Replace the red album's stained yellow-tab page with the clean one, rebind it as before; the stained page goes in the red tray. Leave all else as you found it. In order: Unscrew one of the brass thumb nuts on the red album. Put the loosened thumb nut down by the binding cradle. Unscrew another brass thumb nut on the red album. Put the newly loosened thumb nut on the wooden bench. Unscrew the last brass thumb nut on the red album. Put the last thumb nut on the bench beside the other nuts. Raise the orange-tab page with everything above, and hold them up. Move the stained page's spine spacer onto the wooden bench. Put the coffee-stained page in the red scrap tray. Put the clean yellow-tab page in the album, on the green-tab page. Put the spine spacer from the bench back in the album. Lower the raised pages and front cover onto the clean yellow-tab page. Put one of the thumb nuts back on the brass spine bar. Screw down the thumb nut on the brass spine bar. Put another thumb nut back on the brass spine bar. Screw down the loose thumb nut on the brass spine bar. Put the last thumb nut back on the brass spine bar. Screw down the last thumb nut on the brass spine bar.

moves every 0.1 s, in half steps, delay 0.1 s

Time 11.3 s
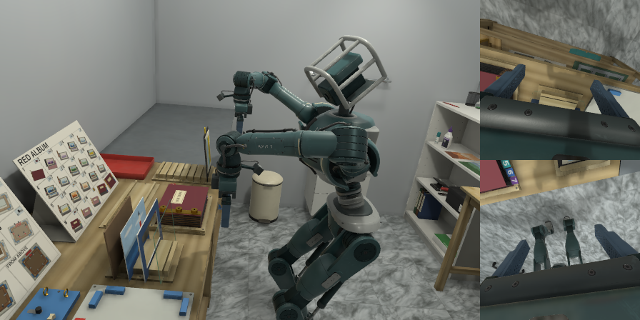C523 R508615589500600500499500600110e536572658 L501639468501600500502500400110e569569440

hold
R500496500 L500496500
R500484500e500484500 L500484500e500484500
R500468500e500468500 L500470500e500468500
R500456500e500458500 L500456500e500458500
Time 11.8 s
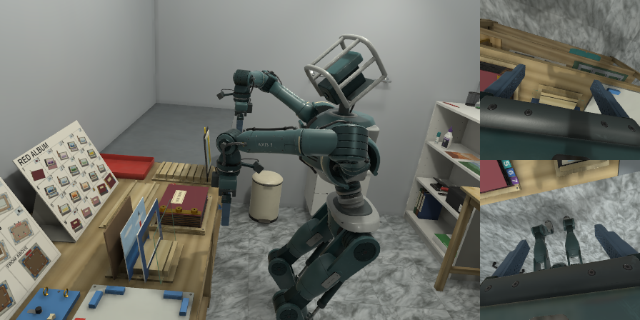C523 R508613589501600500499500600110e536571658 L501637468501600500502500400110e569568440

R500448500e500454498 L500448500e502456502
R500452500e500456498 L500450500e502456500
R500456500e500458500 L500456500e500456500
R500460500e500458500 L500460500e500458500
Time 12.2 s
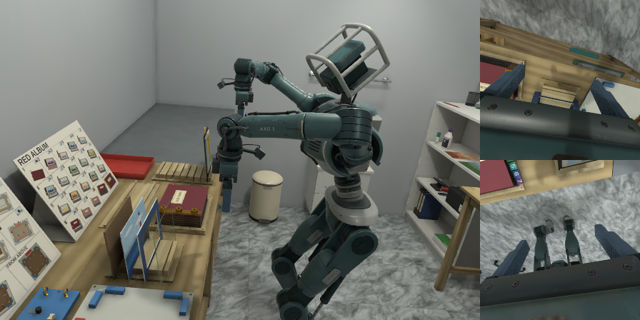C523 R508602589500600500499500600110e536561657 L501626468501600500502500400110e569559441

R500458500e500458500 L500460500e500458500
R500460500e500458500 L500460500e500458500
R500460500e500458500 L500458500e500458500
R500460500e500458500 L500458500e500458500
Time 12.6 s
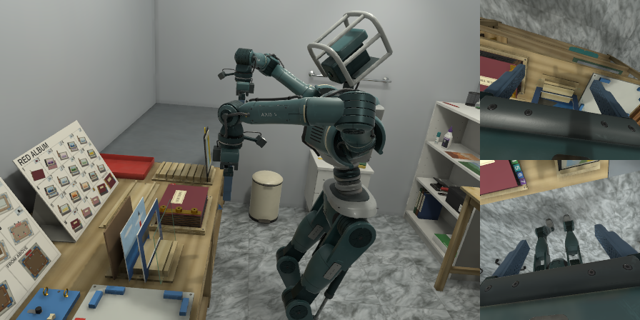C523 R508593589500600500499500600110e536552657 L501617468501600500502500400110e569550441

R500464500e500460502 L500464500e500460500
R500478500e498470502 L500478500e498468498
R500492500
hold
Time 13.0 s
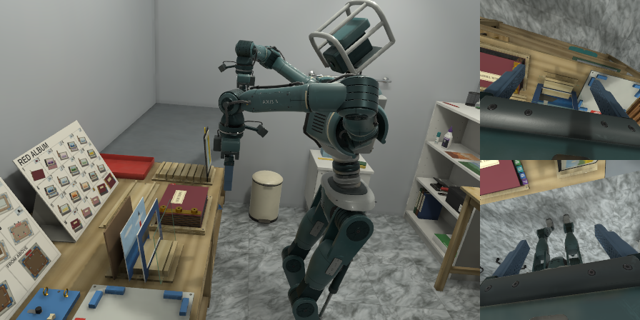C523 R508587589500600500499500600110e536544657 L501611468501600500502500400110e569541440

R500500500
hold
hold
hold
B501503500
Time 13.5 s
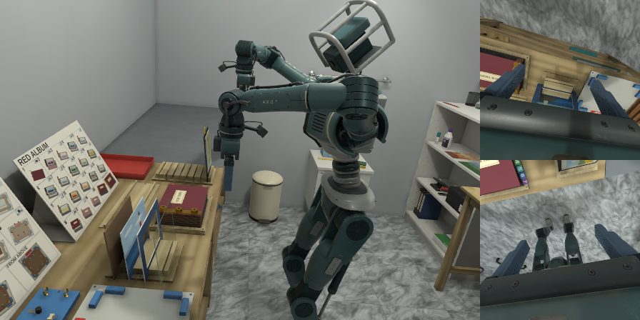C523 R508587589500600500499500600110e536544658 L501611468501600500502500400110e568541440

B503508499
B505513499
B507517498
B508521498
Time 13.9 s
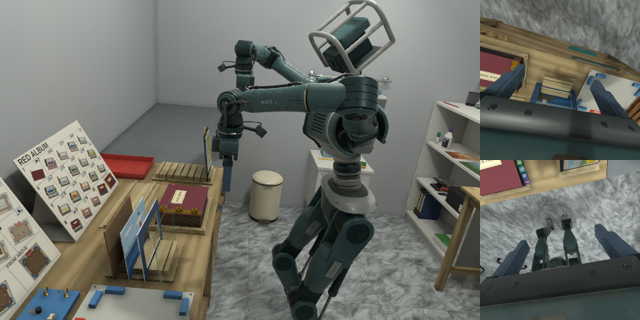C523 R507587587500600500499500600110e535544655 L500611466501600500501500400110e567541438

B509524498
B511528498
B512531497
B513533497
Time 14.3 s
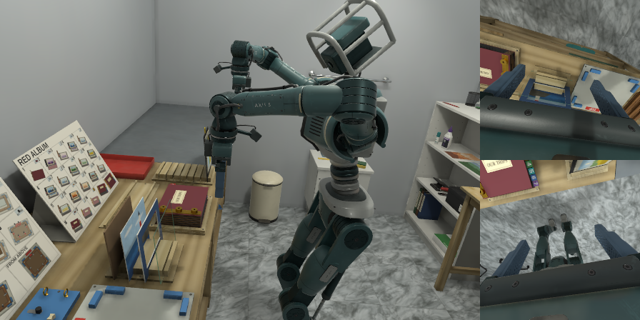C523 R504587579500600500499500600110e532544645 L496611458501600500501500400110e563541428

B514535497
B514537497
B514538496
B515538496
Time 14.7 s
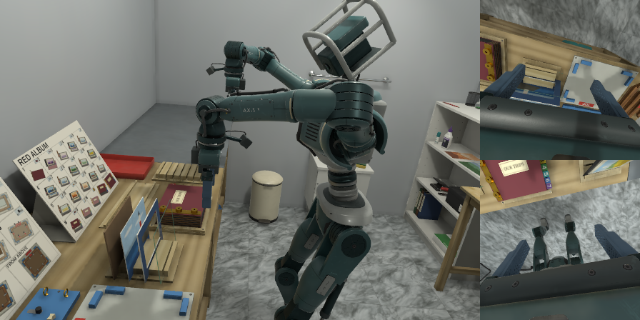C523 R498587563500600500500500600110e527544631 L488611442501600500500500400110e556541413

B515538496
B515537497
B514536497
B513534497
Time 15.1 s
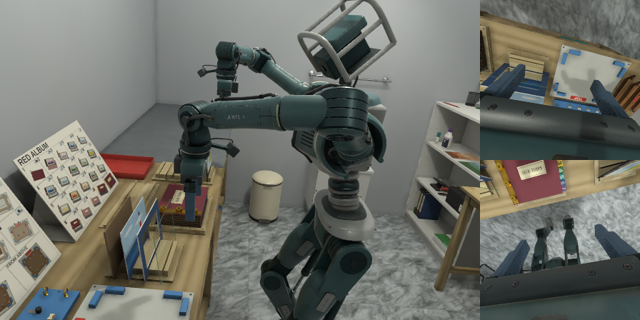C523 R492587548500600500502500600110e522544615 L481611427501600500499500400110e548541397

B512532497
B511529497
B510526497
B509522498
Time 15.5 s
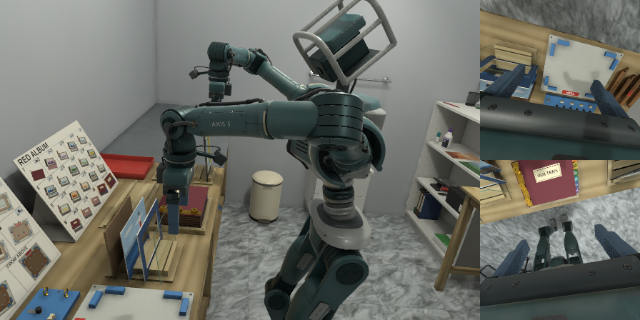C523 R486587535500600500502500600110e517544602 L475611414501600500498500400110e541541384

B507518499
B506514499
B504510499
B502505499
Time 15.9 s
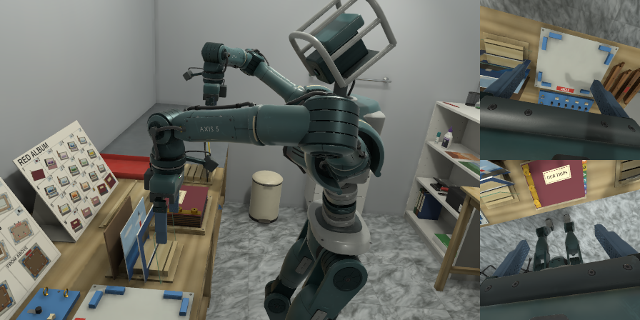C523 R483587527500600500503500600110e514544594 L471611407501600500497500400110e537541376

hold
hold
hold
hold
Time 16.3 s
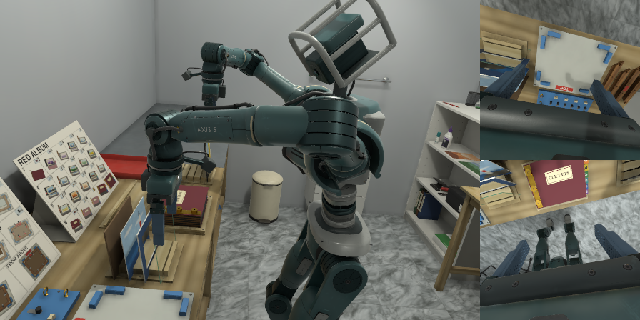C523 R483587526500600500503500600110e514544593 L470611406501600500497500400110e536541375

hold
R500506496500514500460 L503504482494498502460
R500512490500534500460 L506510458486498505460
R497524478500560500460 L513518425476496507460
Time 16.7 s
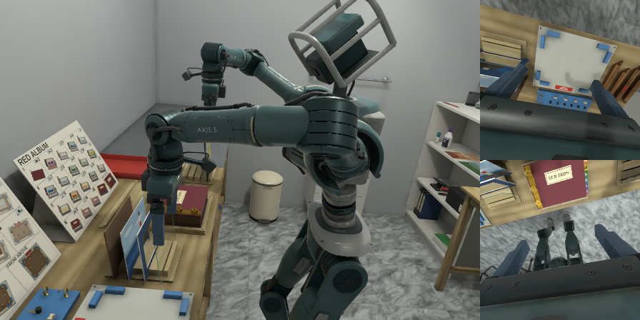C523 R483588526500600500507500600108e513544593 L470611404500600498498498400106e537541374

R497532470500584500460 L518520397466494511460
R497540466500600500460e491486474 L527520375458496514460
R497542466500606500460e493482470 L535518363453498514460
R495542468500610500462e491484470 L539514362451500514460
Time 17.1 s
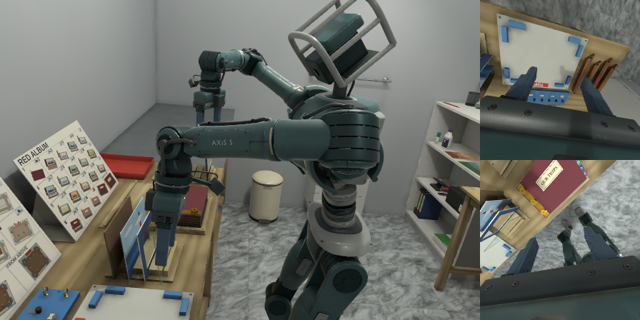C523 R482594520501600500560499580072e511542589 L474616384493597476501476403070e546545369

R495542470500610500500e491488472 L539510370450502512463
R493542478500606502500e493490476 L536506389454504512500e559528484
R493542484500602502500e495492480 L532504405456508510500e548484500
R494544488498604500500e495492480 L531498413456510510500e537454513
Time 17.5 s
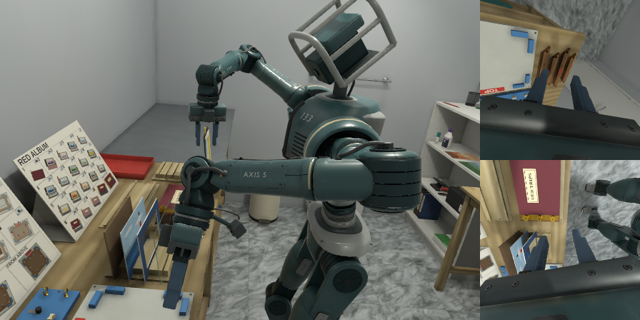C523 R481603514501600501599499513036e510539582 L482619357484582445503445417034e560555363

R494546488498606500500 L531500421458514508500
R494546488500608500500 L525502435460518508500
R494546488500610500500 L520504447462520507500
R492546490500610502500e495490470 L513506463466524507500
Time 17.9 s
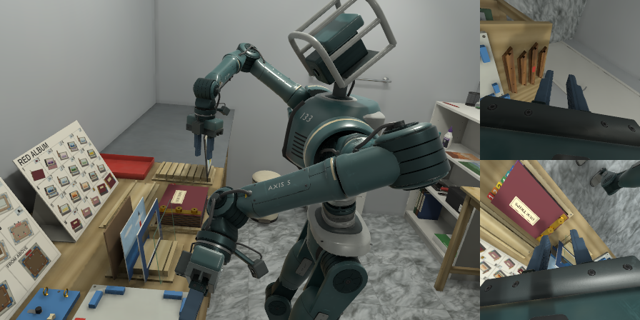C523 R479613512501600500579500439034e508538578 L488619340472561425500422437024e566546366

R492546490500610502500e495488466 L505508478468528507500
R494546488500610500500e495490464 L498510494470530507500
R494546488498610500500e493494462 L492516508472532507500
R492546488500610500500e494492460 L487520523474534507500
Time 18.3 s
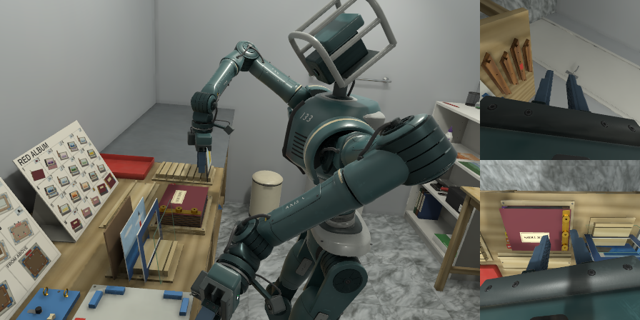C523 R478623509500600500510500401034e507536571 L490620335454540421494410458024e567545366

R494546488500610500500e491500462 L483522535476538505500
R494546490500610500500e483520479 L478528551478540505500
R494546490498610500500e480532489 L475530565480542507500
R492546490500604500500e480536491 L475532579484544507500
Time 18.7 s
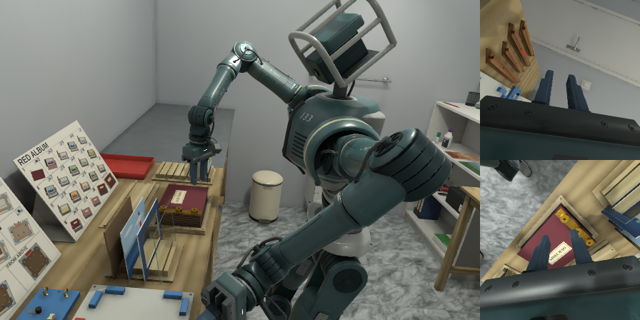C523 R476633507500600500435500424034e504537563 L486625342432525431489403477024e565551364

R494542490500598500500e485524483 L475534589486546507500
R496532490500576500500e491512478 L478534601488548508500
R498520494500552500500 L480534611490550508500
R498510498500528500500 L485536623492552508500
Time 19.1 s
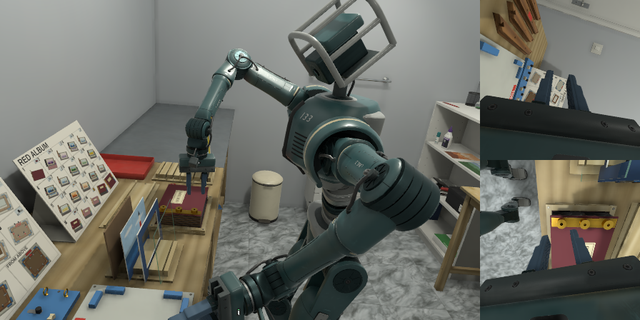C523 R475642505500600500401500483034e501543560 L481633361412514456489401491024e563562361

L489534631492552508500
L497530638494554508500
R500500500 L504528642498556510500
L511524634498552510500
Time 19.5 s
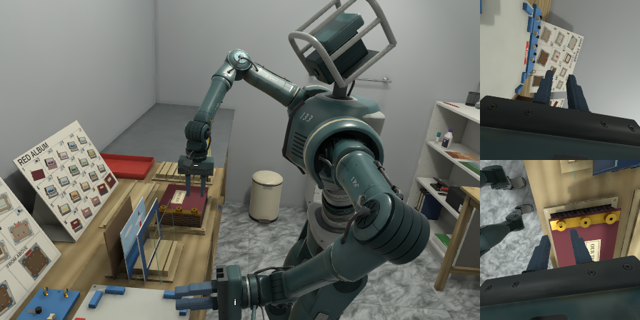C523 R475643505500600500400500496034e501543558 L479640389401507491493400499024e562575360

L517518615500544508500
L515510587500534506500
L512506558500524504500
L507504530500514502500
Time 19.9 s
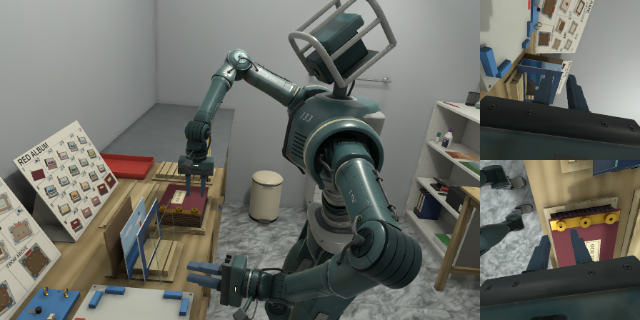C523 R475643505500600500400500496034e501543558 L482644413403501523499400500024e563586360

L502502510
hold
hold
R500512500500504500497
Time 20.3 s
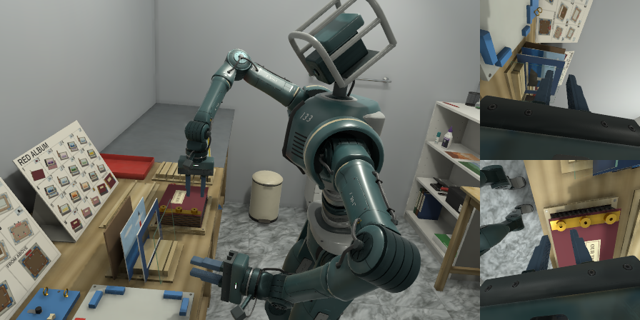C523 R475643505500600500400500496034e501543558 L483644417404500529500400500024e563587360

R498528502500510500500
R498546502500516500500
R498558502500518500500
R498552502500512500500
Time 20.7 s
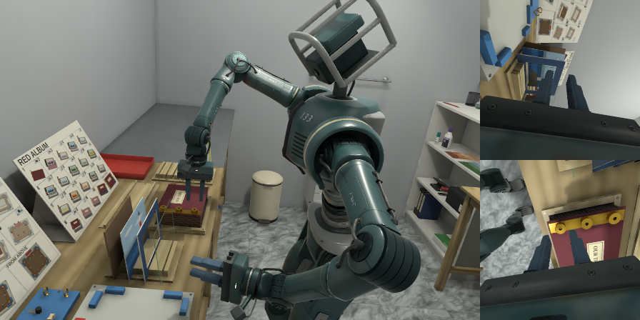C523 R475649505500600500400500502031e499546557 L483644417404500529500400500024e563587360

R498540500
R500526500500502500500
R500516500500502500479
hold
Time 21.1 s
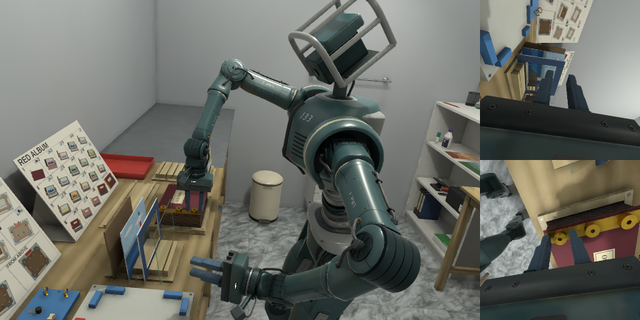C523 R474658505501600500400501508031e497551554 L483644417404500529500400500024e563587360

R500502500
hold
R500500500500490500500
R500500500500450500500
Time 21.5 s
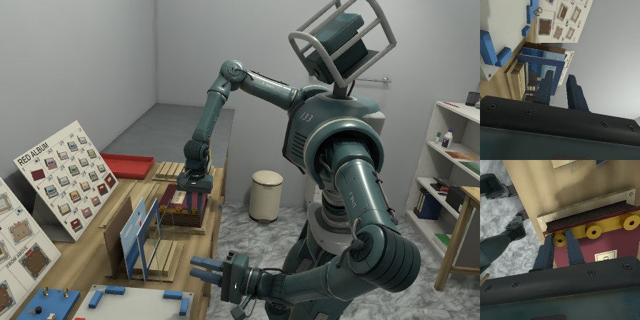C523 R474659505501600500400501509021e497552554 L483644417404500529500400500024e563587360

R500500500500406500500e491536538
R500500500500384502500e490554554
R498500500498382500500
R498500500498382500500
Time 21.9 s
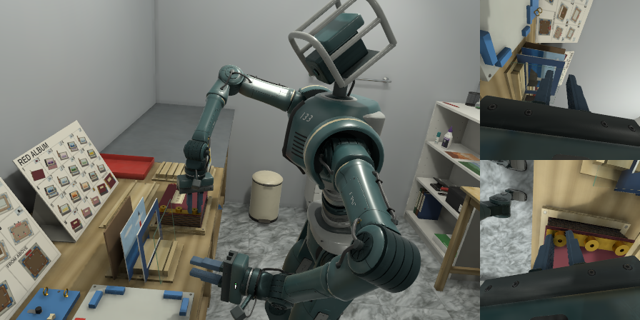C523 R474659505500600501412501453021e496558560 L483644417404500529500400500024e563587360

R498500500500380502500
R498500500500380502500
R498500500498382500500
R498500500500382500500
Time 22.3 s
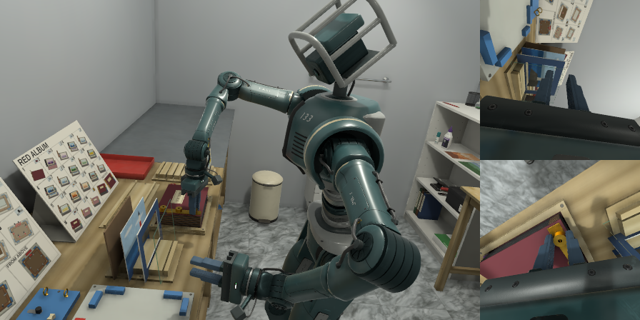C523 R475659505501600500480501402021e495563564 L483644417404500529500400500024e563587360

R498500500500380502500
R498500500498380500500e500506506
R498500500500382500500
R498500500500380502500
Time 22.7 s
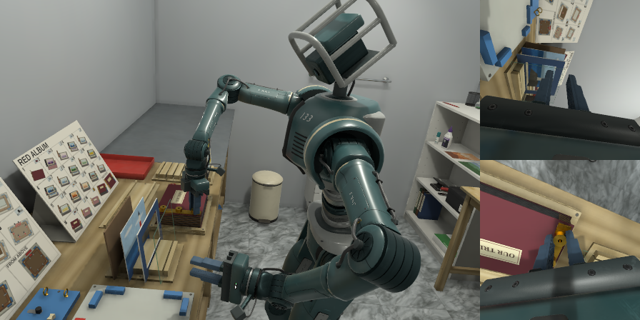C523 R475659505501600500562500422021e495566566 L483644417404500529500400500024e563587360

R498500500498380500500
R498500500500380500500
R498500500500382502500
R498500500500382500500e500504502
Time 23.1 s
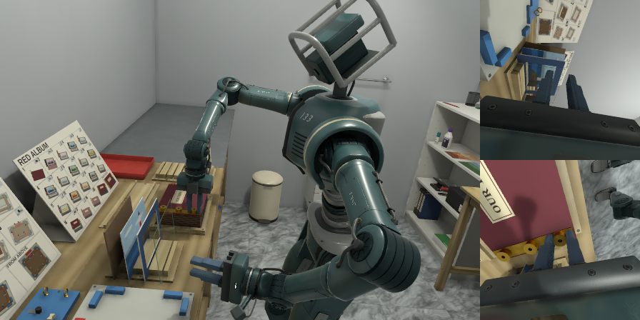C523 R474659505501600500599499488021e495568568 L483644417404500529500400500024e563587360

R500500500500380500500
R500500500500380502500
R500500500500380500500
R500500500500380500500
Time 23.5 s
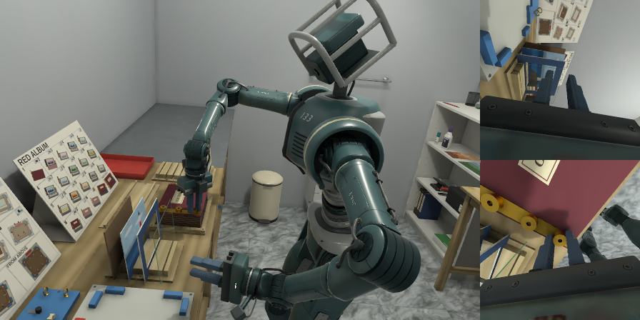C523 R474659505500600500565500576021e495569568 L483644417404500529500400500024e563587360

R500500500500380500500e500500500
R500500500500382500500
R500500500500382500500
R500500502500380500500
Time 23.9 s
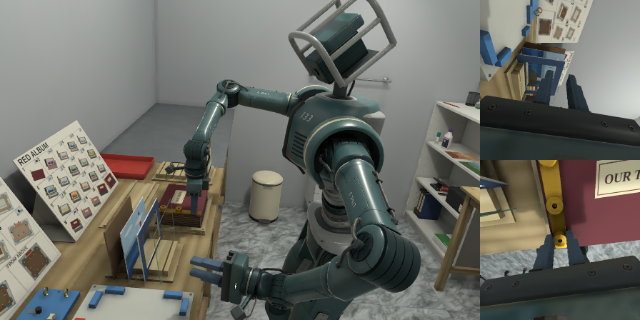C523 R474659505500600500483500599021e495570569 L483644417404500529500400500024e563587360

R500500502500388500500
R500500502500430500500
R500500502500474500500
hold
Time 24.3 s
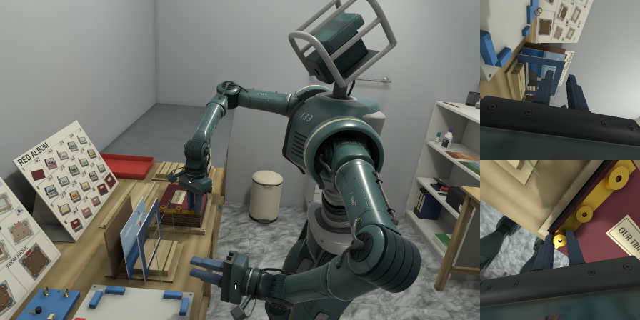C523 R474659505500600500421500561021e495572570 L483644417404500529500400500024e563587360

hold
R500500502500550500510e500494498
R500500502500600500507
R500500500500622500500
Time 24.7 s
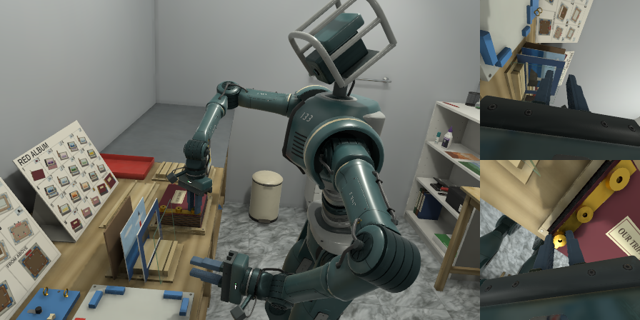C523 R474659505500600500428500570024e495571569 L483644417404500529500400500024e563587360

R500500500500622500500e500492496
R500500500500622500500
R500500498498622500500
R500498498498620500500e500490496
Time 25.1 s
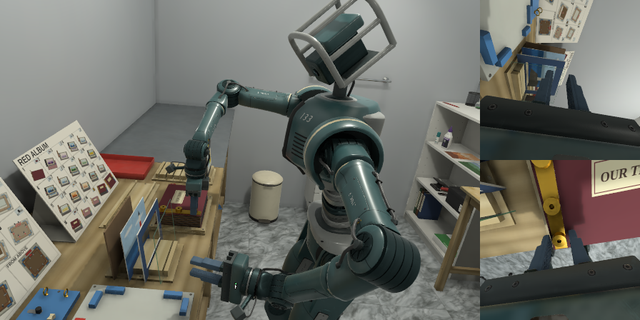C523 R474659506500600501510499600028e495570569 L483644417404500529500400500024e563587360

R500500500500620500500
R500500500500622500500
R500500500500622500500
R500500500500622500500
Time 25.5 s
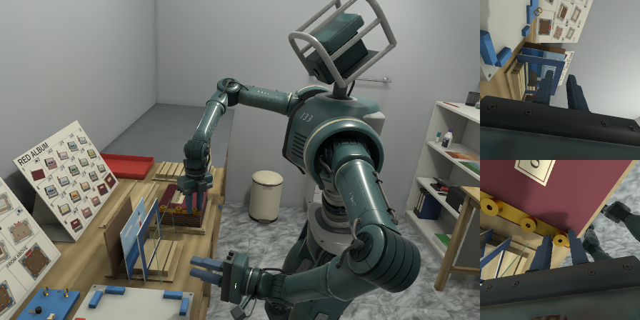C523 R474659505500600500584500555028e495569568 L483644417404500529500400500024e563587360

R500500500500620500500e500490494
R500500500498620500500
R500500500500622500500
R500500500500622500500e500488492
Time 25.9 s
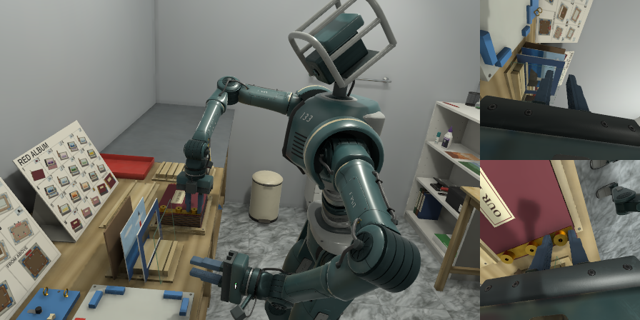C523 R474659505500600500595500469028e495567567 L483644417404500529500400500024e563587360

R500500500500620500500
R500500500500620500500
R500500500500622500500e502484492
R500498500500622500500
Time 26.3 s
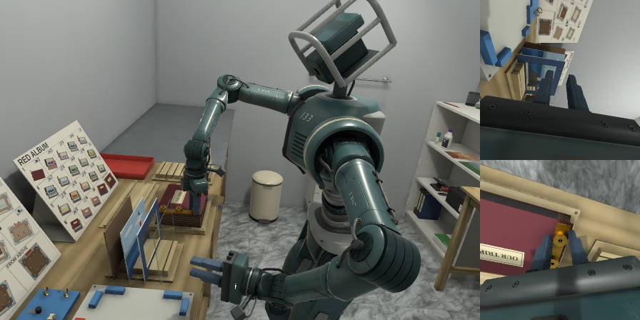C523 R474659506500600500535500406028e495565566 L483644417404500529500400500024e563587360

R502500500500620500500
R500500500500620500500
R500500498500622500500e501480486
R500500500500622500500
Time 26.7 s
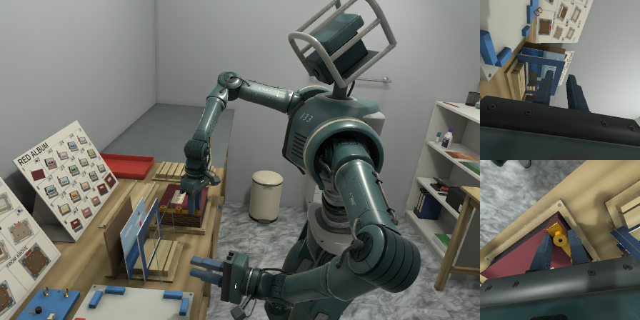C523 R474659506500600500449500414028e495562564 L483644417404500529500400500024e563587360

R500500500498606500494
R500500500500522500500
R500500500500432500489
R500500500500388500500
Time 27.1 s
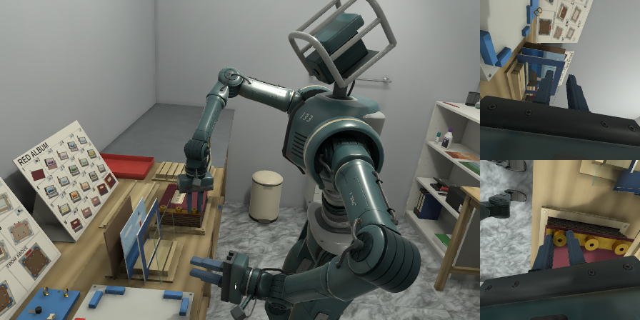C523 R474659506500600500409500458022e496559562 L483644417404500529500400500024e563587360

R500500500500378500500
R500500500500378500500
R500500500500378500490
R500500500500378500500e500506506
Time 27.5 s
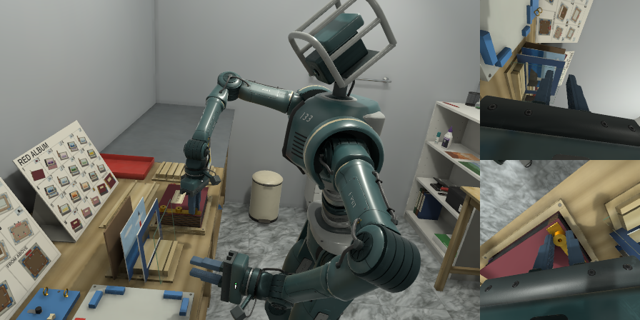C523 R474659505500600500472500404021e495563565 L483644417404500529500400500024e563587360

R500500500500380500500
R500500500500380500500
R500500500500378500500
R500500500500378502500
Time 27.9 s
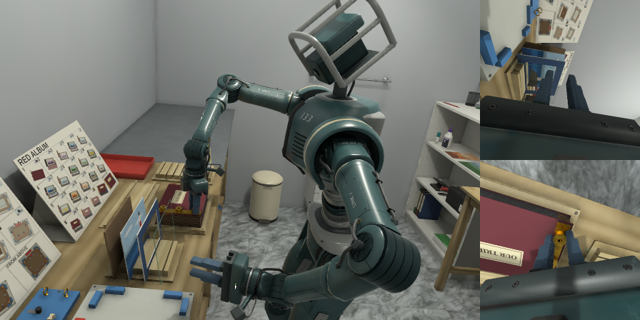C523 R474659505501600500557500418021e495565566 L483644417404500529500400500024e563587360

R500500502500378502500
R500500502500378500500e500502502
R500500502500380500500
R498500502500380500500
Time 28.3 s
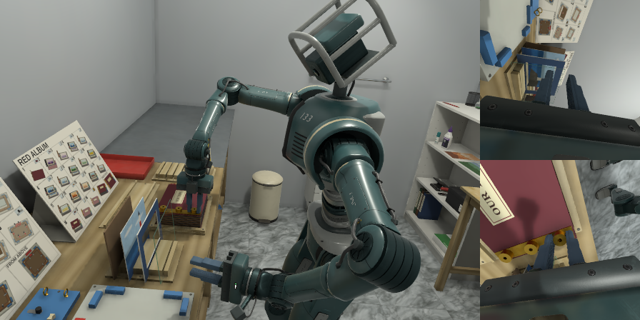C523 R474658505501600500600499494021e495567568 L483644417404500529500400500024e563587360

R498500502500378500500
R498500502500378502500
R498500502500378502500
R498500502500378502500e500504502
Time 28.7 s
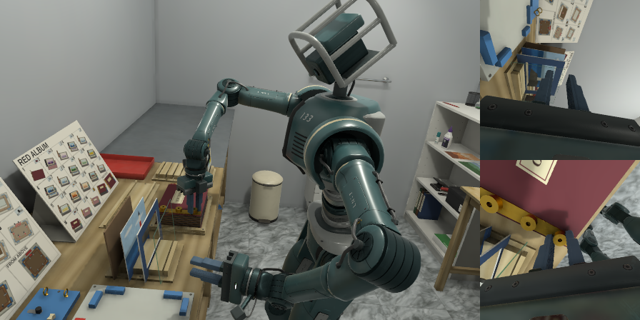C523 R474658505501600500567499574021e495569569 L483644417404500529500400500024e563587360

R498500500500380502500
R498500500500380500500
R498500500500378500500
R498500500500378502500e500500500
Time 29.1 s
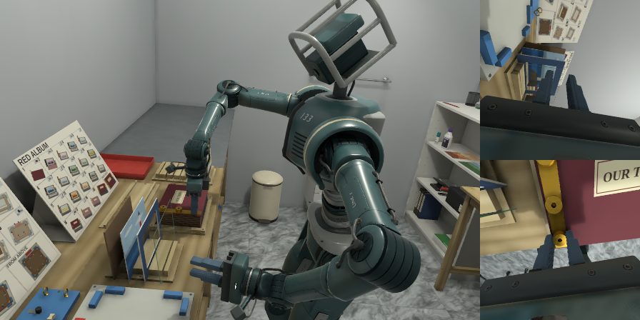C523 R474658505501600500484500599021e495571569 L483644417404500529500400500024e563587360

R498500500500388502500
R498500500500428500500
hold
hold
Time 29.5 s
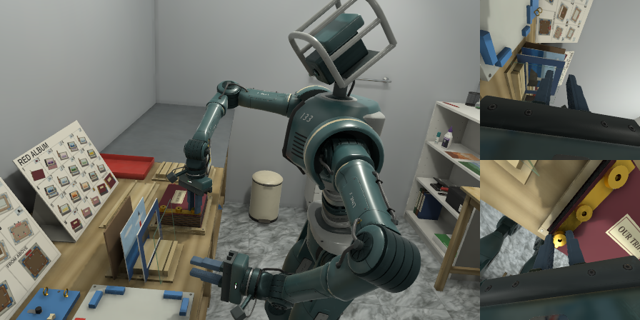C523 R474658505501600500421500561021e495571570 L483644417404500529500400500024e563587360

hold
R498500500500550500510
R498500500500600500507
R500500500500620500500e500494498
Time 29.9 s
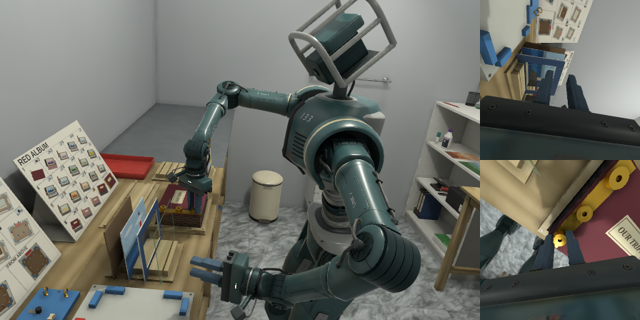C523 R474658505501600500428500570023e495571569 L483644417404500529500400500024e563587360

R502500500500622500500
R502500500500622500500
R500500500500620500500e500490496
R500500500500620500500
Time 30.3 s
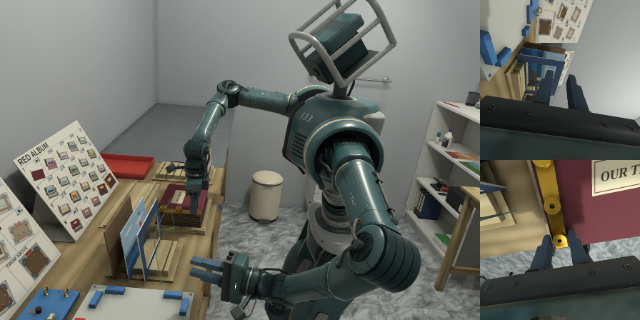C523 R474658506501600500510500600028e495571569 L483644417404500529500400500024e563587360

R500500498500622500500
R500500500500622500500
R500500500500622500500e500490494
R500500500500620500500
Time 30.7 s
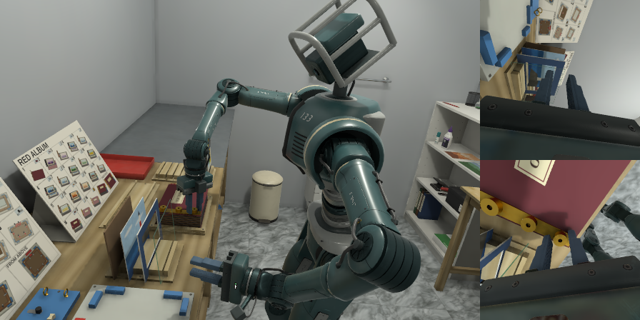C523 R474658505501600500584499555028e495569568 L483644417404500529500400500024e563587360

R500500500500620500500
R500498500500622500500
R500500500500622500500e500488492
R500500500500622500500
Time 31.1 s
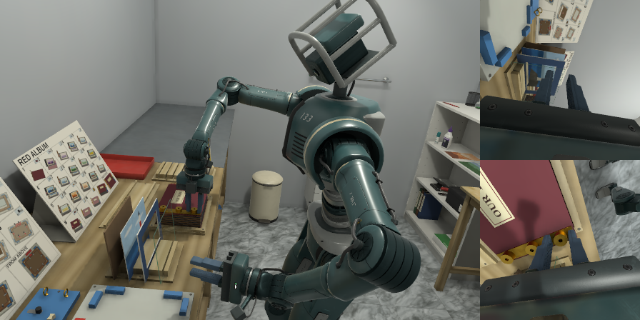C523 R474658505501600500595499469028e495567567 L483644417404500529500400500024e563587360

R500500500500622500500
R500500500500620500500
R500500500500620500500e500486488
R500500500500620500500
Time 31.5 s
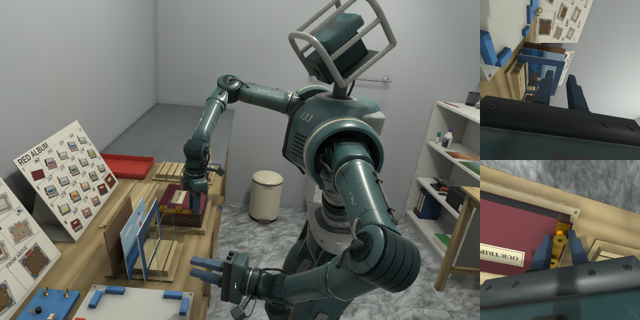C523 R474658506501600500535500406028e495565566 L483644417404500529500400500024e563587360

R500500498500622500500
R502500500500622500500
R500500500500622500500
R500500500500620500500e501482484
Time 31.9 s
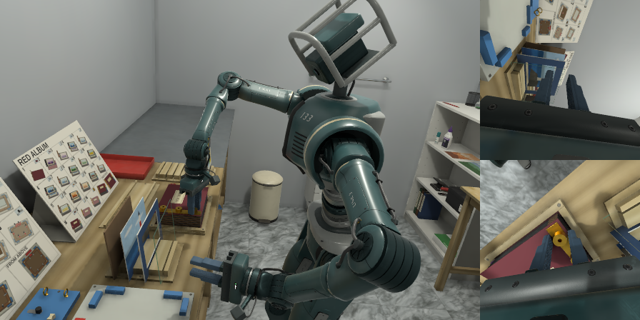C523 R474658505500600500449500414028e495562564 L483644417404500529500400500024e563587360

R500500500500604500494
R500498500500522500500
R500500500500432500490
R500500500500388500500
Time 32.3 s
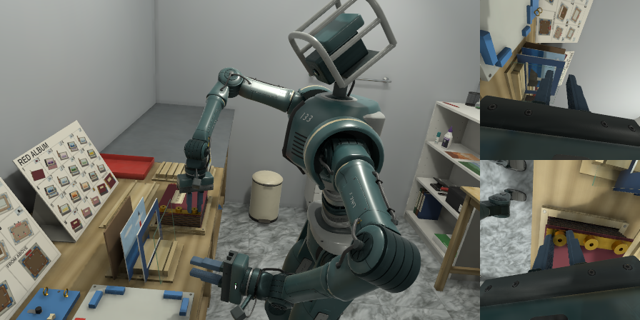C523 R474658505500600500409500458022e496559562 L483644417404500529500400500024e563587360

R500500500500378500500
R500500500500378500500
R500500500500378500490e500508508
R500500500500380500500
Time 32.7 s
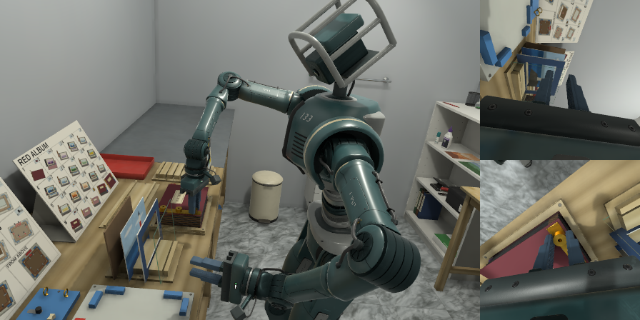C523 R474658505500600500472500404021e495563565 L483644417404500529500400500024e563587360

R500500500500380500500
R500500500500378500500
R500500500500378502500
R500500500500378502500
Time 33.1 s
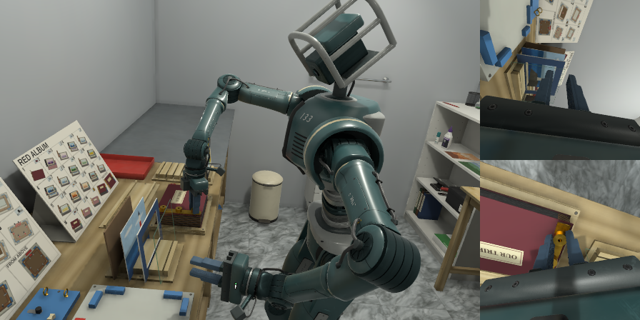C523 R474658505501600500558500418021e495566567 L483644417404500529500400500024e563587360

R500500500500378500500e500504504
R500500500500380500500
R500500500500380500500
R500500500500378500500
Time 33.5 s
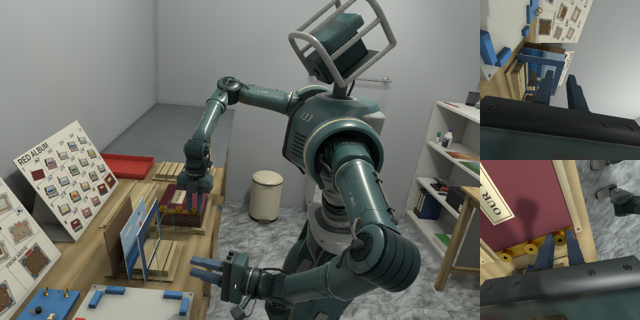C523 R474658505501600500599499483021e495567568 L483644417404500529500400500024e563587360

R500500500500378502500
R500500500500380502500e500504502
R500500500500380500500
R500500500500378500500
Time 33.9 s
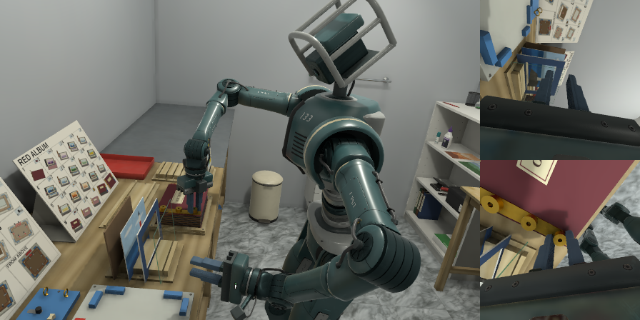C523 R474658505500600500567500574021e495569569 L483644417404500529500400500024e563587360

R500500500500378500500
R500500500500378500500e500500500
R498500500500378500500
R500500500500378502500
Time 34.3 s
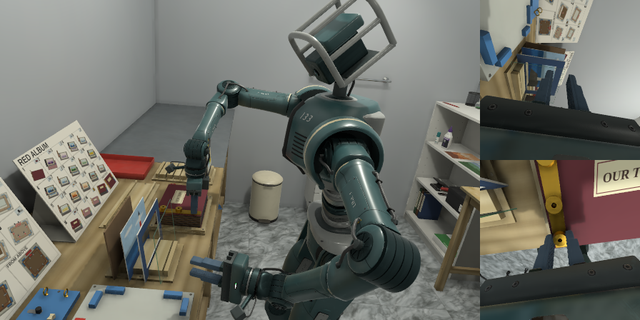C523 R474658505501600500484500599021e495570569 L483644417404500529500400500024e563587360

R500500500500388502500
R500500500500428500500
hold
R500500500500496500500
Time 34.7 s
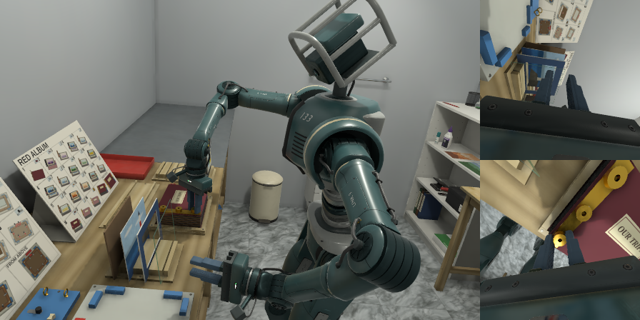C523 R474658505500600500423500564021e495572570 L483644417404500529500400500024e563587360

hold
R500500500500508500510
R500500500500550500507
R500500500500594500500e500492496
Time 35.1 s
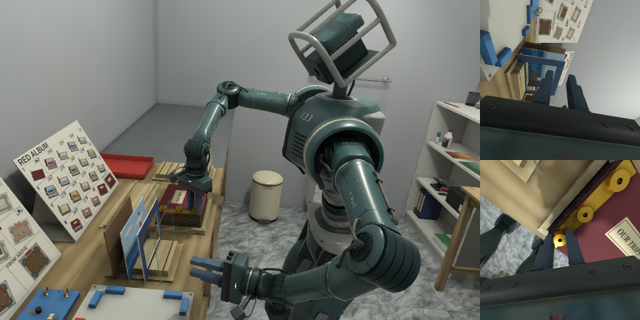C523 R474658505500600500421500562024e495572570 L483644417404500529500400500024e563587360

R500500500500616500500
R500500500500620500500
R500500500500622500500
R500500500500622500500e500490496
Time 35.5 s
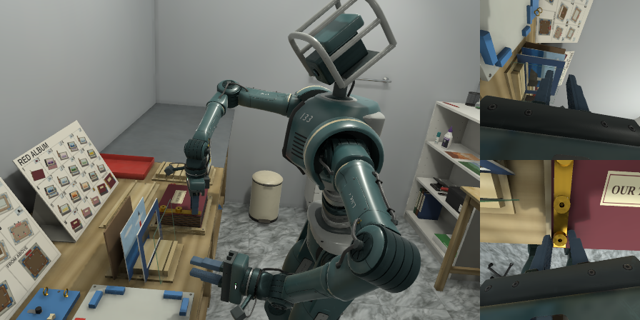C523 R474658505500600500487500599028e495571569 L483644417404500529500400500024e563587360

R500500500498622500500
R498500500498622500500
R500500500500622498500e500492496
R500500500500620498500
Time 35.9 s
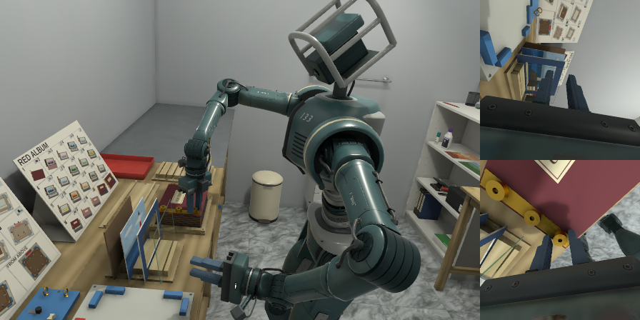C523 R474658505500600500570500572028e495569569 L483644417404500529500400500024e563587360

R500500500500620500500
R500500500500622500500
R500500500500622500500e500488492
R500500500500622500500
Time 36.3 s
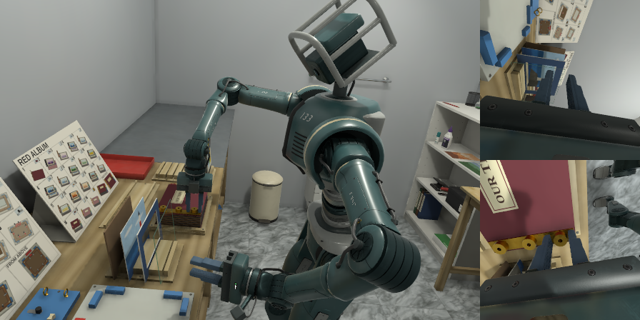C523 R474658505501600500600499491028e495568568 L483644417404500529500400500024e563587360

R500500500500620500500
R500500500500620500500
R500500500500622500500
R500500500500622500500e500486488
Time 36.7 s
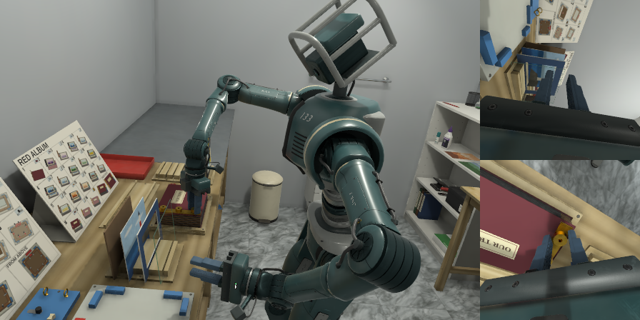C523 R474658506500600500555500417028e495566567 L483644417404500529500400500024e563587360

R500500500500620500500
R500498498500620500500
R502500500500622500500
R500500500500622500500e502482488
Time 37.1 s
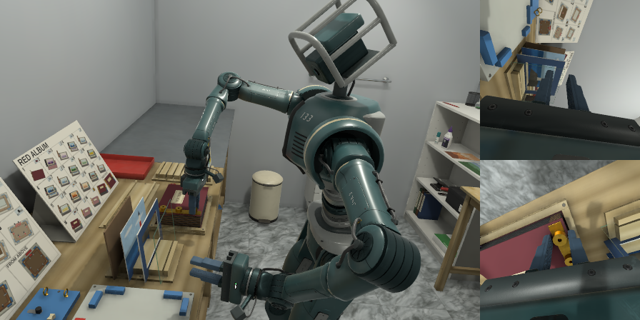C523 R474658505500600500470500405028e495563565 L483644417404500529500400500024e563587360

R500500500500622500500
R500500500500604498494
R500500500500522500500
R500500502500432500489
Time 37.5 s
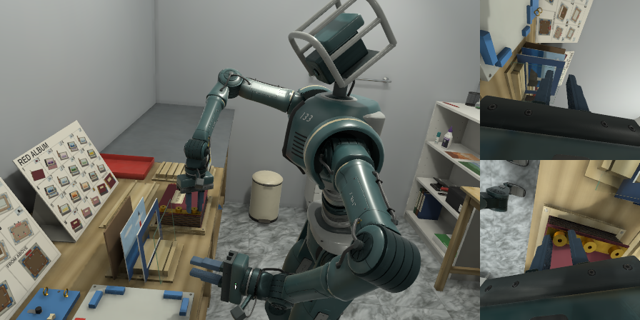C523 R474658505500600500408500460025e495560563 L483644417404500529500400500024e563587360

R500500500500388500500
R500500500500380500500
R498500500500378500500e500508508
R498500500500378500490
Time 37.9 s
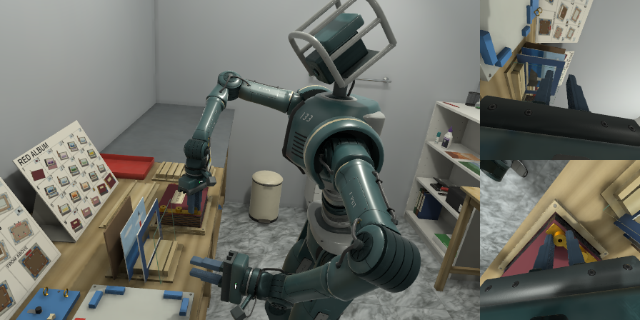C523 R474658505500600500442500419021e495563565 L483644417404500529500400500024e563587360

R498500500500378502500
R498500500500380502500
R498500500500378500500
R498500500500378500500
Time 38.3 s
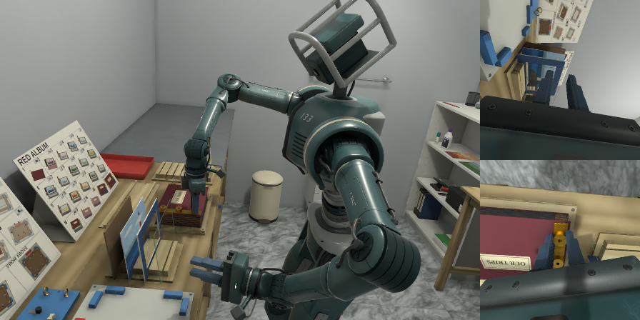C523 R474658505500600500538500407020e495565566 L483644417404500529500400500024e563587360

R498500500500378500500e500506506
R498500500500380500500
R500500500500378502500
R500500500498378500500
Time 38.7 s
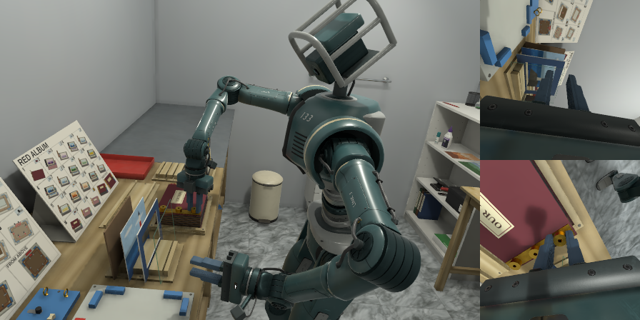C523 R474658505501600501596499472020e495567567 L483644417404500529500400500024e563587360

R500500500500378500500
R500500500500378500500e500502500
R500500500500380500500
R500500500500380500500
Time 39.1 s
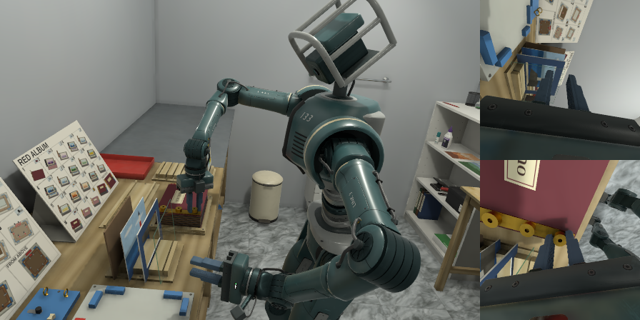C523 R474658505501600500582499558020e495569569 L483644417404500529500400500024e563587360

R500500500500378500500
R500500500500378500500
R500500500500378500500e500502500
R500500500500378500500
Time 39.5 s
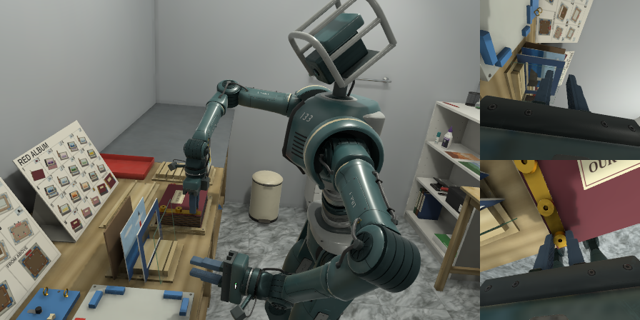C523 R474658505501600500506500600020e495571569 L483644417404500529500400500024e563587360

R500500500500378502500
R500500502500386500500
R500500502500428500500
hold
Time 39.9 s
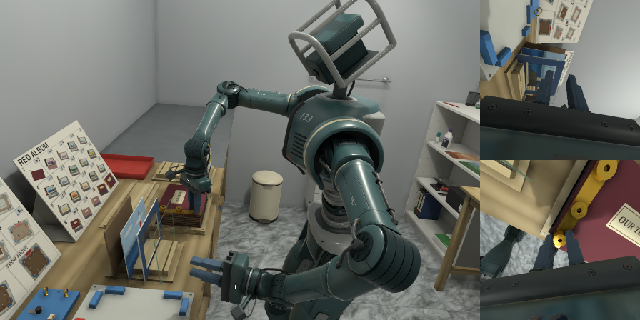C523 R474658505500600500427500569020e495572570 L483644417404500529500400500024e563587360

R500500502500496500500
hold
hold
R500500502500550500510e500492498
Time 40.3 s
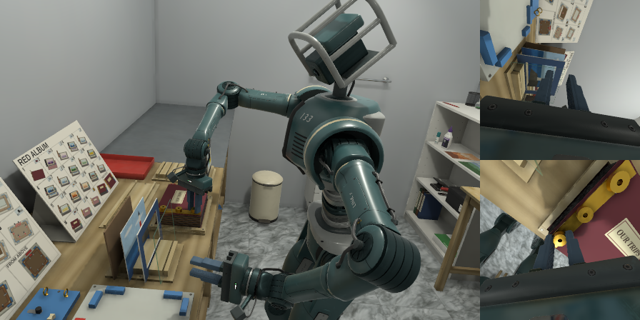C523 R474658505500600500420500559020e495572570 L483644417404500529500400500024e563587360

R500500502500600500507
R500500500500622500500
R500500498500622500500
R500500498500620500500e500492496
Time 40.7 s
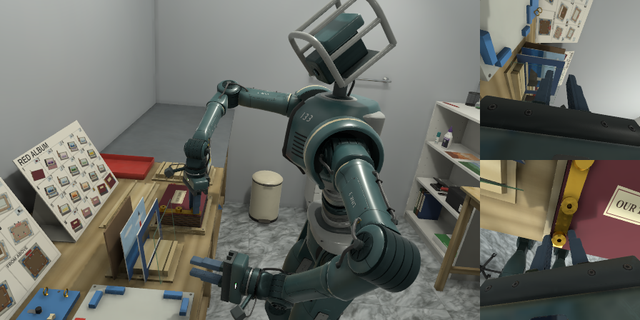C523 R474658506500600500466500594027e495571570 L483644417404500529500400500024e563587360

R500500500500622500500
R500500500498622500500
R500500500498622500500e500490496
R500500500500620500500
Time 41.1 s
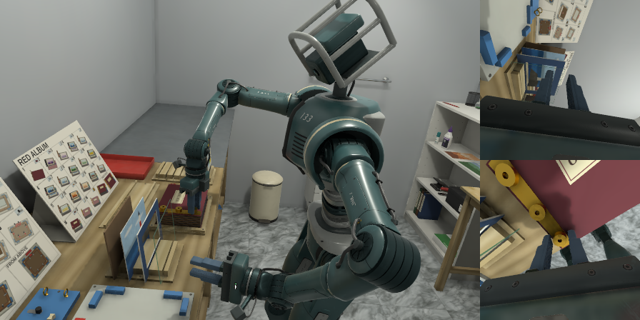C523 R474658505500600500552500585027e495570569 L483644417404500529500400500024e563587360

R500498500500620500500
R500500500500622500500
R500500500500622500500
R500500500498620500500e500490494
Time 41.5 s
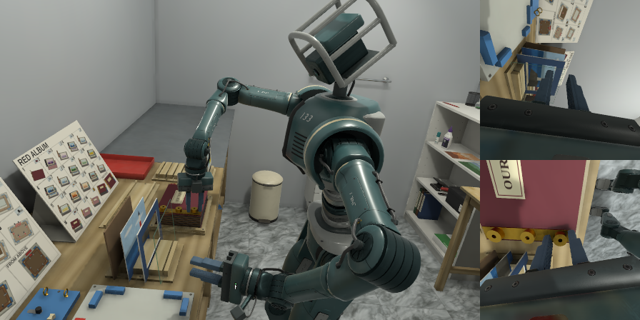C523 R474658506500600500599500513027e495568568 L483644417404500529500400500024e563587360

R500500500498620500500
R500500500500622500500
R500500500500622498500e500490492
R500500500500622500500
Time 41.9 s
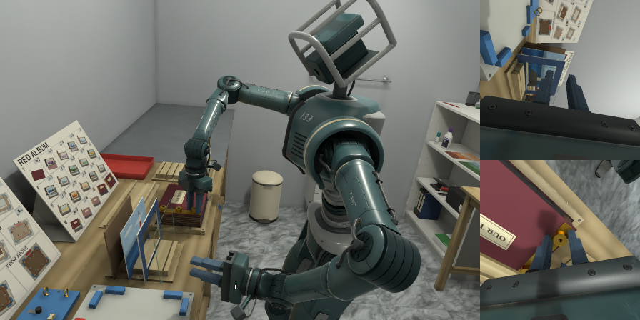C523 R474658506500600500572500431027e495566567 L483644417404500529500400500024e563587360

R500500500500622500500
R502500500500620500500
R500500500500620500500e502482490
R500500498500622500500
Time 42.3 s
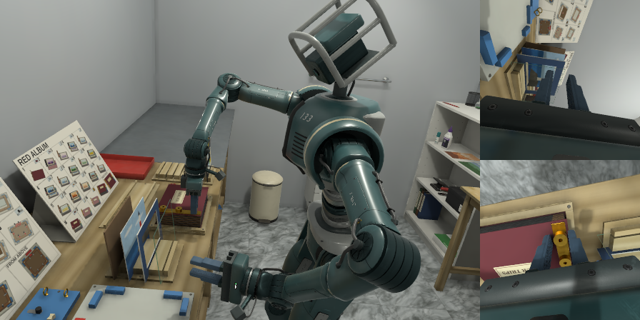C523 R474658506500600500491500400027e495564566 L483644417404500529500400500024e563587360

R500500500500622500500
R500500500500620500500
R500500500500604498495
R500498498500522500500
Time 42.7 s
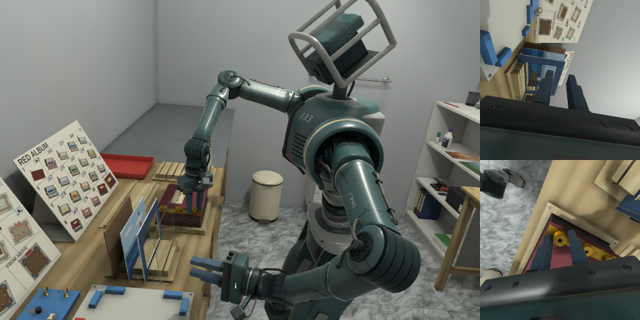C523 R474658506500600500423500436027e495561563 L483644417404500529500400500024e563587360

R500500500500432500487
R500500502500388500500e498512508
R498500502500380500500
R498500500500378500500 L500500500
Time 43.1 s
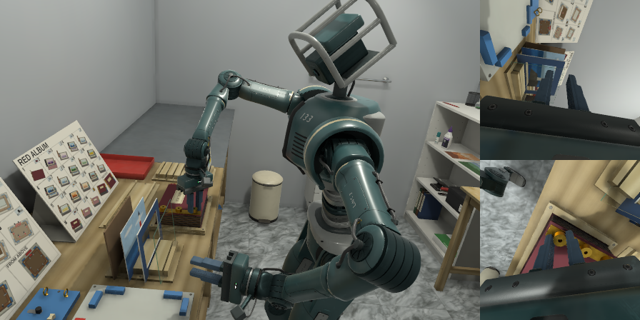C523 R474658505500600500433500425021e495562564 L483644417404500529500400500024e563587360

R498500500500378500500
R498500500500378500490
R498500500500378500500e500508506
R498500500500380502500
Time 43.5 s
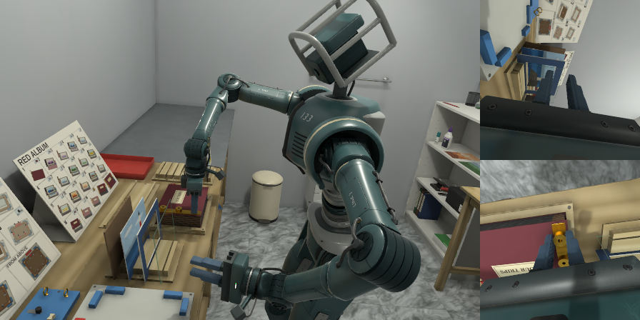C523 R475658505501600500517500401020e495565566 L483644417404500529500400500024e563587360

R498500500500380502500
R498500500500378500500
R498500500500378500500
R498500500500380500500e500504504
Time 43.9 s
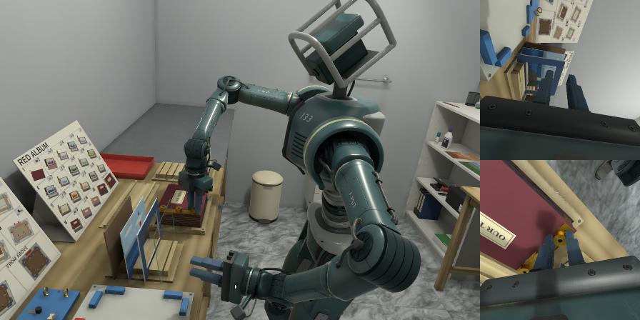C523 R474658506501600500587500452020e495567568 L483644417404500529500400500024e563587360

R498500500500380500500
R500500500500378500500
R500500500500378500500
R500500500500378500500
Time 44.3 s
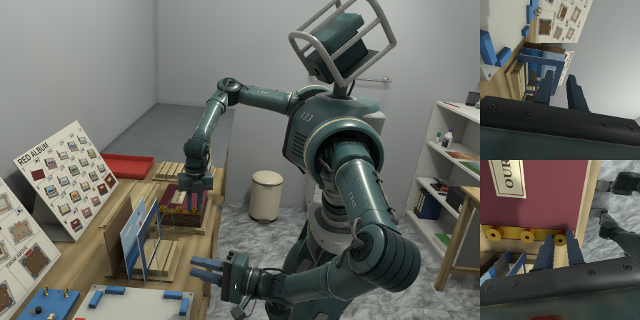C523 R474658506500600500593499538020e495569569 L483644417404500529500400500024e563587360

R500500500500378500500e500502500
R500500500500378500500
R500500500500378500500
R500498500500380500500
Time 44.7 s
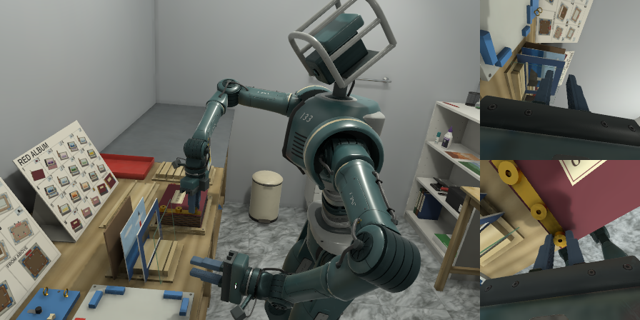C523 R474658505500600500528499596020e495570569 L483644417404500529500400500024e563587360

R500496500500380500500
R500496500500378500500e500498500
R500496500500386500500
R500498500500428500500
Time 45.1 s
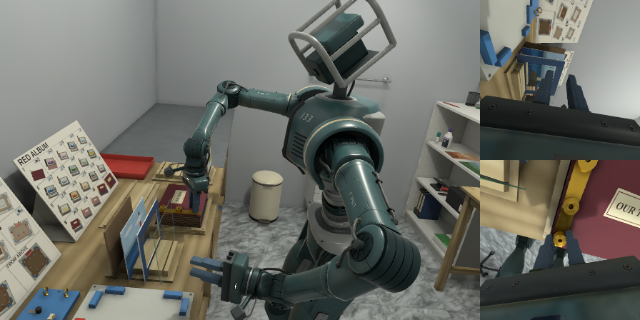C523 R474657505500600500452500588020e495571570 L483644417404500529500400500024e563587360

R502500500500474500500
hold
hold
R500496500500516500500
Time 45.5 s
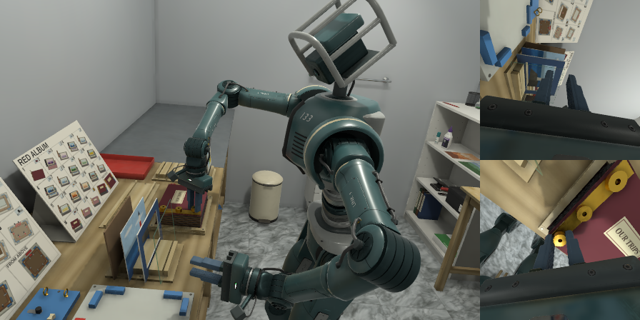C523 R474657505500600500420500560020e495571570 L483644417404500529500400500024e563587360

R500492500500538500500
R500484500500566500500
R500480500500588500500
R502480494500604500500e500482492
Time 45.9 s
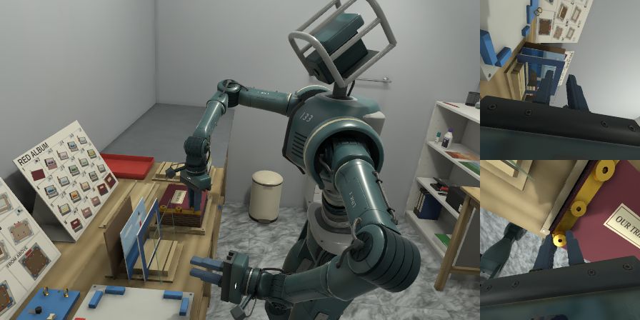C523 R474655505500600500439500579020e496570570 L483644417404500529500400500024e563587360

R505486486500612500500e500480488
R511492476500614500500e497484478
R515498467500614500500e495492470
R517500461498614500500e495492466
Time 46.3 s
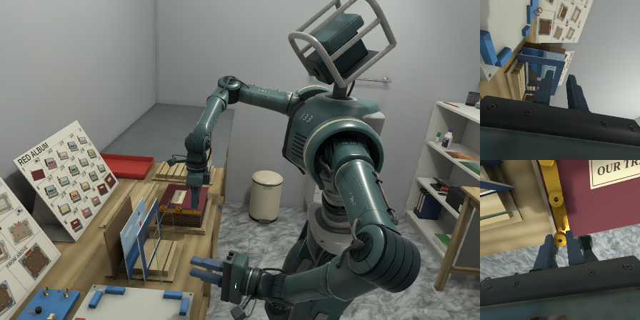C523 R475652503500600500514499599020e495566568 L483644417404500529500400500024e563587360

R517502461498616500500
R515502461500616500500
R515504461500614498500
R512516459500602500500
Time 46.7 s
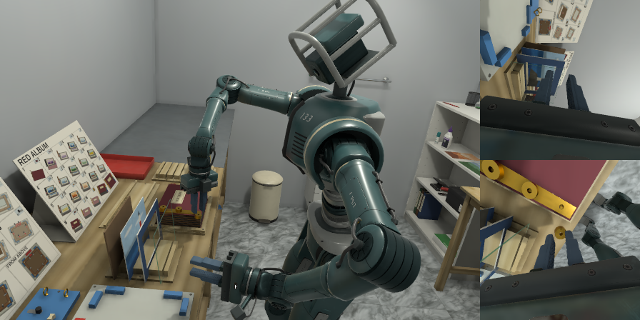C523 R479652495500600500584500555014e494565560 L483644417404500529500400500024e563587360

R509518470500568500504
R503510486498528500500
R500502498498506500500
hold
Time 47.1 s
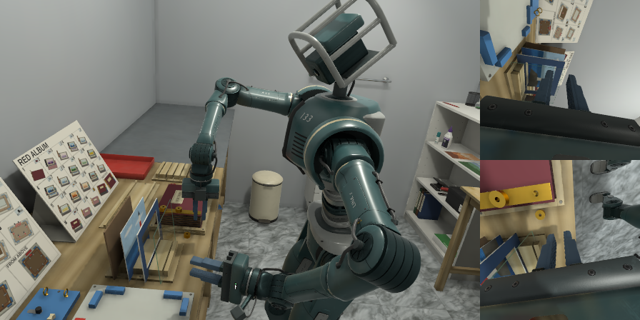C523 R481655488500600500600500507015e494566554 L483644417404500529500400500024e563587360

hold
R498498502500516500517
R496494506500536500500
R492490512500562500500
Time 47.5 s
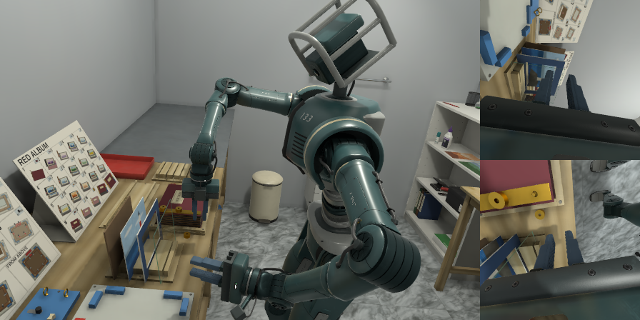C523 R480655489500600500600500502023e494566554 L483644417404500529500400500024e563587360

R489488518500584500500
R485484521500600500500
R485484521500608500500e504476508
R485486521500610498500e506472510
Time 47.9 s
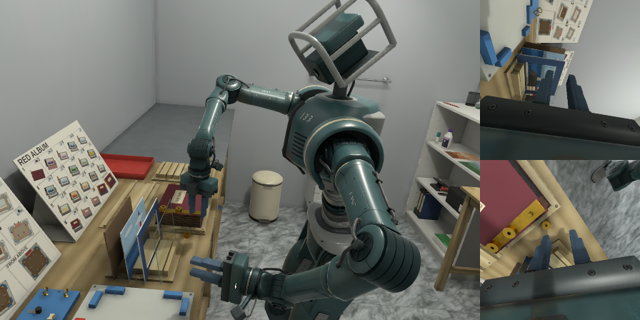C523 R478652492500600500585500447032e494563557 L483644417404500529500400500024e563587360

R481488521500610500500
R477492521500612500500
R477496519500612500500
R477496519500610500500
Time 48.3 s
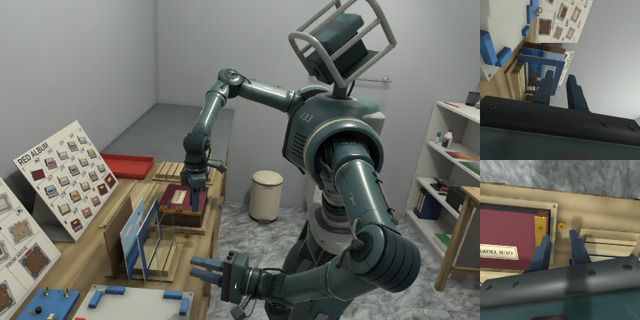C523 R474650496500600500519500402032e495559559 L483644417404500529500400500024e563587360

R475496517502610500500
R475498517500612498500
R477498517500610500500e504482494
R475496519500610500500e506478494
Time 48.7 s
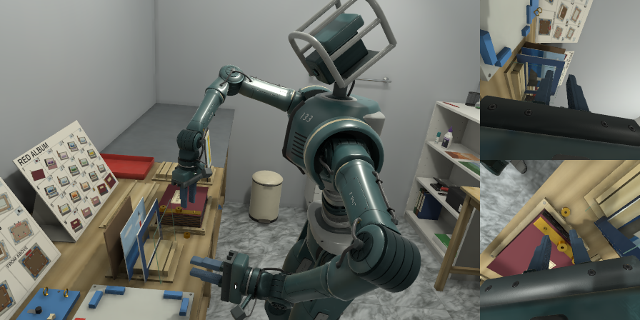C523 R469649500501600500441500419032e496556559 L483644417404500529500400500024e563587360

R477496519500610500500
R477498517500606500500
R479498515500596500500
R484498511500572500500
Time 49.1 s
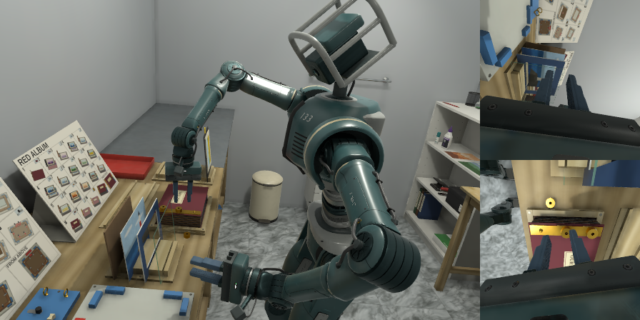C523 R464649504500600500403500477032e497552557 L483644417404500529500400500024e563587360

R488498508500548500500
R494500504500524500500
hold
R500500500
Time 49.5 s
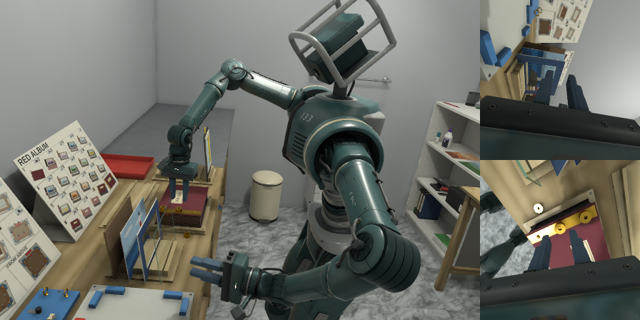C523 R461648506500600500403500526032e497551557 L483644417404500529500400500024e563587360

hold
R500502500
R500516500
R500530500
R500540500
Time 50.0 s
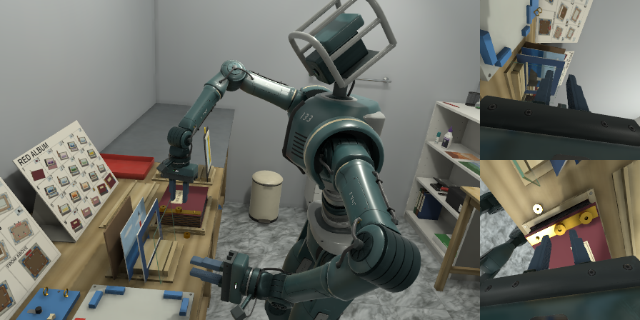C523 R461650506500600500403500526032e497552556 L483644417404500529500400500024e563587360

R500542498
R500534500
R500522500502500500479
hold
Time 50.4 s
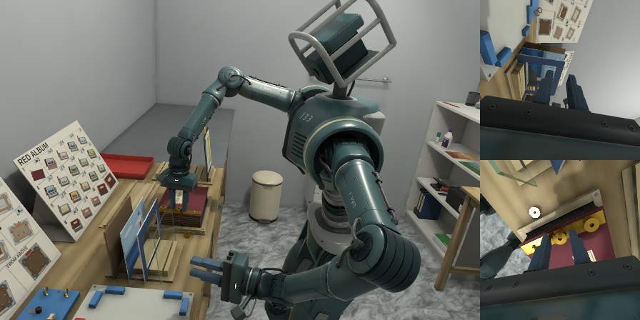C523 R461658506500600500403500526030e495557555 L483644417404500529500400500024e563587360

hold
hold
R500500500498492500500
R500500500498452500500
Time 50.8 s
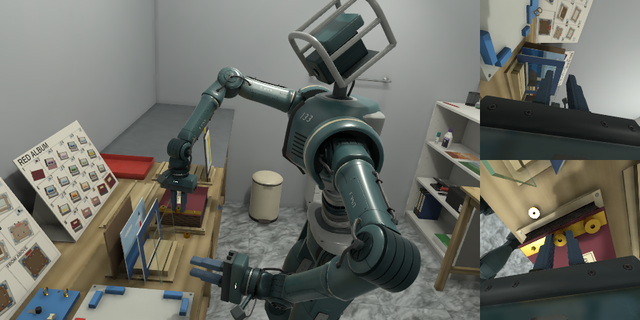C523 R461659506500600501403500525020e495558554 L483644417404500529500400500024e563587360

R500500500500408500500e495528526
R500500500500384500500
R500500502500380500500
R500500502500380500500
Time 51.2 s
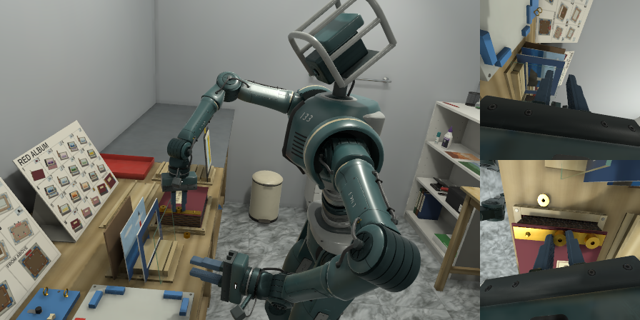C523 R461659506500600500408500460020e495562558 L483644417404500529500400500024e563587360

R500500502500382498500
R500500502500382500500
R500500502500380500500
R500500502500380500500
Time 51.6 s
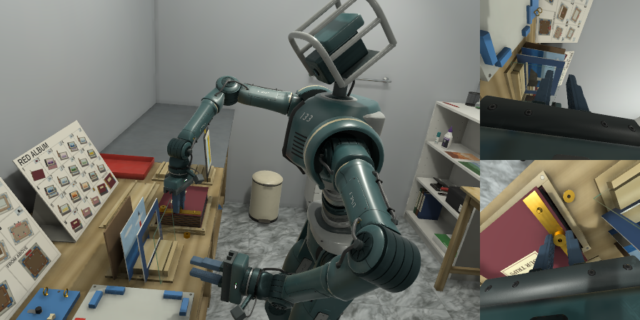C523 R461659506500600500472500404020e494566561 L483644417404500529500400500024e563587360

R500500502500380500500
R500500502500382500500
R500500502500382500500
R500500502500382500500
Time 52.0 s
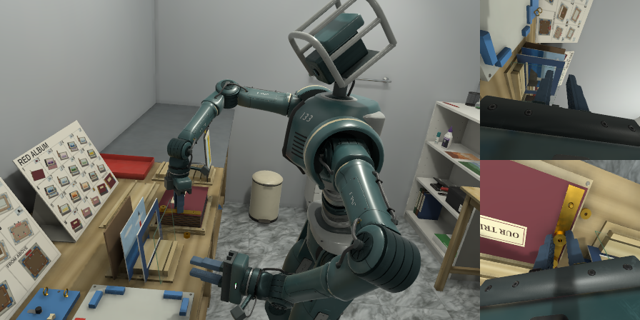C523 R461659506500600500557500418020e494570564 L483644417404500529500400500024e563587360

R500500502500380500500e500506504
R500500502500380500500
R500500502500382500500
R500500502500382500500
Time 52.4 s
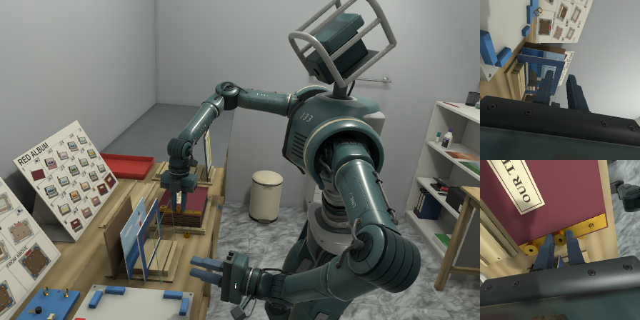C523 R461659506500600500598500481020e494571565 L483644417404500529500400500024e563587360

R500500502500380500500
R500500502500380500500
R500500502500380500500e500504502
R500500502500382500500
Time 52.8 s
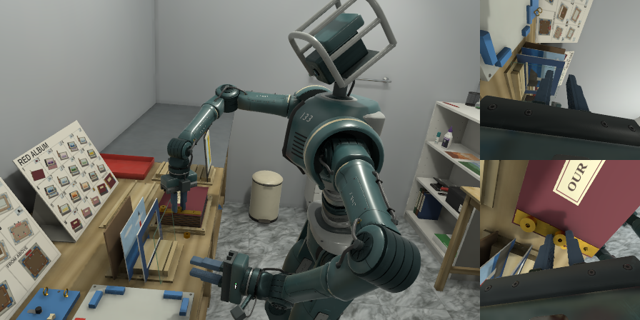C523 R461659506500600500570500572020e494574566 L483644417404500529500400500024e563587360

R500500502500382500500
R500500502500380500500
R500500502500380500500
R500500502500382500500
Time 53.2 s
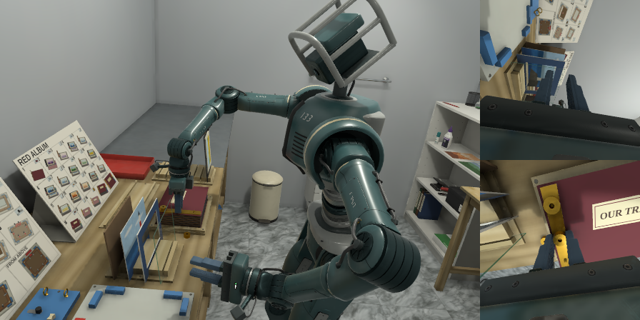C523 R461659506500600500489500599020e494575567 L483644417404500529500400500024e563587360

R500500502500390500500
R500500502500430500500e498498498
R500500502500474500500
hold
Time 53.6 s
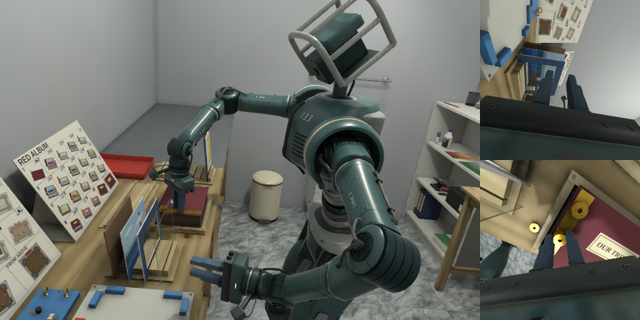C523 R461659506500600500432500574020e495576567 L483644417404500529500400500024e563587360

hold
R500500502502550500510
R500500502502600500507
R500500500500622500500
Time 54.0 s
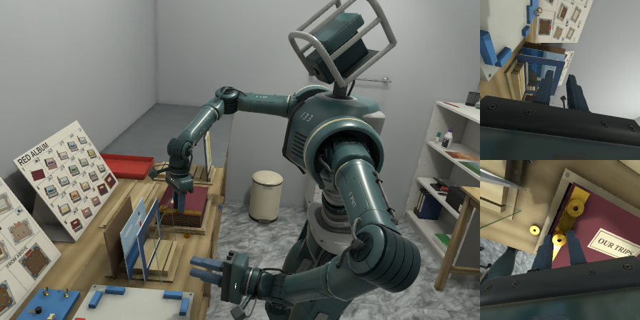C523 R461659506500600501451499587028e494576567 L483644417404500529500400500024e563587360

R500500498498622500500e500492498
R500500498500622500500
R500500500500620500500
R500500500500620500500
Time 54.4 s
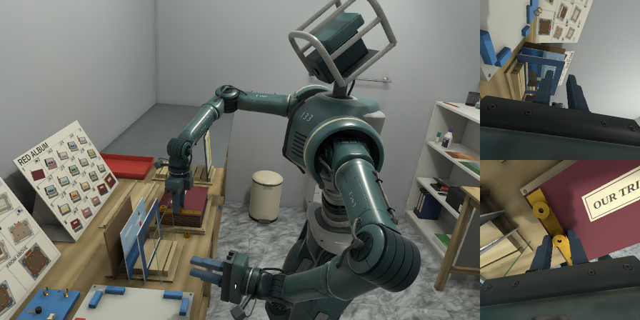C523 R461659506501600501538499592027e494575566 L483644417404500529500400500024e563587360

R500500500500622500500e500490496
R500500498500622500500
R500498500500620502500
R500500500500620500500
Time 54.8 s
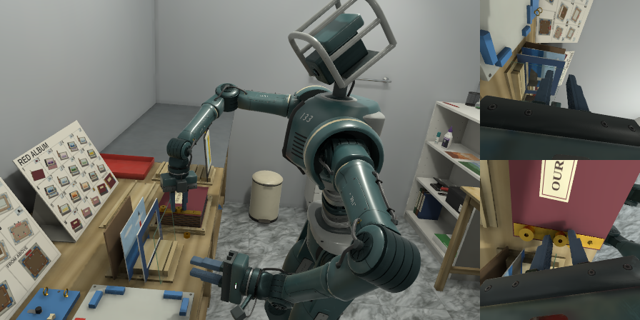C523 R461659506501600500596499528027e494573565 L483644417404500529500400500024e563587360

R500500500500622500500e500488494
R500500500500622500500
R500498500502622500500
R502500500500620500500
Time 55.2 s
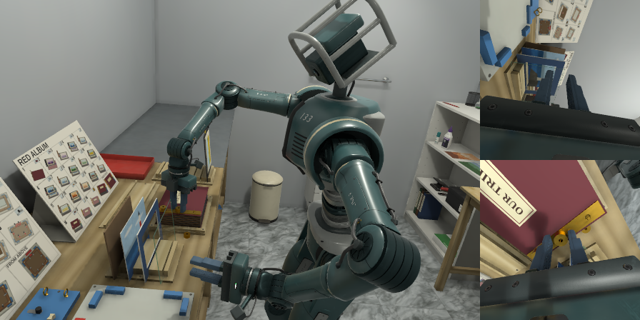C523 R461658506501600500582500443027e494571564 L483644417404500529500400500024e563587360

R500500500500620500500e500486492
R500500500500622500500
R500500498502622500500
R500500500500620500500
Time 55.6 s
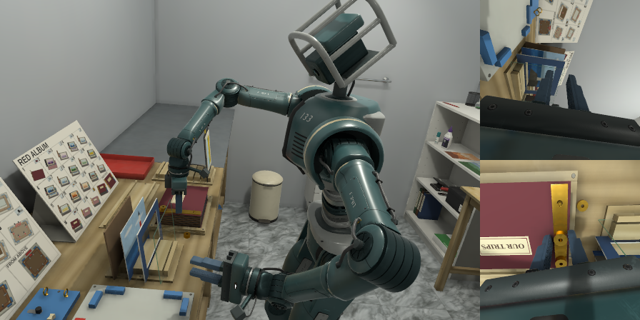C523 R461659506501600500506500400027e494568563 L483644417404500529500400500024e563587360

R500500500500620500500
R500500500500622500500e501478486
R500500500502622500500
R500500500502620500500
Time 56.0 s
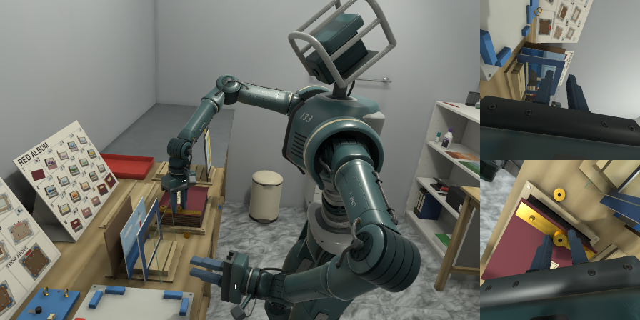C523 R461659506501600500434501425027e494565561 L483644417404500529500400500024e563587360

R500500500500604500495
R500500500500522500500
R500500500500432500492
R500500500500388500500
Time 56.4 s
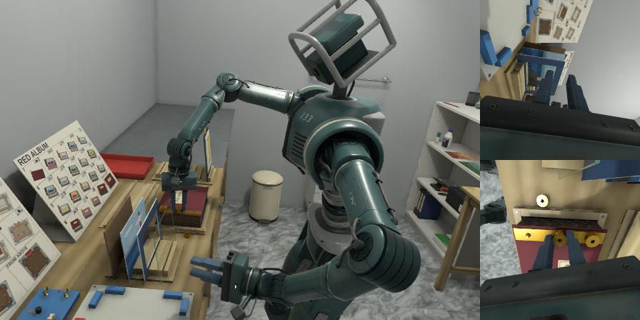C523 R461658506501600501406501467022e494563559 L483644417404500529500400500024e563587360

R500500500500380500500
R500500500500378500500
R500500500500378500500
R500500502500378500490
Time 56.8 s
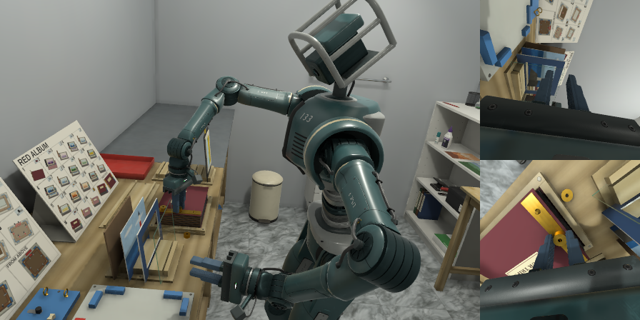C523 R461658506500600501466501406021e494566561 L483644417404500529500400500024e563587360

R500500502500378498500
R500500502500380498500e500508506
R500500502500380500500
R500500502500378500500
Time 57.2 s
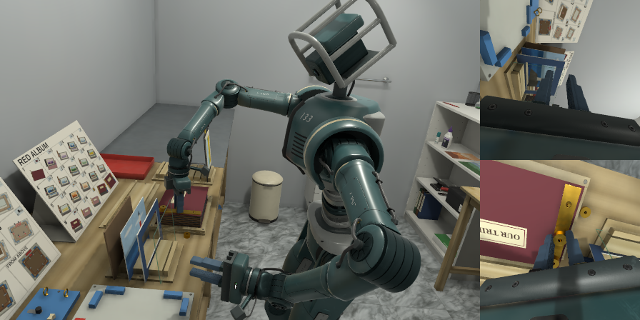C523 R461658506501600501552500414021e494569563 L483644417404500529500400500024e563587360

R500500502500378498500
R500500502500380500500
R500500502500380500500
R500500502500378498500
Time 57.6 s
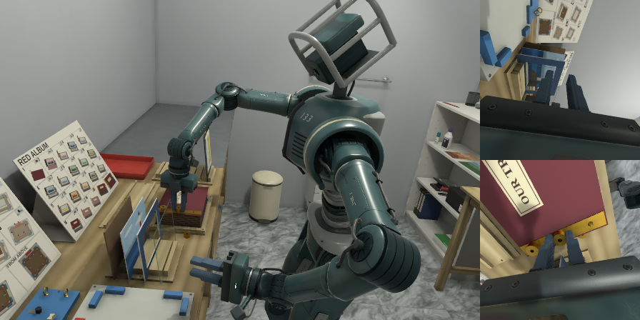C523 R461658506500600501599500487021e494572565 L483644417404500529500400500024e563587360

R500500502500378498500e500506502
R500500502500378500500
R500500502500378500500
R500500502500380498500
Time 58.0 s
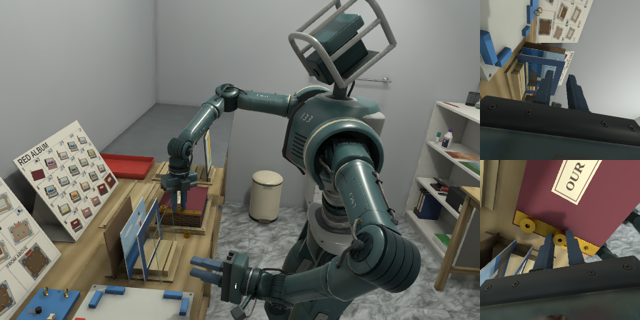C523 R461658506500600500572500570021e494573566 L483644417404500529500400500024e563587360

R498500502500380500500
R498500502500378500500e500502500
R498500502500378500500
R498500502500378500500
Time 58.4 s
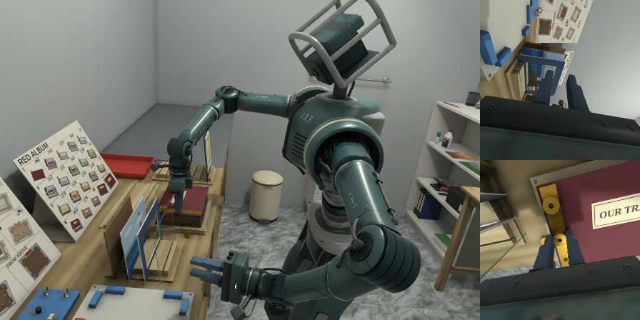C523 R461658506501600500491500600021e494575566 L483644417404500529500400500024e563587360

R498500502500388500500
R498500502500430500500
R500500502500472500500
hold
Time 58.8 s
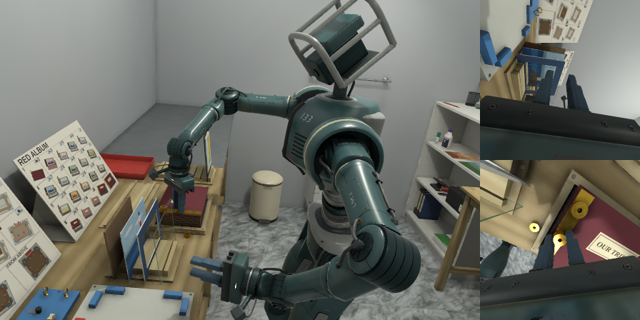C523 R461658506501600500432500574021e495576567 L483644417404500529500400500024e563587360

hold
R498500502500552500510
R498500502500602500507e500492498
R500500500500620500500
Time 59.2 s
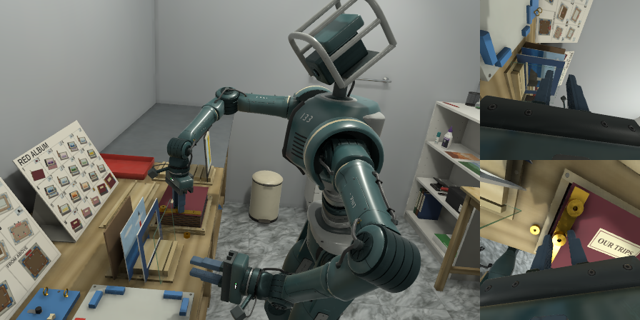C523 R461658506501600500451500587030e495576567 L483644417404500529500400500024e563587360

R502500498500622500500
R502500498500622500500
R500500498500620500500e500486494
R500500500500620500500
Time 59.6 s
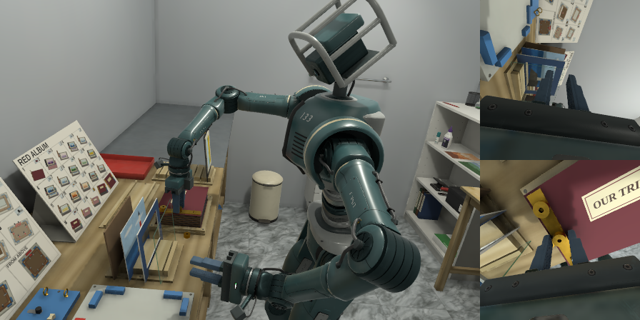C523 R461658506501600500538499593028e494575567 L483644417404500529500400500024e563587360

R500498500500622500500
R500500500500622500500
R500500500500622500500
R500500500500622500500
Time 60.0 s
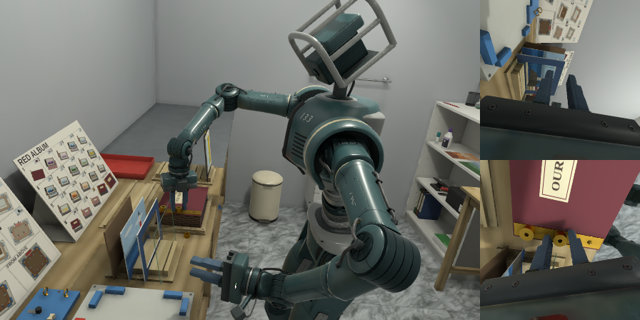C523 R461658506501600500596499528028e494573566 L483644417404500529500400500024e563587360

R500500500500620500500e500486494
R500500498500620500500
R500500500502622500500
R500500500500622500500
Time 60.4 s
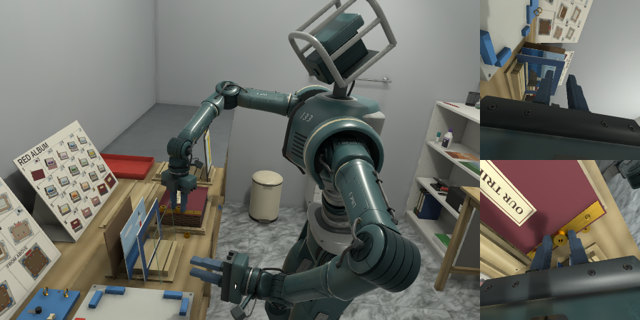C523 R461658506501600500588500453028e494571564 L483644417404500529500400500024e563587360

R500500500500620500500
R500500500500620500500
R500500500502622500500e499484486
R500500500502622500500
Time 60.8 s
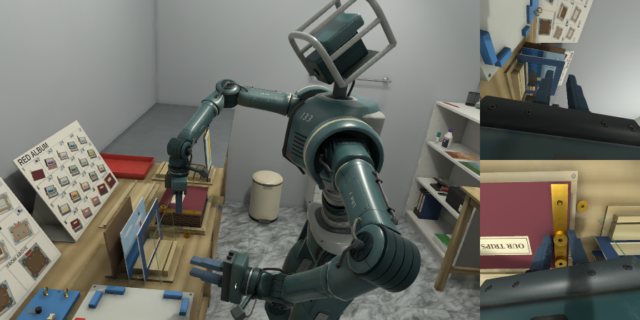C523 R461658506501600500507500400028e494569564 L483644417404500529500400500024e563587360

R500500498500620500500
R500500500500622502500
R500500500500622500500
R500498500500620500500e502480488
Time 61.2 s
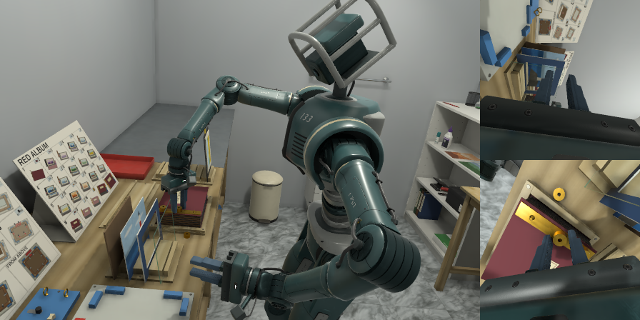C523 R461658506500600501426501433028e494566561 L483644417404500529500400500024e563587360

R500500500500604500494
R502500500500522500500
R500500500500434500490
R500500500500388500500
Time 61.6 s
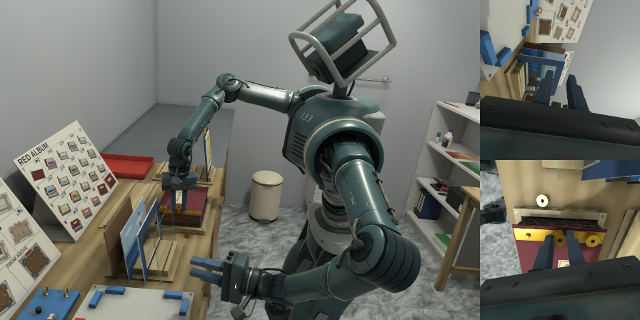C523 R461658506500600500405501467022e494563559 L483644417404500529500400500024e563587360

R500500500500378500500
R500500500500378500500
R500500500500378500490
R500500500500378500500
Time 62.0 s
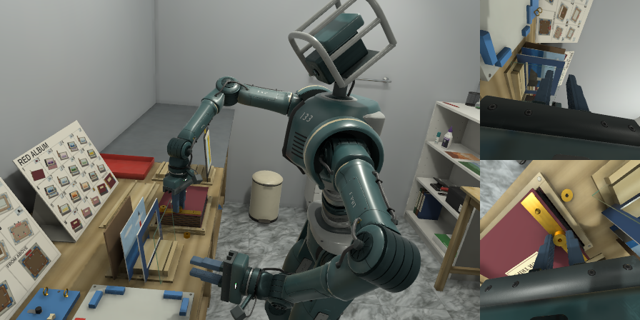C523 R461658506500600500466501406021e494567562 L483644417404500529500400500024e563587360

R500500502500380500500e500506506
R500500502500380500500
R500500502500378500500
R500500502500378500500
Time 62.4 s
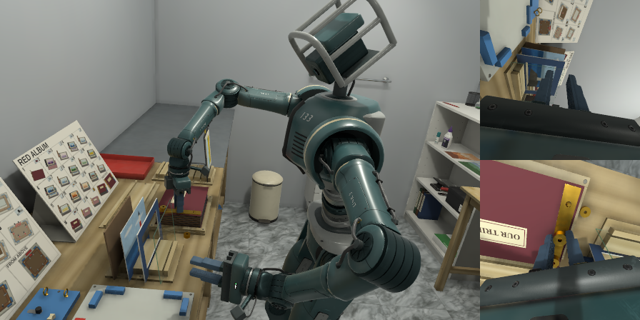C523 R461658506500600500552500415021e494569563 L483644417404500529500400500024e563587360

R500500502500380500500
R500500502500380500500
R500500502500378500500
R500500502500378500500
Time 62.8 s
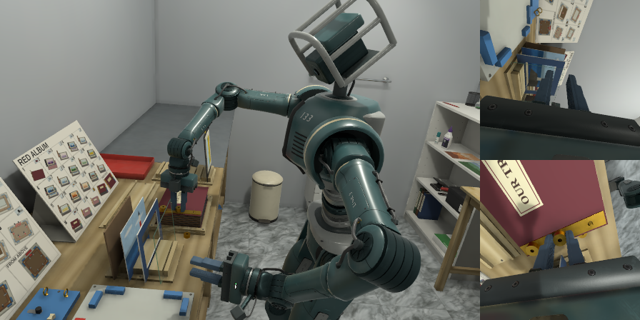C523 R461658506500600500599500487021e494572565 L483644417404500529500400500024e563587360

R500500502500378500500e500504502
R500500502500380500500
R498500502500378500500
R498500502500378500500
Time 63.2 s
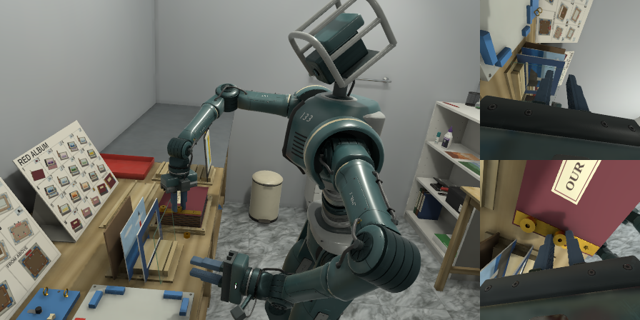C523 R461658506500600500572500569021e494573566 L483644417404500529500400500024e563587360

R498500502500380500500
R498500502500380500500
R498500502500378500500
R498500502500378500500e500502502
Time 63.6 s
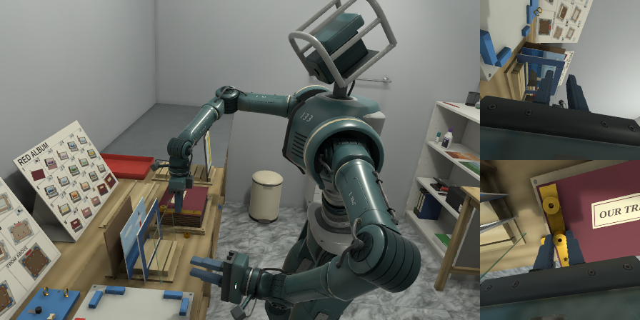C523 R461658506501600500491500600021e494576567 L483644417404500529500400500024e563587360

R498500502500386500500
R498500502500430500500
R498500502500474500500
hold
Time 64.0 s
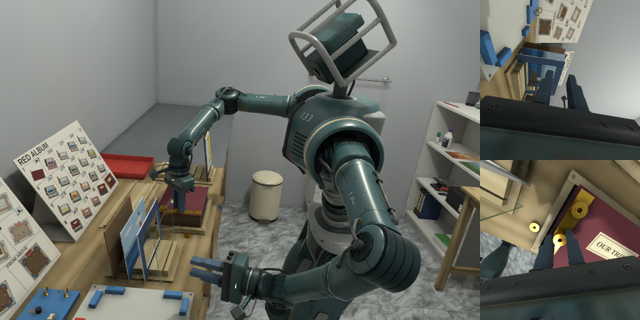C523 R461658506501600500432500574021e495576567 L483644417404500529500400500024e563587360

hold
R498500502500550500510
R498500502500600500507
R500500500500622500500e500488494 Le498500500
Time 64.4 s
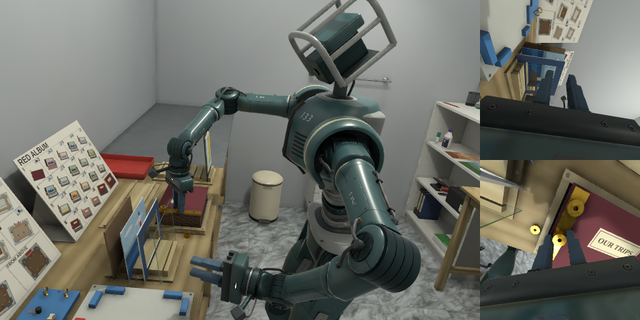C523 R461658506501600500451500587028e495576567 L483644417404500529500400500024e563587360

R500498498500622500500
R502498498500622500500
R500500500500622500500
R500500500500622500500
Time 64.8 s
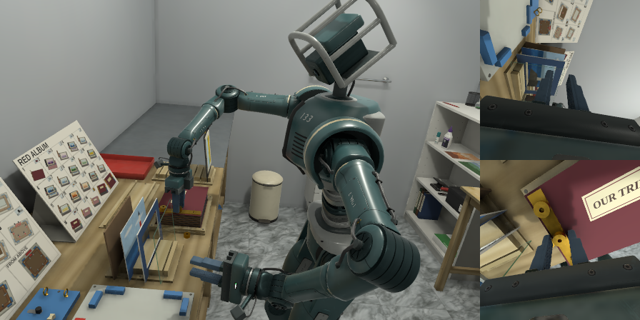C523 R461658506501600501538499593028e494574566 L483644417404500529500400500024e563587360

R500500498500622500500
R500500498500620500500e500486494
R500500500500620500500
R500500500500622500500
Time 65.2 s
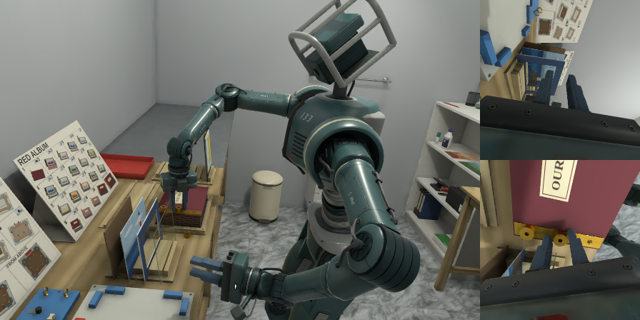C523 R461658506501600501596499528028e494573566 L483644417404500529500400500024e563587360

R502500500500622500500
R500500500500620500500
R500500500500620500500
R500500500502622500500e500486490
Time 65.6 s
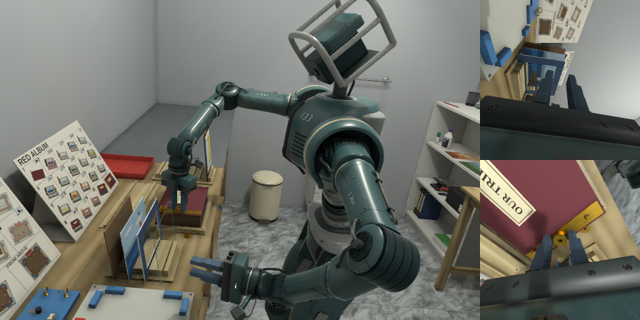C523 R461658506501600500582499443028e494571565 L483644417404500529500400500024e563587360

R500500500502622500500
R500500500500620500500
R500500500500620500500
R500500500500622500500e500482488
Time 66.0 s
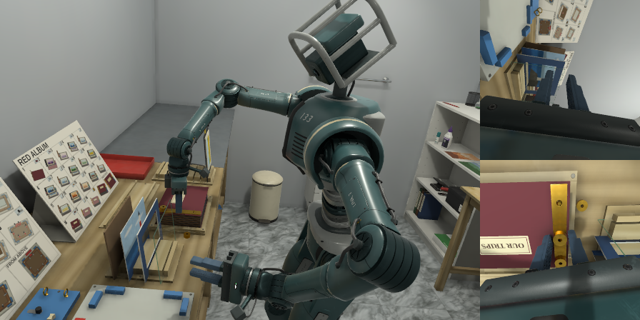C523 R461658506501600500507500400028e494569563 L483644417404500529500400500024e563587360

R500500500500622502500
R500498500502620500500
R502500500500620500500
R500500500500622500500
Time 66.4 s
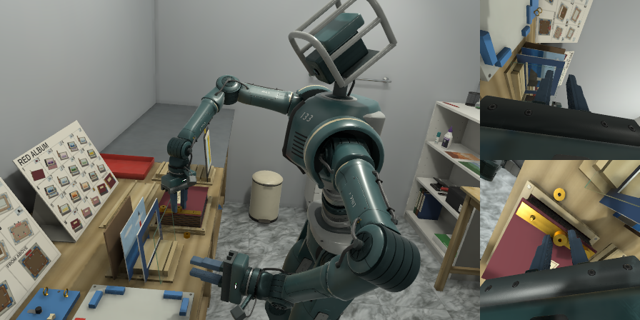C523 R461658506501600501426501432028e494565561 L483644417404500529500400500024e563587360

R500500500500606500494
R500500500500522500500
R500500500500432500492
R500500500500388500500
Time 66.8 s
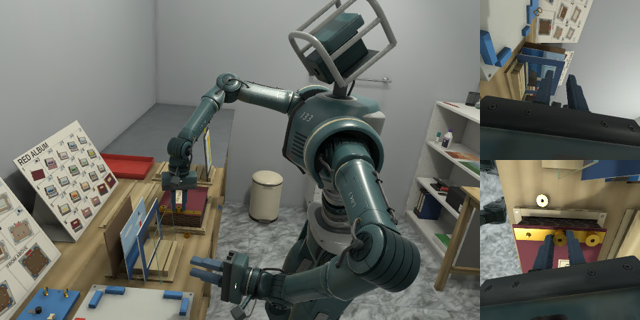C523 R461658506500600500405500468022e494563560 L483644417404500529500400500024e563587360

R500500500500378500500
R500500500500378500490
R500500500500378500500e500508506
R500500500500378500500
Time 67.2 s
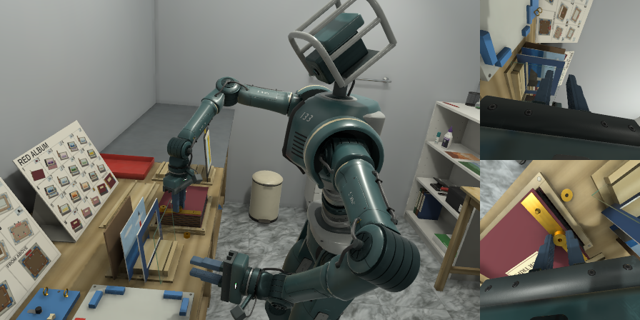C523 R461658506500600500465501406021e494567562 L483644417404500529500400500024e563587360

R500500500500378500500
R500500502500380500500
R500500502500380500500
R500500502500378500500
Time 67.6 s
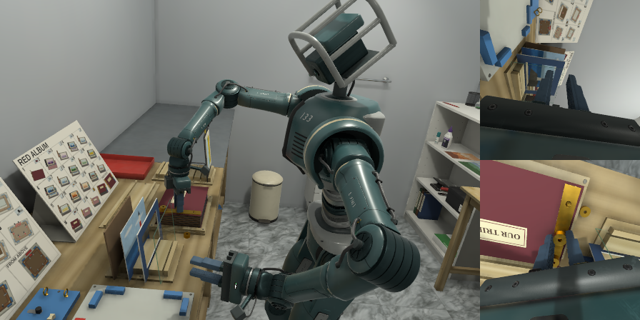C523 R461658506500600500552500414021e494569564 L483644417404500529500400500024e563587360

R500500502500378500500
R500500502500378500500
R500500502500378500500e500504502
R500500502500380500500
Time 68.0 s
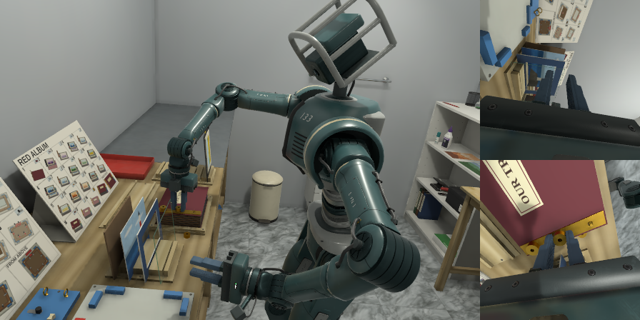C523 R461658506500600500599500487021e494572565 L483644417404500529500400500024e563587360

R500500502500380500500
R498500502500378500500
R498500502500378500500
R498500502500378500500
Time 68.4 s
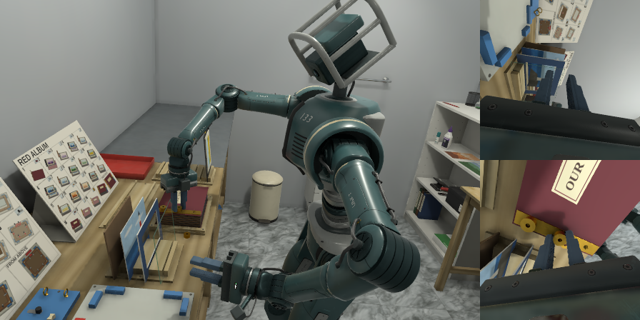C523 R461658506501600500579499561021e494574566 L483644417404500529500400500024e563587360

R498500502500380500500e500504502
R498500502500378500500
R498500502500378500500
R498500502500380500500
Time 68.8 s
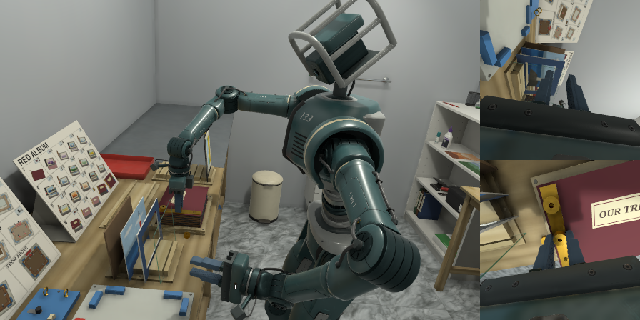C523 R461658506501600500490500600021e494575567 L483644417404500529500400500024e563587360

R498500502500388500500
R498500502500428500500
hold
R498500502500496500500
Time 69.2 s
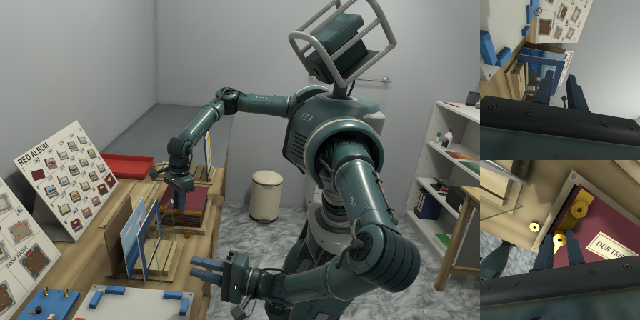C523 R461658506501600500432500573021e495577567 L483644417404500529500400500024e563587360

hold
R498500502500508500510
R498500502500550500507e498492496
R500500500500596500500
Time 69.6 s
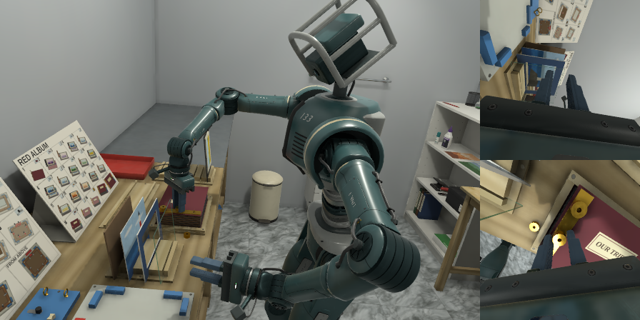C523 R461658506501600501436500577028e495577567 L483644417404500529500400500024e563587360

R500500498500618500500
R502500498500622500500
R500500500500622500500e500490496
R500500500500620500500
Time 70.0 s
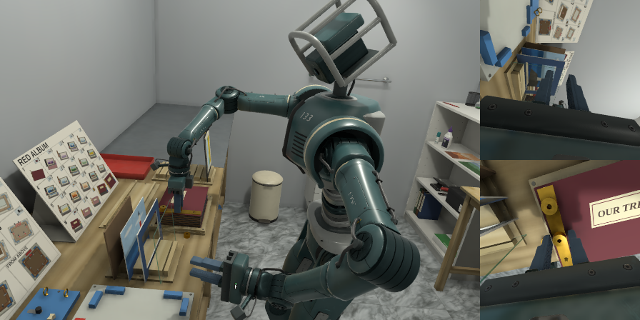C523 R461658506501600500516499599028e495576567 L483644417404500529500400500024e563587360

R500500500500620500500
R500498498500622500500
R500500498500622500500
R500500500500622500500e500484494
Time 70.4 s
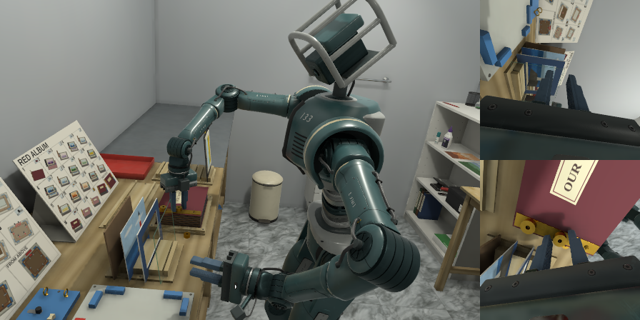C523 R461658506501600500587499549028e494574566 L483644417404500529500400500024e563587360

R500500500500622500500
R500500500502622500500
R500500500502620500500
R500500500500620500500
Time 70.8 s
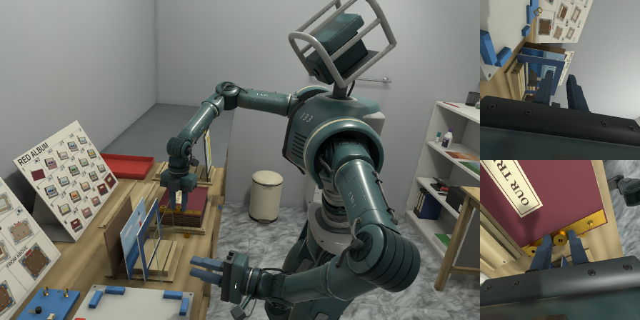C523 R461658506501600501593499462028e494571565 L483644417404500529500400500024e563587360

R502500500500622502500
R502500500500622502500
R500500500500620500500e500484490
R498500500500620500500
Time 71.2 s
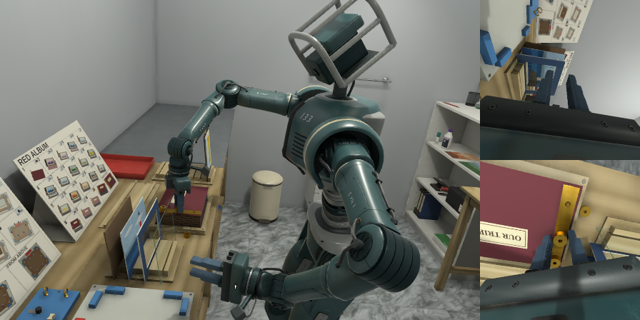C523 R461658506500600500529500404028e494570564 L483644417404500529500400500024e563587360

R500500500500622500500
R500498500500622500500
R500500500500622500500
R500500498500620500500
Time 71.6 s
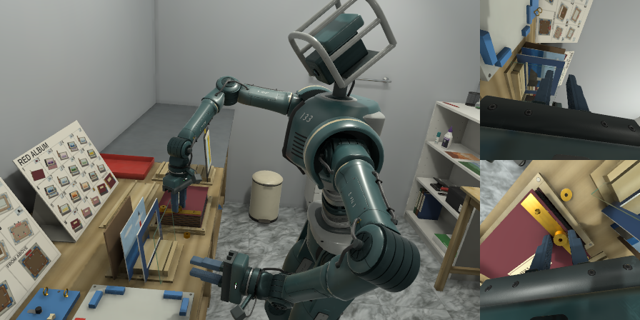C523 R461658506500600500443501418028e494566562 L483644417404500529500400500024e563587360

R500500500500620500500
R500498500500604500494
R500500500500522500500
R500500500500432500487e500502502
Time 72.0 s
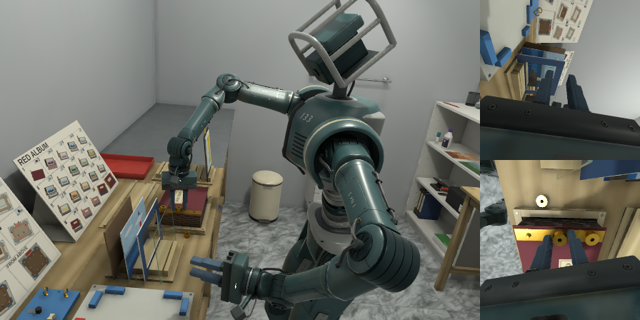C523 R461658506500600500402500480023e494564560 L483644417404500529500400500024e563587360

R500500502500388500500
R500500502500380500500
R500500502500380500500
R500500502500378500490
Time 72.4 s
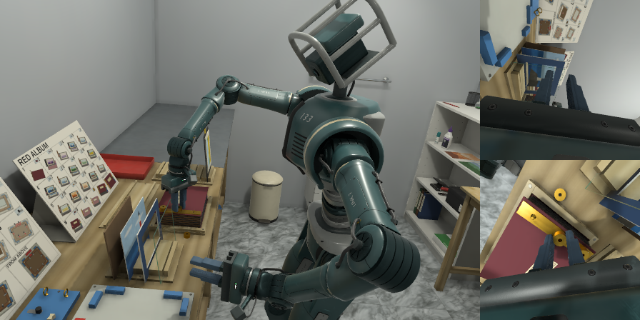C523 R461658506501600500445500416021e494566562 L483644417404500529500400500024e563587360

R500500500500378500500
R500500502500380500500
R500500502500378500500
R500500502500378500500
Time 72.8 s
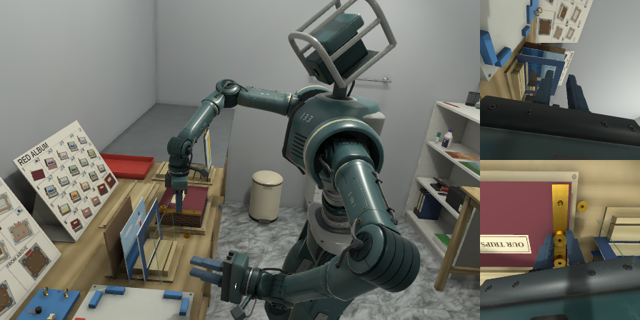C523 R461658506501600500531500405021e494569564 L483644417404500529500400500024e563587360

R500500502500378500500e500506504
R500500502500378500500
R500500502500380500500
R500500502500380500500
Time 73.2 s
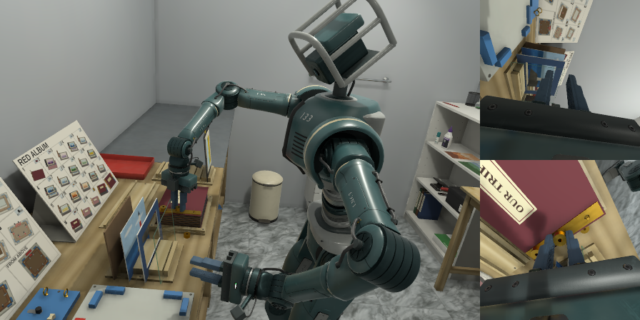C523 R461658506500600500594500466021e494571565 L483644417404500529500400500024e563587360

R500500502500378500500
R500500502500378500500
R500500502500380500500
R500500502500380500500e500504502
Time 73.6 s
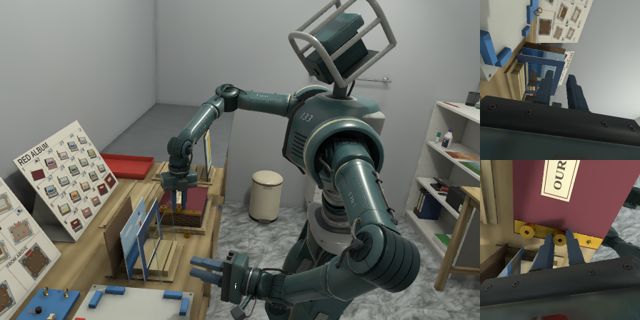C523 R461658506500600500586499552021e494574566 L483644417404500529500400500024e563587360

R500500502500378500500
R500500502500378500500
R500498500500378500500
R500496500502380500500
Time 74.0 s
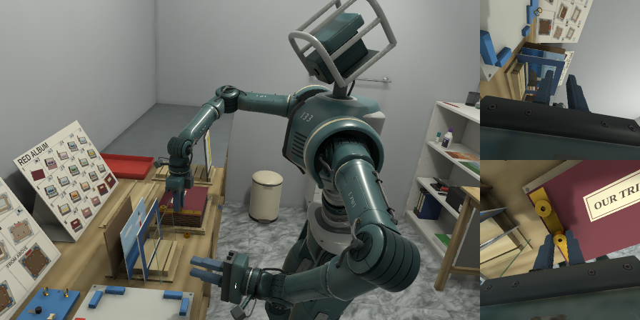C523 R461658506500600500513500599021e495575567 L483644417404500529500400500024e563587360

R500496502502380500500
R500496502500386500500e500500500
R500496500500428498500
R500498500500472500500
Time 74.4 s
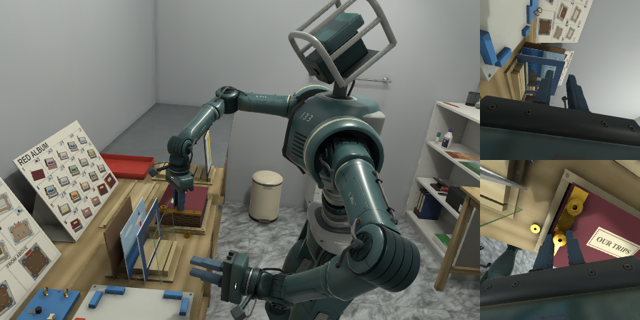C523 R461657506500600501436500576021e495576568 L483644417404500529500400500024e563587360

R500500498
R500500500500500500500
R500498500500504500500
R500496500500516500500
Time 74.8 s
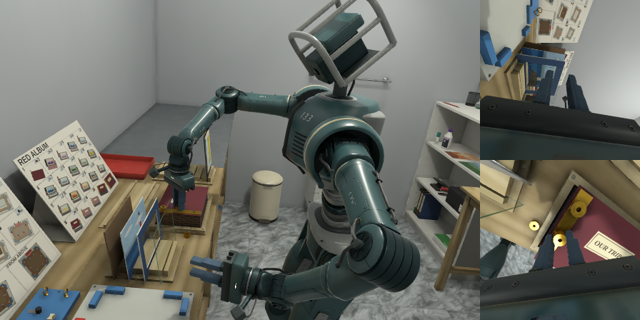C523 R461657506501600501432500573021e495576567 L483644417404500529500400500024e563587360

R500490498500534500500
R502482498500560500500
R506478494500584500500
R516482487500600500500e500478494
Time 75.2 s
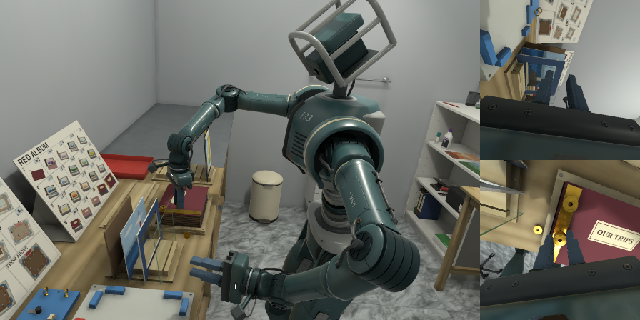C523 R462654506500600501460499591021e495574567 L483644417404500529500400500024e563587360

R527488477500606500500e500478490
R535496469500608500500e497484480
R541500464500610500500
R543502464500610500500
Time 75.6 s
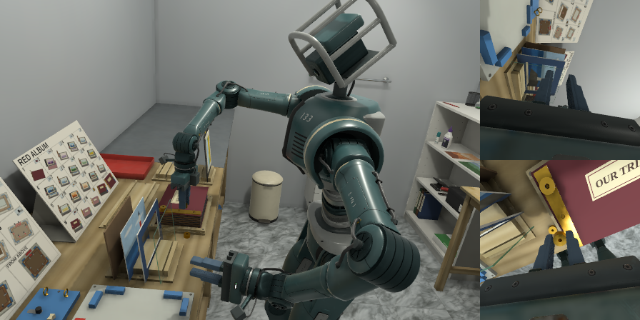C523 R467652501501600501536499593021e494570565 L483644417404500529500400500024e563587360

R543502464500610500500
R543502462500610500500
R541506462500608500500
R532520461500592500500e496500460
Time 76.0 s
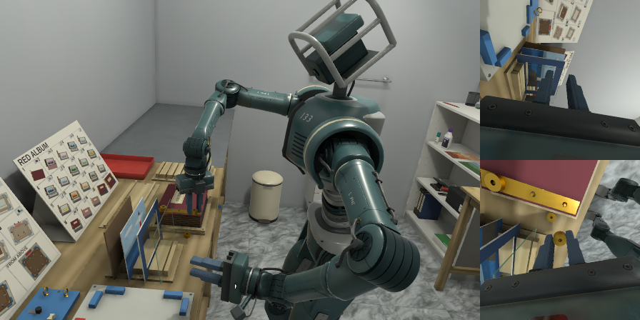C523 R477653493501600501592499539021e494569560 L483644417404500529500400500024e563587360

R524536457500568500500e496514452
R512554453498538500500e498530450
R502568454e498550448
R496566460e500552450
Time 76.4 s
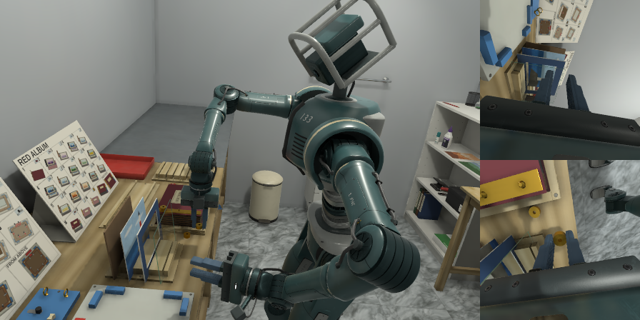C523 R481662483501600500600499497021e493572550 L483645417404500529500400500024e563587360

R495558470
R497546484
R498530494
R500522500500500500500
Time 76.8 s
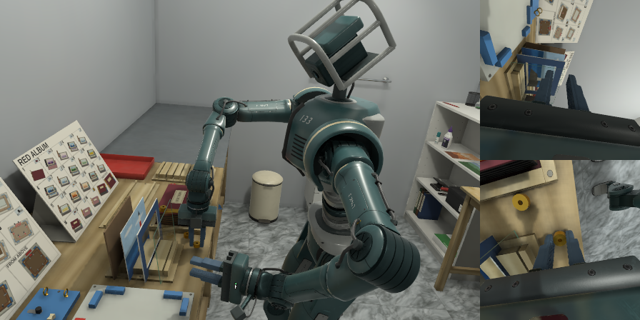C523 R480672478501600500600499497021e494581542 L483644417404500529500400500024e563587360

R500514500
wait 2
R500500500
hold
R500500500500500500510
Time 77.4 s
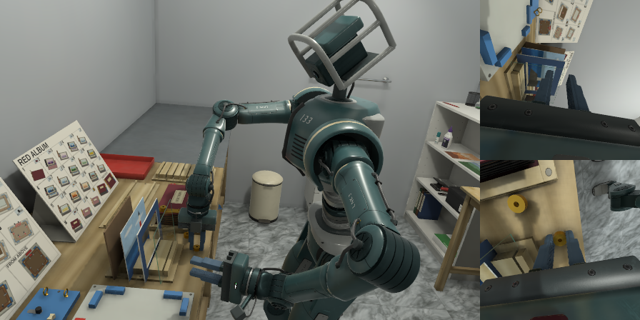C523 R480676478501600500600499497021e494583541 L483644417404500529500400500024e563587360

hold
hold
hold
R500498500
R500490500
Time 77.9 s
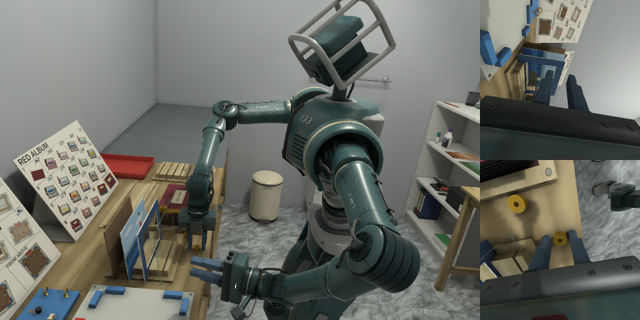C523 R480676478501600500600499497031e494583541 L483644417404500529500400500024e563587360

R500480502
R500460510
R503442520
R503428536
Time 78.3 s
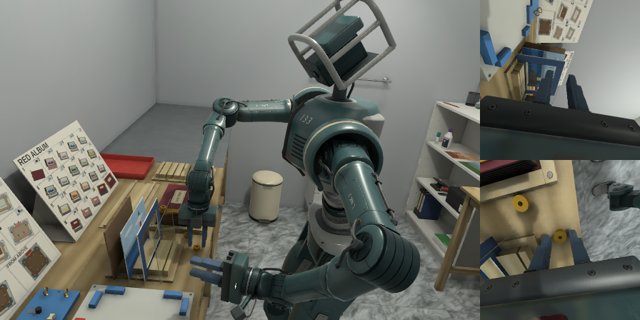C523 R480671479501600500600499497031e493580543 L483644417404500529500400500024e563587360

R502424544500504500500
R494434544502526500500
R487452539502554500500
R477472531500580498500
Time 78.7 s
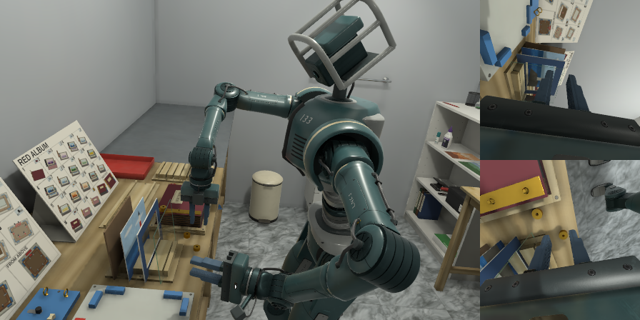C523 R480656487500600500599500489031e493569553 L483644417404500529500400500024e563587360

R469486523500598498500e502484510
R465494519502606500500e502486500
R465496517502608500500e502490502
R467496519500608500500e502490504
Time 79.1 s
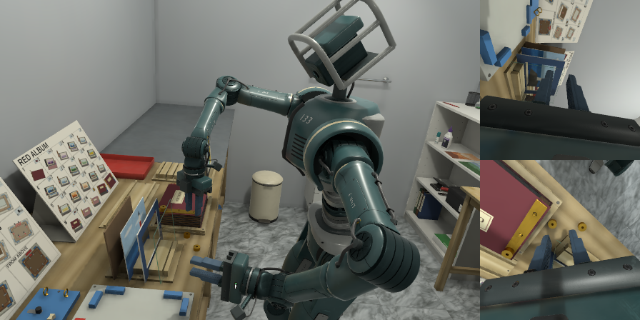C523 R474652493501600501571500429031e494565557 L483644417404500529500400500024e563587360

R465496519500608502500
R465494519500608502500
R465496517500608500500
R465496517500608500500
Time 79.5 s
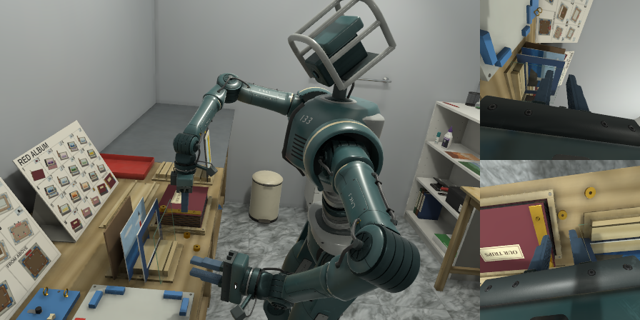C523 R467651497500600500499500400031e495563558 L483644417404500529500400500024e563587360

R465496519502608500500
R465494519502608500500
R465494517500608500500e502488490
R465496517500608500500
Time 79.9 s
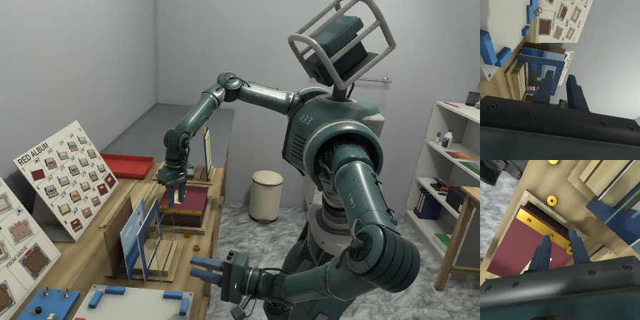C523 R459650501501600501427501432031e495562557 L483644417404500529500400500024e563587360

R467496517500606500500
R469496517500602500500
R469494515500592502500
R476496513502570502500
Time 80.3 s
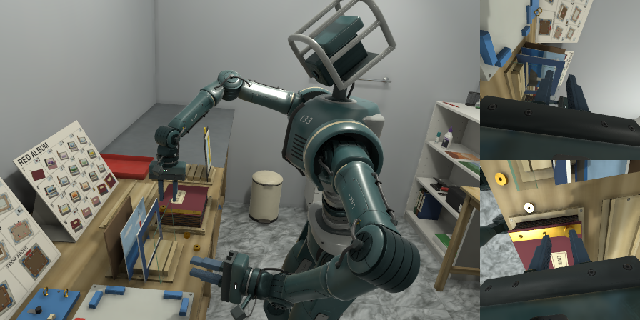C523 R452649504501600500400501503031e495560555 L483644417404500529500400500024e563587360

R486498507500546500500
R494500504500522500500
R498500502
hold
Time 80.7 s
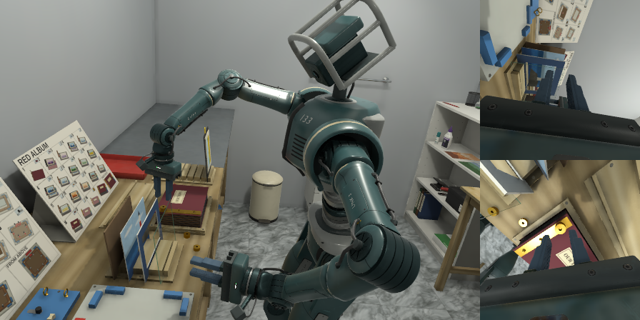C523 R448648506501600500408500540031e495560554 L483644417404500529500400500024e563587360

hold
R500516498500502500500
R500532500
R500542500500502500500
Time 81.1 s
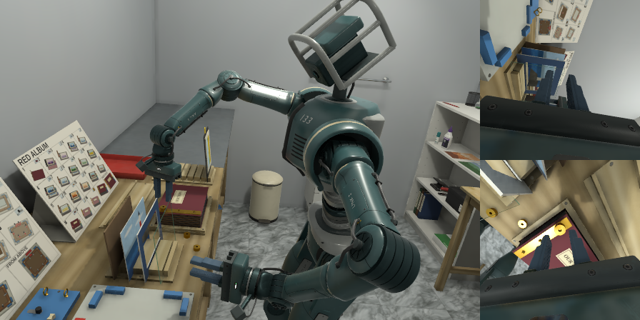C523 R448650506500600501409500541031e495560554 L483644417404500529500400500024e563587360

R500542500500502500500
R500534500500502500500
R500522500500502500479
hold
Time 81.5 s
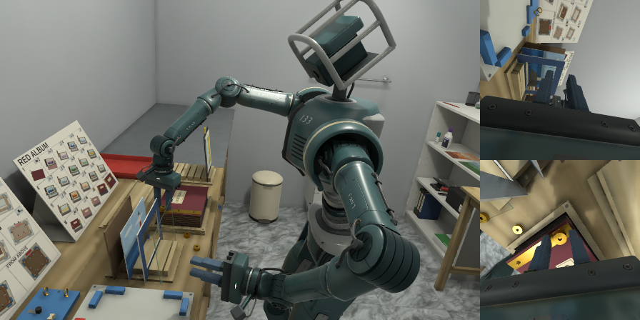C523 R448658506501600501409500542030e494566552 L483644417404500529500400500024e563587360

hold
R500500500
R500500500500490500500
R500500500500450500500
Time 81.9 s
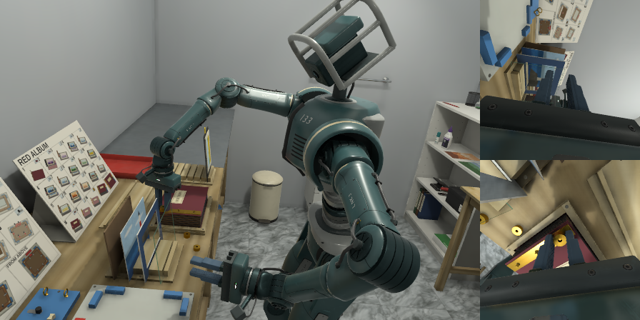C523 R448659506501600501409500542021e494566552 L483644417404500529500400500024e563587360

R500500500500408500500
R500500502500386500500e497526522
R500500502500380500500
R500500502500380500500
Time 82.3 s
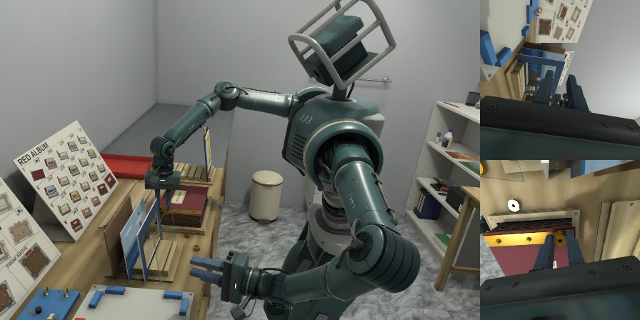C523 R448659506500600501403501476020e493569555 L483644417404500529500400500024e563587360

R500500502500380500500
R500500502500382500500
R500500502500382500500
R500500502500380500500
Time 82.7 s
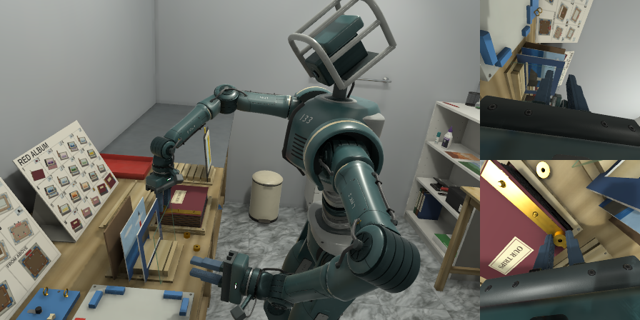C523 R448659506500600501447501415020e493573557 L483644417404500529500400500024e563587360

R500500502500380500500
R500500502500380500500
R500500502500382500500
R500500500502382500500
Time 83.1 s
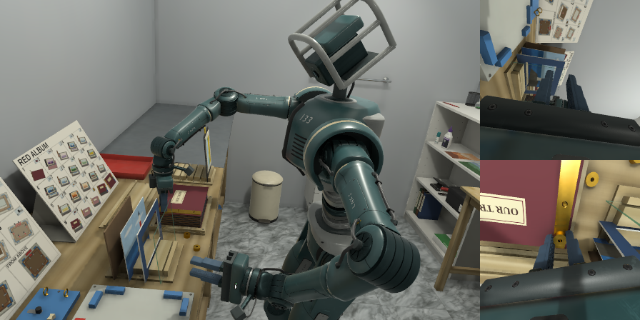C523 R448659506500600500542500409020e493575559 L483644417404500529500400500024e563587360

R500500500502380500500
R500500500500380498500
R500500502500382500500e498502502
R500500502500382500500
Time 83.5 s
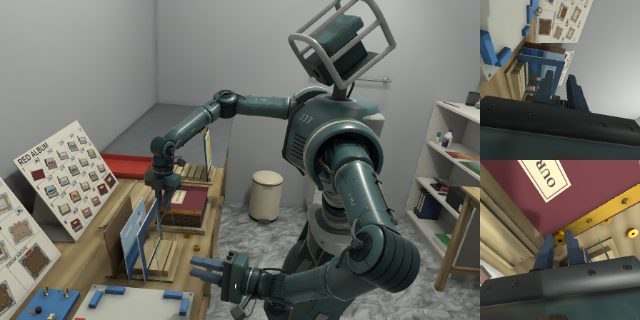C523 R448659506500600501593500464020e493578560 L483644417404500529500400500024e563587360

R500500502500380498500
R500500500500380500500
R500500500500380500500
R500500502502380500500
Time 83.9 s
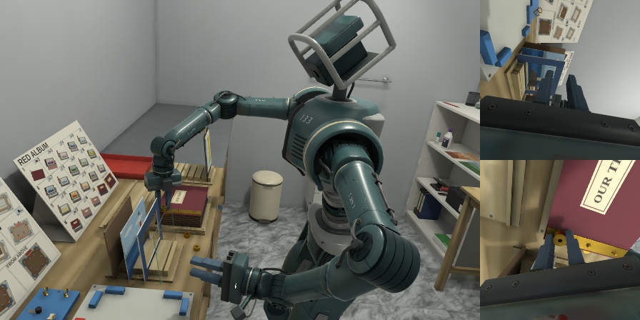C523 R448659506500600500581500558020e493579560 L483644417404500529500400500024e563587360

R500500502502382500500
R500500502500382500500
R500500502500380500500
R500500502502380500500
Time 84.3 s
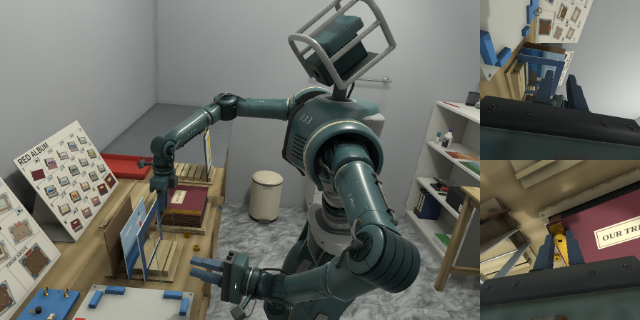C523 R448659506500600500507500600020e494581561 L483644417404500529500400500024e563587360

R500500502502388500500
R500500502502430500500
R500500502502474500500
hold
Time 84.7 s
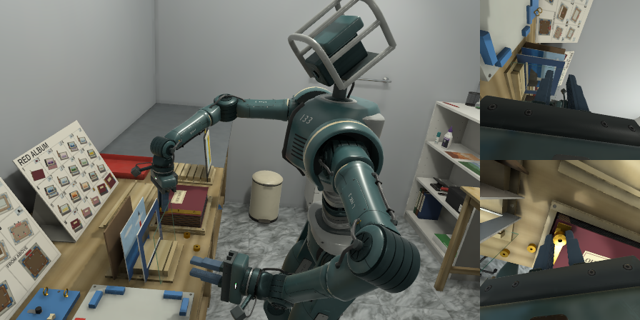C523 R448658506500600500446500584020e494582561 L483644417404500529500400500024e563587360

hold
R500500502502550500510e500488496
R500500502502600500507
R500500502500622500500
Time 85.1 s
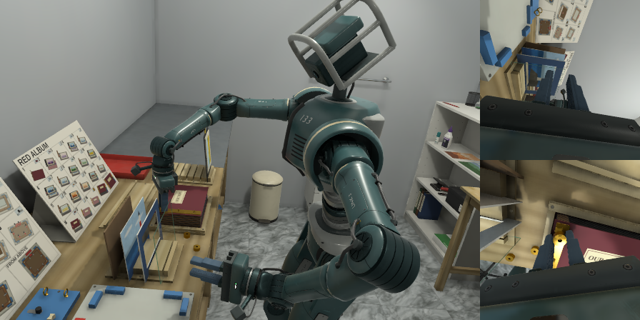C523 R448659506500600501466499594026e494581561 L483644417404500529500400500024e563587360

R500498498500622500500
R500500500500620500500
R500500498500622500500
R500500500500622500500
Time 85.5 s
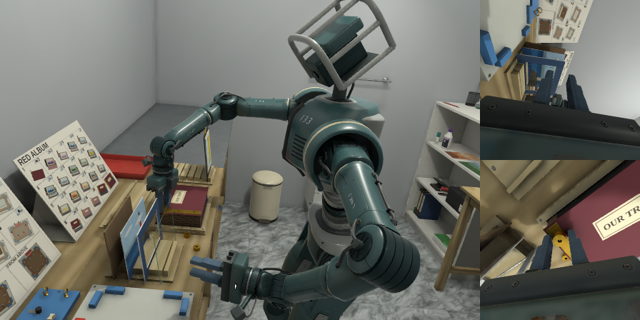C523 R448659506500600501553499585027e494580561 L483644417404500529500400500024e563587360

R500500500500622500500e498490494
R500500500500622500500
R500500500500622502500
R500500500500620500500
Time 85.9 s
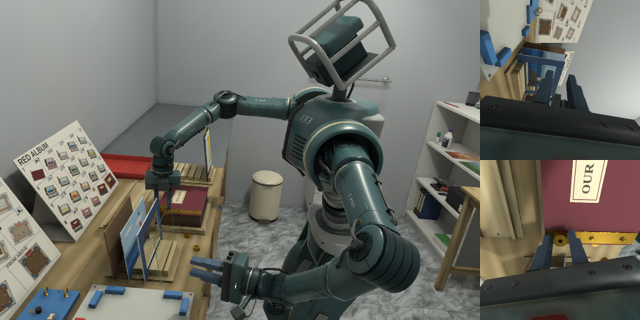C523 R448659506500600501599499511027e493578560 L483644417404500529500400500024e563587360

R500500500500620500500
R500500500500620500500
R502500498500622500500e500484492
R500500498500622500500
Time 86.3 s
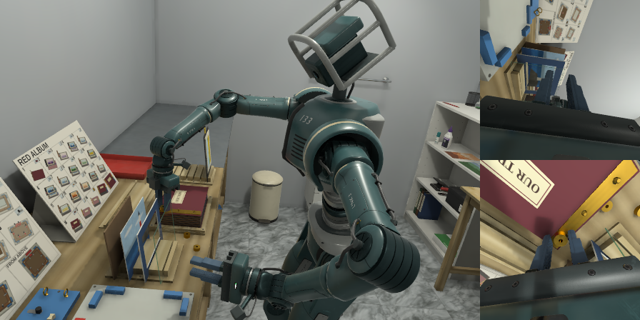C523 R448659506500600501579500439027e493577560 L483644417404500529500400500024e563587360

R500500500502620500500
R500500502500622500500
R500500500500622502500
R500500500500620500500
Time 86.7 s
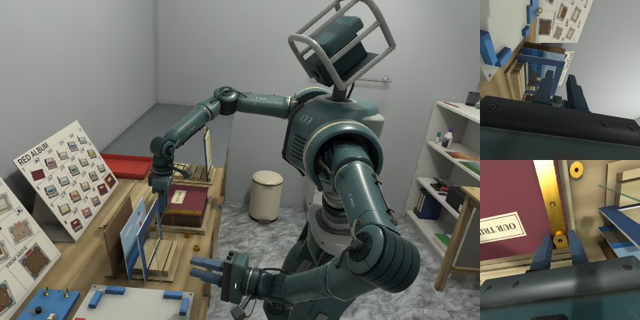C523 R448659506500600500489500401027e493574558 L483644417404500529500400500024e563587360

R500498498500620500500
R500498500500622500500
R500500500500622500500
R500500500500622500500
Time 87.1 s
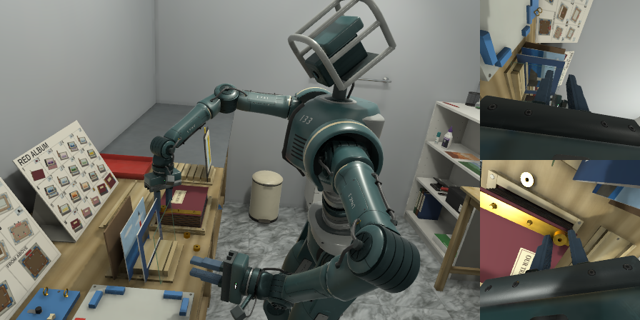C523 R448658506500600500416500446027e493572557 L483644417404500529500400500024e563587360

R500500500500604500495e499484486
R500500500500522500500
R500500500500432500490
R500500500500388500500
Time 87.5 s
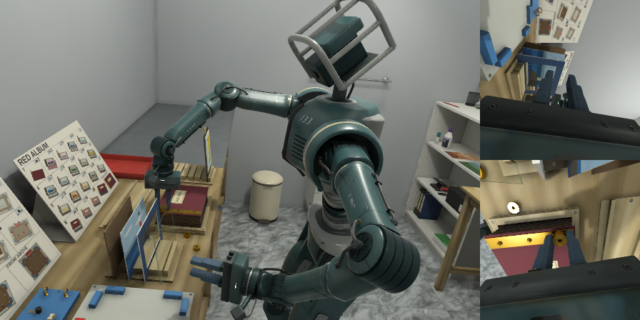C523 R448658506500600500401500484022e493570555 L483644417404500529500400500024e563587360

R500500502500380500500
R500500502500378500500
R500500502502378500500
R500500500500378500490
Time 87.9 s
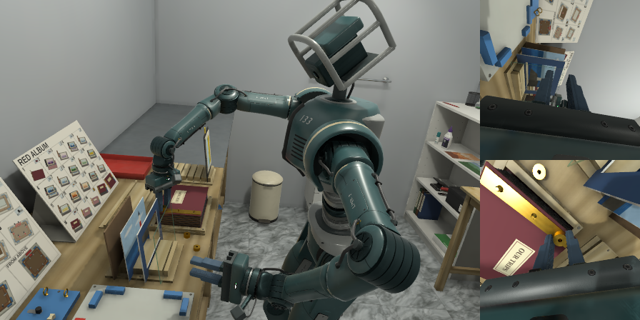C523 R448658506500600500451500413021e493573557 L483644417404500529500400500024e563587360

R500500500500380500500
R500500502500380500500
R500500502500378500500
R500500502502378500500e500506502
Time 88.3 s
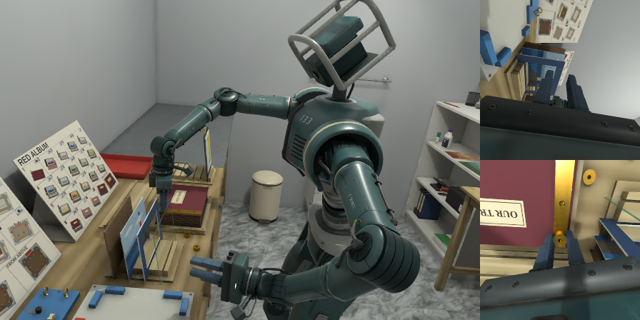C523 R448658506500600500536500407021e493576559 L483644417404500529500400500024e563587360

R500500500502378500500
R500500500500378500500
R500500502500380500500
R500500502500380500500
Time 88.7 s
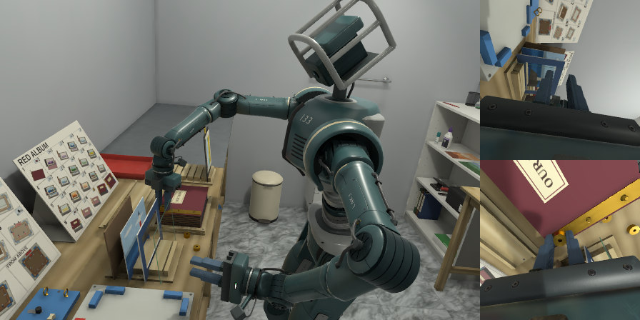C523 R448658506500600500596500471021e493577560 L483644417404500529500400500024e563587360

R500500502500378500500
R500500502502378500500
R500500502502380500500e500502500
R500500502500380500500
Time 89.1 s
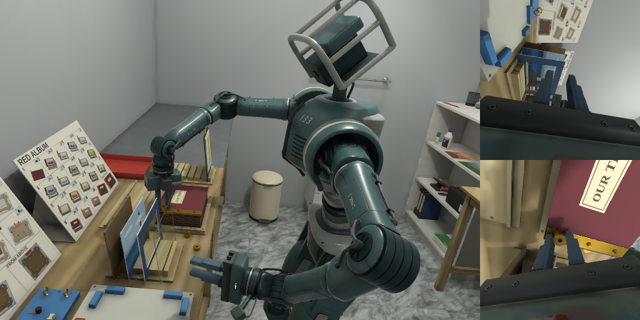C523 R448658506500600501583500556021e494579561 L483644417404500529500400500024e563587360

R500500502500378498500
R500500502502378500500
R500500502502378500500
R500500502502380500500
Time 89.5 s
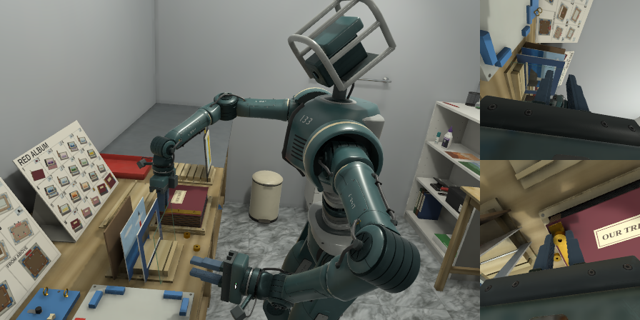C523 R448658506500600500508500600021e494580561 L483644417404500529500400500024e563587360

R500500502500388500500e500496500
R500500502502428500500
R500500502502472500500
hold
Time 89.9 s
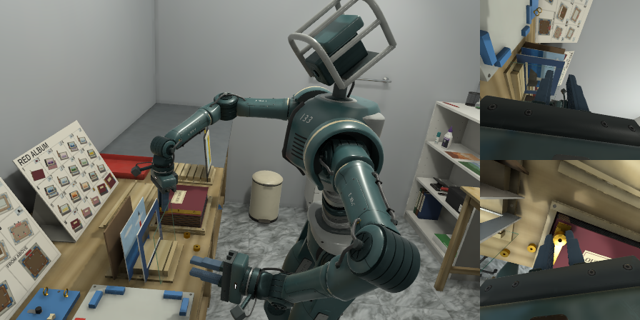C523 R448658506500600500447500585021e494580561 L483644417404500529500400500024e563587360

hold
R500500502500552500510
R500500502500602500507
R500500500500622500500
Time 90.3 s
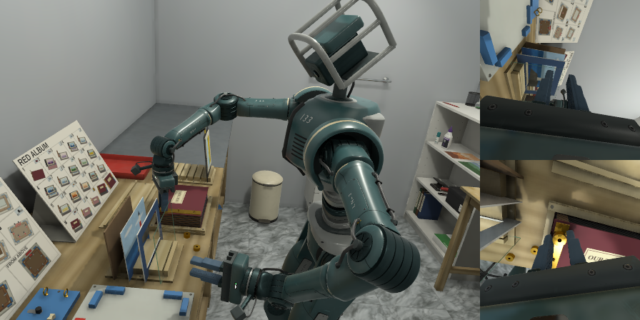C523 R448658506500600500467500594027e494580561 L483644417404500529500400500024e563587360

R500500498500620500500
R500500498500620500500
R500500500500622500500
R500500500500622500500
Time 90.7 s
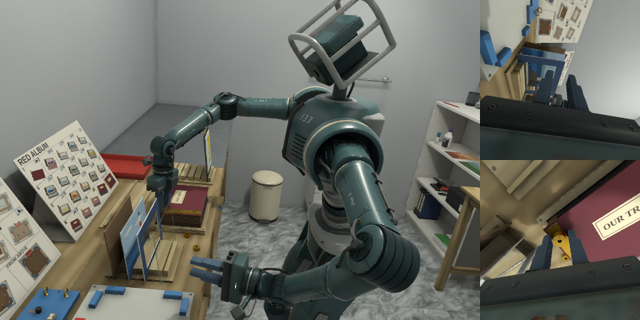C523 R448658506500600501553499585028e494580561 L483644417404500529500400500024e563587360

R500500500500622500500e498488494
R500500500500622500500
R500498498500620500500
R500498500500620500500
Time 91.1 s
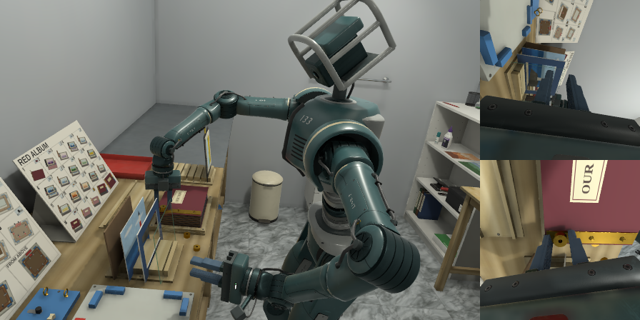C523 R448658506501600501599499511028e493578560 L483644417404500529500400500024e563587360

R500500500500622502500
R500500500500622502500
R500500500500620500500
R500500500500620500500
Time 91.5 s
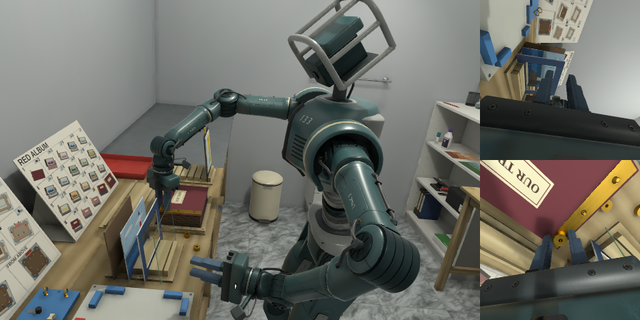C523 R448658506500600501571500430028e493577559 L483644417404500529500400500024e563587360

R500500500500622500500e500484492
R500500500500622500500
R500500498500622500500
R502502500500620500500
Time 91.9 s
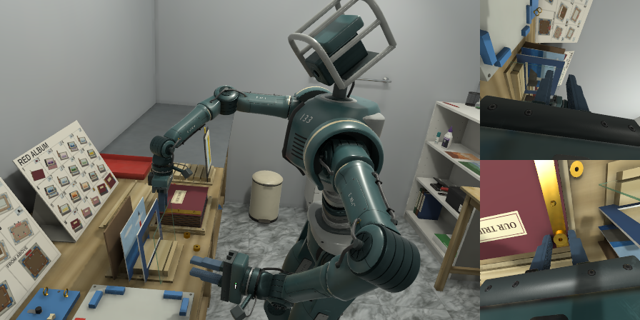C523 R448658506500600501489501401028e493574558 L483644417404500529500400500024e563587360

R500500500500620500500
R500498500500622500500
R500498500500622500500
R500500500500620500500
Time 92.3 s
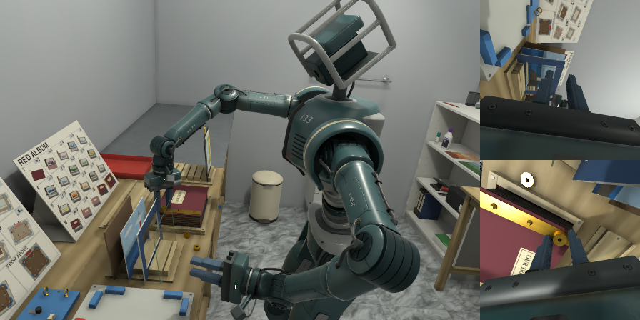C523 R448658506500600500416501446028e493572557 L483644417404500529500400500024e563587360

R500502498500604500494e501482486
R500500500502522500500
R500498500502432500491
R500500500500388500500
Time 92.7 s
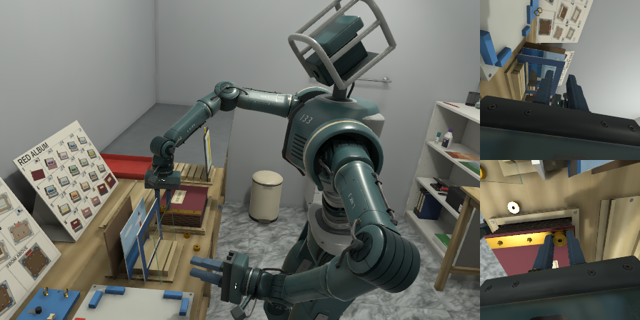C523 R448658506500600501401501484022e493570555 L483644417404500529500400500024e563587360

R500500500500380500500
R500500500500378500500
R500500500500378498490
R500500502500378498500
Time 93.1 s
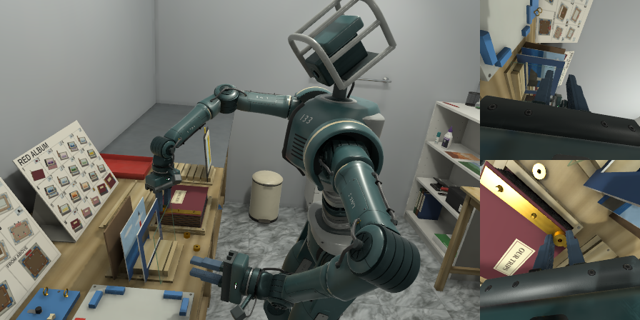C523 R448658506500600501450501413021e493573557 L483644417404500529500400500024e563587360

R500500502500378500500
R500500502500378500500
R500500502500380500500
R500500500500380500500
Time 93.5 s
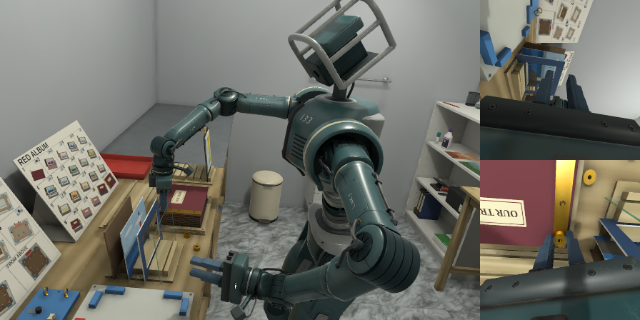C523 R448658506500600500537500407021e493575559 L483644417404500529500400500024e563587360

R500500502500378500500
R500500502500378500500
R500500502502378500500
R500500502502380500500
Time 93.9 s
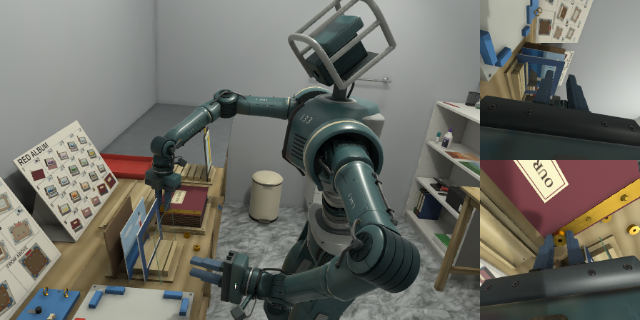C523 R448658506500600500596500471021e493578560 L483644417404500529500400500024e563587360

R500500502500380500500e498498498
R500500502500378498500
R500500502502378500500
R500500502502378500500
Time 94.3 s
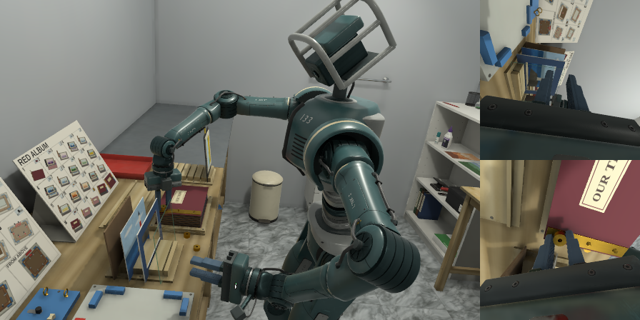C523 R448658506500600500583500556021e493578560 L483644417404500529500400500024e563587360

R500500502502380500500
R500500502500380500500
R500500502502378500500
R500500502502378500500
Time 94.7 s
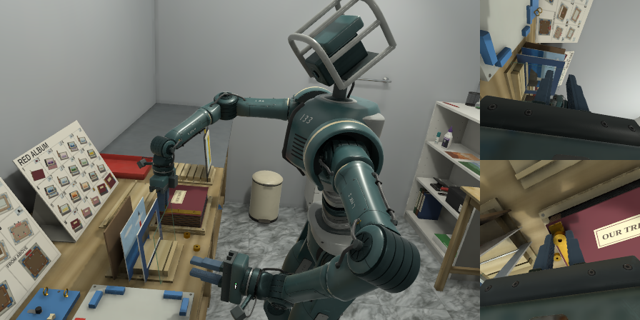C523 R448658506500600500508500600021e494580561 L483644417404500529500400500024e563587360

R500500502500386500500
R500500502502428500500
R500500502502474500500
hold
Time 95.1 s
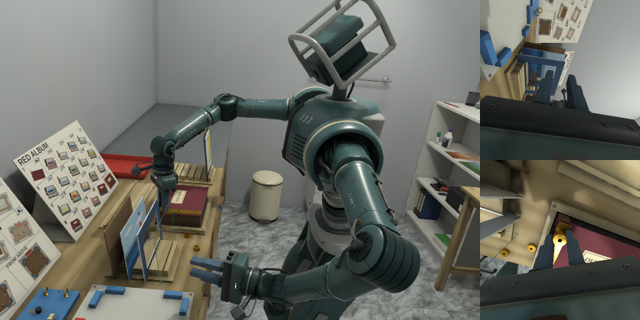C523 R448658506500600500445500584021e494581561 L483644417404500529500400500024e563587360

hold
R500500502500550500510
R500500502500600500507
R500500500500622500500e498492494
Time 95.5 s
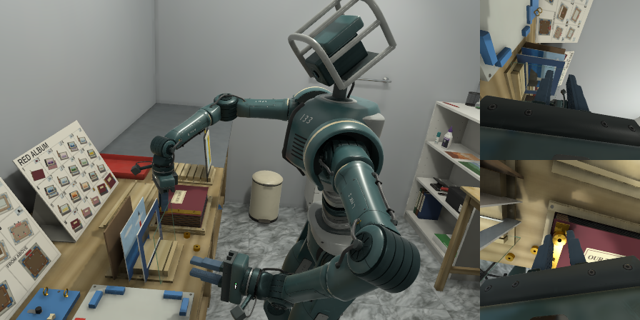C523 R448658506500600500456500590023e494581562 L483644417404500529500400500024e563587360

R500500498500622500500
R500498498500622500500
R500498498500622500500
R500500500500620500500
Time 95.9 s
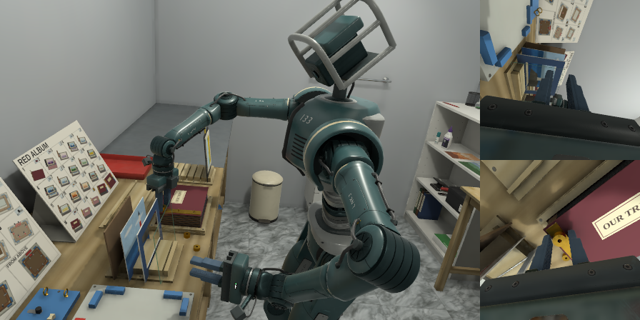C523 R448658506500600500553500585028e494580561 L483644417404500529500400500024e563587360

R500500500500620500500e498490494
R500500500500620500500
R500500500500622500500
R500500500500622500500
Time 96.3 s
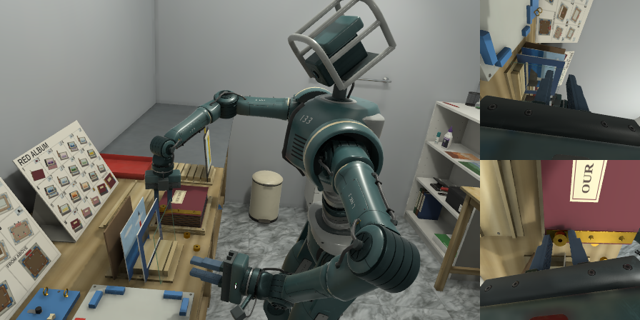C523 R448658506501600501599499512028e493578560 L483644417404500529500400500024e563587360

R500500500500622502500
R500500500500620502500
R500500500500620500500e500486492
R500500500500622500500
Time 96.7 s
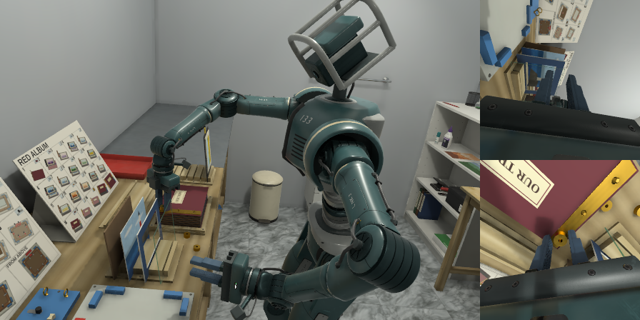C523 R448658506500600501571500430028e493577560 L483644417404500529500400500024e563587360

R500500500500622500500
R502500498500620500500
R500500500500620500500
R500500500500622500500
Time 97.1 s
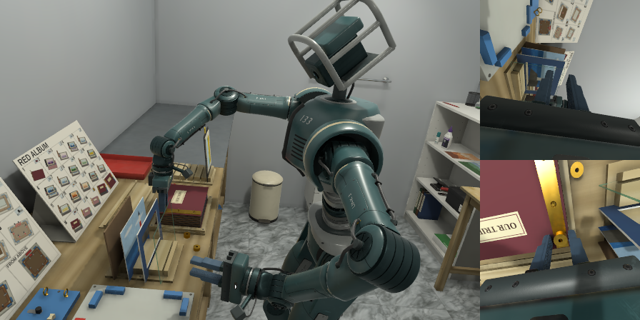C523 R448658506500600501490501400028e493575558 L483644417404500529500400500024e563587360

R500500500500622500500
R500500500500620500500
R500498500500622500500
R500500500500622500500e502480490
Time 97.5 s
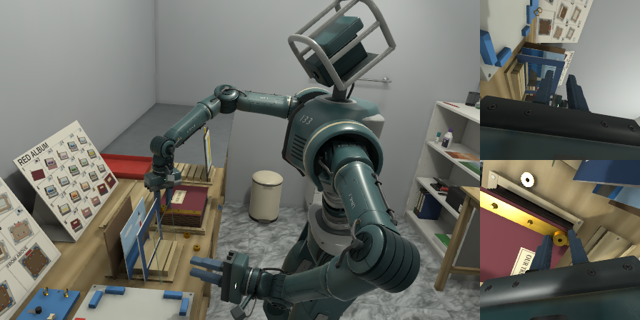C523 R448658506501600500416501446028e493573557 L483644417404500529500400500024e563587360

R500500498500604500494
R500500498500522500500
R500500500502432500490
R500500502500388500500
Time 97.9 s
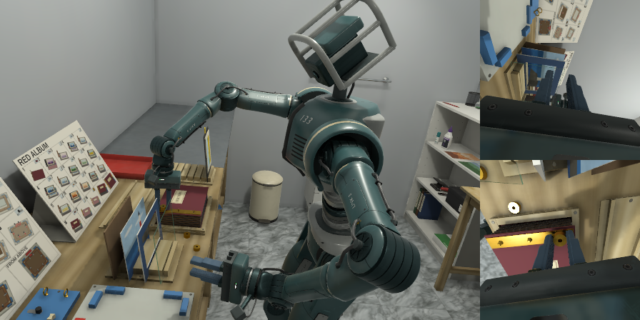C523 R448658506500600500401500484022e493570556 L483644417404500529500400500024e563587360

R500500502500378500500
R500500502500378500500
R500500502500378500490
R500500502500380500500
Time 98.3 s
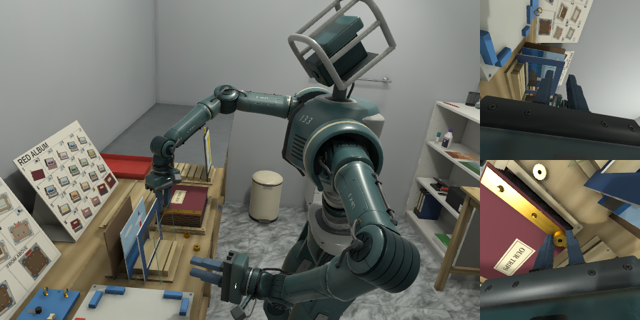C523 R448658506500600500451501413021e493573558 L483644417404500529500400500024e563587360

R498500502500380500500
R498500502500378500500
R498500502500378500500
R500500500500378500500
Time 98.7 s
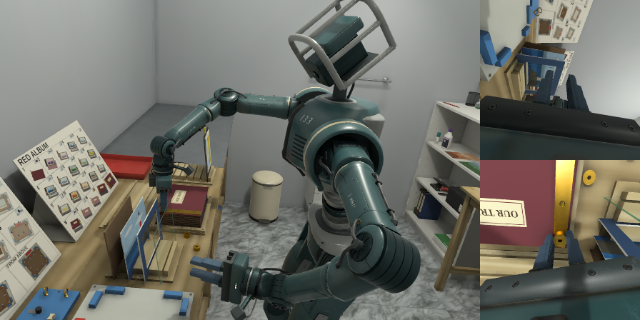C523 R448658506500600500537500407021e493576559 L483644417404500529500400500024e563587360

R500500500500380500500e500502500
R500500500500380500500
R500500500500378500500
R500500500500378500500
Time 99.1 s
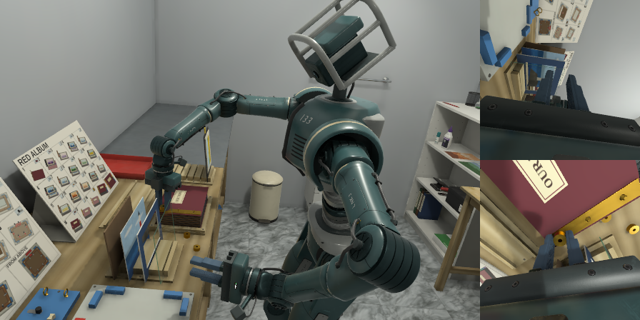C523 R448658506500600500595500470021e493577560 L483644417404500529500400500024e563587360

R500500500500378500500
R500500500500378500500
R500500500500378500500
R500500500500378500500
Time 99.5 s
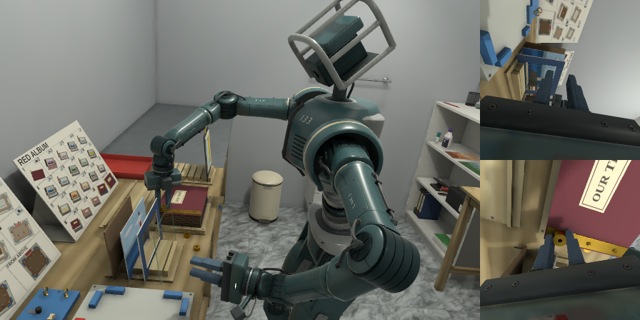C523 R448658506500600500583500556021e494579561 L483644417404500529500400500024e563587360

R500500502502378500500
R500500502502378500500
R500500502500380500500e500500502
R500500502500380500500
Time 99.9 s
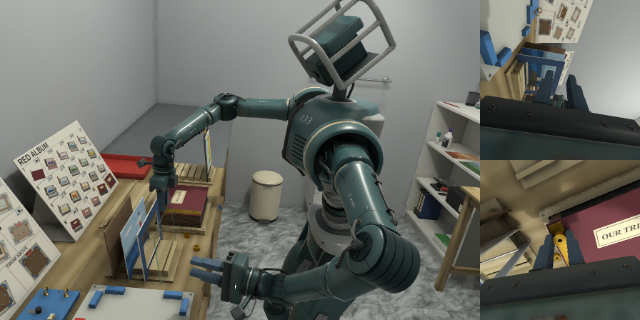C523 R448658506500600500508500600021e494581561 L483644417404500529500400500024e563587360

R500500502502386500500
R500500502502428500500
R500500502502474500500
hold
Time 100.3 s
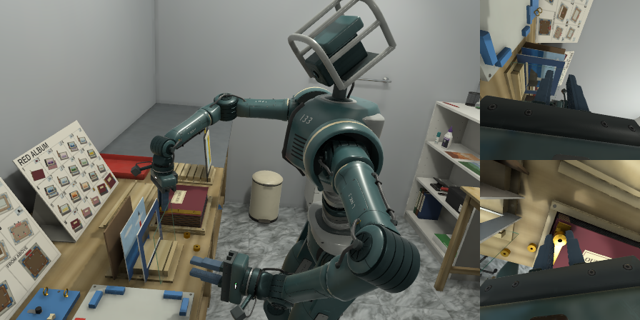C523 R448658506500600500446500584021e494581561 L483644417404500529500400500024e563587360

R500500502500500500500
hold
hold
R500500502502550500510
R500500502502600500507
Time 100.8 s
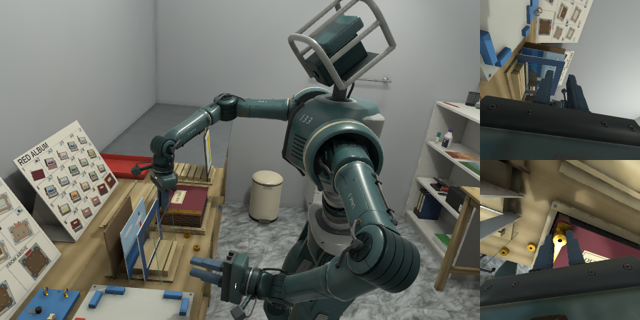C523 R448658506500600500448500585021e494581561 L483644417404500529500400500024e563587360

R500500502500622500500
R500500500500622500500e500492498
R500500498500622500500
R500498498500622500500
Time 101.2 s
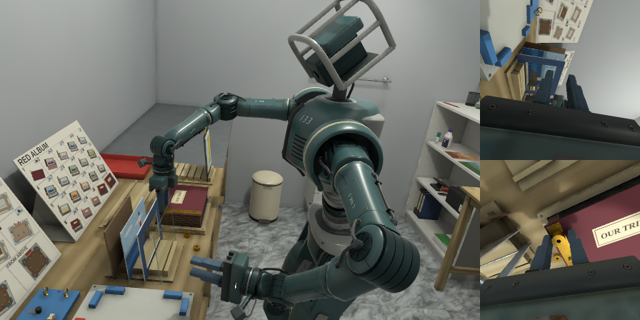C523 R448658507500600501533499595028e494580561 L483644417404500529500400500024e563587360

R500500500500622500500
R500500500500620502500
R500500500500620502500e498486496
R500500500500622500500
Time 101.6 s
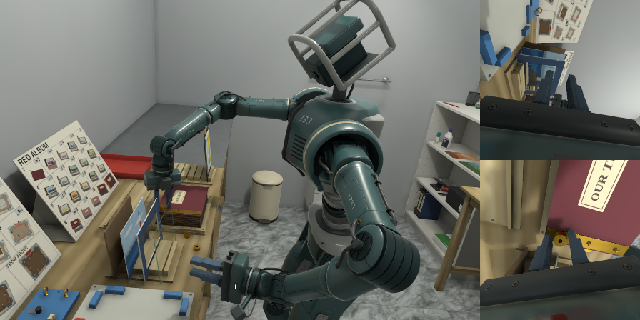C523 R448658506500600501594500534028e494579560 L483644417404500529500400500024e563587360

R500500500500622500500
R500500500500622500500
R500500500500620502500
R500500500500620502500
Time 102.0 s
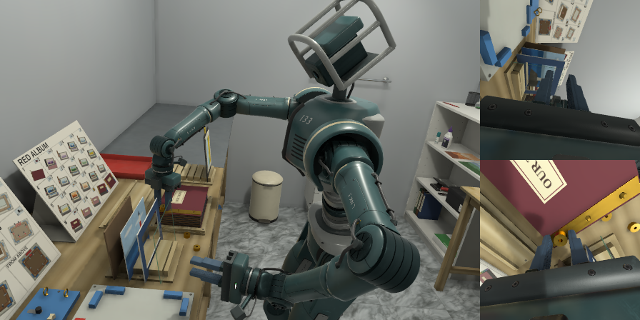C523 R448658506501600501585500447028e493577560 L483644417404500529500400500024e563587360

R502500498500622500500
R500500498500622500500e502486494
R500500500500620500500
R500498500500620500500
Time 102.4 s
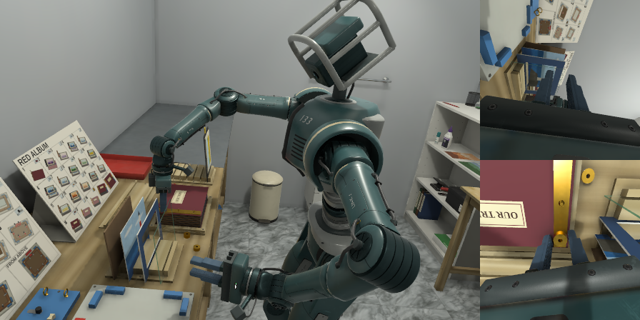C523 R448658506500600501512501401028e493575559 L483644417404500529500400500024e563587360

R500500500500622500500
R500500500500622502500
R500500500500620502500
R500500500500620500500
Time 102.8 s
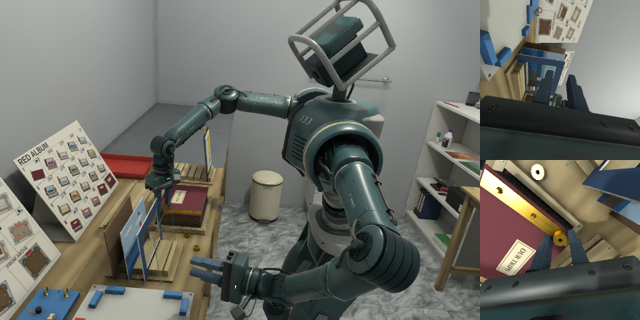C523 R448658506500600501430500429028e493573558 L483644417404500529500400500024e563587360

R500500500500622500500e500486488
R500498500500606500494
R500498500500522500500
R500502500500432500490
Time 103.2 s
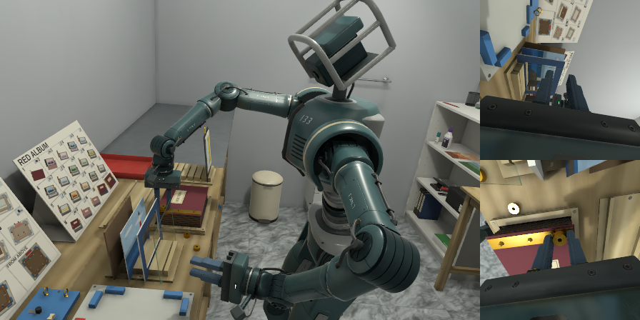C523 R448658506500600501400500497022e493570556 L483644417404500529500400500024e563587360

R500502502500388500500
R500502500500378498500
R500502500500378498500
R500502500500378500490
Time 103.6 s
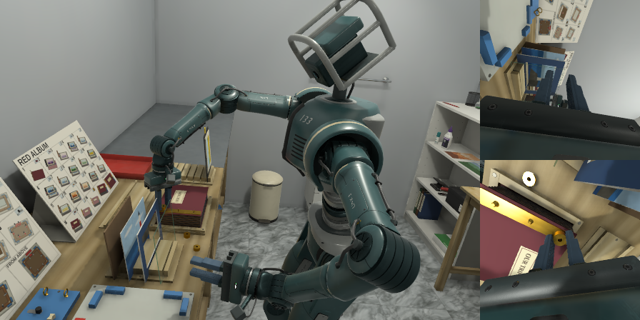C523 R448658506501600501432501427021e493573557 L483644417404500529500400500024e563587360

R500502502500378500500
R500502502500378500500e500506506
R500502502500378500500
R500502502500380500500
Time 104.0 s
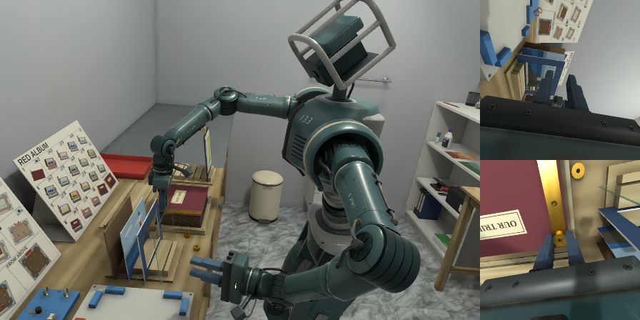C523 R448658506500600501504501400020e493575559 L483644417404500529500400500024e563587360

R500502502500380500500
R500502502500378500500
R500502502500378498500
R500502502500380498500
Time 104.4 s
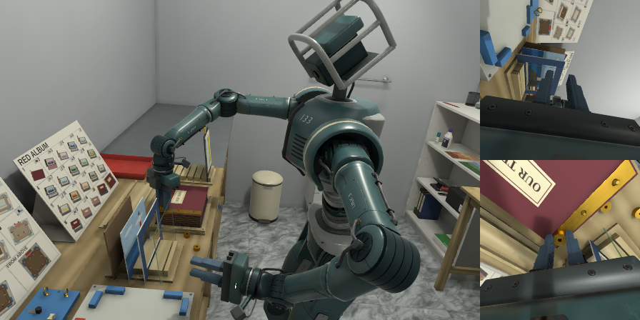C523 R448658506500600500587500450020e493577560 L483644417404500529500400500024e563587360

R500502502500380500500
R500502502500378500500
R500502502502378500500e498502496
R500502502502380500500
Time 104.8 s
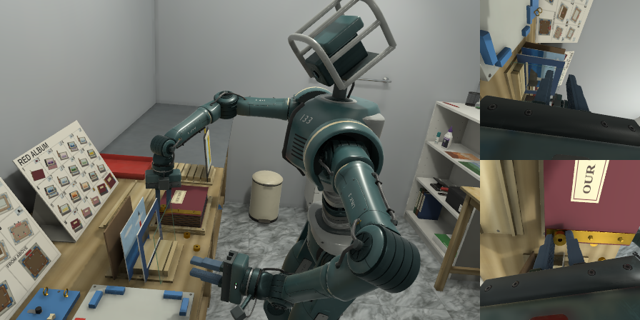C523 R448657506500600500593500537020e494579561 L483644417404500529500400500024e563587360

R500502502500378498500
R500502502500378498500
R500500502500378500500
R500498502502378500500
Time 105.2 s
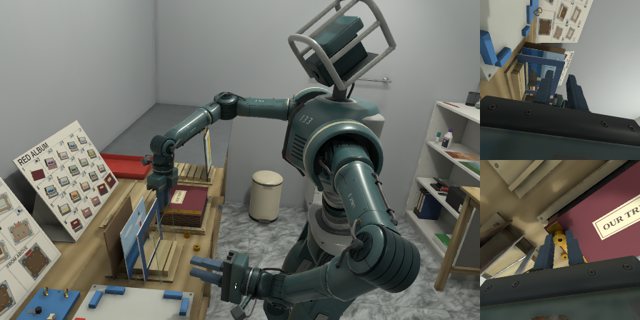C523 R448657506500600500530500595020e494580561 L483644417404500529500400500024e563587360

R500496500502378500500
R500494500500388500500
R500496502500428500500
hold
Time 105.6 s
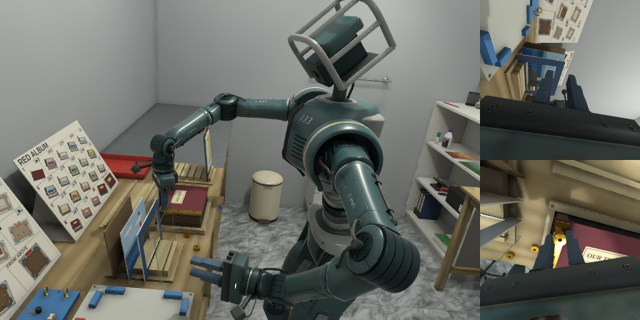C523 R448657506500600500449500586020e494581562 L483644417404500529500400500024e563587360

R500500498
hold
R500498500500502500500
R500492500500516500500
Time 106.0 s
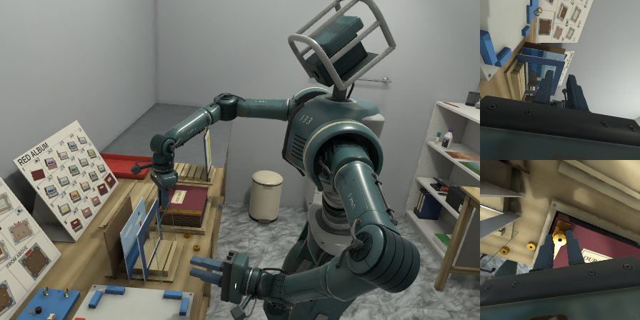C523 R448657506500600501446499584020e494581562 L483644417404500529500400500024e563587360

R502486498500534500500
R512480494500562500500e500476504
R524478487500588500500
R541484478500602500500
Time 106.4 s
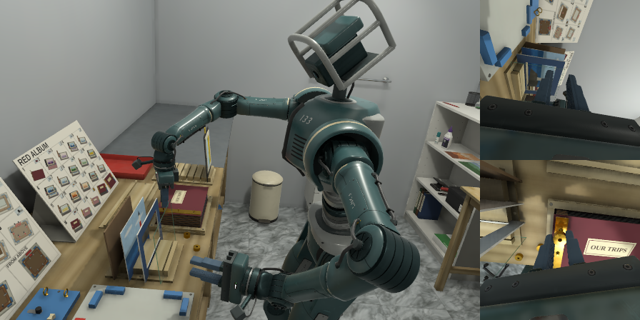C523 R450653505500600501477499597020e494579562 L483644417404500529500400500024e563587360

R557494470500606500500
R565498465500608500500
R567500463498610500500
R569502463498610500500e500478488
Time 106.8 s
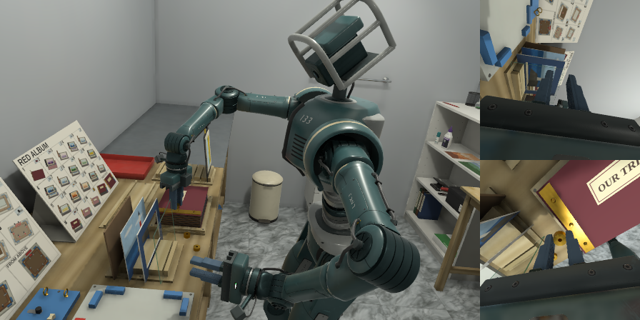C523 R462652499500600501552499585020e494574562 L483644417404500529500400500024e563587360

R571502463500608500500e499478482
R567508461500608500500
R559520464500608500500
R541540468500578500500
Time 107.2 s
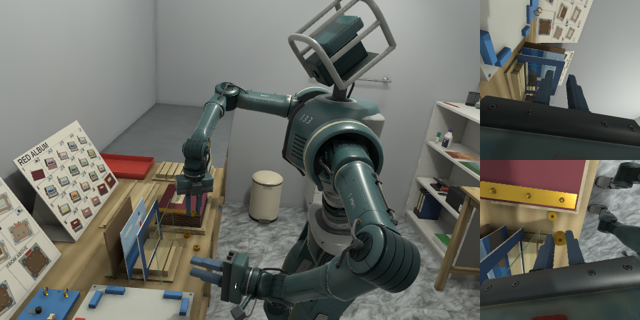C523 R476654491500600501598500522020e494571559 L483644417404500529500400500024e563587360

R521562471
R507574476498508498500
R499570482
R498558490
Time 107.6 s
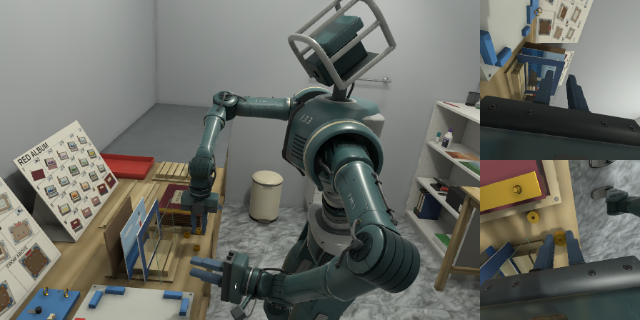C523 R481667485501600501600499497020e493578552 L483644417404500529500400500024e563587360

R498542494500498502500
R500526498
R500516500
R500508500
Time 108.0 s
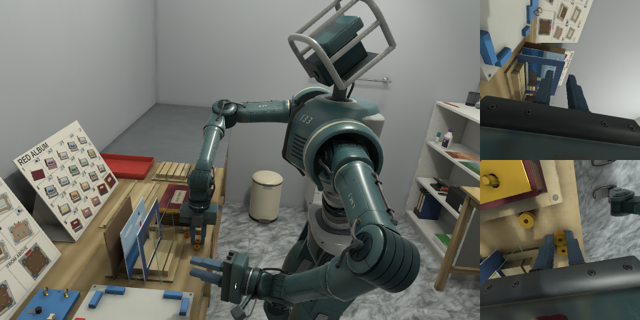C523 R480675484500600501600500498020e493584549 L483644417404500529500400500024e563587360

hold
R500500500
hold
R500500500500502500511
hold
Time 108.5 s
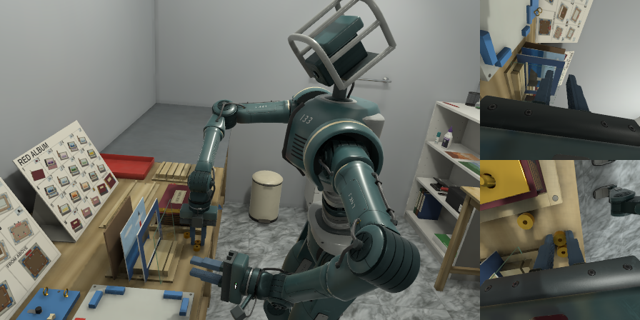C523 R480675484500600501600500498021e493585548 L483644417404500529500400500024e563587360

hold
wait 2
R500492500
R500482502
R500460506
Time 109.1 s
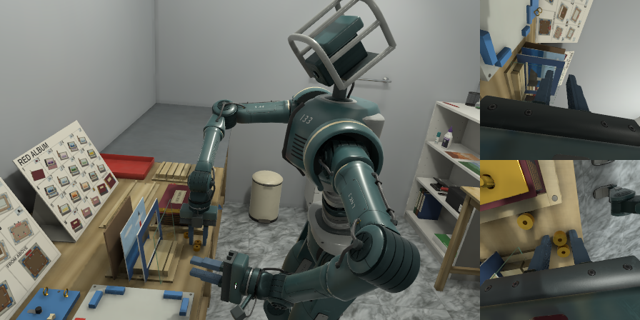C523 R480675484500600501600500497031e493584549 L483644417404500529500400500024e563587360

R502436510500500500540
R501418524500500500540 L500500510
R496414540500502500540e504436552 L501500522
R482430563494526498540 L502500546502500500500
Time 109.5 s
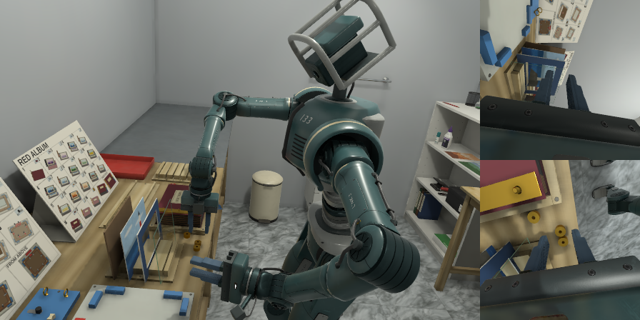C523 R480663487500600500600500497044e493576554 L483644418404500529500400500024e563588360

R469452583484556497540 L503502568
R458472600480574495540 L504502590502500500500
R452486608478580493539 L504502606504500500500
R448494612478580489500 L505502616
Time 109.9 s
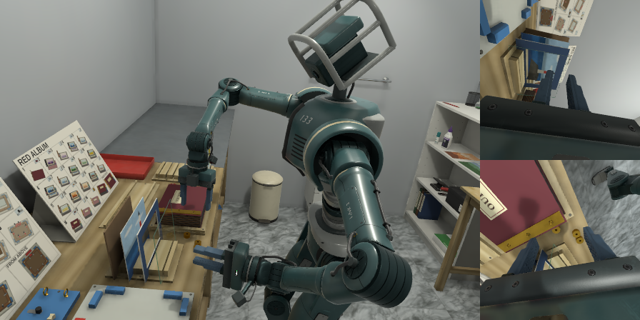C523 R475651503500600491593497463080e497569575 L484645432404500529500400498024e563599362

R448500614479580485500e552510600 L505502618504500500500
R446502614479578483500 L505502618504500500500
R446502614479576481500 L505504616504500500500e487602577
R450504610479574477500 L505504616e483592585
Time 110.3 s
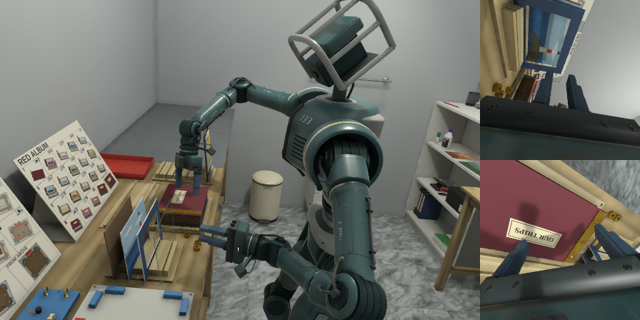C523 R464650527499597475555479419110e508572597 L485645457404499529500400495024e562623374

R452504604479568477500 L505504616502500500500e486586593
R461504584483554481500 L504506614504500500500
R474500557489538486500 L502508612504502500500
R487500529494520492500 L502514608504502500500
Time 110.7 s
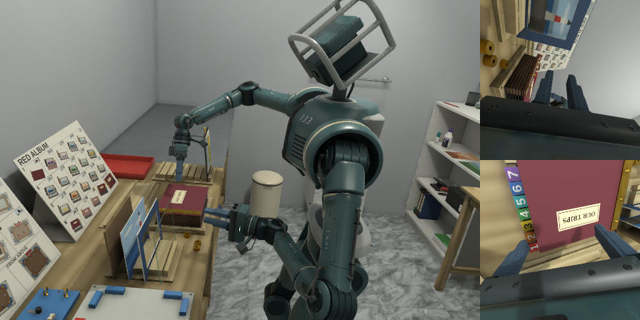C523 R454651549499592461507461408110e516576606 L485646482404498528500400493024e559642394

R494500510498506496500 L502518602504500498500e476538595
L502522600504500498500e459526590
L500524596504500500500e457518586
L500526594504502500500e463512587
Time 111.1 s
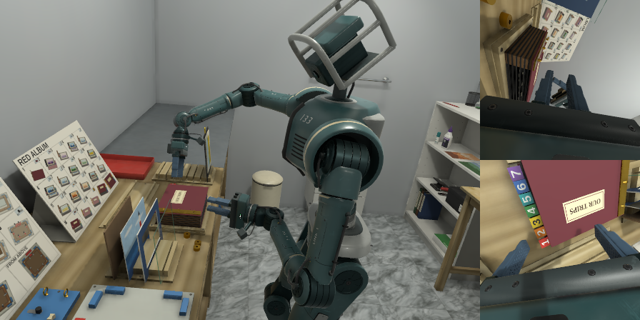C523 R452651553499591458497458409110e516577607 L486649502404498528500400490024e554651415

L500526594504502498500e465504587
L499524588e471500583
L499522576502500500500e477496575
L500516556502500500500e478494555
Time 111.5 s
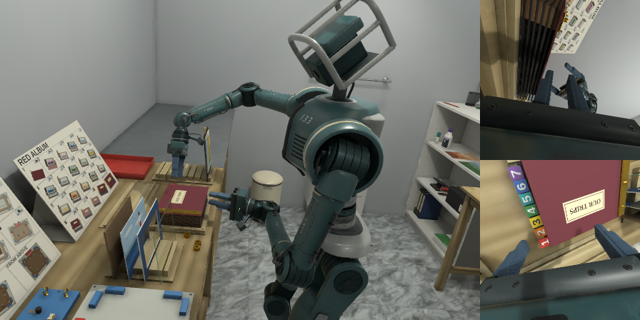C523 R452651553499591458497458409110e516577607 L486655525404497528500401487024e547652434

L499510538e481492535
L499506518e487496517
L500502506
hold
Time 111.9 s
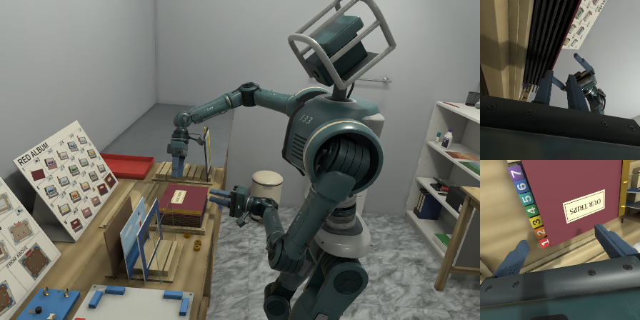C523 R452651553499591458497458409110e516577607 L486657533404496528500401486024e543651443

hold
R500512496
R500526490
R499540486 L500502500502500500500
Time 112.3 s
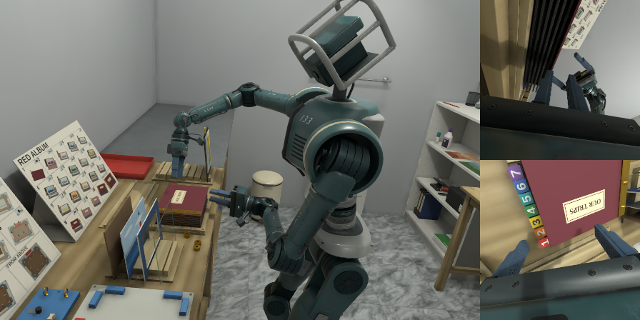C523 R452652552499591458497458409110e516578607 L486657534404496528500401487024e543651443

R499542482500500502500
R499536480
R499520482
R499504486
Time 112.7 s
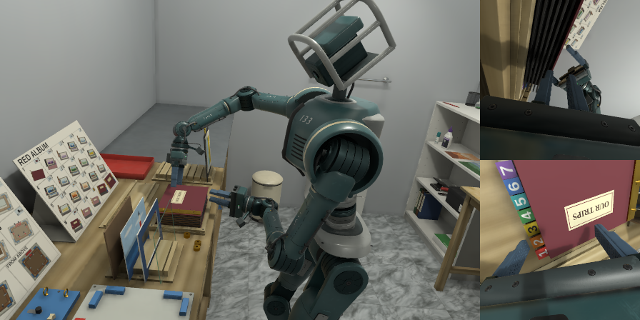C523 R452660549498591458497458409110e514581604 L486657534404496528500401486024e543651443

R500488492
R500478496
R500474496
R500472496
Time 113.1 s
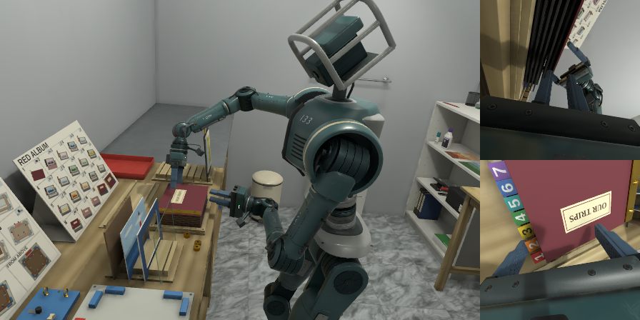C523 R452659547498591459497459409110e513581604 L486657534404496528500401486024e543651443

R500472496498500500500
R500476496
R500484498
R500490498
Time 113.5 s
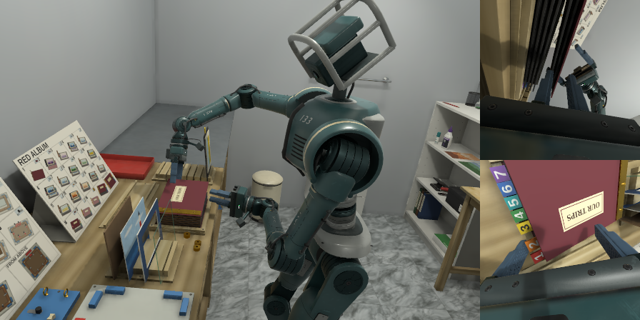C523 R452653547498591458497458409110e514579605 L486657534404496528500401486024e543651443

R500496498
hold
hold
L494500502
L486502505
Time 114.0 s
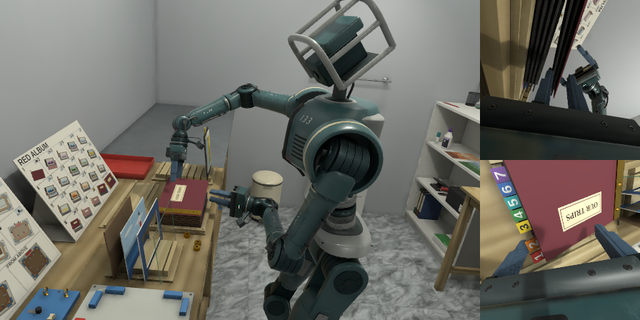C523 R452652547498591458497458409110e514578605 L486657534404496528500401486024e543651443

L478502507498502500500
L472500509
L470498509500500500500
L470498509
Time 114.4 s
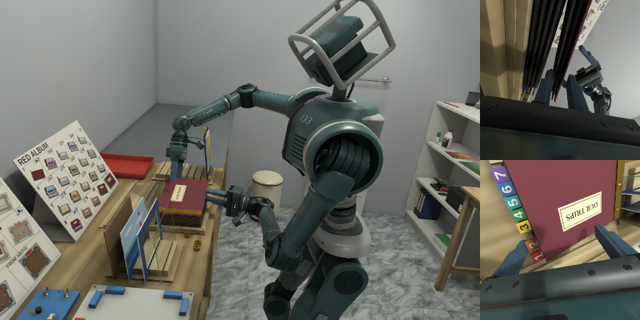C523 R452652547498591458497458409110e514578605 L482658535404496529500401487024e541650444

L472500509
L472500507
L476498505
L482498505
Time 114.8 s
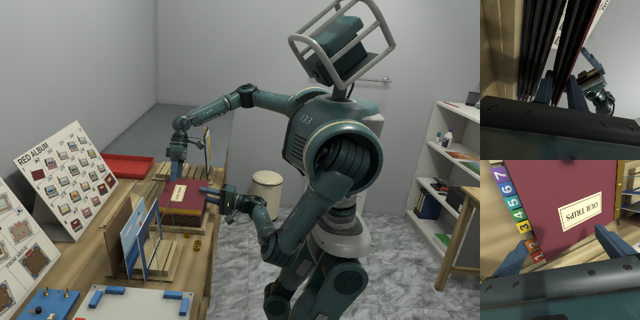C523 R452652547498591458497458409110e514578605 L476657537404496529500401486024e538649447

L490500502
hold
hold
L500498500500500500476
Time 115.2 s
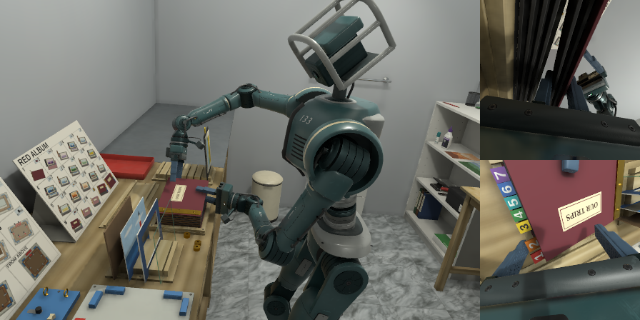C523 R452652547498591458497458409110e514578605 L473657538404496529500401486024e537648448

L500500500
hold
hold
hold
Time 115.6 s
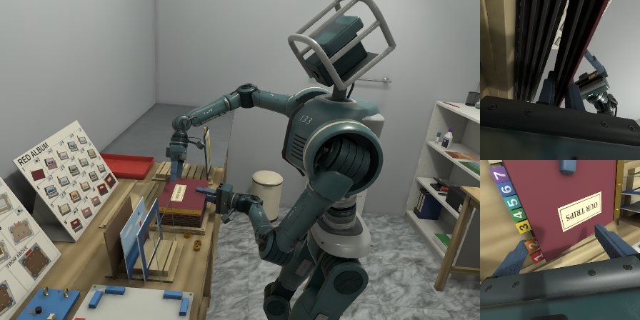C523 R452652546498591458497458409110e514578605 L473657538404496529500401486016e537648448

hold
hold
hold
hold
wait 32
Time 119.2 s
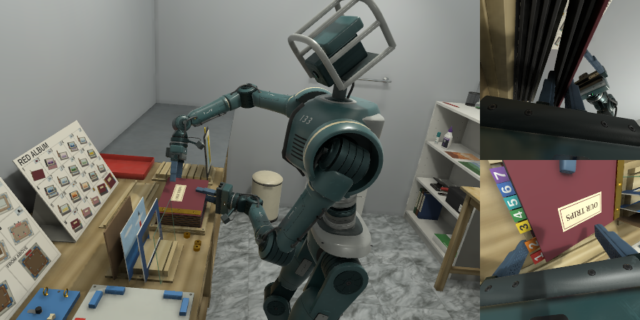C523 R452652546498591458497458409110e514578605 L473657538404496529500401486016e537648448

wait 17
R500500506
R500496512
R501478514
R500454512
R500426500
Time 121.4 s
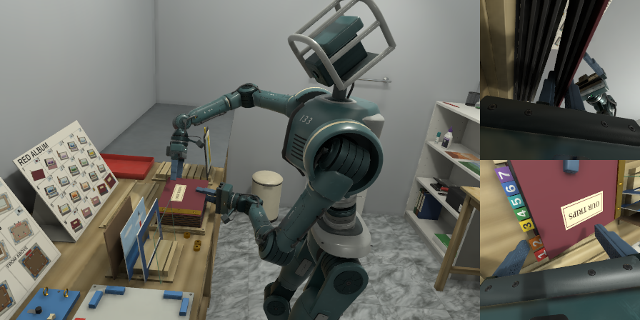C523 R452651548498591458497458409110e515578606 L473657538404496529500401486016e537648448

R497404486502500500460e502450498
R497400462514500499460 L500496500
R496406438528500499460 L500492500
R493412422534500497460 L500488500
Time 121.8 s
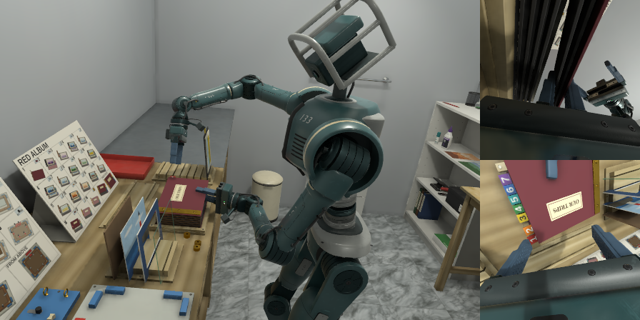C523 R451632546498592461497461408096e515568605 L473657538404496529500401486016e537648448

R493416416534500497460 L500482500
R493426410534500499460 L502480500
R496438406532500501460 L502478500
R499456420526500499468 L500478500
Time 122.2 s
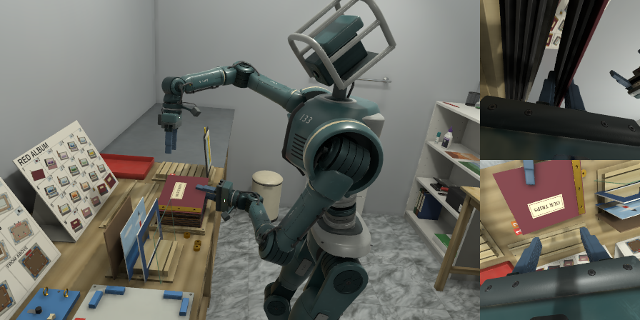C523 R450616531500598483497483402065e505553586 L473655538404497529499401486016e537648448

R500470442518500499500 L500478502
R499486470 L500480502
R500496490502500500500 L500480502
L500484500
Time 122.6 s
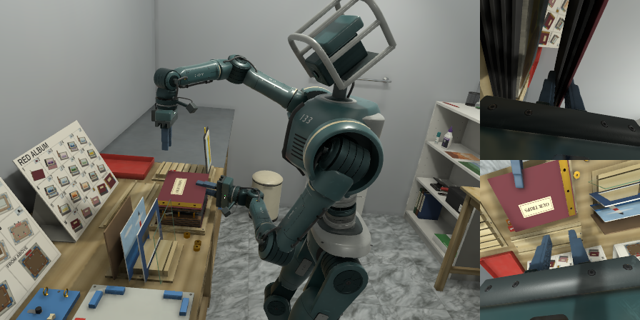C523 R449607515500600500496500400028e501548569 L473650538404497529499401486016e537648448

L500488500
hold
hold
L500496500
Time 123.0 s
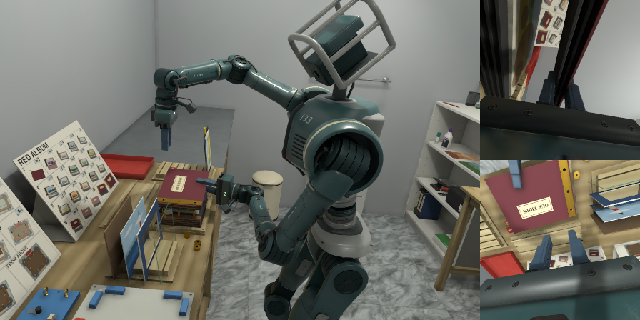C523 R449607515500600500496500400028e501548569 L473648538404497529499401486016e537648448

hold
hold
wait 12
L500490498
L500480496498498502500
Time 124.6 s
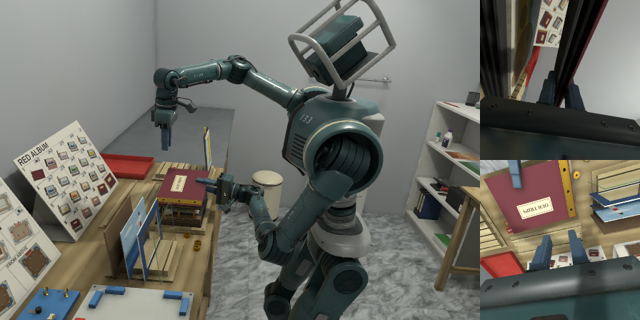C523 R449607515500600500496500400028e501548569 L473648538404497529499401486016e537648447

L500466494498496502500e492498500
L502454492496494502500e490498502
L500440488496494502500
L497432480496492500500
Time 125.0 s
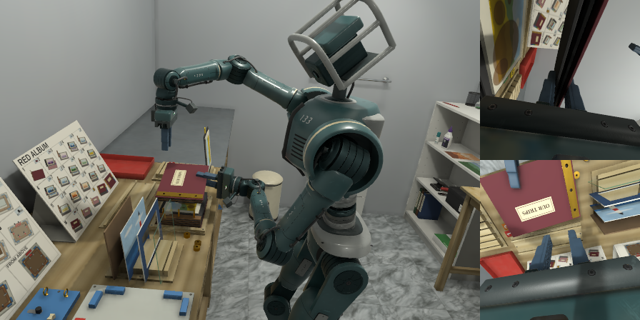C523 R449607515500600500496500400028e501548569 L473640536403497526500401487016e536648448

L497432464494490500500
L494442448494490502500
L489456428496490502500
L487468412496490502500e492500440
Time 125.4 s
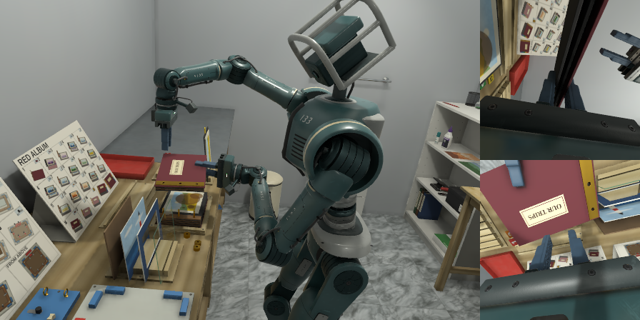C523 R449607515500600500496500400028e501548569 L471627528402499519499400490016e535648446

L484478397494490502500
L484486387494490502500
L483490381494490502500
L483490381494490502500e508486404
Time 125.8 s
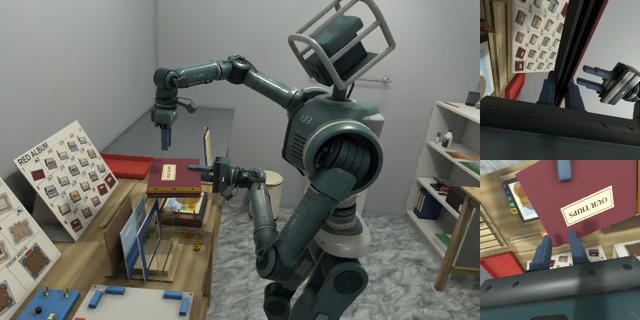C523 R449607515500600500496500400028e501548569 L468623505401500513499400493016e535648430

L483490381494488502500e508478402
R500502500 L483494383494488502500e514472403
R504512498 L485496382494490502500e522468403
R508528496e500502500 L487496380494490502500e526460401
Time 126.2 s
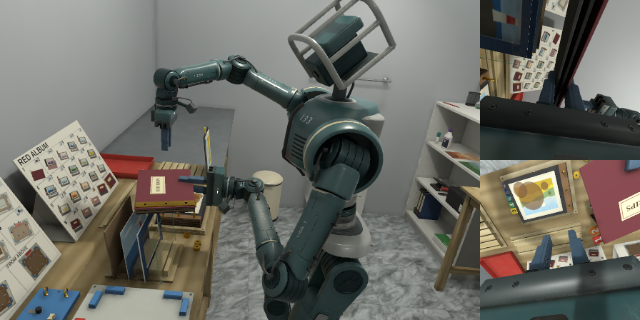C523 R449608515500600500496500400028e501548569 L464622479400500505500400496016e537644409

R514552489 L489496384494490502500e528454407
R519572485 L490496392494490500500e531448415
R523590483 L492496408496490500500e527452431
R525596481 L493496426496492502500
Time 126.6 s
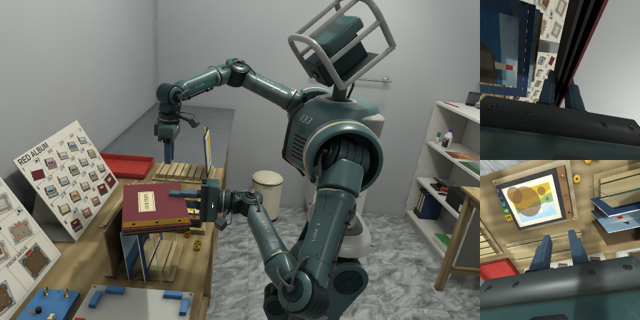C523 R452620513500600500496500400028e500551569 L462622455400501498499400499016e544634389

R527600481 L496498448
R527598479 L497498466496496502500
R525592481 L499498484
R521582485
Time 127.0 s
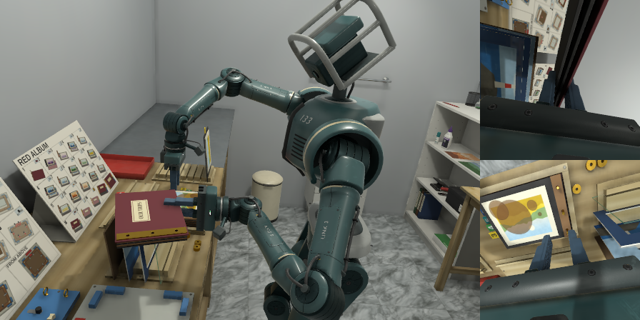C523 R458642508500600500497500400028e497559568 L461622445400500495500400500016e548627380

R516560489
R512538492
R506518496
R502506500
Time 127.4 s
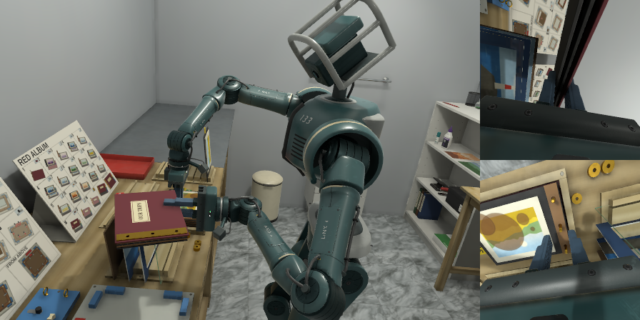C523 R461653506500600500497500400028e495566565 L461622445400500495500400500016e548626380

hold
hold
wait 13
R500502500
R500510500
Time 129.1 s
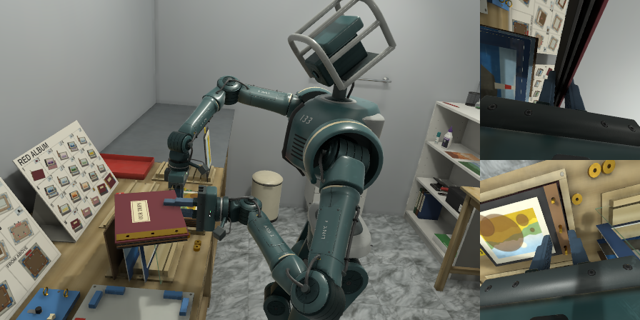C523 R461653506500600500496500400028e495566565 L461622445400500495500400500016e548626380

R500520498
R502534498
R502544498
R502540500500498500500
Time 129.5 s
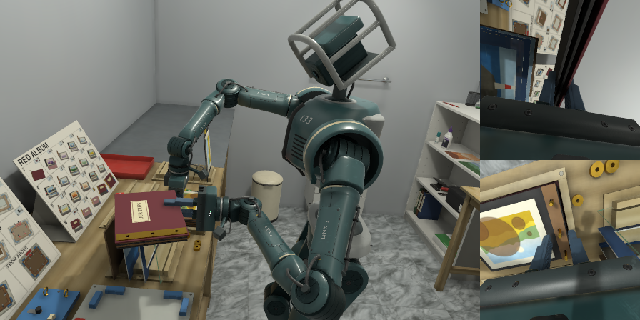C523 R461659506500600500496500400028e494569564 L461622445400500495500400500016e548626380

R500530500
R500518500
R500512500 L500498500
hold
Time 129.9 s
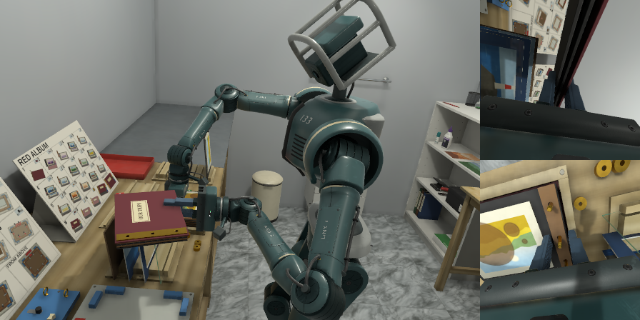C523 R461665506500600500497500400028e494573563 L461622445400500495500400500016e548626380

hold
R500498500500500500486
hold
hold
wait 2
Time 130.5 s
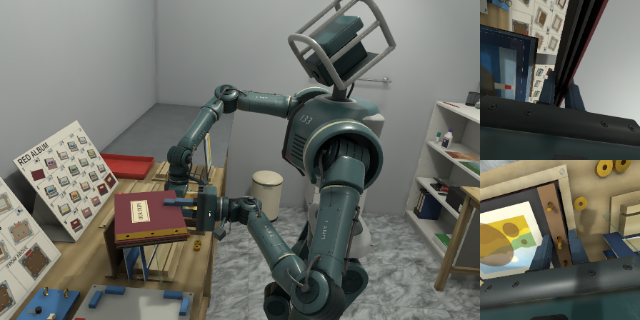C523 R461665506500600500497500400028e494574562 L461622445400500495500400500016e548626380

hold
hold
hold
hold
R500500500500500500490
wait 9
R502498502
R502492502
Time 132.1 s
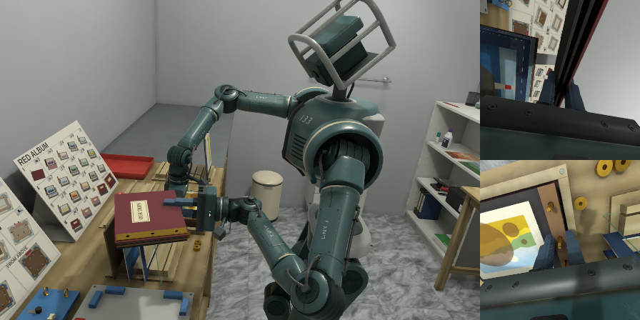C523 R461665506500600500497500400021e494574562 L461622445400500495500400500016e548626380

R500482500
R500474500
R500466500
R500464506
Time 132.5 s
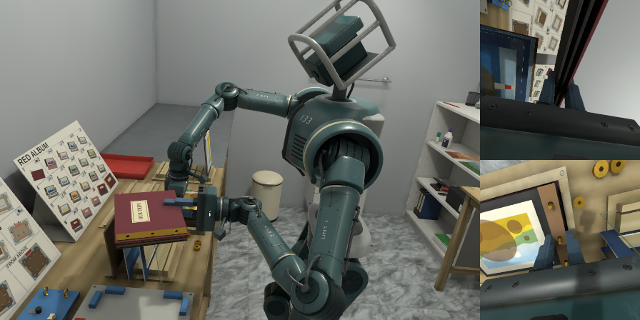C523 R461661506500600500497500400021e494572563 L461622445400500495500400500016e548626380

R503468526
R508478554
R511488586e521474567
R514498610e531476585
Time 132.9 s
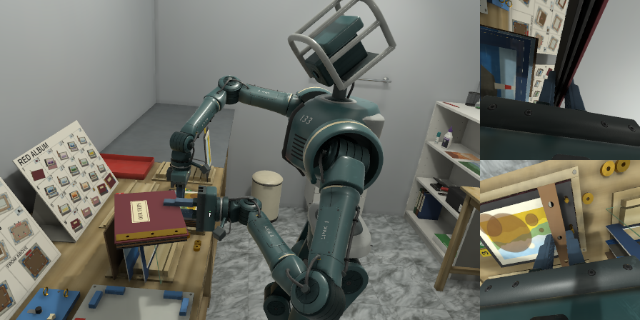C523 R462655514500600500497500400021e496567569 L461622445400500495500400500016e548626380

R517500621e540486595
R517502625502500500500
R517502625e556512600
R517502623e562520596
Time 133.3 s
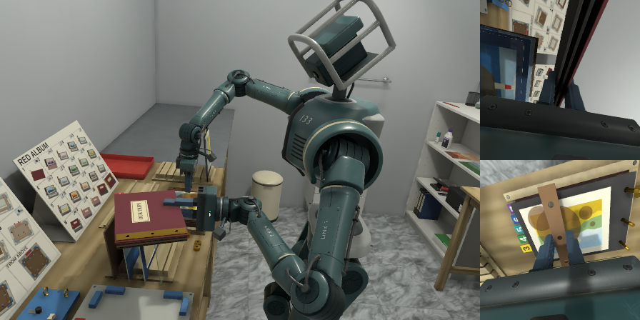C523 R466655539500600500497500400021e504563589 L461622445400500495500400500016e548627380

R517508619e563520584
R514514610e561526570
R511536582e542534546
R506556552
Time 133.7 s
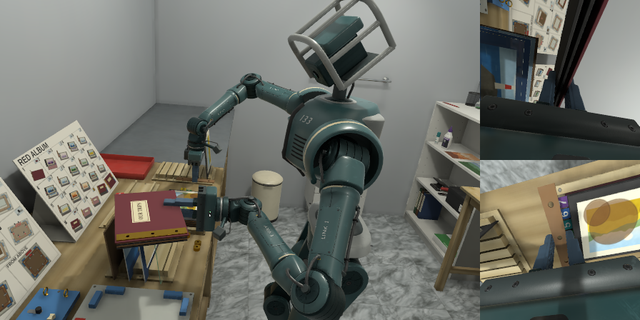C523 R469657563500600500497500400021e518568607 L461622445400500495500400500016e548627380

R501566526
R502568512
R502554506
R500536504
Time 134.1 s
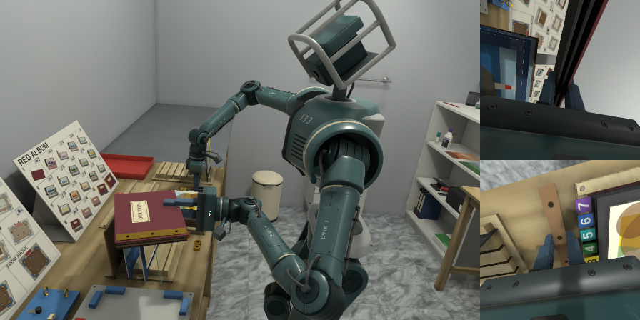C523 R470671569501600501497501400021e519576609 L461622445400500495500400500016e548626380

R500522500
R500514498
hold
hold
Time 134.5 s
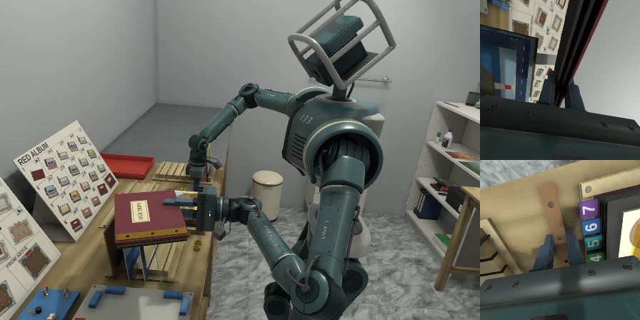C523 R470676569500600501497501400021e518579608 L461622445400500495500400500016e548626380

hold
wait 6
R500500502500500500510
hold
hold
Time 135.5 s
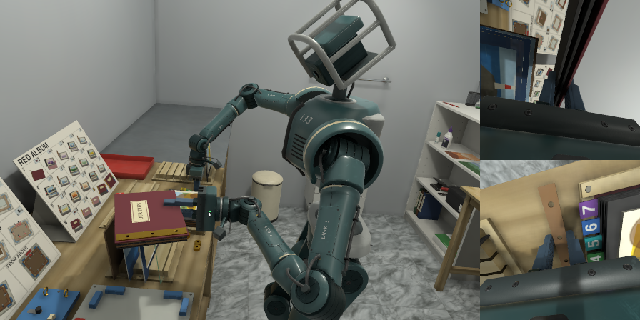C523 R470676569500600501497501400027e518579608 L461622445400500495500400500016e548626380

hold
hold
R500494500
R500486500
R498474498
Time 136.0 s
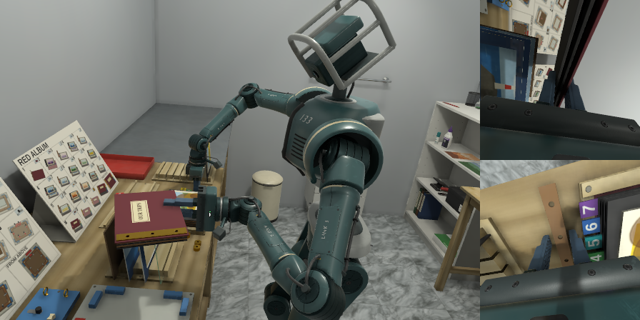C523 R470675569500600501497501400031e518578608 L461622445400500495500400500016e548626380

R496462496500496500500
R492456492500470500500
R487458486500432500500
R481460483500408500500
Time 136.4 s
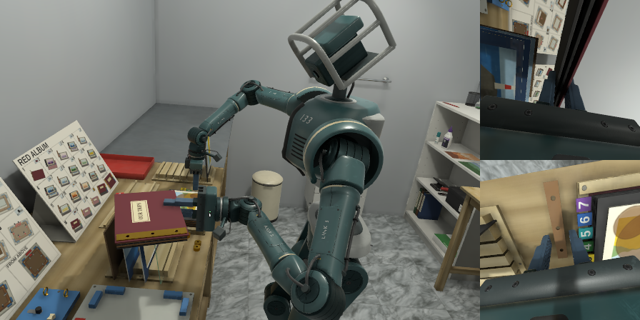C523 R468667568500600500513500401031e519575609 L461622445400500495500400500016e548626380

R477462481502400500500
R475464479502398500500
R475466477500398498500
R475470477500404498500
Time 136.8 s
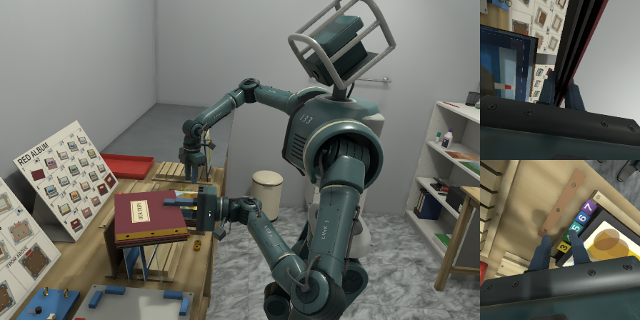C523 R464659563500600501576501435031e517573607 L461622445400500495500400500016e548626380

R475474477500410500500e481488479
R479480483500428500500
R485486487500450500500
R492492492500472500500
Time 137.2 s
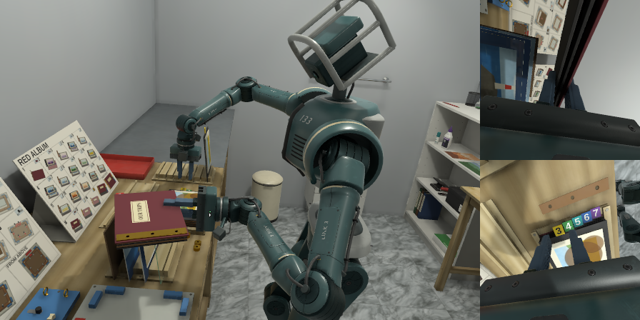C523 R459654559500600500599500489031e513571603 L461622445400500495500400500016e548627380

hold
hold
hold
hold
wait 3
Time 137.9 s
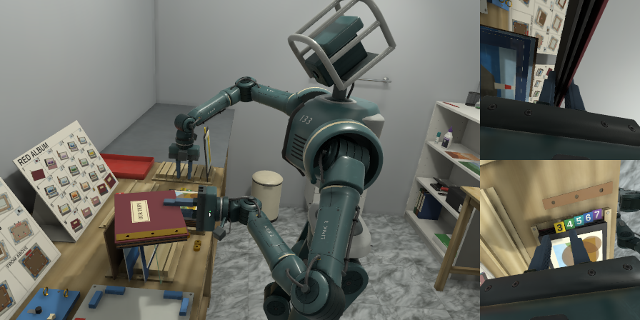C523 R458653558500600500600500497031e512571602 L461622445400500495500400500016e548627380

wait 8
R498512500
R498526500
R500540500500498500500
R502548500
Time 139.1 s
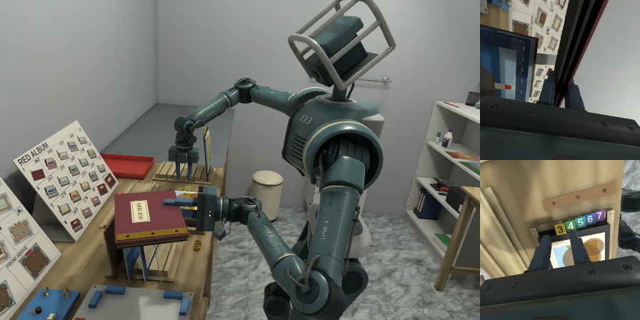C523 R458657558500600500600500497031e512573602 L461622445400500495500400500016e548627380

R500544498
R500534500
R500522500
R500512500
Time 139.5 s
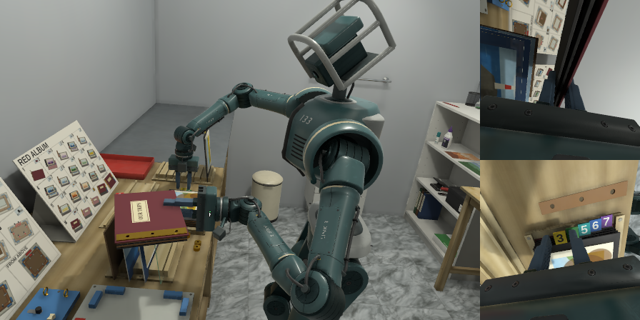C523 R458666558500600500600500498031e510577600 L461622445400500495500400500016e548627380

hold
hold
R500500500500500500469
hold
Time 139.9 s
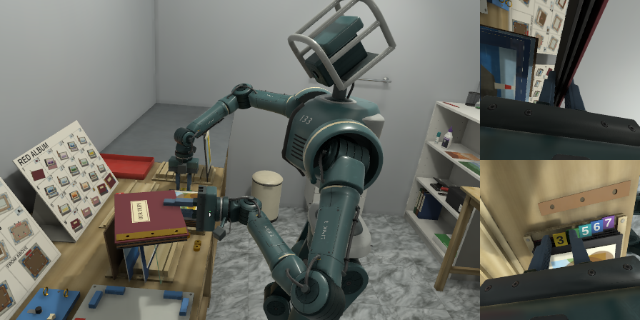C523 R458667558500600500600500498030e510578600 L461622445400500495500400500016e548627380

hold
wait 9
R500496500
R500492500
R500486500
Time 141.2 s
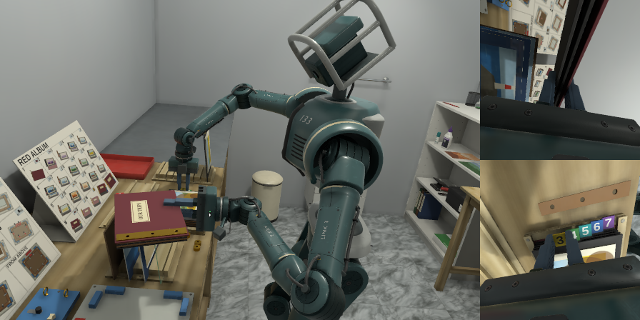C523 R458666558500600501600500498019e510578600 L461622445400500495500400500016e548627380

R502480500
R502472500
R500468500
R500466500
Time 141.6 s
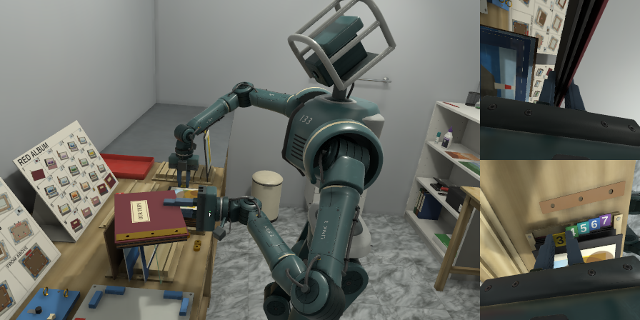C523 R458662558500600501600500498019e511576601 L461622445400500495500400500016e548627380

R500464500498504500500
R498452502498518500500
R498440506498538500500e508466506
R495428514500566500500
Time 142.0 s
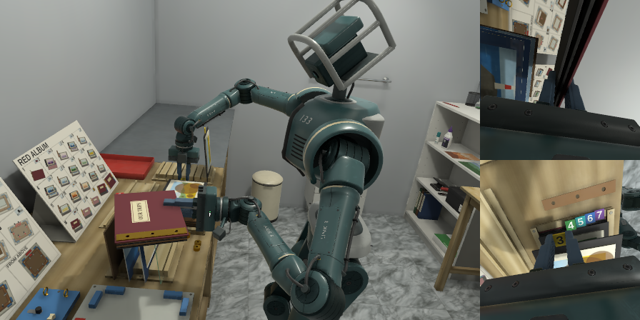C523 R457654558500600500600500492019e512572602 L461622445400500495500400500016e548627380

R495424526500588498500
R496434548498598498500
R499450570498600500500
R499466586500600500500
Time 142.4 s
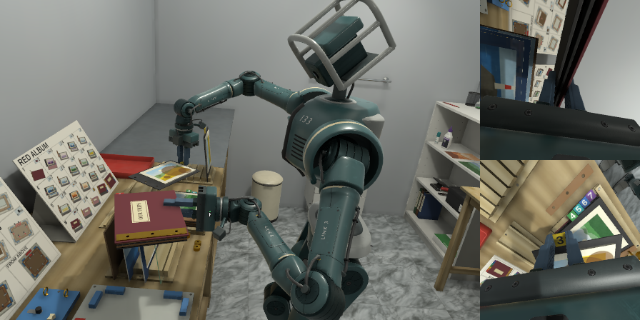C523 R456639564500600500578500438019e516565605 L461622445400500495500400500016e548627380

R502474594500600500500e537488531
R502478594500596500500
R501478588500588500500
R501484566500568500500
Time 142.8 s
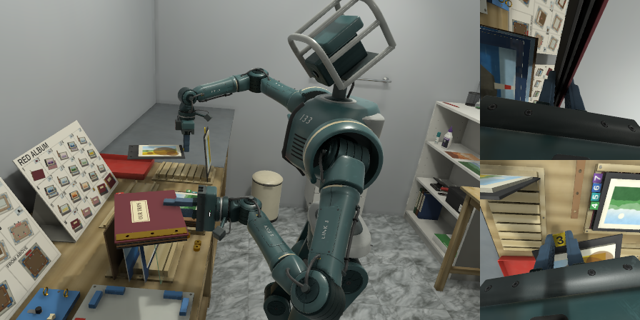C523 R456633583500600500516500401019e524563612 L461622445400500495500400500016e548626380

R500490542500544502500
R501496520500520502500
R500498508
R500498500502500500500
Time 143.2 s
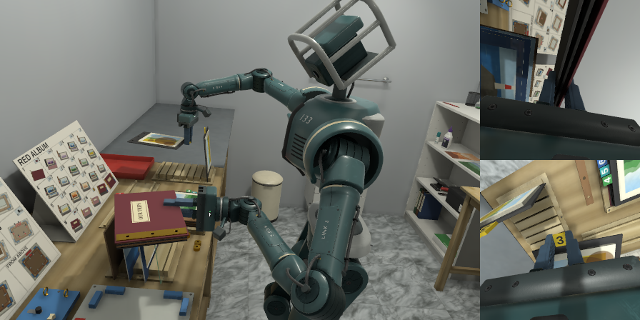C523 R457631594500600499479499402019e528563615 L461622445400500495500400500016e548626380

hold
hold
R500500500
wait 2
R500500500500500502500
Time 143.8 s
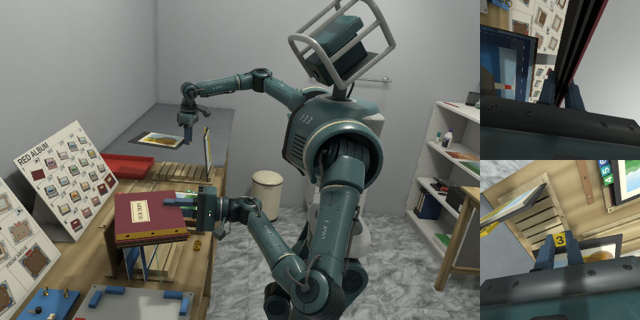C523 R457631594501600500479500402019e527563614 L461622445400500495500400500016e548626380

hold
hold
R500498500
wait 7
B500499500
B502496502
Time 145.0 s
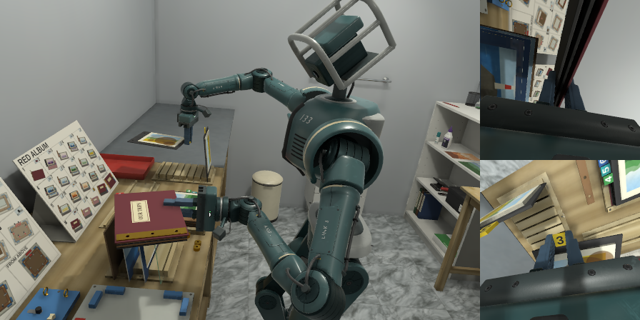C523 R456631594500600500479500402019e527563614 L461622445400500495500400500016e548626380

B504491505
B506485509
B508480512
B510476514
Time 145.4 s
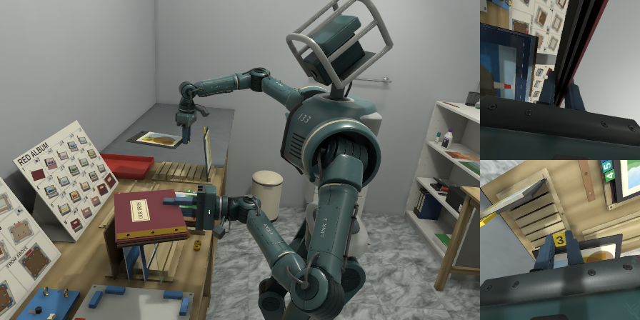C523 R454631595500600501481501402019e524563617 L460622447400500493500400500016e548626383

B511472516
B512468518
B514466520
B515464521
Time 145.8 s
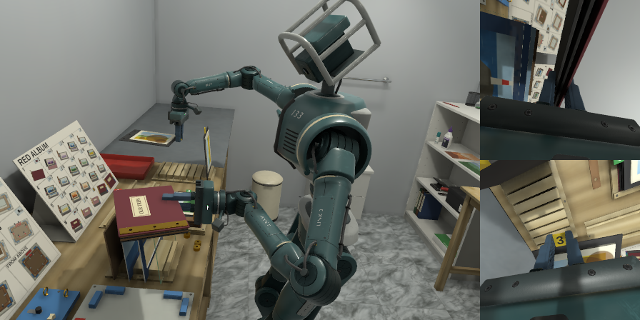C523 R445631601500600501485500401019e514563626 L458622453401500488500400500016e549626393

B515464521
B515464521
B515464521
B514465520
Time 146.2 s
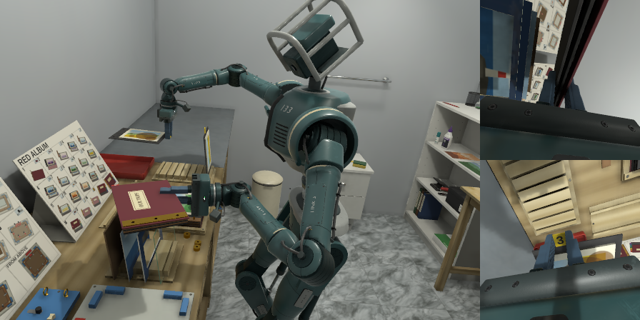C523 R432631608500600500492500400019e500563637 L455622461402500482500400500016e549626407

B513468518
B511472516
B510475515
B508479512
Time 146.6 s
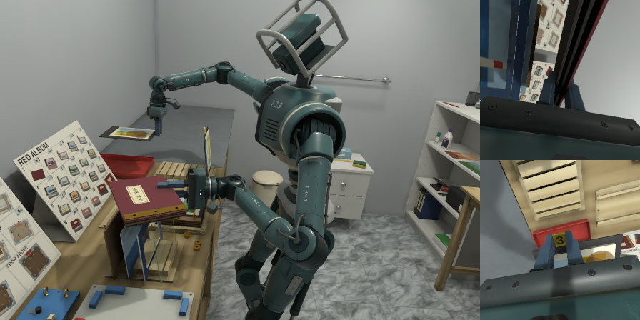C523 R422631613500600500497500400019e487563647 L452622468403500477500400500016e549626420

B507484509
B504490506
B502495503
hold
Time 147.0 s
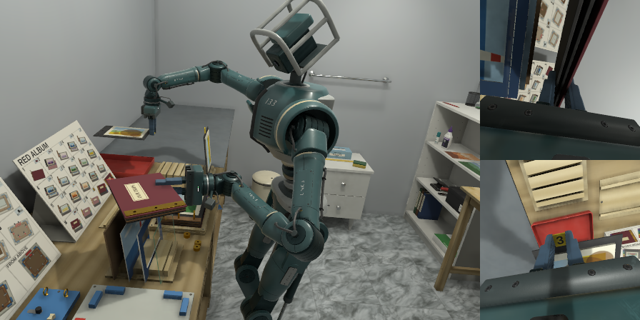C523 R414631616500600500500500400019e480563651 L450622472403500474500400500016e548626426

hold
hold
L500500500500500500500
hold
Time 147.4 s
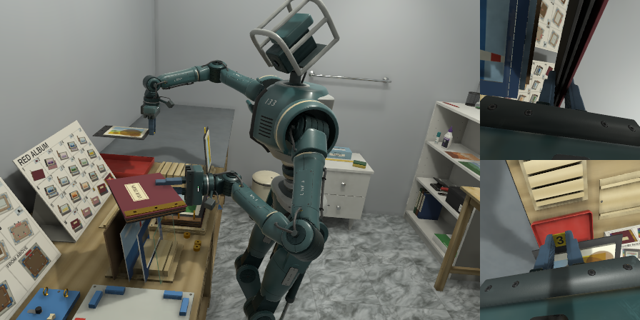C523 R414631616500600500500500400019e479563651 L450622472403500474500400500016e548626426

hold
hold
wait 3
R496506502
R490516506
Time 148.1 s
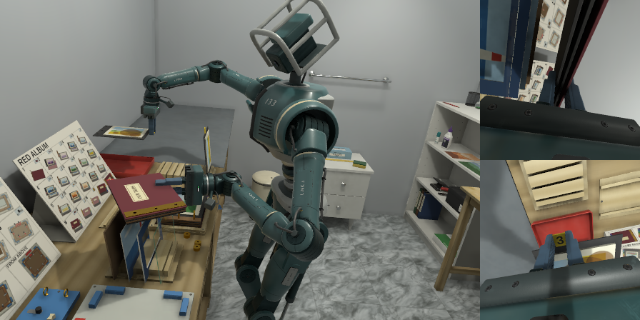C523 R414631616500600500500500400019e479563651 L450622472403501474499400499016e548626426

R480530513
R473542517
R467554519
R467564519
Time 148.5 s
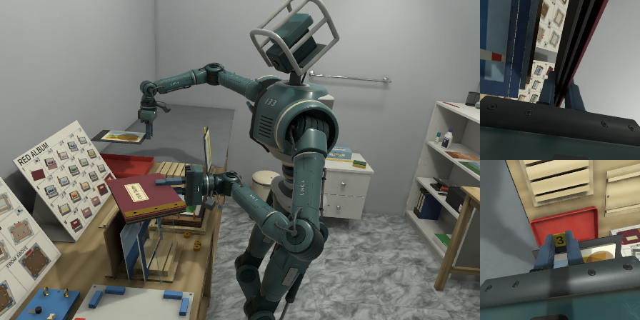C523 R409638619500600500500500400019e477566649 L450622472403501474499400499016e548626426

R471570517
R476570513498500502500
R482564509
R488556504
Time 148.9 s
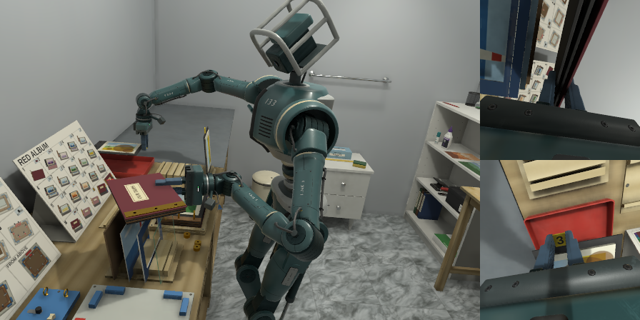C523 R404653623500600499500499400019e472573644 L450622472403501474499400499016e548626426

R494542502
R496526500
R498512500
hold
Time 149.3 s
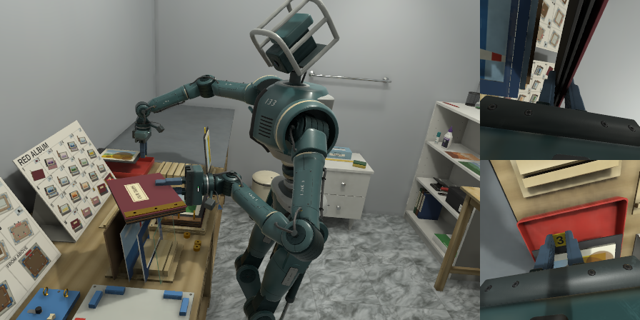C523 R402661623500600499500499400019e470578641 L450622472403501474499400499016e548626426

hold
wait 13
R502510500500502500500
R502524500
R502542500
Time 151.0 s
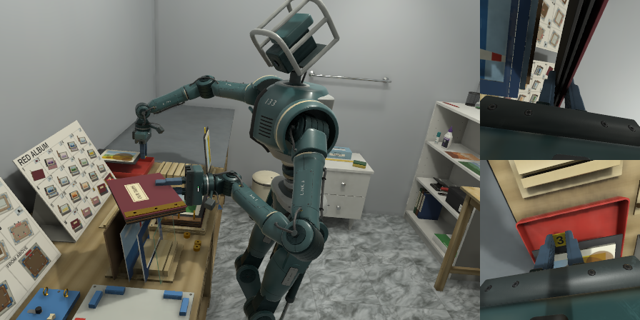C523 R402663623500600500499500400019e470579641 L450622472403501474499400499016e548626426

R502550500
R502546502
R500534500
R500522500
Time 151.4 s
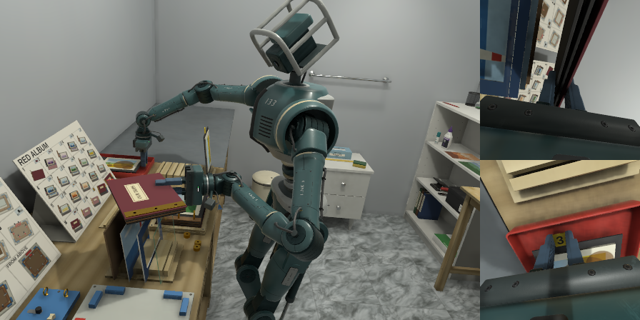C523 R403673623500600500499500400019e468584639 L450622472403501474499400499016e548626426

R500512500
hold
R500500500
hold
hold
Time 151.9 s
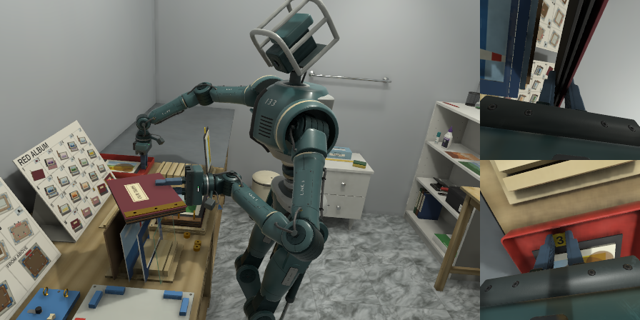C523 R403675623500600500499500400019e468586638 L450622472403501474499400499016e548626426

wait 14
R500500500502500500515
hold
R500498500500500500500
hold
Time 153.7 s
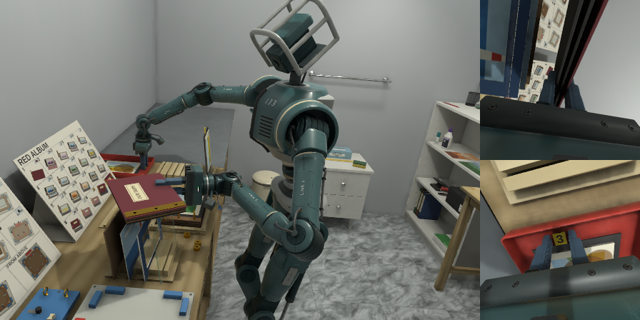C523 R403675623500600501499501400033e468586637 L450622472403501474499400499016e548626426

R500496500
R500490500
R500476500
R500454502e504468512
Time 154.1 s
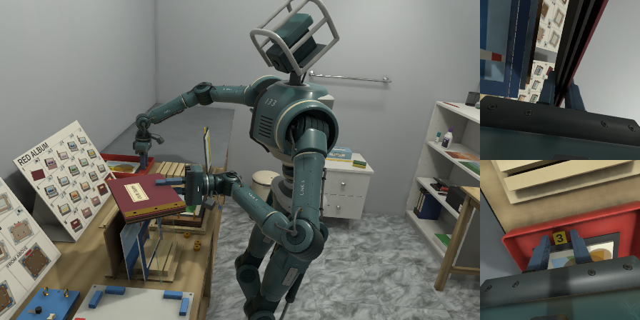C523 R402674623500600500499500400034e468586638 L450622472403501474499400499016e548626426

R502434502
R506414504
R510398508
R512384512
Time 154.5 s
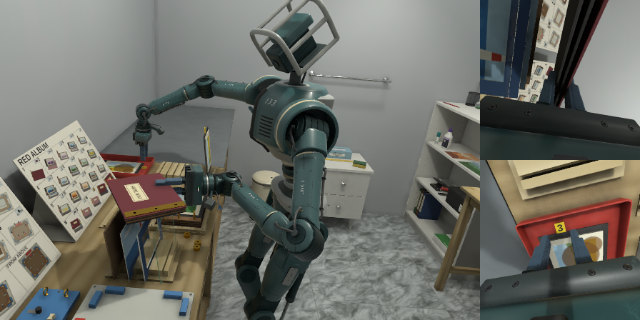C523 R403661623500600500499500400034e470578642 L450622472403501474499400499016e548626426

R517380513
R529380517
R539386521e544454538
R547396524e548460538
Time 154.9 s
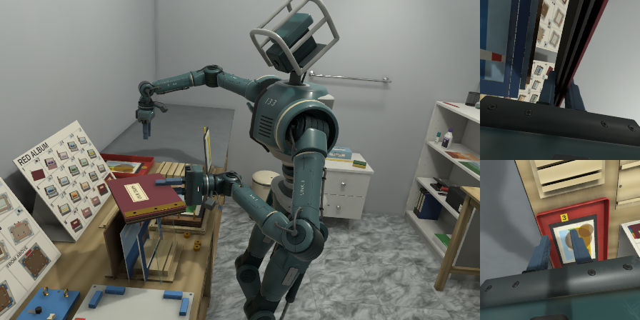C523 R407635626500600500499500400034e477567650 L450622472403501474499400499016e548626426

R549414522
R539438519
R524462511
R510484506
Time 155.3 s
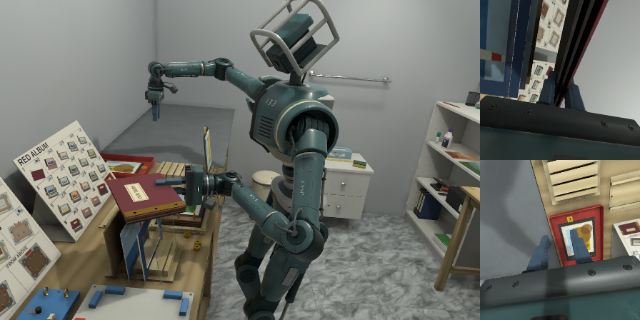C523 R416617630500600500499500400034e486561657 L450622472403501474500400499016e548627426

hold
hold
hold
hold
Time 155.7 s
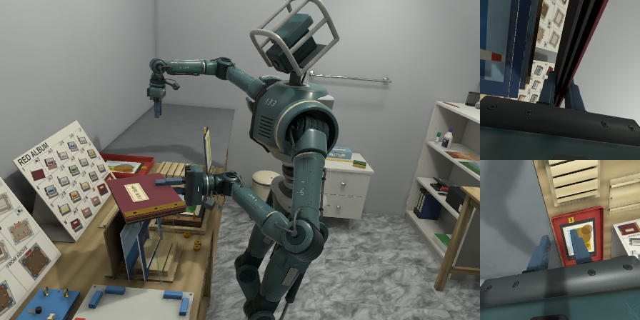C523 R417615631500600500499500400034e487560658 L450622472403501474499400499016e548627426

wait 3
R502504496498502500500
R501510486492506502500
R501520474482512505500
R503528462472518507500
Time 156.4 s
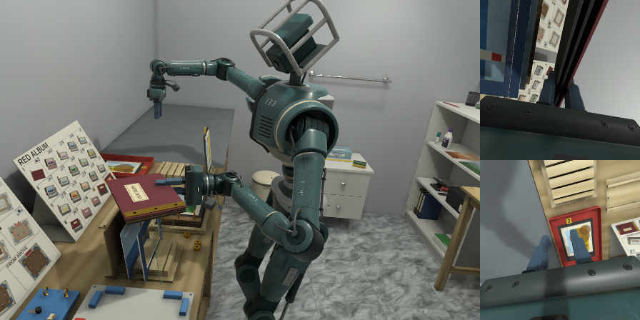C523 R418616629499600496496496400034e488561658 L450622472403501474499400499016e548627426

R506532452462526507500
R508528442452534506500
R508520438444542504500e539546532
R508508440440552502500e551546536
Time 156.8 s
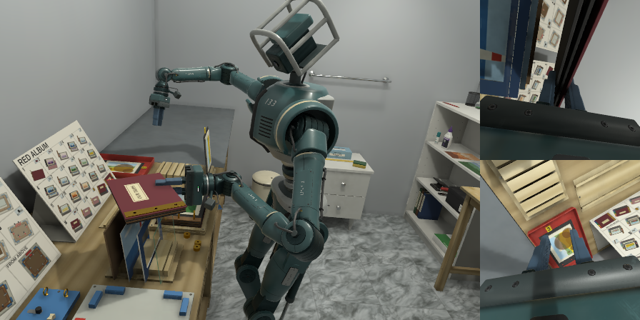C523 R419622618491594468476467409034e492567663 L450622472403501474499400499016e548627426

R508490448434560501500e562542538
R506470458428568497500e572534537
R505452476426572491500e579526533
R502438498423576487500e585518529
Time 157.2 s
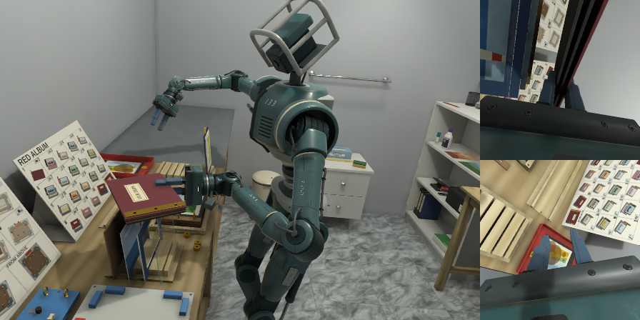C523 R420619607469570436442432454034e504575670 L450622472403501474499400499016e548627426

R503428518423576485500e591508524
R505424536425574483500e591492518 Le502494502
R506424550427572483500e589478513 Le502500502
R508424562429572483500e586468505
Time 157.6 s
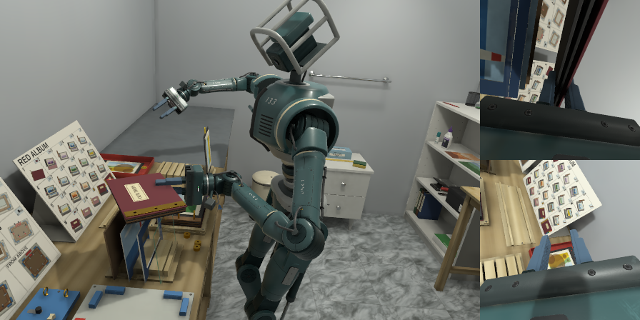C523 R421604612437538432429436529034e523577676 L450622472403501474499400499016e548626426

R515428565435566487500e578460499
R518438561441558488500e566454493
R520446557448552490500e558452492
R520454549454544494500e550452488
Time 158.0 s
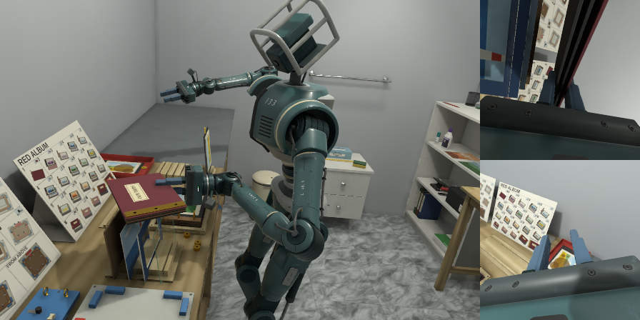C523 R424590625412519456452469582034e540568676 L450622472403501474499400499016e548627427

R520464545460540494500
R519470533468532497500
R515480525476524497500
R511488518484518499500
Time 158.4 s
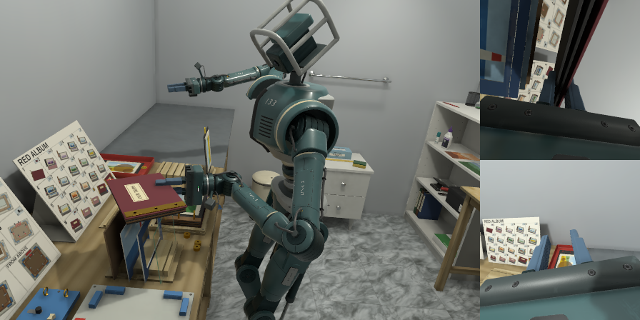C523 R428583634404514477476495597034e549559673 L450622472403501474499400499016e548627426

R508494510492510500500
R504496504496504500500e504490496
hold
hold
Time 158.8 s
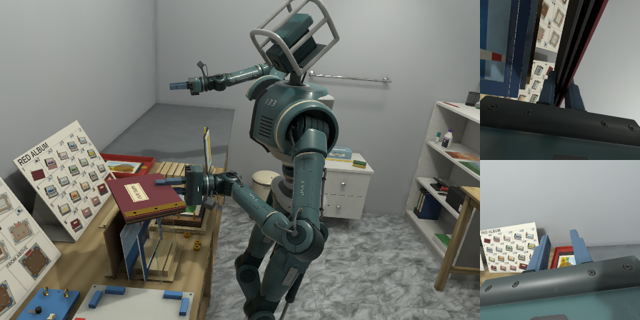C523 R429581636402513482482501598034e551556672 L450622472403501474499400499016e548627426

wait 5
B500501499
B498504498
B496510495
B494516492
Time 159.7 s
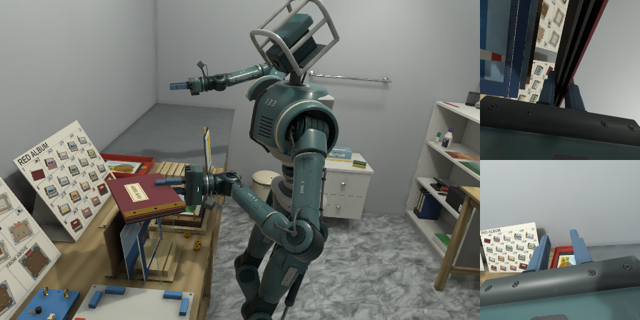C523 R430581635402513483483501598034e551556671 L450622472403501474499400500016e548627426

B492521488
B491525486
B489529484
B488532482
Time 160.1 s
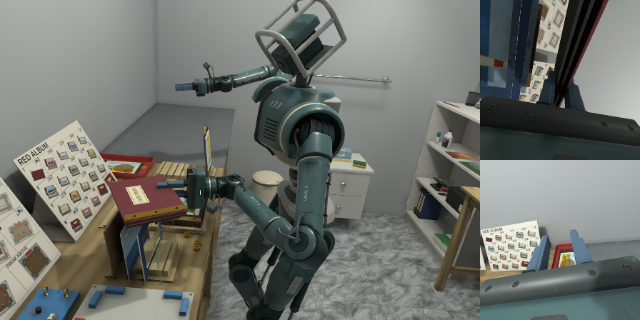C523 R437581632402513486486501599034e560556663 L452622467403501477499400499016e549627419

B487534481
B487536480
B487537479
B487537479
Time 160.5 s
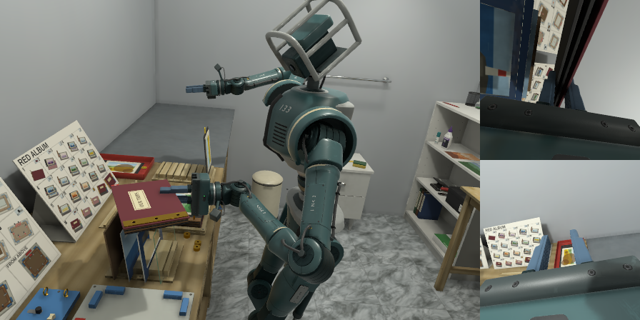C523 R450581625401513491491501600034e574556650 L456622460402501483499400499016e550627406

B487536480
B487535481
B488532482
B489529484
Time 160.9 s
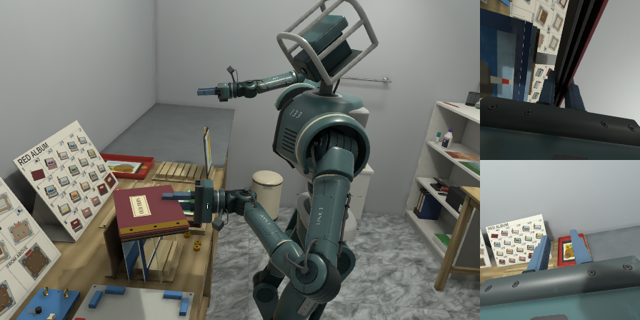C523 R464581617401513497497501600034e589556634 L459622452401501489499400499016e549627392

B491525486
B492520488
B494515491
B496510495
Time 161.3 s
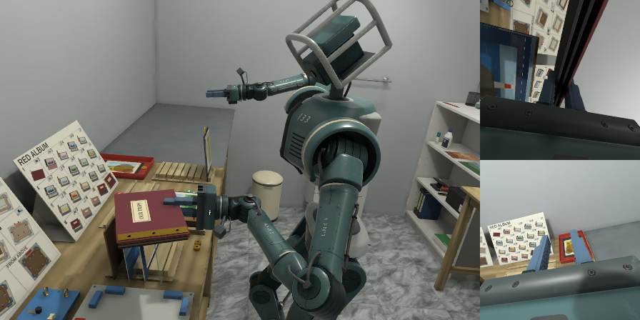C523 R473581610401513502502501600034e599556622 L461622446400501493499400499016e549627382

B499505498
hold
hold
hold
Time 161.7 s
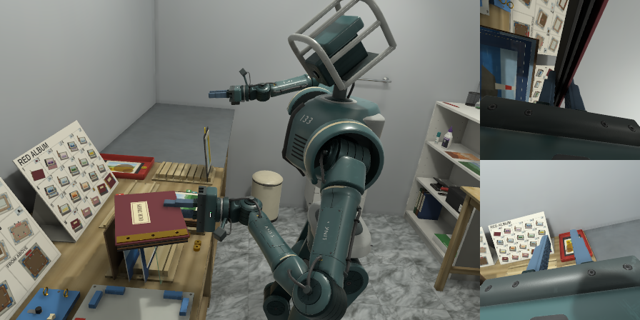C523 R475581609401513503503501600034e601555619 L461622444400501494499400499016e549627380

hold
hold
hold
L500500500500500500500
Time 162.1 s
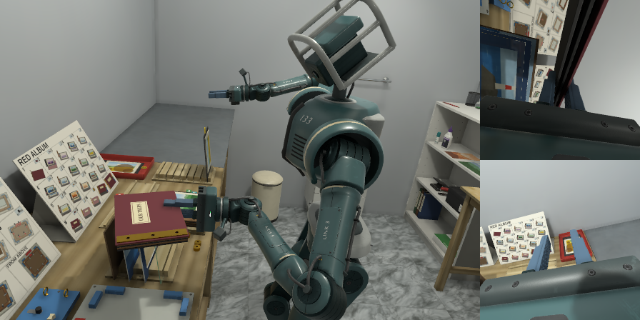C523 R475581609401513502503501600034e601555619 L461622444400501494499400500016e549627380

hold
hold
hold
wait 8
R506510500
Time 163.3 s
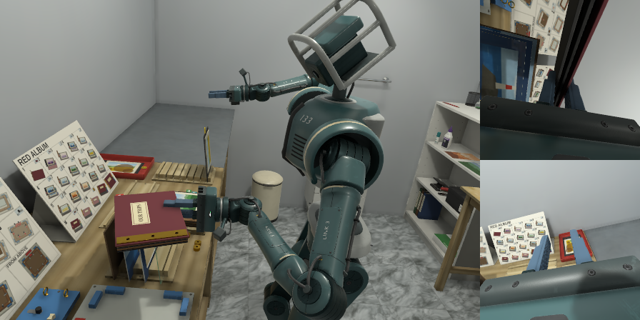C523 R475581609401513502503501600034e601556619 L461622444400501494499400499016e549627380

R512524498
R522542493
R530558491
R532570493
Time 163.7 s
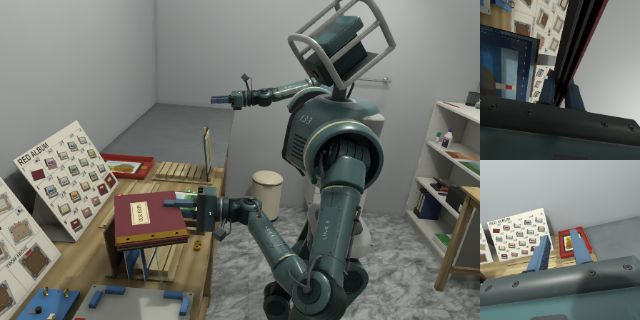C523 R478588608401513502503501600034e603559620 L461622444400501494499400499016e549627380

R530576491
R522574491
R516568493e502528504
R510552496500502498500e494516504
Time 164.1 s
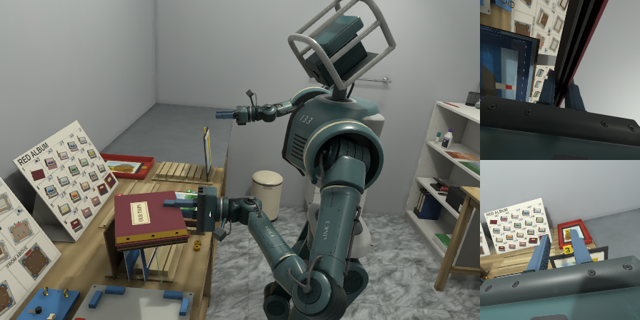C523 R483603606401512502503501600034e607571619 L461622444400501494499400499016e549627380

R506534496e496510504
R502516498
hold
hold
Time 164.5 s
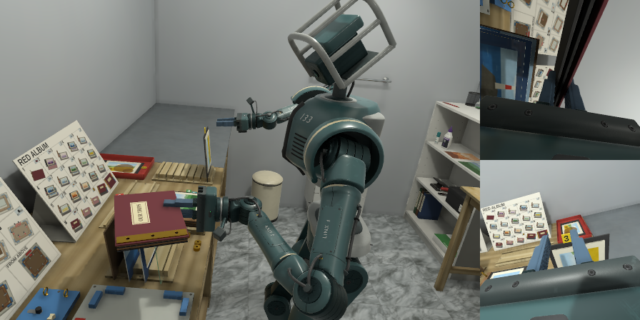C523 R484609605401513503503501600034e606574620 L461622444400501494499400499016e549626380

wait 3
R500500502
R500500504
hold
hold
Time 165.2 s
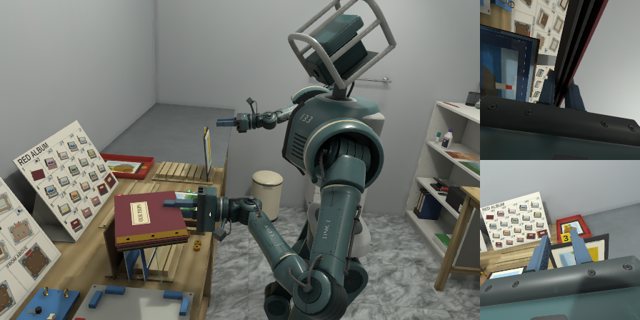C523 R484609605401513503503501600034e606574620 L461622444400501494499400499016e549626380

hold
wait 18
R492508502
R484516503
R472526503502498500500
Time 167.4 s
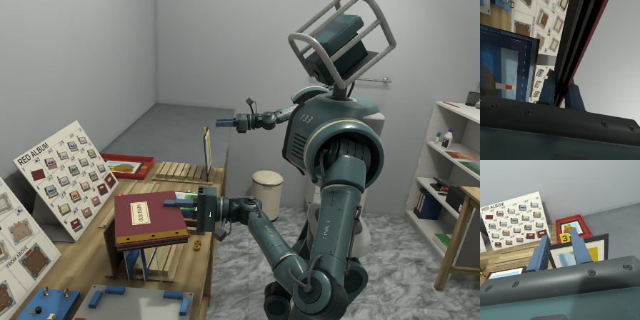C523 R483610606401513503504501600034e606574621 L461622444400501494499400499016e549626380

R464534505
R462532505
R466526505500500502500
R474518503
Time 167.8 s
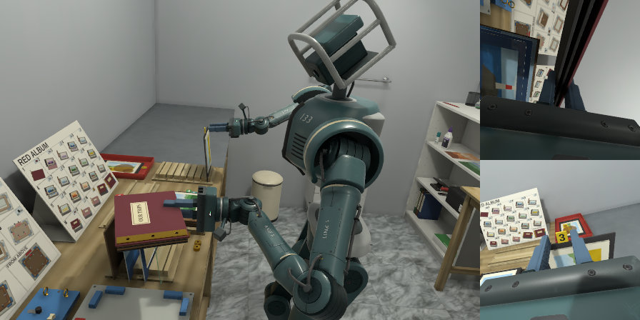C523 R476617607401513502502500600034e596577625 L461622444400501494499400499016e549626380

R478510501
R484506503
R490502500
R496500500
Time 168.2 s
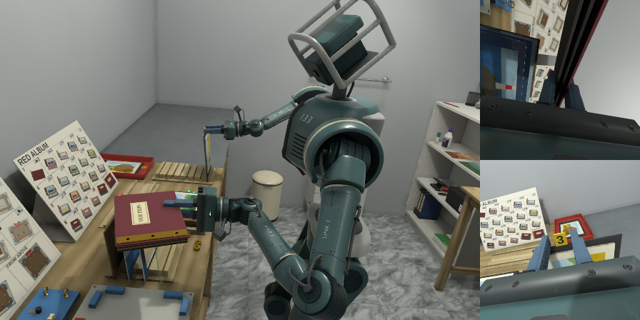C523 R471619607401512503503500600034e590578627 L461622444400501494499400499016e549626380

R498500500
hold
R500500500500500500466
R502500500
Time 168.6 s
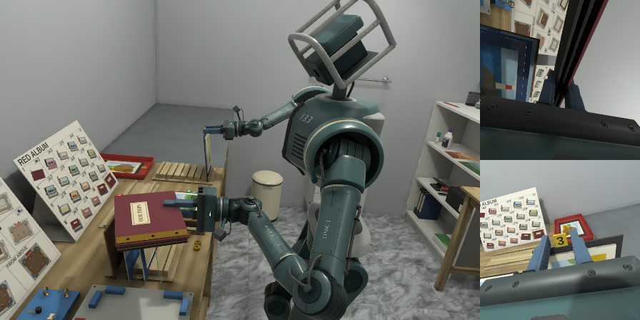C523 R471619607401512503503500600032e589578627 L461622444400501494499400499016e549626380

hold
hold
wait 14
R500496500
R500490500
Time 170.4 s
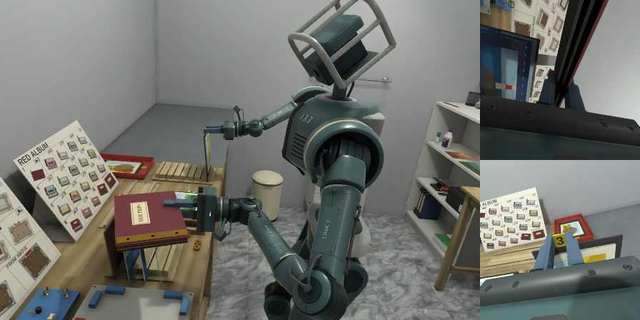C523 R471619607401512503503500600019e589578627 L461622444400501494499400499016e549626380

R498480502
R496472500500500498500
R496468496496502496500
R494468490492506494500
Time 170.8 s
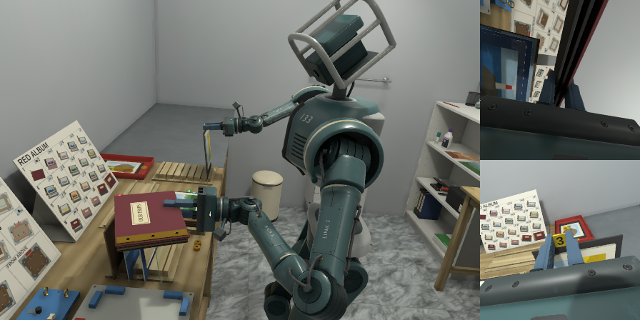C523 R470614607401513503503501600019e590577627 L461622444400501494499400499016e549626380

R491474486485514487500
R489482480477522481500e468468505
R485492473471526475500e450478508
R477504465469528471500
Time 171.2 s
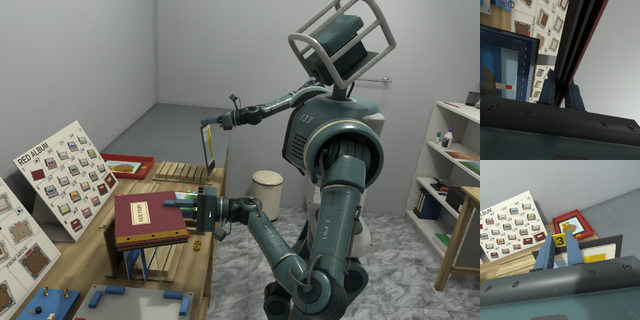C523 R468610604404526512515513598019e587573627 L461622444400501494499400499016e549626380

R468512459465530467500
R460522456463532465500
R456528452465532465500
R456530450465532467500
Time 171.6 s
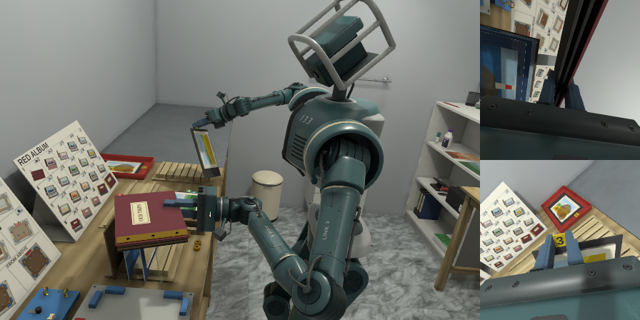C523 R462612596415549521538528588019e569578629 L461622444400501494499400499016e549627380

R460530448465532467500
R470534449465532467500
R480542449465532467500
R494554450465532467500e431518467
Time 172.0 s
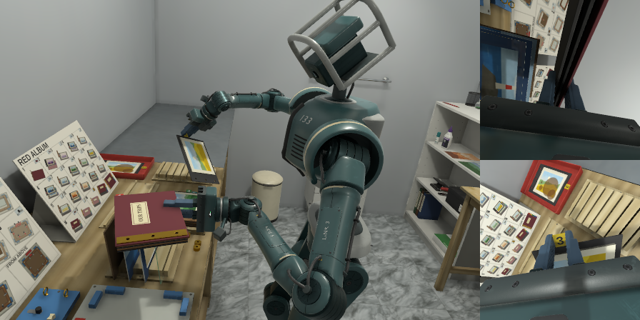C523 R453620584439576523568535565019e543586624 L461622444400501494499400499016e549627380

R504560452465530467500e447516470
R510562452465530467500e455516472
R512564451465530465500
R512562449467532467500
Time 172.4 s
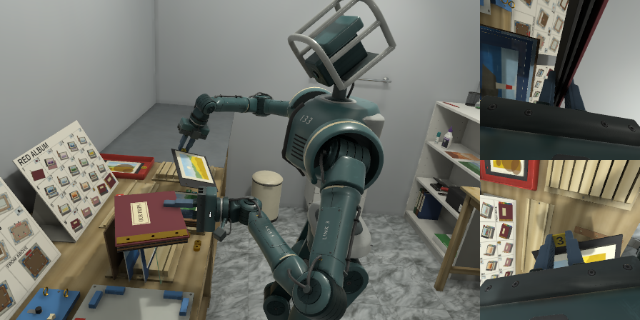C523 R454633573464593512588529538019e531590617 L461622444400501494499400499016e549627380

R512562449465532467500
R514562449465530467500
R512562451467528469500
R508560458471526473500
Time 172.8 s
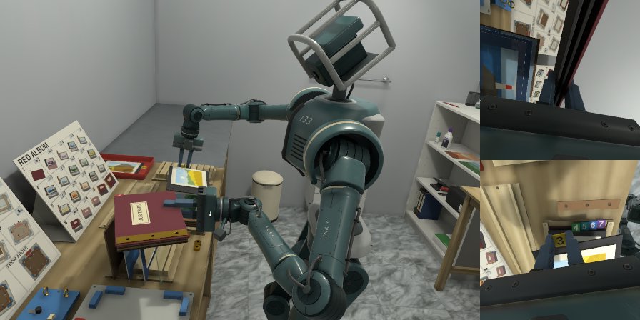C523 R457647563489599493599512510019e524596611 L461622444400501494499400499016e549627380

R507560470477520479500
R503560484
R502554494
R502538500
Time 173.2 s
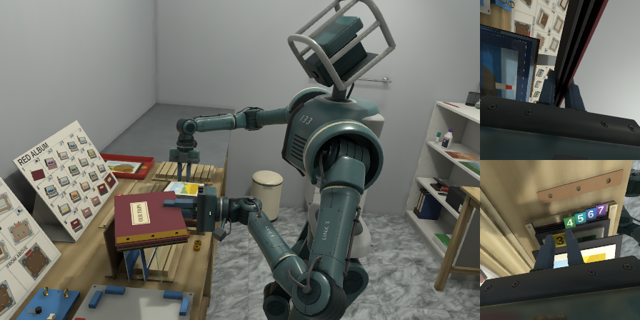C523 R458660557500598481600500498019e522603607 L461622444400501494499400499016e549627380

R500520500
R500508500
hold
hold
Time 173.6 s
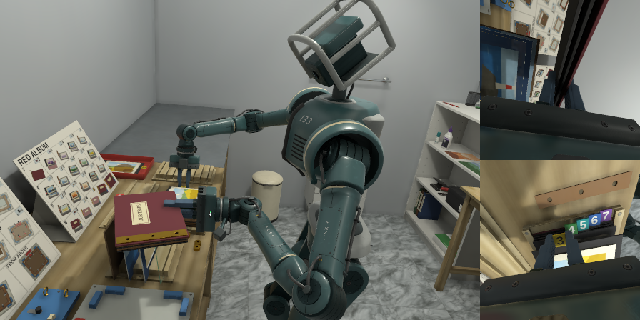C523 R458664557499598481600500498019e522605606 L461622444400501494499400499016e549627380

hold
hold
hold
R500498498
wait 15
R500500502
R500502504502502498500
R500504504504502498500
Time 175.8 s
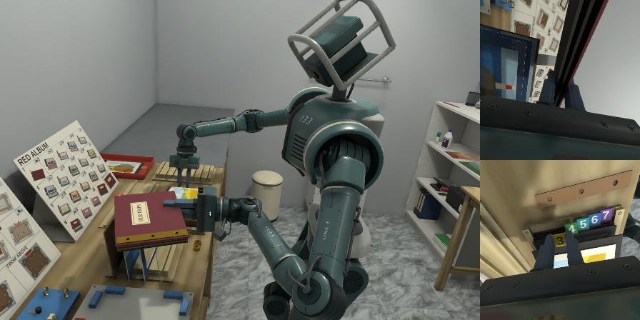C523 R458664557499598481600500498019e522605606 L461622444400501494499400499016e549627380

R500504502506500498500
R500504502508500500500
R500502502508500500500
R500502502508500500500
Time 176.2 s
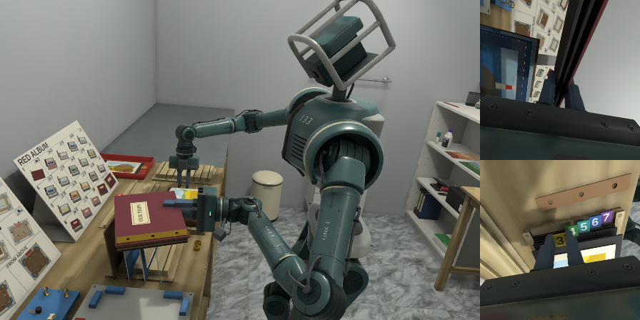C523 R457665557500599486600499497019e521605605 L461622444400501494499400499016e549627380

R500504502508500500500
R502504502508500500500
R502504502508500500500
R500504502510500500500
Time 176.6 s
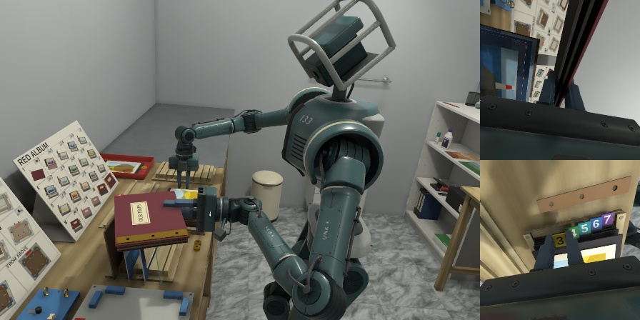C523 R457665558500600491600499497019e520605604 L461622444400501494499400499016e549627380

R498502500508500500500
R500502500506500500500
hold
hold
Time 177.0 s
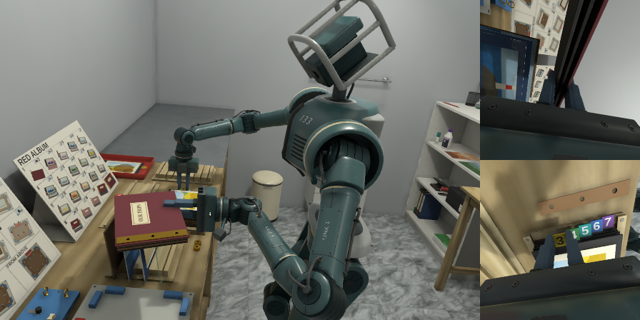C523 R457666558501600498600499498019e518605602 L461622444400501494499400499016e549627380

R502500500500500500500
hold
hold
R500498500
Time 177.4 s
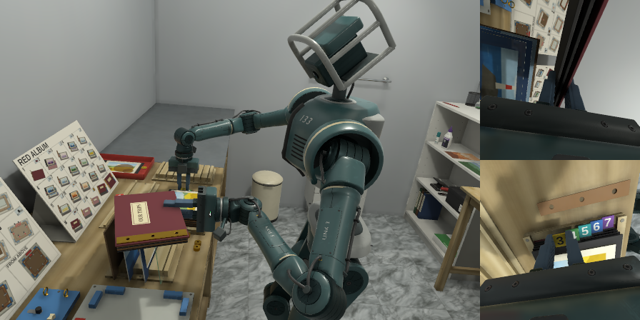C523 R458667558501600499600499498019e518605602 L461622444400501494499400499016e549627380

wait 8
R500500500500500500500
R500500500504500500513
hold
hold
hold
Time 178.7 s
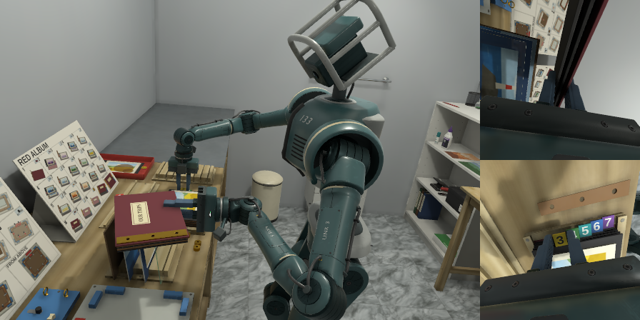C523 R457667558501600501600499498024e518605601 L461622444400501494499400499016e549627380

R502498502
R502490502
R502482502500498500500e500486506
R504478506500482500500
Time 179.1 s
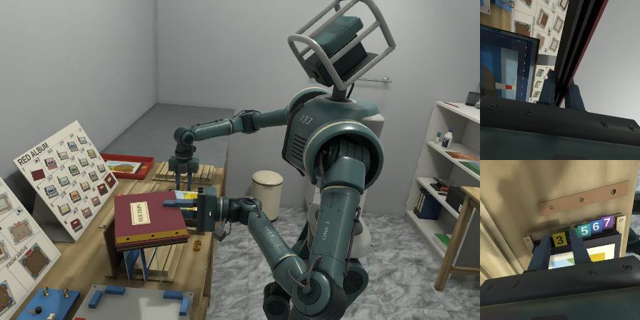C523 R458666558501600501600499498032e518605602 L461622444400501494499400499016e549627380

R510478510498458500500
R521486517498426500500
R525496525500400500500
R529502529500386500500
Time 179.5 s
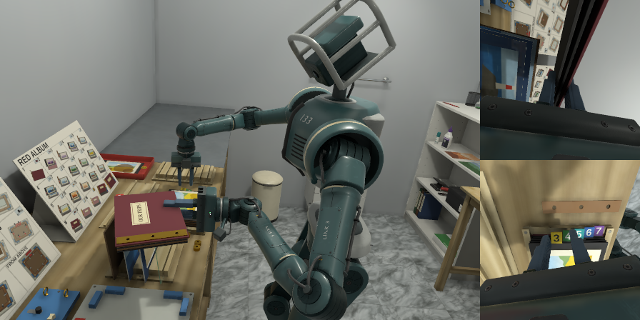C523 R460661560500600500596500528032e520602605 L461622444400501494499400499016e549627380

R529506527500384500500e525482529
R529510525500388500500
R529512521500398500500
R523512515498422500500
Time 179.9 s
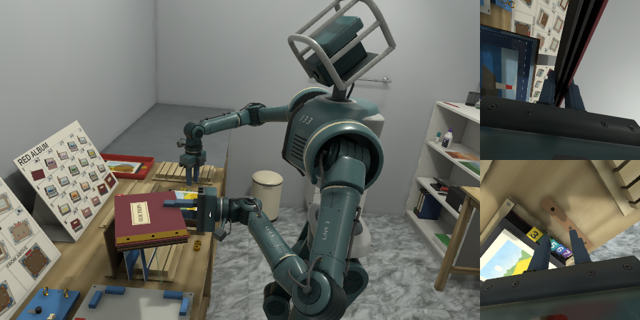C523 R466663566500600500544500590032e525599611 L461622444400501494499400499016e549627380

R516510509500448500500
R508506504500474500500
R502502502500492500500
hold
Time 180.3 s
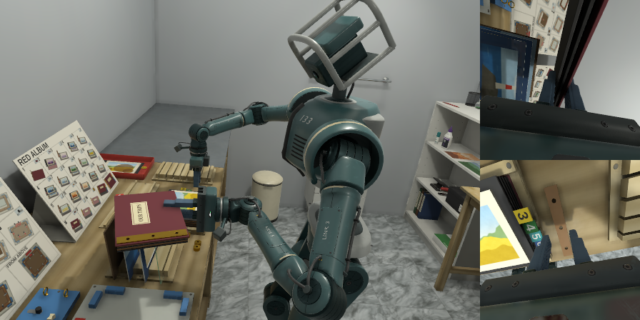C523 R470665568500600500503500600032e528598614 L461622444400501494499400499016e549627380

hold
hold
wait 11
R502510500500500500497
R502522500
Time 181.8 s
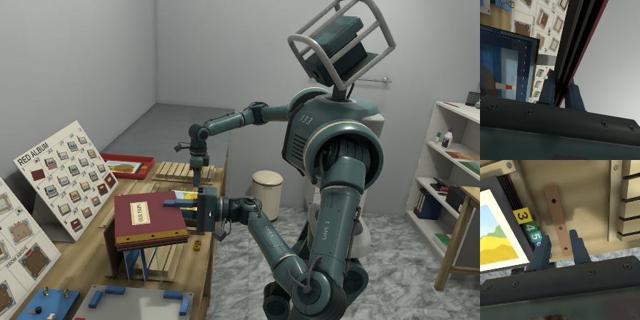C523 R470665568500600499503500600032e528598614 L461622444400501494499400499016e549627380

R502534502502498500500
R502540502
R502538502
R500530500
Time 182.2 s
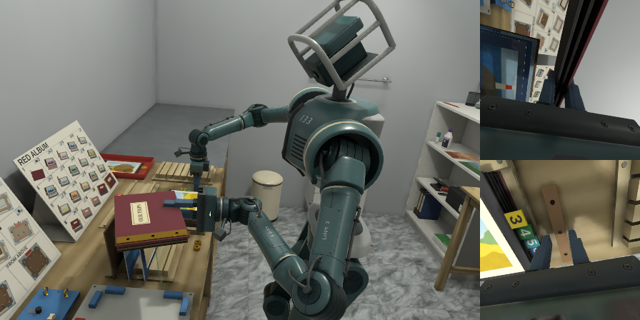C523 R470671569500600500502500600029e528601613 L461622444400501494499400499016e549627380

R500518500
R500510500
hold
R500502500
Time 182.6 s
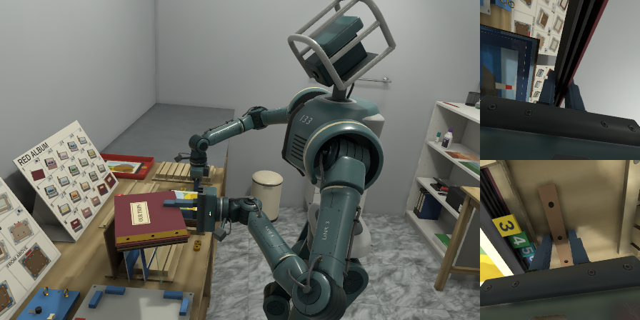C523 R470676569500600500502500600029e528603612 L461622444400501494499400499016e549627380

R502500500500500500485
hold
hold
R500500502
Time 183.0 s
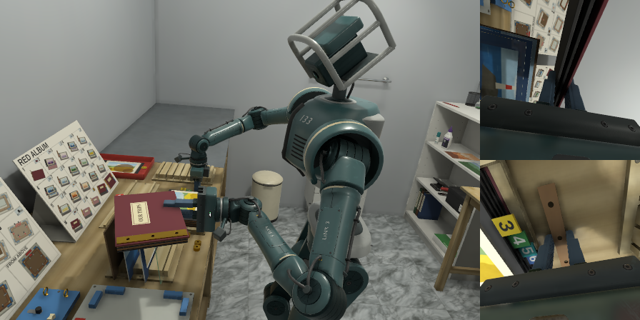C523 R470676568500600500502500600021e528603612 L461622444400501494499400499016e549627380

hold
hold
R500500500500500500490
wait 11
R500494500
R500484500
R500464502e500480508
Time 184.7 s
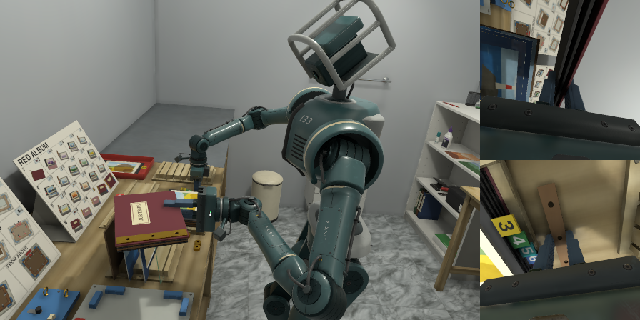C523 R470676568500600500502500600021e528603612 L461622444400501494499400499016e549627380

R500444498
R493430486
R487426468
R478440439
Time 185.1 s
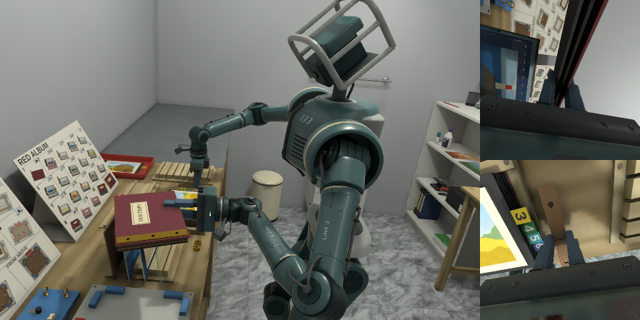C523 R470665568500600500502500600021e528598613 L461622444400501494499400499016e549627380

R473458413
R474474393500502500500 L500498500
R479486385e435506428
R487496378e441508424
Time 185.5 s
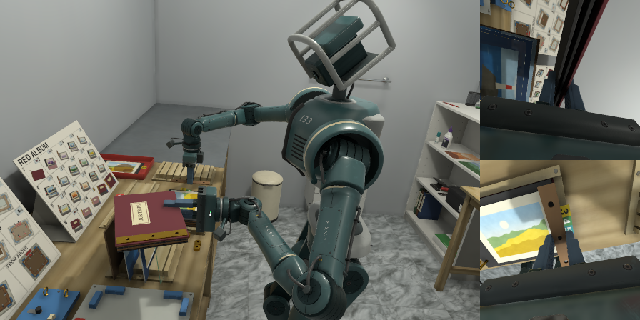C523 R464655551500600500503500600021e517598604 L461622444400501494499400499016e549627380

R493500378e445508418
R495500384
R494498394
R495500420
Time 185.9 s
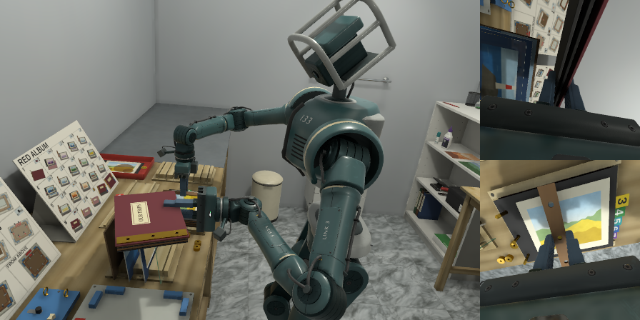C523 R462654525500600501503499600021e505600586 L461622444400501494499400499016e549627380

R498500448
R499500476
hold
hold
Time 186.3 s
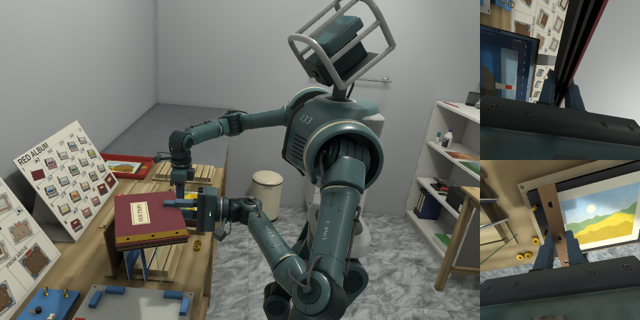C523 R461654513500600501503499600021e500601576 L461622444400501494499400499016e549627380

hold
hold
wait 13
R502500496
R502502492
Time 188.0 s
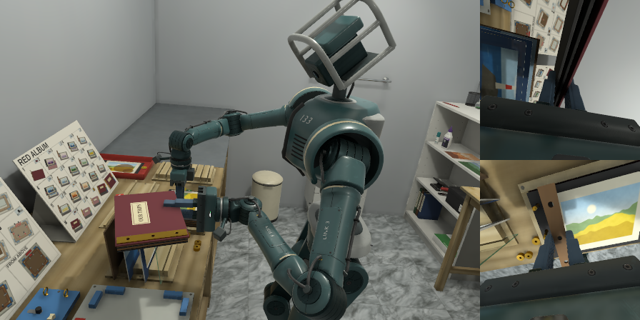C523 R461654513500600501503499600021e500601576 L461622444400501494499400499016e549627380

R502502488
R502502488
R502502488
R502502490
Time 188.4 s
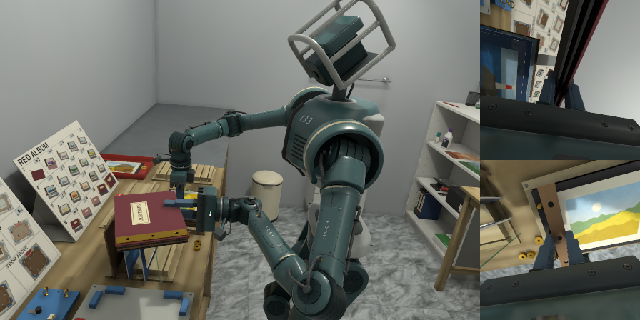C523 R462655510500600501503499600021e500601575 L461622444400501494499400499016e549627380

R500502490
R500504488
R502504488498498498500
R502504490
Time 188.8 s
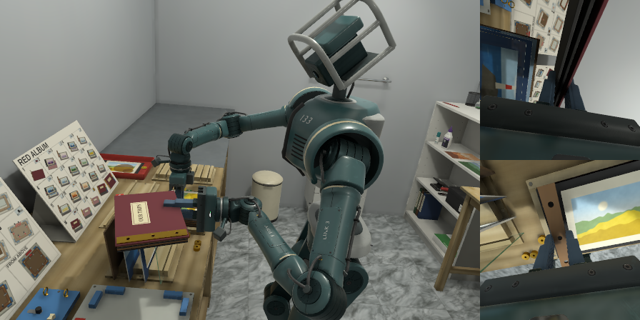C523 R462656508500600500503500600021e499602572 L461622444400501494499400499016e549627380

R502504490
R502504490
R500506494
R500510498
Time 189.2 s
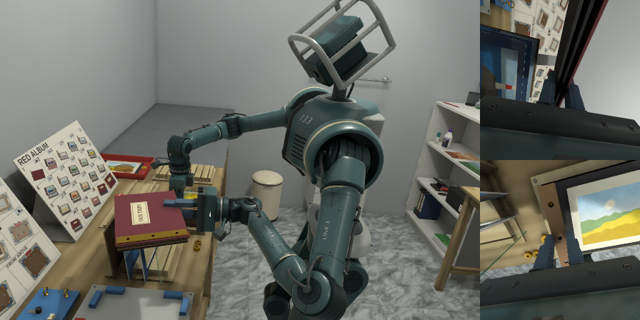C523 R462657506501600500502500600021e499602571 L461622444400501494499400499016e549627380

R502512500
R502512500
R500510500
R500510500
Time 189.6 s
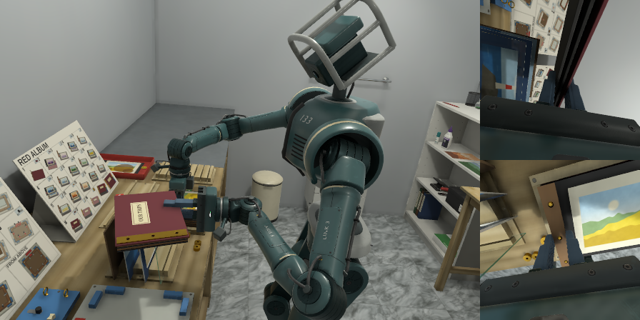C523 R462659506501600500502500600021e500603570 L461622444400501494499400499016e549627380

R500512500
R500512500
R500512500
R500510500
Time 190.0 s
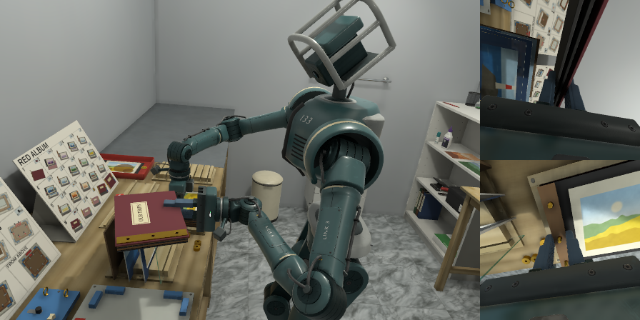C523 R462662506501600500502500600021e500604570 L461622444400501494499400499016e549627380

R500510500
R500510500
R500512500
R500510500
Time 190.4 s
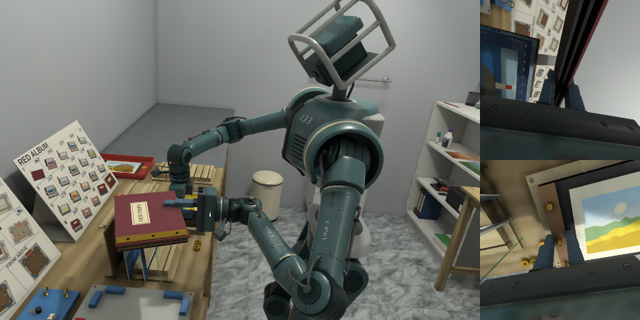C523 R462664505501600500502500600021e500606570 L461622444400501494499400499016e549627380

hold
hold
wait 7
R502500500500500500510
hold
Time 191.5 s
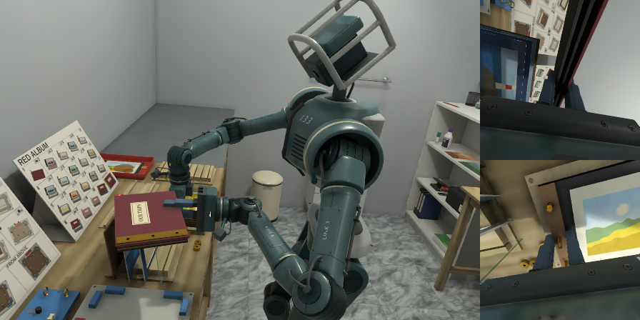C523 R462665505501600500502500600021e500606570 L461622444400501494499400499016e549627380

R500500500
hold
hold
R500492500
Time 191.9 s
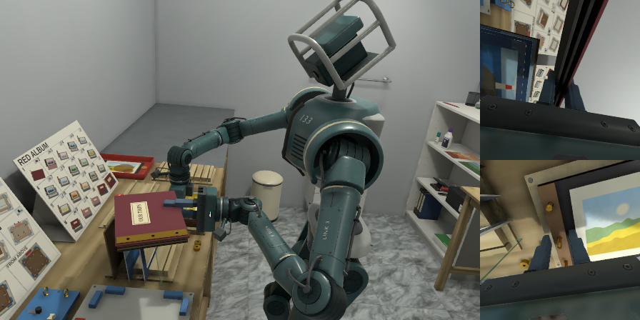C523 R462665505501600500502500600031e500606570 L461622444400501494499400499016e549627380

R500484500e494486502
R500468502
R502454502
R506434504
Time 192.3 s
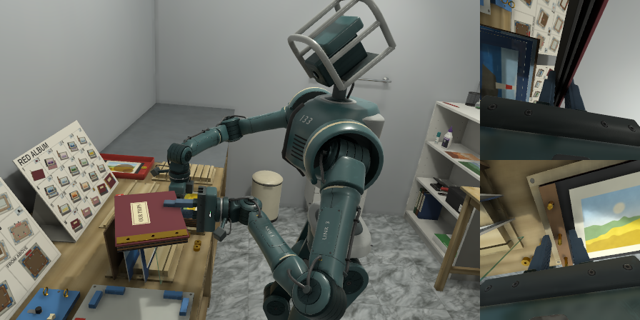C523 R462662506501600500502500600031e500604570 L461622444400501494499400499016e549627380

R508416510
R513400516
R517390521
R519384523e495438524
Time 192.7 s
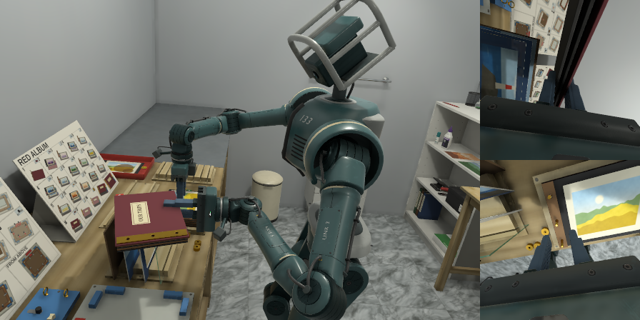C523 R463644507500600500502500600031e498597573 L461622444400501494499400499016e549627380

R519382523e495410526
R519388521e499398526
R517396521e507400524
R513420518e509426516
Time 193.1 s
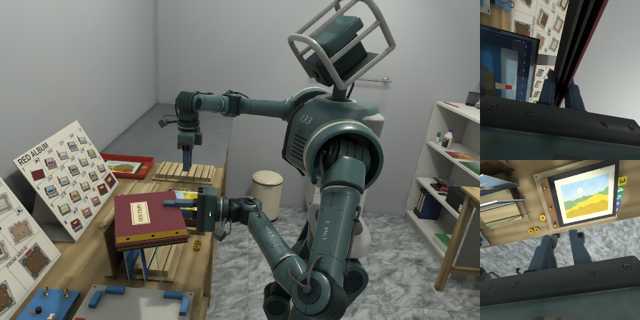C523 R467620512500600500502500600031e498580579 L461622444400501494499400499016e549627380

R508448510e506452506
R504474506e504476504
R502490502
hold
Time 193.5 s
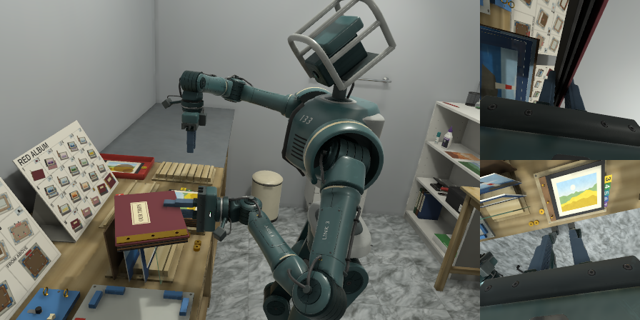C523 R469607515501600500502500600031e499568582 L461622444400501494499400499016e549627380

hold
hold
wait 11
L502498512
L503498526500504502500
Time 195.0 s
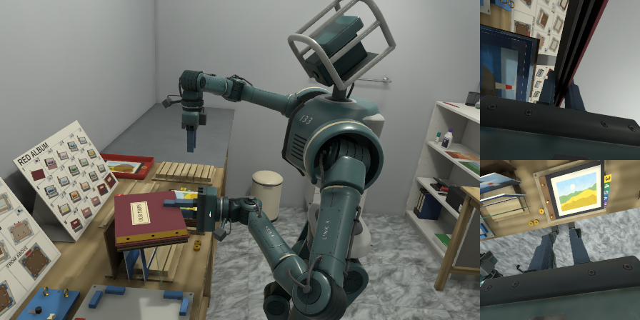C523 R469607515501600500502500600031e499568582 L461622444400501494499400499016e549627380

L504498548500506502500
L505498566500508502500
L507498590502510502500
L510498608504512502500e467546575
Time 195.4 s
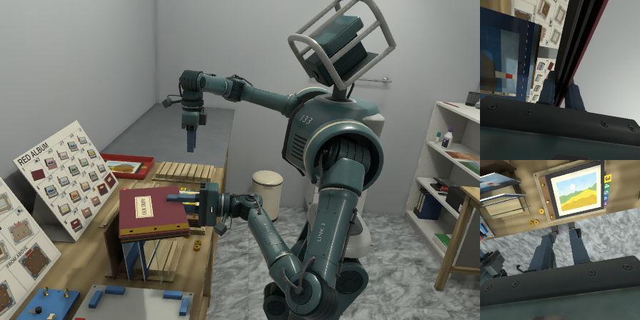C523 R469607515501600500502500600031e499568582 L462622452400501497499400498016e546633387

L513498618504514502500
L513498622504514502500
L515500624504514504500
L517502623504516504500e477526589
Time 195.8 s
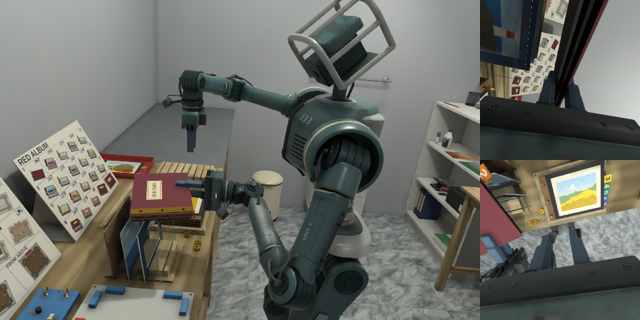C523 R469607515501600500502500600031e499568582 L464622478400500507499400494016e540643405

L517504623504516502500e477518587
L519506621504516502500e481512587
L519506621504514502500e487508587
L519508619504514502500e491504584
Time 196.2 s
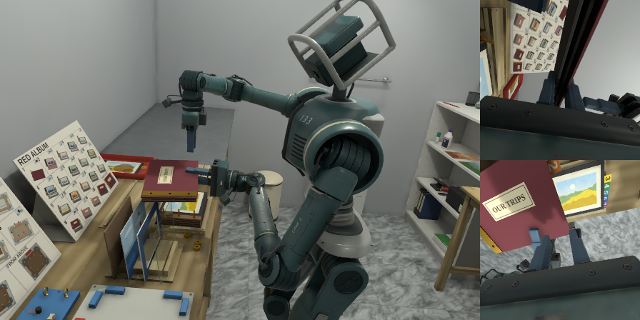C523 R469607515501600500502500600031e499568582 L468623505402498517500401490016e536647425

L518514607504516504500e495500570
L516526593502514504500e498498554
L511538572502510502500e502500544
L508548554e507500536
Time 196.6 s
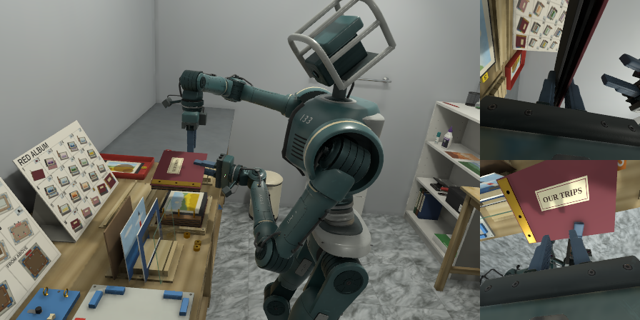C523 R469607515501600500502500600031e499568582 L472626528404496527500401486016e534648441

L505562534e509502522
L503566520
L500560510
L500546506
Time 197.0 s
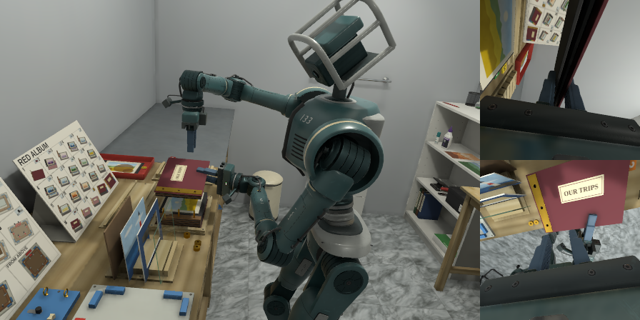C523 R469607515501600500502500600031e499568582 L473639537404496529500401485016e536648446

L500532506
L500522504
hold
R500500500
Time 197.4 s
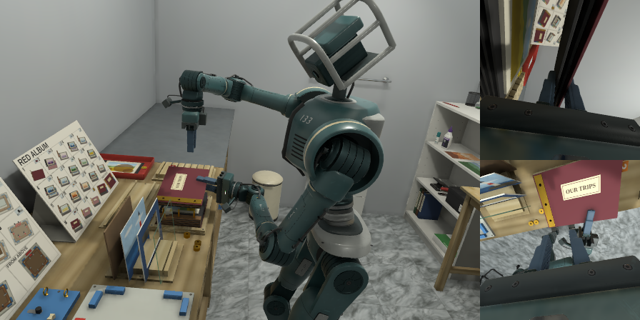C523 R469607515501600500502500600031e499568582 L473647538404496529500401485016e538648447

hold
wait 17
L500500500
L500504500
L500508500
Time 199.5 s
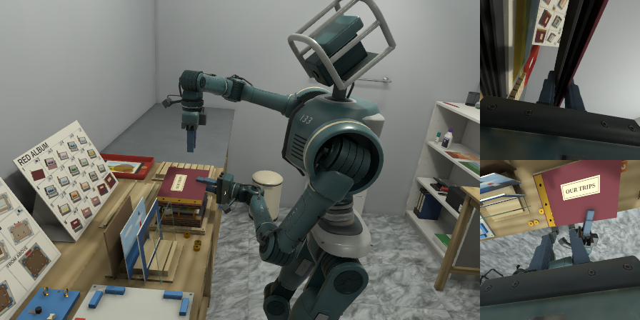C523 R469607515501600500502500600031e499568582 L473647538404496529499401485016e538648447

L500510500
L500510500
L500510500
L500510500
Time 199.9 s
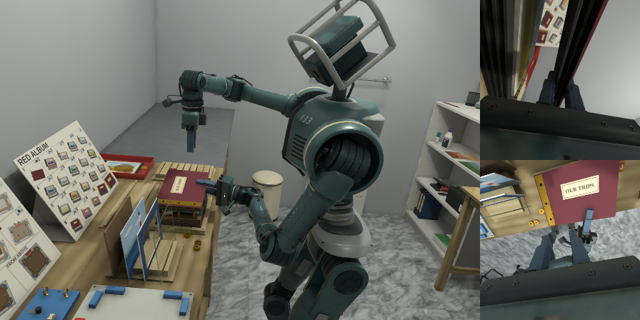C523 R469607515501600500502500600031e499568582 L473650538404496529500401485016e538649447

L500510500
L500510500
L500510500
L500510500
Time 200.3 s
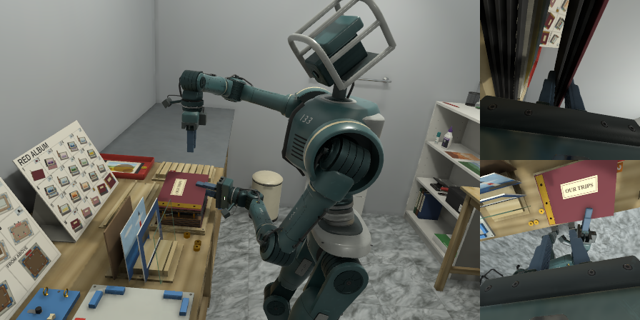C523 R469607515501600500502500600031e499568582 L473652538404496529500401485016e538649448

L500510500
L500510500
L500512500
L500510500
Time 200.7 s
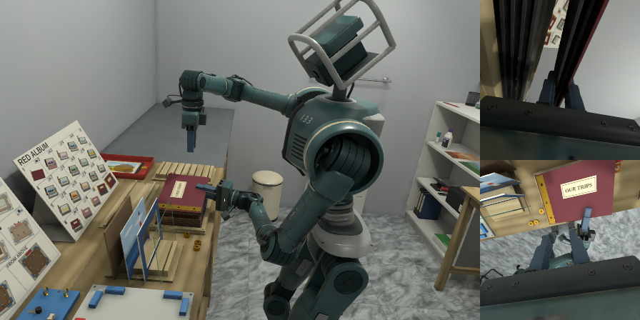C523 R469607515501600500502500600031e499568582 L473655538404496529500401486016e538649448

L500508500
L500508500
hold
L500502500
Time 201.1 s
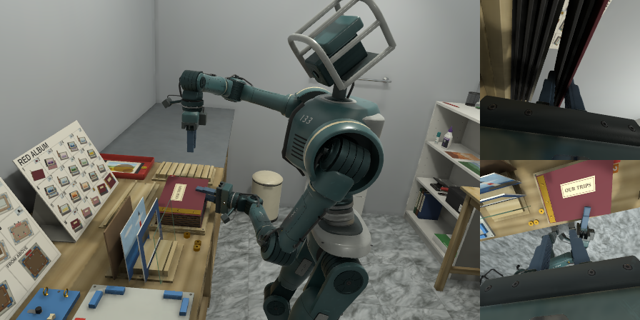C523 R469607515501600500502500600031e499568582 L473657538404496529500401485016e539649448

hold
hold
hold
hold
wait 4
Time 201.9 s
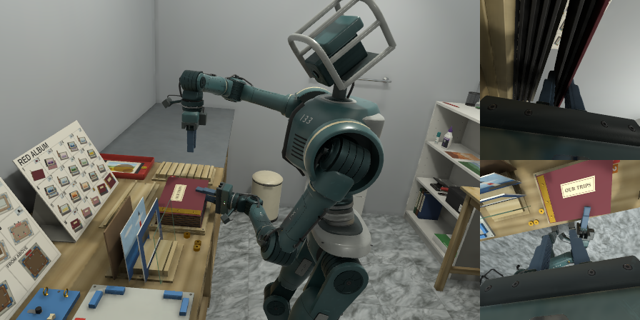C523 R469607515501600500502500600031e499568582 L473657538404496529500401486016e539649448

hold
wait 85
R502510494500514500500 L500498500500500500510
R502520490500526500500 L500498500500500500508e492496500
R502516492500518500500 Le476490499
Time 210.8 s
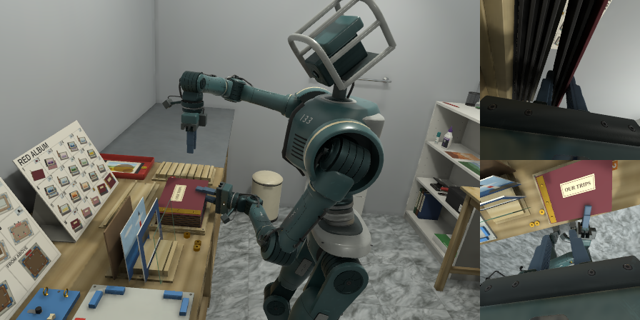C523 R470608514501600500506500600031e499569581 L473657538404496529500401486021e539649448

R500506496 Le462484497
R500500500500502500500 Le454478500
R500500500 Le454476502
R502520490500526500500 L502500504
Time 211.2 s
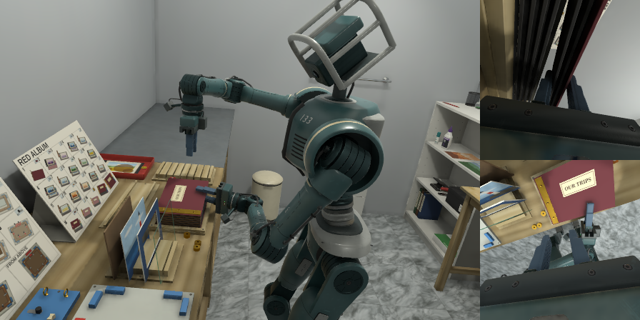C523 R470610513501600500515500599031e499569581 L473657538404496529500401486024e532646448

R505548474500560500500 L504500512498500500500e488492512
R507568462502584500500 L509500522496500500500
R506574458500594500500 L511500530494500502500
R506578458500598500500e489530470 L515502537494500502500
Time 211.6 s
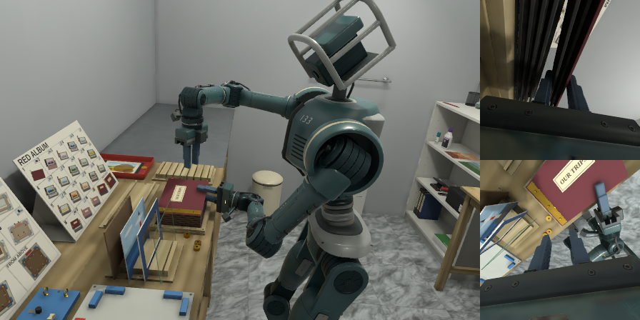C523 R471621507501600501557499582031e497573578 L474657540404496529500401488024e528643450

R506576460500600502500 L518502539494500500500
R504576460500598502500 L518504539494504500500
R505578464500594500500 L515506537494508500500
R503578472500566500500 L515504533494512500500
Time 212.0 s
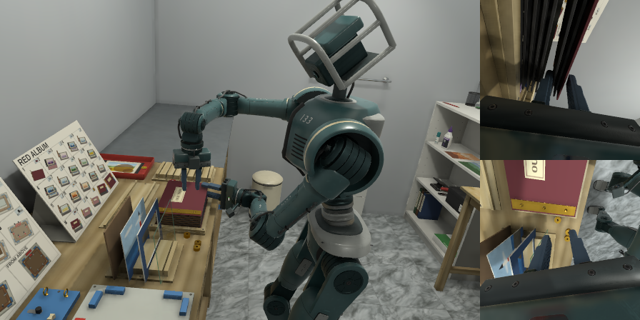C523 R472635500500600501595500532031e495580570 L477658548405497530501400492024e530643458

R499576480498528502500 L517504529494514502500
R498576488498506502500e501534486 L521502519496514502500
R496574492500500500500e501530484 L526500505496514500500
R496568494 L532498491496514500500
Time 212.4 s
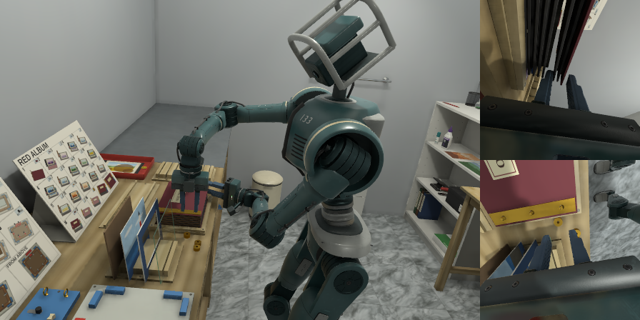C523 R471654495500600501600500502031e495589566 L481659554408498539501400497024e531642459

R498560496 L535496479496514500500
R496544498 L543492466496514502500
R498528498 L550490454496512502500e491506434
R500514500 L544488454496510500500
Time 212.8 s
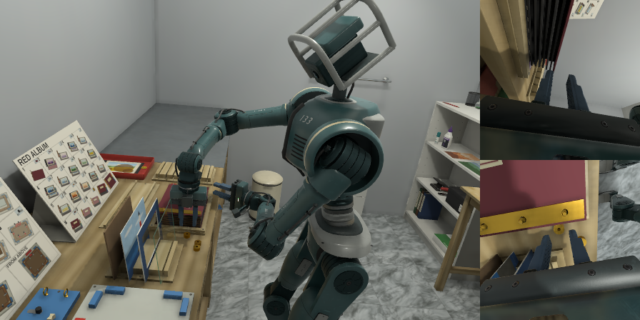C523 R471665494500600501600500503031e496596563 L490658548413499549501400500024e529644450

R500506500 L533490465498506500500
L517496481500504500500
L506500494
hold
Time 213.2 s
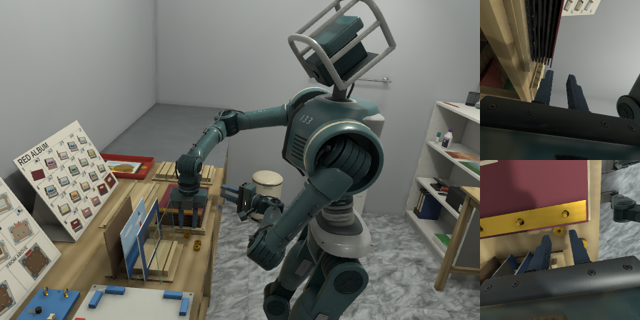C523 R471667494500600501600500503031e496597563 L496656542415500553501400501024e529645440

R500498500 L500500500
hold
R498508500
R498520500
R498532498
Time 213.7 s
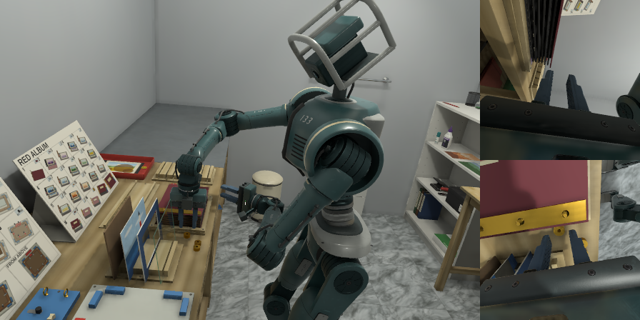C523 R470667494500600501600500503031e496597563 L496656542415500553501400501024e529645440

R498538498
R498532500
R500520500
R500510500
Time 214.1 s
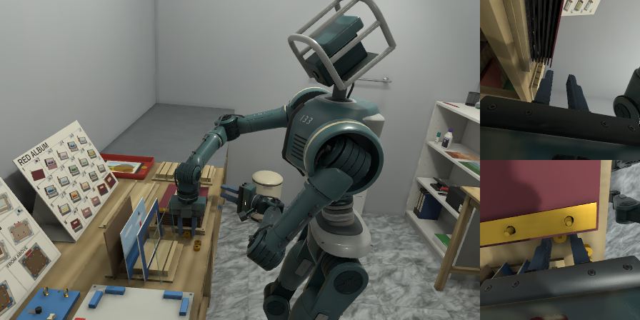C523 R470674494500600501600500503031e497601561 L496656542415500553501400501024e529645440

R500504500
hold
R500500500500500500483
hold
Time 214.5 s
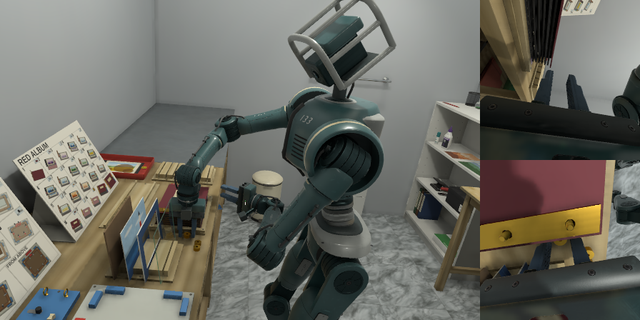C523 R470676494500600501600500503031e497601561 L496656542415500553501400501024e529645440

hold
hold
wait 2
R500488500500500500490
R500474500
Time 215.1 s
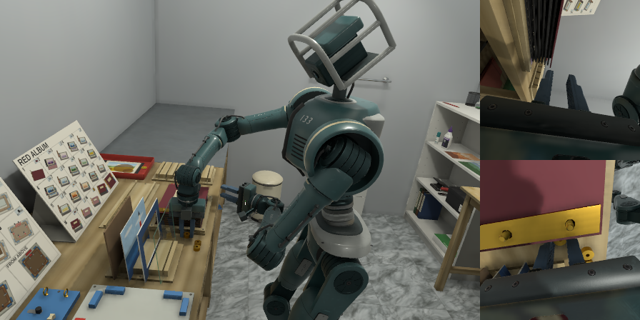C523 R470676494500600501600500503021e497601561 L496656542415500553501400501024e529645440

R500448502e492468510
R502426506e491456516
R504414508e493456520
R506416508500492498500e495458518 L500500500
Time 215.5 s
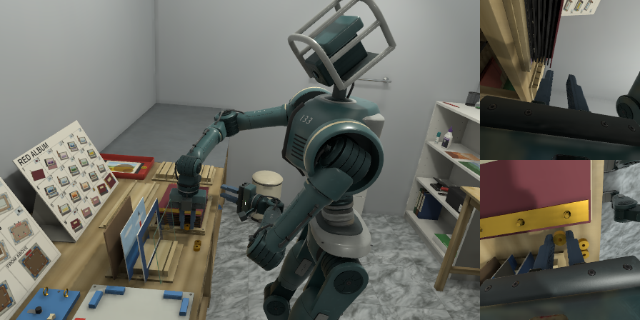C523 R470665494500600501600500503021e496595563 L496656542415500553501400501024e529645440

R504438508500452498500e497466514
R504464508500408500500e498476512
R504486508500388500500e498482506
R502494508500384500500
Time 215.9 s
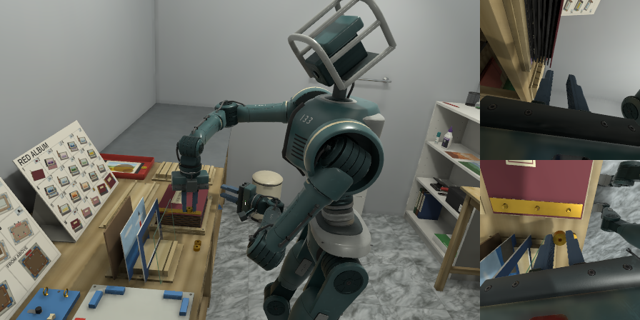C523 R471652496500600500593500536021e495588567 L496656542415500553501400501024e529645440

R502498508500384500500
R502500508500382500500
R502500508502382500500e500490506
R502500508502384500500e500488506
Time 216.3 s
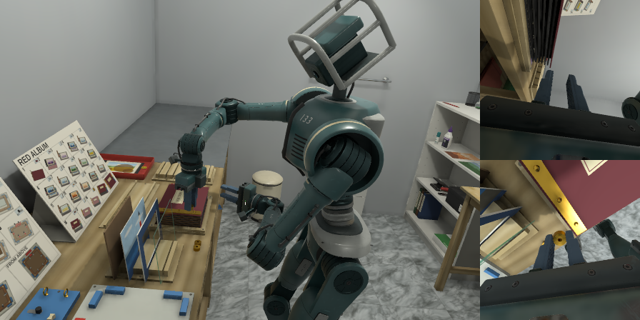C523 R472651498500600500533500594021e495587568 L496656542415500553501400501024e529645440

R502498508500384500500e500490506
R504498508500384498500e500492506
R504500508500382500500e500492506
R502500508500382500500
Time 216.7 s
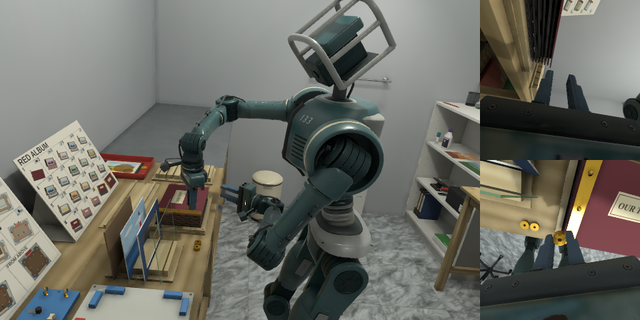C523 R473651500500600501450500587021e495584570 L496656542415500553501400501024e529645440

R502498508500382500500
R502500508500384500500
R502500508500384500500e502490510
R504500508500382500500
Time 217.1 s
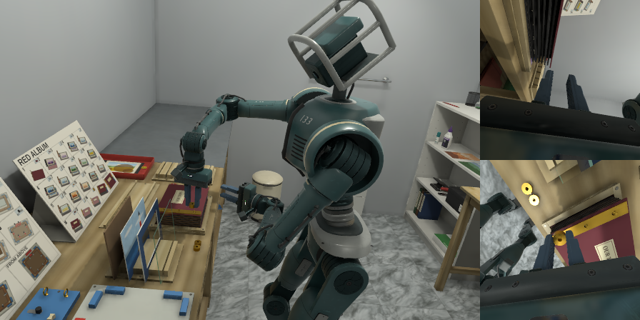C523 R473651501500600500402500518021e495584572 L496656542415500553501400501024e529645440

R504498508500382500500
R504500510500382500500
R502498508500382500500e502492510
R502500508500382500500e500488504
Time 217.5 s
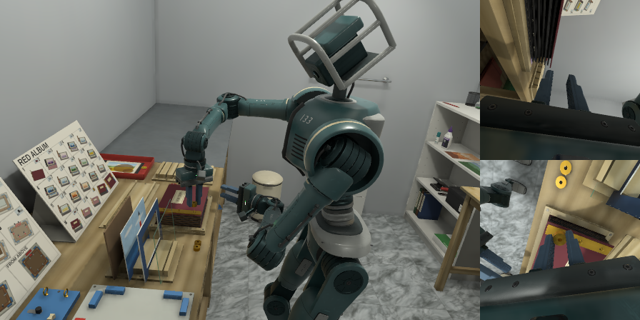C523 R474651503501600500423501437021e496583573 L496656542415500553501400501024e529645440

R502500508500384500500
R502498508500384500500
R502498508500382500500
R502500508500384500500e502492508
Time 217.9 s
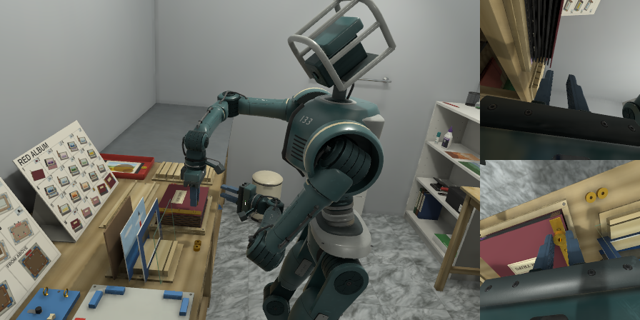C523 R475651505501600501498501400021e496581575 L496656542415500553501400501024e529645440

R504500508500388500500e502490508
R502498508500396500500e502492508
R502500506500420500500
R500498504500448500500
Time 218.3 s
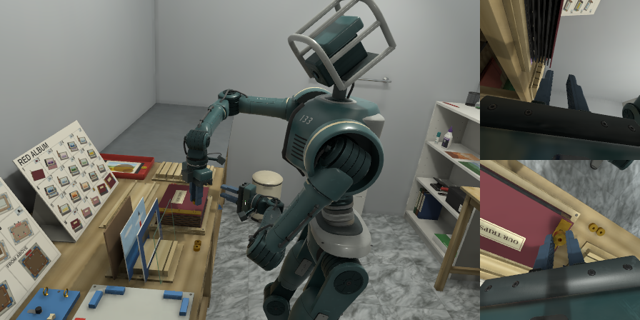C523 R475650506500600501572500430021e497580576 L496656542415500553501400501024e529645440

R500498502500474500500
R500500500500490500500
hold
hold
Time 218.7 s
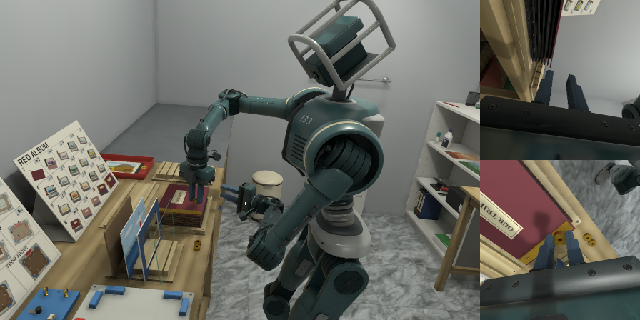C523 R475650507500600501587500450021e497580577 L496656542415500553501400501024e529645440

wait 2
R498508498
R496516494
R496524492
R496528492
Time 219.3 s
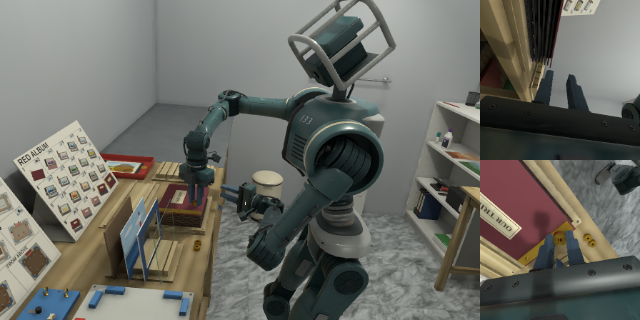C523 R475652506500600501587500450021e497581576 L496656542415500553501400501024e529645440

R498526494
R498518498
R500510500
R500506500
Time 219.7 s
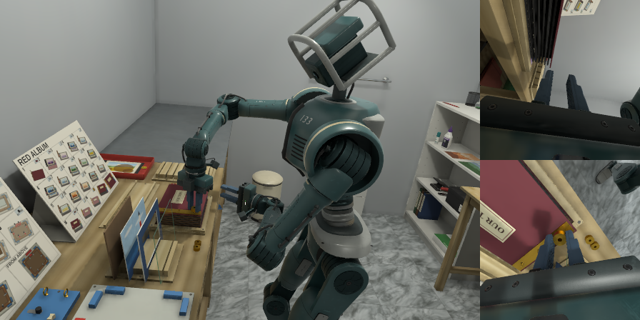C523 R474657505500600501587500450021e496584574 L496656542415500553501400501024e529645440

hold
hold
R500504500500548500500
R500504500500598500500e500504498
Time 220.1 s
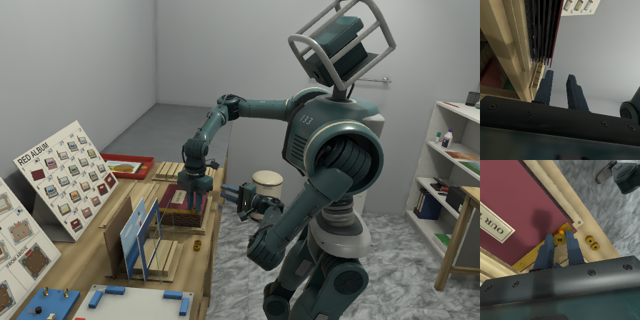C523 R474658505500600501585500447021e496584574 L496656542415500553501400501024e529645440

R500504500500618500500
R500504500500620500500
R500504500500620500500e502508504
R500504500500620500500
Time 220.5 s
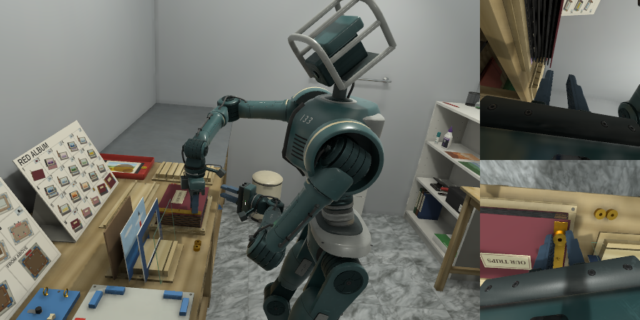C523 R474658505501600501516501401021e497586574 L496656542415500553501400501024e529645440

R500504500500622500500
R500504500500622500500e502508504
R500504500500622500500
R500504500500620500500
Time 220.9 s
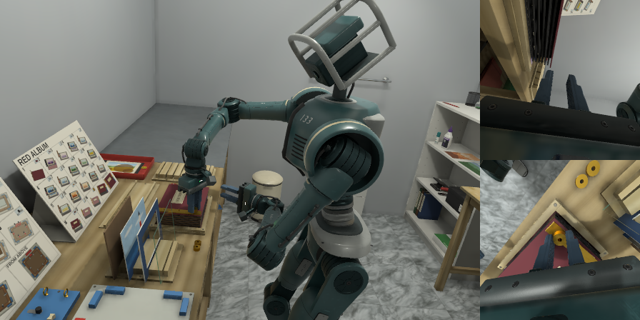C523 R474658505500600500434501425021e497587575 L496656542415500553501400501024e529645440

R500504500500620500500e502508502
R500504500500620500500
R500504500500620500500
R500504500500622500500
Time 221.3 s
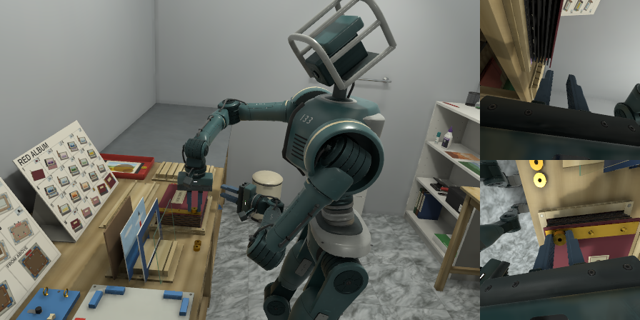C523 R474658505500600500400500502021e497589575 L496656542415500553501400501024e529645440

R500504500500622500500e502512500
R500504500500620500500
R498502500500620500500
R498502500500622500500e502510500
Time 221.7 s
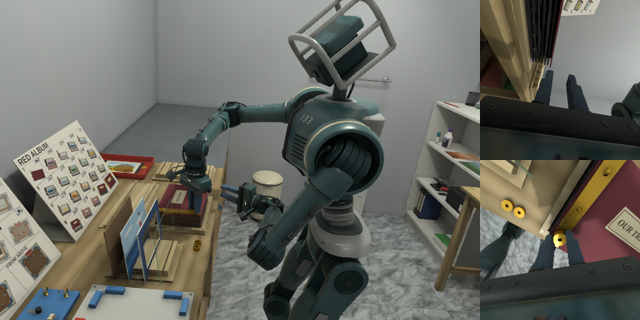C523 R475658505500600501438500579021e498592575 L496656542415500553501400501024e529645440

R498502500500622500500
R498502500500620500500
R498502500500620500500e504516502
R498502500500620500500
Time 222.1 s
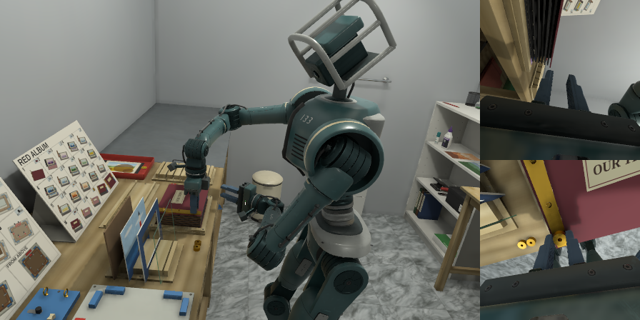C523 R475658505501600500522499598021e498594575 L496656542415500553501400501024e529645440

R498500500500620500500e504514502
R498498502500620500500
R498498502500620500500e504512502
R498496502500612500500
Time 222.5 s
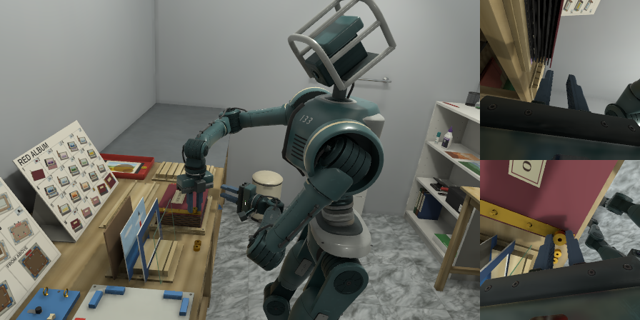C523 R475658505501600500584499555021e499598575 L496656542415500553501400501024e529645440

R500494502502572500500
hold
R500496502500504500500
hold
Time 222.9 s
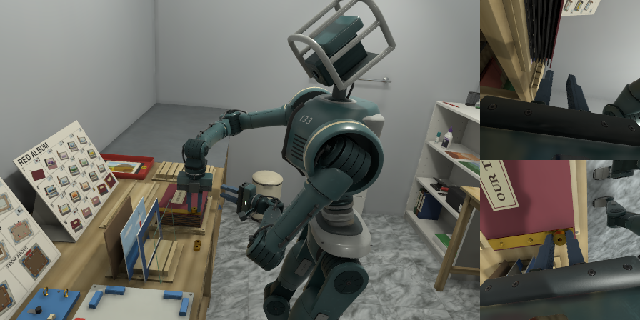C523 R474658505500600500600500504021e500600575 L496656542415500553501400501024e529645440

hold
R500500500500500500500
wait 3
R500498502502448500510
R500496502502400500507
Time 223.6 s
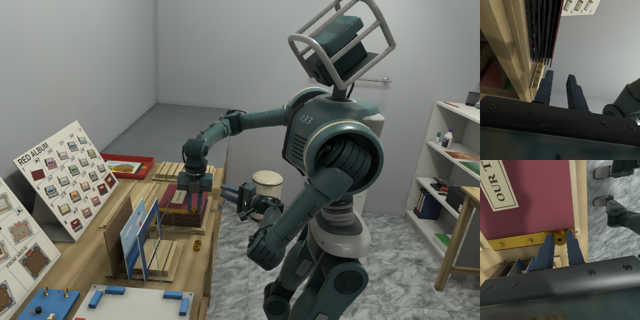C523 R474658505500600500600500507021e500600575 L496656542415500553501400501024e529645440

R500496500500380500500e494480500
R500498500498378500500
R500500500500378500500
R500500500500380500500e496482500
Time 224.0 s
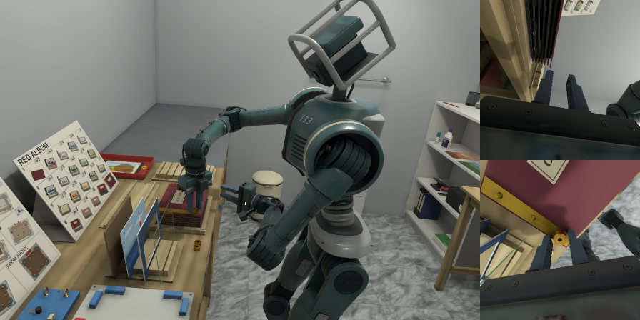C523 R474657505500600500558500582027e499596576 L496656542415500553501400501024e529645440

R500502500500378500500
R500502500500378500500
R500502500500378500500
R500500500500380500500e496484498
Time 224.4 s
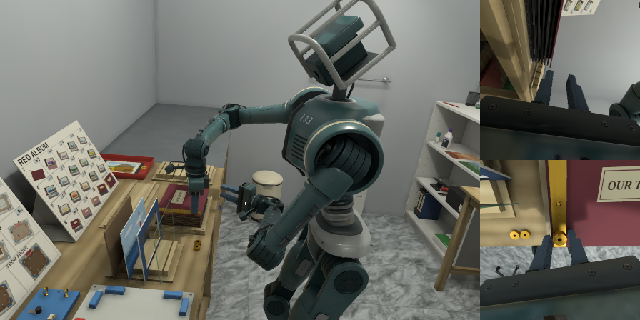C523 R474658505500600500472500596027e498594576 L496656542415500553501400501024e529645440

R500500500502380500500
R500500500502378500500
R500500500500378500500
R500500500500378500500e498488500
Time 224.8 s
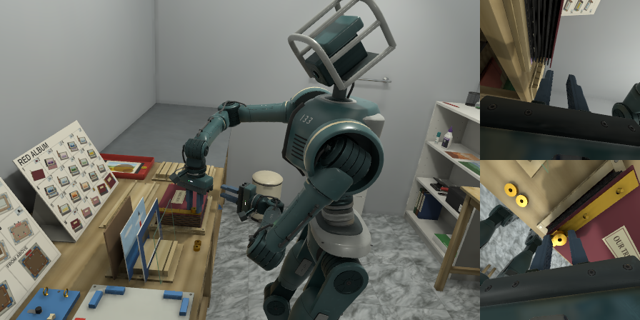C523 R474658505500600501408500539027e498591575 L496656542415500553501400501024e529645440

R500500500500378500500
R500500498500380500500
R500502500500380500500e498488500
R500500500500378500500
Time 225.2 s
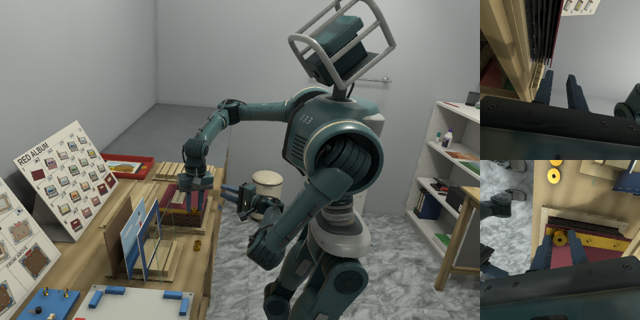C523 R474658505500600500412500452027e497589575 L496656542415500553501400501024e529645440

R500500500500378500500
R500500500500378500500
R500500500500378500500e498488498
R500500500500378500500
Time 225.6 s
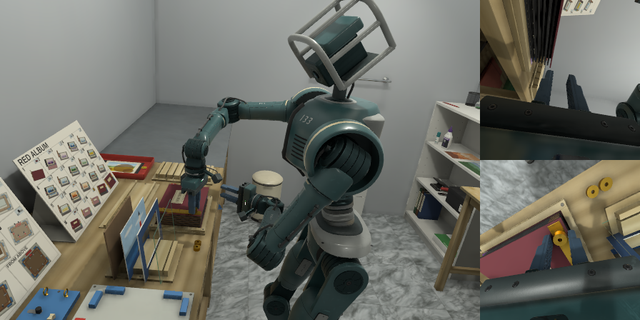C523 R474658505500600500483500402027e497587575 L496656542415500553501400501024e529645440

R500500500500380500500
R500502500500396500495
R500502500500478500500e500496500
R500500500500568500491
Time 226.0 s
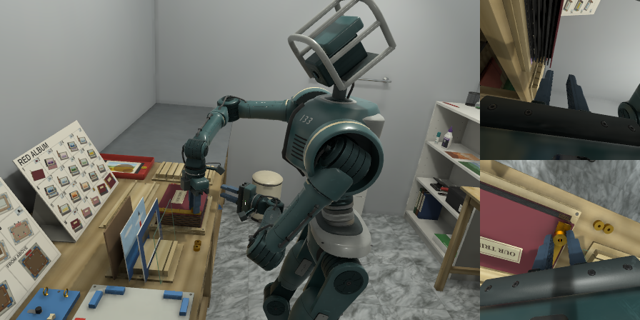C523 R474658505501600501556500417022e497586575 L496656542415500553501400501024e529645440

R500500500500612500500
R500500500500622500500e500504500
R500500500500622500500
R500500500500622500500
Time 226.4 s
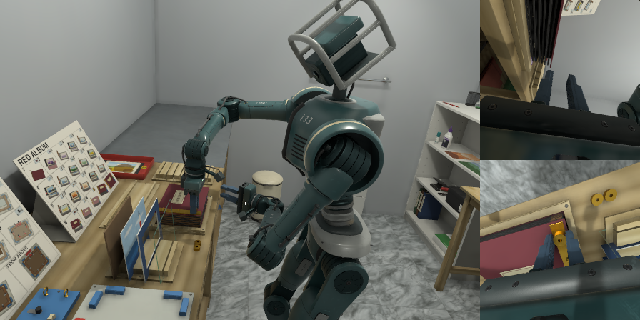C523 R474658505501600500479500402021e497586575 L496656542415500553501400501024e529645440

R500500500500622500490
R500500500500622500500e502508502
R500500500500620500500
R500500500500622500500
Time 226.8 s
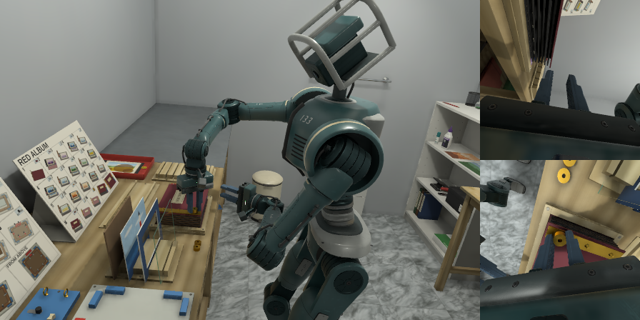C523 R474658505500600500411500455020e497589575 L496656542415500553501400501024e529645440

R500500500500622500500e502510502
R500500502500622500500
R500500502500620500500
R500500502500622500500e502508502
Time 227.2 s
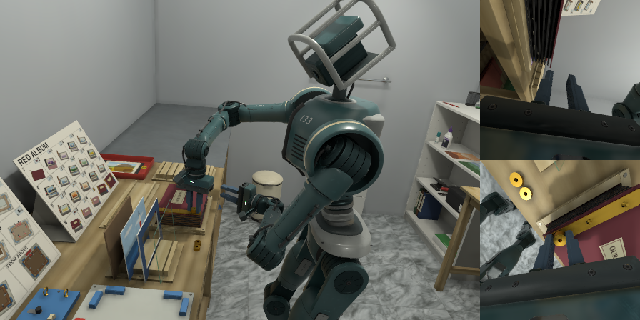C523 R474658505500600500409500542020e498591575 L496656542415500553501400501024e529645440

R500500500500622500500
R500500500500622500500
R500500502500622500500e502510500
R500500502500622500500
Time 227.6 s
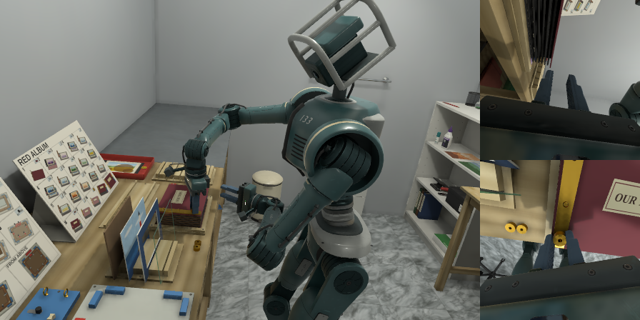C523 R474658505500600500476500597020e498594575 L496656542415500553501400501024e529645440

R500500502500622500500
R500500502500620500500
R500500500500620500500e504514500
R500500500500622500500
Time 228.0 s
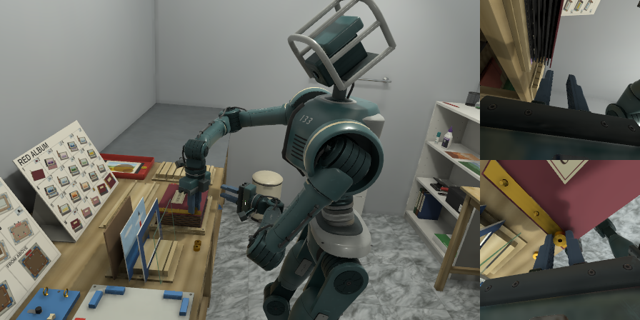C523 R474658505500600501560499580020e499597576 L496656542415500553501400501024e529645440

R500500500500622500500e504512500
R500500502500614500500
R500500502500572500500
hold
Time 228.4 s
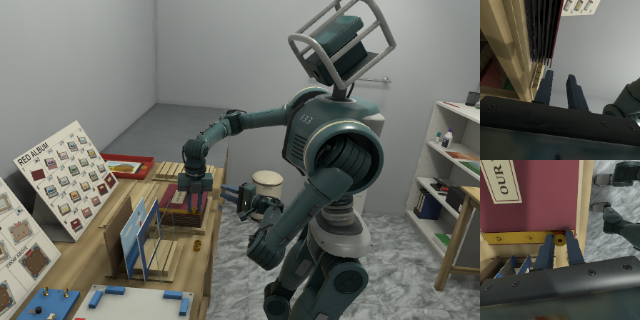C523 R474658505500600501600500509020e500600575 L496656542415500553501400501024e529645440

R500500500500504500500
hold
hold
R500500502500450500510
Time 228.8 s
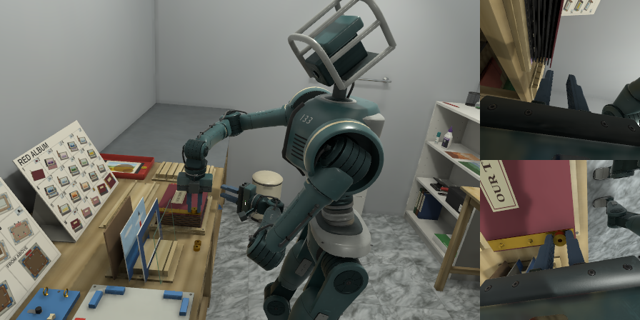C523 R474658505500600501600500504020e500600575 L496656542415500553501400501024e529645440

R500500502500400500507e494482500
R500500500500380500500
R500498498500380500500
R500500498500378500500
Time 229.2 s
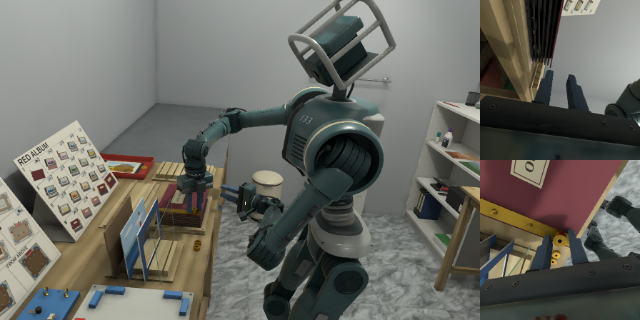C523 R474658506500600501575499566027e499598576 L496656542415500553501400501024e529645440

R500500500500378500500e494478498
R500500500500378500500
R500500500500378500500
R500500500500380498500
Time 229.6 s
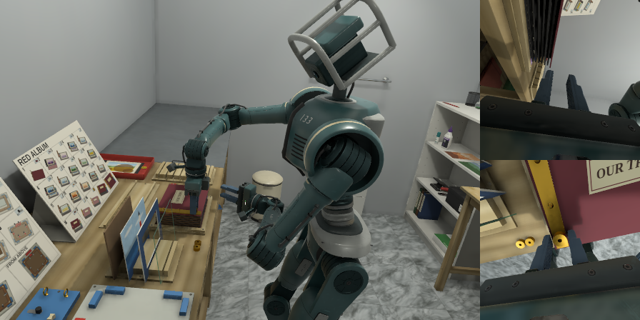C523 R474658505500600500494499600027e498594576 L496656542415500553501400501024e529645440

R500500500500380498500
R500500500500378500500e496484498
R500500500500378502500
R500498500500378500500
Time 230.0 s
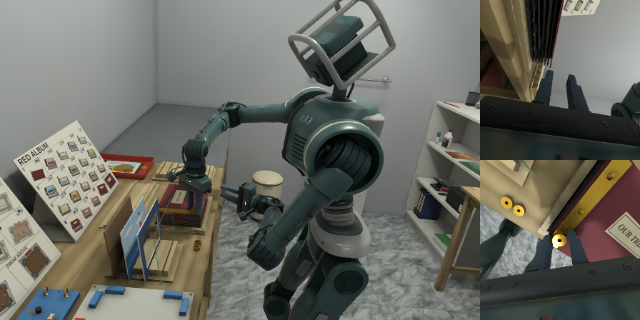C523 R474658505500600500419500558027e498592575 L496656542415500553501400501024e529645440

R500500500500380500500
R500500500500380500500e496484496
R500500500500378500500
R500500500500378500500
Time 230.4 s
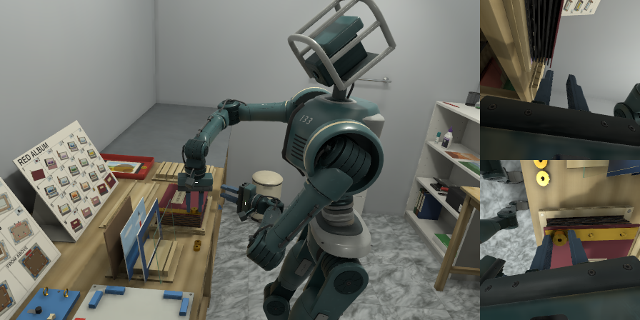C523 R474658506500600500404501473027e497589575 L496656542415500553501400501024e529645440

R500500498500378500500
R500500500500378500500e498488498
R500500500500378500500
R500500500500380500500
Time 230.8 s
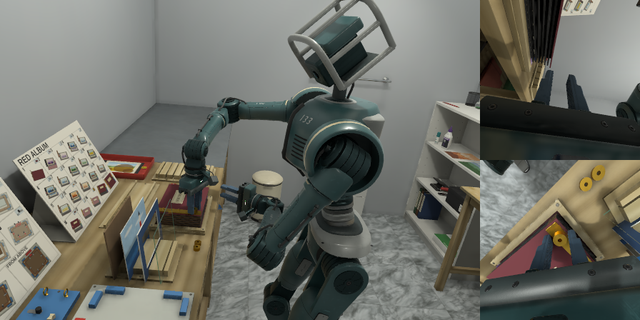C523 R474658506501600501462501408027e497587575 L496656542415500553501400501024e529645440

R500500500500380500500
R500500500500380500500e498486498
R500500500500394500495
R500498500500478500500
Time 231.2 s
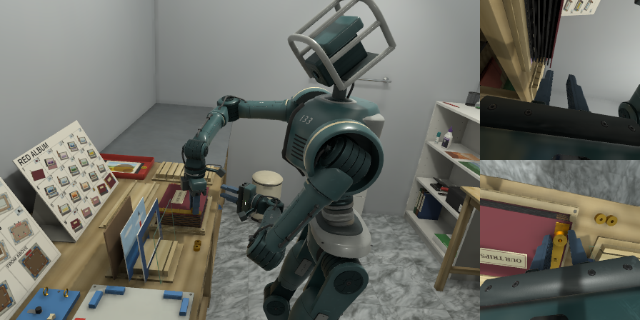C523 R474658505501600501546500411027e496586574 L496656542415500553501400501024e529645440

R500500500500568500487
R500500500500612500500
R500500500500622502500e502506504
R500500500500622502500
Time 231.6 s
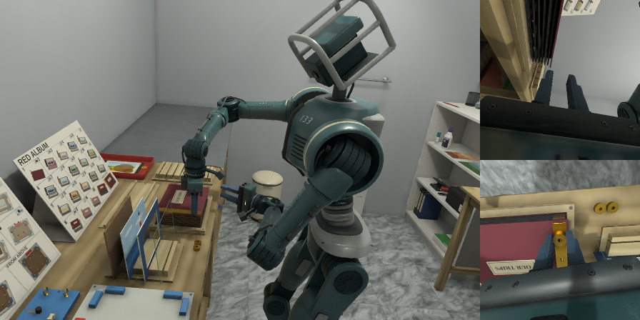C523 R474658505501600501502501400021e497586574 L496656542415500553501400501024e529645440

R500500500500622500500e500502500
R500500500500622500490
R500500500500622500500
R500500500498622500500
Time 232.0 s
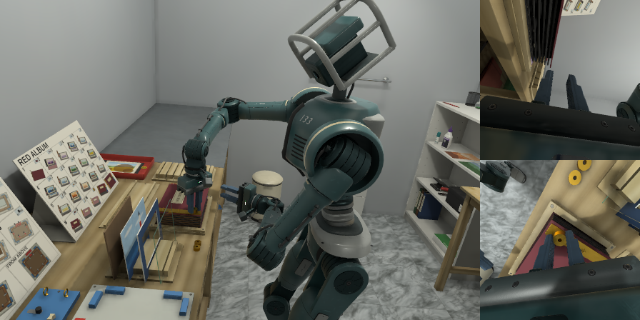C523 R474658505500600501423501436021e497587575 L496656542415500553501400501024e529645440

R500500500500620500500e502508502
R500500500500620500500
R500500500500622500500
R500500500500622500500e502510502
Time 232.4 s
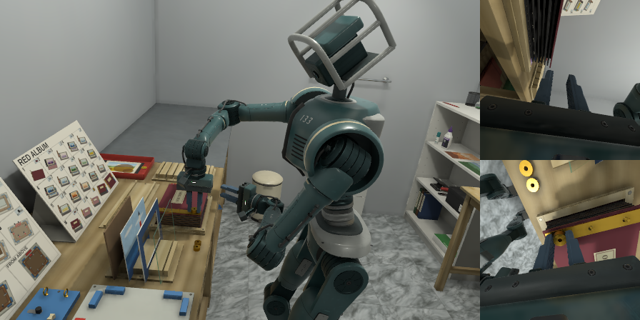C523 R474658505500600501402500520020e497590575 L496656542415500553501400501024e529645440

R500500500500622500500
R500500500500622500500
R500500500500622500500e504512504
R500500500500622500500
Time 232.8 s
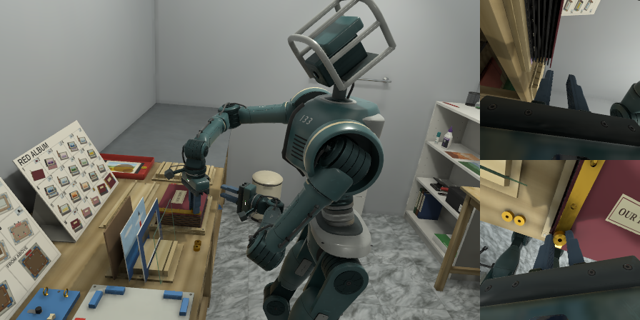C523 R474658505501600501445500584020e498593575 L496656542415500553501400501024e529645440

R500500500500622500500
R500500502500620500500e504512504
R500502502500622500500
R500502502500622500500
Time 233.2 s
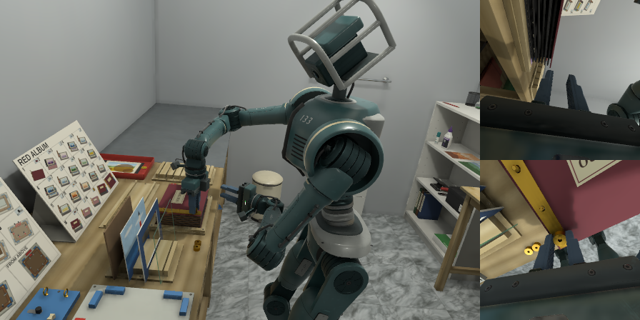C523 R474658505500600500541500591020e499595576 L496656542415500553501400501024e529645440

R500502502500622500500e504514500
R500502502500622500500
R500502502502614500500
R500502502502572500500
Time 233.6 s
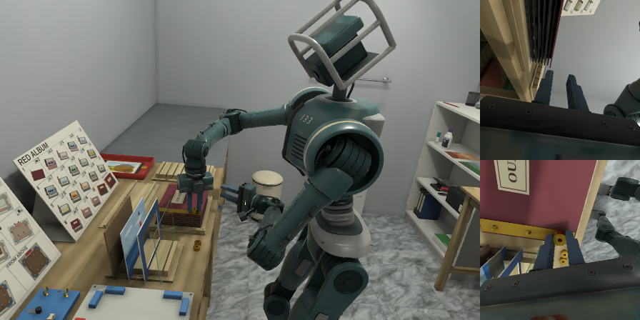C523 R474658505500600500597500525020e500599576 L496656542415500553501400501024e529645440

R500502502500526500500
hold
hold
R500502502500450500510e496486502
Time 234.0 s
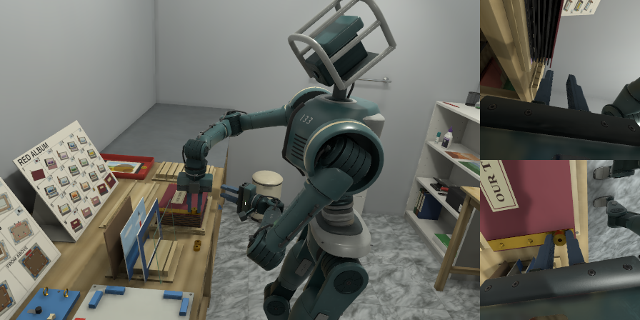C523 R474658505500600500600500504020e500601575 L496656542415500553501400501024e529645440

R500500502500400500507
R500500500500378500500
R500500498500378500500
R500500498500378500500e494480498
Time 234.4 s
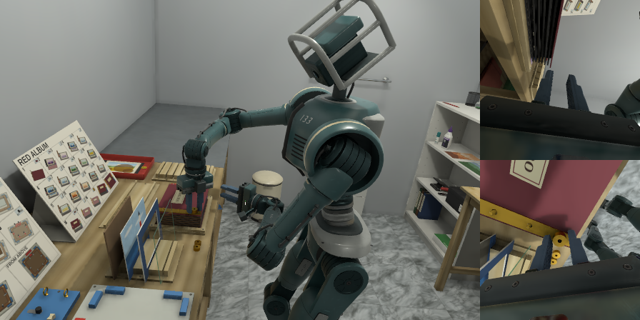C523 R474658506500600500575500566027e499598576 L496656542415500553501400501024e529645440

R500500500500378500500
R500498500500378500500
R500500500500378500500
R500500500500378500500e496484498
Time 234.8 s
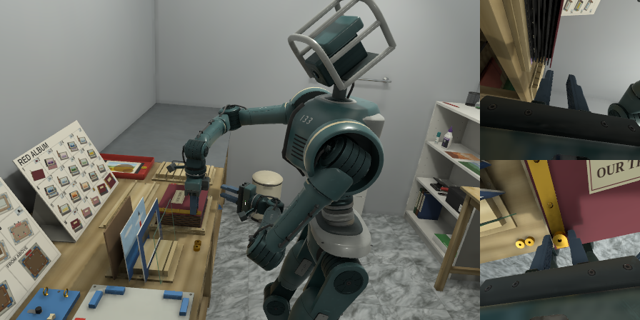C523 R474658505500600500495500600027e498595576 L496656542415500553501400501024e529645440

R500500500500378500500
R500500500500378500500
R500500500500380500500e496484496
R500500500500380500500
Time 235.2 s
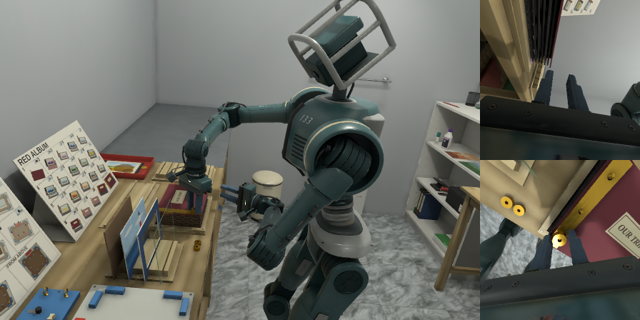C523 R474658505500600500419500558027e498592576 L496656542415500553501400501024e529645440

R500500500500378500500
R500500500500378500500
R500500500500380500500e496488494
R500500500500380500500
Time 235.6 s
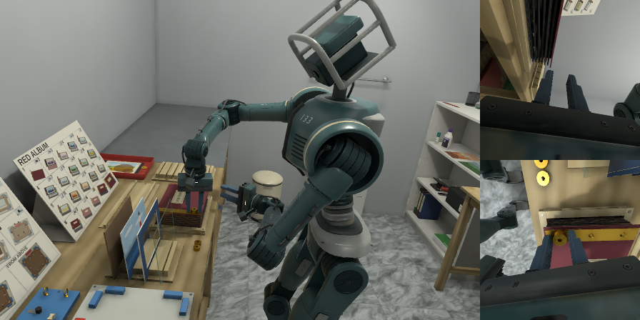C523 R474658505501600500404501473027e497590575 L496656542415500553501400501024e529645440

R500498498500378500500
R500500500500378502500
R500500500500378502500e498488498
R500500500500378500500
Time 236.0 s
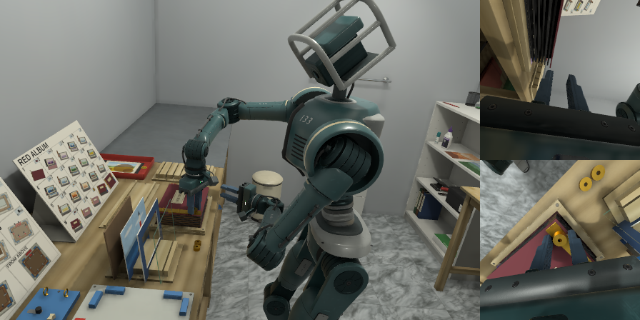C523 R474658505500600501461500408027e497588575 L496656542415500553501400501024e529645440

R500500500500378500500
R500500500500380500500e498492496
R500500500500396500495
R500500500500478500500
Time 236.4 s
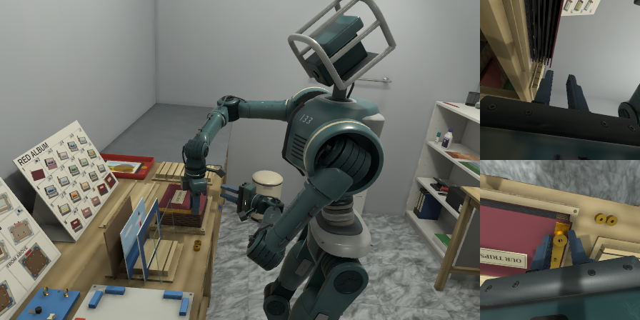C523 R474658505500600501537500407027e497586574 L496656542415500553501400501024e529645440

R500500500500568500487
R500500500500612500500e500506498
R500500500500622500500
R500500500500622500500e500502500
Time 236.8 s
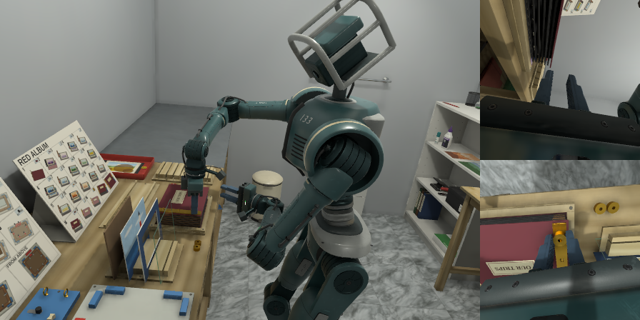C523 R474658505500600501502501400021e497586574 L496656542415500553501400501024e529645440

R500500500500622500500
R500500500500622500490
R500500500500622500500
R500500500500622500500e502508502
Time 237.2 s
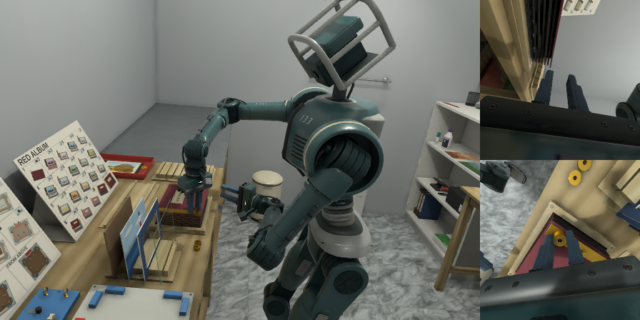C523 R474658505500600501423501436021e497588575 L496656542415500553501400501024e529645440

R500500500500620500500
R500500500500620500500
R500500500500622500500e502508502
R500500500500622500500
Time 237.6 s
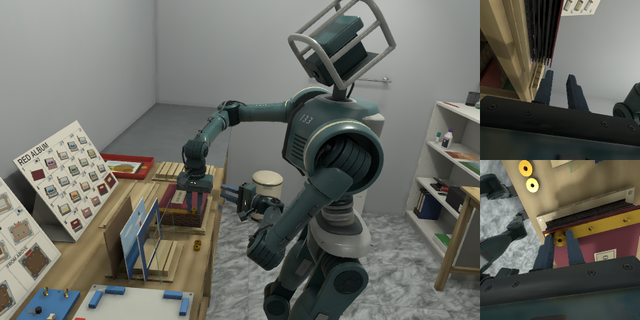C523 R474658505501600501402500520021e497590575 L496656542415500553501400501024e529645440

R500500500500622500500
R500500500500622500500e502510502
R500500500500622500500
R500500500500620500500
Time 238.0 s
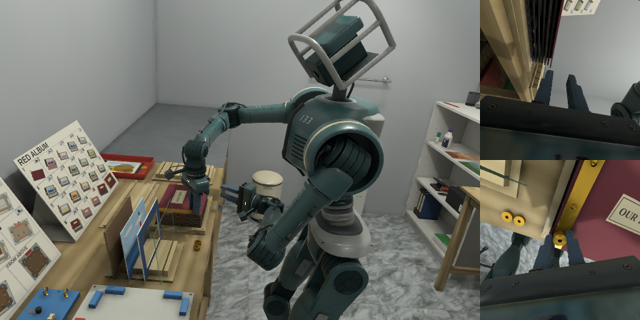C523 R474659505501600501455500589021e498592575 L496656542415500553501400501024e529645440

R500500500500620500500
R500500502500622500500e502508500
R500500502500622500500
R500500502500622500500
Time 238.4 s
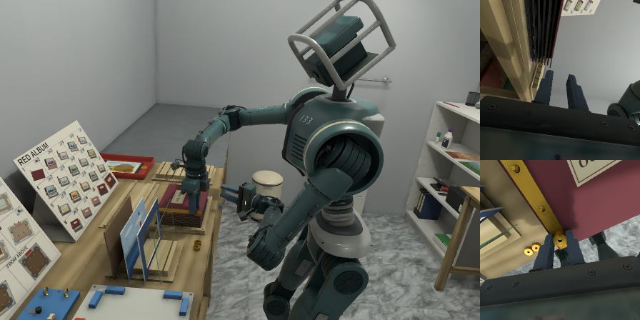C523 R474659505501600500541500591021e499595576 L496656542415500553501400501024e529645440

R500500502500622500500
R500500502502622500500
R500500502502612500500e504512500
R500500502500572500500
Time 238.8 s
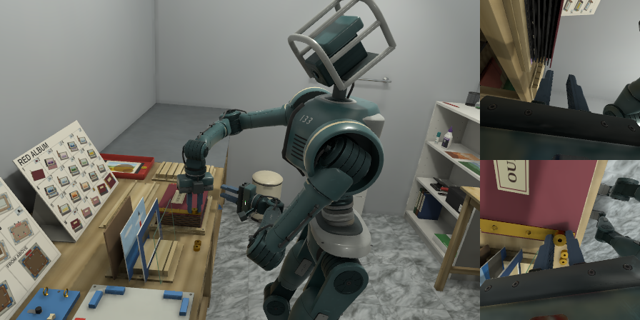C523 R474659505500600500597500525021e500599575 L496656542415500553501400501024e529645440

hold
hold
hold
R500500502500450500510
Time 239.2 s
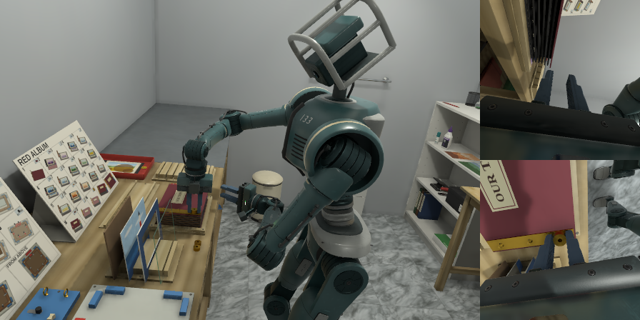C523 R474659505500600500600500504021e500600576 L496656542415500553501400501024e529645440

R500500502500400500507
R500500500500378500500e492478496
R500500498500378500500
R500500498500380500500
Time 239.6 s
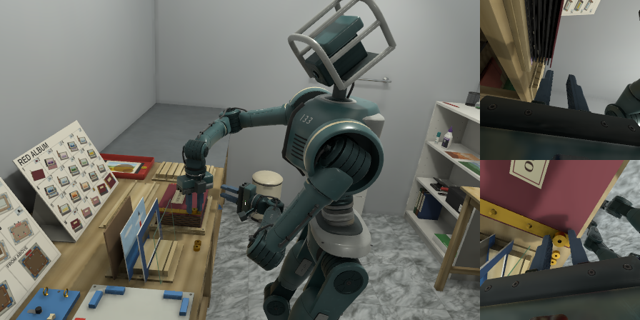C523 R474659506500600500574500567028e499598576 L496656542415500553501400501024e529645440

R500500500500380500500
R500500500500378500500e496482500
R500500500500378500500
R500498500500378500500
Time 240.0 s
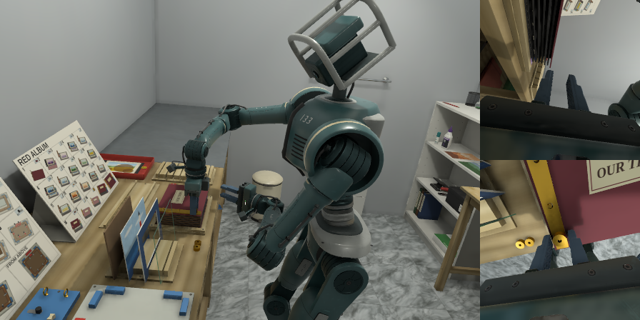C523 R474659506500600500495500600028e498594576 L496656542415500553501400501024e529645440

R500500500500378500500
R500500500502378500500e496484498
R500500500502380500500
R500500498500380500500
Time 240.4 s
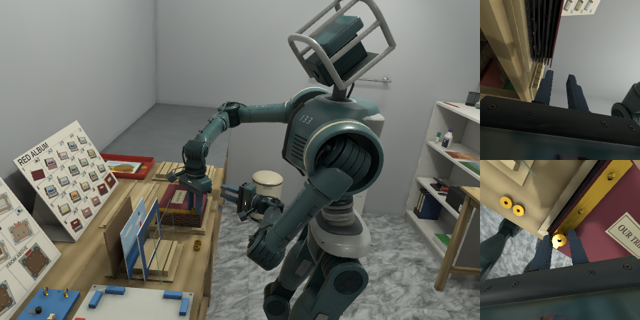C523 R474659506500600501419500558028e498592575 L496656542415500553501400501024e529645440

R500500500500378500500e498488500
R500500500500378500500
R500500500500378500500
R500500500500380500500e498486500
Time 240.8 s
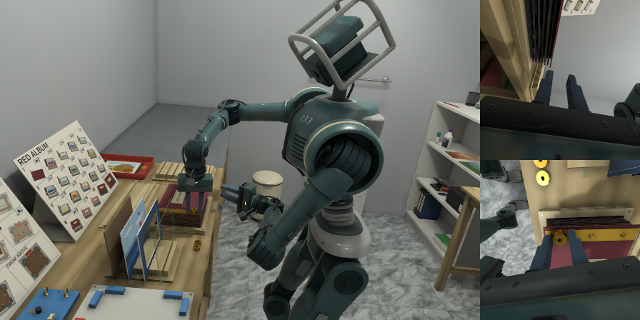C523 R474659505500600501404500473028e497589575 L496656542415500553501400501024e529645440

R500498500500380500500
R500498500500378500500
R500500500500378500500
R500500500500378500500e498486498
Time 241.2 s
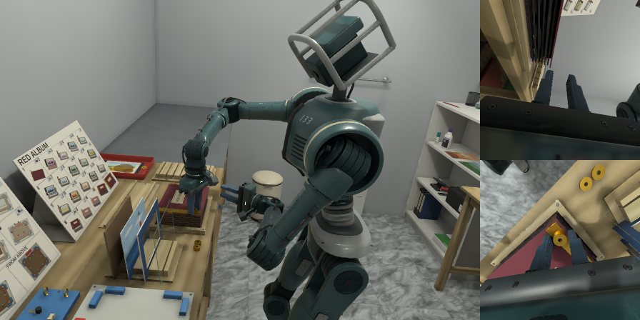C523 R474658505500600500461500408028e497587575 L496656542415500553501400501024e529645440

R500500500500378500500
R500500500500378500500
R500502500500396500494
R500500500500478500500
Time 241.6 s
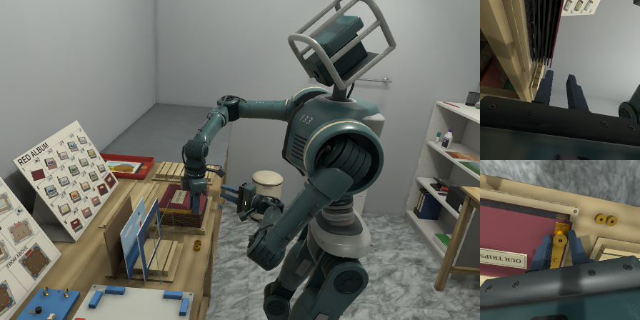C523 R474659505501600500547500412028e496585574 L496656542415500553501400501024e529645440

R500500500500568500483e500502500
R500500500500612500500
R500500500500620500500
R500500500500622500500e500504498
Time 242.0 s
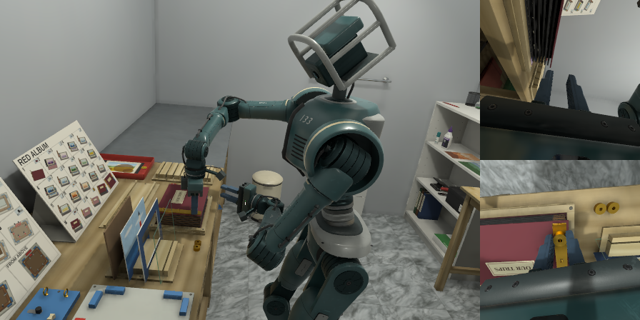C523 R474659505500600500502500400021e497586574 L496656542415500553501400501024e529645440

R500500500500622500500
R500500500500622500500
R500500500500622500500
R500500500500622500500e502510502
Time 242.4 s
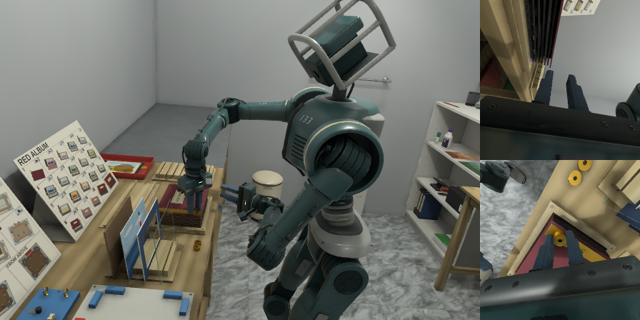C523 R474659505500600500431501428021e497588575 L496656542415500553501400501024e529645440

R500500500500620500500
R500500500500622500500e502508502
R500500500500622500500
R500500500500622500500
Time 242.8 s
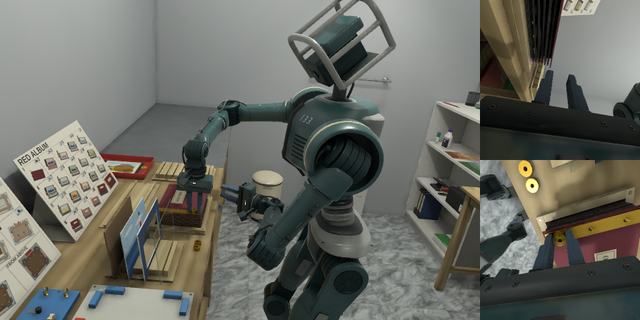C523 R474659505500600500402500521021e497590575 L496656542415500553501400501024e529645440

R500500500500622500500e502508502
R500500500500620500500
R500500500500620500500
R500500502500622500500e502510500
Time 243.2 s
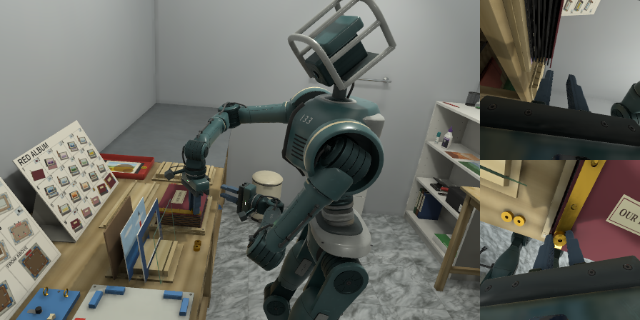C523 R474659505500600501455500589021e498592575 L496656542415500553501400501024e529645440

R500500502500622500500
R500500502500622500500
R500500500500622500500
R500500500500622500500e504514502
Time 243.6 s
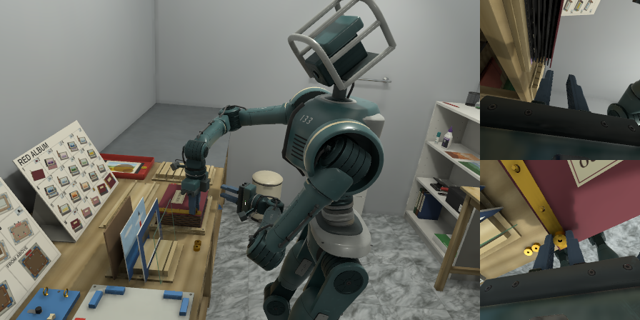C523 R474659505500600500541499591021e499595575 L496656542415500553501400501024e529645440

R500500500500624500500
R500500502500624500500
R500500500500616500500e504512500
R500500500500574500500
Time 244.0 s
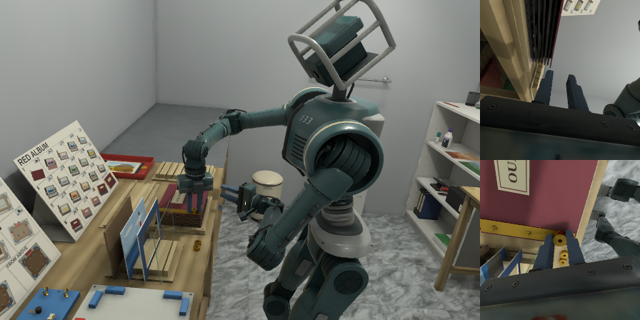C523 R474659505500600500596500526021e500599576 L496656542415500553501400501024e529645440

hold
R500500500500506500500
hold
hold
R500500500500500500510
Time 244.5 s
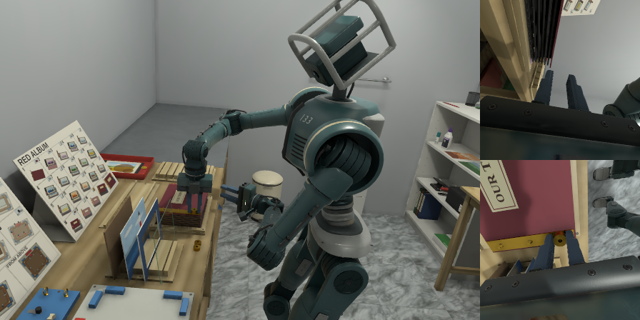C523 R474659505500600500600500504021e500600575 L496656542415500553501400501024e529645440

hold
hold
hold
R500498500
R500492500
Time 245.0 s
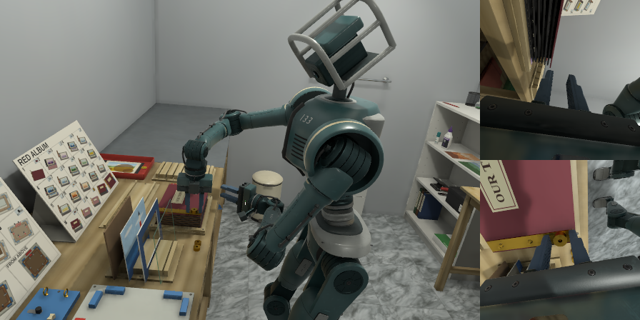C523 R474659505500600501600500504031e500600575 L496656542415500553501400501024e529645440

R500484498
R502476494500490500500
R505472486500472500500
R511478476500438500500
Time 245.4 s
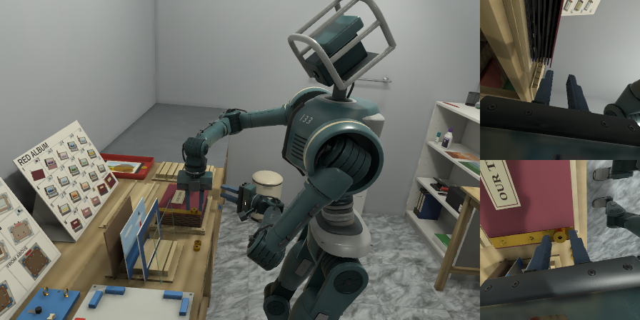C523 R474656505500600500600500507031e499598575 L496656542415500553501400501024e529645440

R515488465500408500500
R517496461500392500500e487484468
R516498459500388500500e487482466
R518500459500388500500e489486464
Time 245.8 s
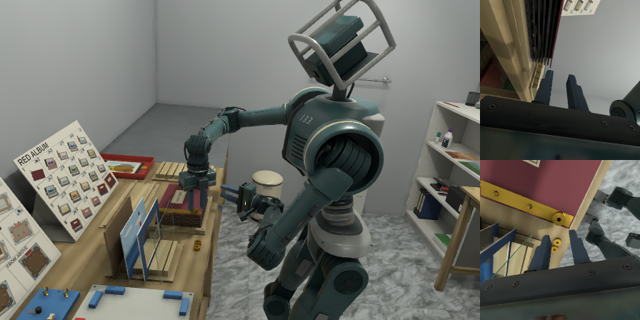C523 R477653498500600501578499562031e497595570 L496656542415500553501400501024e529645440

R518502457500390500500e491488464
R512508459500390500500
R507514464500388500500
R503524470500388500500
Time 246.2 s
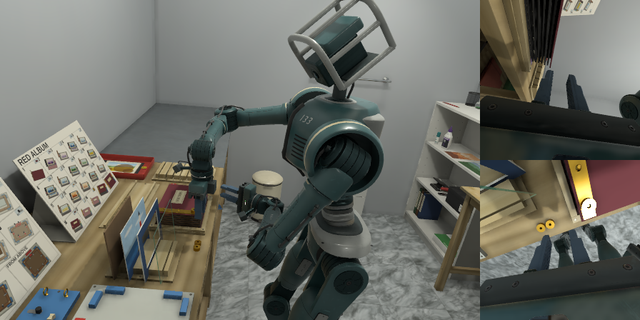C523 R481653490500600501508499600031e495593563 L496656542415500553501400501024e529645440

R499532472500388500500
R497536472500390500500e499504468
R497536472500390500500e499502468
R497534474500394500500e501506470
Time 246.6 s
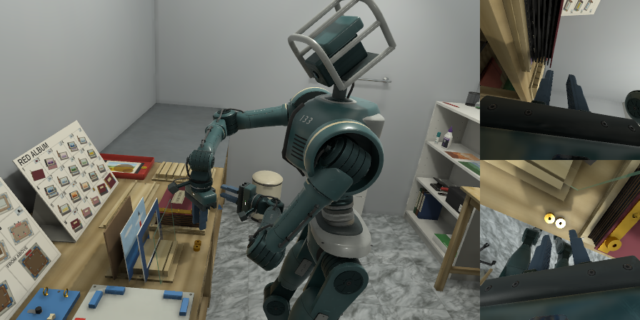C523 R481660483500600501432500573031e494594556 L496656542415500553501400501024e529645440

R497530476500402500500e501506470
R499524482500426500500
R500516488500452500500
R500508496498478500500
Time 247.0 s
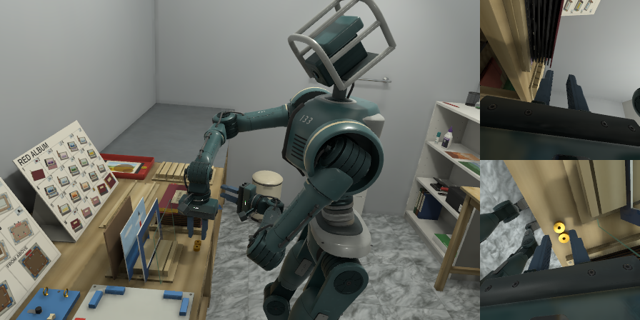C523 R480666478500600501401500513031e495595550 L496656542415500553501400501024e529645440

hold
R500498500500500500500
hold
R500502500
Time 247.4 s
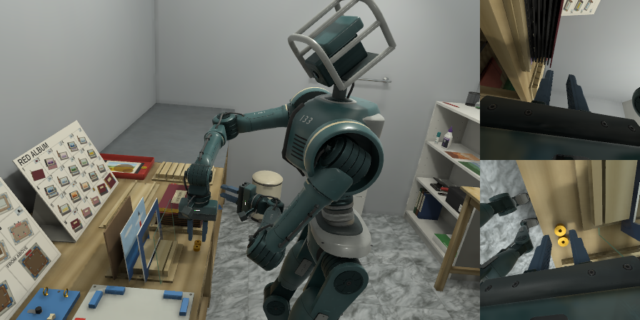C523 R480667478500600500400500503031e495596549 L496656542415500553501400501024e529645440

R500512500500500500500
R500524502
R500534500
R500538500
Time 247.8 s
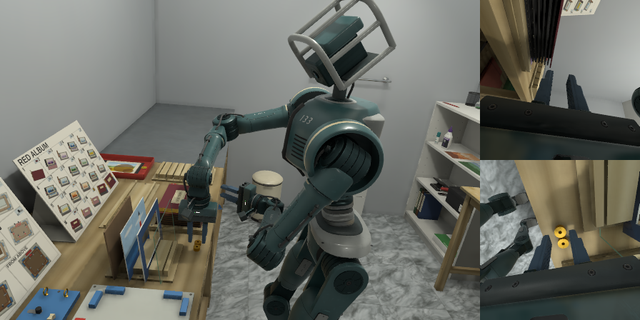C523 R480669478500600501400500503031e495597549 L496656542415500553501400501024e529645440

R500530500
R500516500
R500506500
R500502500
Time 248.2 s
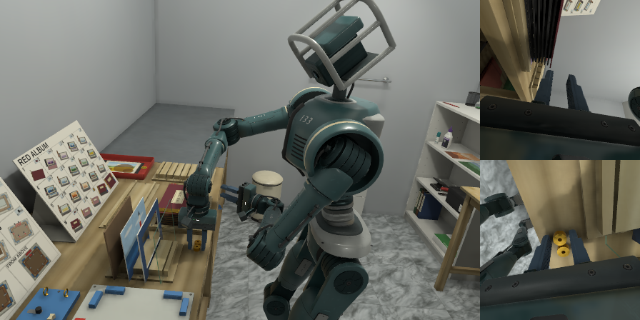C523 R480675478500600501400500503031e496600548 L496656542415500553501400501024e529645440

R498500500500500500483
hold
R500500500
hold
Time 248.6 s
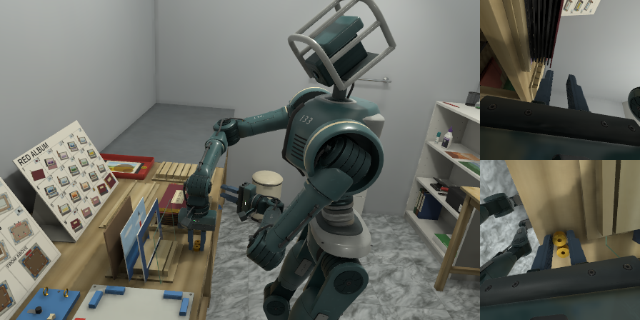C523 R480676478500600501400500503022e496600548 L496656542415500553501400501024e529645440

hold
hold
R500490500500500500490
R500476502
R500454512
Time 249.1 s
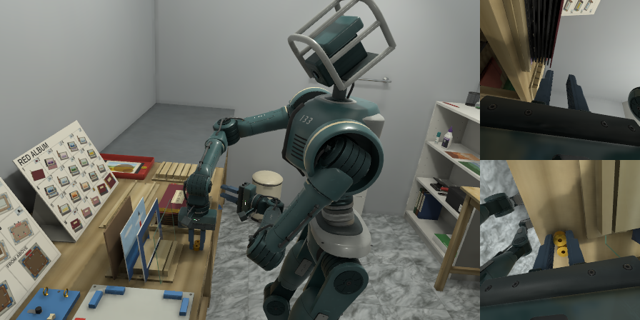C523 R480674478500600501400500503021e496600548 L496656542415500553501400501024e529645440

R503436522e489460530
R503422536e490452544
R502418546500494498500e494454554
R496434546500468498500e498462550
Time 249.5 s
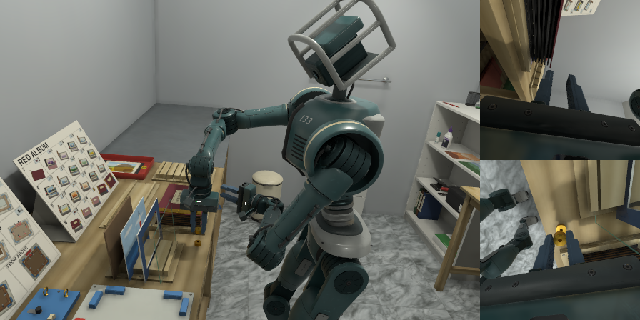C523 R481660484500600500400500503021e494593554 L496656542415500553501400501024e529645440

R488454543500438500500e500468540
R479476535502410500500e501478530
R473490531502394500500e503486524
R469498529500388500500e503492520
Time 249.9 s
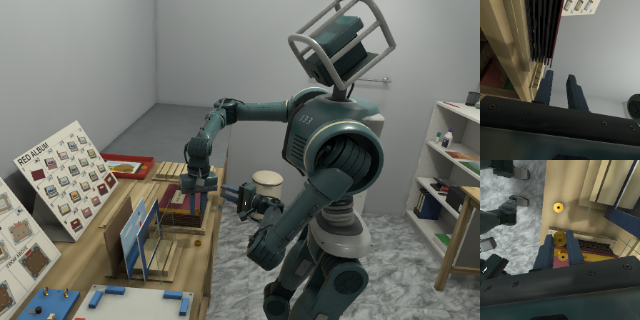C523 R477651492501600501412501453021e494586564 L496656542415500553501400501024e529645440

R469500531500388500500e503490520
R471500529500386500500e503492518
R469498529500386500500e503492516
R469498529500386500500e503494516
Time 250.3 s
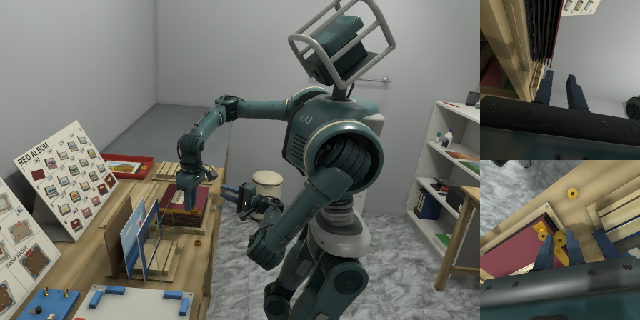C523 R471651498501600501475501403021e495584568 L496656542415500553501400501024e529645440

R471498529500388500500e503494514
R473498529500392500500e505498518
R475498525500400500500e505496516
R481500519500424500500e502498508
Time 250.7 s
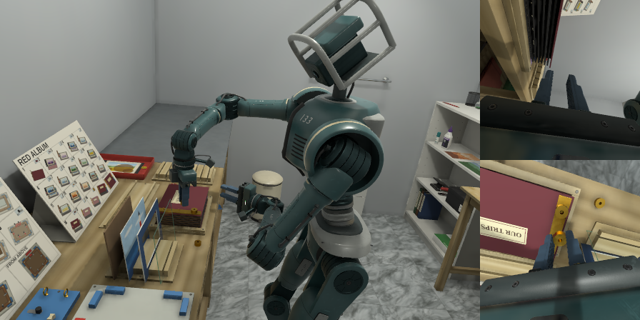C523 R465651505501600501553500415021e495583571 L496656542415500553501400501024e529645440

R486500513500450500500e502496508
R494500506500474500500
hold
hold
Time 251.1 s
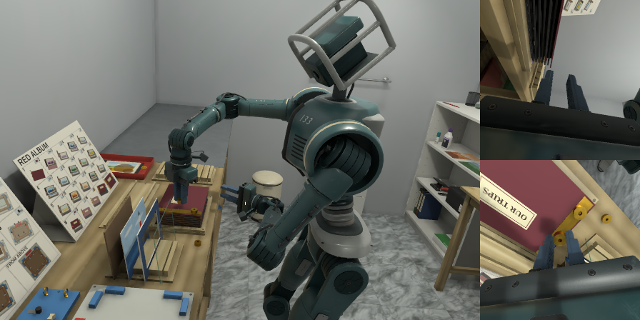C523 R463651507501600501577500436021e496582572 L496656542415500553501400501024e529645440

hold
R500500500
hold
R498504498
R496512496
R496520496
R496526494498500502500
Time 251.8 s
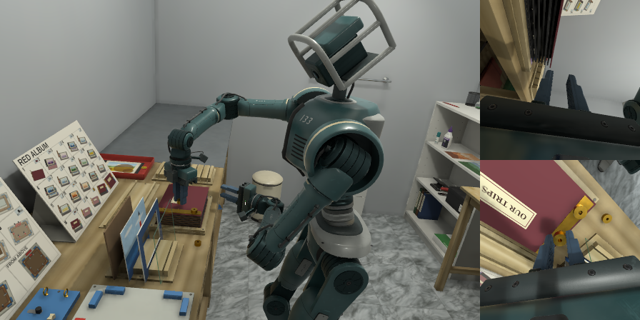C523 R462652507501600501577500436021e495583572 L496656542415500553501400501024e529645440

R496526496
R498520498
R498512498
R500508498
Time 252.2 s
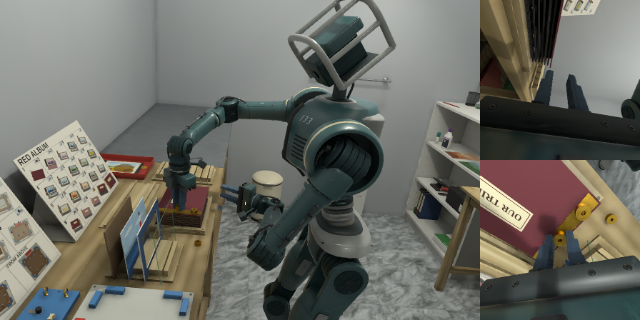C523 R461657506500600500577500436021e495586571 L496656542415500553501400501024e529645440

R500504500
hold
hold
R500504500500548500500
R500504500500598500500
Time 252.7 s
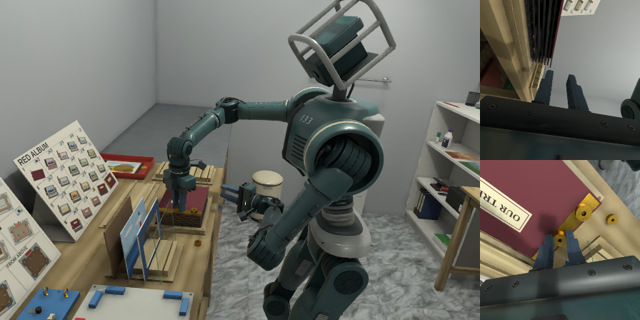C523 R461658506500600500577500436021e495586570 L496656542415500553501400501024e529645440

R500504500498618500500e500502500
R500504500498620500500
R500504500500620500500
R500502500498620500500
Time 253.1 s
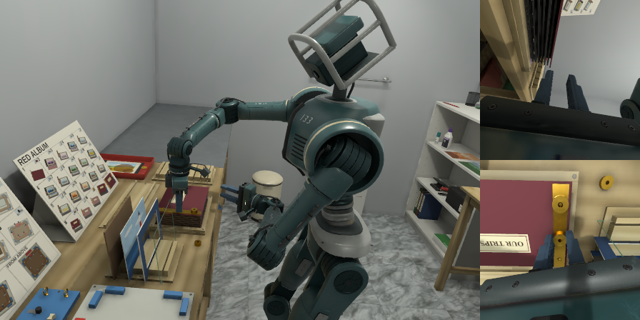C523 R461658506500600500510500401021e496587570 L496656542415500553501400501024e529645440

R500502500498622500500e500504500
R500502500498622498500
R500502500498620498500
R500502500498618500500e500506500
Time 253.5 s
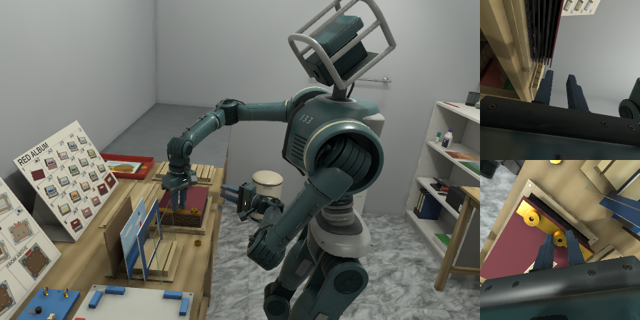C523 R461658506500600500429500430021e496588571 L496656542415500553501400501024e529645440

R500502500500618500500
R500502500500620500500
R500502500498620500500e502510502
R500502500498620500500
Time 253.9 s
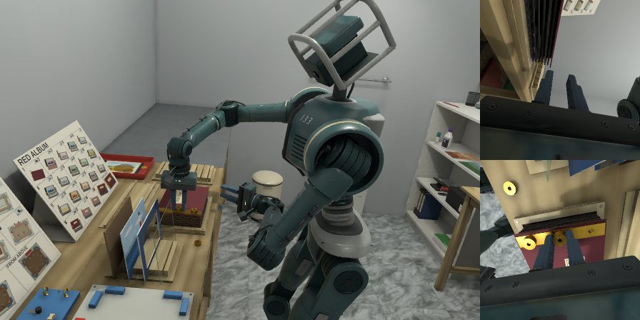C523 R461658506500600501400500509021e496590571 L496656542415500553501400501024e529645440

R500502500498620500500e500506500
R500502500498620500500
R500502500498618500500
R500502500498618498500e502506502
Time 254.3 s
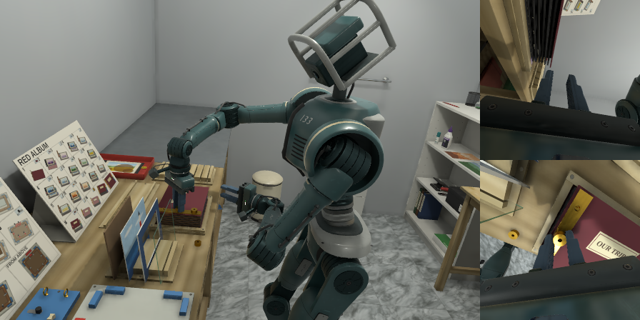C523 R461658506499600500444499583021e496591571 L496656542415500553501400501024e529645440

R500502500498620498500
R500502500498620500500
R500502500498620500500
R500502500498620500500e502508502
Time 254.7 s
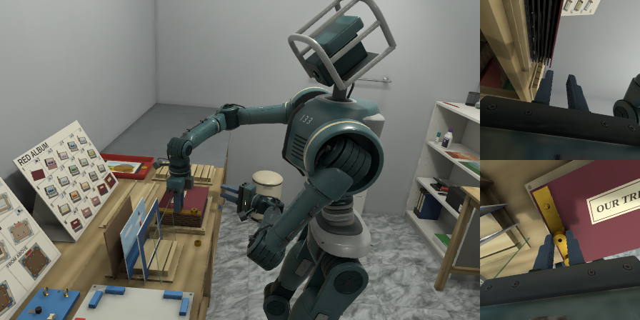C523 R461658506500600500528500596021e497593571 L496656542415500553501400501024e529645440

R500500500498620500500
R500498500498618500500
R500496500498620500500
R500496500498612500500e502506502
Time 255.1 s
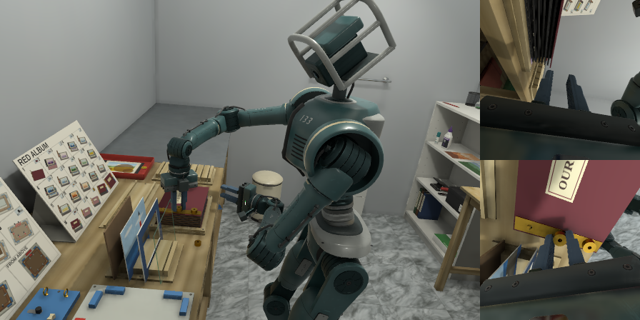C523 R461658506500600501592500540021e497596571 L496656542415500553501400501024e529645440

R500494500498570500500
R500494500500526500500
hold
hold
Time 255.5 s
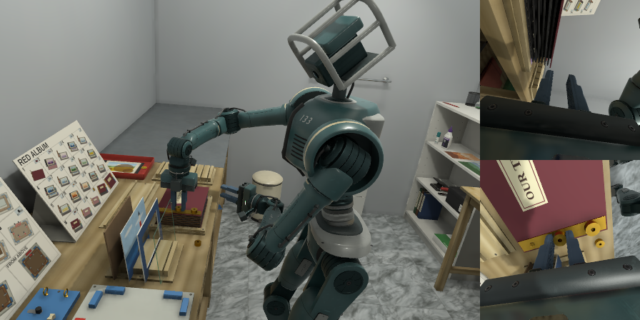C523 R461658506500600500599500487021e498597571 L496656542415500553501400501024e529645440

R500500500
hold
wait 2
R500496500500450500510
R500496500500400500507
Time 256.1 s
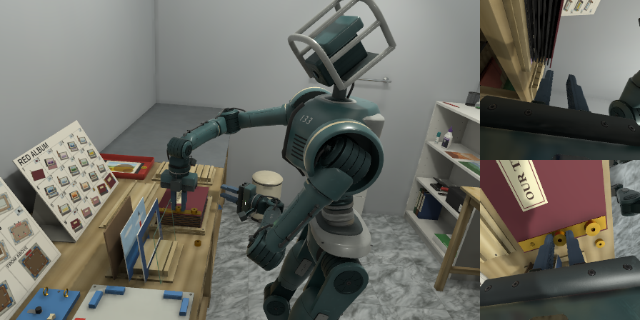C523 R461658506500600500600500491021e498597571 L496656542415500553501400501024e529645440

R500496500500380500500e496484500
R500500502500380500500
R500502502500380500500
R500502500500378500500
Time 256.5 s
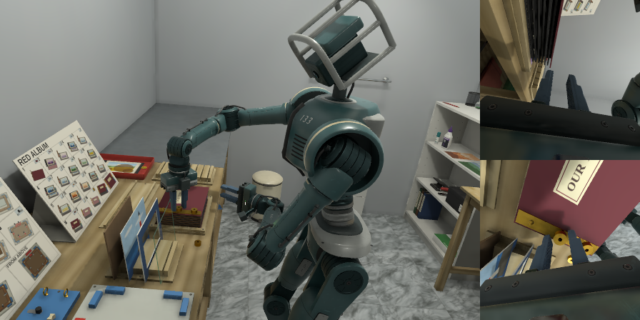C523 R461657506500600500571500570028e497594571 L496656542415500553501400501024e529645440

R500500500500378500500e496486498
R500500500500378500500
R500500500500380502500
R500502500500378502500
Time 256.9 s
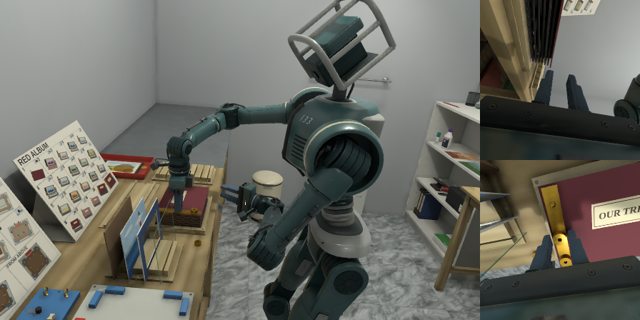C523 R461657506500600500489500599028e497592571 L496656542415500553501400501024e529645440

R500502500502378500500e498488498
R500500500502378500500
R500500498500378500500
R500500500500380500500e498492498
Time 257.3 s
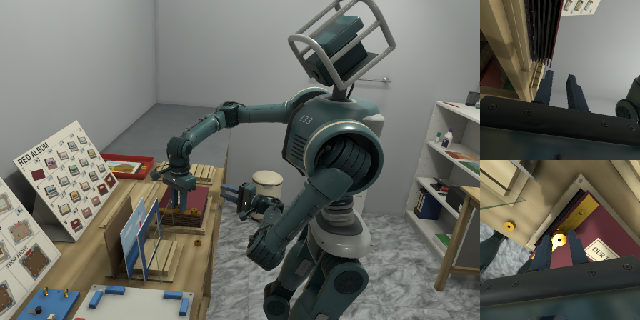C523 R461658506500600500416500554028e496591571 L496656542415500553501400501024e529645440

R500500500500380500500
R500500500500378502500
R502502500500378500500e498492498
R500502500502378500500
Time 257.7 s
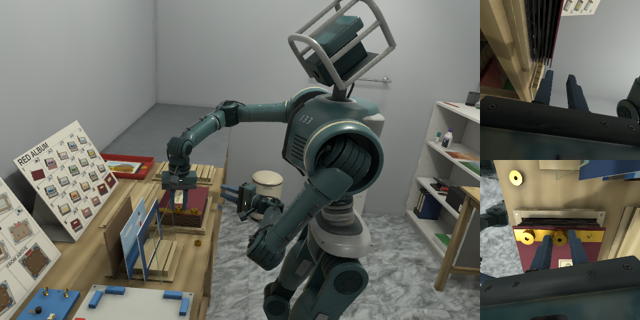C523 R461658506500600500405500468028e496590571 L496656542415500553501400501024e529645440

R498500498500380502500
R500500500500380502500
R500500502500378500500e498488500
R500500500502378500500
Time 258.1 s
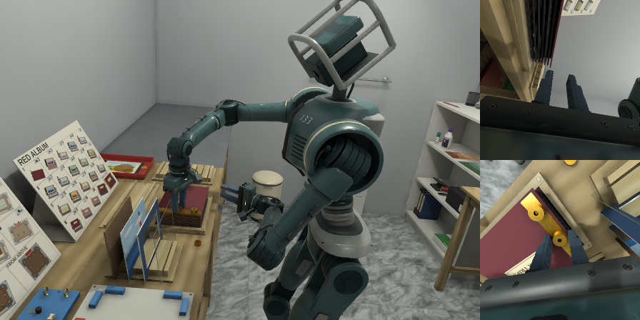C523 R461658506500600500466500406028e496589571 L496656542415500553501400501024e529645440

R500500498500378500500
R500500500500394500494
R500500502500478500500
R500500500500568500491e500498500
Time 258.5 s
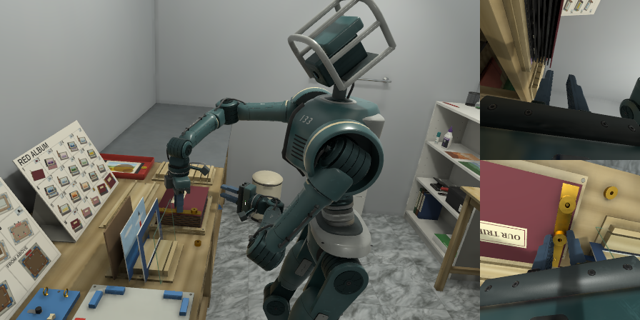C523 R461658506500600500541500409022e496587570 L496656542415500553501400501024e529645440

R500500500500614500500
R500500500500622500500
R500500500498622500500e500506500
R500500500498622500490
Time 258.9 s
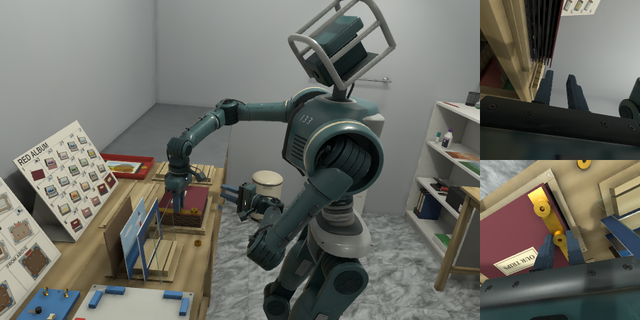C523 R461658506500600500463500407021e496588570 L496656542415500553501400501024e529645440

R500500500500620500500
R500500500500622500500e500506498
R500500500498622500500
R500500500498620500500e500504500
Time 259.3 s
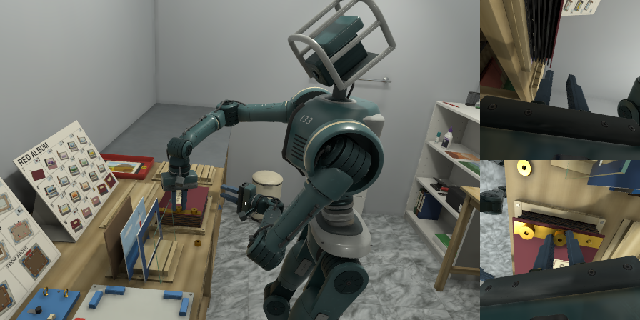C523 R461658506500600501404500471021e496589570 L496656542415500553501400501024e529645440

R500500500498620500500
R500500500500622500500
R500500500500622500500e500506498
R498500500498622500500
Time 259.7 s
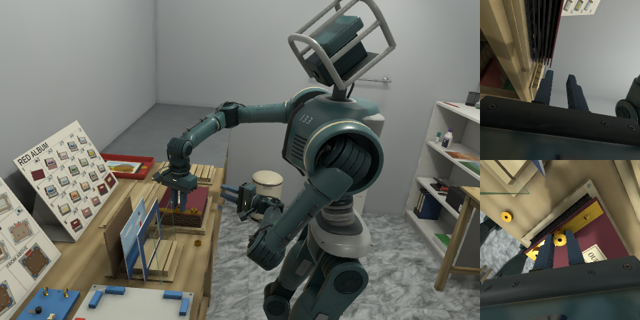C523 R461658506500600501417500556021e496591571 L496656542415500553501400501024e529645440

R498500500498622500500
R498500500500622500500e502504502
R498500500500622500500
R498500500498622500500
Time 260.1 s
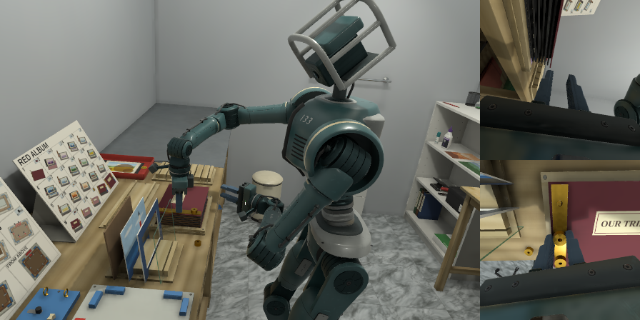C523 R461658506500600501493499600021e496592571 L496656542415500553501400501024e529645440

R498500500498622500500
R498500500498622500500e502508502
R498500500500620500500
R498500500500620500500
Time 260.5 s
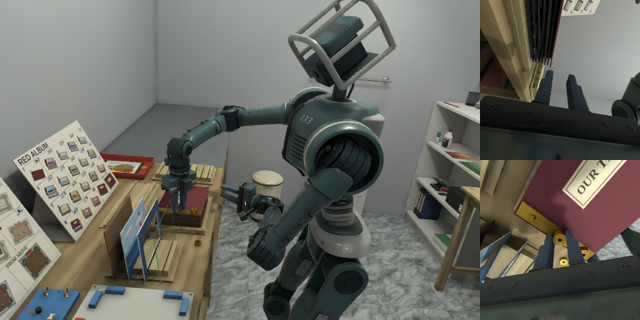C523 R461658506500600500573500568021e497595571 L496656542415500553501400501024e529645440

R500500502498622500500e502510502
R500500502498614500500
R500500502500572500500
hold
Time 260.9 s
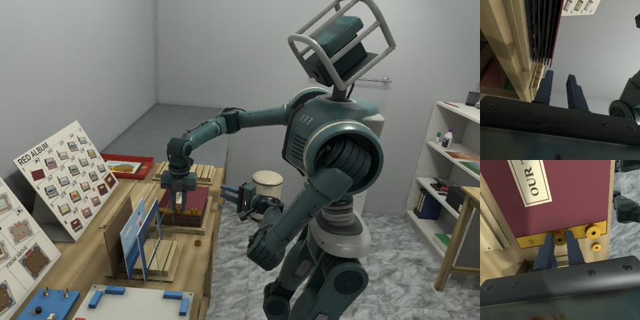C523 R461658505500600500600500492021e498597571 L496656542415500553501400501024e529645440

hold
R500500502500500500500
R500500502500492500510
R500500502502450500507
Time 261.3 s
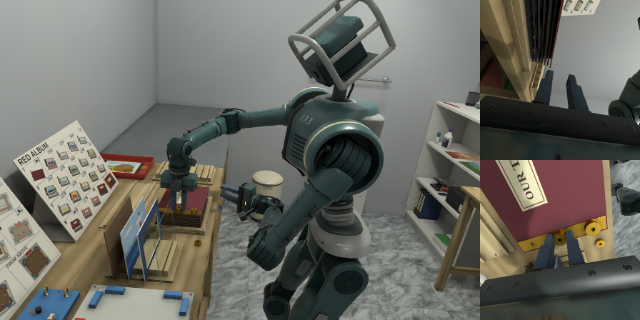C523 R461658505500600500599500487021e498597571 L496656542415500553501400501024e529645440

R500500500502406500500
R500500498500382500500e496482500
R500500498500378500500
R500500500500378500500
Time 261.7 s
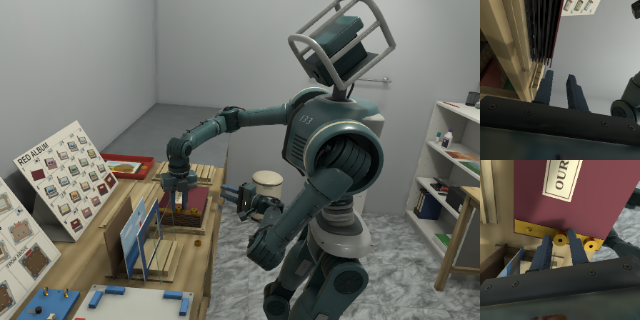C523 R461658506500600500590500543028e497595571 L496656542415500553501400501024e529645440

R500500500500380500500
R500500500500380500500e498488502
R500500500500378500500
R500500500500378500500
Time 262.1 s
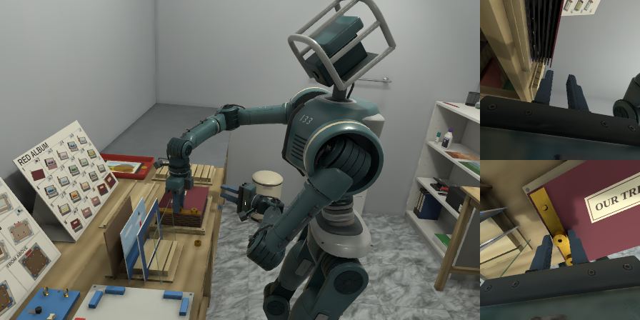C523 R461658506500600500512500599028e497593571 L496656542415500553501400501024e529645440

R500500500500378500500e498492498
R500500500500378500500
R500500500500380500500e498488500
R500502500500380500500
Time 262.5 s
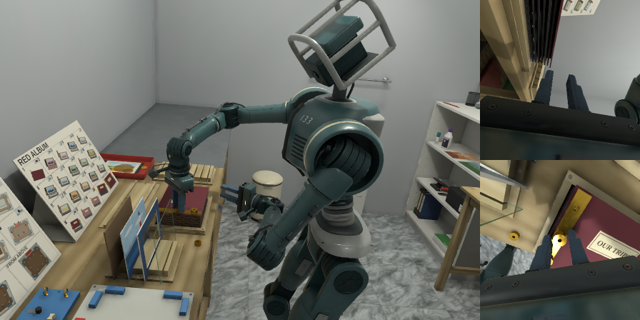C523 R461658506500600500430500571028e496592571 L496656542415500553501400501024e529645440

R500500500500378502500
R500500500500378502500e498492498
R500498500502380500500
R500500500502378500500
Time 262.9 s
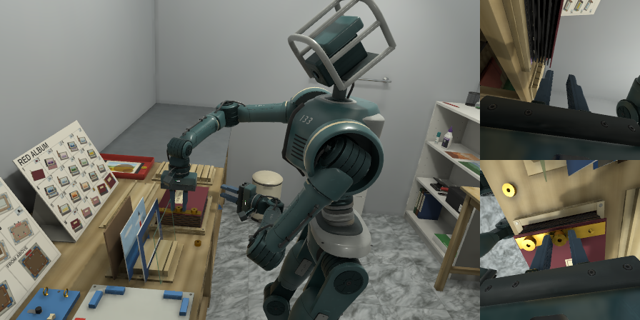C523 R461658506500600500401500490028e496590571 L496656542415500553501400501024e529645440

R500500500500378500500e498492498
R500500500500380500500
R500498498500380502500
R500500500500378500500
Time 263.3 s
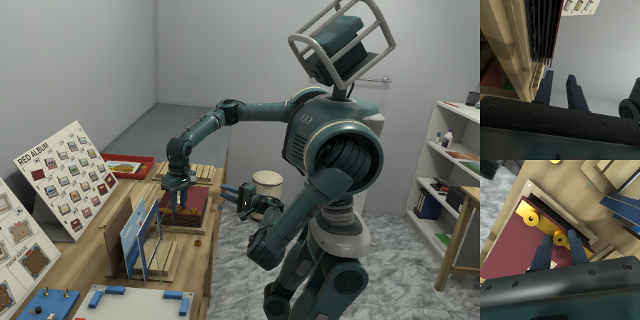C523 R461658506500600500446500416028e496588570 L496656542415500553501400501024e529645440

R500500500500378500500e498492498
R500500500500378500500
R500500500500396500494
R500500500500478500500
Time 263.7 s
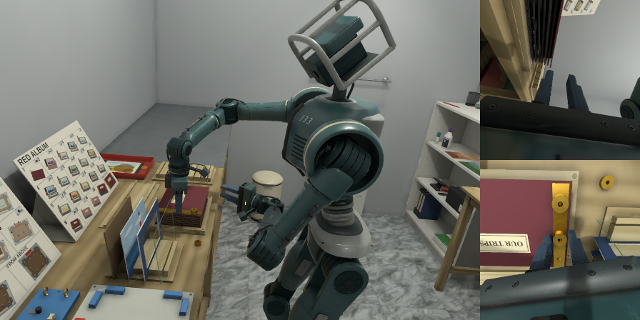C523 R461658506500600500531500405027e495587570 L496656542415500553501400501024e529645440

R500500500500568500492e500498500
R500500500500612500500
R500500500500622500500
R500500500498622500490e500502502
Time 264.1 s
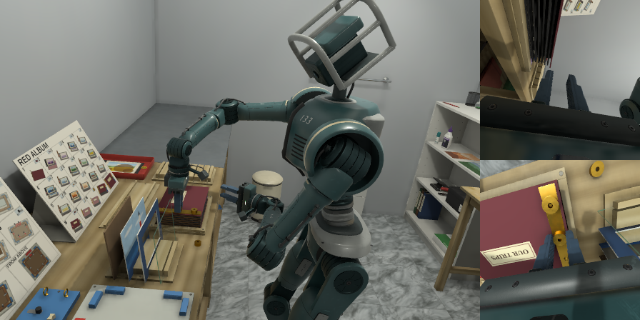C523 R461658506500600500485500401021e496587570 L496656542415500553501400501024e529645440

R500500500498622500500
R500500500500622500500
R500500500500620500500
R500500498498620500500e502506502
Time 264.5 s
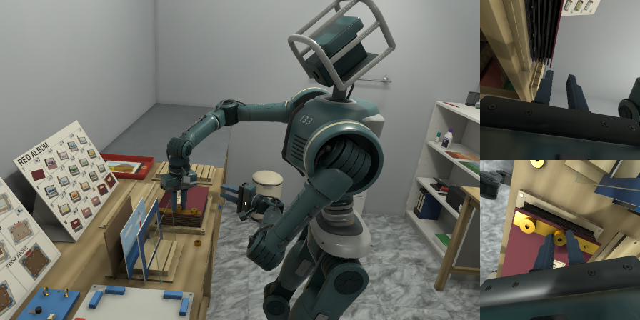C523 R461658506500600501419500441021e496589570 L496656542415500553501400501024e529645440

R500500498498622500500
R500500498498622500500
R500500498498622500500e502506504
R500500498498622500500
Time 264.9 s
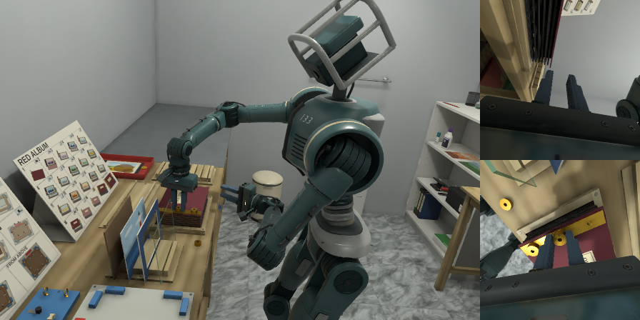C523 R461658506500600500407500537021e496590571 L496656542415500553501400501024e529645440

R498500500500622500500
R498500500500622500500e502504502
R498502500498620500500
R498502500498620500500
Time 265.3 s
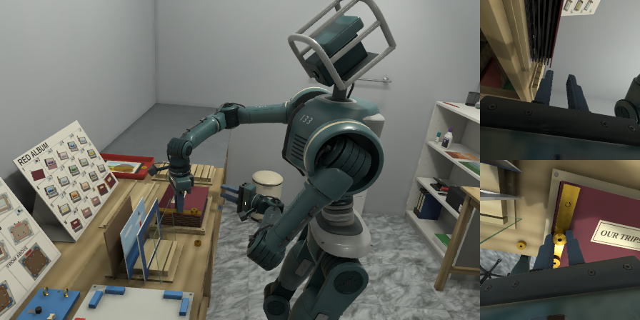C523 R461658506500600500471500596021e496592571 L496656542415500553501400501024e529645440

R498500500500622500500
R498500500500622500500e502508500
R498502500498622500500
R498502500498622500500e502508502
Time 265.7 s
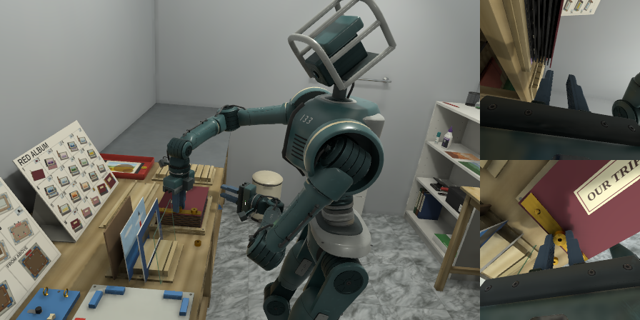C523 R461658506500600500556500583020e497594571 L496656542415500553501400501024e529645440

R498502502500622500500
R498502502500622500500
R500502502500614500500e504510504
R500502502500572500500
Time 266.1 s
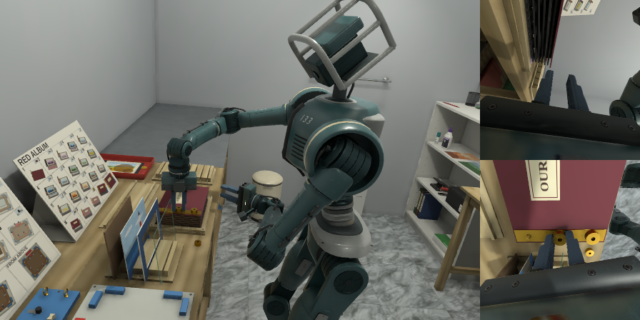C523 R461658505500600500600500508020e497597571 L496656542415500553501400501024e529645440

R500502502500526500500
hold
hold
R500502502500450500510
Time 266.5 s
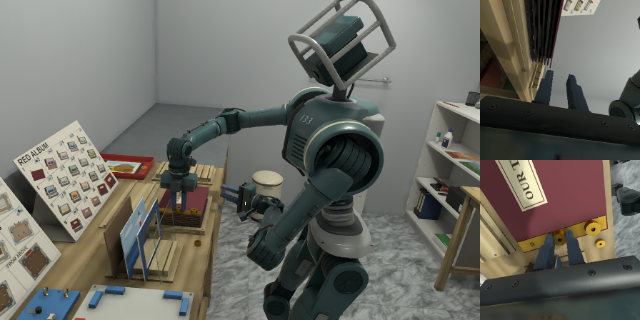C523 R461658505500600500599500487020e498597571 L496656542415500553501400501024e529645440

R500502502500400500507
R500500500500380502500e496486500
R500498498500378502500
R500498498500378500500
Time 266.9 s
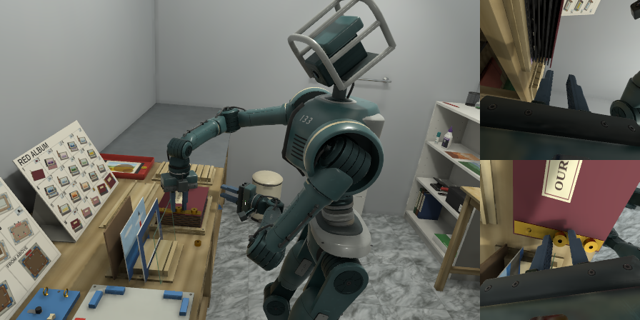C523 R461658506500600500590500543027e497596571 L496656542415500553501400501024e529645440

R500500500500378500500e496486498
R500500500500380500500
R500500500500380500500
R500500500502378500500
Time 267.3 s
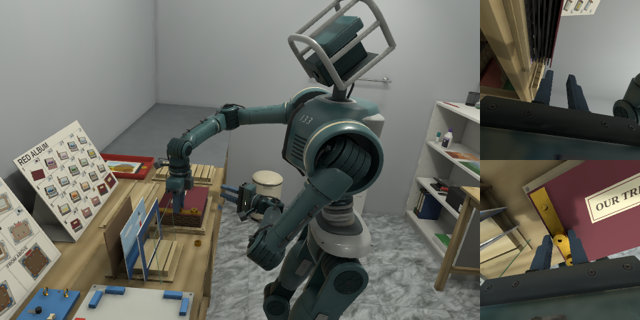C523 R461658506500600500512500599027e497593571 L496656542415500553501400501024e529645440

R500500500502378502500e498486500
R500500500500378502500
R500500500500380500500
R500500500500380500500
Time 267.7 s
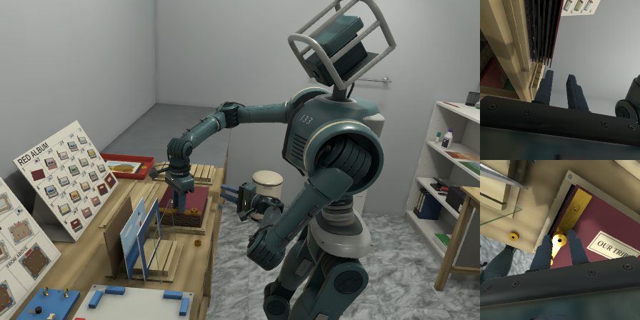C523 R461658506500600500430500571027e496591571 L496656542415500553501400501024e529645440

R500500500500378500500e498488500
R500500500502378500500
R500498500502378500500
R500500498500378500500
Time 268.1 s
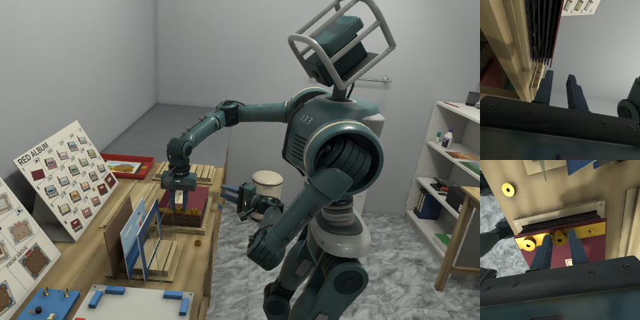C523 R461658506500600500400500501027e496589571 L496656542415500553501400501024e529645440

R500500500500380500500e498490498
R500500500500380502500
R500500500500378502500
R500500500500378500500
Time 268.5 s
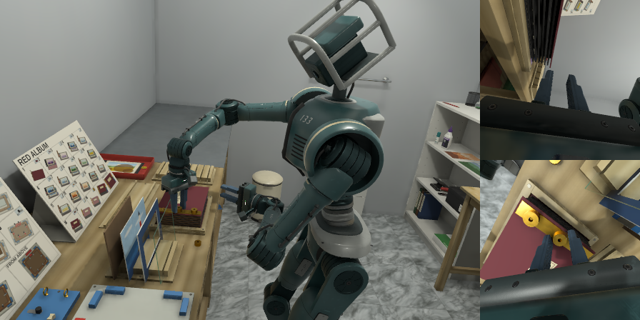C523 R461658506500600500446500416027e496588570 L496656542415500553501400501024e529645440

R500500500500378500500e498492498
R500500500500378500500
R500500500500396500495
R500500500500478500500
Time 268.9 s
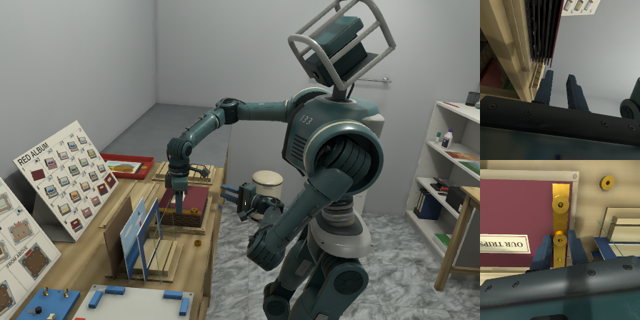C523 R461658506500600500531500405027e496587570 L496656542415500553501400501024e529645440

R500500500500568500487e500500500
R500500500500612500500
R500500500500622500500
R500500500500622500500e500506498
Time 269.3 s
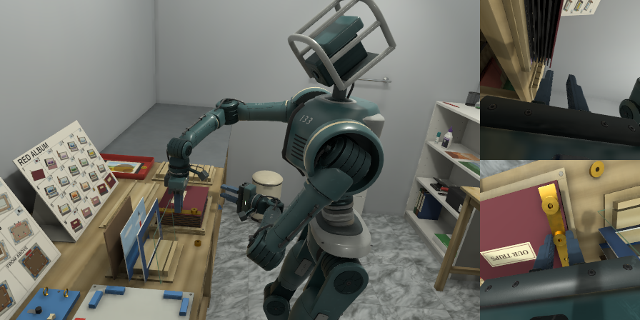C523 R461658506500600500485500401021e496587570 L496656542415500553501400501024e529645440

R500500500500622500500
R500500500500622500490e500502500
R500500500498622500500
R500500500498620500500
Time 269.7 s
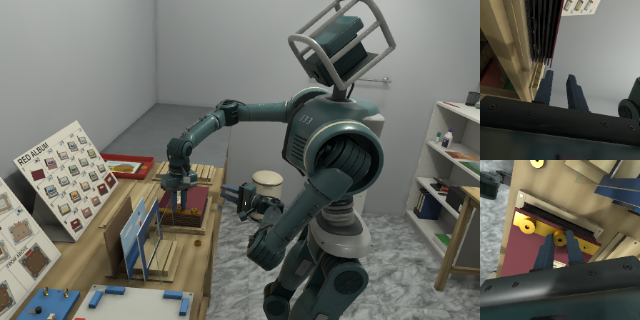C523 R461658506500600500413500451020e496589570 L496656542415500553501400501024e529645440

R500500500498620500500e500502500
R500500500498622500500
R500500500500622500500
R500500500498622500500
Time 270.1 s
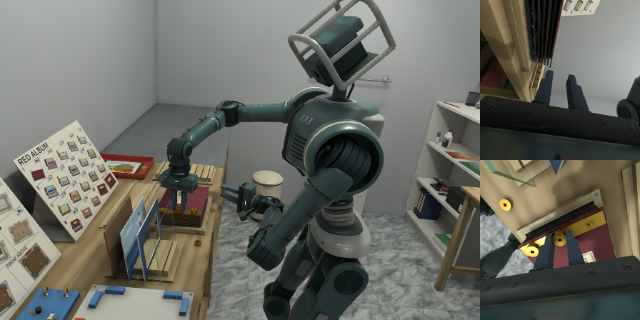C523 R461658506500600500407500537020e496590571 L496656542415500553501400501024e529645440

R500500500498622500500e502504504
R500500500498622500500
R500500500500620498500
R498500500498620498500
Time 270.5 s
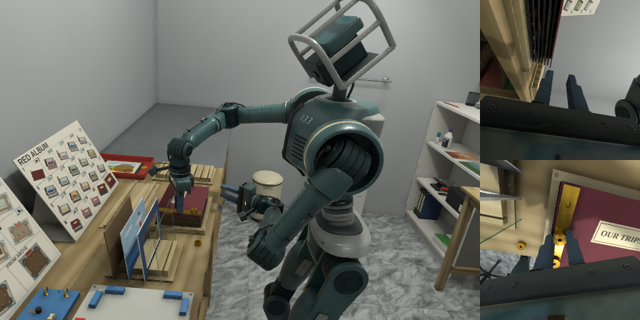C523 R461658506500600500471499596020e496591571 L496656542415500553501400501024e529645440

R498500500498622500500e502508502
R498500500500622500500
R498500500498622500500
R500500500498622500500e502510502
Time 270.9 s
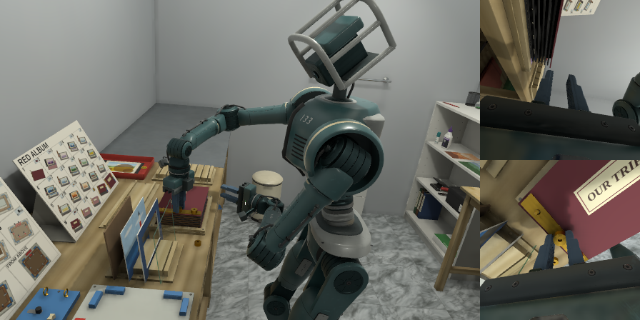C523 R461658506500600501556499583020e497594571 L496656542415500553501400501024e529645440

R500500500500622500500
R500502500500620500500
R500502502500612500500e504510504
R500500502500572500500
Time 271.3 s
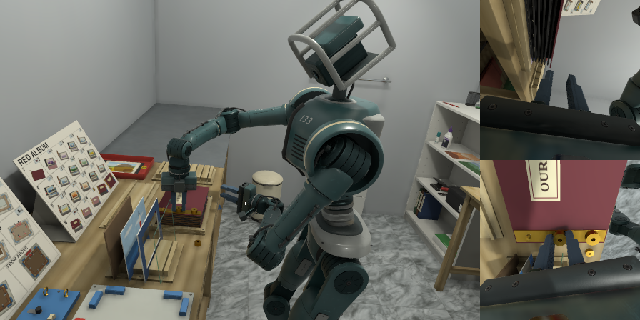C523 R461658506500600500600500509020e497596571 L496656542415500553501400501024e529645440

R500500502500528500500
hold
hold
R500500500500450500510
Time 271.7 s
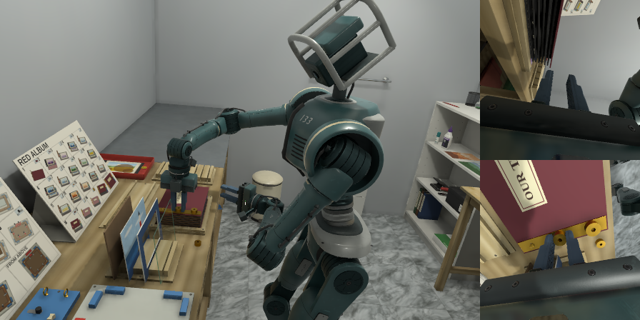C523 R461658506500600500599500487020e498597571 L496656542415500553501400501024e529645440

R500500500500400500507
R500500500500380500500e496486498
R500500500500378502500
R500500500500378502500
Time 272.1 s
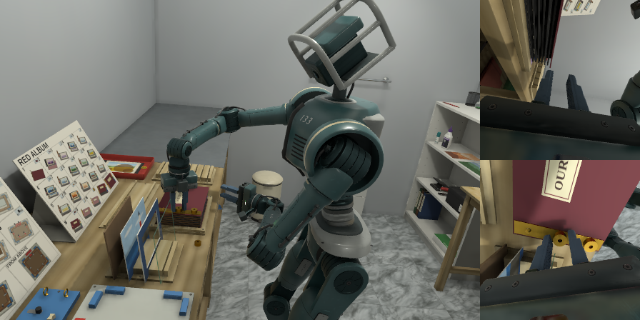C523 R461658506500600500585500553027e497595571 L496656542415500553501400501024e529645440

R500500500500378500500e496486498
R500500500500378500500
R500500500500378500500
R500500500502380500500
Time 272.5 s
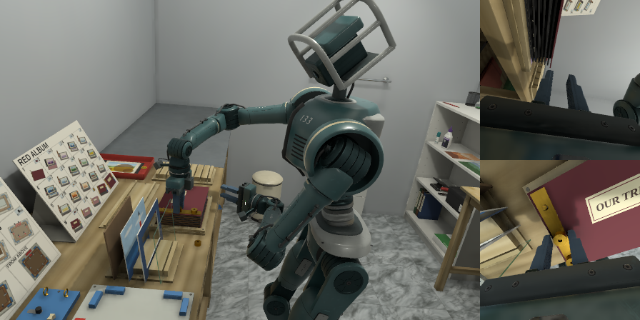C523 R461659506500600500511500599027e497593571 L496656542415500553501400501024e529645440

R500500500502380500500e496488494
R500500500500378500500
R500500500500378500500
R500500500500378500500e498492498
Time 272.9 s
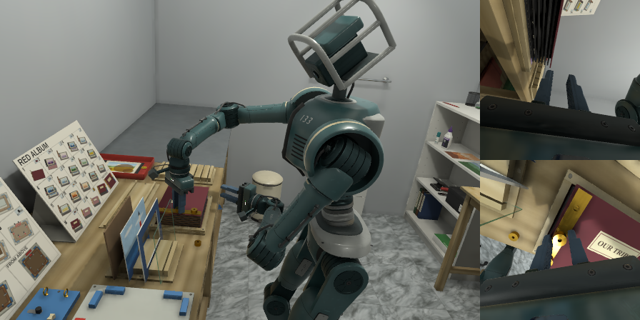C523 R461659506500600500430500571027e496591571 L496656542415500553501400501024e529645440

R500500498500378502500
R500500500500380502500
R500500500500380500500e498490498
R500500500502378500500
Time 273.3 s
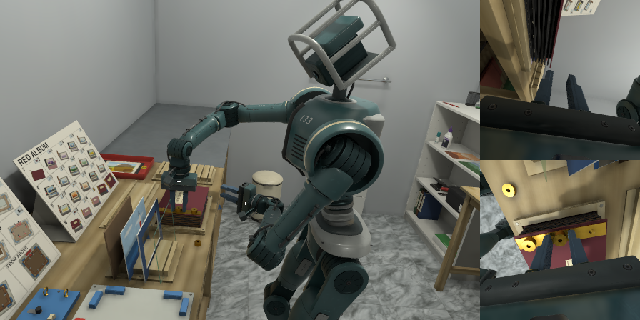C523 R461659506500600500401500490027e496590571 L496656542415500553501400501024e529645440

R500500498500378500500
R500500500500378500500
R500500502500380502500e498490500
R500500500500380502500
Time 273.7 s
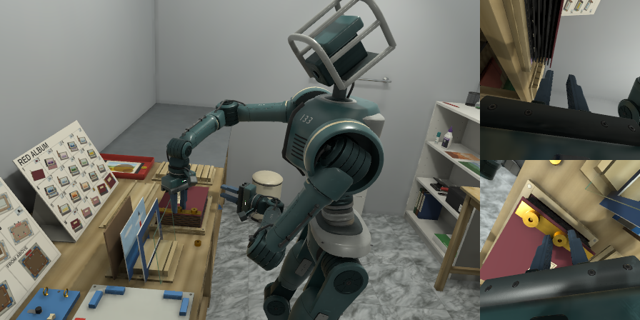C523 R461659506500600500446500416027e496589570 L496656542415500553501400501024e529645440

R500498500500378500500
R500500500500378500500
R500500500500396500495e498496496
R500500500500478500500
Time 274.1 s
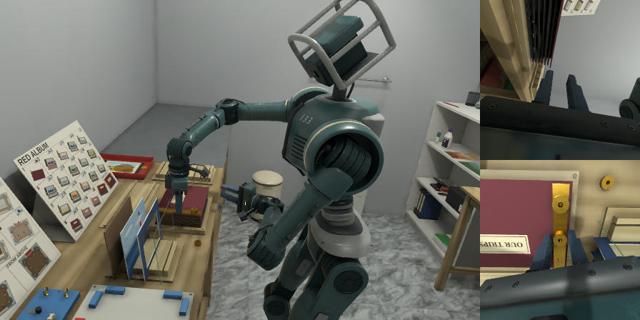C523 R461659506500600500531500405027e496588570 L496656542415500553501400501024e529645440

R500500500500568500484
R500502500500612500500e500502500
R500502500500620500500
R500502500500622500500
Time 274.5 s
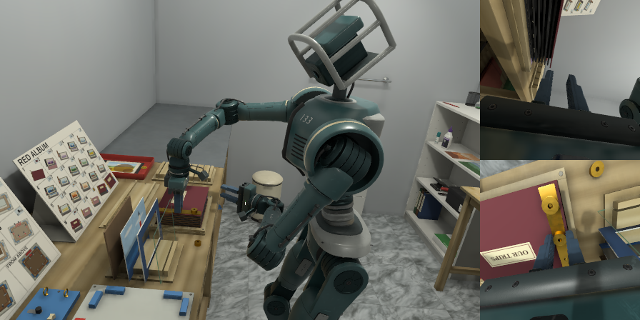C523 R461658506500600500485500401021e496588570 L496656542415500553501400501024e529645440

R500502500500622500500e500502500
R500502500500622500500
R500502500500622500500
R500502500498622500500
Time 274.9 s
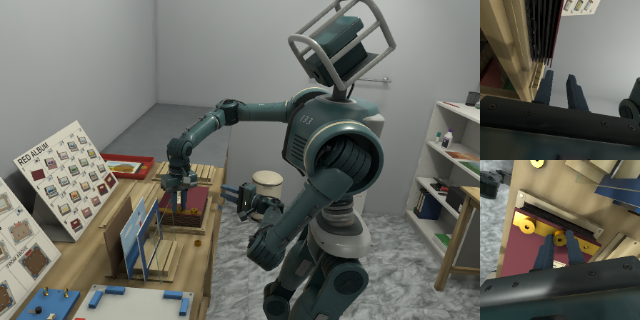C523 R461658506500600501413500451021e496588570 L496656542415500553501400501024e529645440

R500502500498620500500e502504504
R500502500498622500500
R500502500500622500500
R500502500498622498500
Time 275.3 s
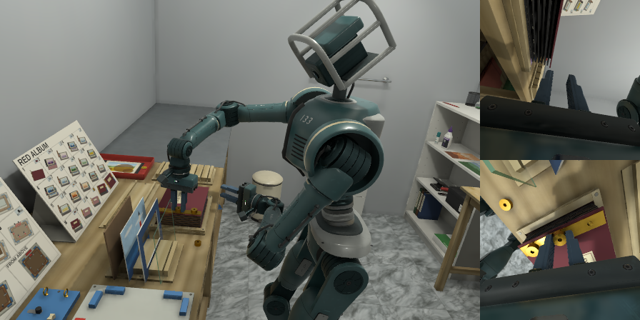C523 R461658506500600500407500537021e496590571 L496656542415500553501400501024e529645440

R500502500498620500500e500504500
R498502500500620500500
R498502500500622500500
R498502500498622500500
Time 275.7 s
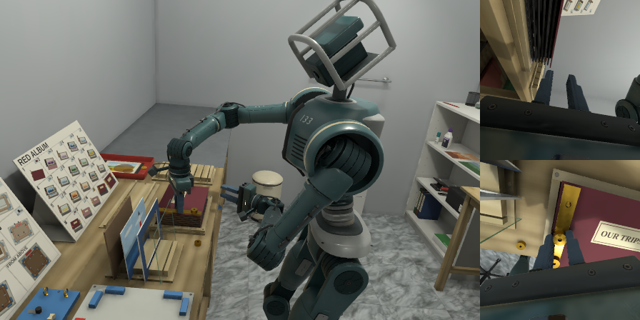C523 R461659506500600501470499595021e496591571 L496656542415500553501400501024e529645440

R498502500498622500500e502508502
R498502500498622500500
R498502500498622500500
R498502500498622500500
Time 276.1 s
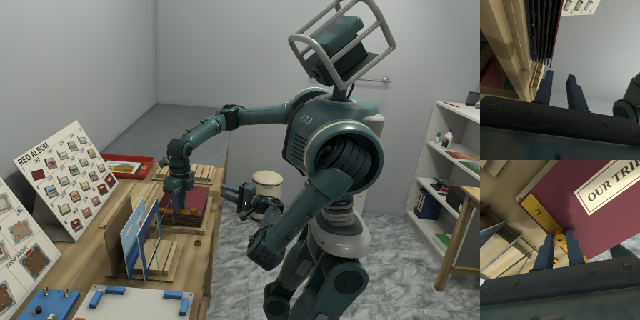C523 R461659506500600500556500583021e497593571 L496656542415500553501400501024e529645440

R500502500498622500500e502508502
R500502500500624500500
R500502500500618500500
R500500500500574500500
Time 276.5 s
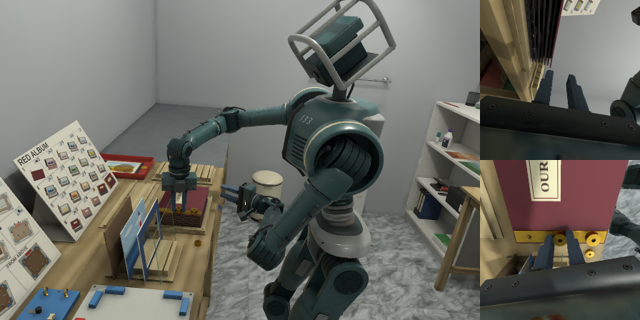C523 R461659506500600500600500509021e497596571 L496656542415500553501400501024e529645440

R500500502500528500500
hold
hold
R500500500500502500510
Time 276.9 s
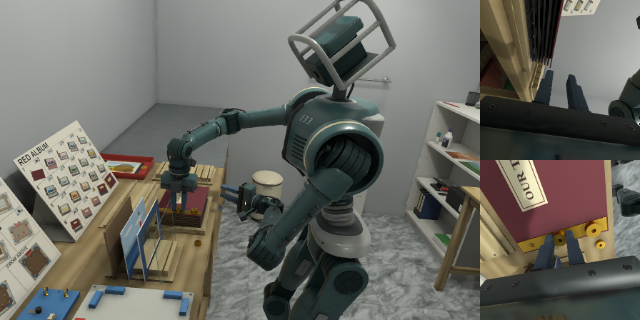C523 R461659506500600500599500488021e498597571 L496656542415500553501400501024e529645440

hold
hold
hold
R500494500
R500486500
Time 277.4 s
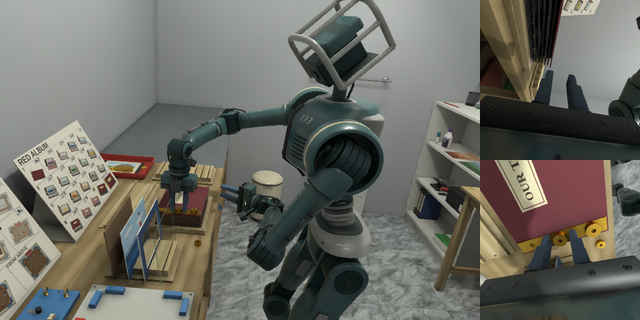C523 R461659506500600500599500487031e498597571 L496656542415500553501400501024e529645440

R502478498500492500500
R510474492500478500500
R519476483500450500500e494478496
R529484475500416500500
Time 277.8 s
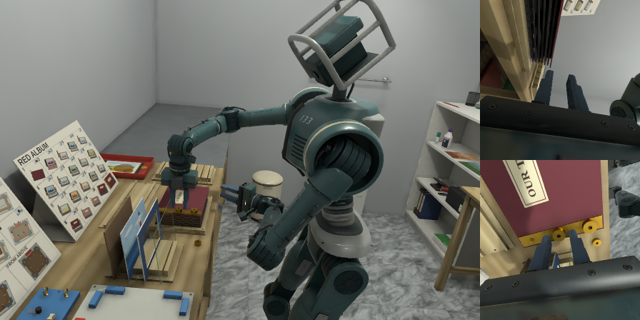C523 R462655505500600500600500494031e497596571 L496656542415500553501400501024e529645440

R535492471500392500500
R539498468500384500500
R539500466500384500500e493490480
R539500464500384500500e493488478
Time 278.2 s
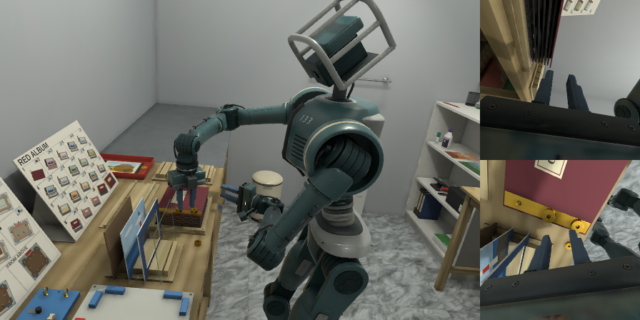C523 R469652499500600500579500562031e496593569 L496656542415500553501400501024e529645440

R539500464500384500500e493488476
R539500466500384500500
R533506471500384502500
R525516473500384502500
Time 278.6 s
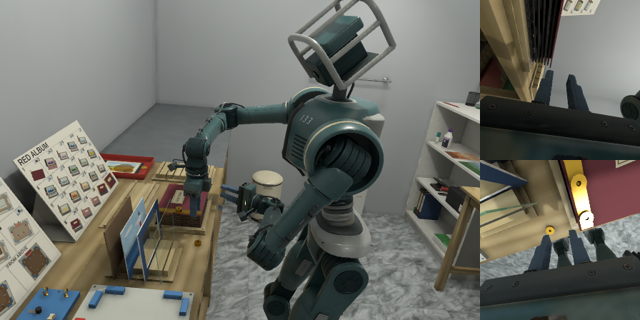C523 R477653492500600500505500600031e495591564 L496656542415500553501400501024e529645440

R513528477502384500500
R505538482502384500500e499508478
R499544484500388500500e499508478
R497546486500392500500e499508478
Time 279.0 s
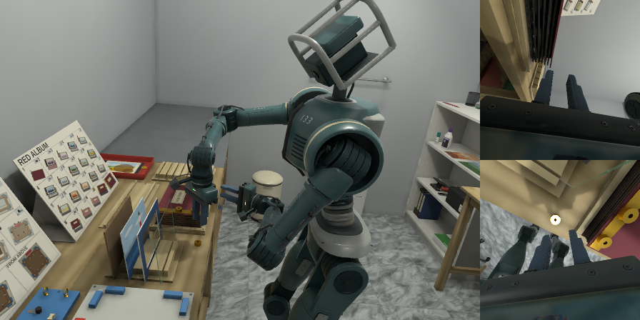C523 R481658487500600501427499569031e494592560 L496656542415500553501400501024e529645440

R496538488500408500500
R498526490500434500500
R500516496500462500500
R500506498
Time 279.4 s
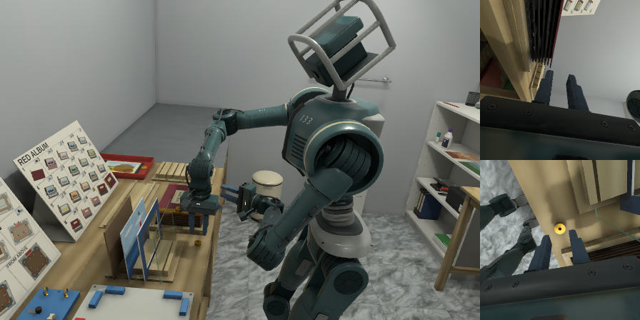C523 R480666484500600500400500509031e494594556 L496656542415500553501400501024e529645440

hold
hold
hold
R500512502
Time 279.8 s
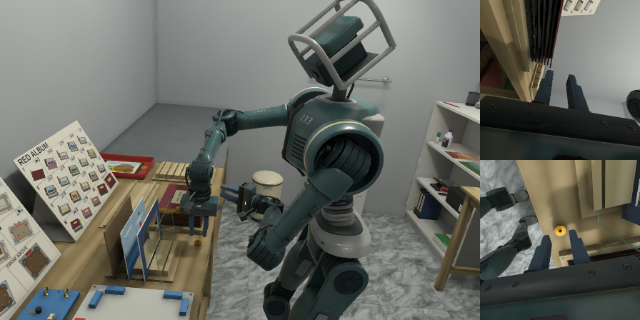C523 R480667484500600500400500503031e495594555 L496656542415500553501400501024e529645440

R498526502
R498536502
R500536502
R502528500
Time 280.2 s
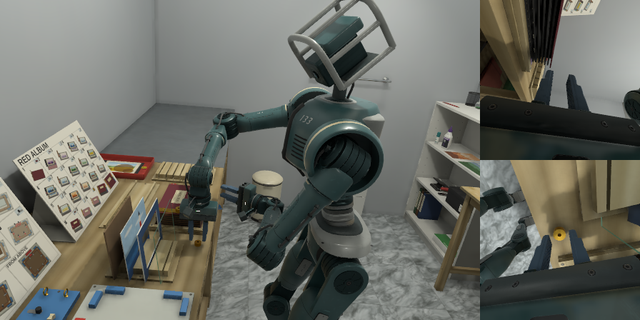C523 R480672484500600500400500503031e495597555 L496656542415500553501400501024e529645440

R500518500
hold
R500502500
R500500500500498500483
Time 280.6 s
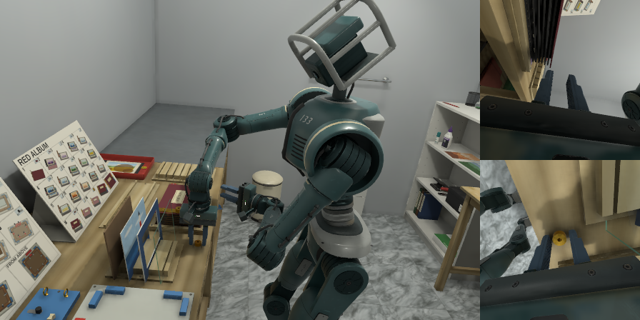C523 R480676484500600500400500503031e496599554 L496656542415500553501400501024e529645440

hold
hold
hold
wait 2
R500492500498500500490
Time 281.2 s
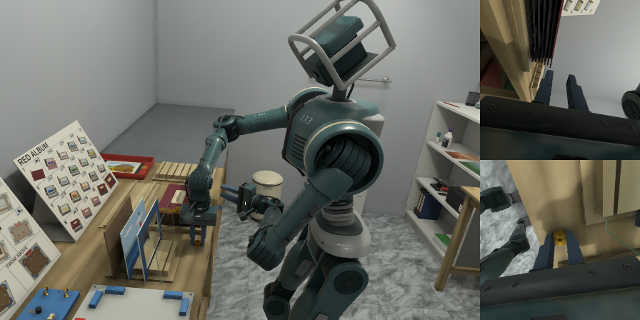C523 R480676484500600500400500502021e496599554 L496656542415500553501400501024e529645440

R500480502
R502458504
R502438508e493464516
R503422514e491452520
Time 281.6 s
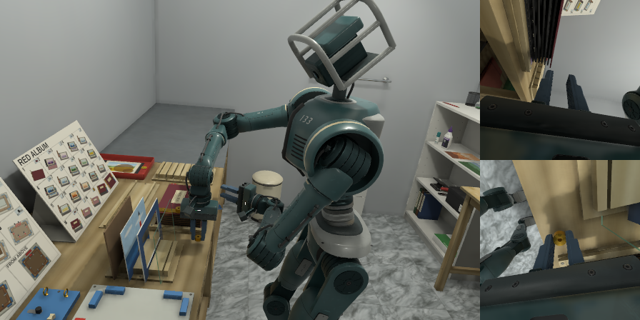C523 R480669485500600499400500502020e495597556 L496656542415500553501400501024e529645440

R499418520502496500500
R489432522502472500500
R477450527500442500500
R465474527500416500500
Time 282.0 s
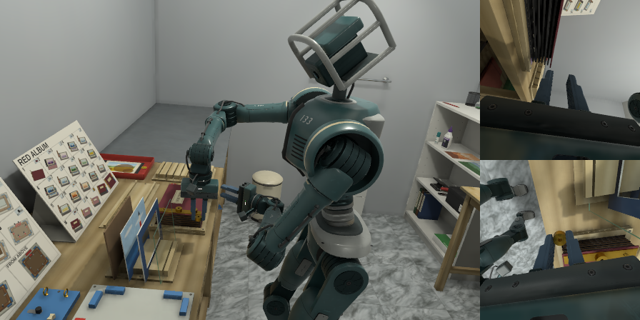C523 R479654489500600500401500488020e494588561 L496656542415500553501400501024e529645440

R453490530500402500500
R449498530502396500500e500488510
R449498530500394502500e500486510
R451498530500394502500
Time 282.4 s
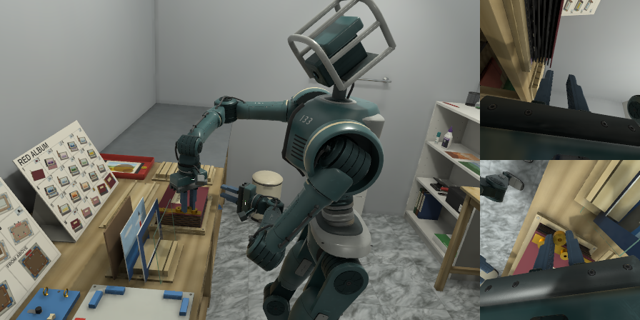C523 R469651496500600500433500426020e494585565 L496656542415500553501400501024e529645440

R449498530500394502500
R449500530500394502500
R451498530500394502500
R453498530502400502500e500492502
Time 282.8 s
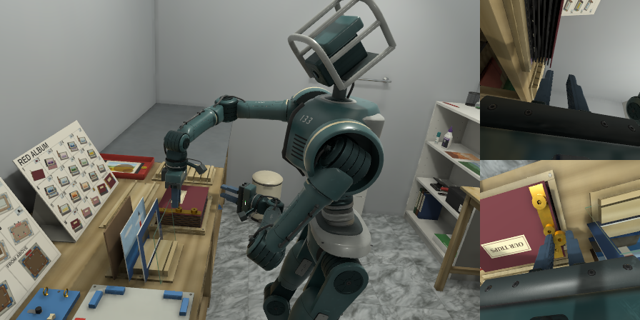C523 R460651501500600500495500400020e494584567 L496656542415500553501400501024e529645440

R457498526502410502500
R469498517500430500500
R480500511500454500500
R490502506500478500500
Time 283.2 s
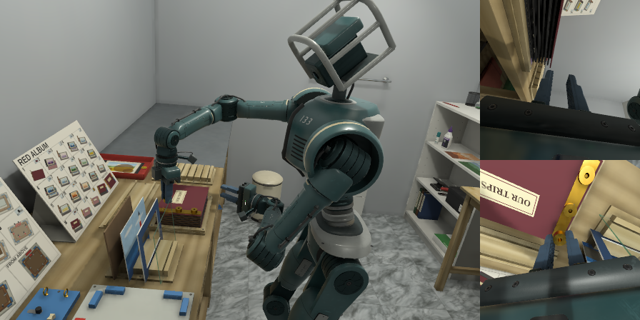C523 R451651506500600500556500417020e494583567 L496656542415500553501400501024e529645440

R496500502
hold
hold
R498506498
R496516496
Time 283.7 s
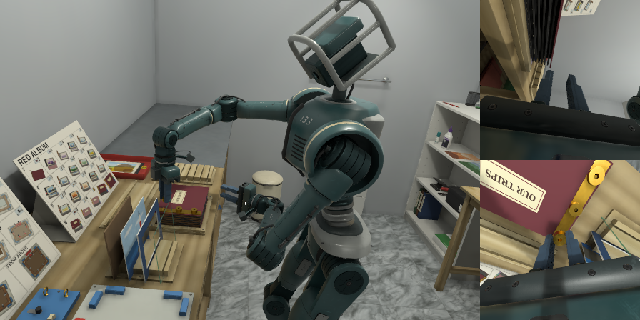C523 R450651507500600500564500423020e494584566 L496656542415500553501400501024e529645440

R494524494
R492526492
R494522494
R498516498
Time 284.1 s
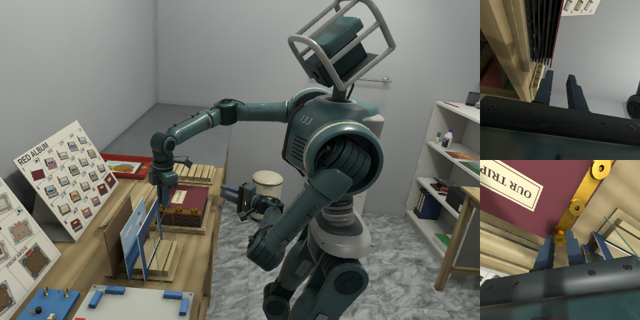C523 R448656506500600500564500423020e494586564 L496656542415500553501400501024e529645440

R500510500
R500508500
hold
hold
R500502500500548500500e500494500
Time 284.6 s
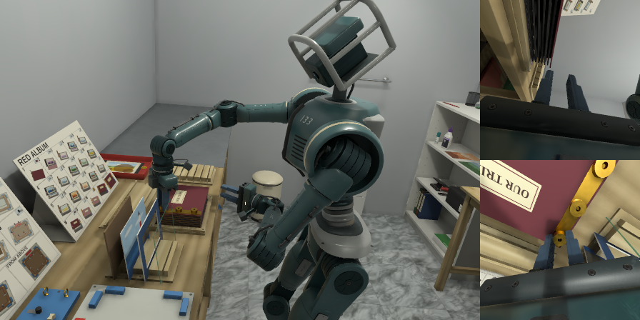C523 R448658506500600500564500423020e494588563 L496656542415500553501400501024e529645440

R500502500500596500500
R500502500500618500500
R500502500500620500500
R500502500500620500500e500498500
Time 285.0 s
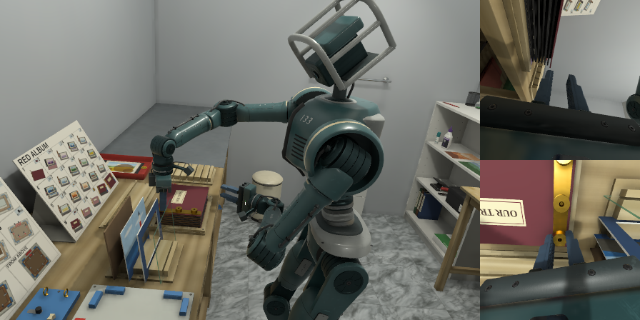C523 R448658506500600500513500401020e494588563 L496656542415500553501400501024e529645440

R500502500498618500500
R500502500498618500500
R500502498498620500500e500502500
R500502498498620500500
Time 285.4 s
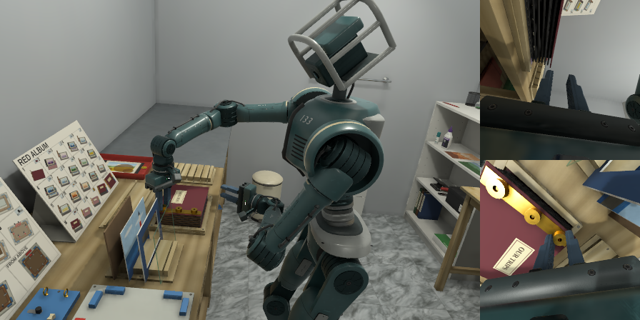C523 R448658506500600500441500420020e494588563 L496656542415500553501400501024e529645440

R500502498498620500500
R500502498498620500500e500502500
R500502498498620500500
R500502498498618500500
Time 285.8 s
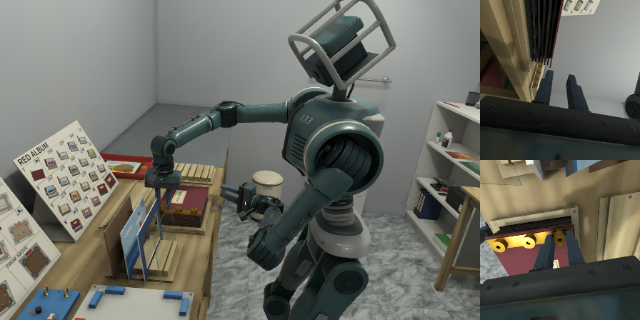C523 R448658506500600501400500506020e494588563 L496656542415500553501400501024e529645440

R500502498498618500500e502504504
R500502498498620500500
R498502498498620500500
R498502498498620500500e500502500
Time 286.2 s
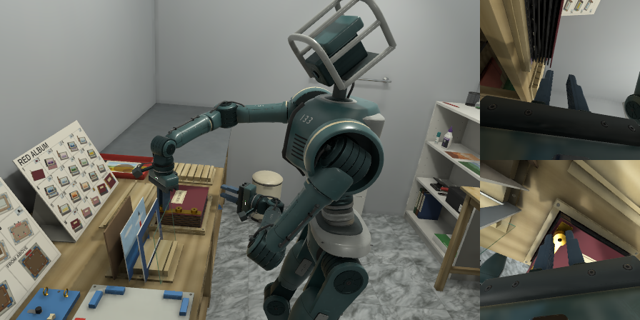C523 R448658506500600501441499581020e494589563 L496656542415500553501400501024e529645440

R498502498498618500500
R498502498498618500500
R498502498498620500500e502502504
R498502500498620500500
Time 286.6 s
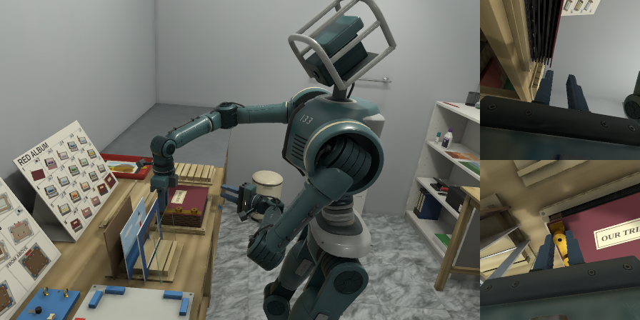C523 R448658506500600501524499597020e494590563 L496656542415500553501400501024e529645440

R498502500498620500500
R498500500498620502500e500500504
R498498500500620502500
R498496500500618500500
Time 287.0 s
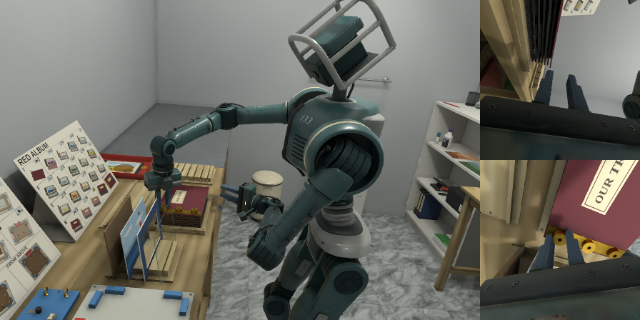C523 R448658506500600500591500542020e494590563 L496656542415500553501400501024e529645440

R498496500498610500500
R500496500500570500500
R500494500500528500500
hold
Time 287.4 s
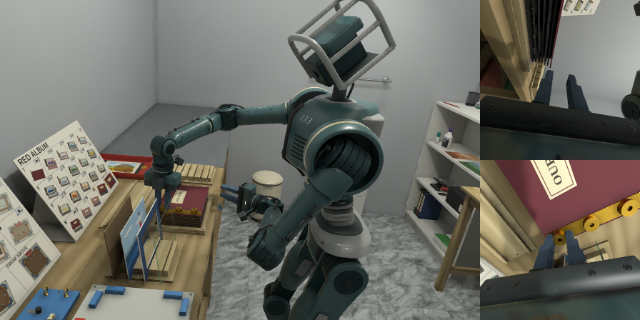C523 R448658506500600500596500471020e495591563 L496656542415500553501400501024e529645440

hold
R500500500
hold
hold
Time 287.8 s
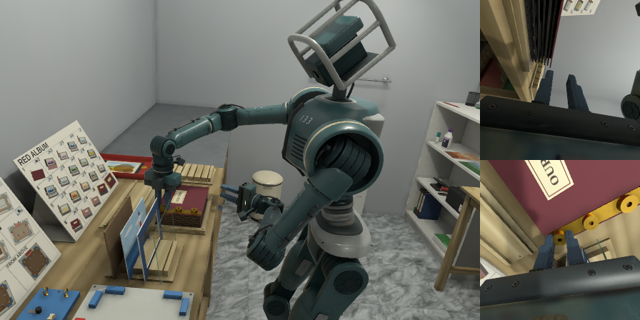C523 R448658506500600500595500469020e495592563 L496656542415500553501400501024e529645440

hold
R500498500500450500510
R500496500500400500507
R500496500500380500500e500492502
R500500500500378500500
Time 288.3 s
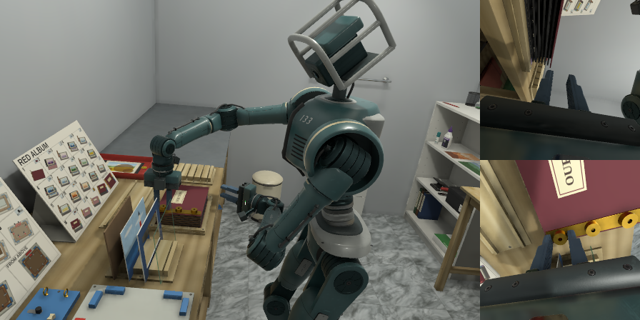C523 R448657506500600500600500504030e495591563 L496656542415500553501400501024e529645440

R500500500500378500500
R500500500500378502500e498494500
R500500500500378502500
R500500500500380500500
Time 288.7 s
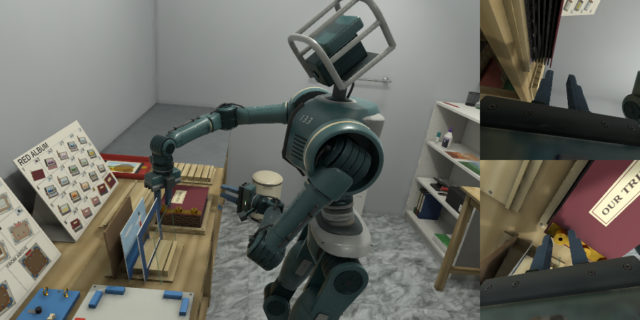C523 R448657506500600500559500581027e495590563 L496656542415500553501400501024e529645440

R502502500502380500500e500496500
R500502500502378500500
R500500500500378500500
R500500500500380500500e500496502
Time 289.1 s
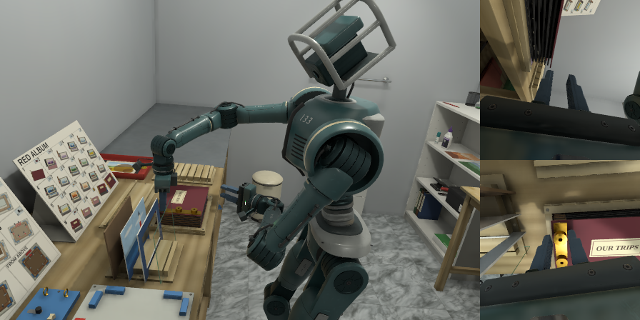C523 R448657506500600500474499597027e494589563 L496656542415500553501400501024e529645440

R500500500500380500500
R500500500500378500500
R500502500500378500500e500496500
R500502502502378502500
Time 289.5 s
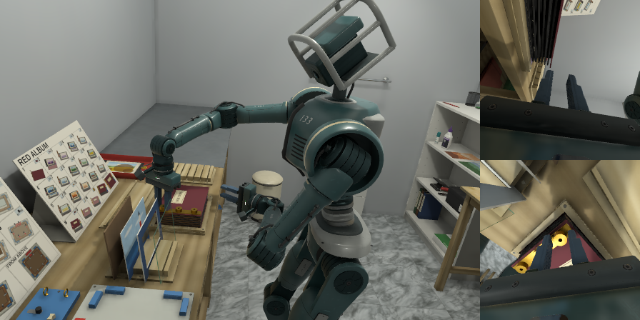C523 R448657506500600500409500540027e494589563 L496656542415500553501400501024e529645440

R500500500502380502500
R500498500500380500500e498492498
R500500500500378500500
R498500500500378500500
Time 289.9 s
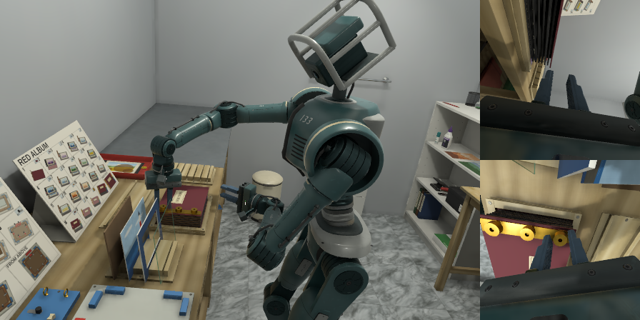C523 R448658506500600500411500454027e494588563 L496656542415500553501400501024e529645440

R500502500500380500500
R500500500500378500500e500496500
R500500500500378502500
R500500498500396502495
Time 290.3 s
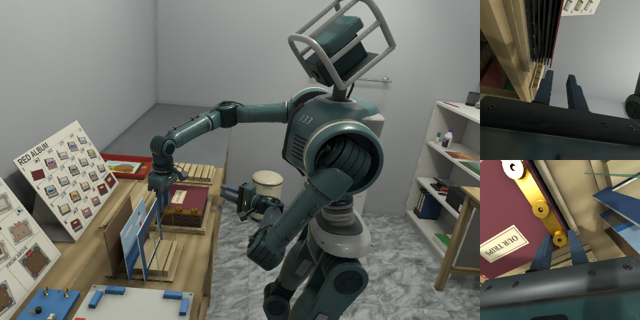C523 R448658506500600500481500402027e494588563 L496656542415500553501400501024e529645440

R500502500500478500500
R500500500500568500488e500498500
R500500500500612500500
R502500500500620500500
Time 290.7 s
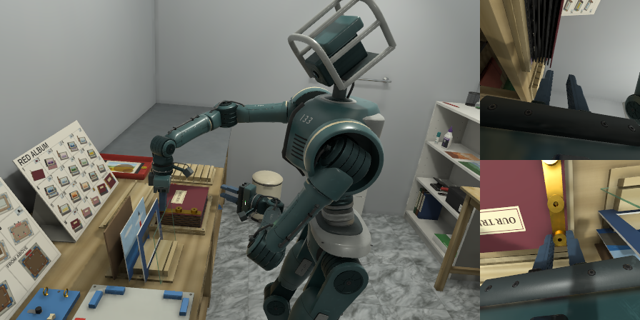C523 R448658506500600500499500400021e494588563 L496656542415500553501400501024e529645440

R500500498498622500500e500502500
R500500498498622498500
R500500498498622500490e498498498
R500500498500622500500
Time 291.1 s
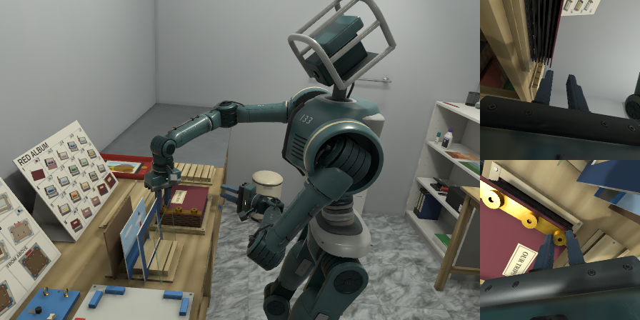C523 R448658506500600500422500438021e494589563 L496656542415500553501400501024e529645440

R500500498498622500500
R500500498498620500500e502502504
R500500498498620500500
R498500498500622500500
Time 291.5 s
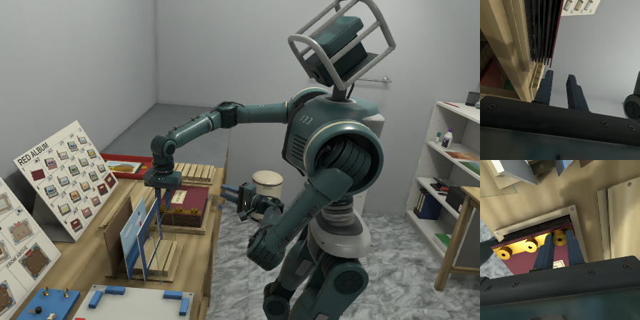C523 R448658506500600500402500522021e494589563 L496656542415500553501400501024e529645440

R498500498498622500500e500502500
R498500498498622500500
R498500498498622500500
R498500498498622500500e500502500
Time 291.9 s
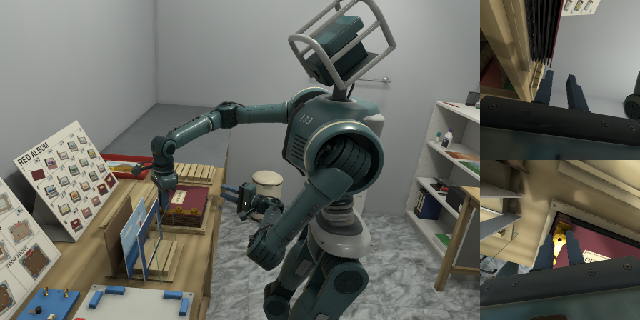C523 R448658506500600501456500590021e494589563 L496656542415500553501400501024e529645440

R498500498498622500500
R498500500498622500500
R498500500498620500500e500502502
R498500500500620500500
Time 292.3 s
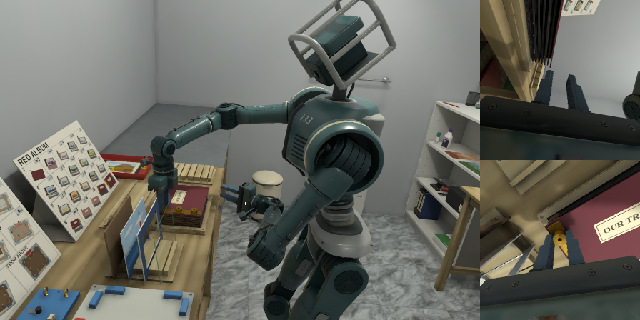C523 R448658506500600500543499590021e495591563 L496656542415500553501400501024e529645440

R498500500500622500500
R498500500500622502500
R498500500500622500500e500502500
R498500502500614500500
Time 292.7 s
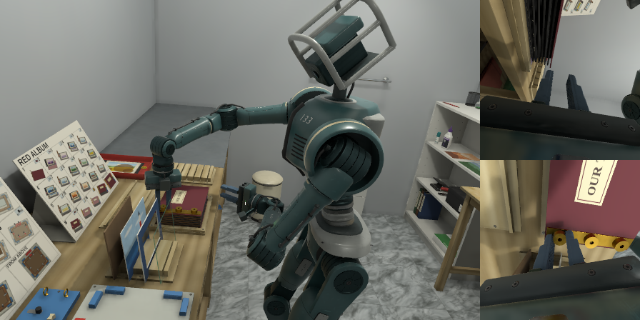C523 R448658506500600500597500523021e495592563 L496656542415500553501400501024e529645440

R500500502500572502500
hold
R500500502500504500500
hold
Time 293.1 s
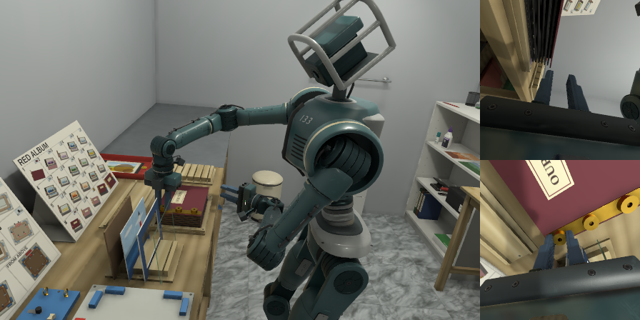C523 R448658506500600500595500469021e495592563 L496656542415500553501400501024e529645440

hold
R500500502500450500510
R500500502500400500507e498492500
R500500500500380500500
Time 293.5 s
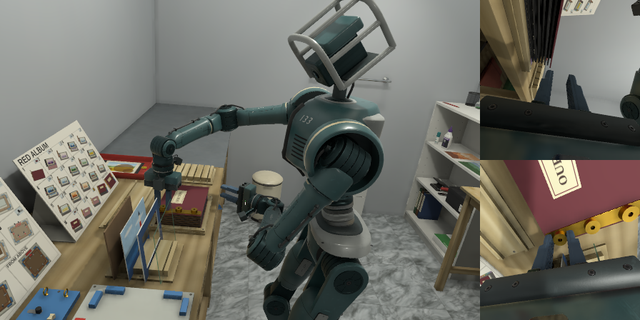C523 R448658506500600500600500492027e495592564 L496656542415500553501400501024e529645440

R500500498500378502500
R500500498500378502500e498494498
R500500500500378500500
R500498500502380500500
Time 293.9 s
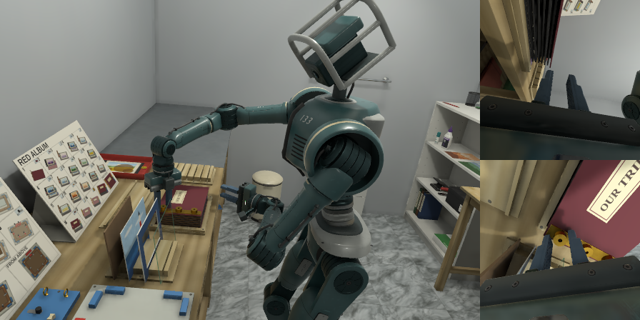C523 R448658506500600500568500573028e495591564 L496656542415500553501400501024e529645440

R500500500502380500500
R500500500500378500500e500492502
R500500500500378500500
R500500500500378500500
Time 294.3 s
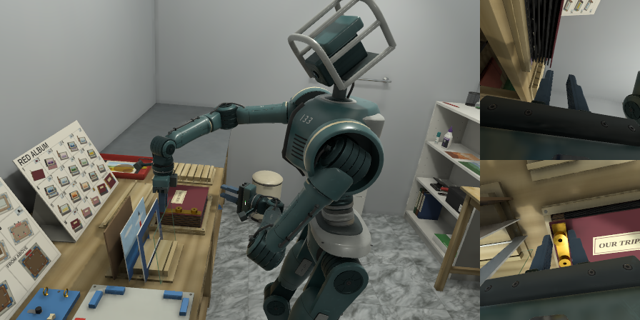C523 R448658506500600500485500599028e495590563 L496656542415500553501400501024e529645440

R500500498500380500500e498496496
R500500500500380500500
R500500500500378502500
R500500500500378502500e500498502
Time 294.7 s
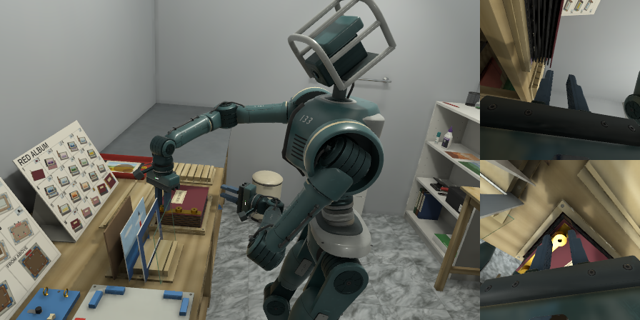C523 R448658506500600500414500551028e494589563 L496656542415500553501400501024e529645440

R500500500502378500500
R500500500502378500500
R500500500500380500500e498494498
R500500500500380500500
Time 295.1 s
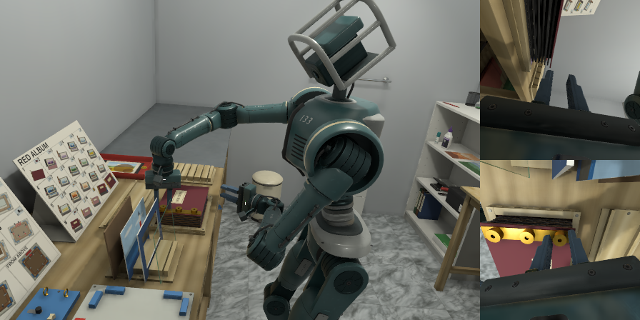C523 R448658506500600500407500464028e494589563 L496656542415500553501400501024e529645440

R500498500500378502500
R500500500500378502500e500498502
R500500500500380500500
R500500500500380500500
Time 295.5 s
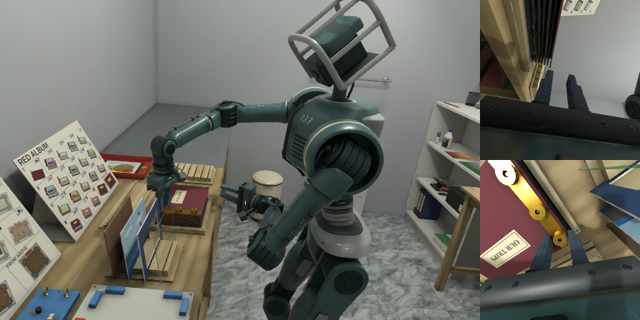C523 R448658506500600500470500405028e494588563 L496656542415500553501400501024e529645440

R500502500500394500494e498496498
R500500500500476500500
R500498500500568500487
R500500500500614500500
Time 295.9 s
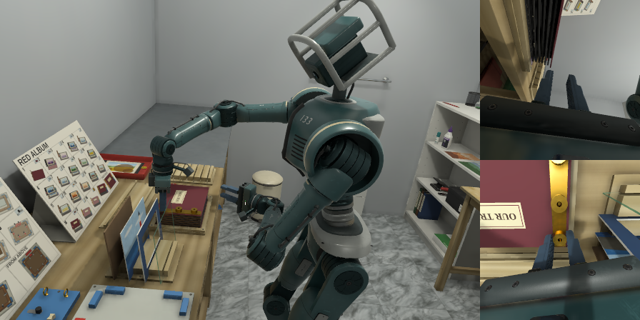C523 R448658506500600500510500401022e494588563 L496656542415500553501400501024e529645440

R500500500500622500500e502500502
R500500498500622500500
R500500498498622500490
R500500498498622500500e500498502
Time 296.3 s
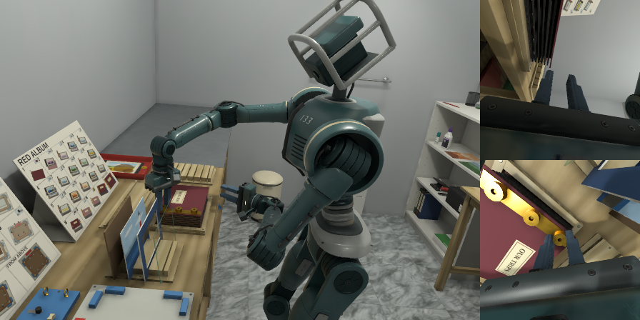C523 R448658506500600501429500430021e494588563 L496656542415500553501400501024e529645440

R500500498498620500500
R500500498498620500500
R500500498498622500500
R500500498498622500500e500502500
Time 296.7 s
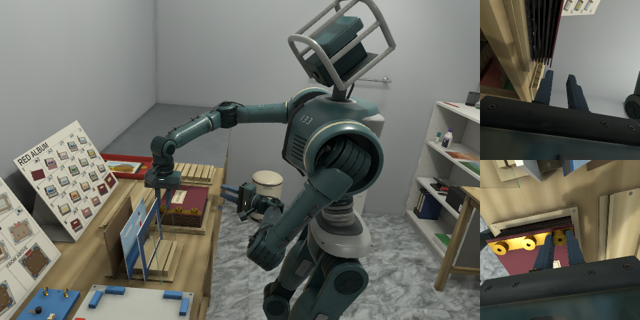C523 R448658506500600500401500511021e494589563 L496656542415500553501400501024e529645440

R498500498498620500500
R498500498498622500500
R498500498498622500500e498500498
R498500498498622500500
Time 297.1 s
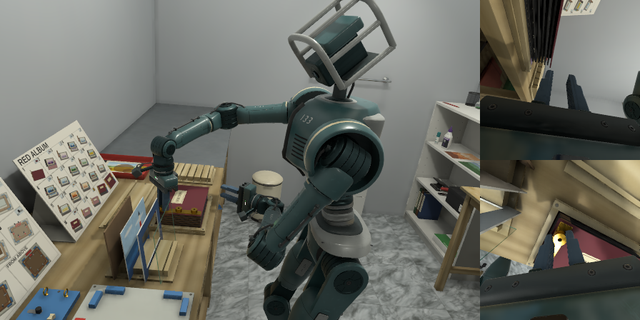C523 R448658506500600501447500585021e495590563 L496656542415500553501400501024e529645440

R498500498498622500500
R498500500498622500500
R498500500498622500500e500500502
R498500500498622500500
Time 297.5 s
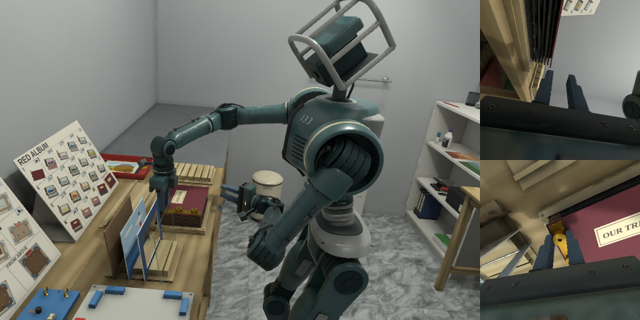C523 R448658506500600501522499598021e495591563 L496656542415500553501400501024e529645440

R498500500500622500500
R498500500500622500500
R498500500500620502500e502500504
R498500500500620502500
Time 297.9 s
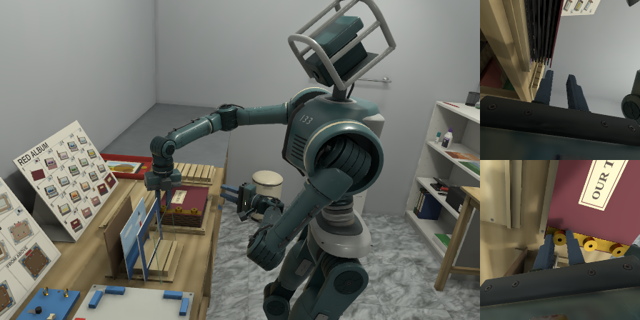C523 R448658506500600500594500533021e495591563 L496656542415500553501400501024e529645440

R498500500500614500500
R500500502498572500500
R500500502500526502500
hold
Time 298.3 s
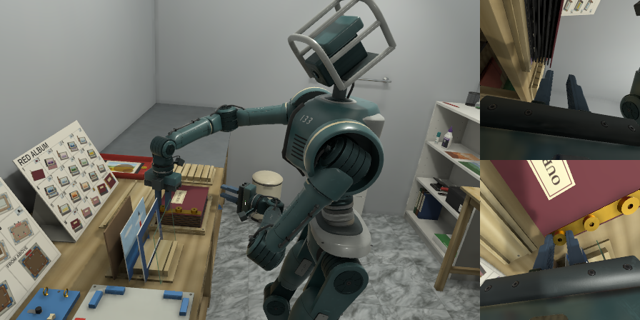C523 R448658506500600500595500470021e495592563 L496656542415500553501400501024e529645440

R500500500500500500500
hold
R500500500500492500510
R500500500500450500507e500492502
R500500500500406500500
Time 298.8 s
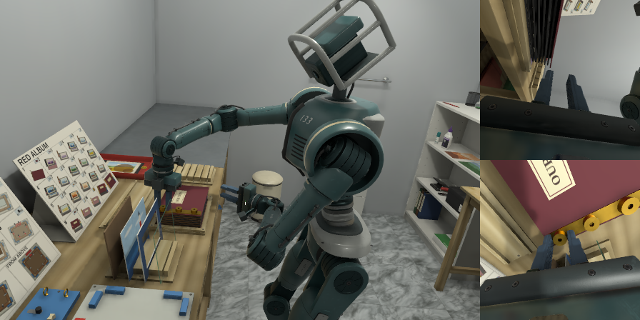C523 R448658506500600500597500475030e495592563 L496656542415500553501400501024e529645440

R500500500500384502500
R500500500500378500500e498494498
R500500500502378500500
R500498500500380500500
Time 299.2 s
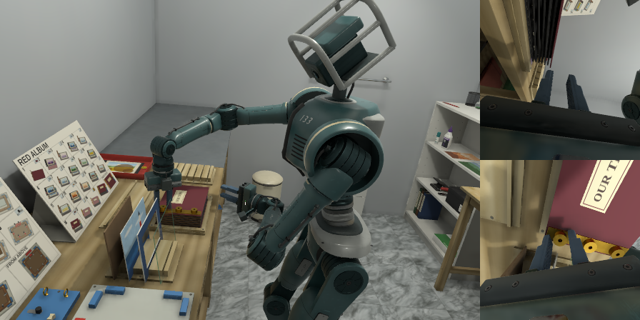C523 R448658506500600500588500547028e495591563 L496656542415500553501400501024e529645440

R500500500500378500500e498494498
R500500500500378500500
R500500500500378502500
R500500500500380500500
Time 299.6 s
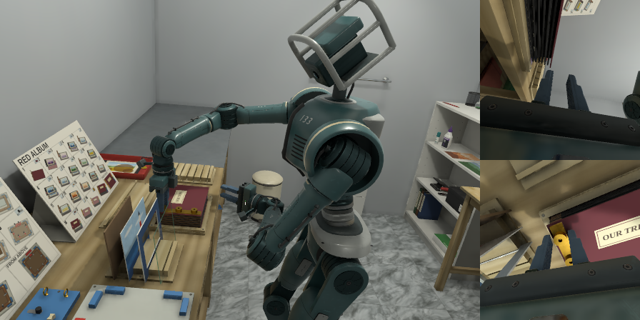C523 R448658506500600500519500598028e494590563 L496656542415500553501400501024e529645440

R500500500500380500500e498490498
R500500498500378500500
R500500500500378502500
R500500500500378502500
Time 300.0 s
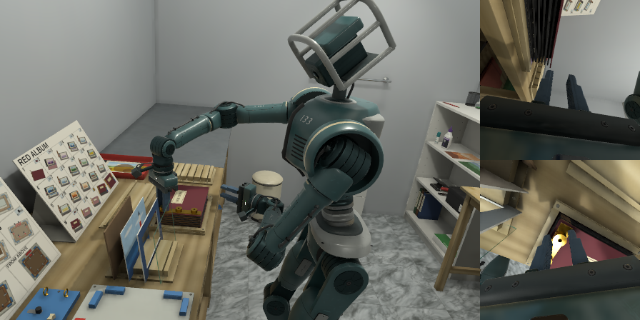C523 R448658506500600500427500568028e494589563 L496656542415500553501400501024e529645440

R500500500502378502500e500494500
R500500500502378500500
R500500500502378500500
R500500500500380500500e500496500
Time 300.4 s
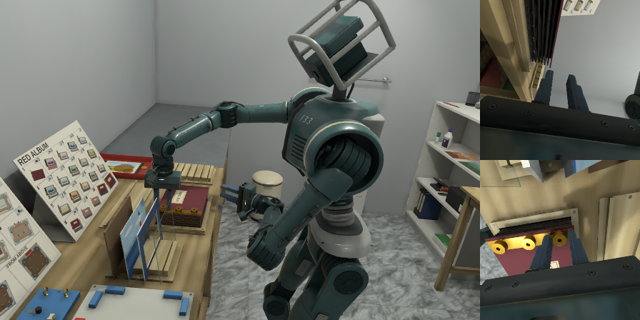C523 R448658506500600500401500485028e494589563 L496656542415500553501400501024e529645440

R500500500500380500500
R500500500500380500500
R500500500500378500500
R500500500500378502500e498494500
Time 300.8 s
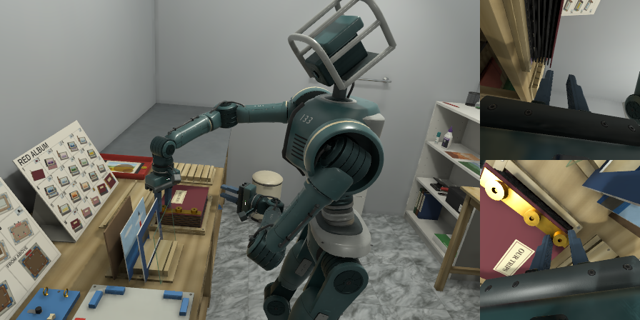C523 R448658506500600500449500414028e494589563 L496656542415500553501400501024e529645440

R500500500500380502500
R500500500500396500494
R500500500500478500500
R500500500500566500492e500498500
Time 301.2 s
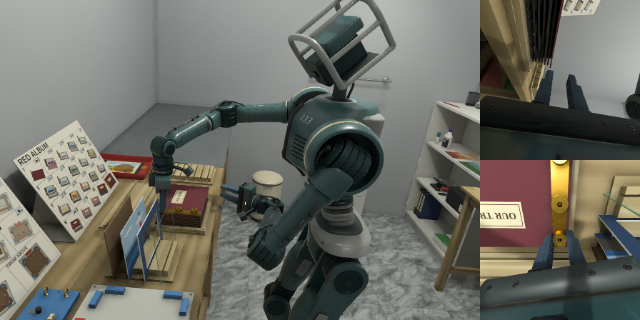C523 R448658506500600500523500403022e494588563 L496656542415500553501400501024e529645440

R500500500500612500500
R500500500500622500500
R500500500498622500490e498498500
R500500498498622500500
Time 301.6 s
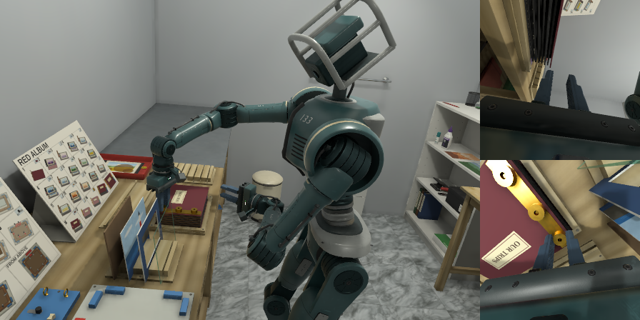C523 R448658506500600500446500416021e494589563 L496656542415500553501400501024e529645440

R500500498500622500500
R500500498498620500500
R500500498498620500500e500500500
R500500498498622500500
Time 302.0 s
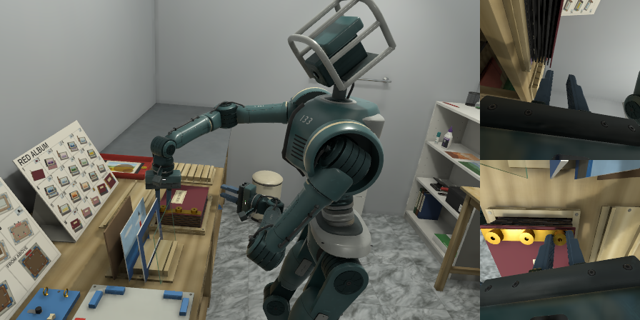C523 R448658506500600500401500489021e494589563 L496656542415500553501400501024e529645440

R500500498498622500500
R498500498498622500500e500502500
R498500498498622500500
R498500498498620500500
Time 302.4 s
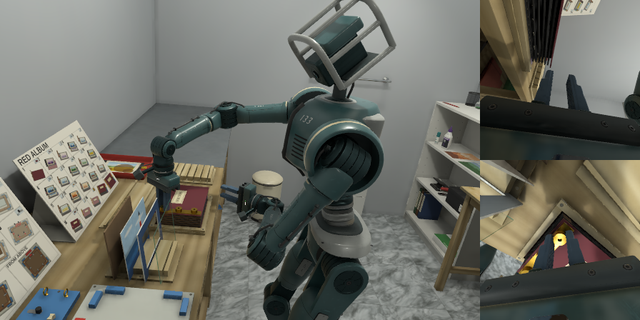C523 R448658506500600501422500562021e494589563 L496656542415500553501400501024e529645440

R498500498498620500500e500504500
R498500498498622500500
R498500500498622500500
R498500500498622500500e500502502
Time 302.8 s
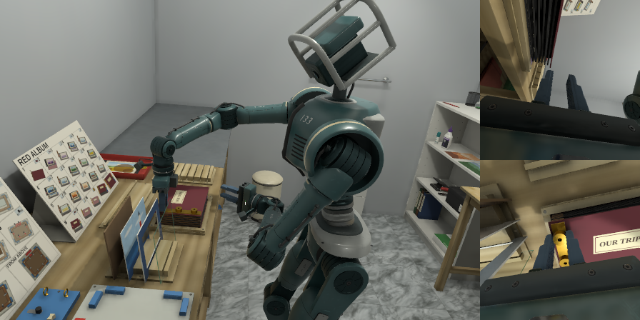C523 R448658506500600501511499599021e494590563 L496656542415500553501400501024e529645440

R498500500498622500500
R498500500500622502500
R498500500500622502500e500504500
R498500500498622500500
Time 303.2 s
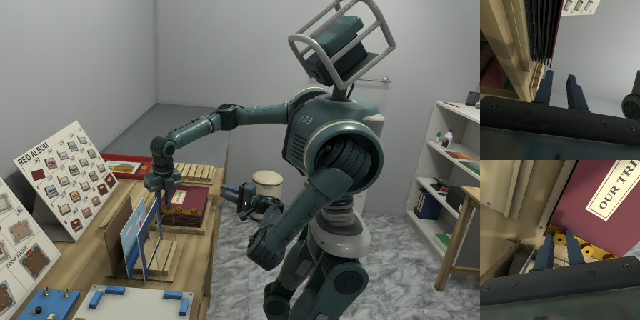C523 R448658506500600501584499554021e495591563 L496656542415500553501400501024e529645440

R498500500498622500500e500502502
R498500500500612500500
R500500500500572500500
hold
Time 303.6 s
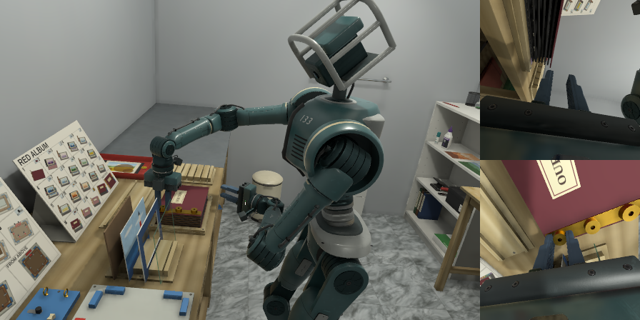C523 R448658506500600500597500474021e495592563 L496656542415500553501400501024e529645440

hold
hold
R500500500500450502510
R500500500500400502507e498492500
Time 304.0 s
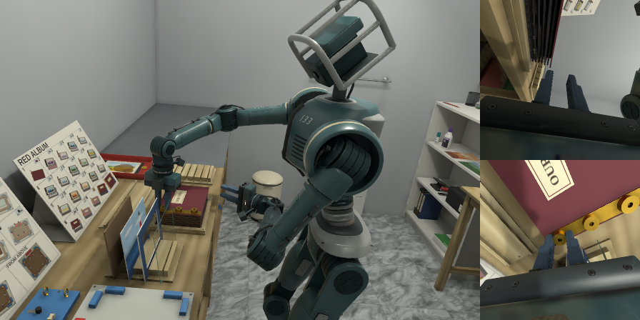C523 R448658506500600500596500473021e495592563 L496656542415500553501400501024e529645440

R500500500500380500500
R500500500500380500500
R500500500500380500500e498496498
R500500500500378500500
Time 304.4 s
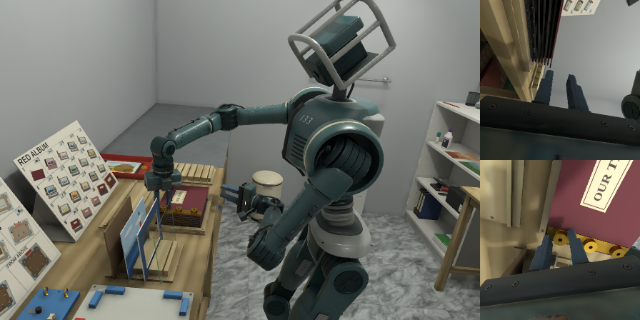C523 R448658506500600500583500556028e495591563 L496656542415500553501400501024e529645440

R500500500500378500500
R500500500502378502500e498492498
R500500500502378502500
R500500500500378500500
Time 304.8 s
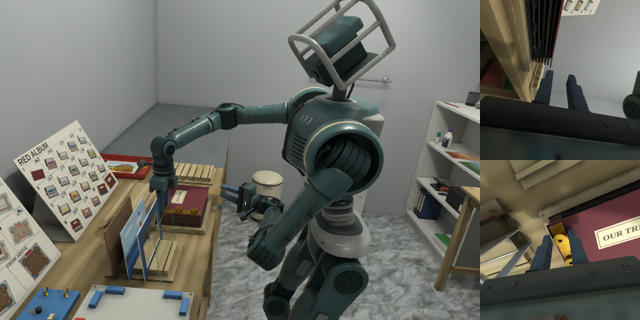C523 R448658506499600500508500600028e495590563 L496656542415500553501400501024e529645440

R500502500500380498500
R500500500500380500500e498492498
R500500500500378500500
R500498500500378502500
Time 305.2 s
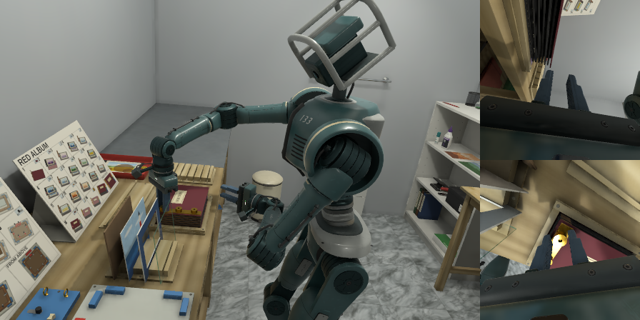C523 R448658506500600500427500568028e494590563 L496656542415500553501400501024e529645440

R500500500500380502500
R500500500500380500500e500494500
R500500500502378500500
R500500500502378502500
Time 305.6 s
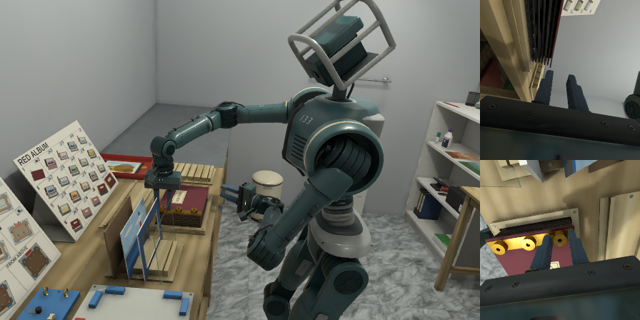C523 R448658506500600500401500486028e494589563 L496656542415500553501400501024e529645440

R500500500500378500500
R500500500500380500500e498494498
R500500500500378500500
R500498500500378502500
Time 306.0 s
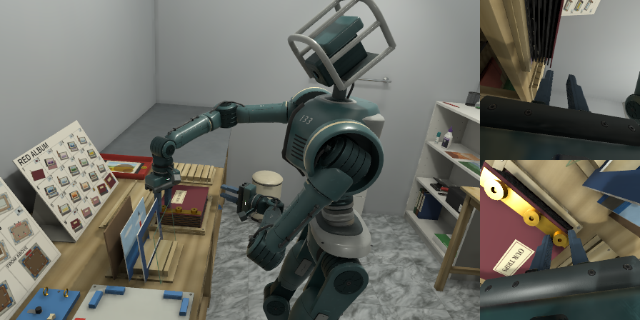C523 R448658506500600500449500414028e494589563 L496656542415500553501400501024e529645440

R500500500500380500500e500496500
R500500500500396500494
R500500500500478500500
R500500500500568500481
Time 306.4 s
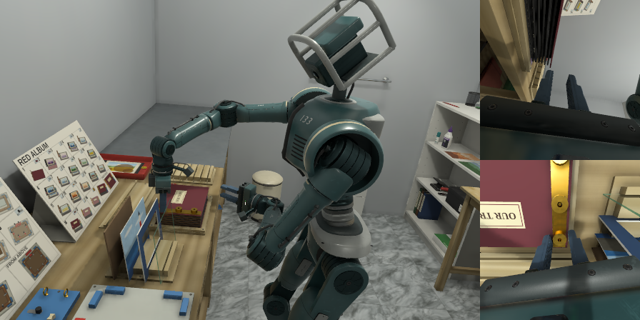C523 R448658506500600500523500403028e494588563 L496656542415500553501400501024e529645440

R500502500500612500500e502500502
R500502500500620500500
R500500500500620500500
R500500500500622500500e500500500
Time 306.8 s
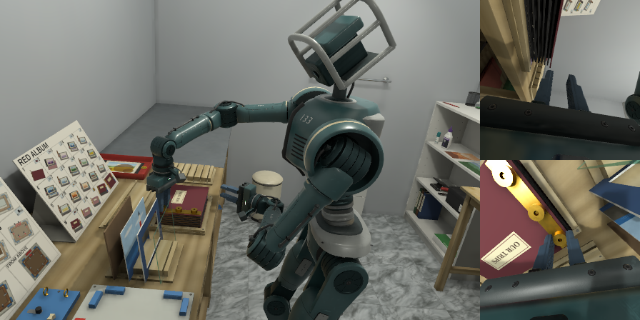C523 R448658506500600500447500415021e494588563 L496656542415500553501400501024e529645440

R500500500500622500500
R500500498498622500500
R500500498498622500500e500500500
R500500498498622500500
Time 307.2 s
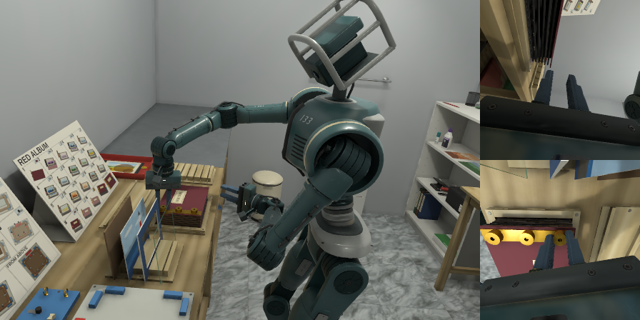C523 R448658506500600500402500478021e494589563 L496656542415500553501400501024e529645440

R500500498498620500500
R500500498498620500500e500502502
R498500498498622500500
R498500498498622500500
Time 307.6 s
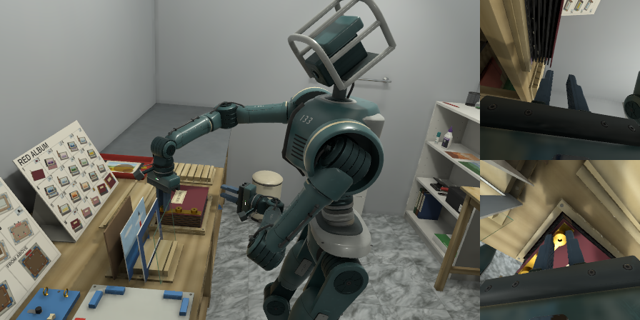C523 R448659506500600500422500562021e494589563 L496656542415500553501400501024e529645440

R498500500498622500500e500504500
R498500500498620500500
R498500500498622500500e500500502
R498500500498622500500
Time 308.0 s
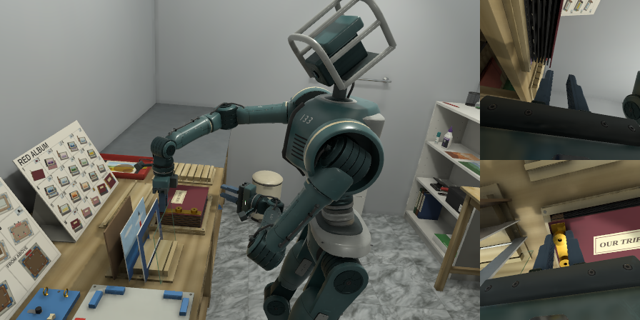C523 R448659506500600500510500599021e495590563 L496656542415500553501400501024e529645440

R498500500498622500500
R498500500498622500500e500504500
R498500500498622500500
R498500500500622500500
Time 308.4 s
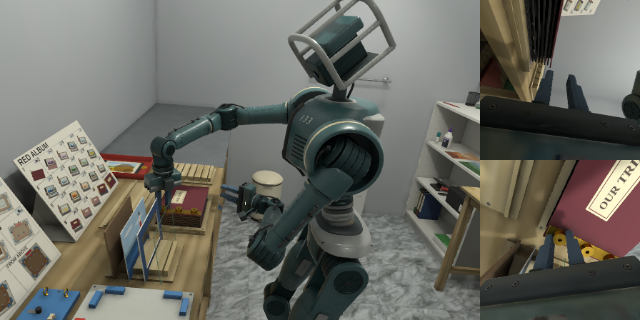C523 R448659506500600500584500554021e495591563 L496656542415500553501400501024e529645440

R500500500500622500500e500502500
R500500500500614500500
R500500500500574500500
R500500500500530500500
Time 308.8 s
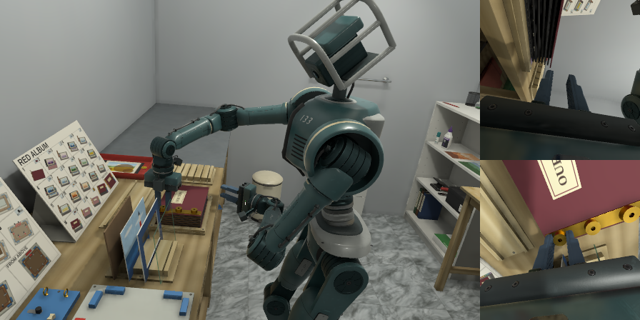C523 R448659506500600500597500475021e495592563 L496656542415500553501400501024e529645440

hold
hold
R500500500500500500514
hold
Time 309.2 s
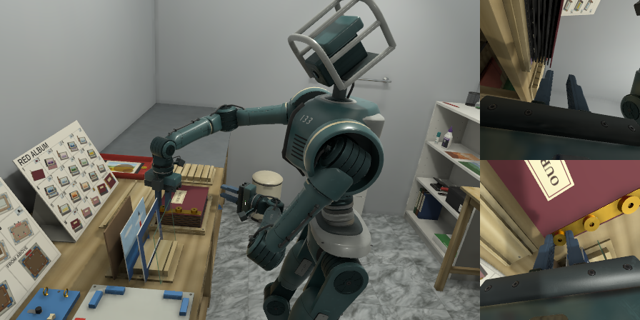C523 R448659506500600500595500469020e495592563 L496656542415500553501400501024e529645440

hold
hold
R500498500
R500490500
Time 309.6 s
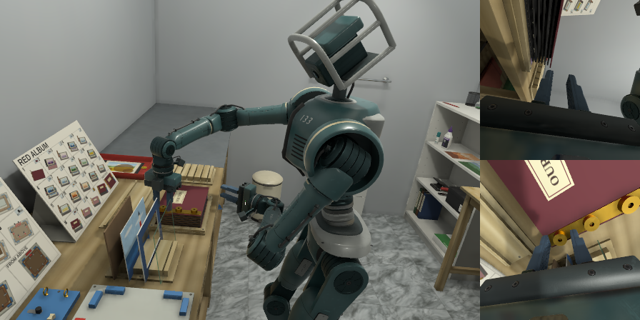C523 R448658506500600500595500469034e495592563 L496656542415500553501400501024e529645440

R500480500500498500500
R504462504500490500500
R512444506500476500500
R522426511500442500500e503458536
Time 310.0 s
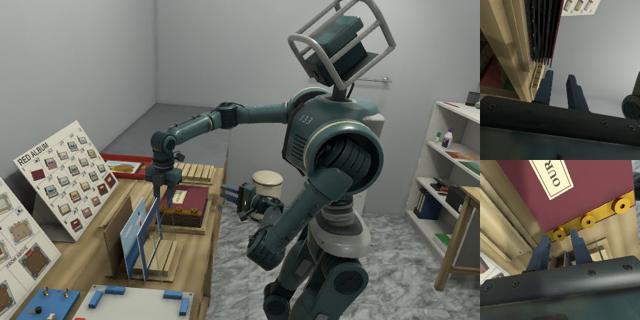C523 R449652506500600500597500474034e495590564 L496656542415500553501400501024e529645440

R533418519500406500500e504454540
R545420528500390500500e510458552
R557430534500386500500e516462561
R570440539500386500500e522466563
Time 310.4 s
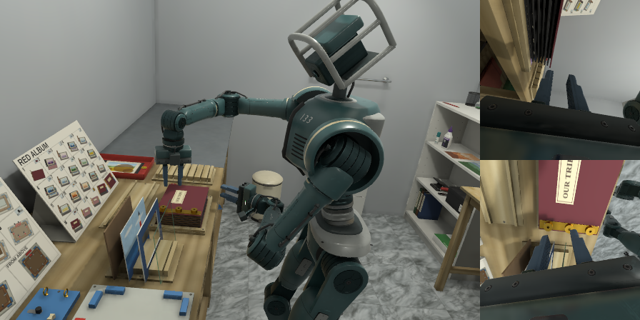C523 R457636511499600500592501540034e496581573 L496656542415500553501400501024e529644440

R578448543502388500500
R578452541502392500500
R572458539502400498500
R553468530502424498500
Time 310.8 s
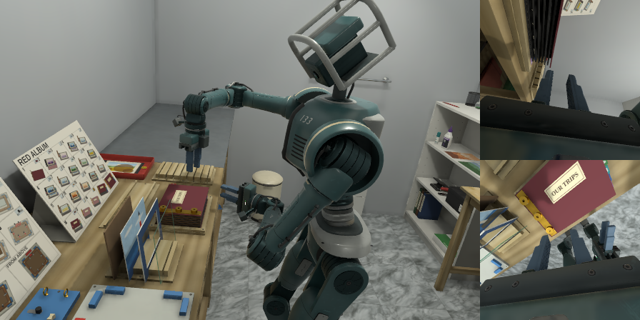C523 R473625519499600500534501594034e501575587 L496656542415500553501400501024e529645440

R535480521500450498500
R518492509500476498500
R506498502
R500500500
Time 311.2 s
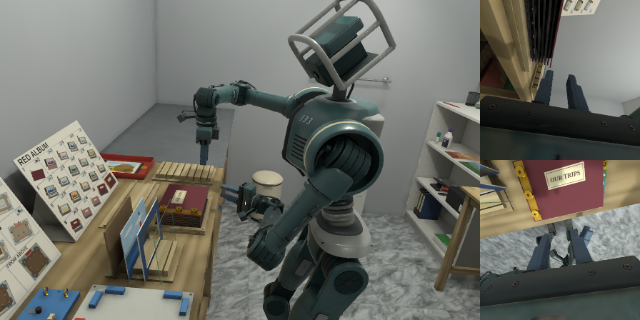C523 R479621523500600500503500600034e505574593 L496656542415500553501400501024e529645440

hold
R500500500500500500500
hold
hold
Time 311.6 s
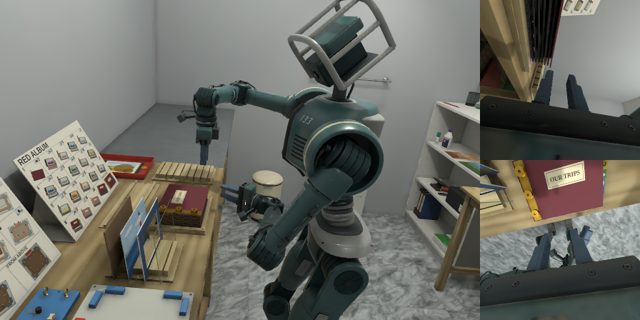C523 R479621523500600500503500600034e505574593 L496656542415500553501400501024e529645440

hold
hold
hold
hold
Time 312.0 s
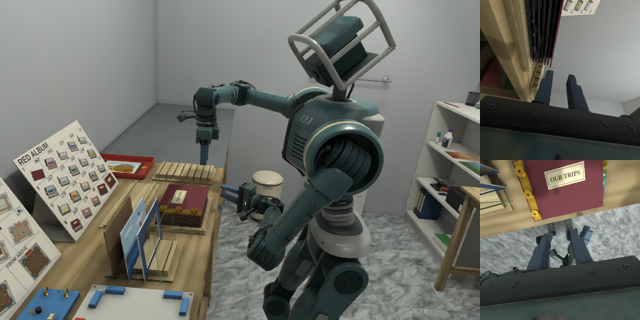C523 R479621523500600500503500600034e505574593 L496656542415500553501400501024e529645440

done
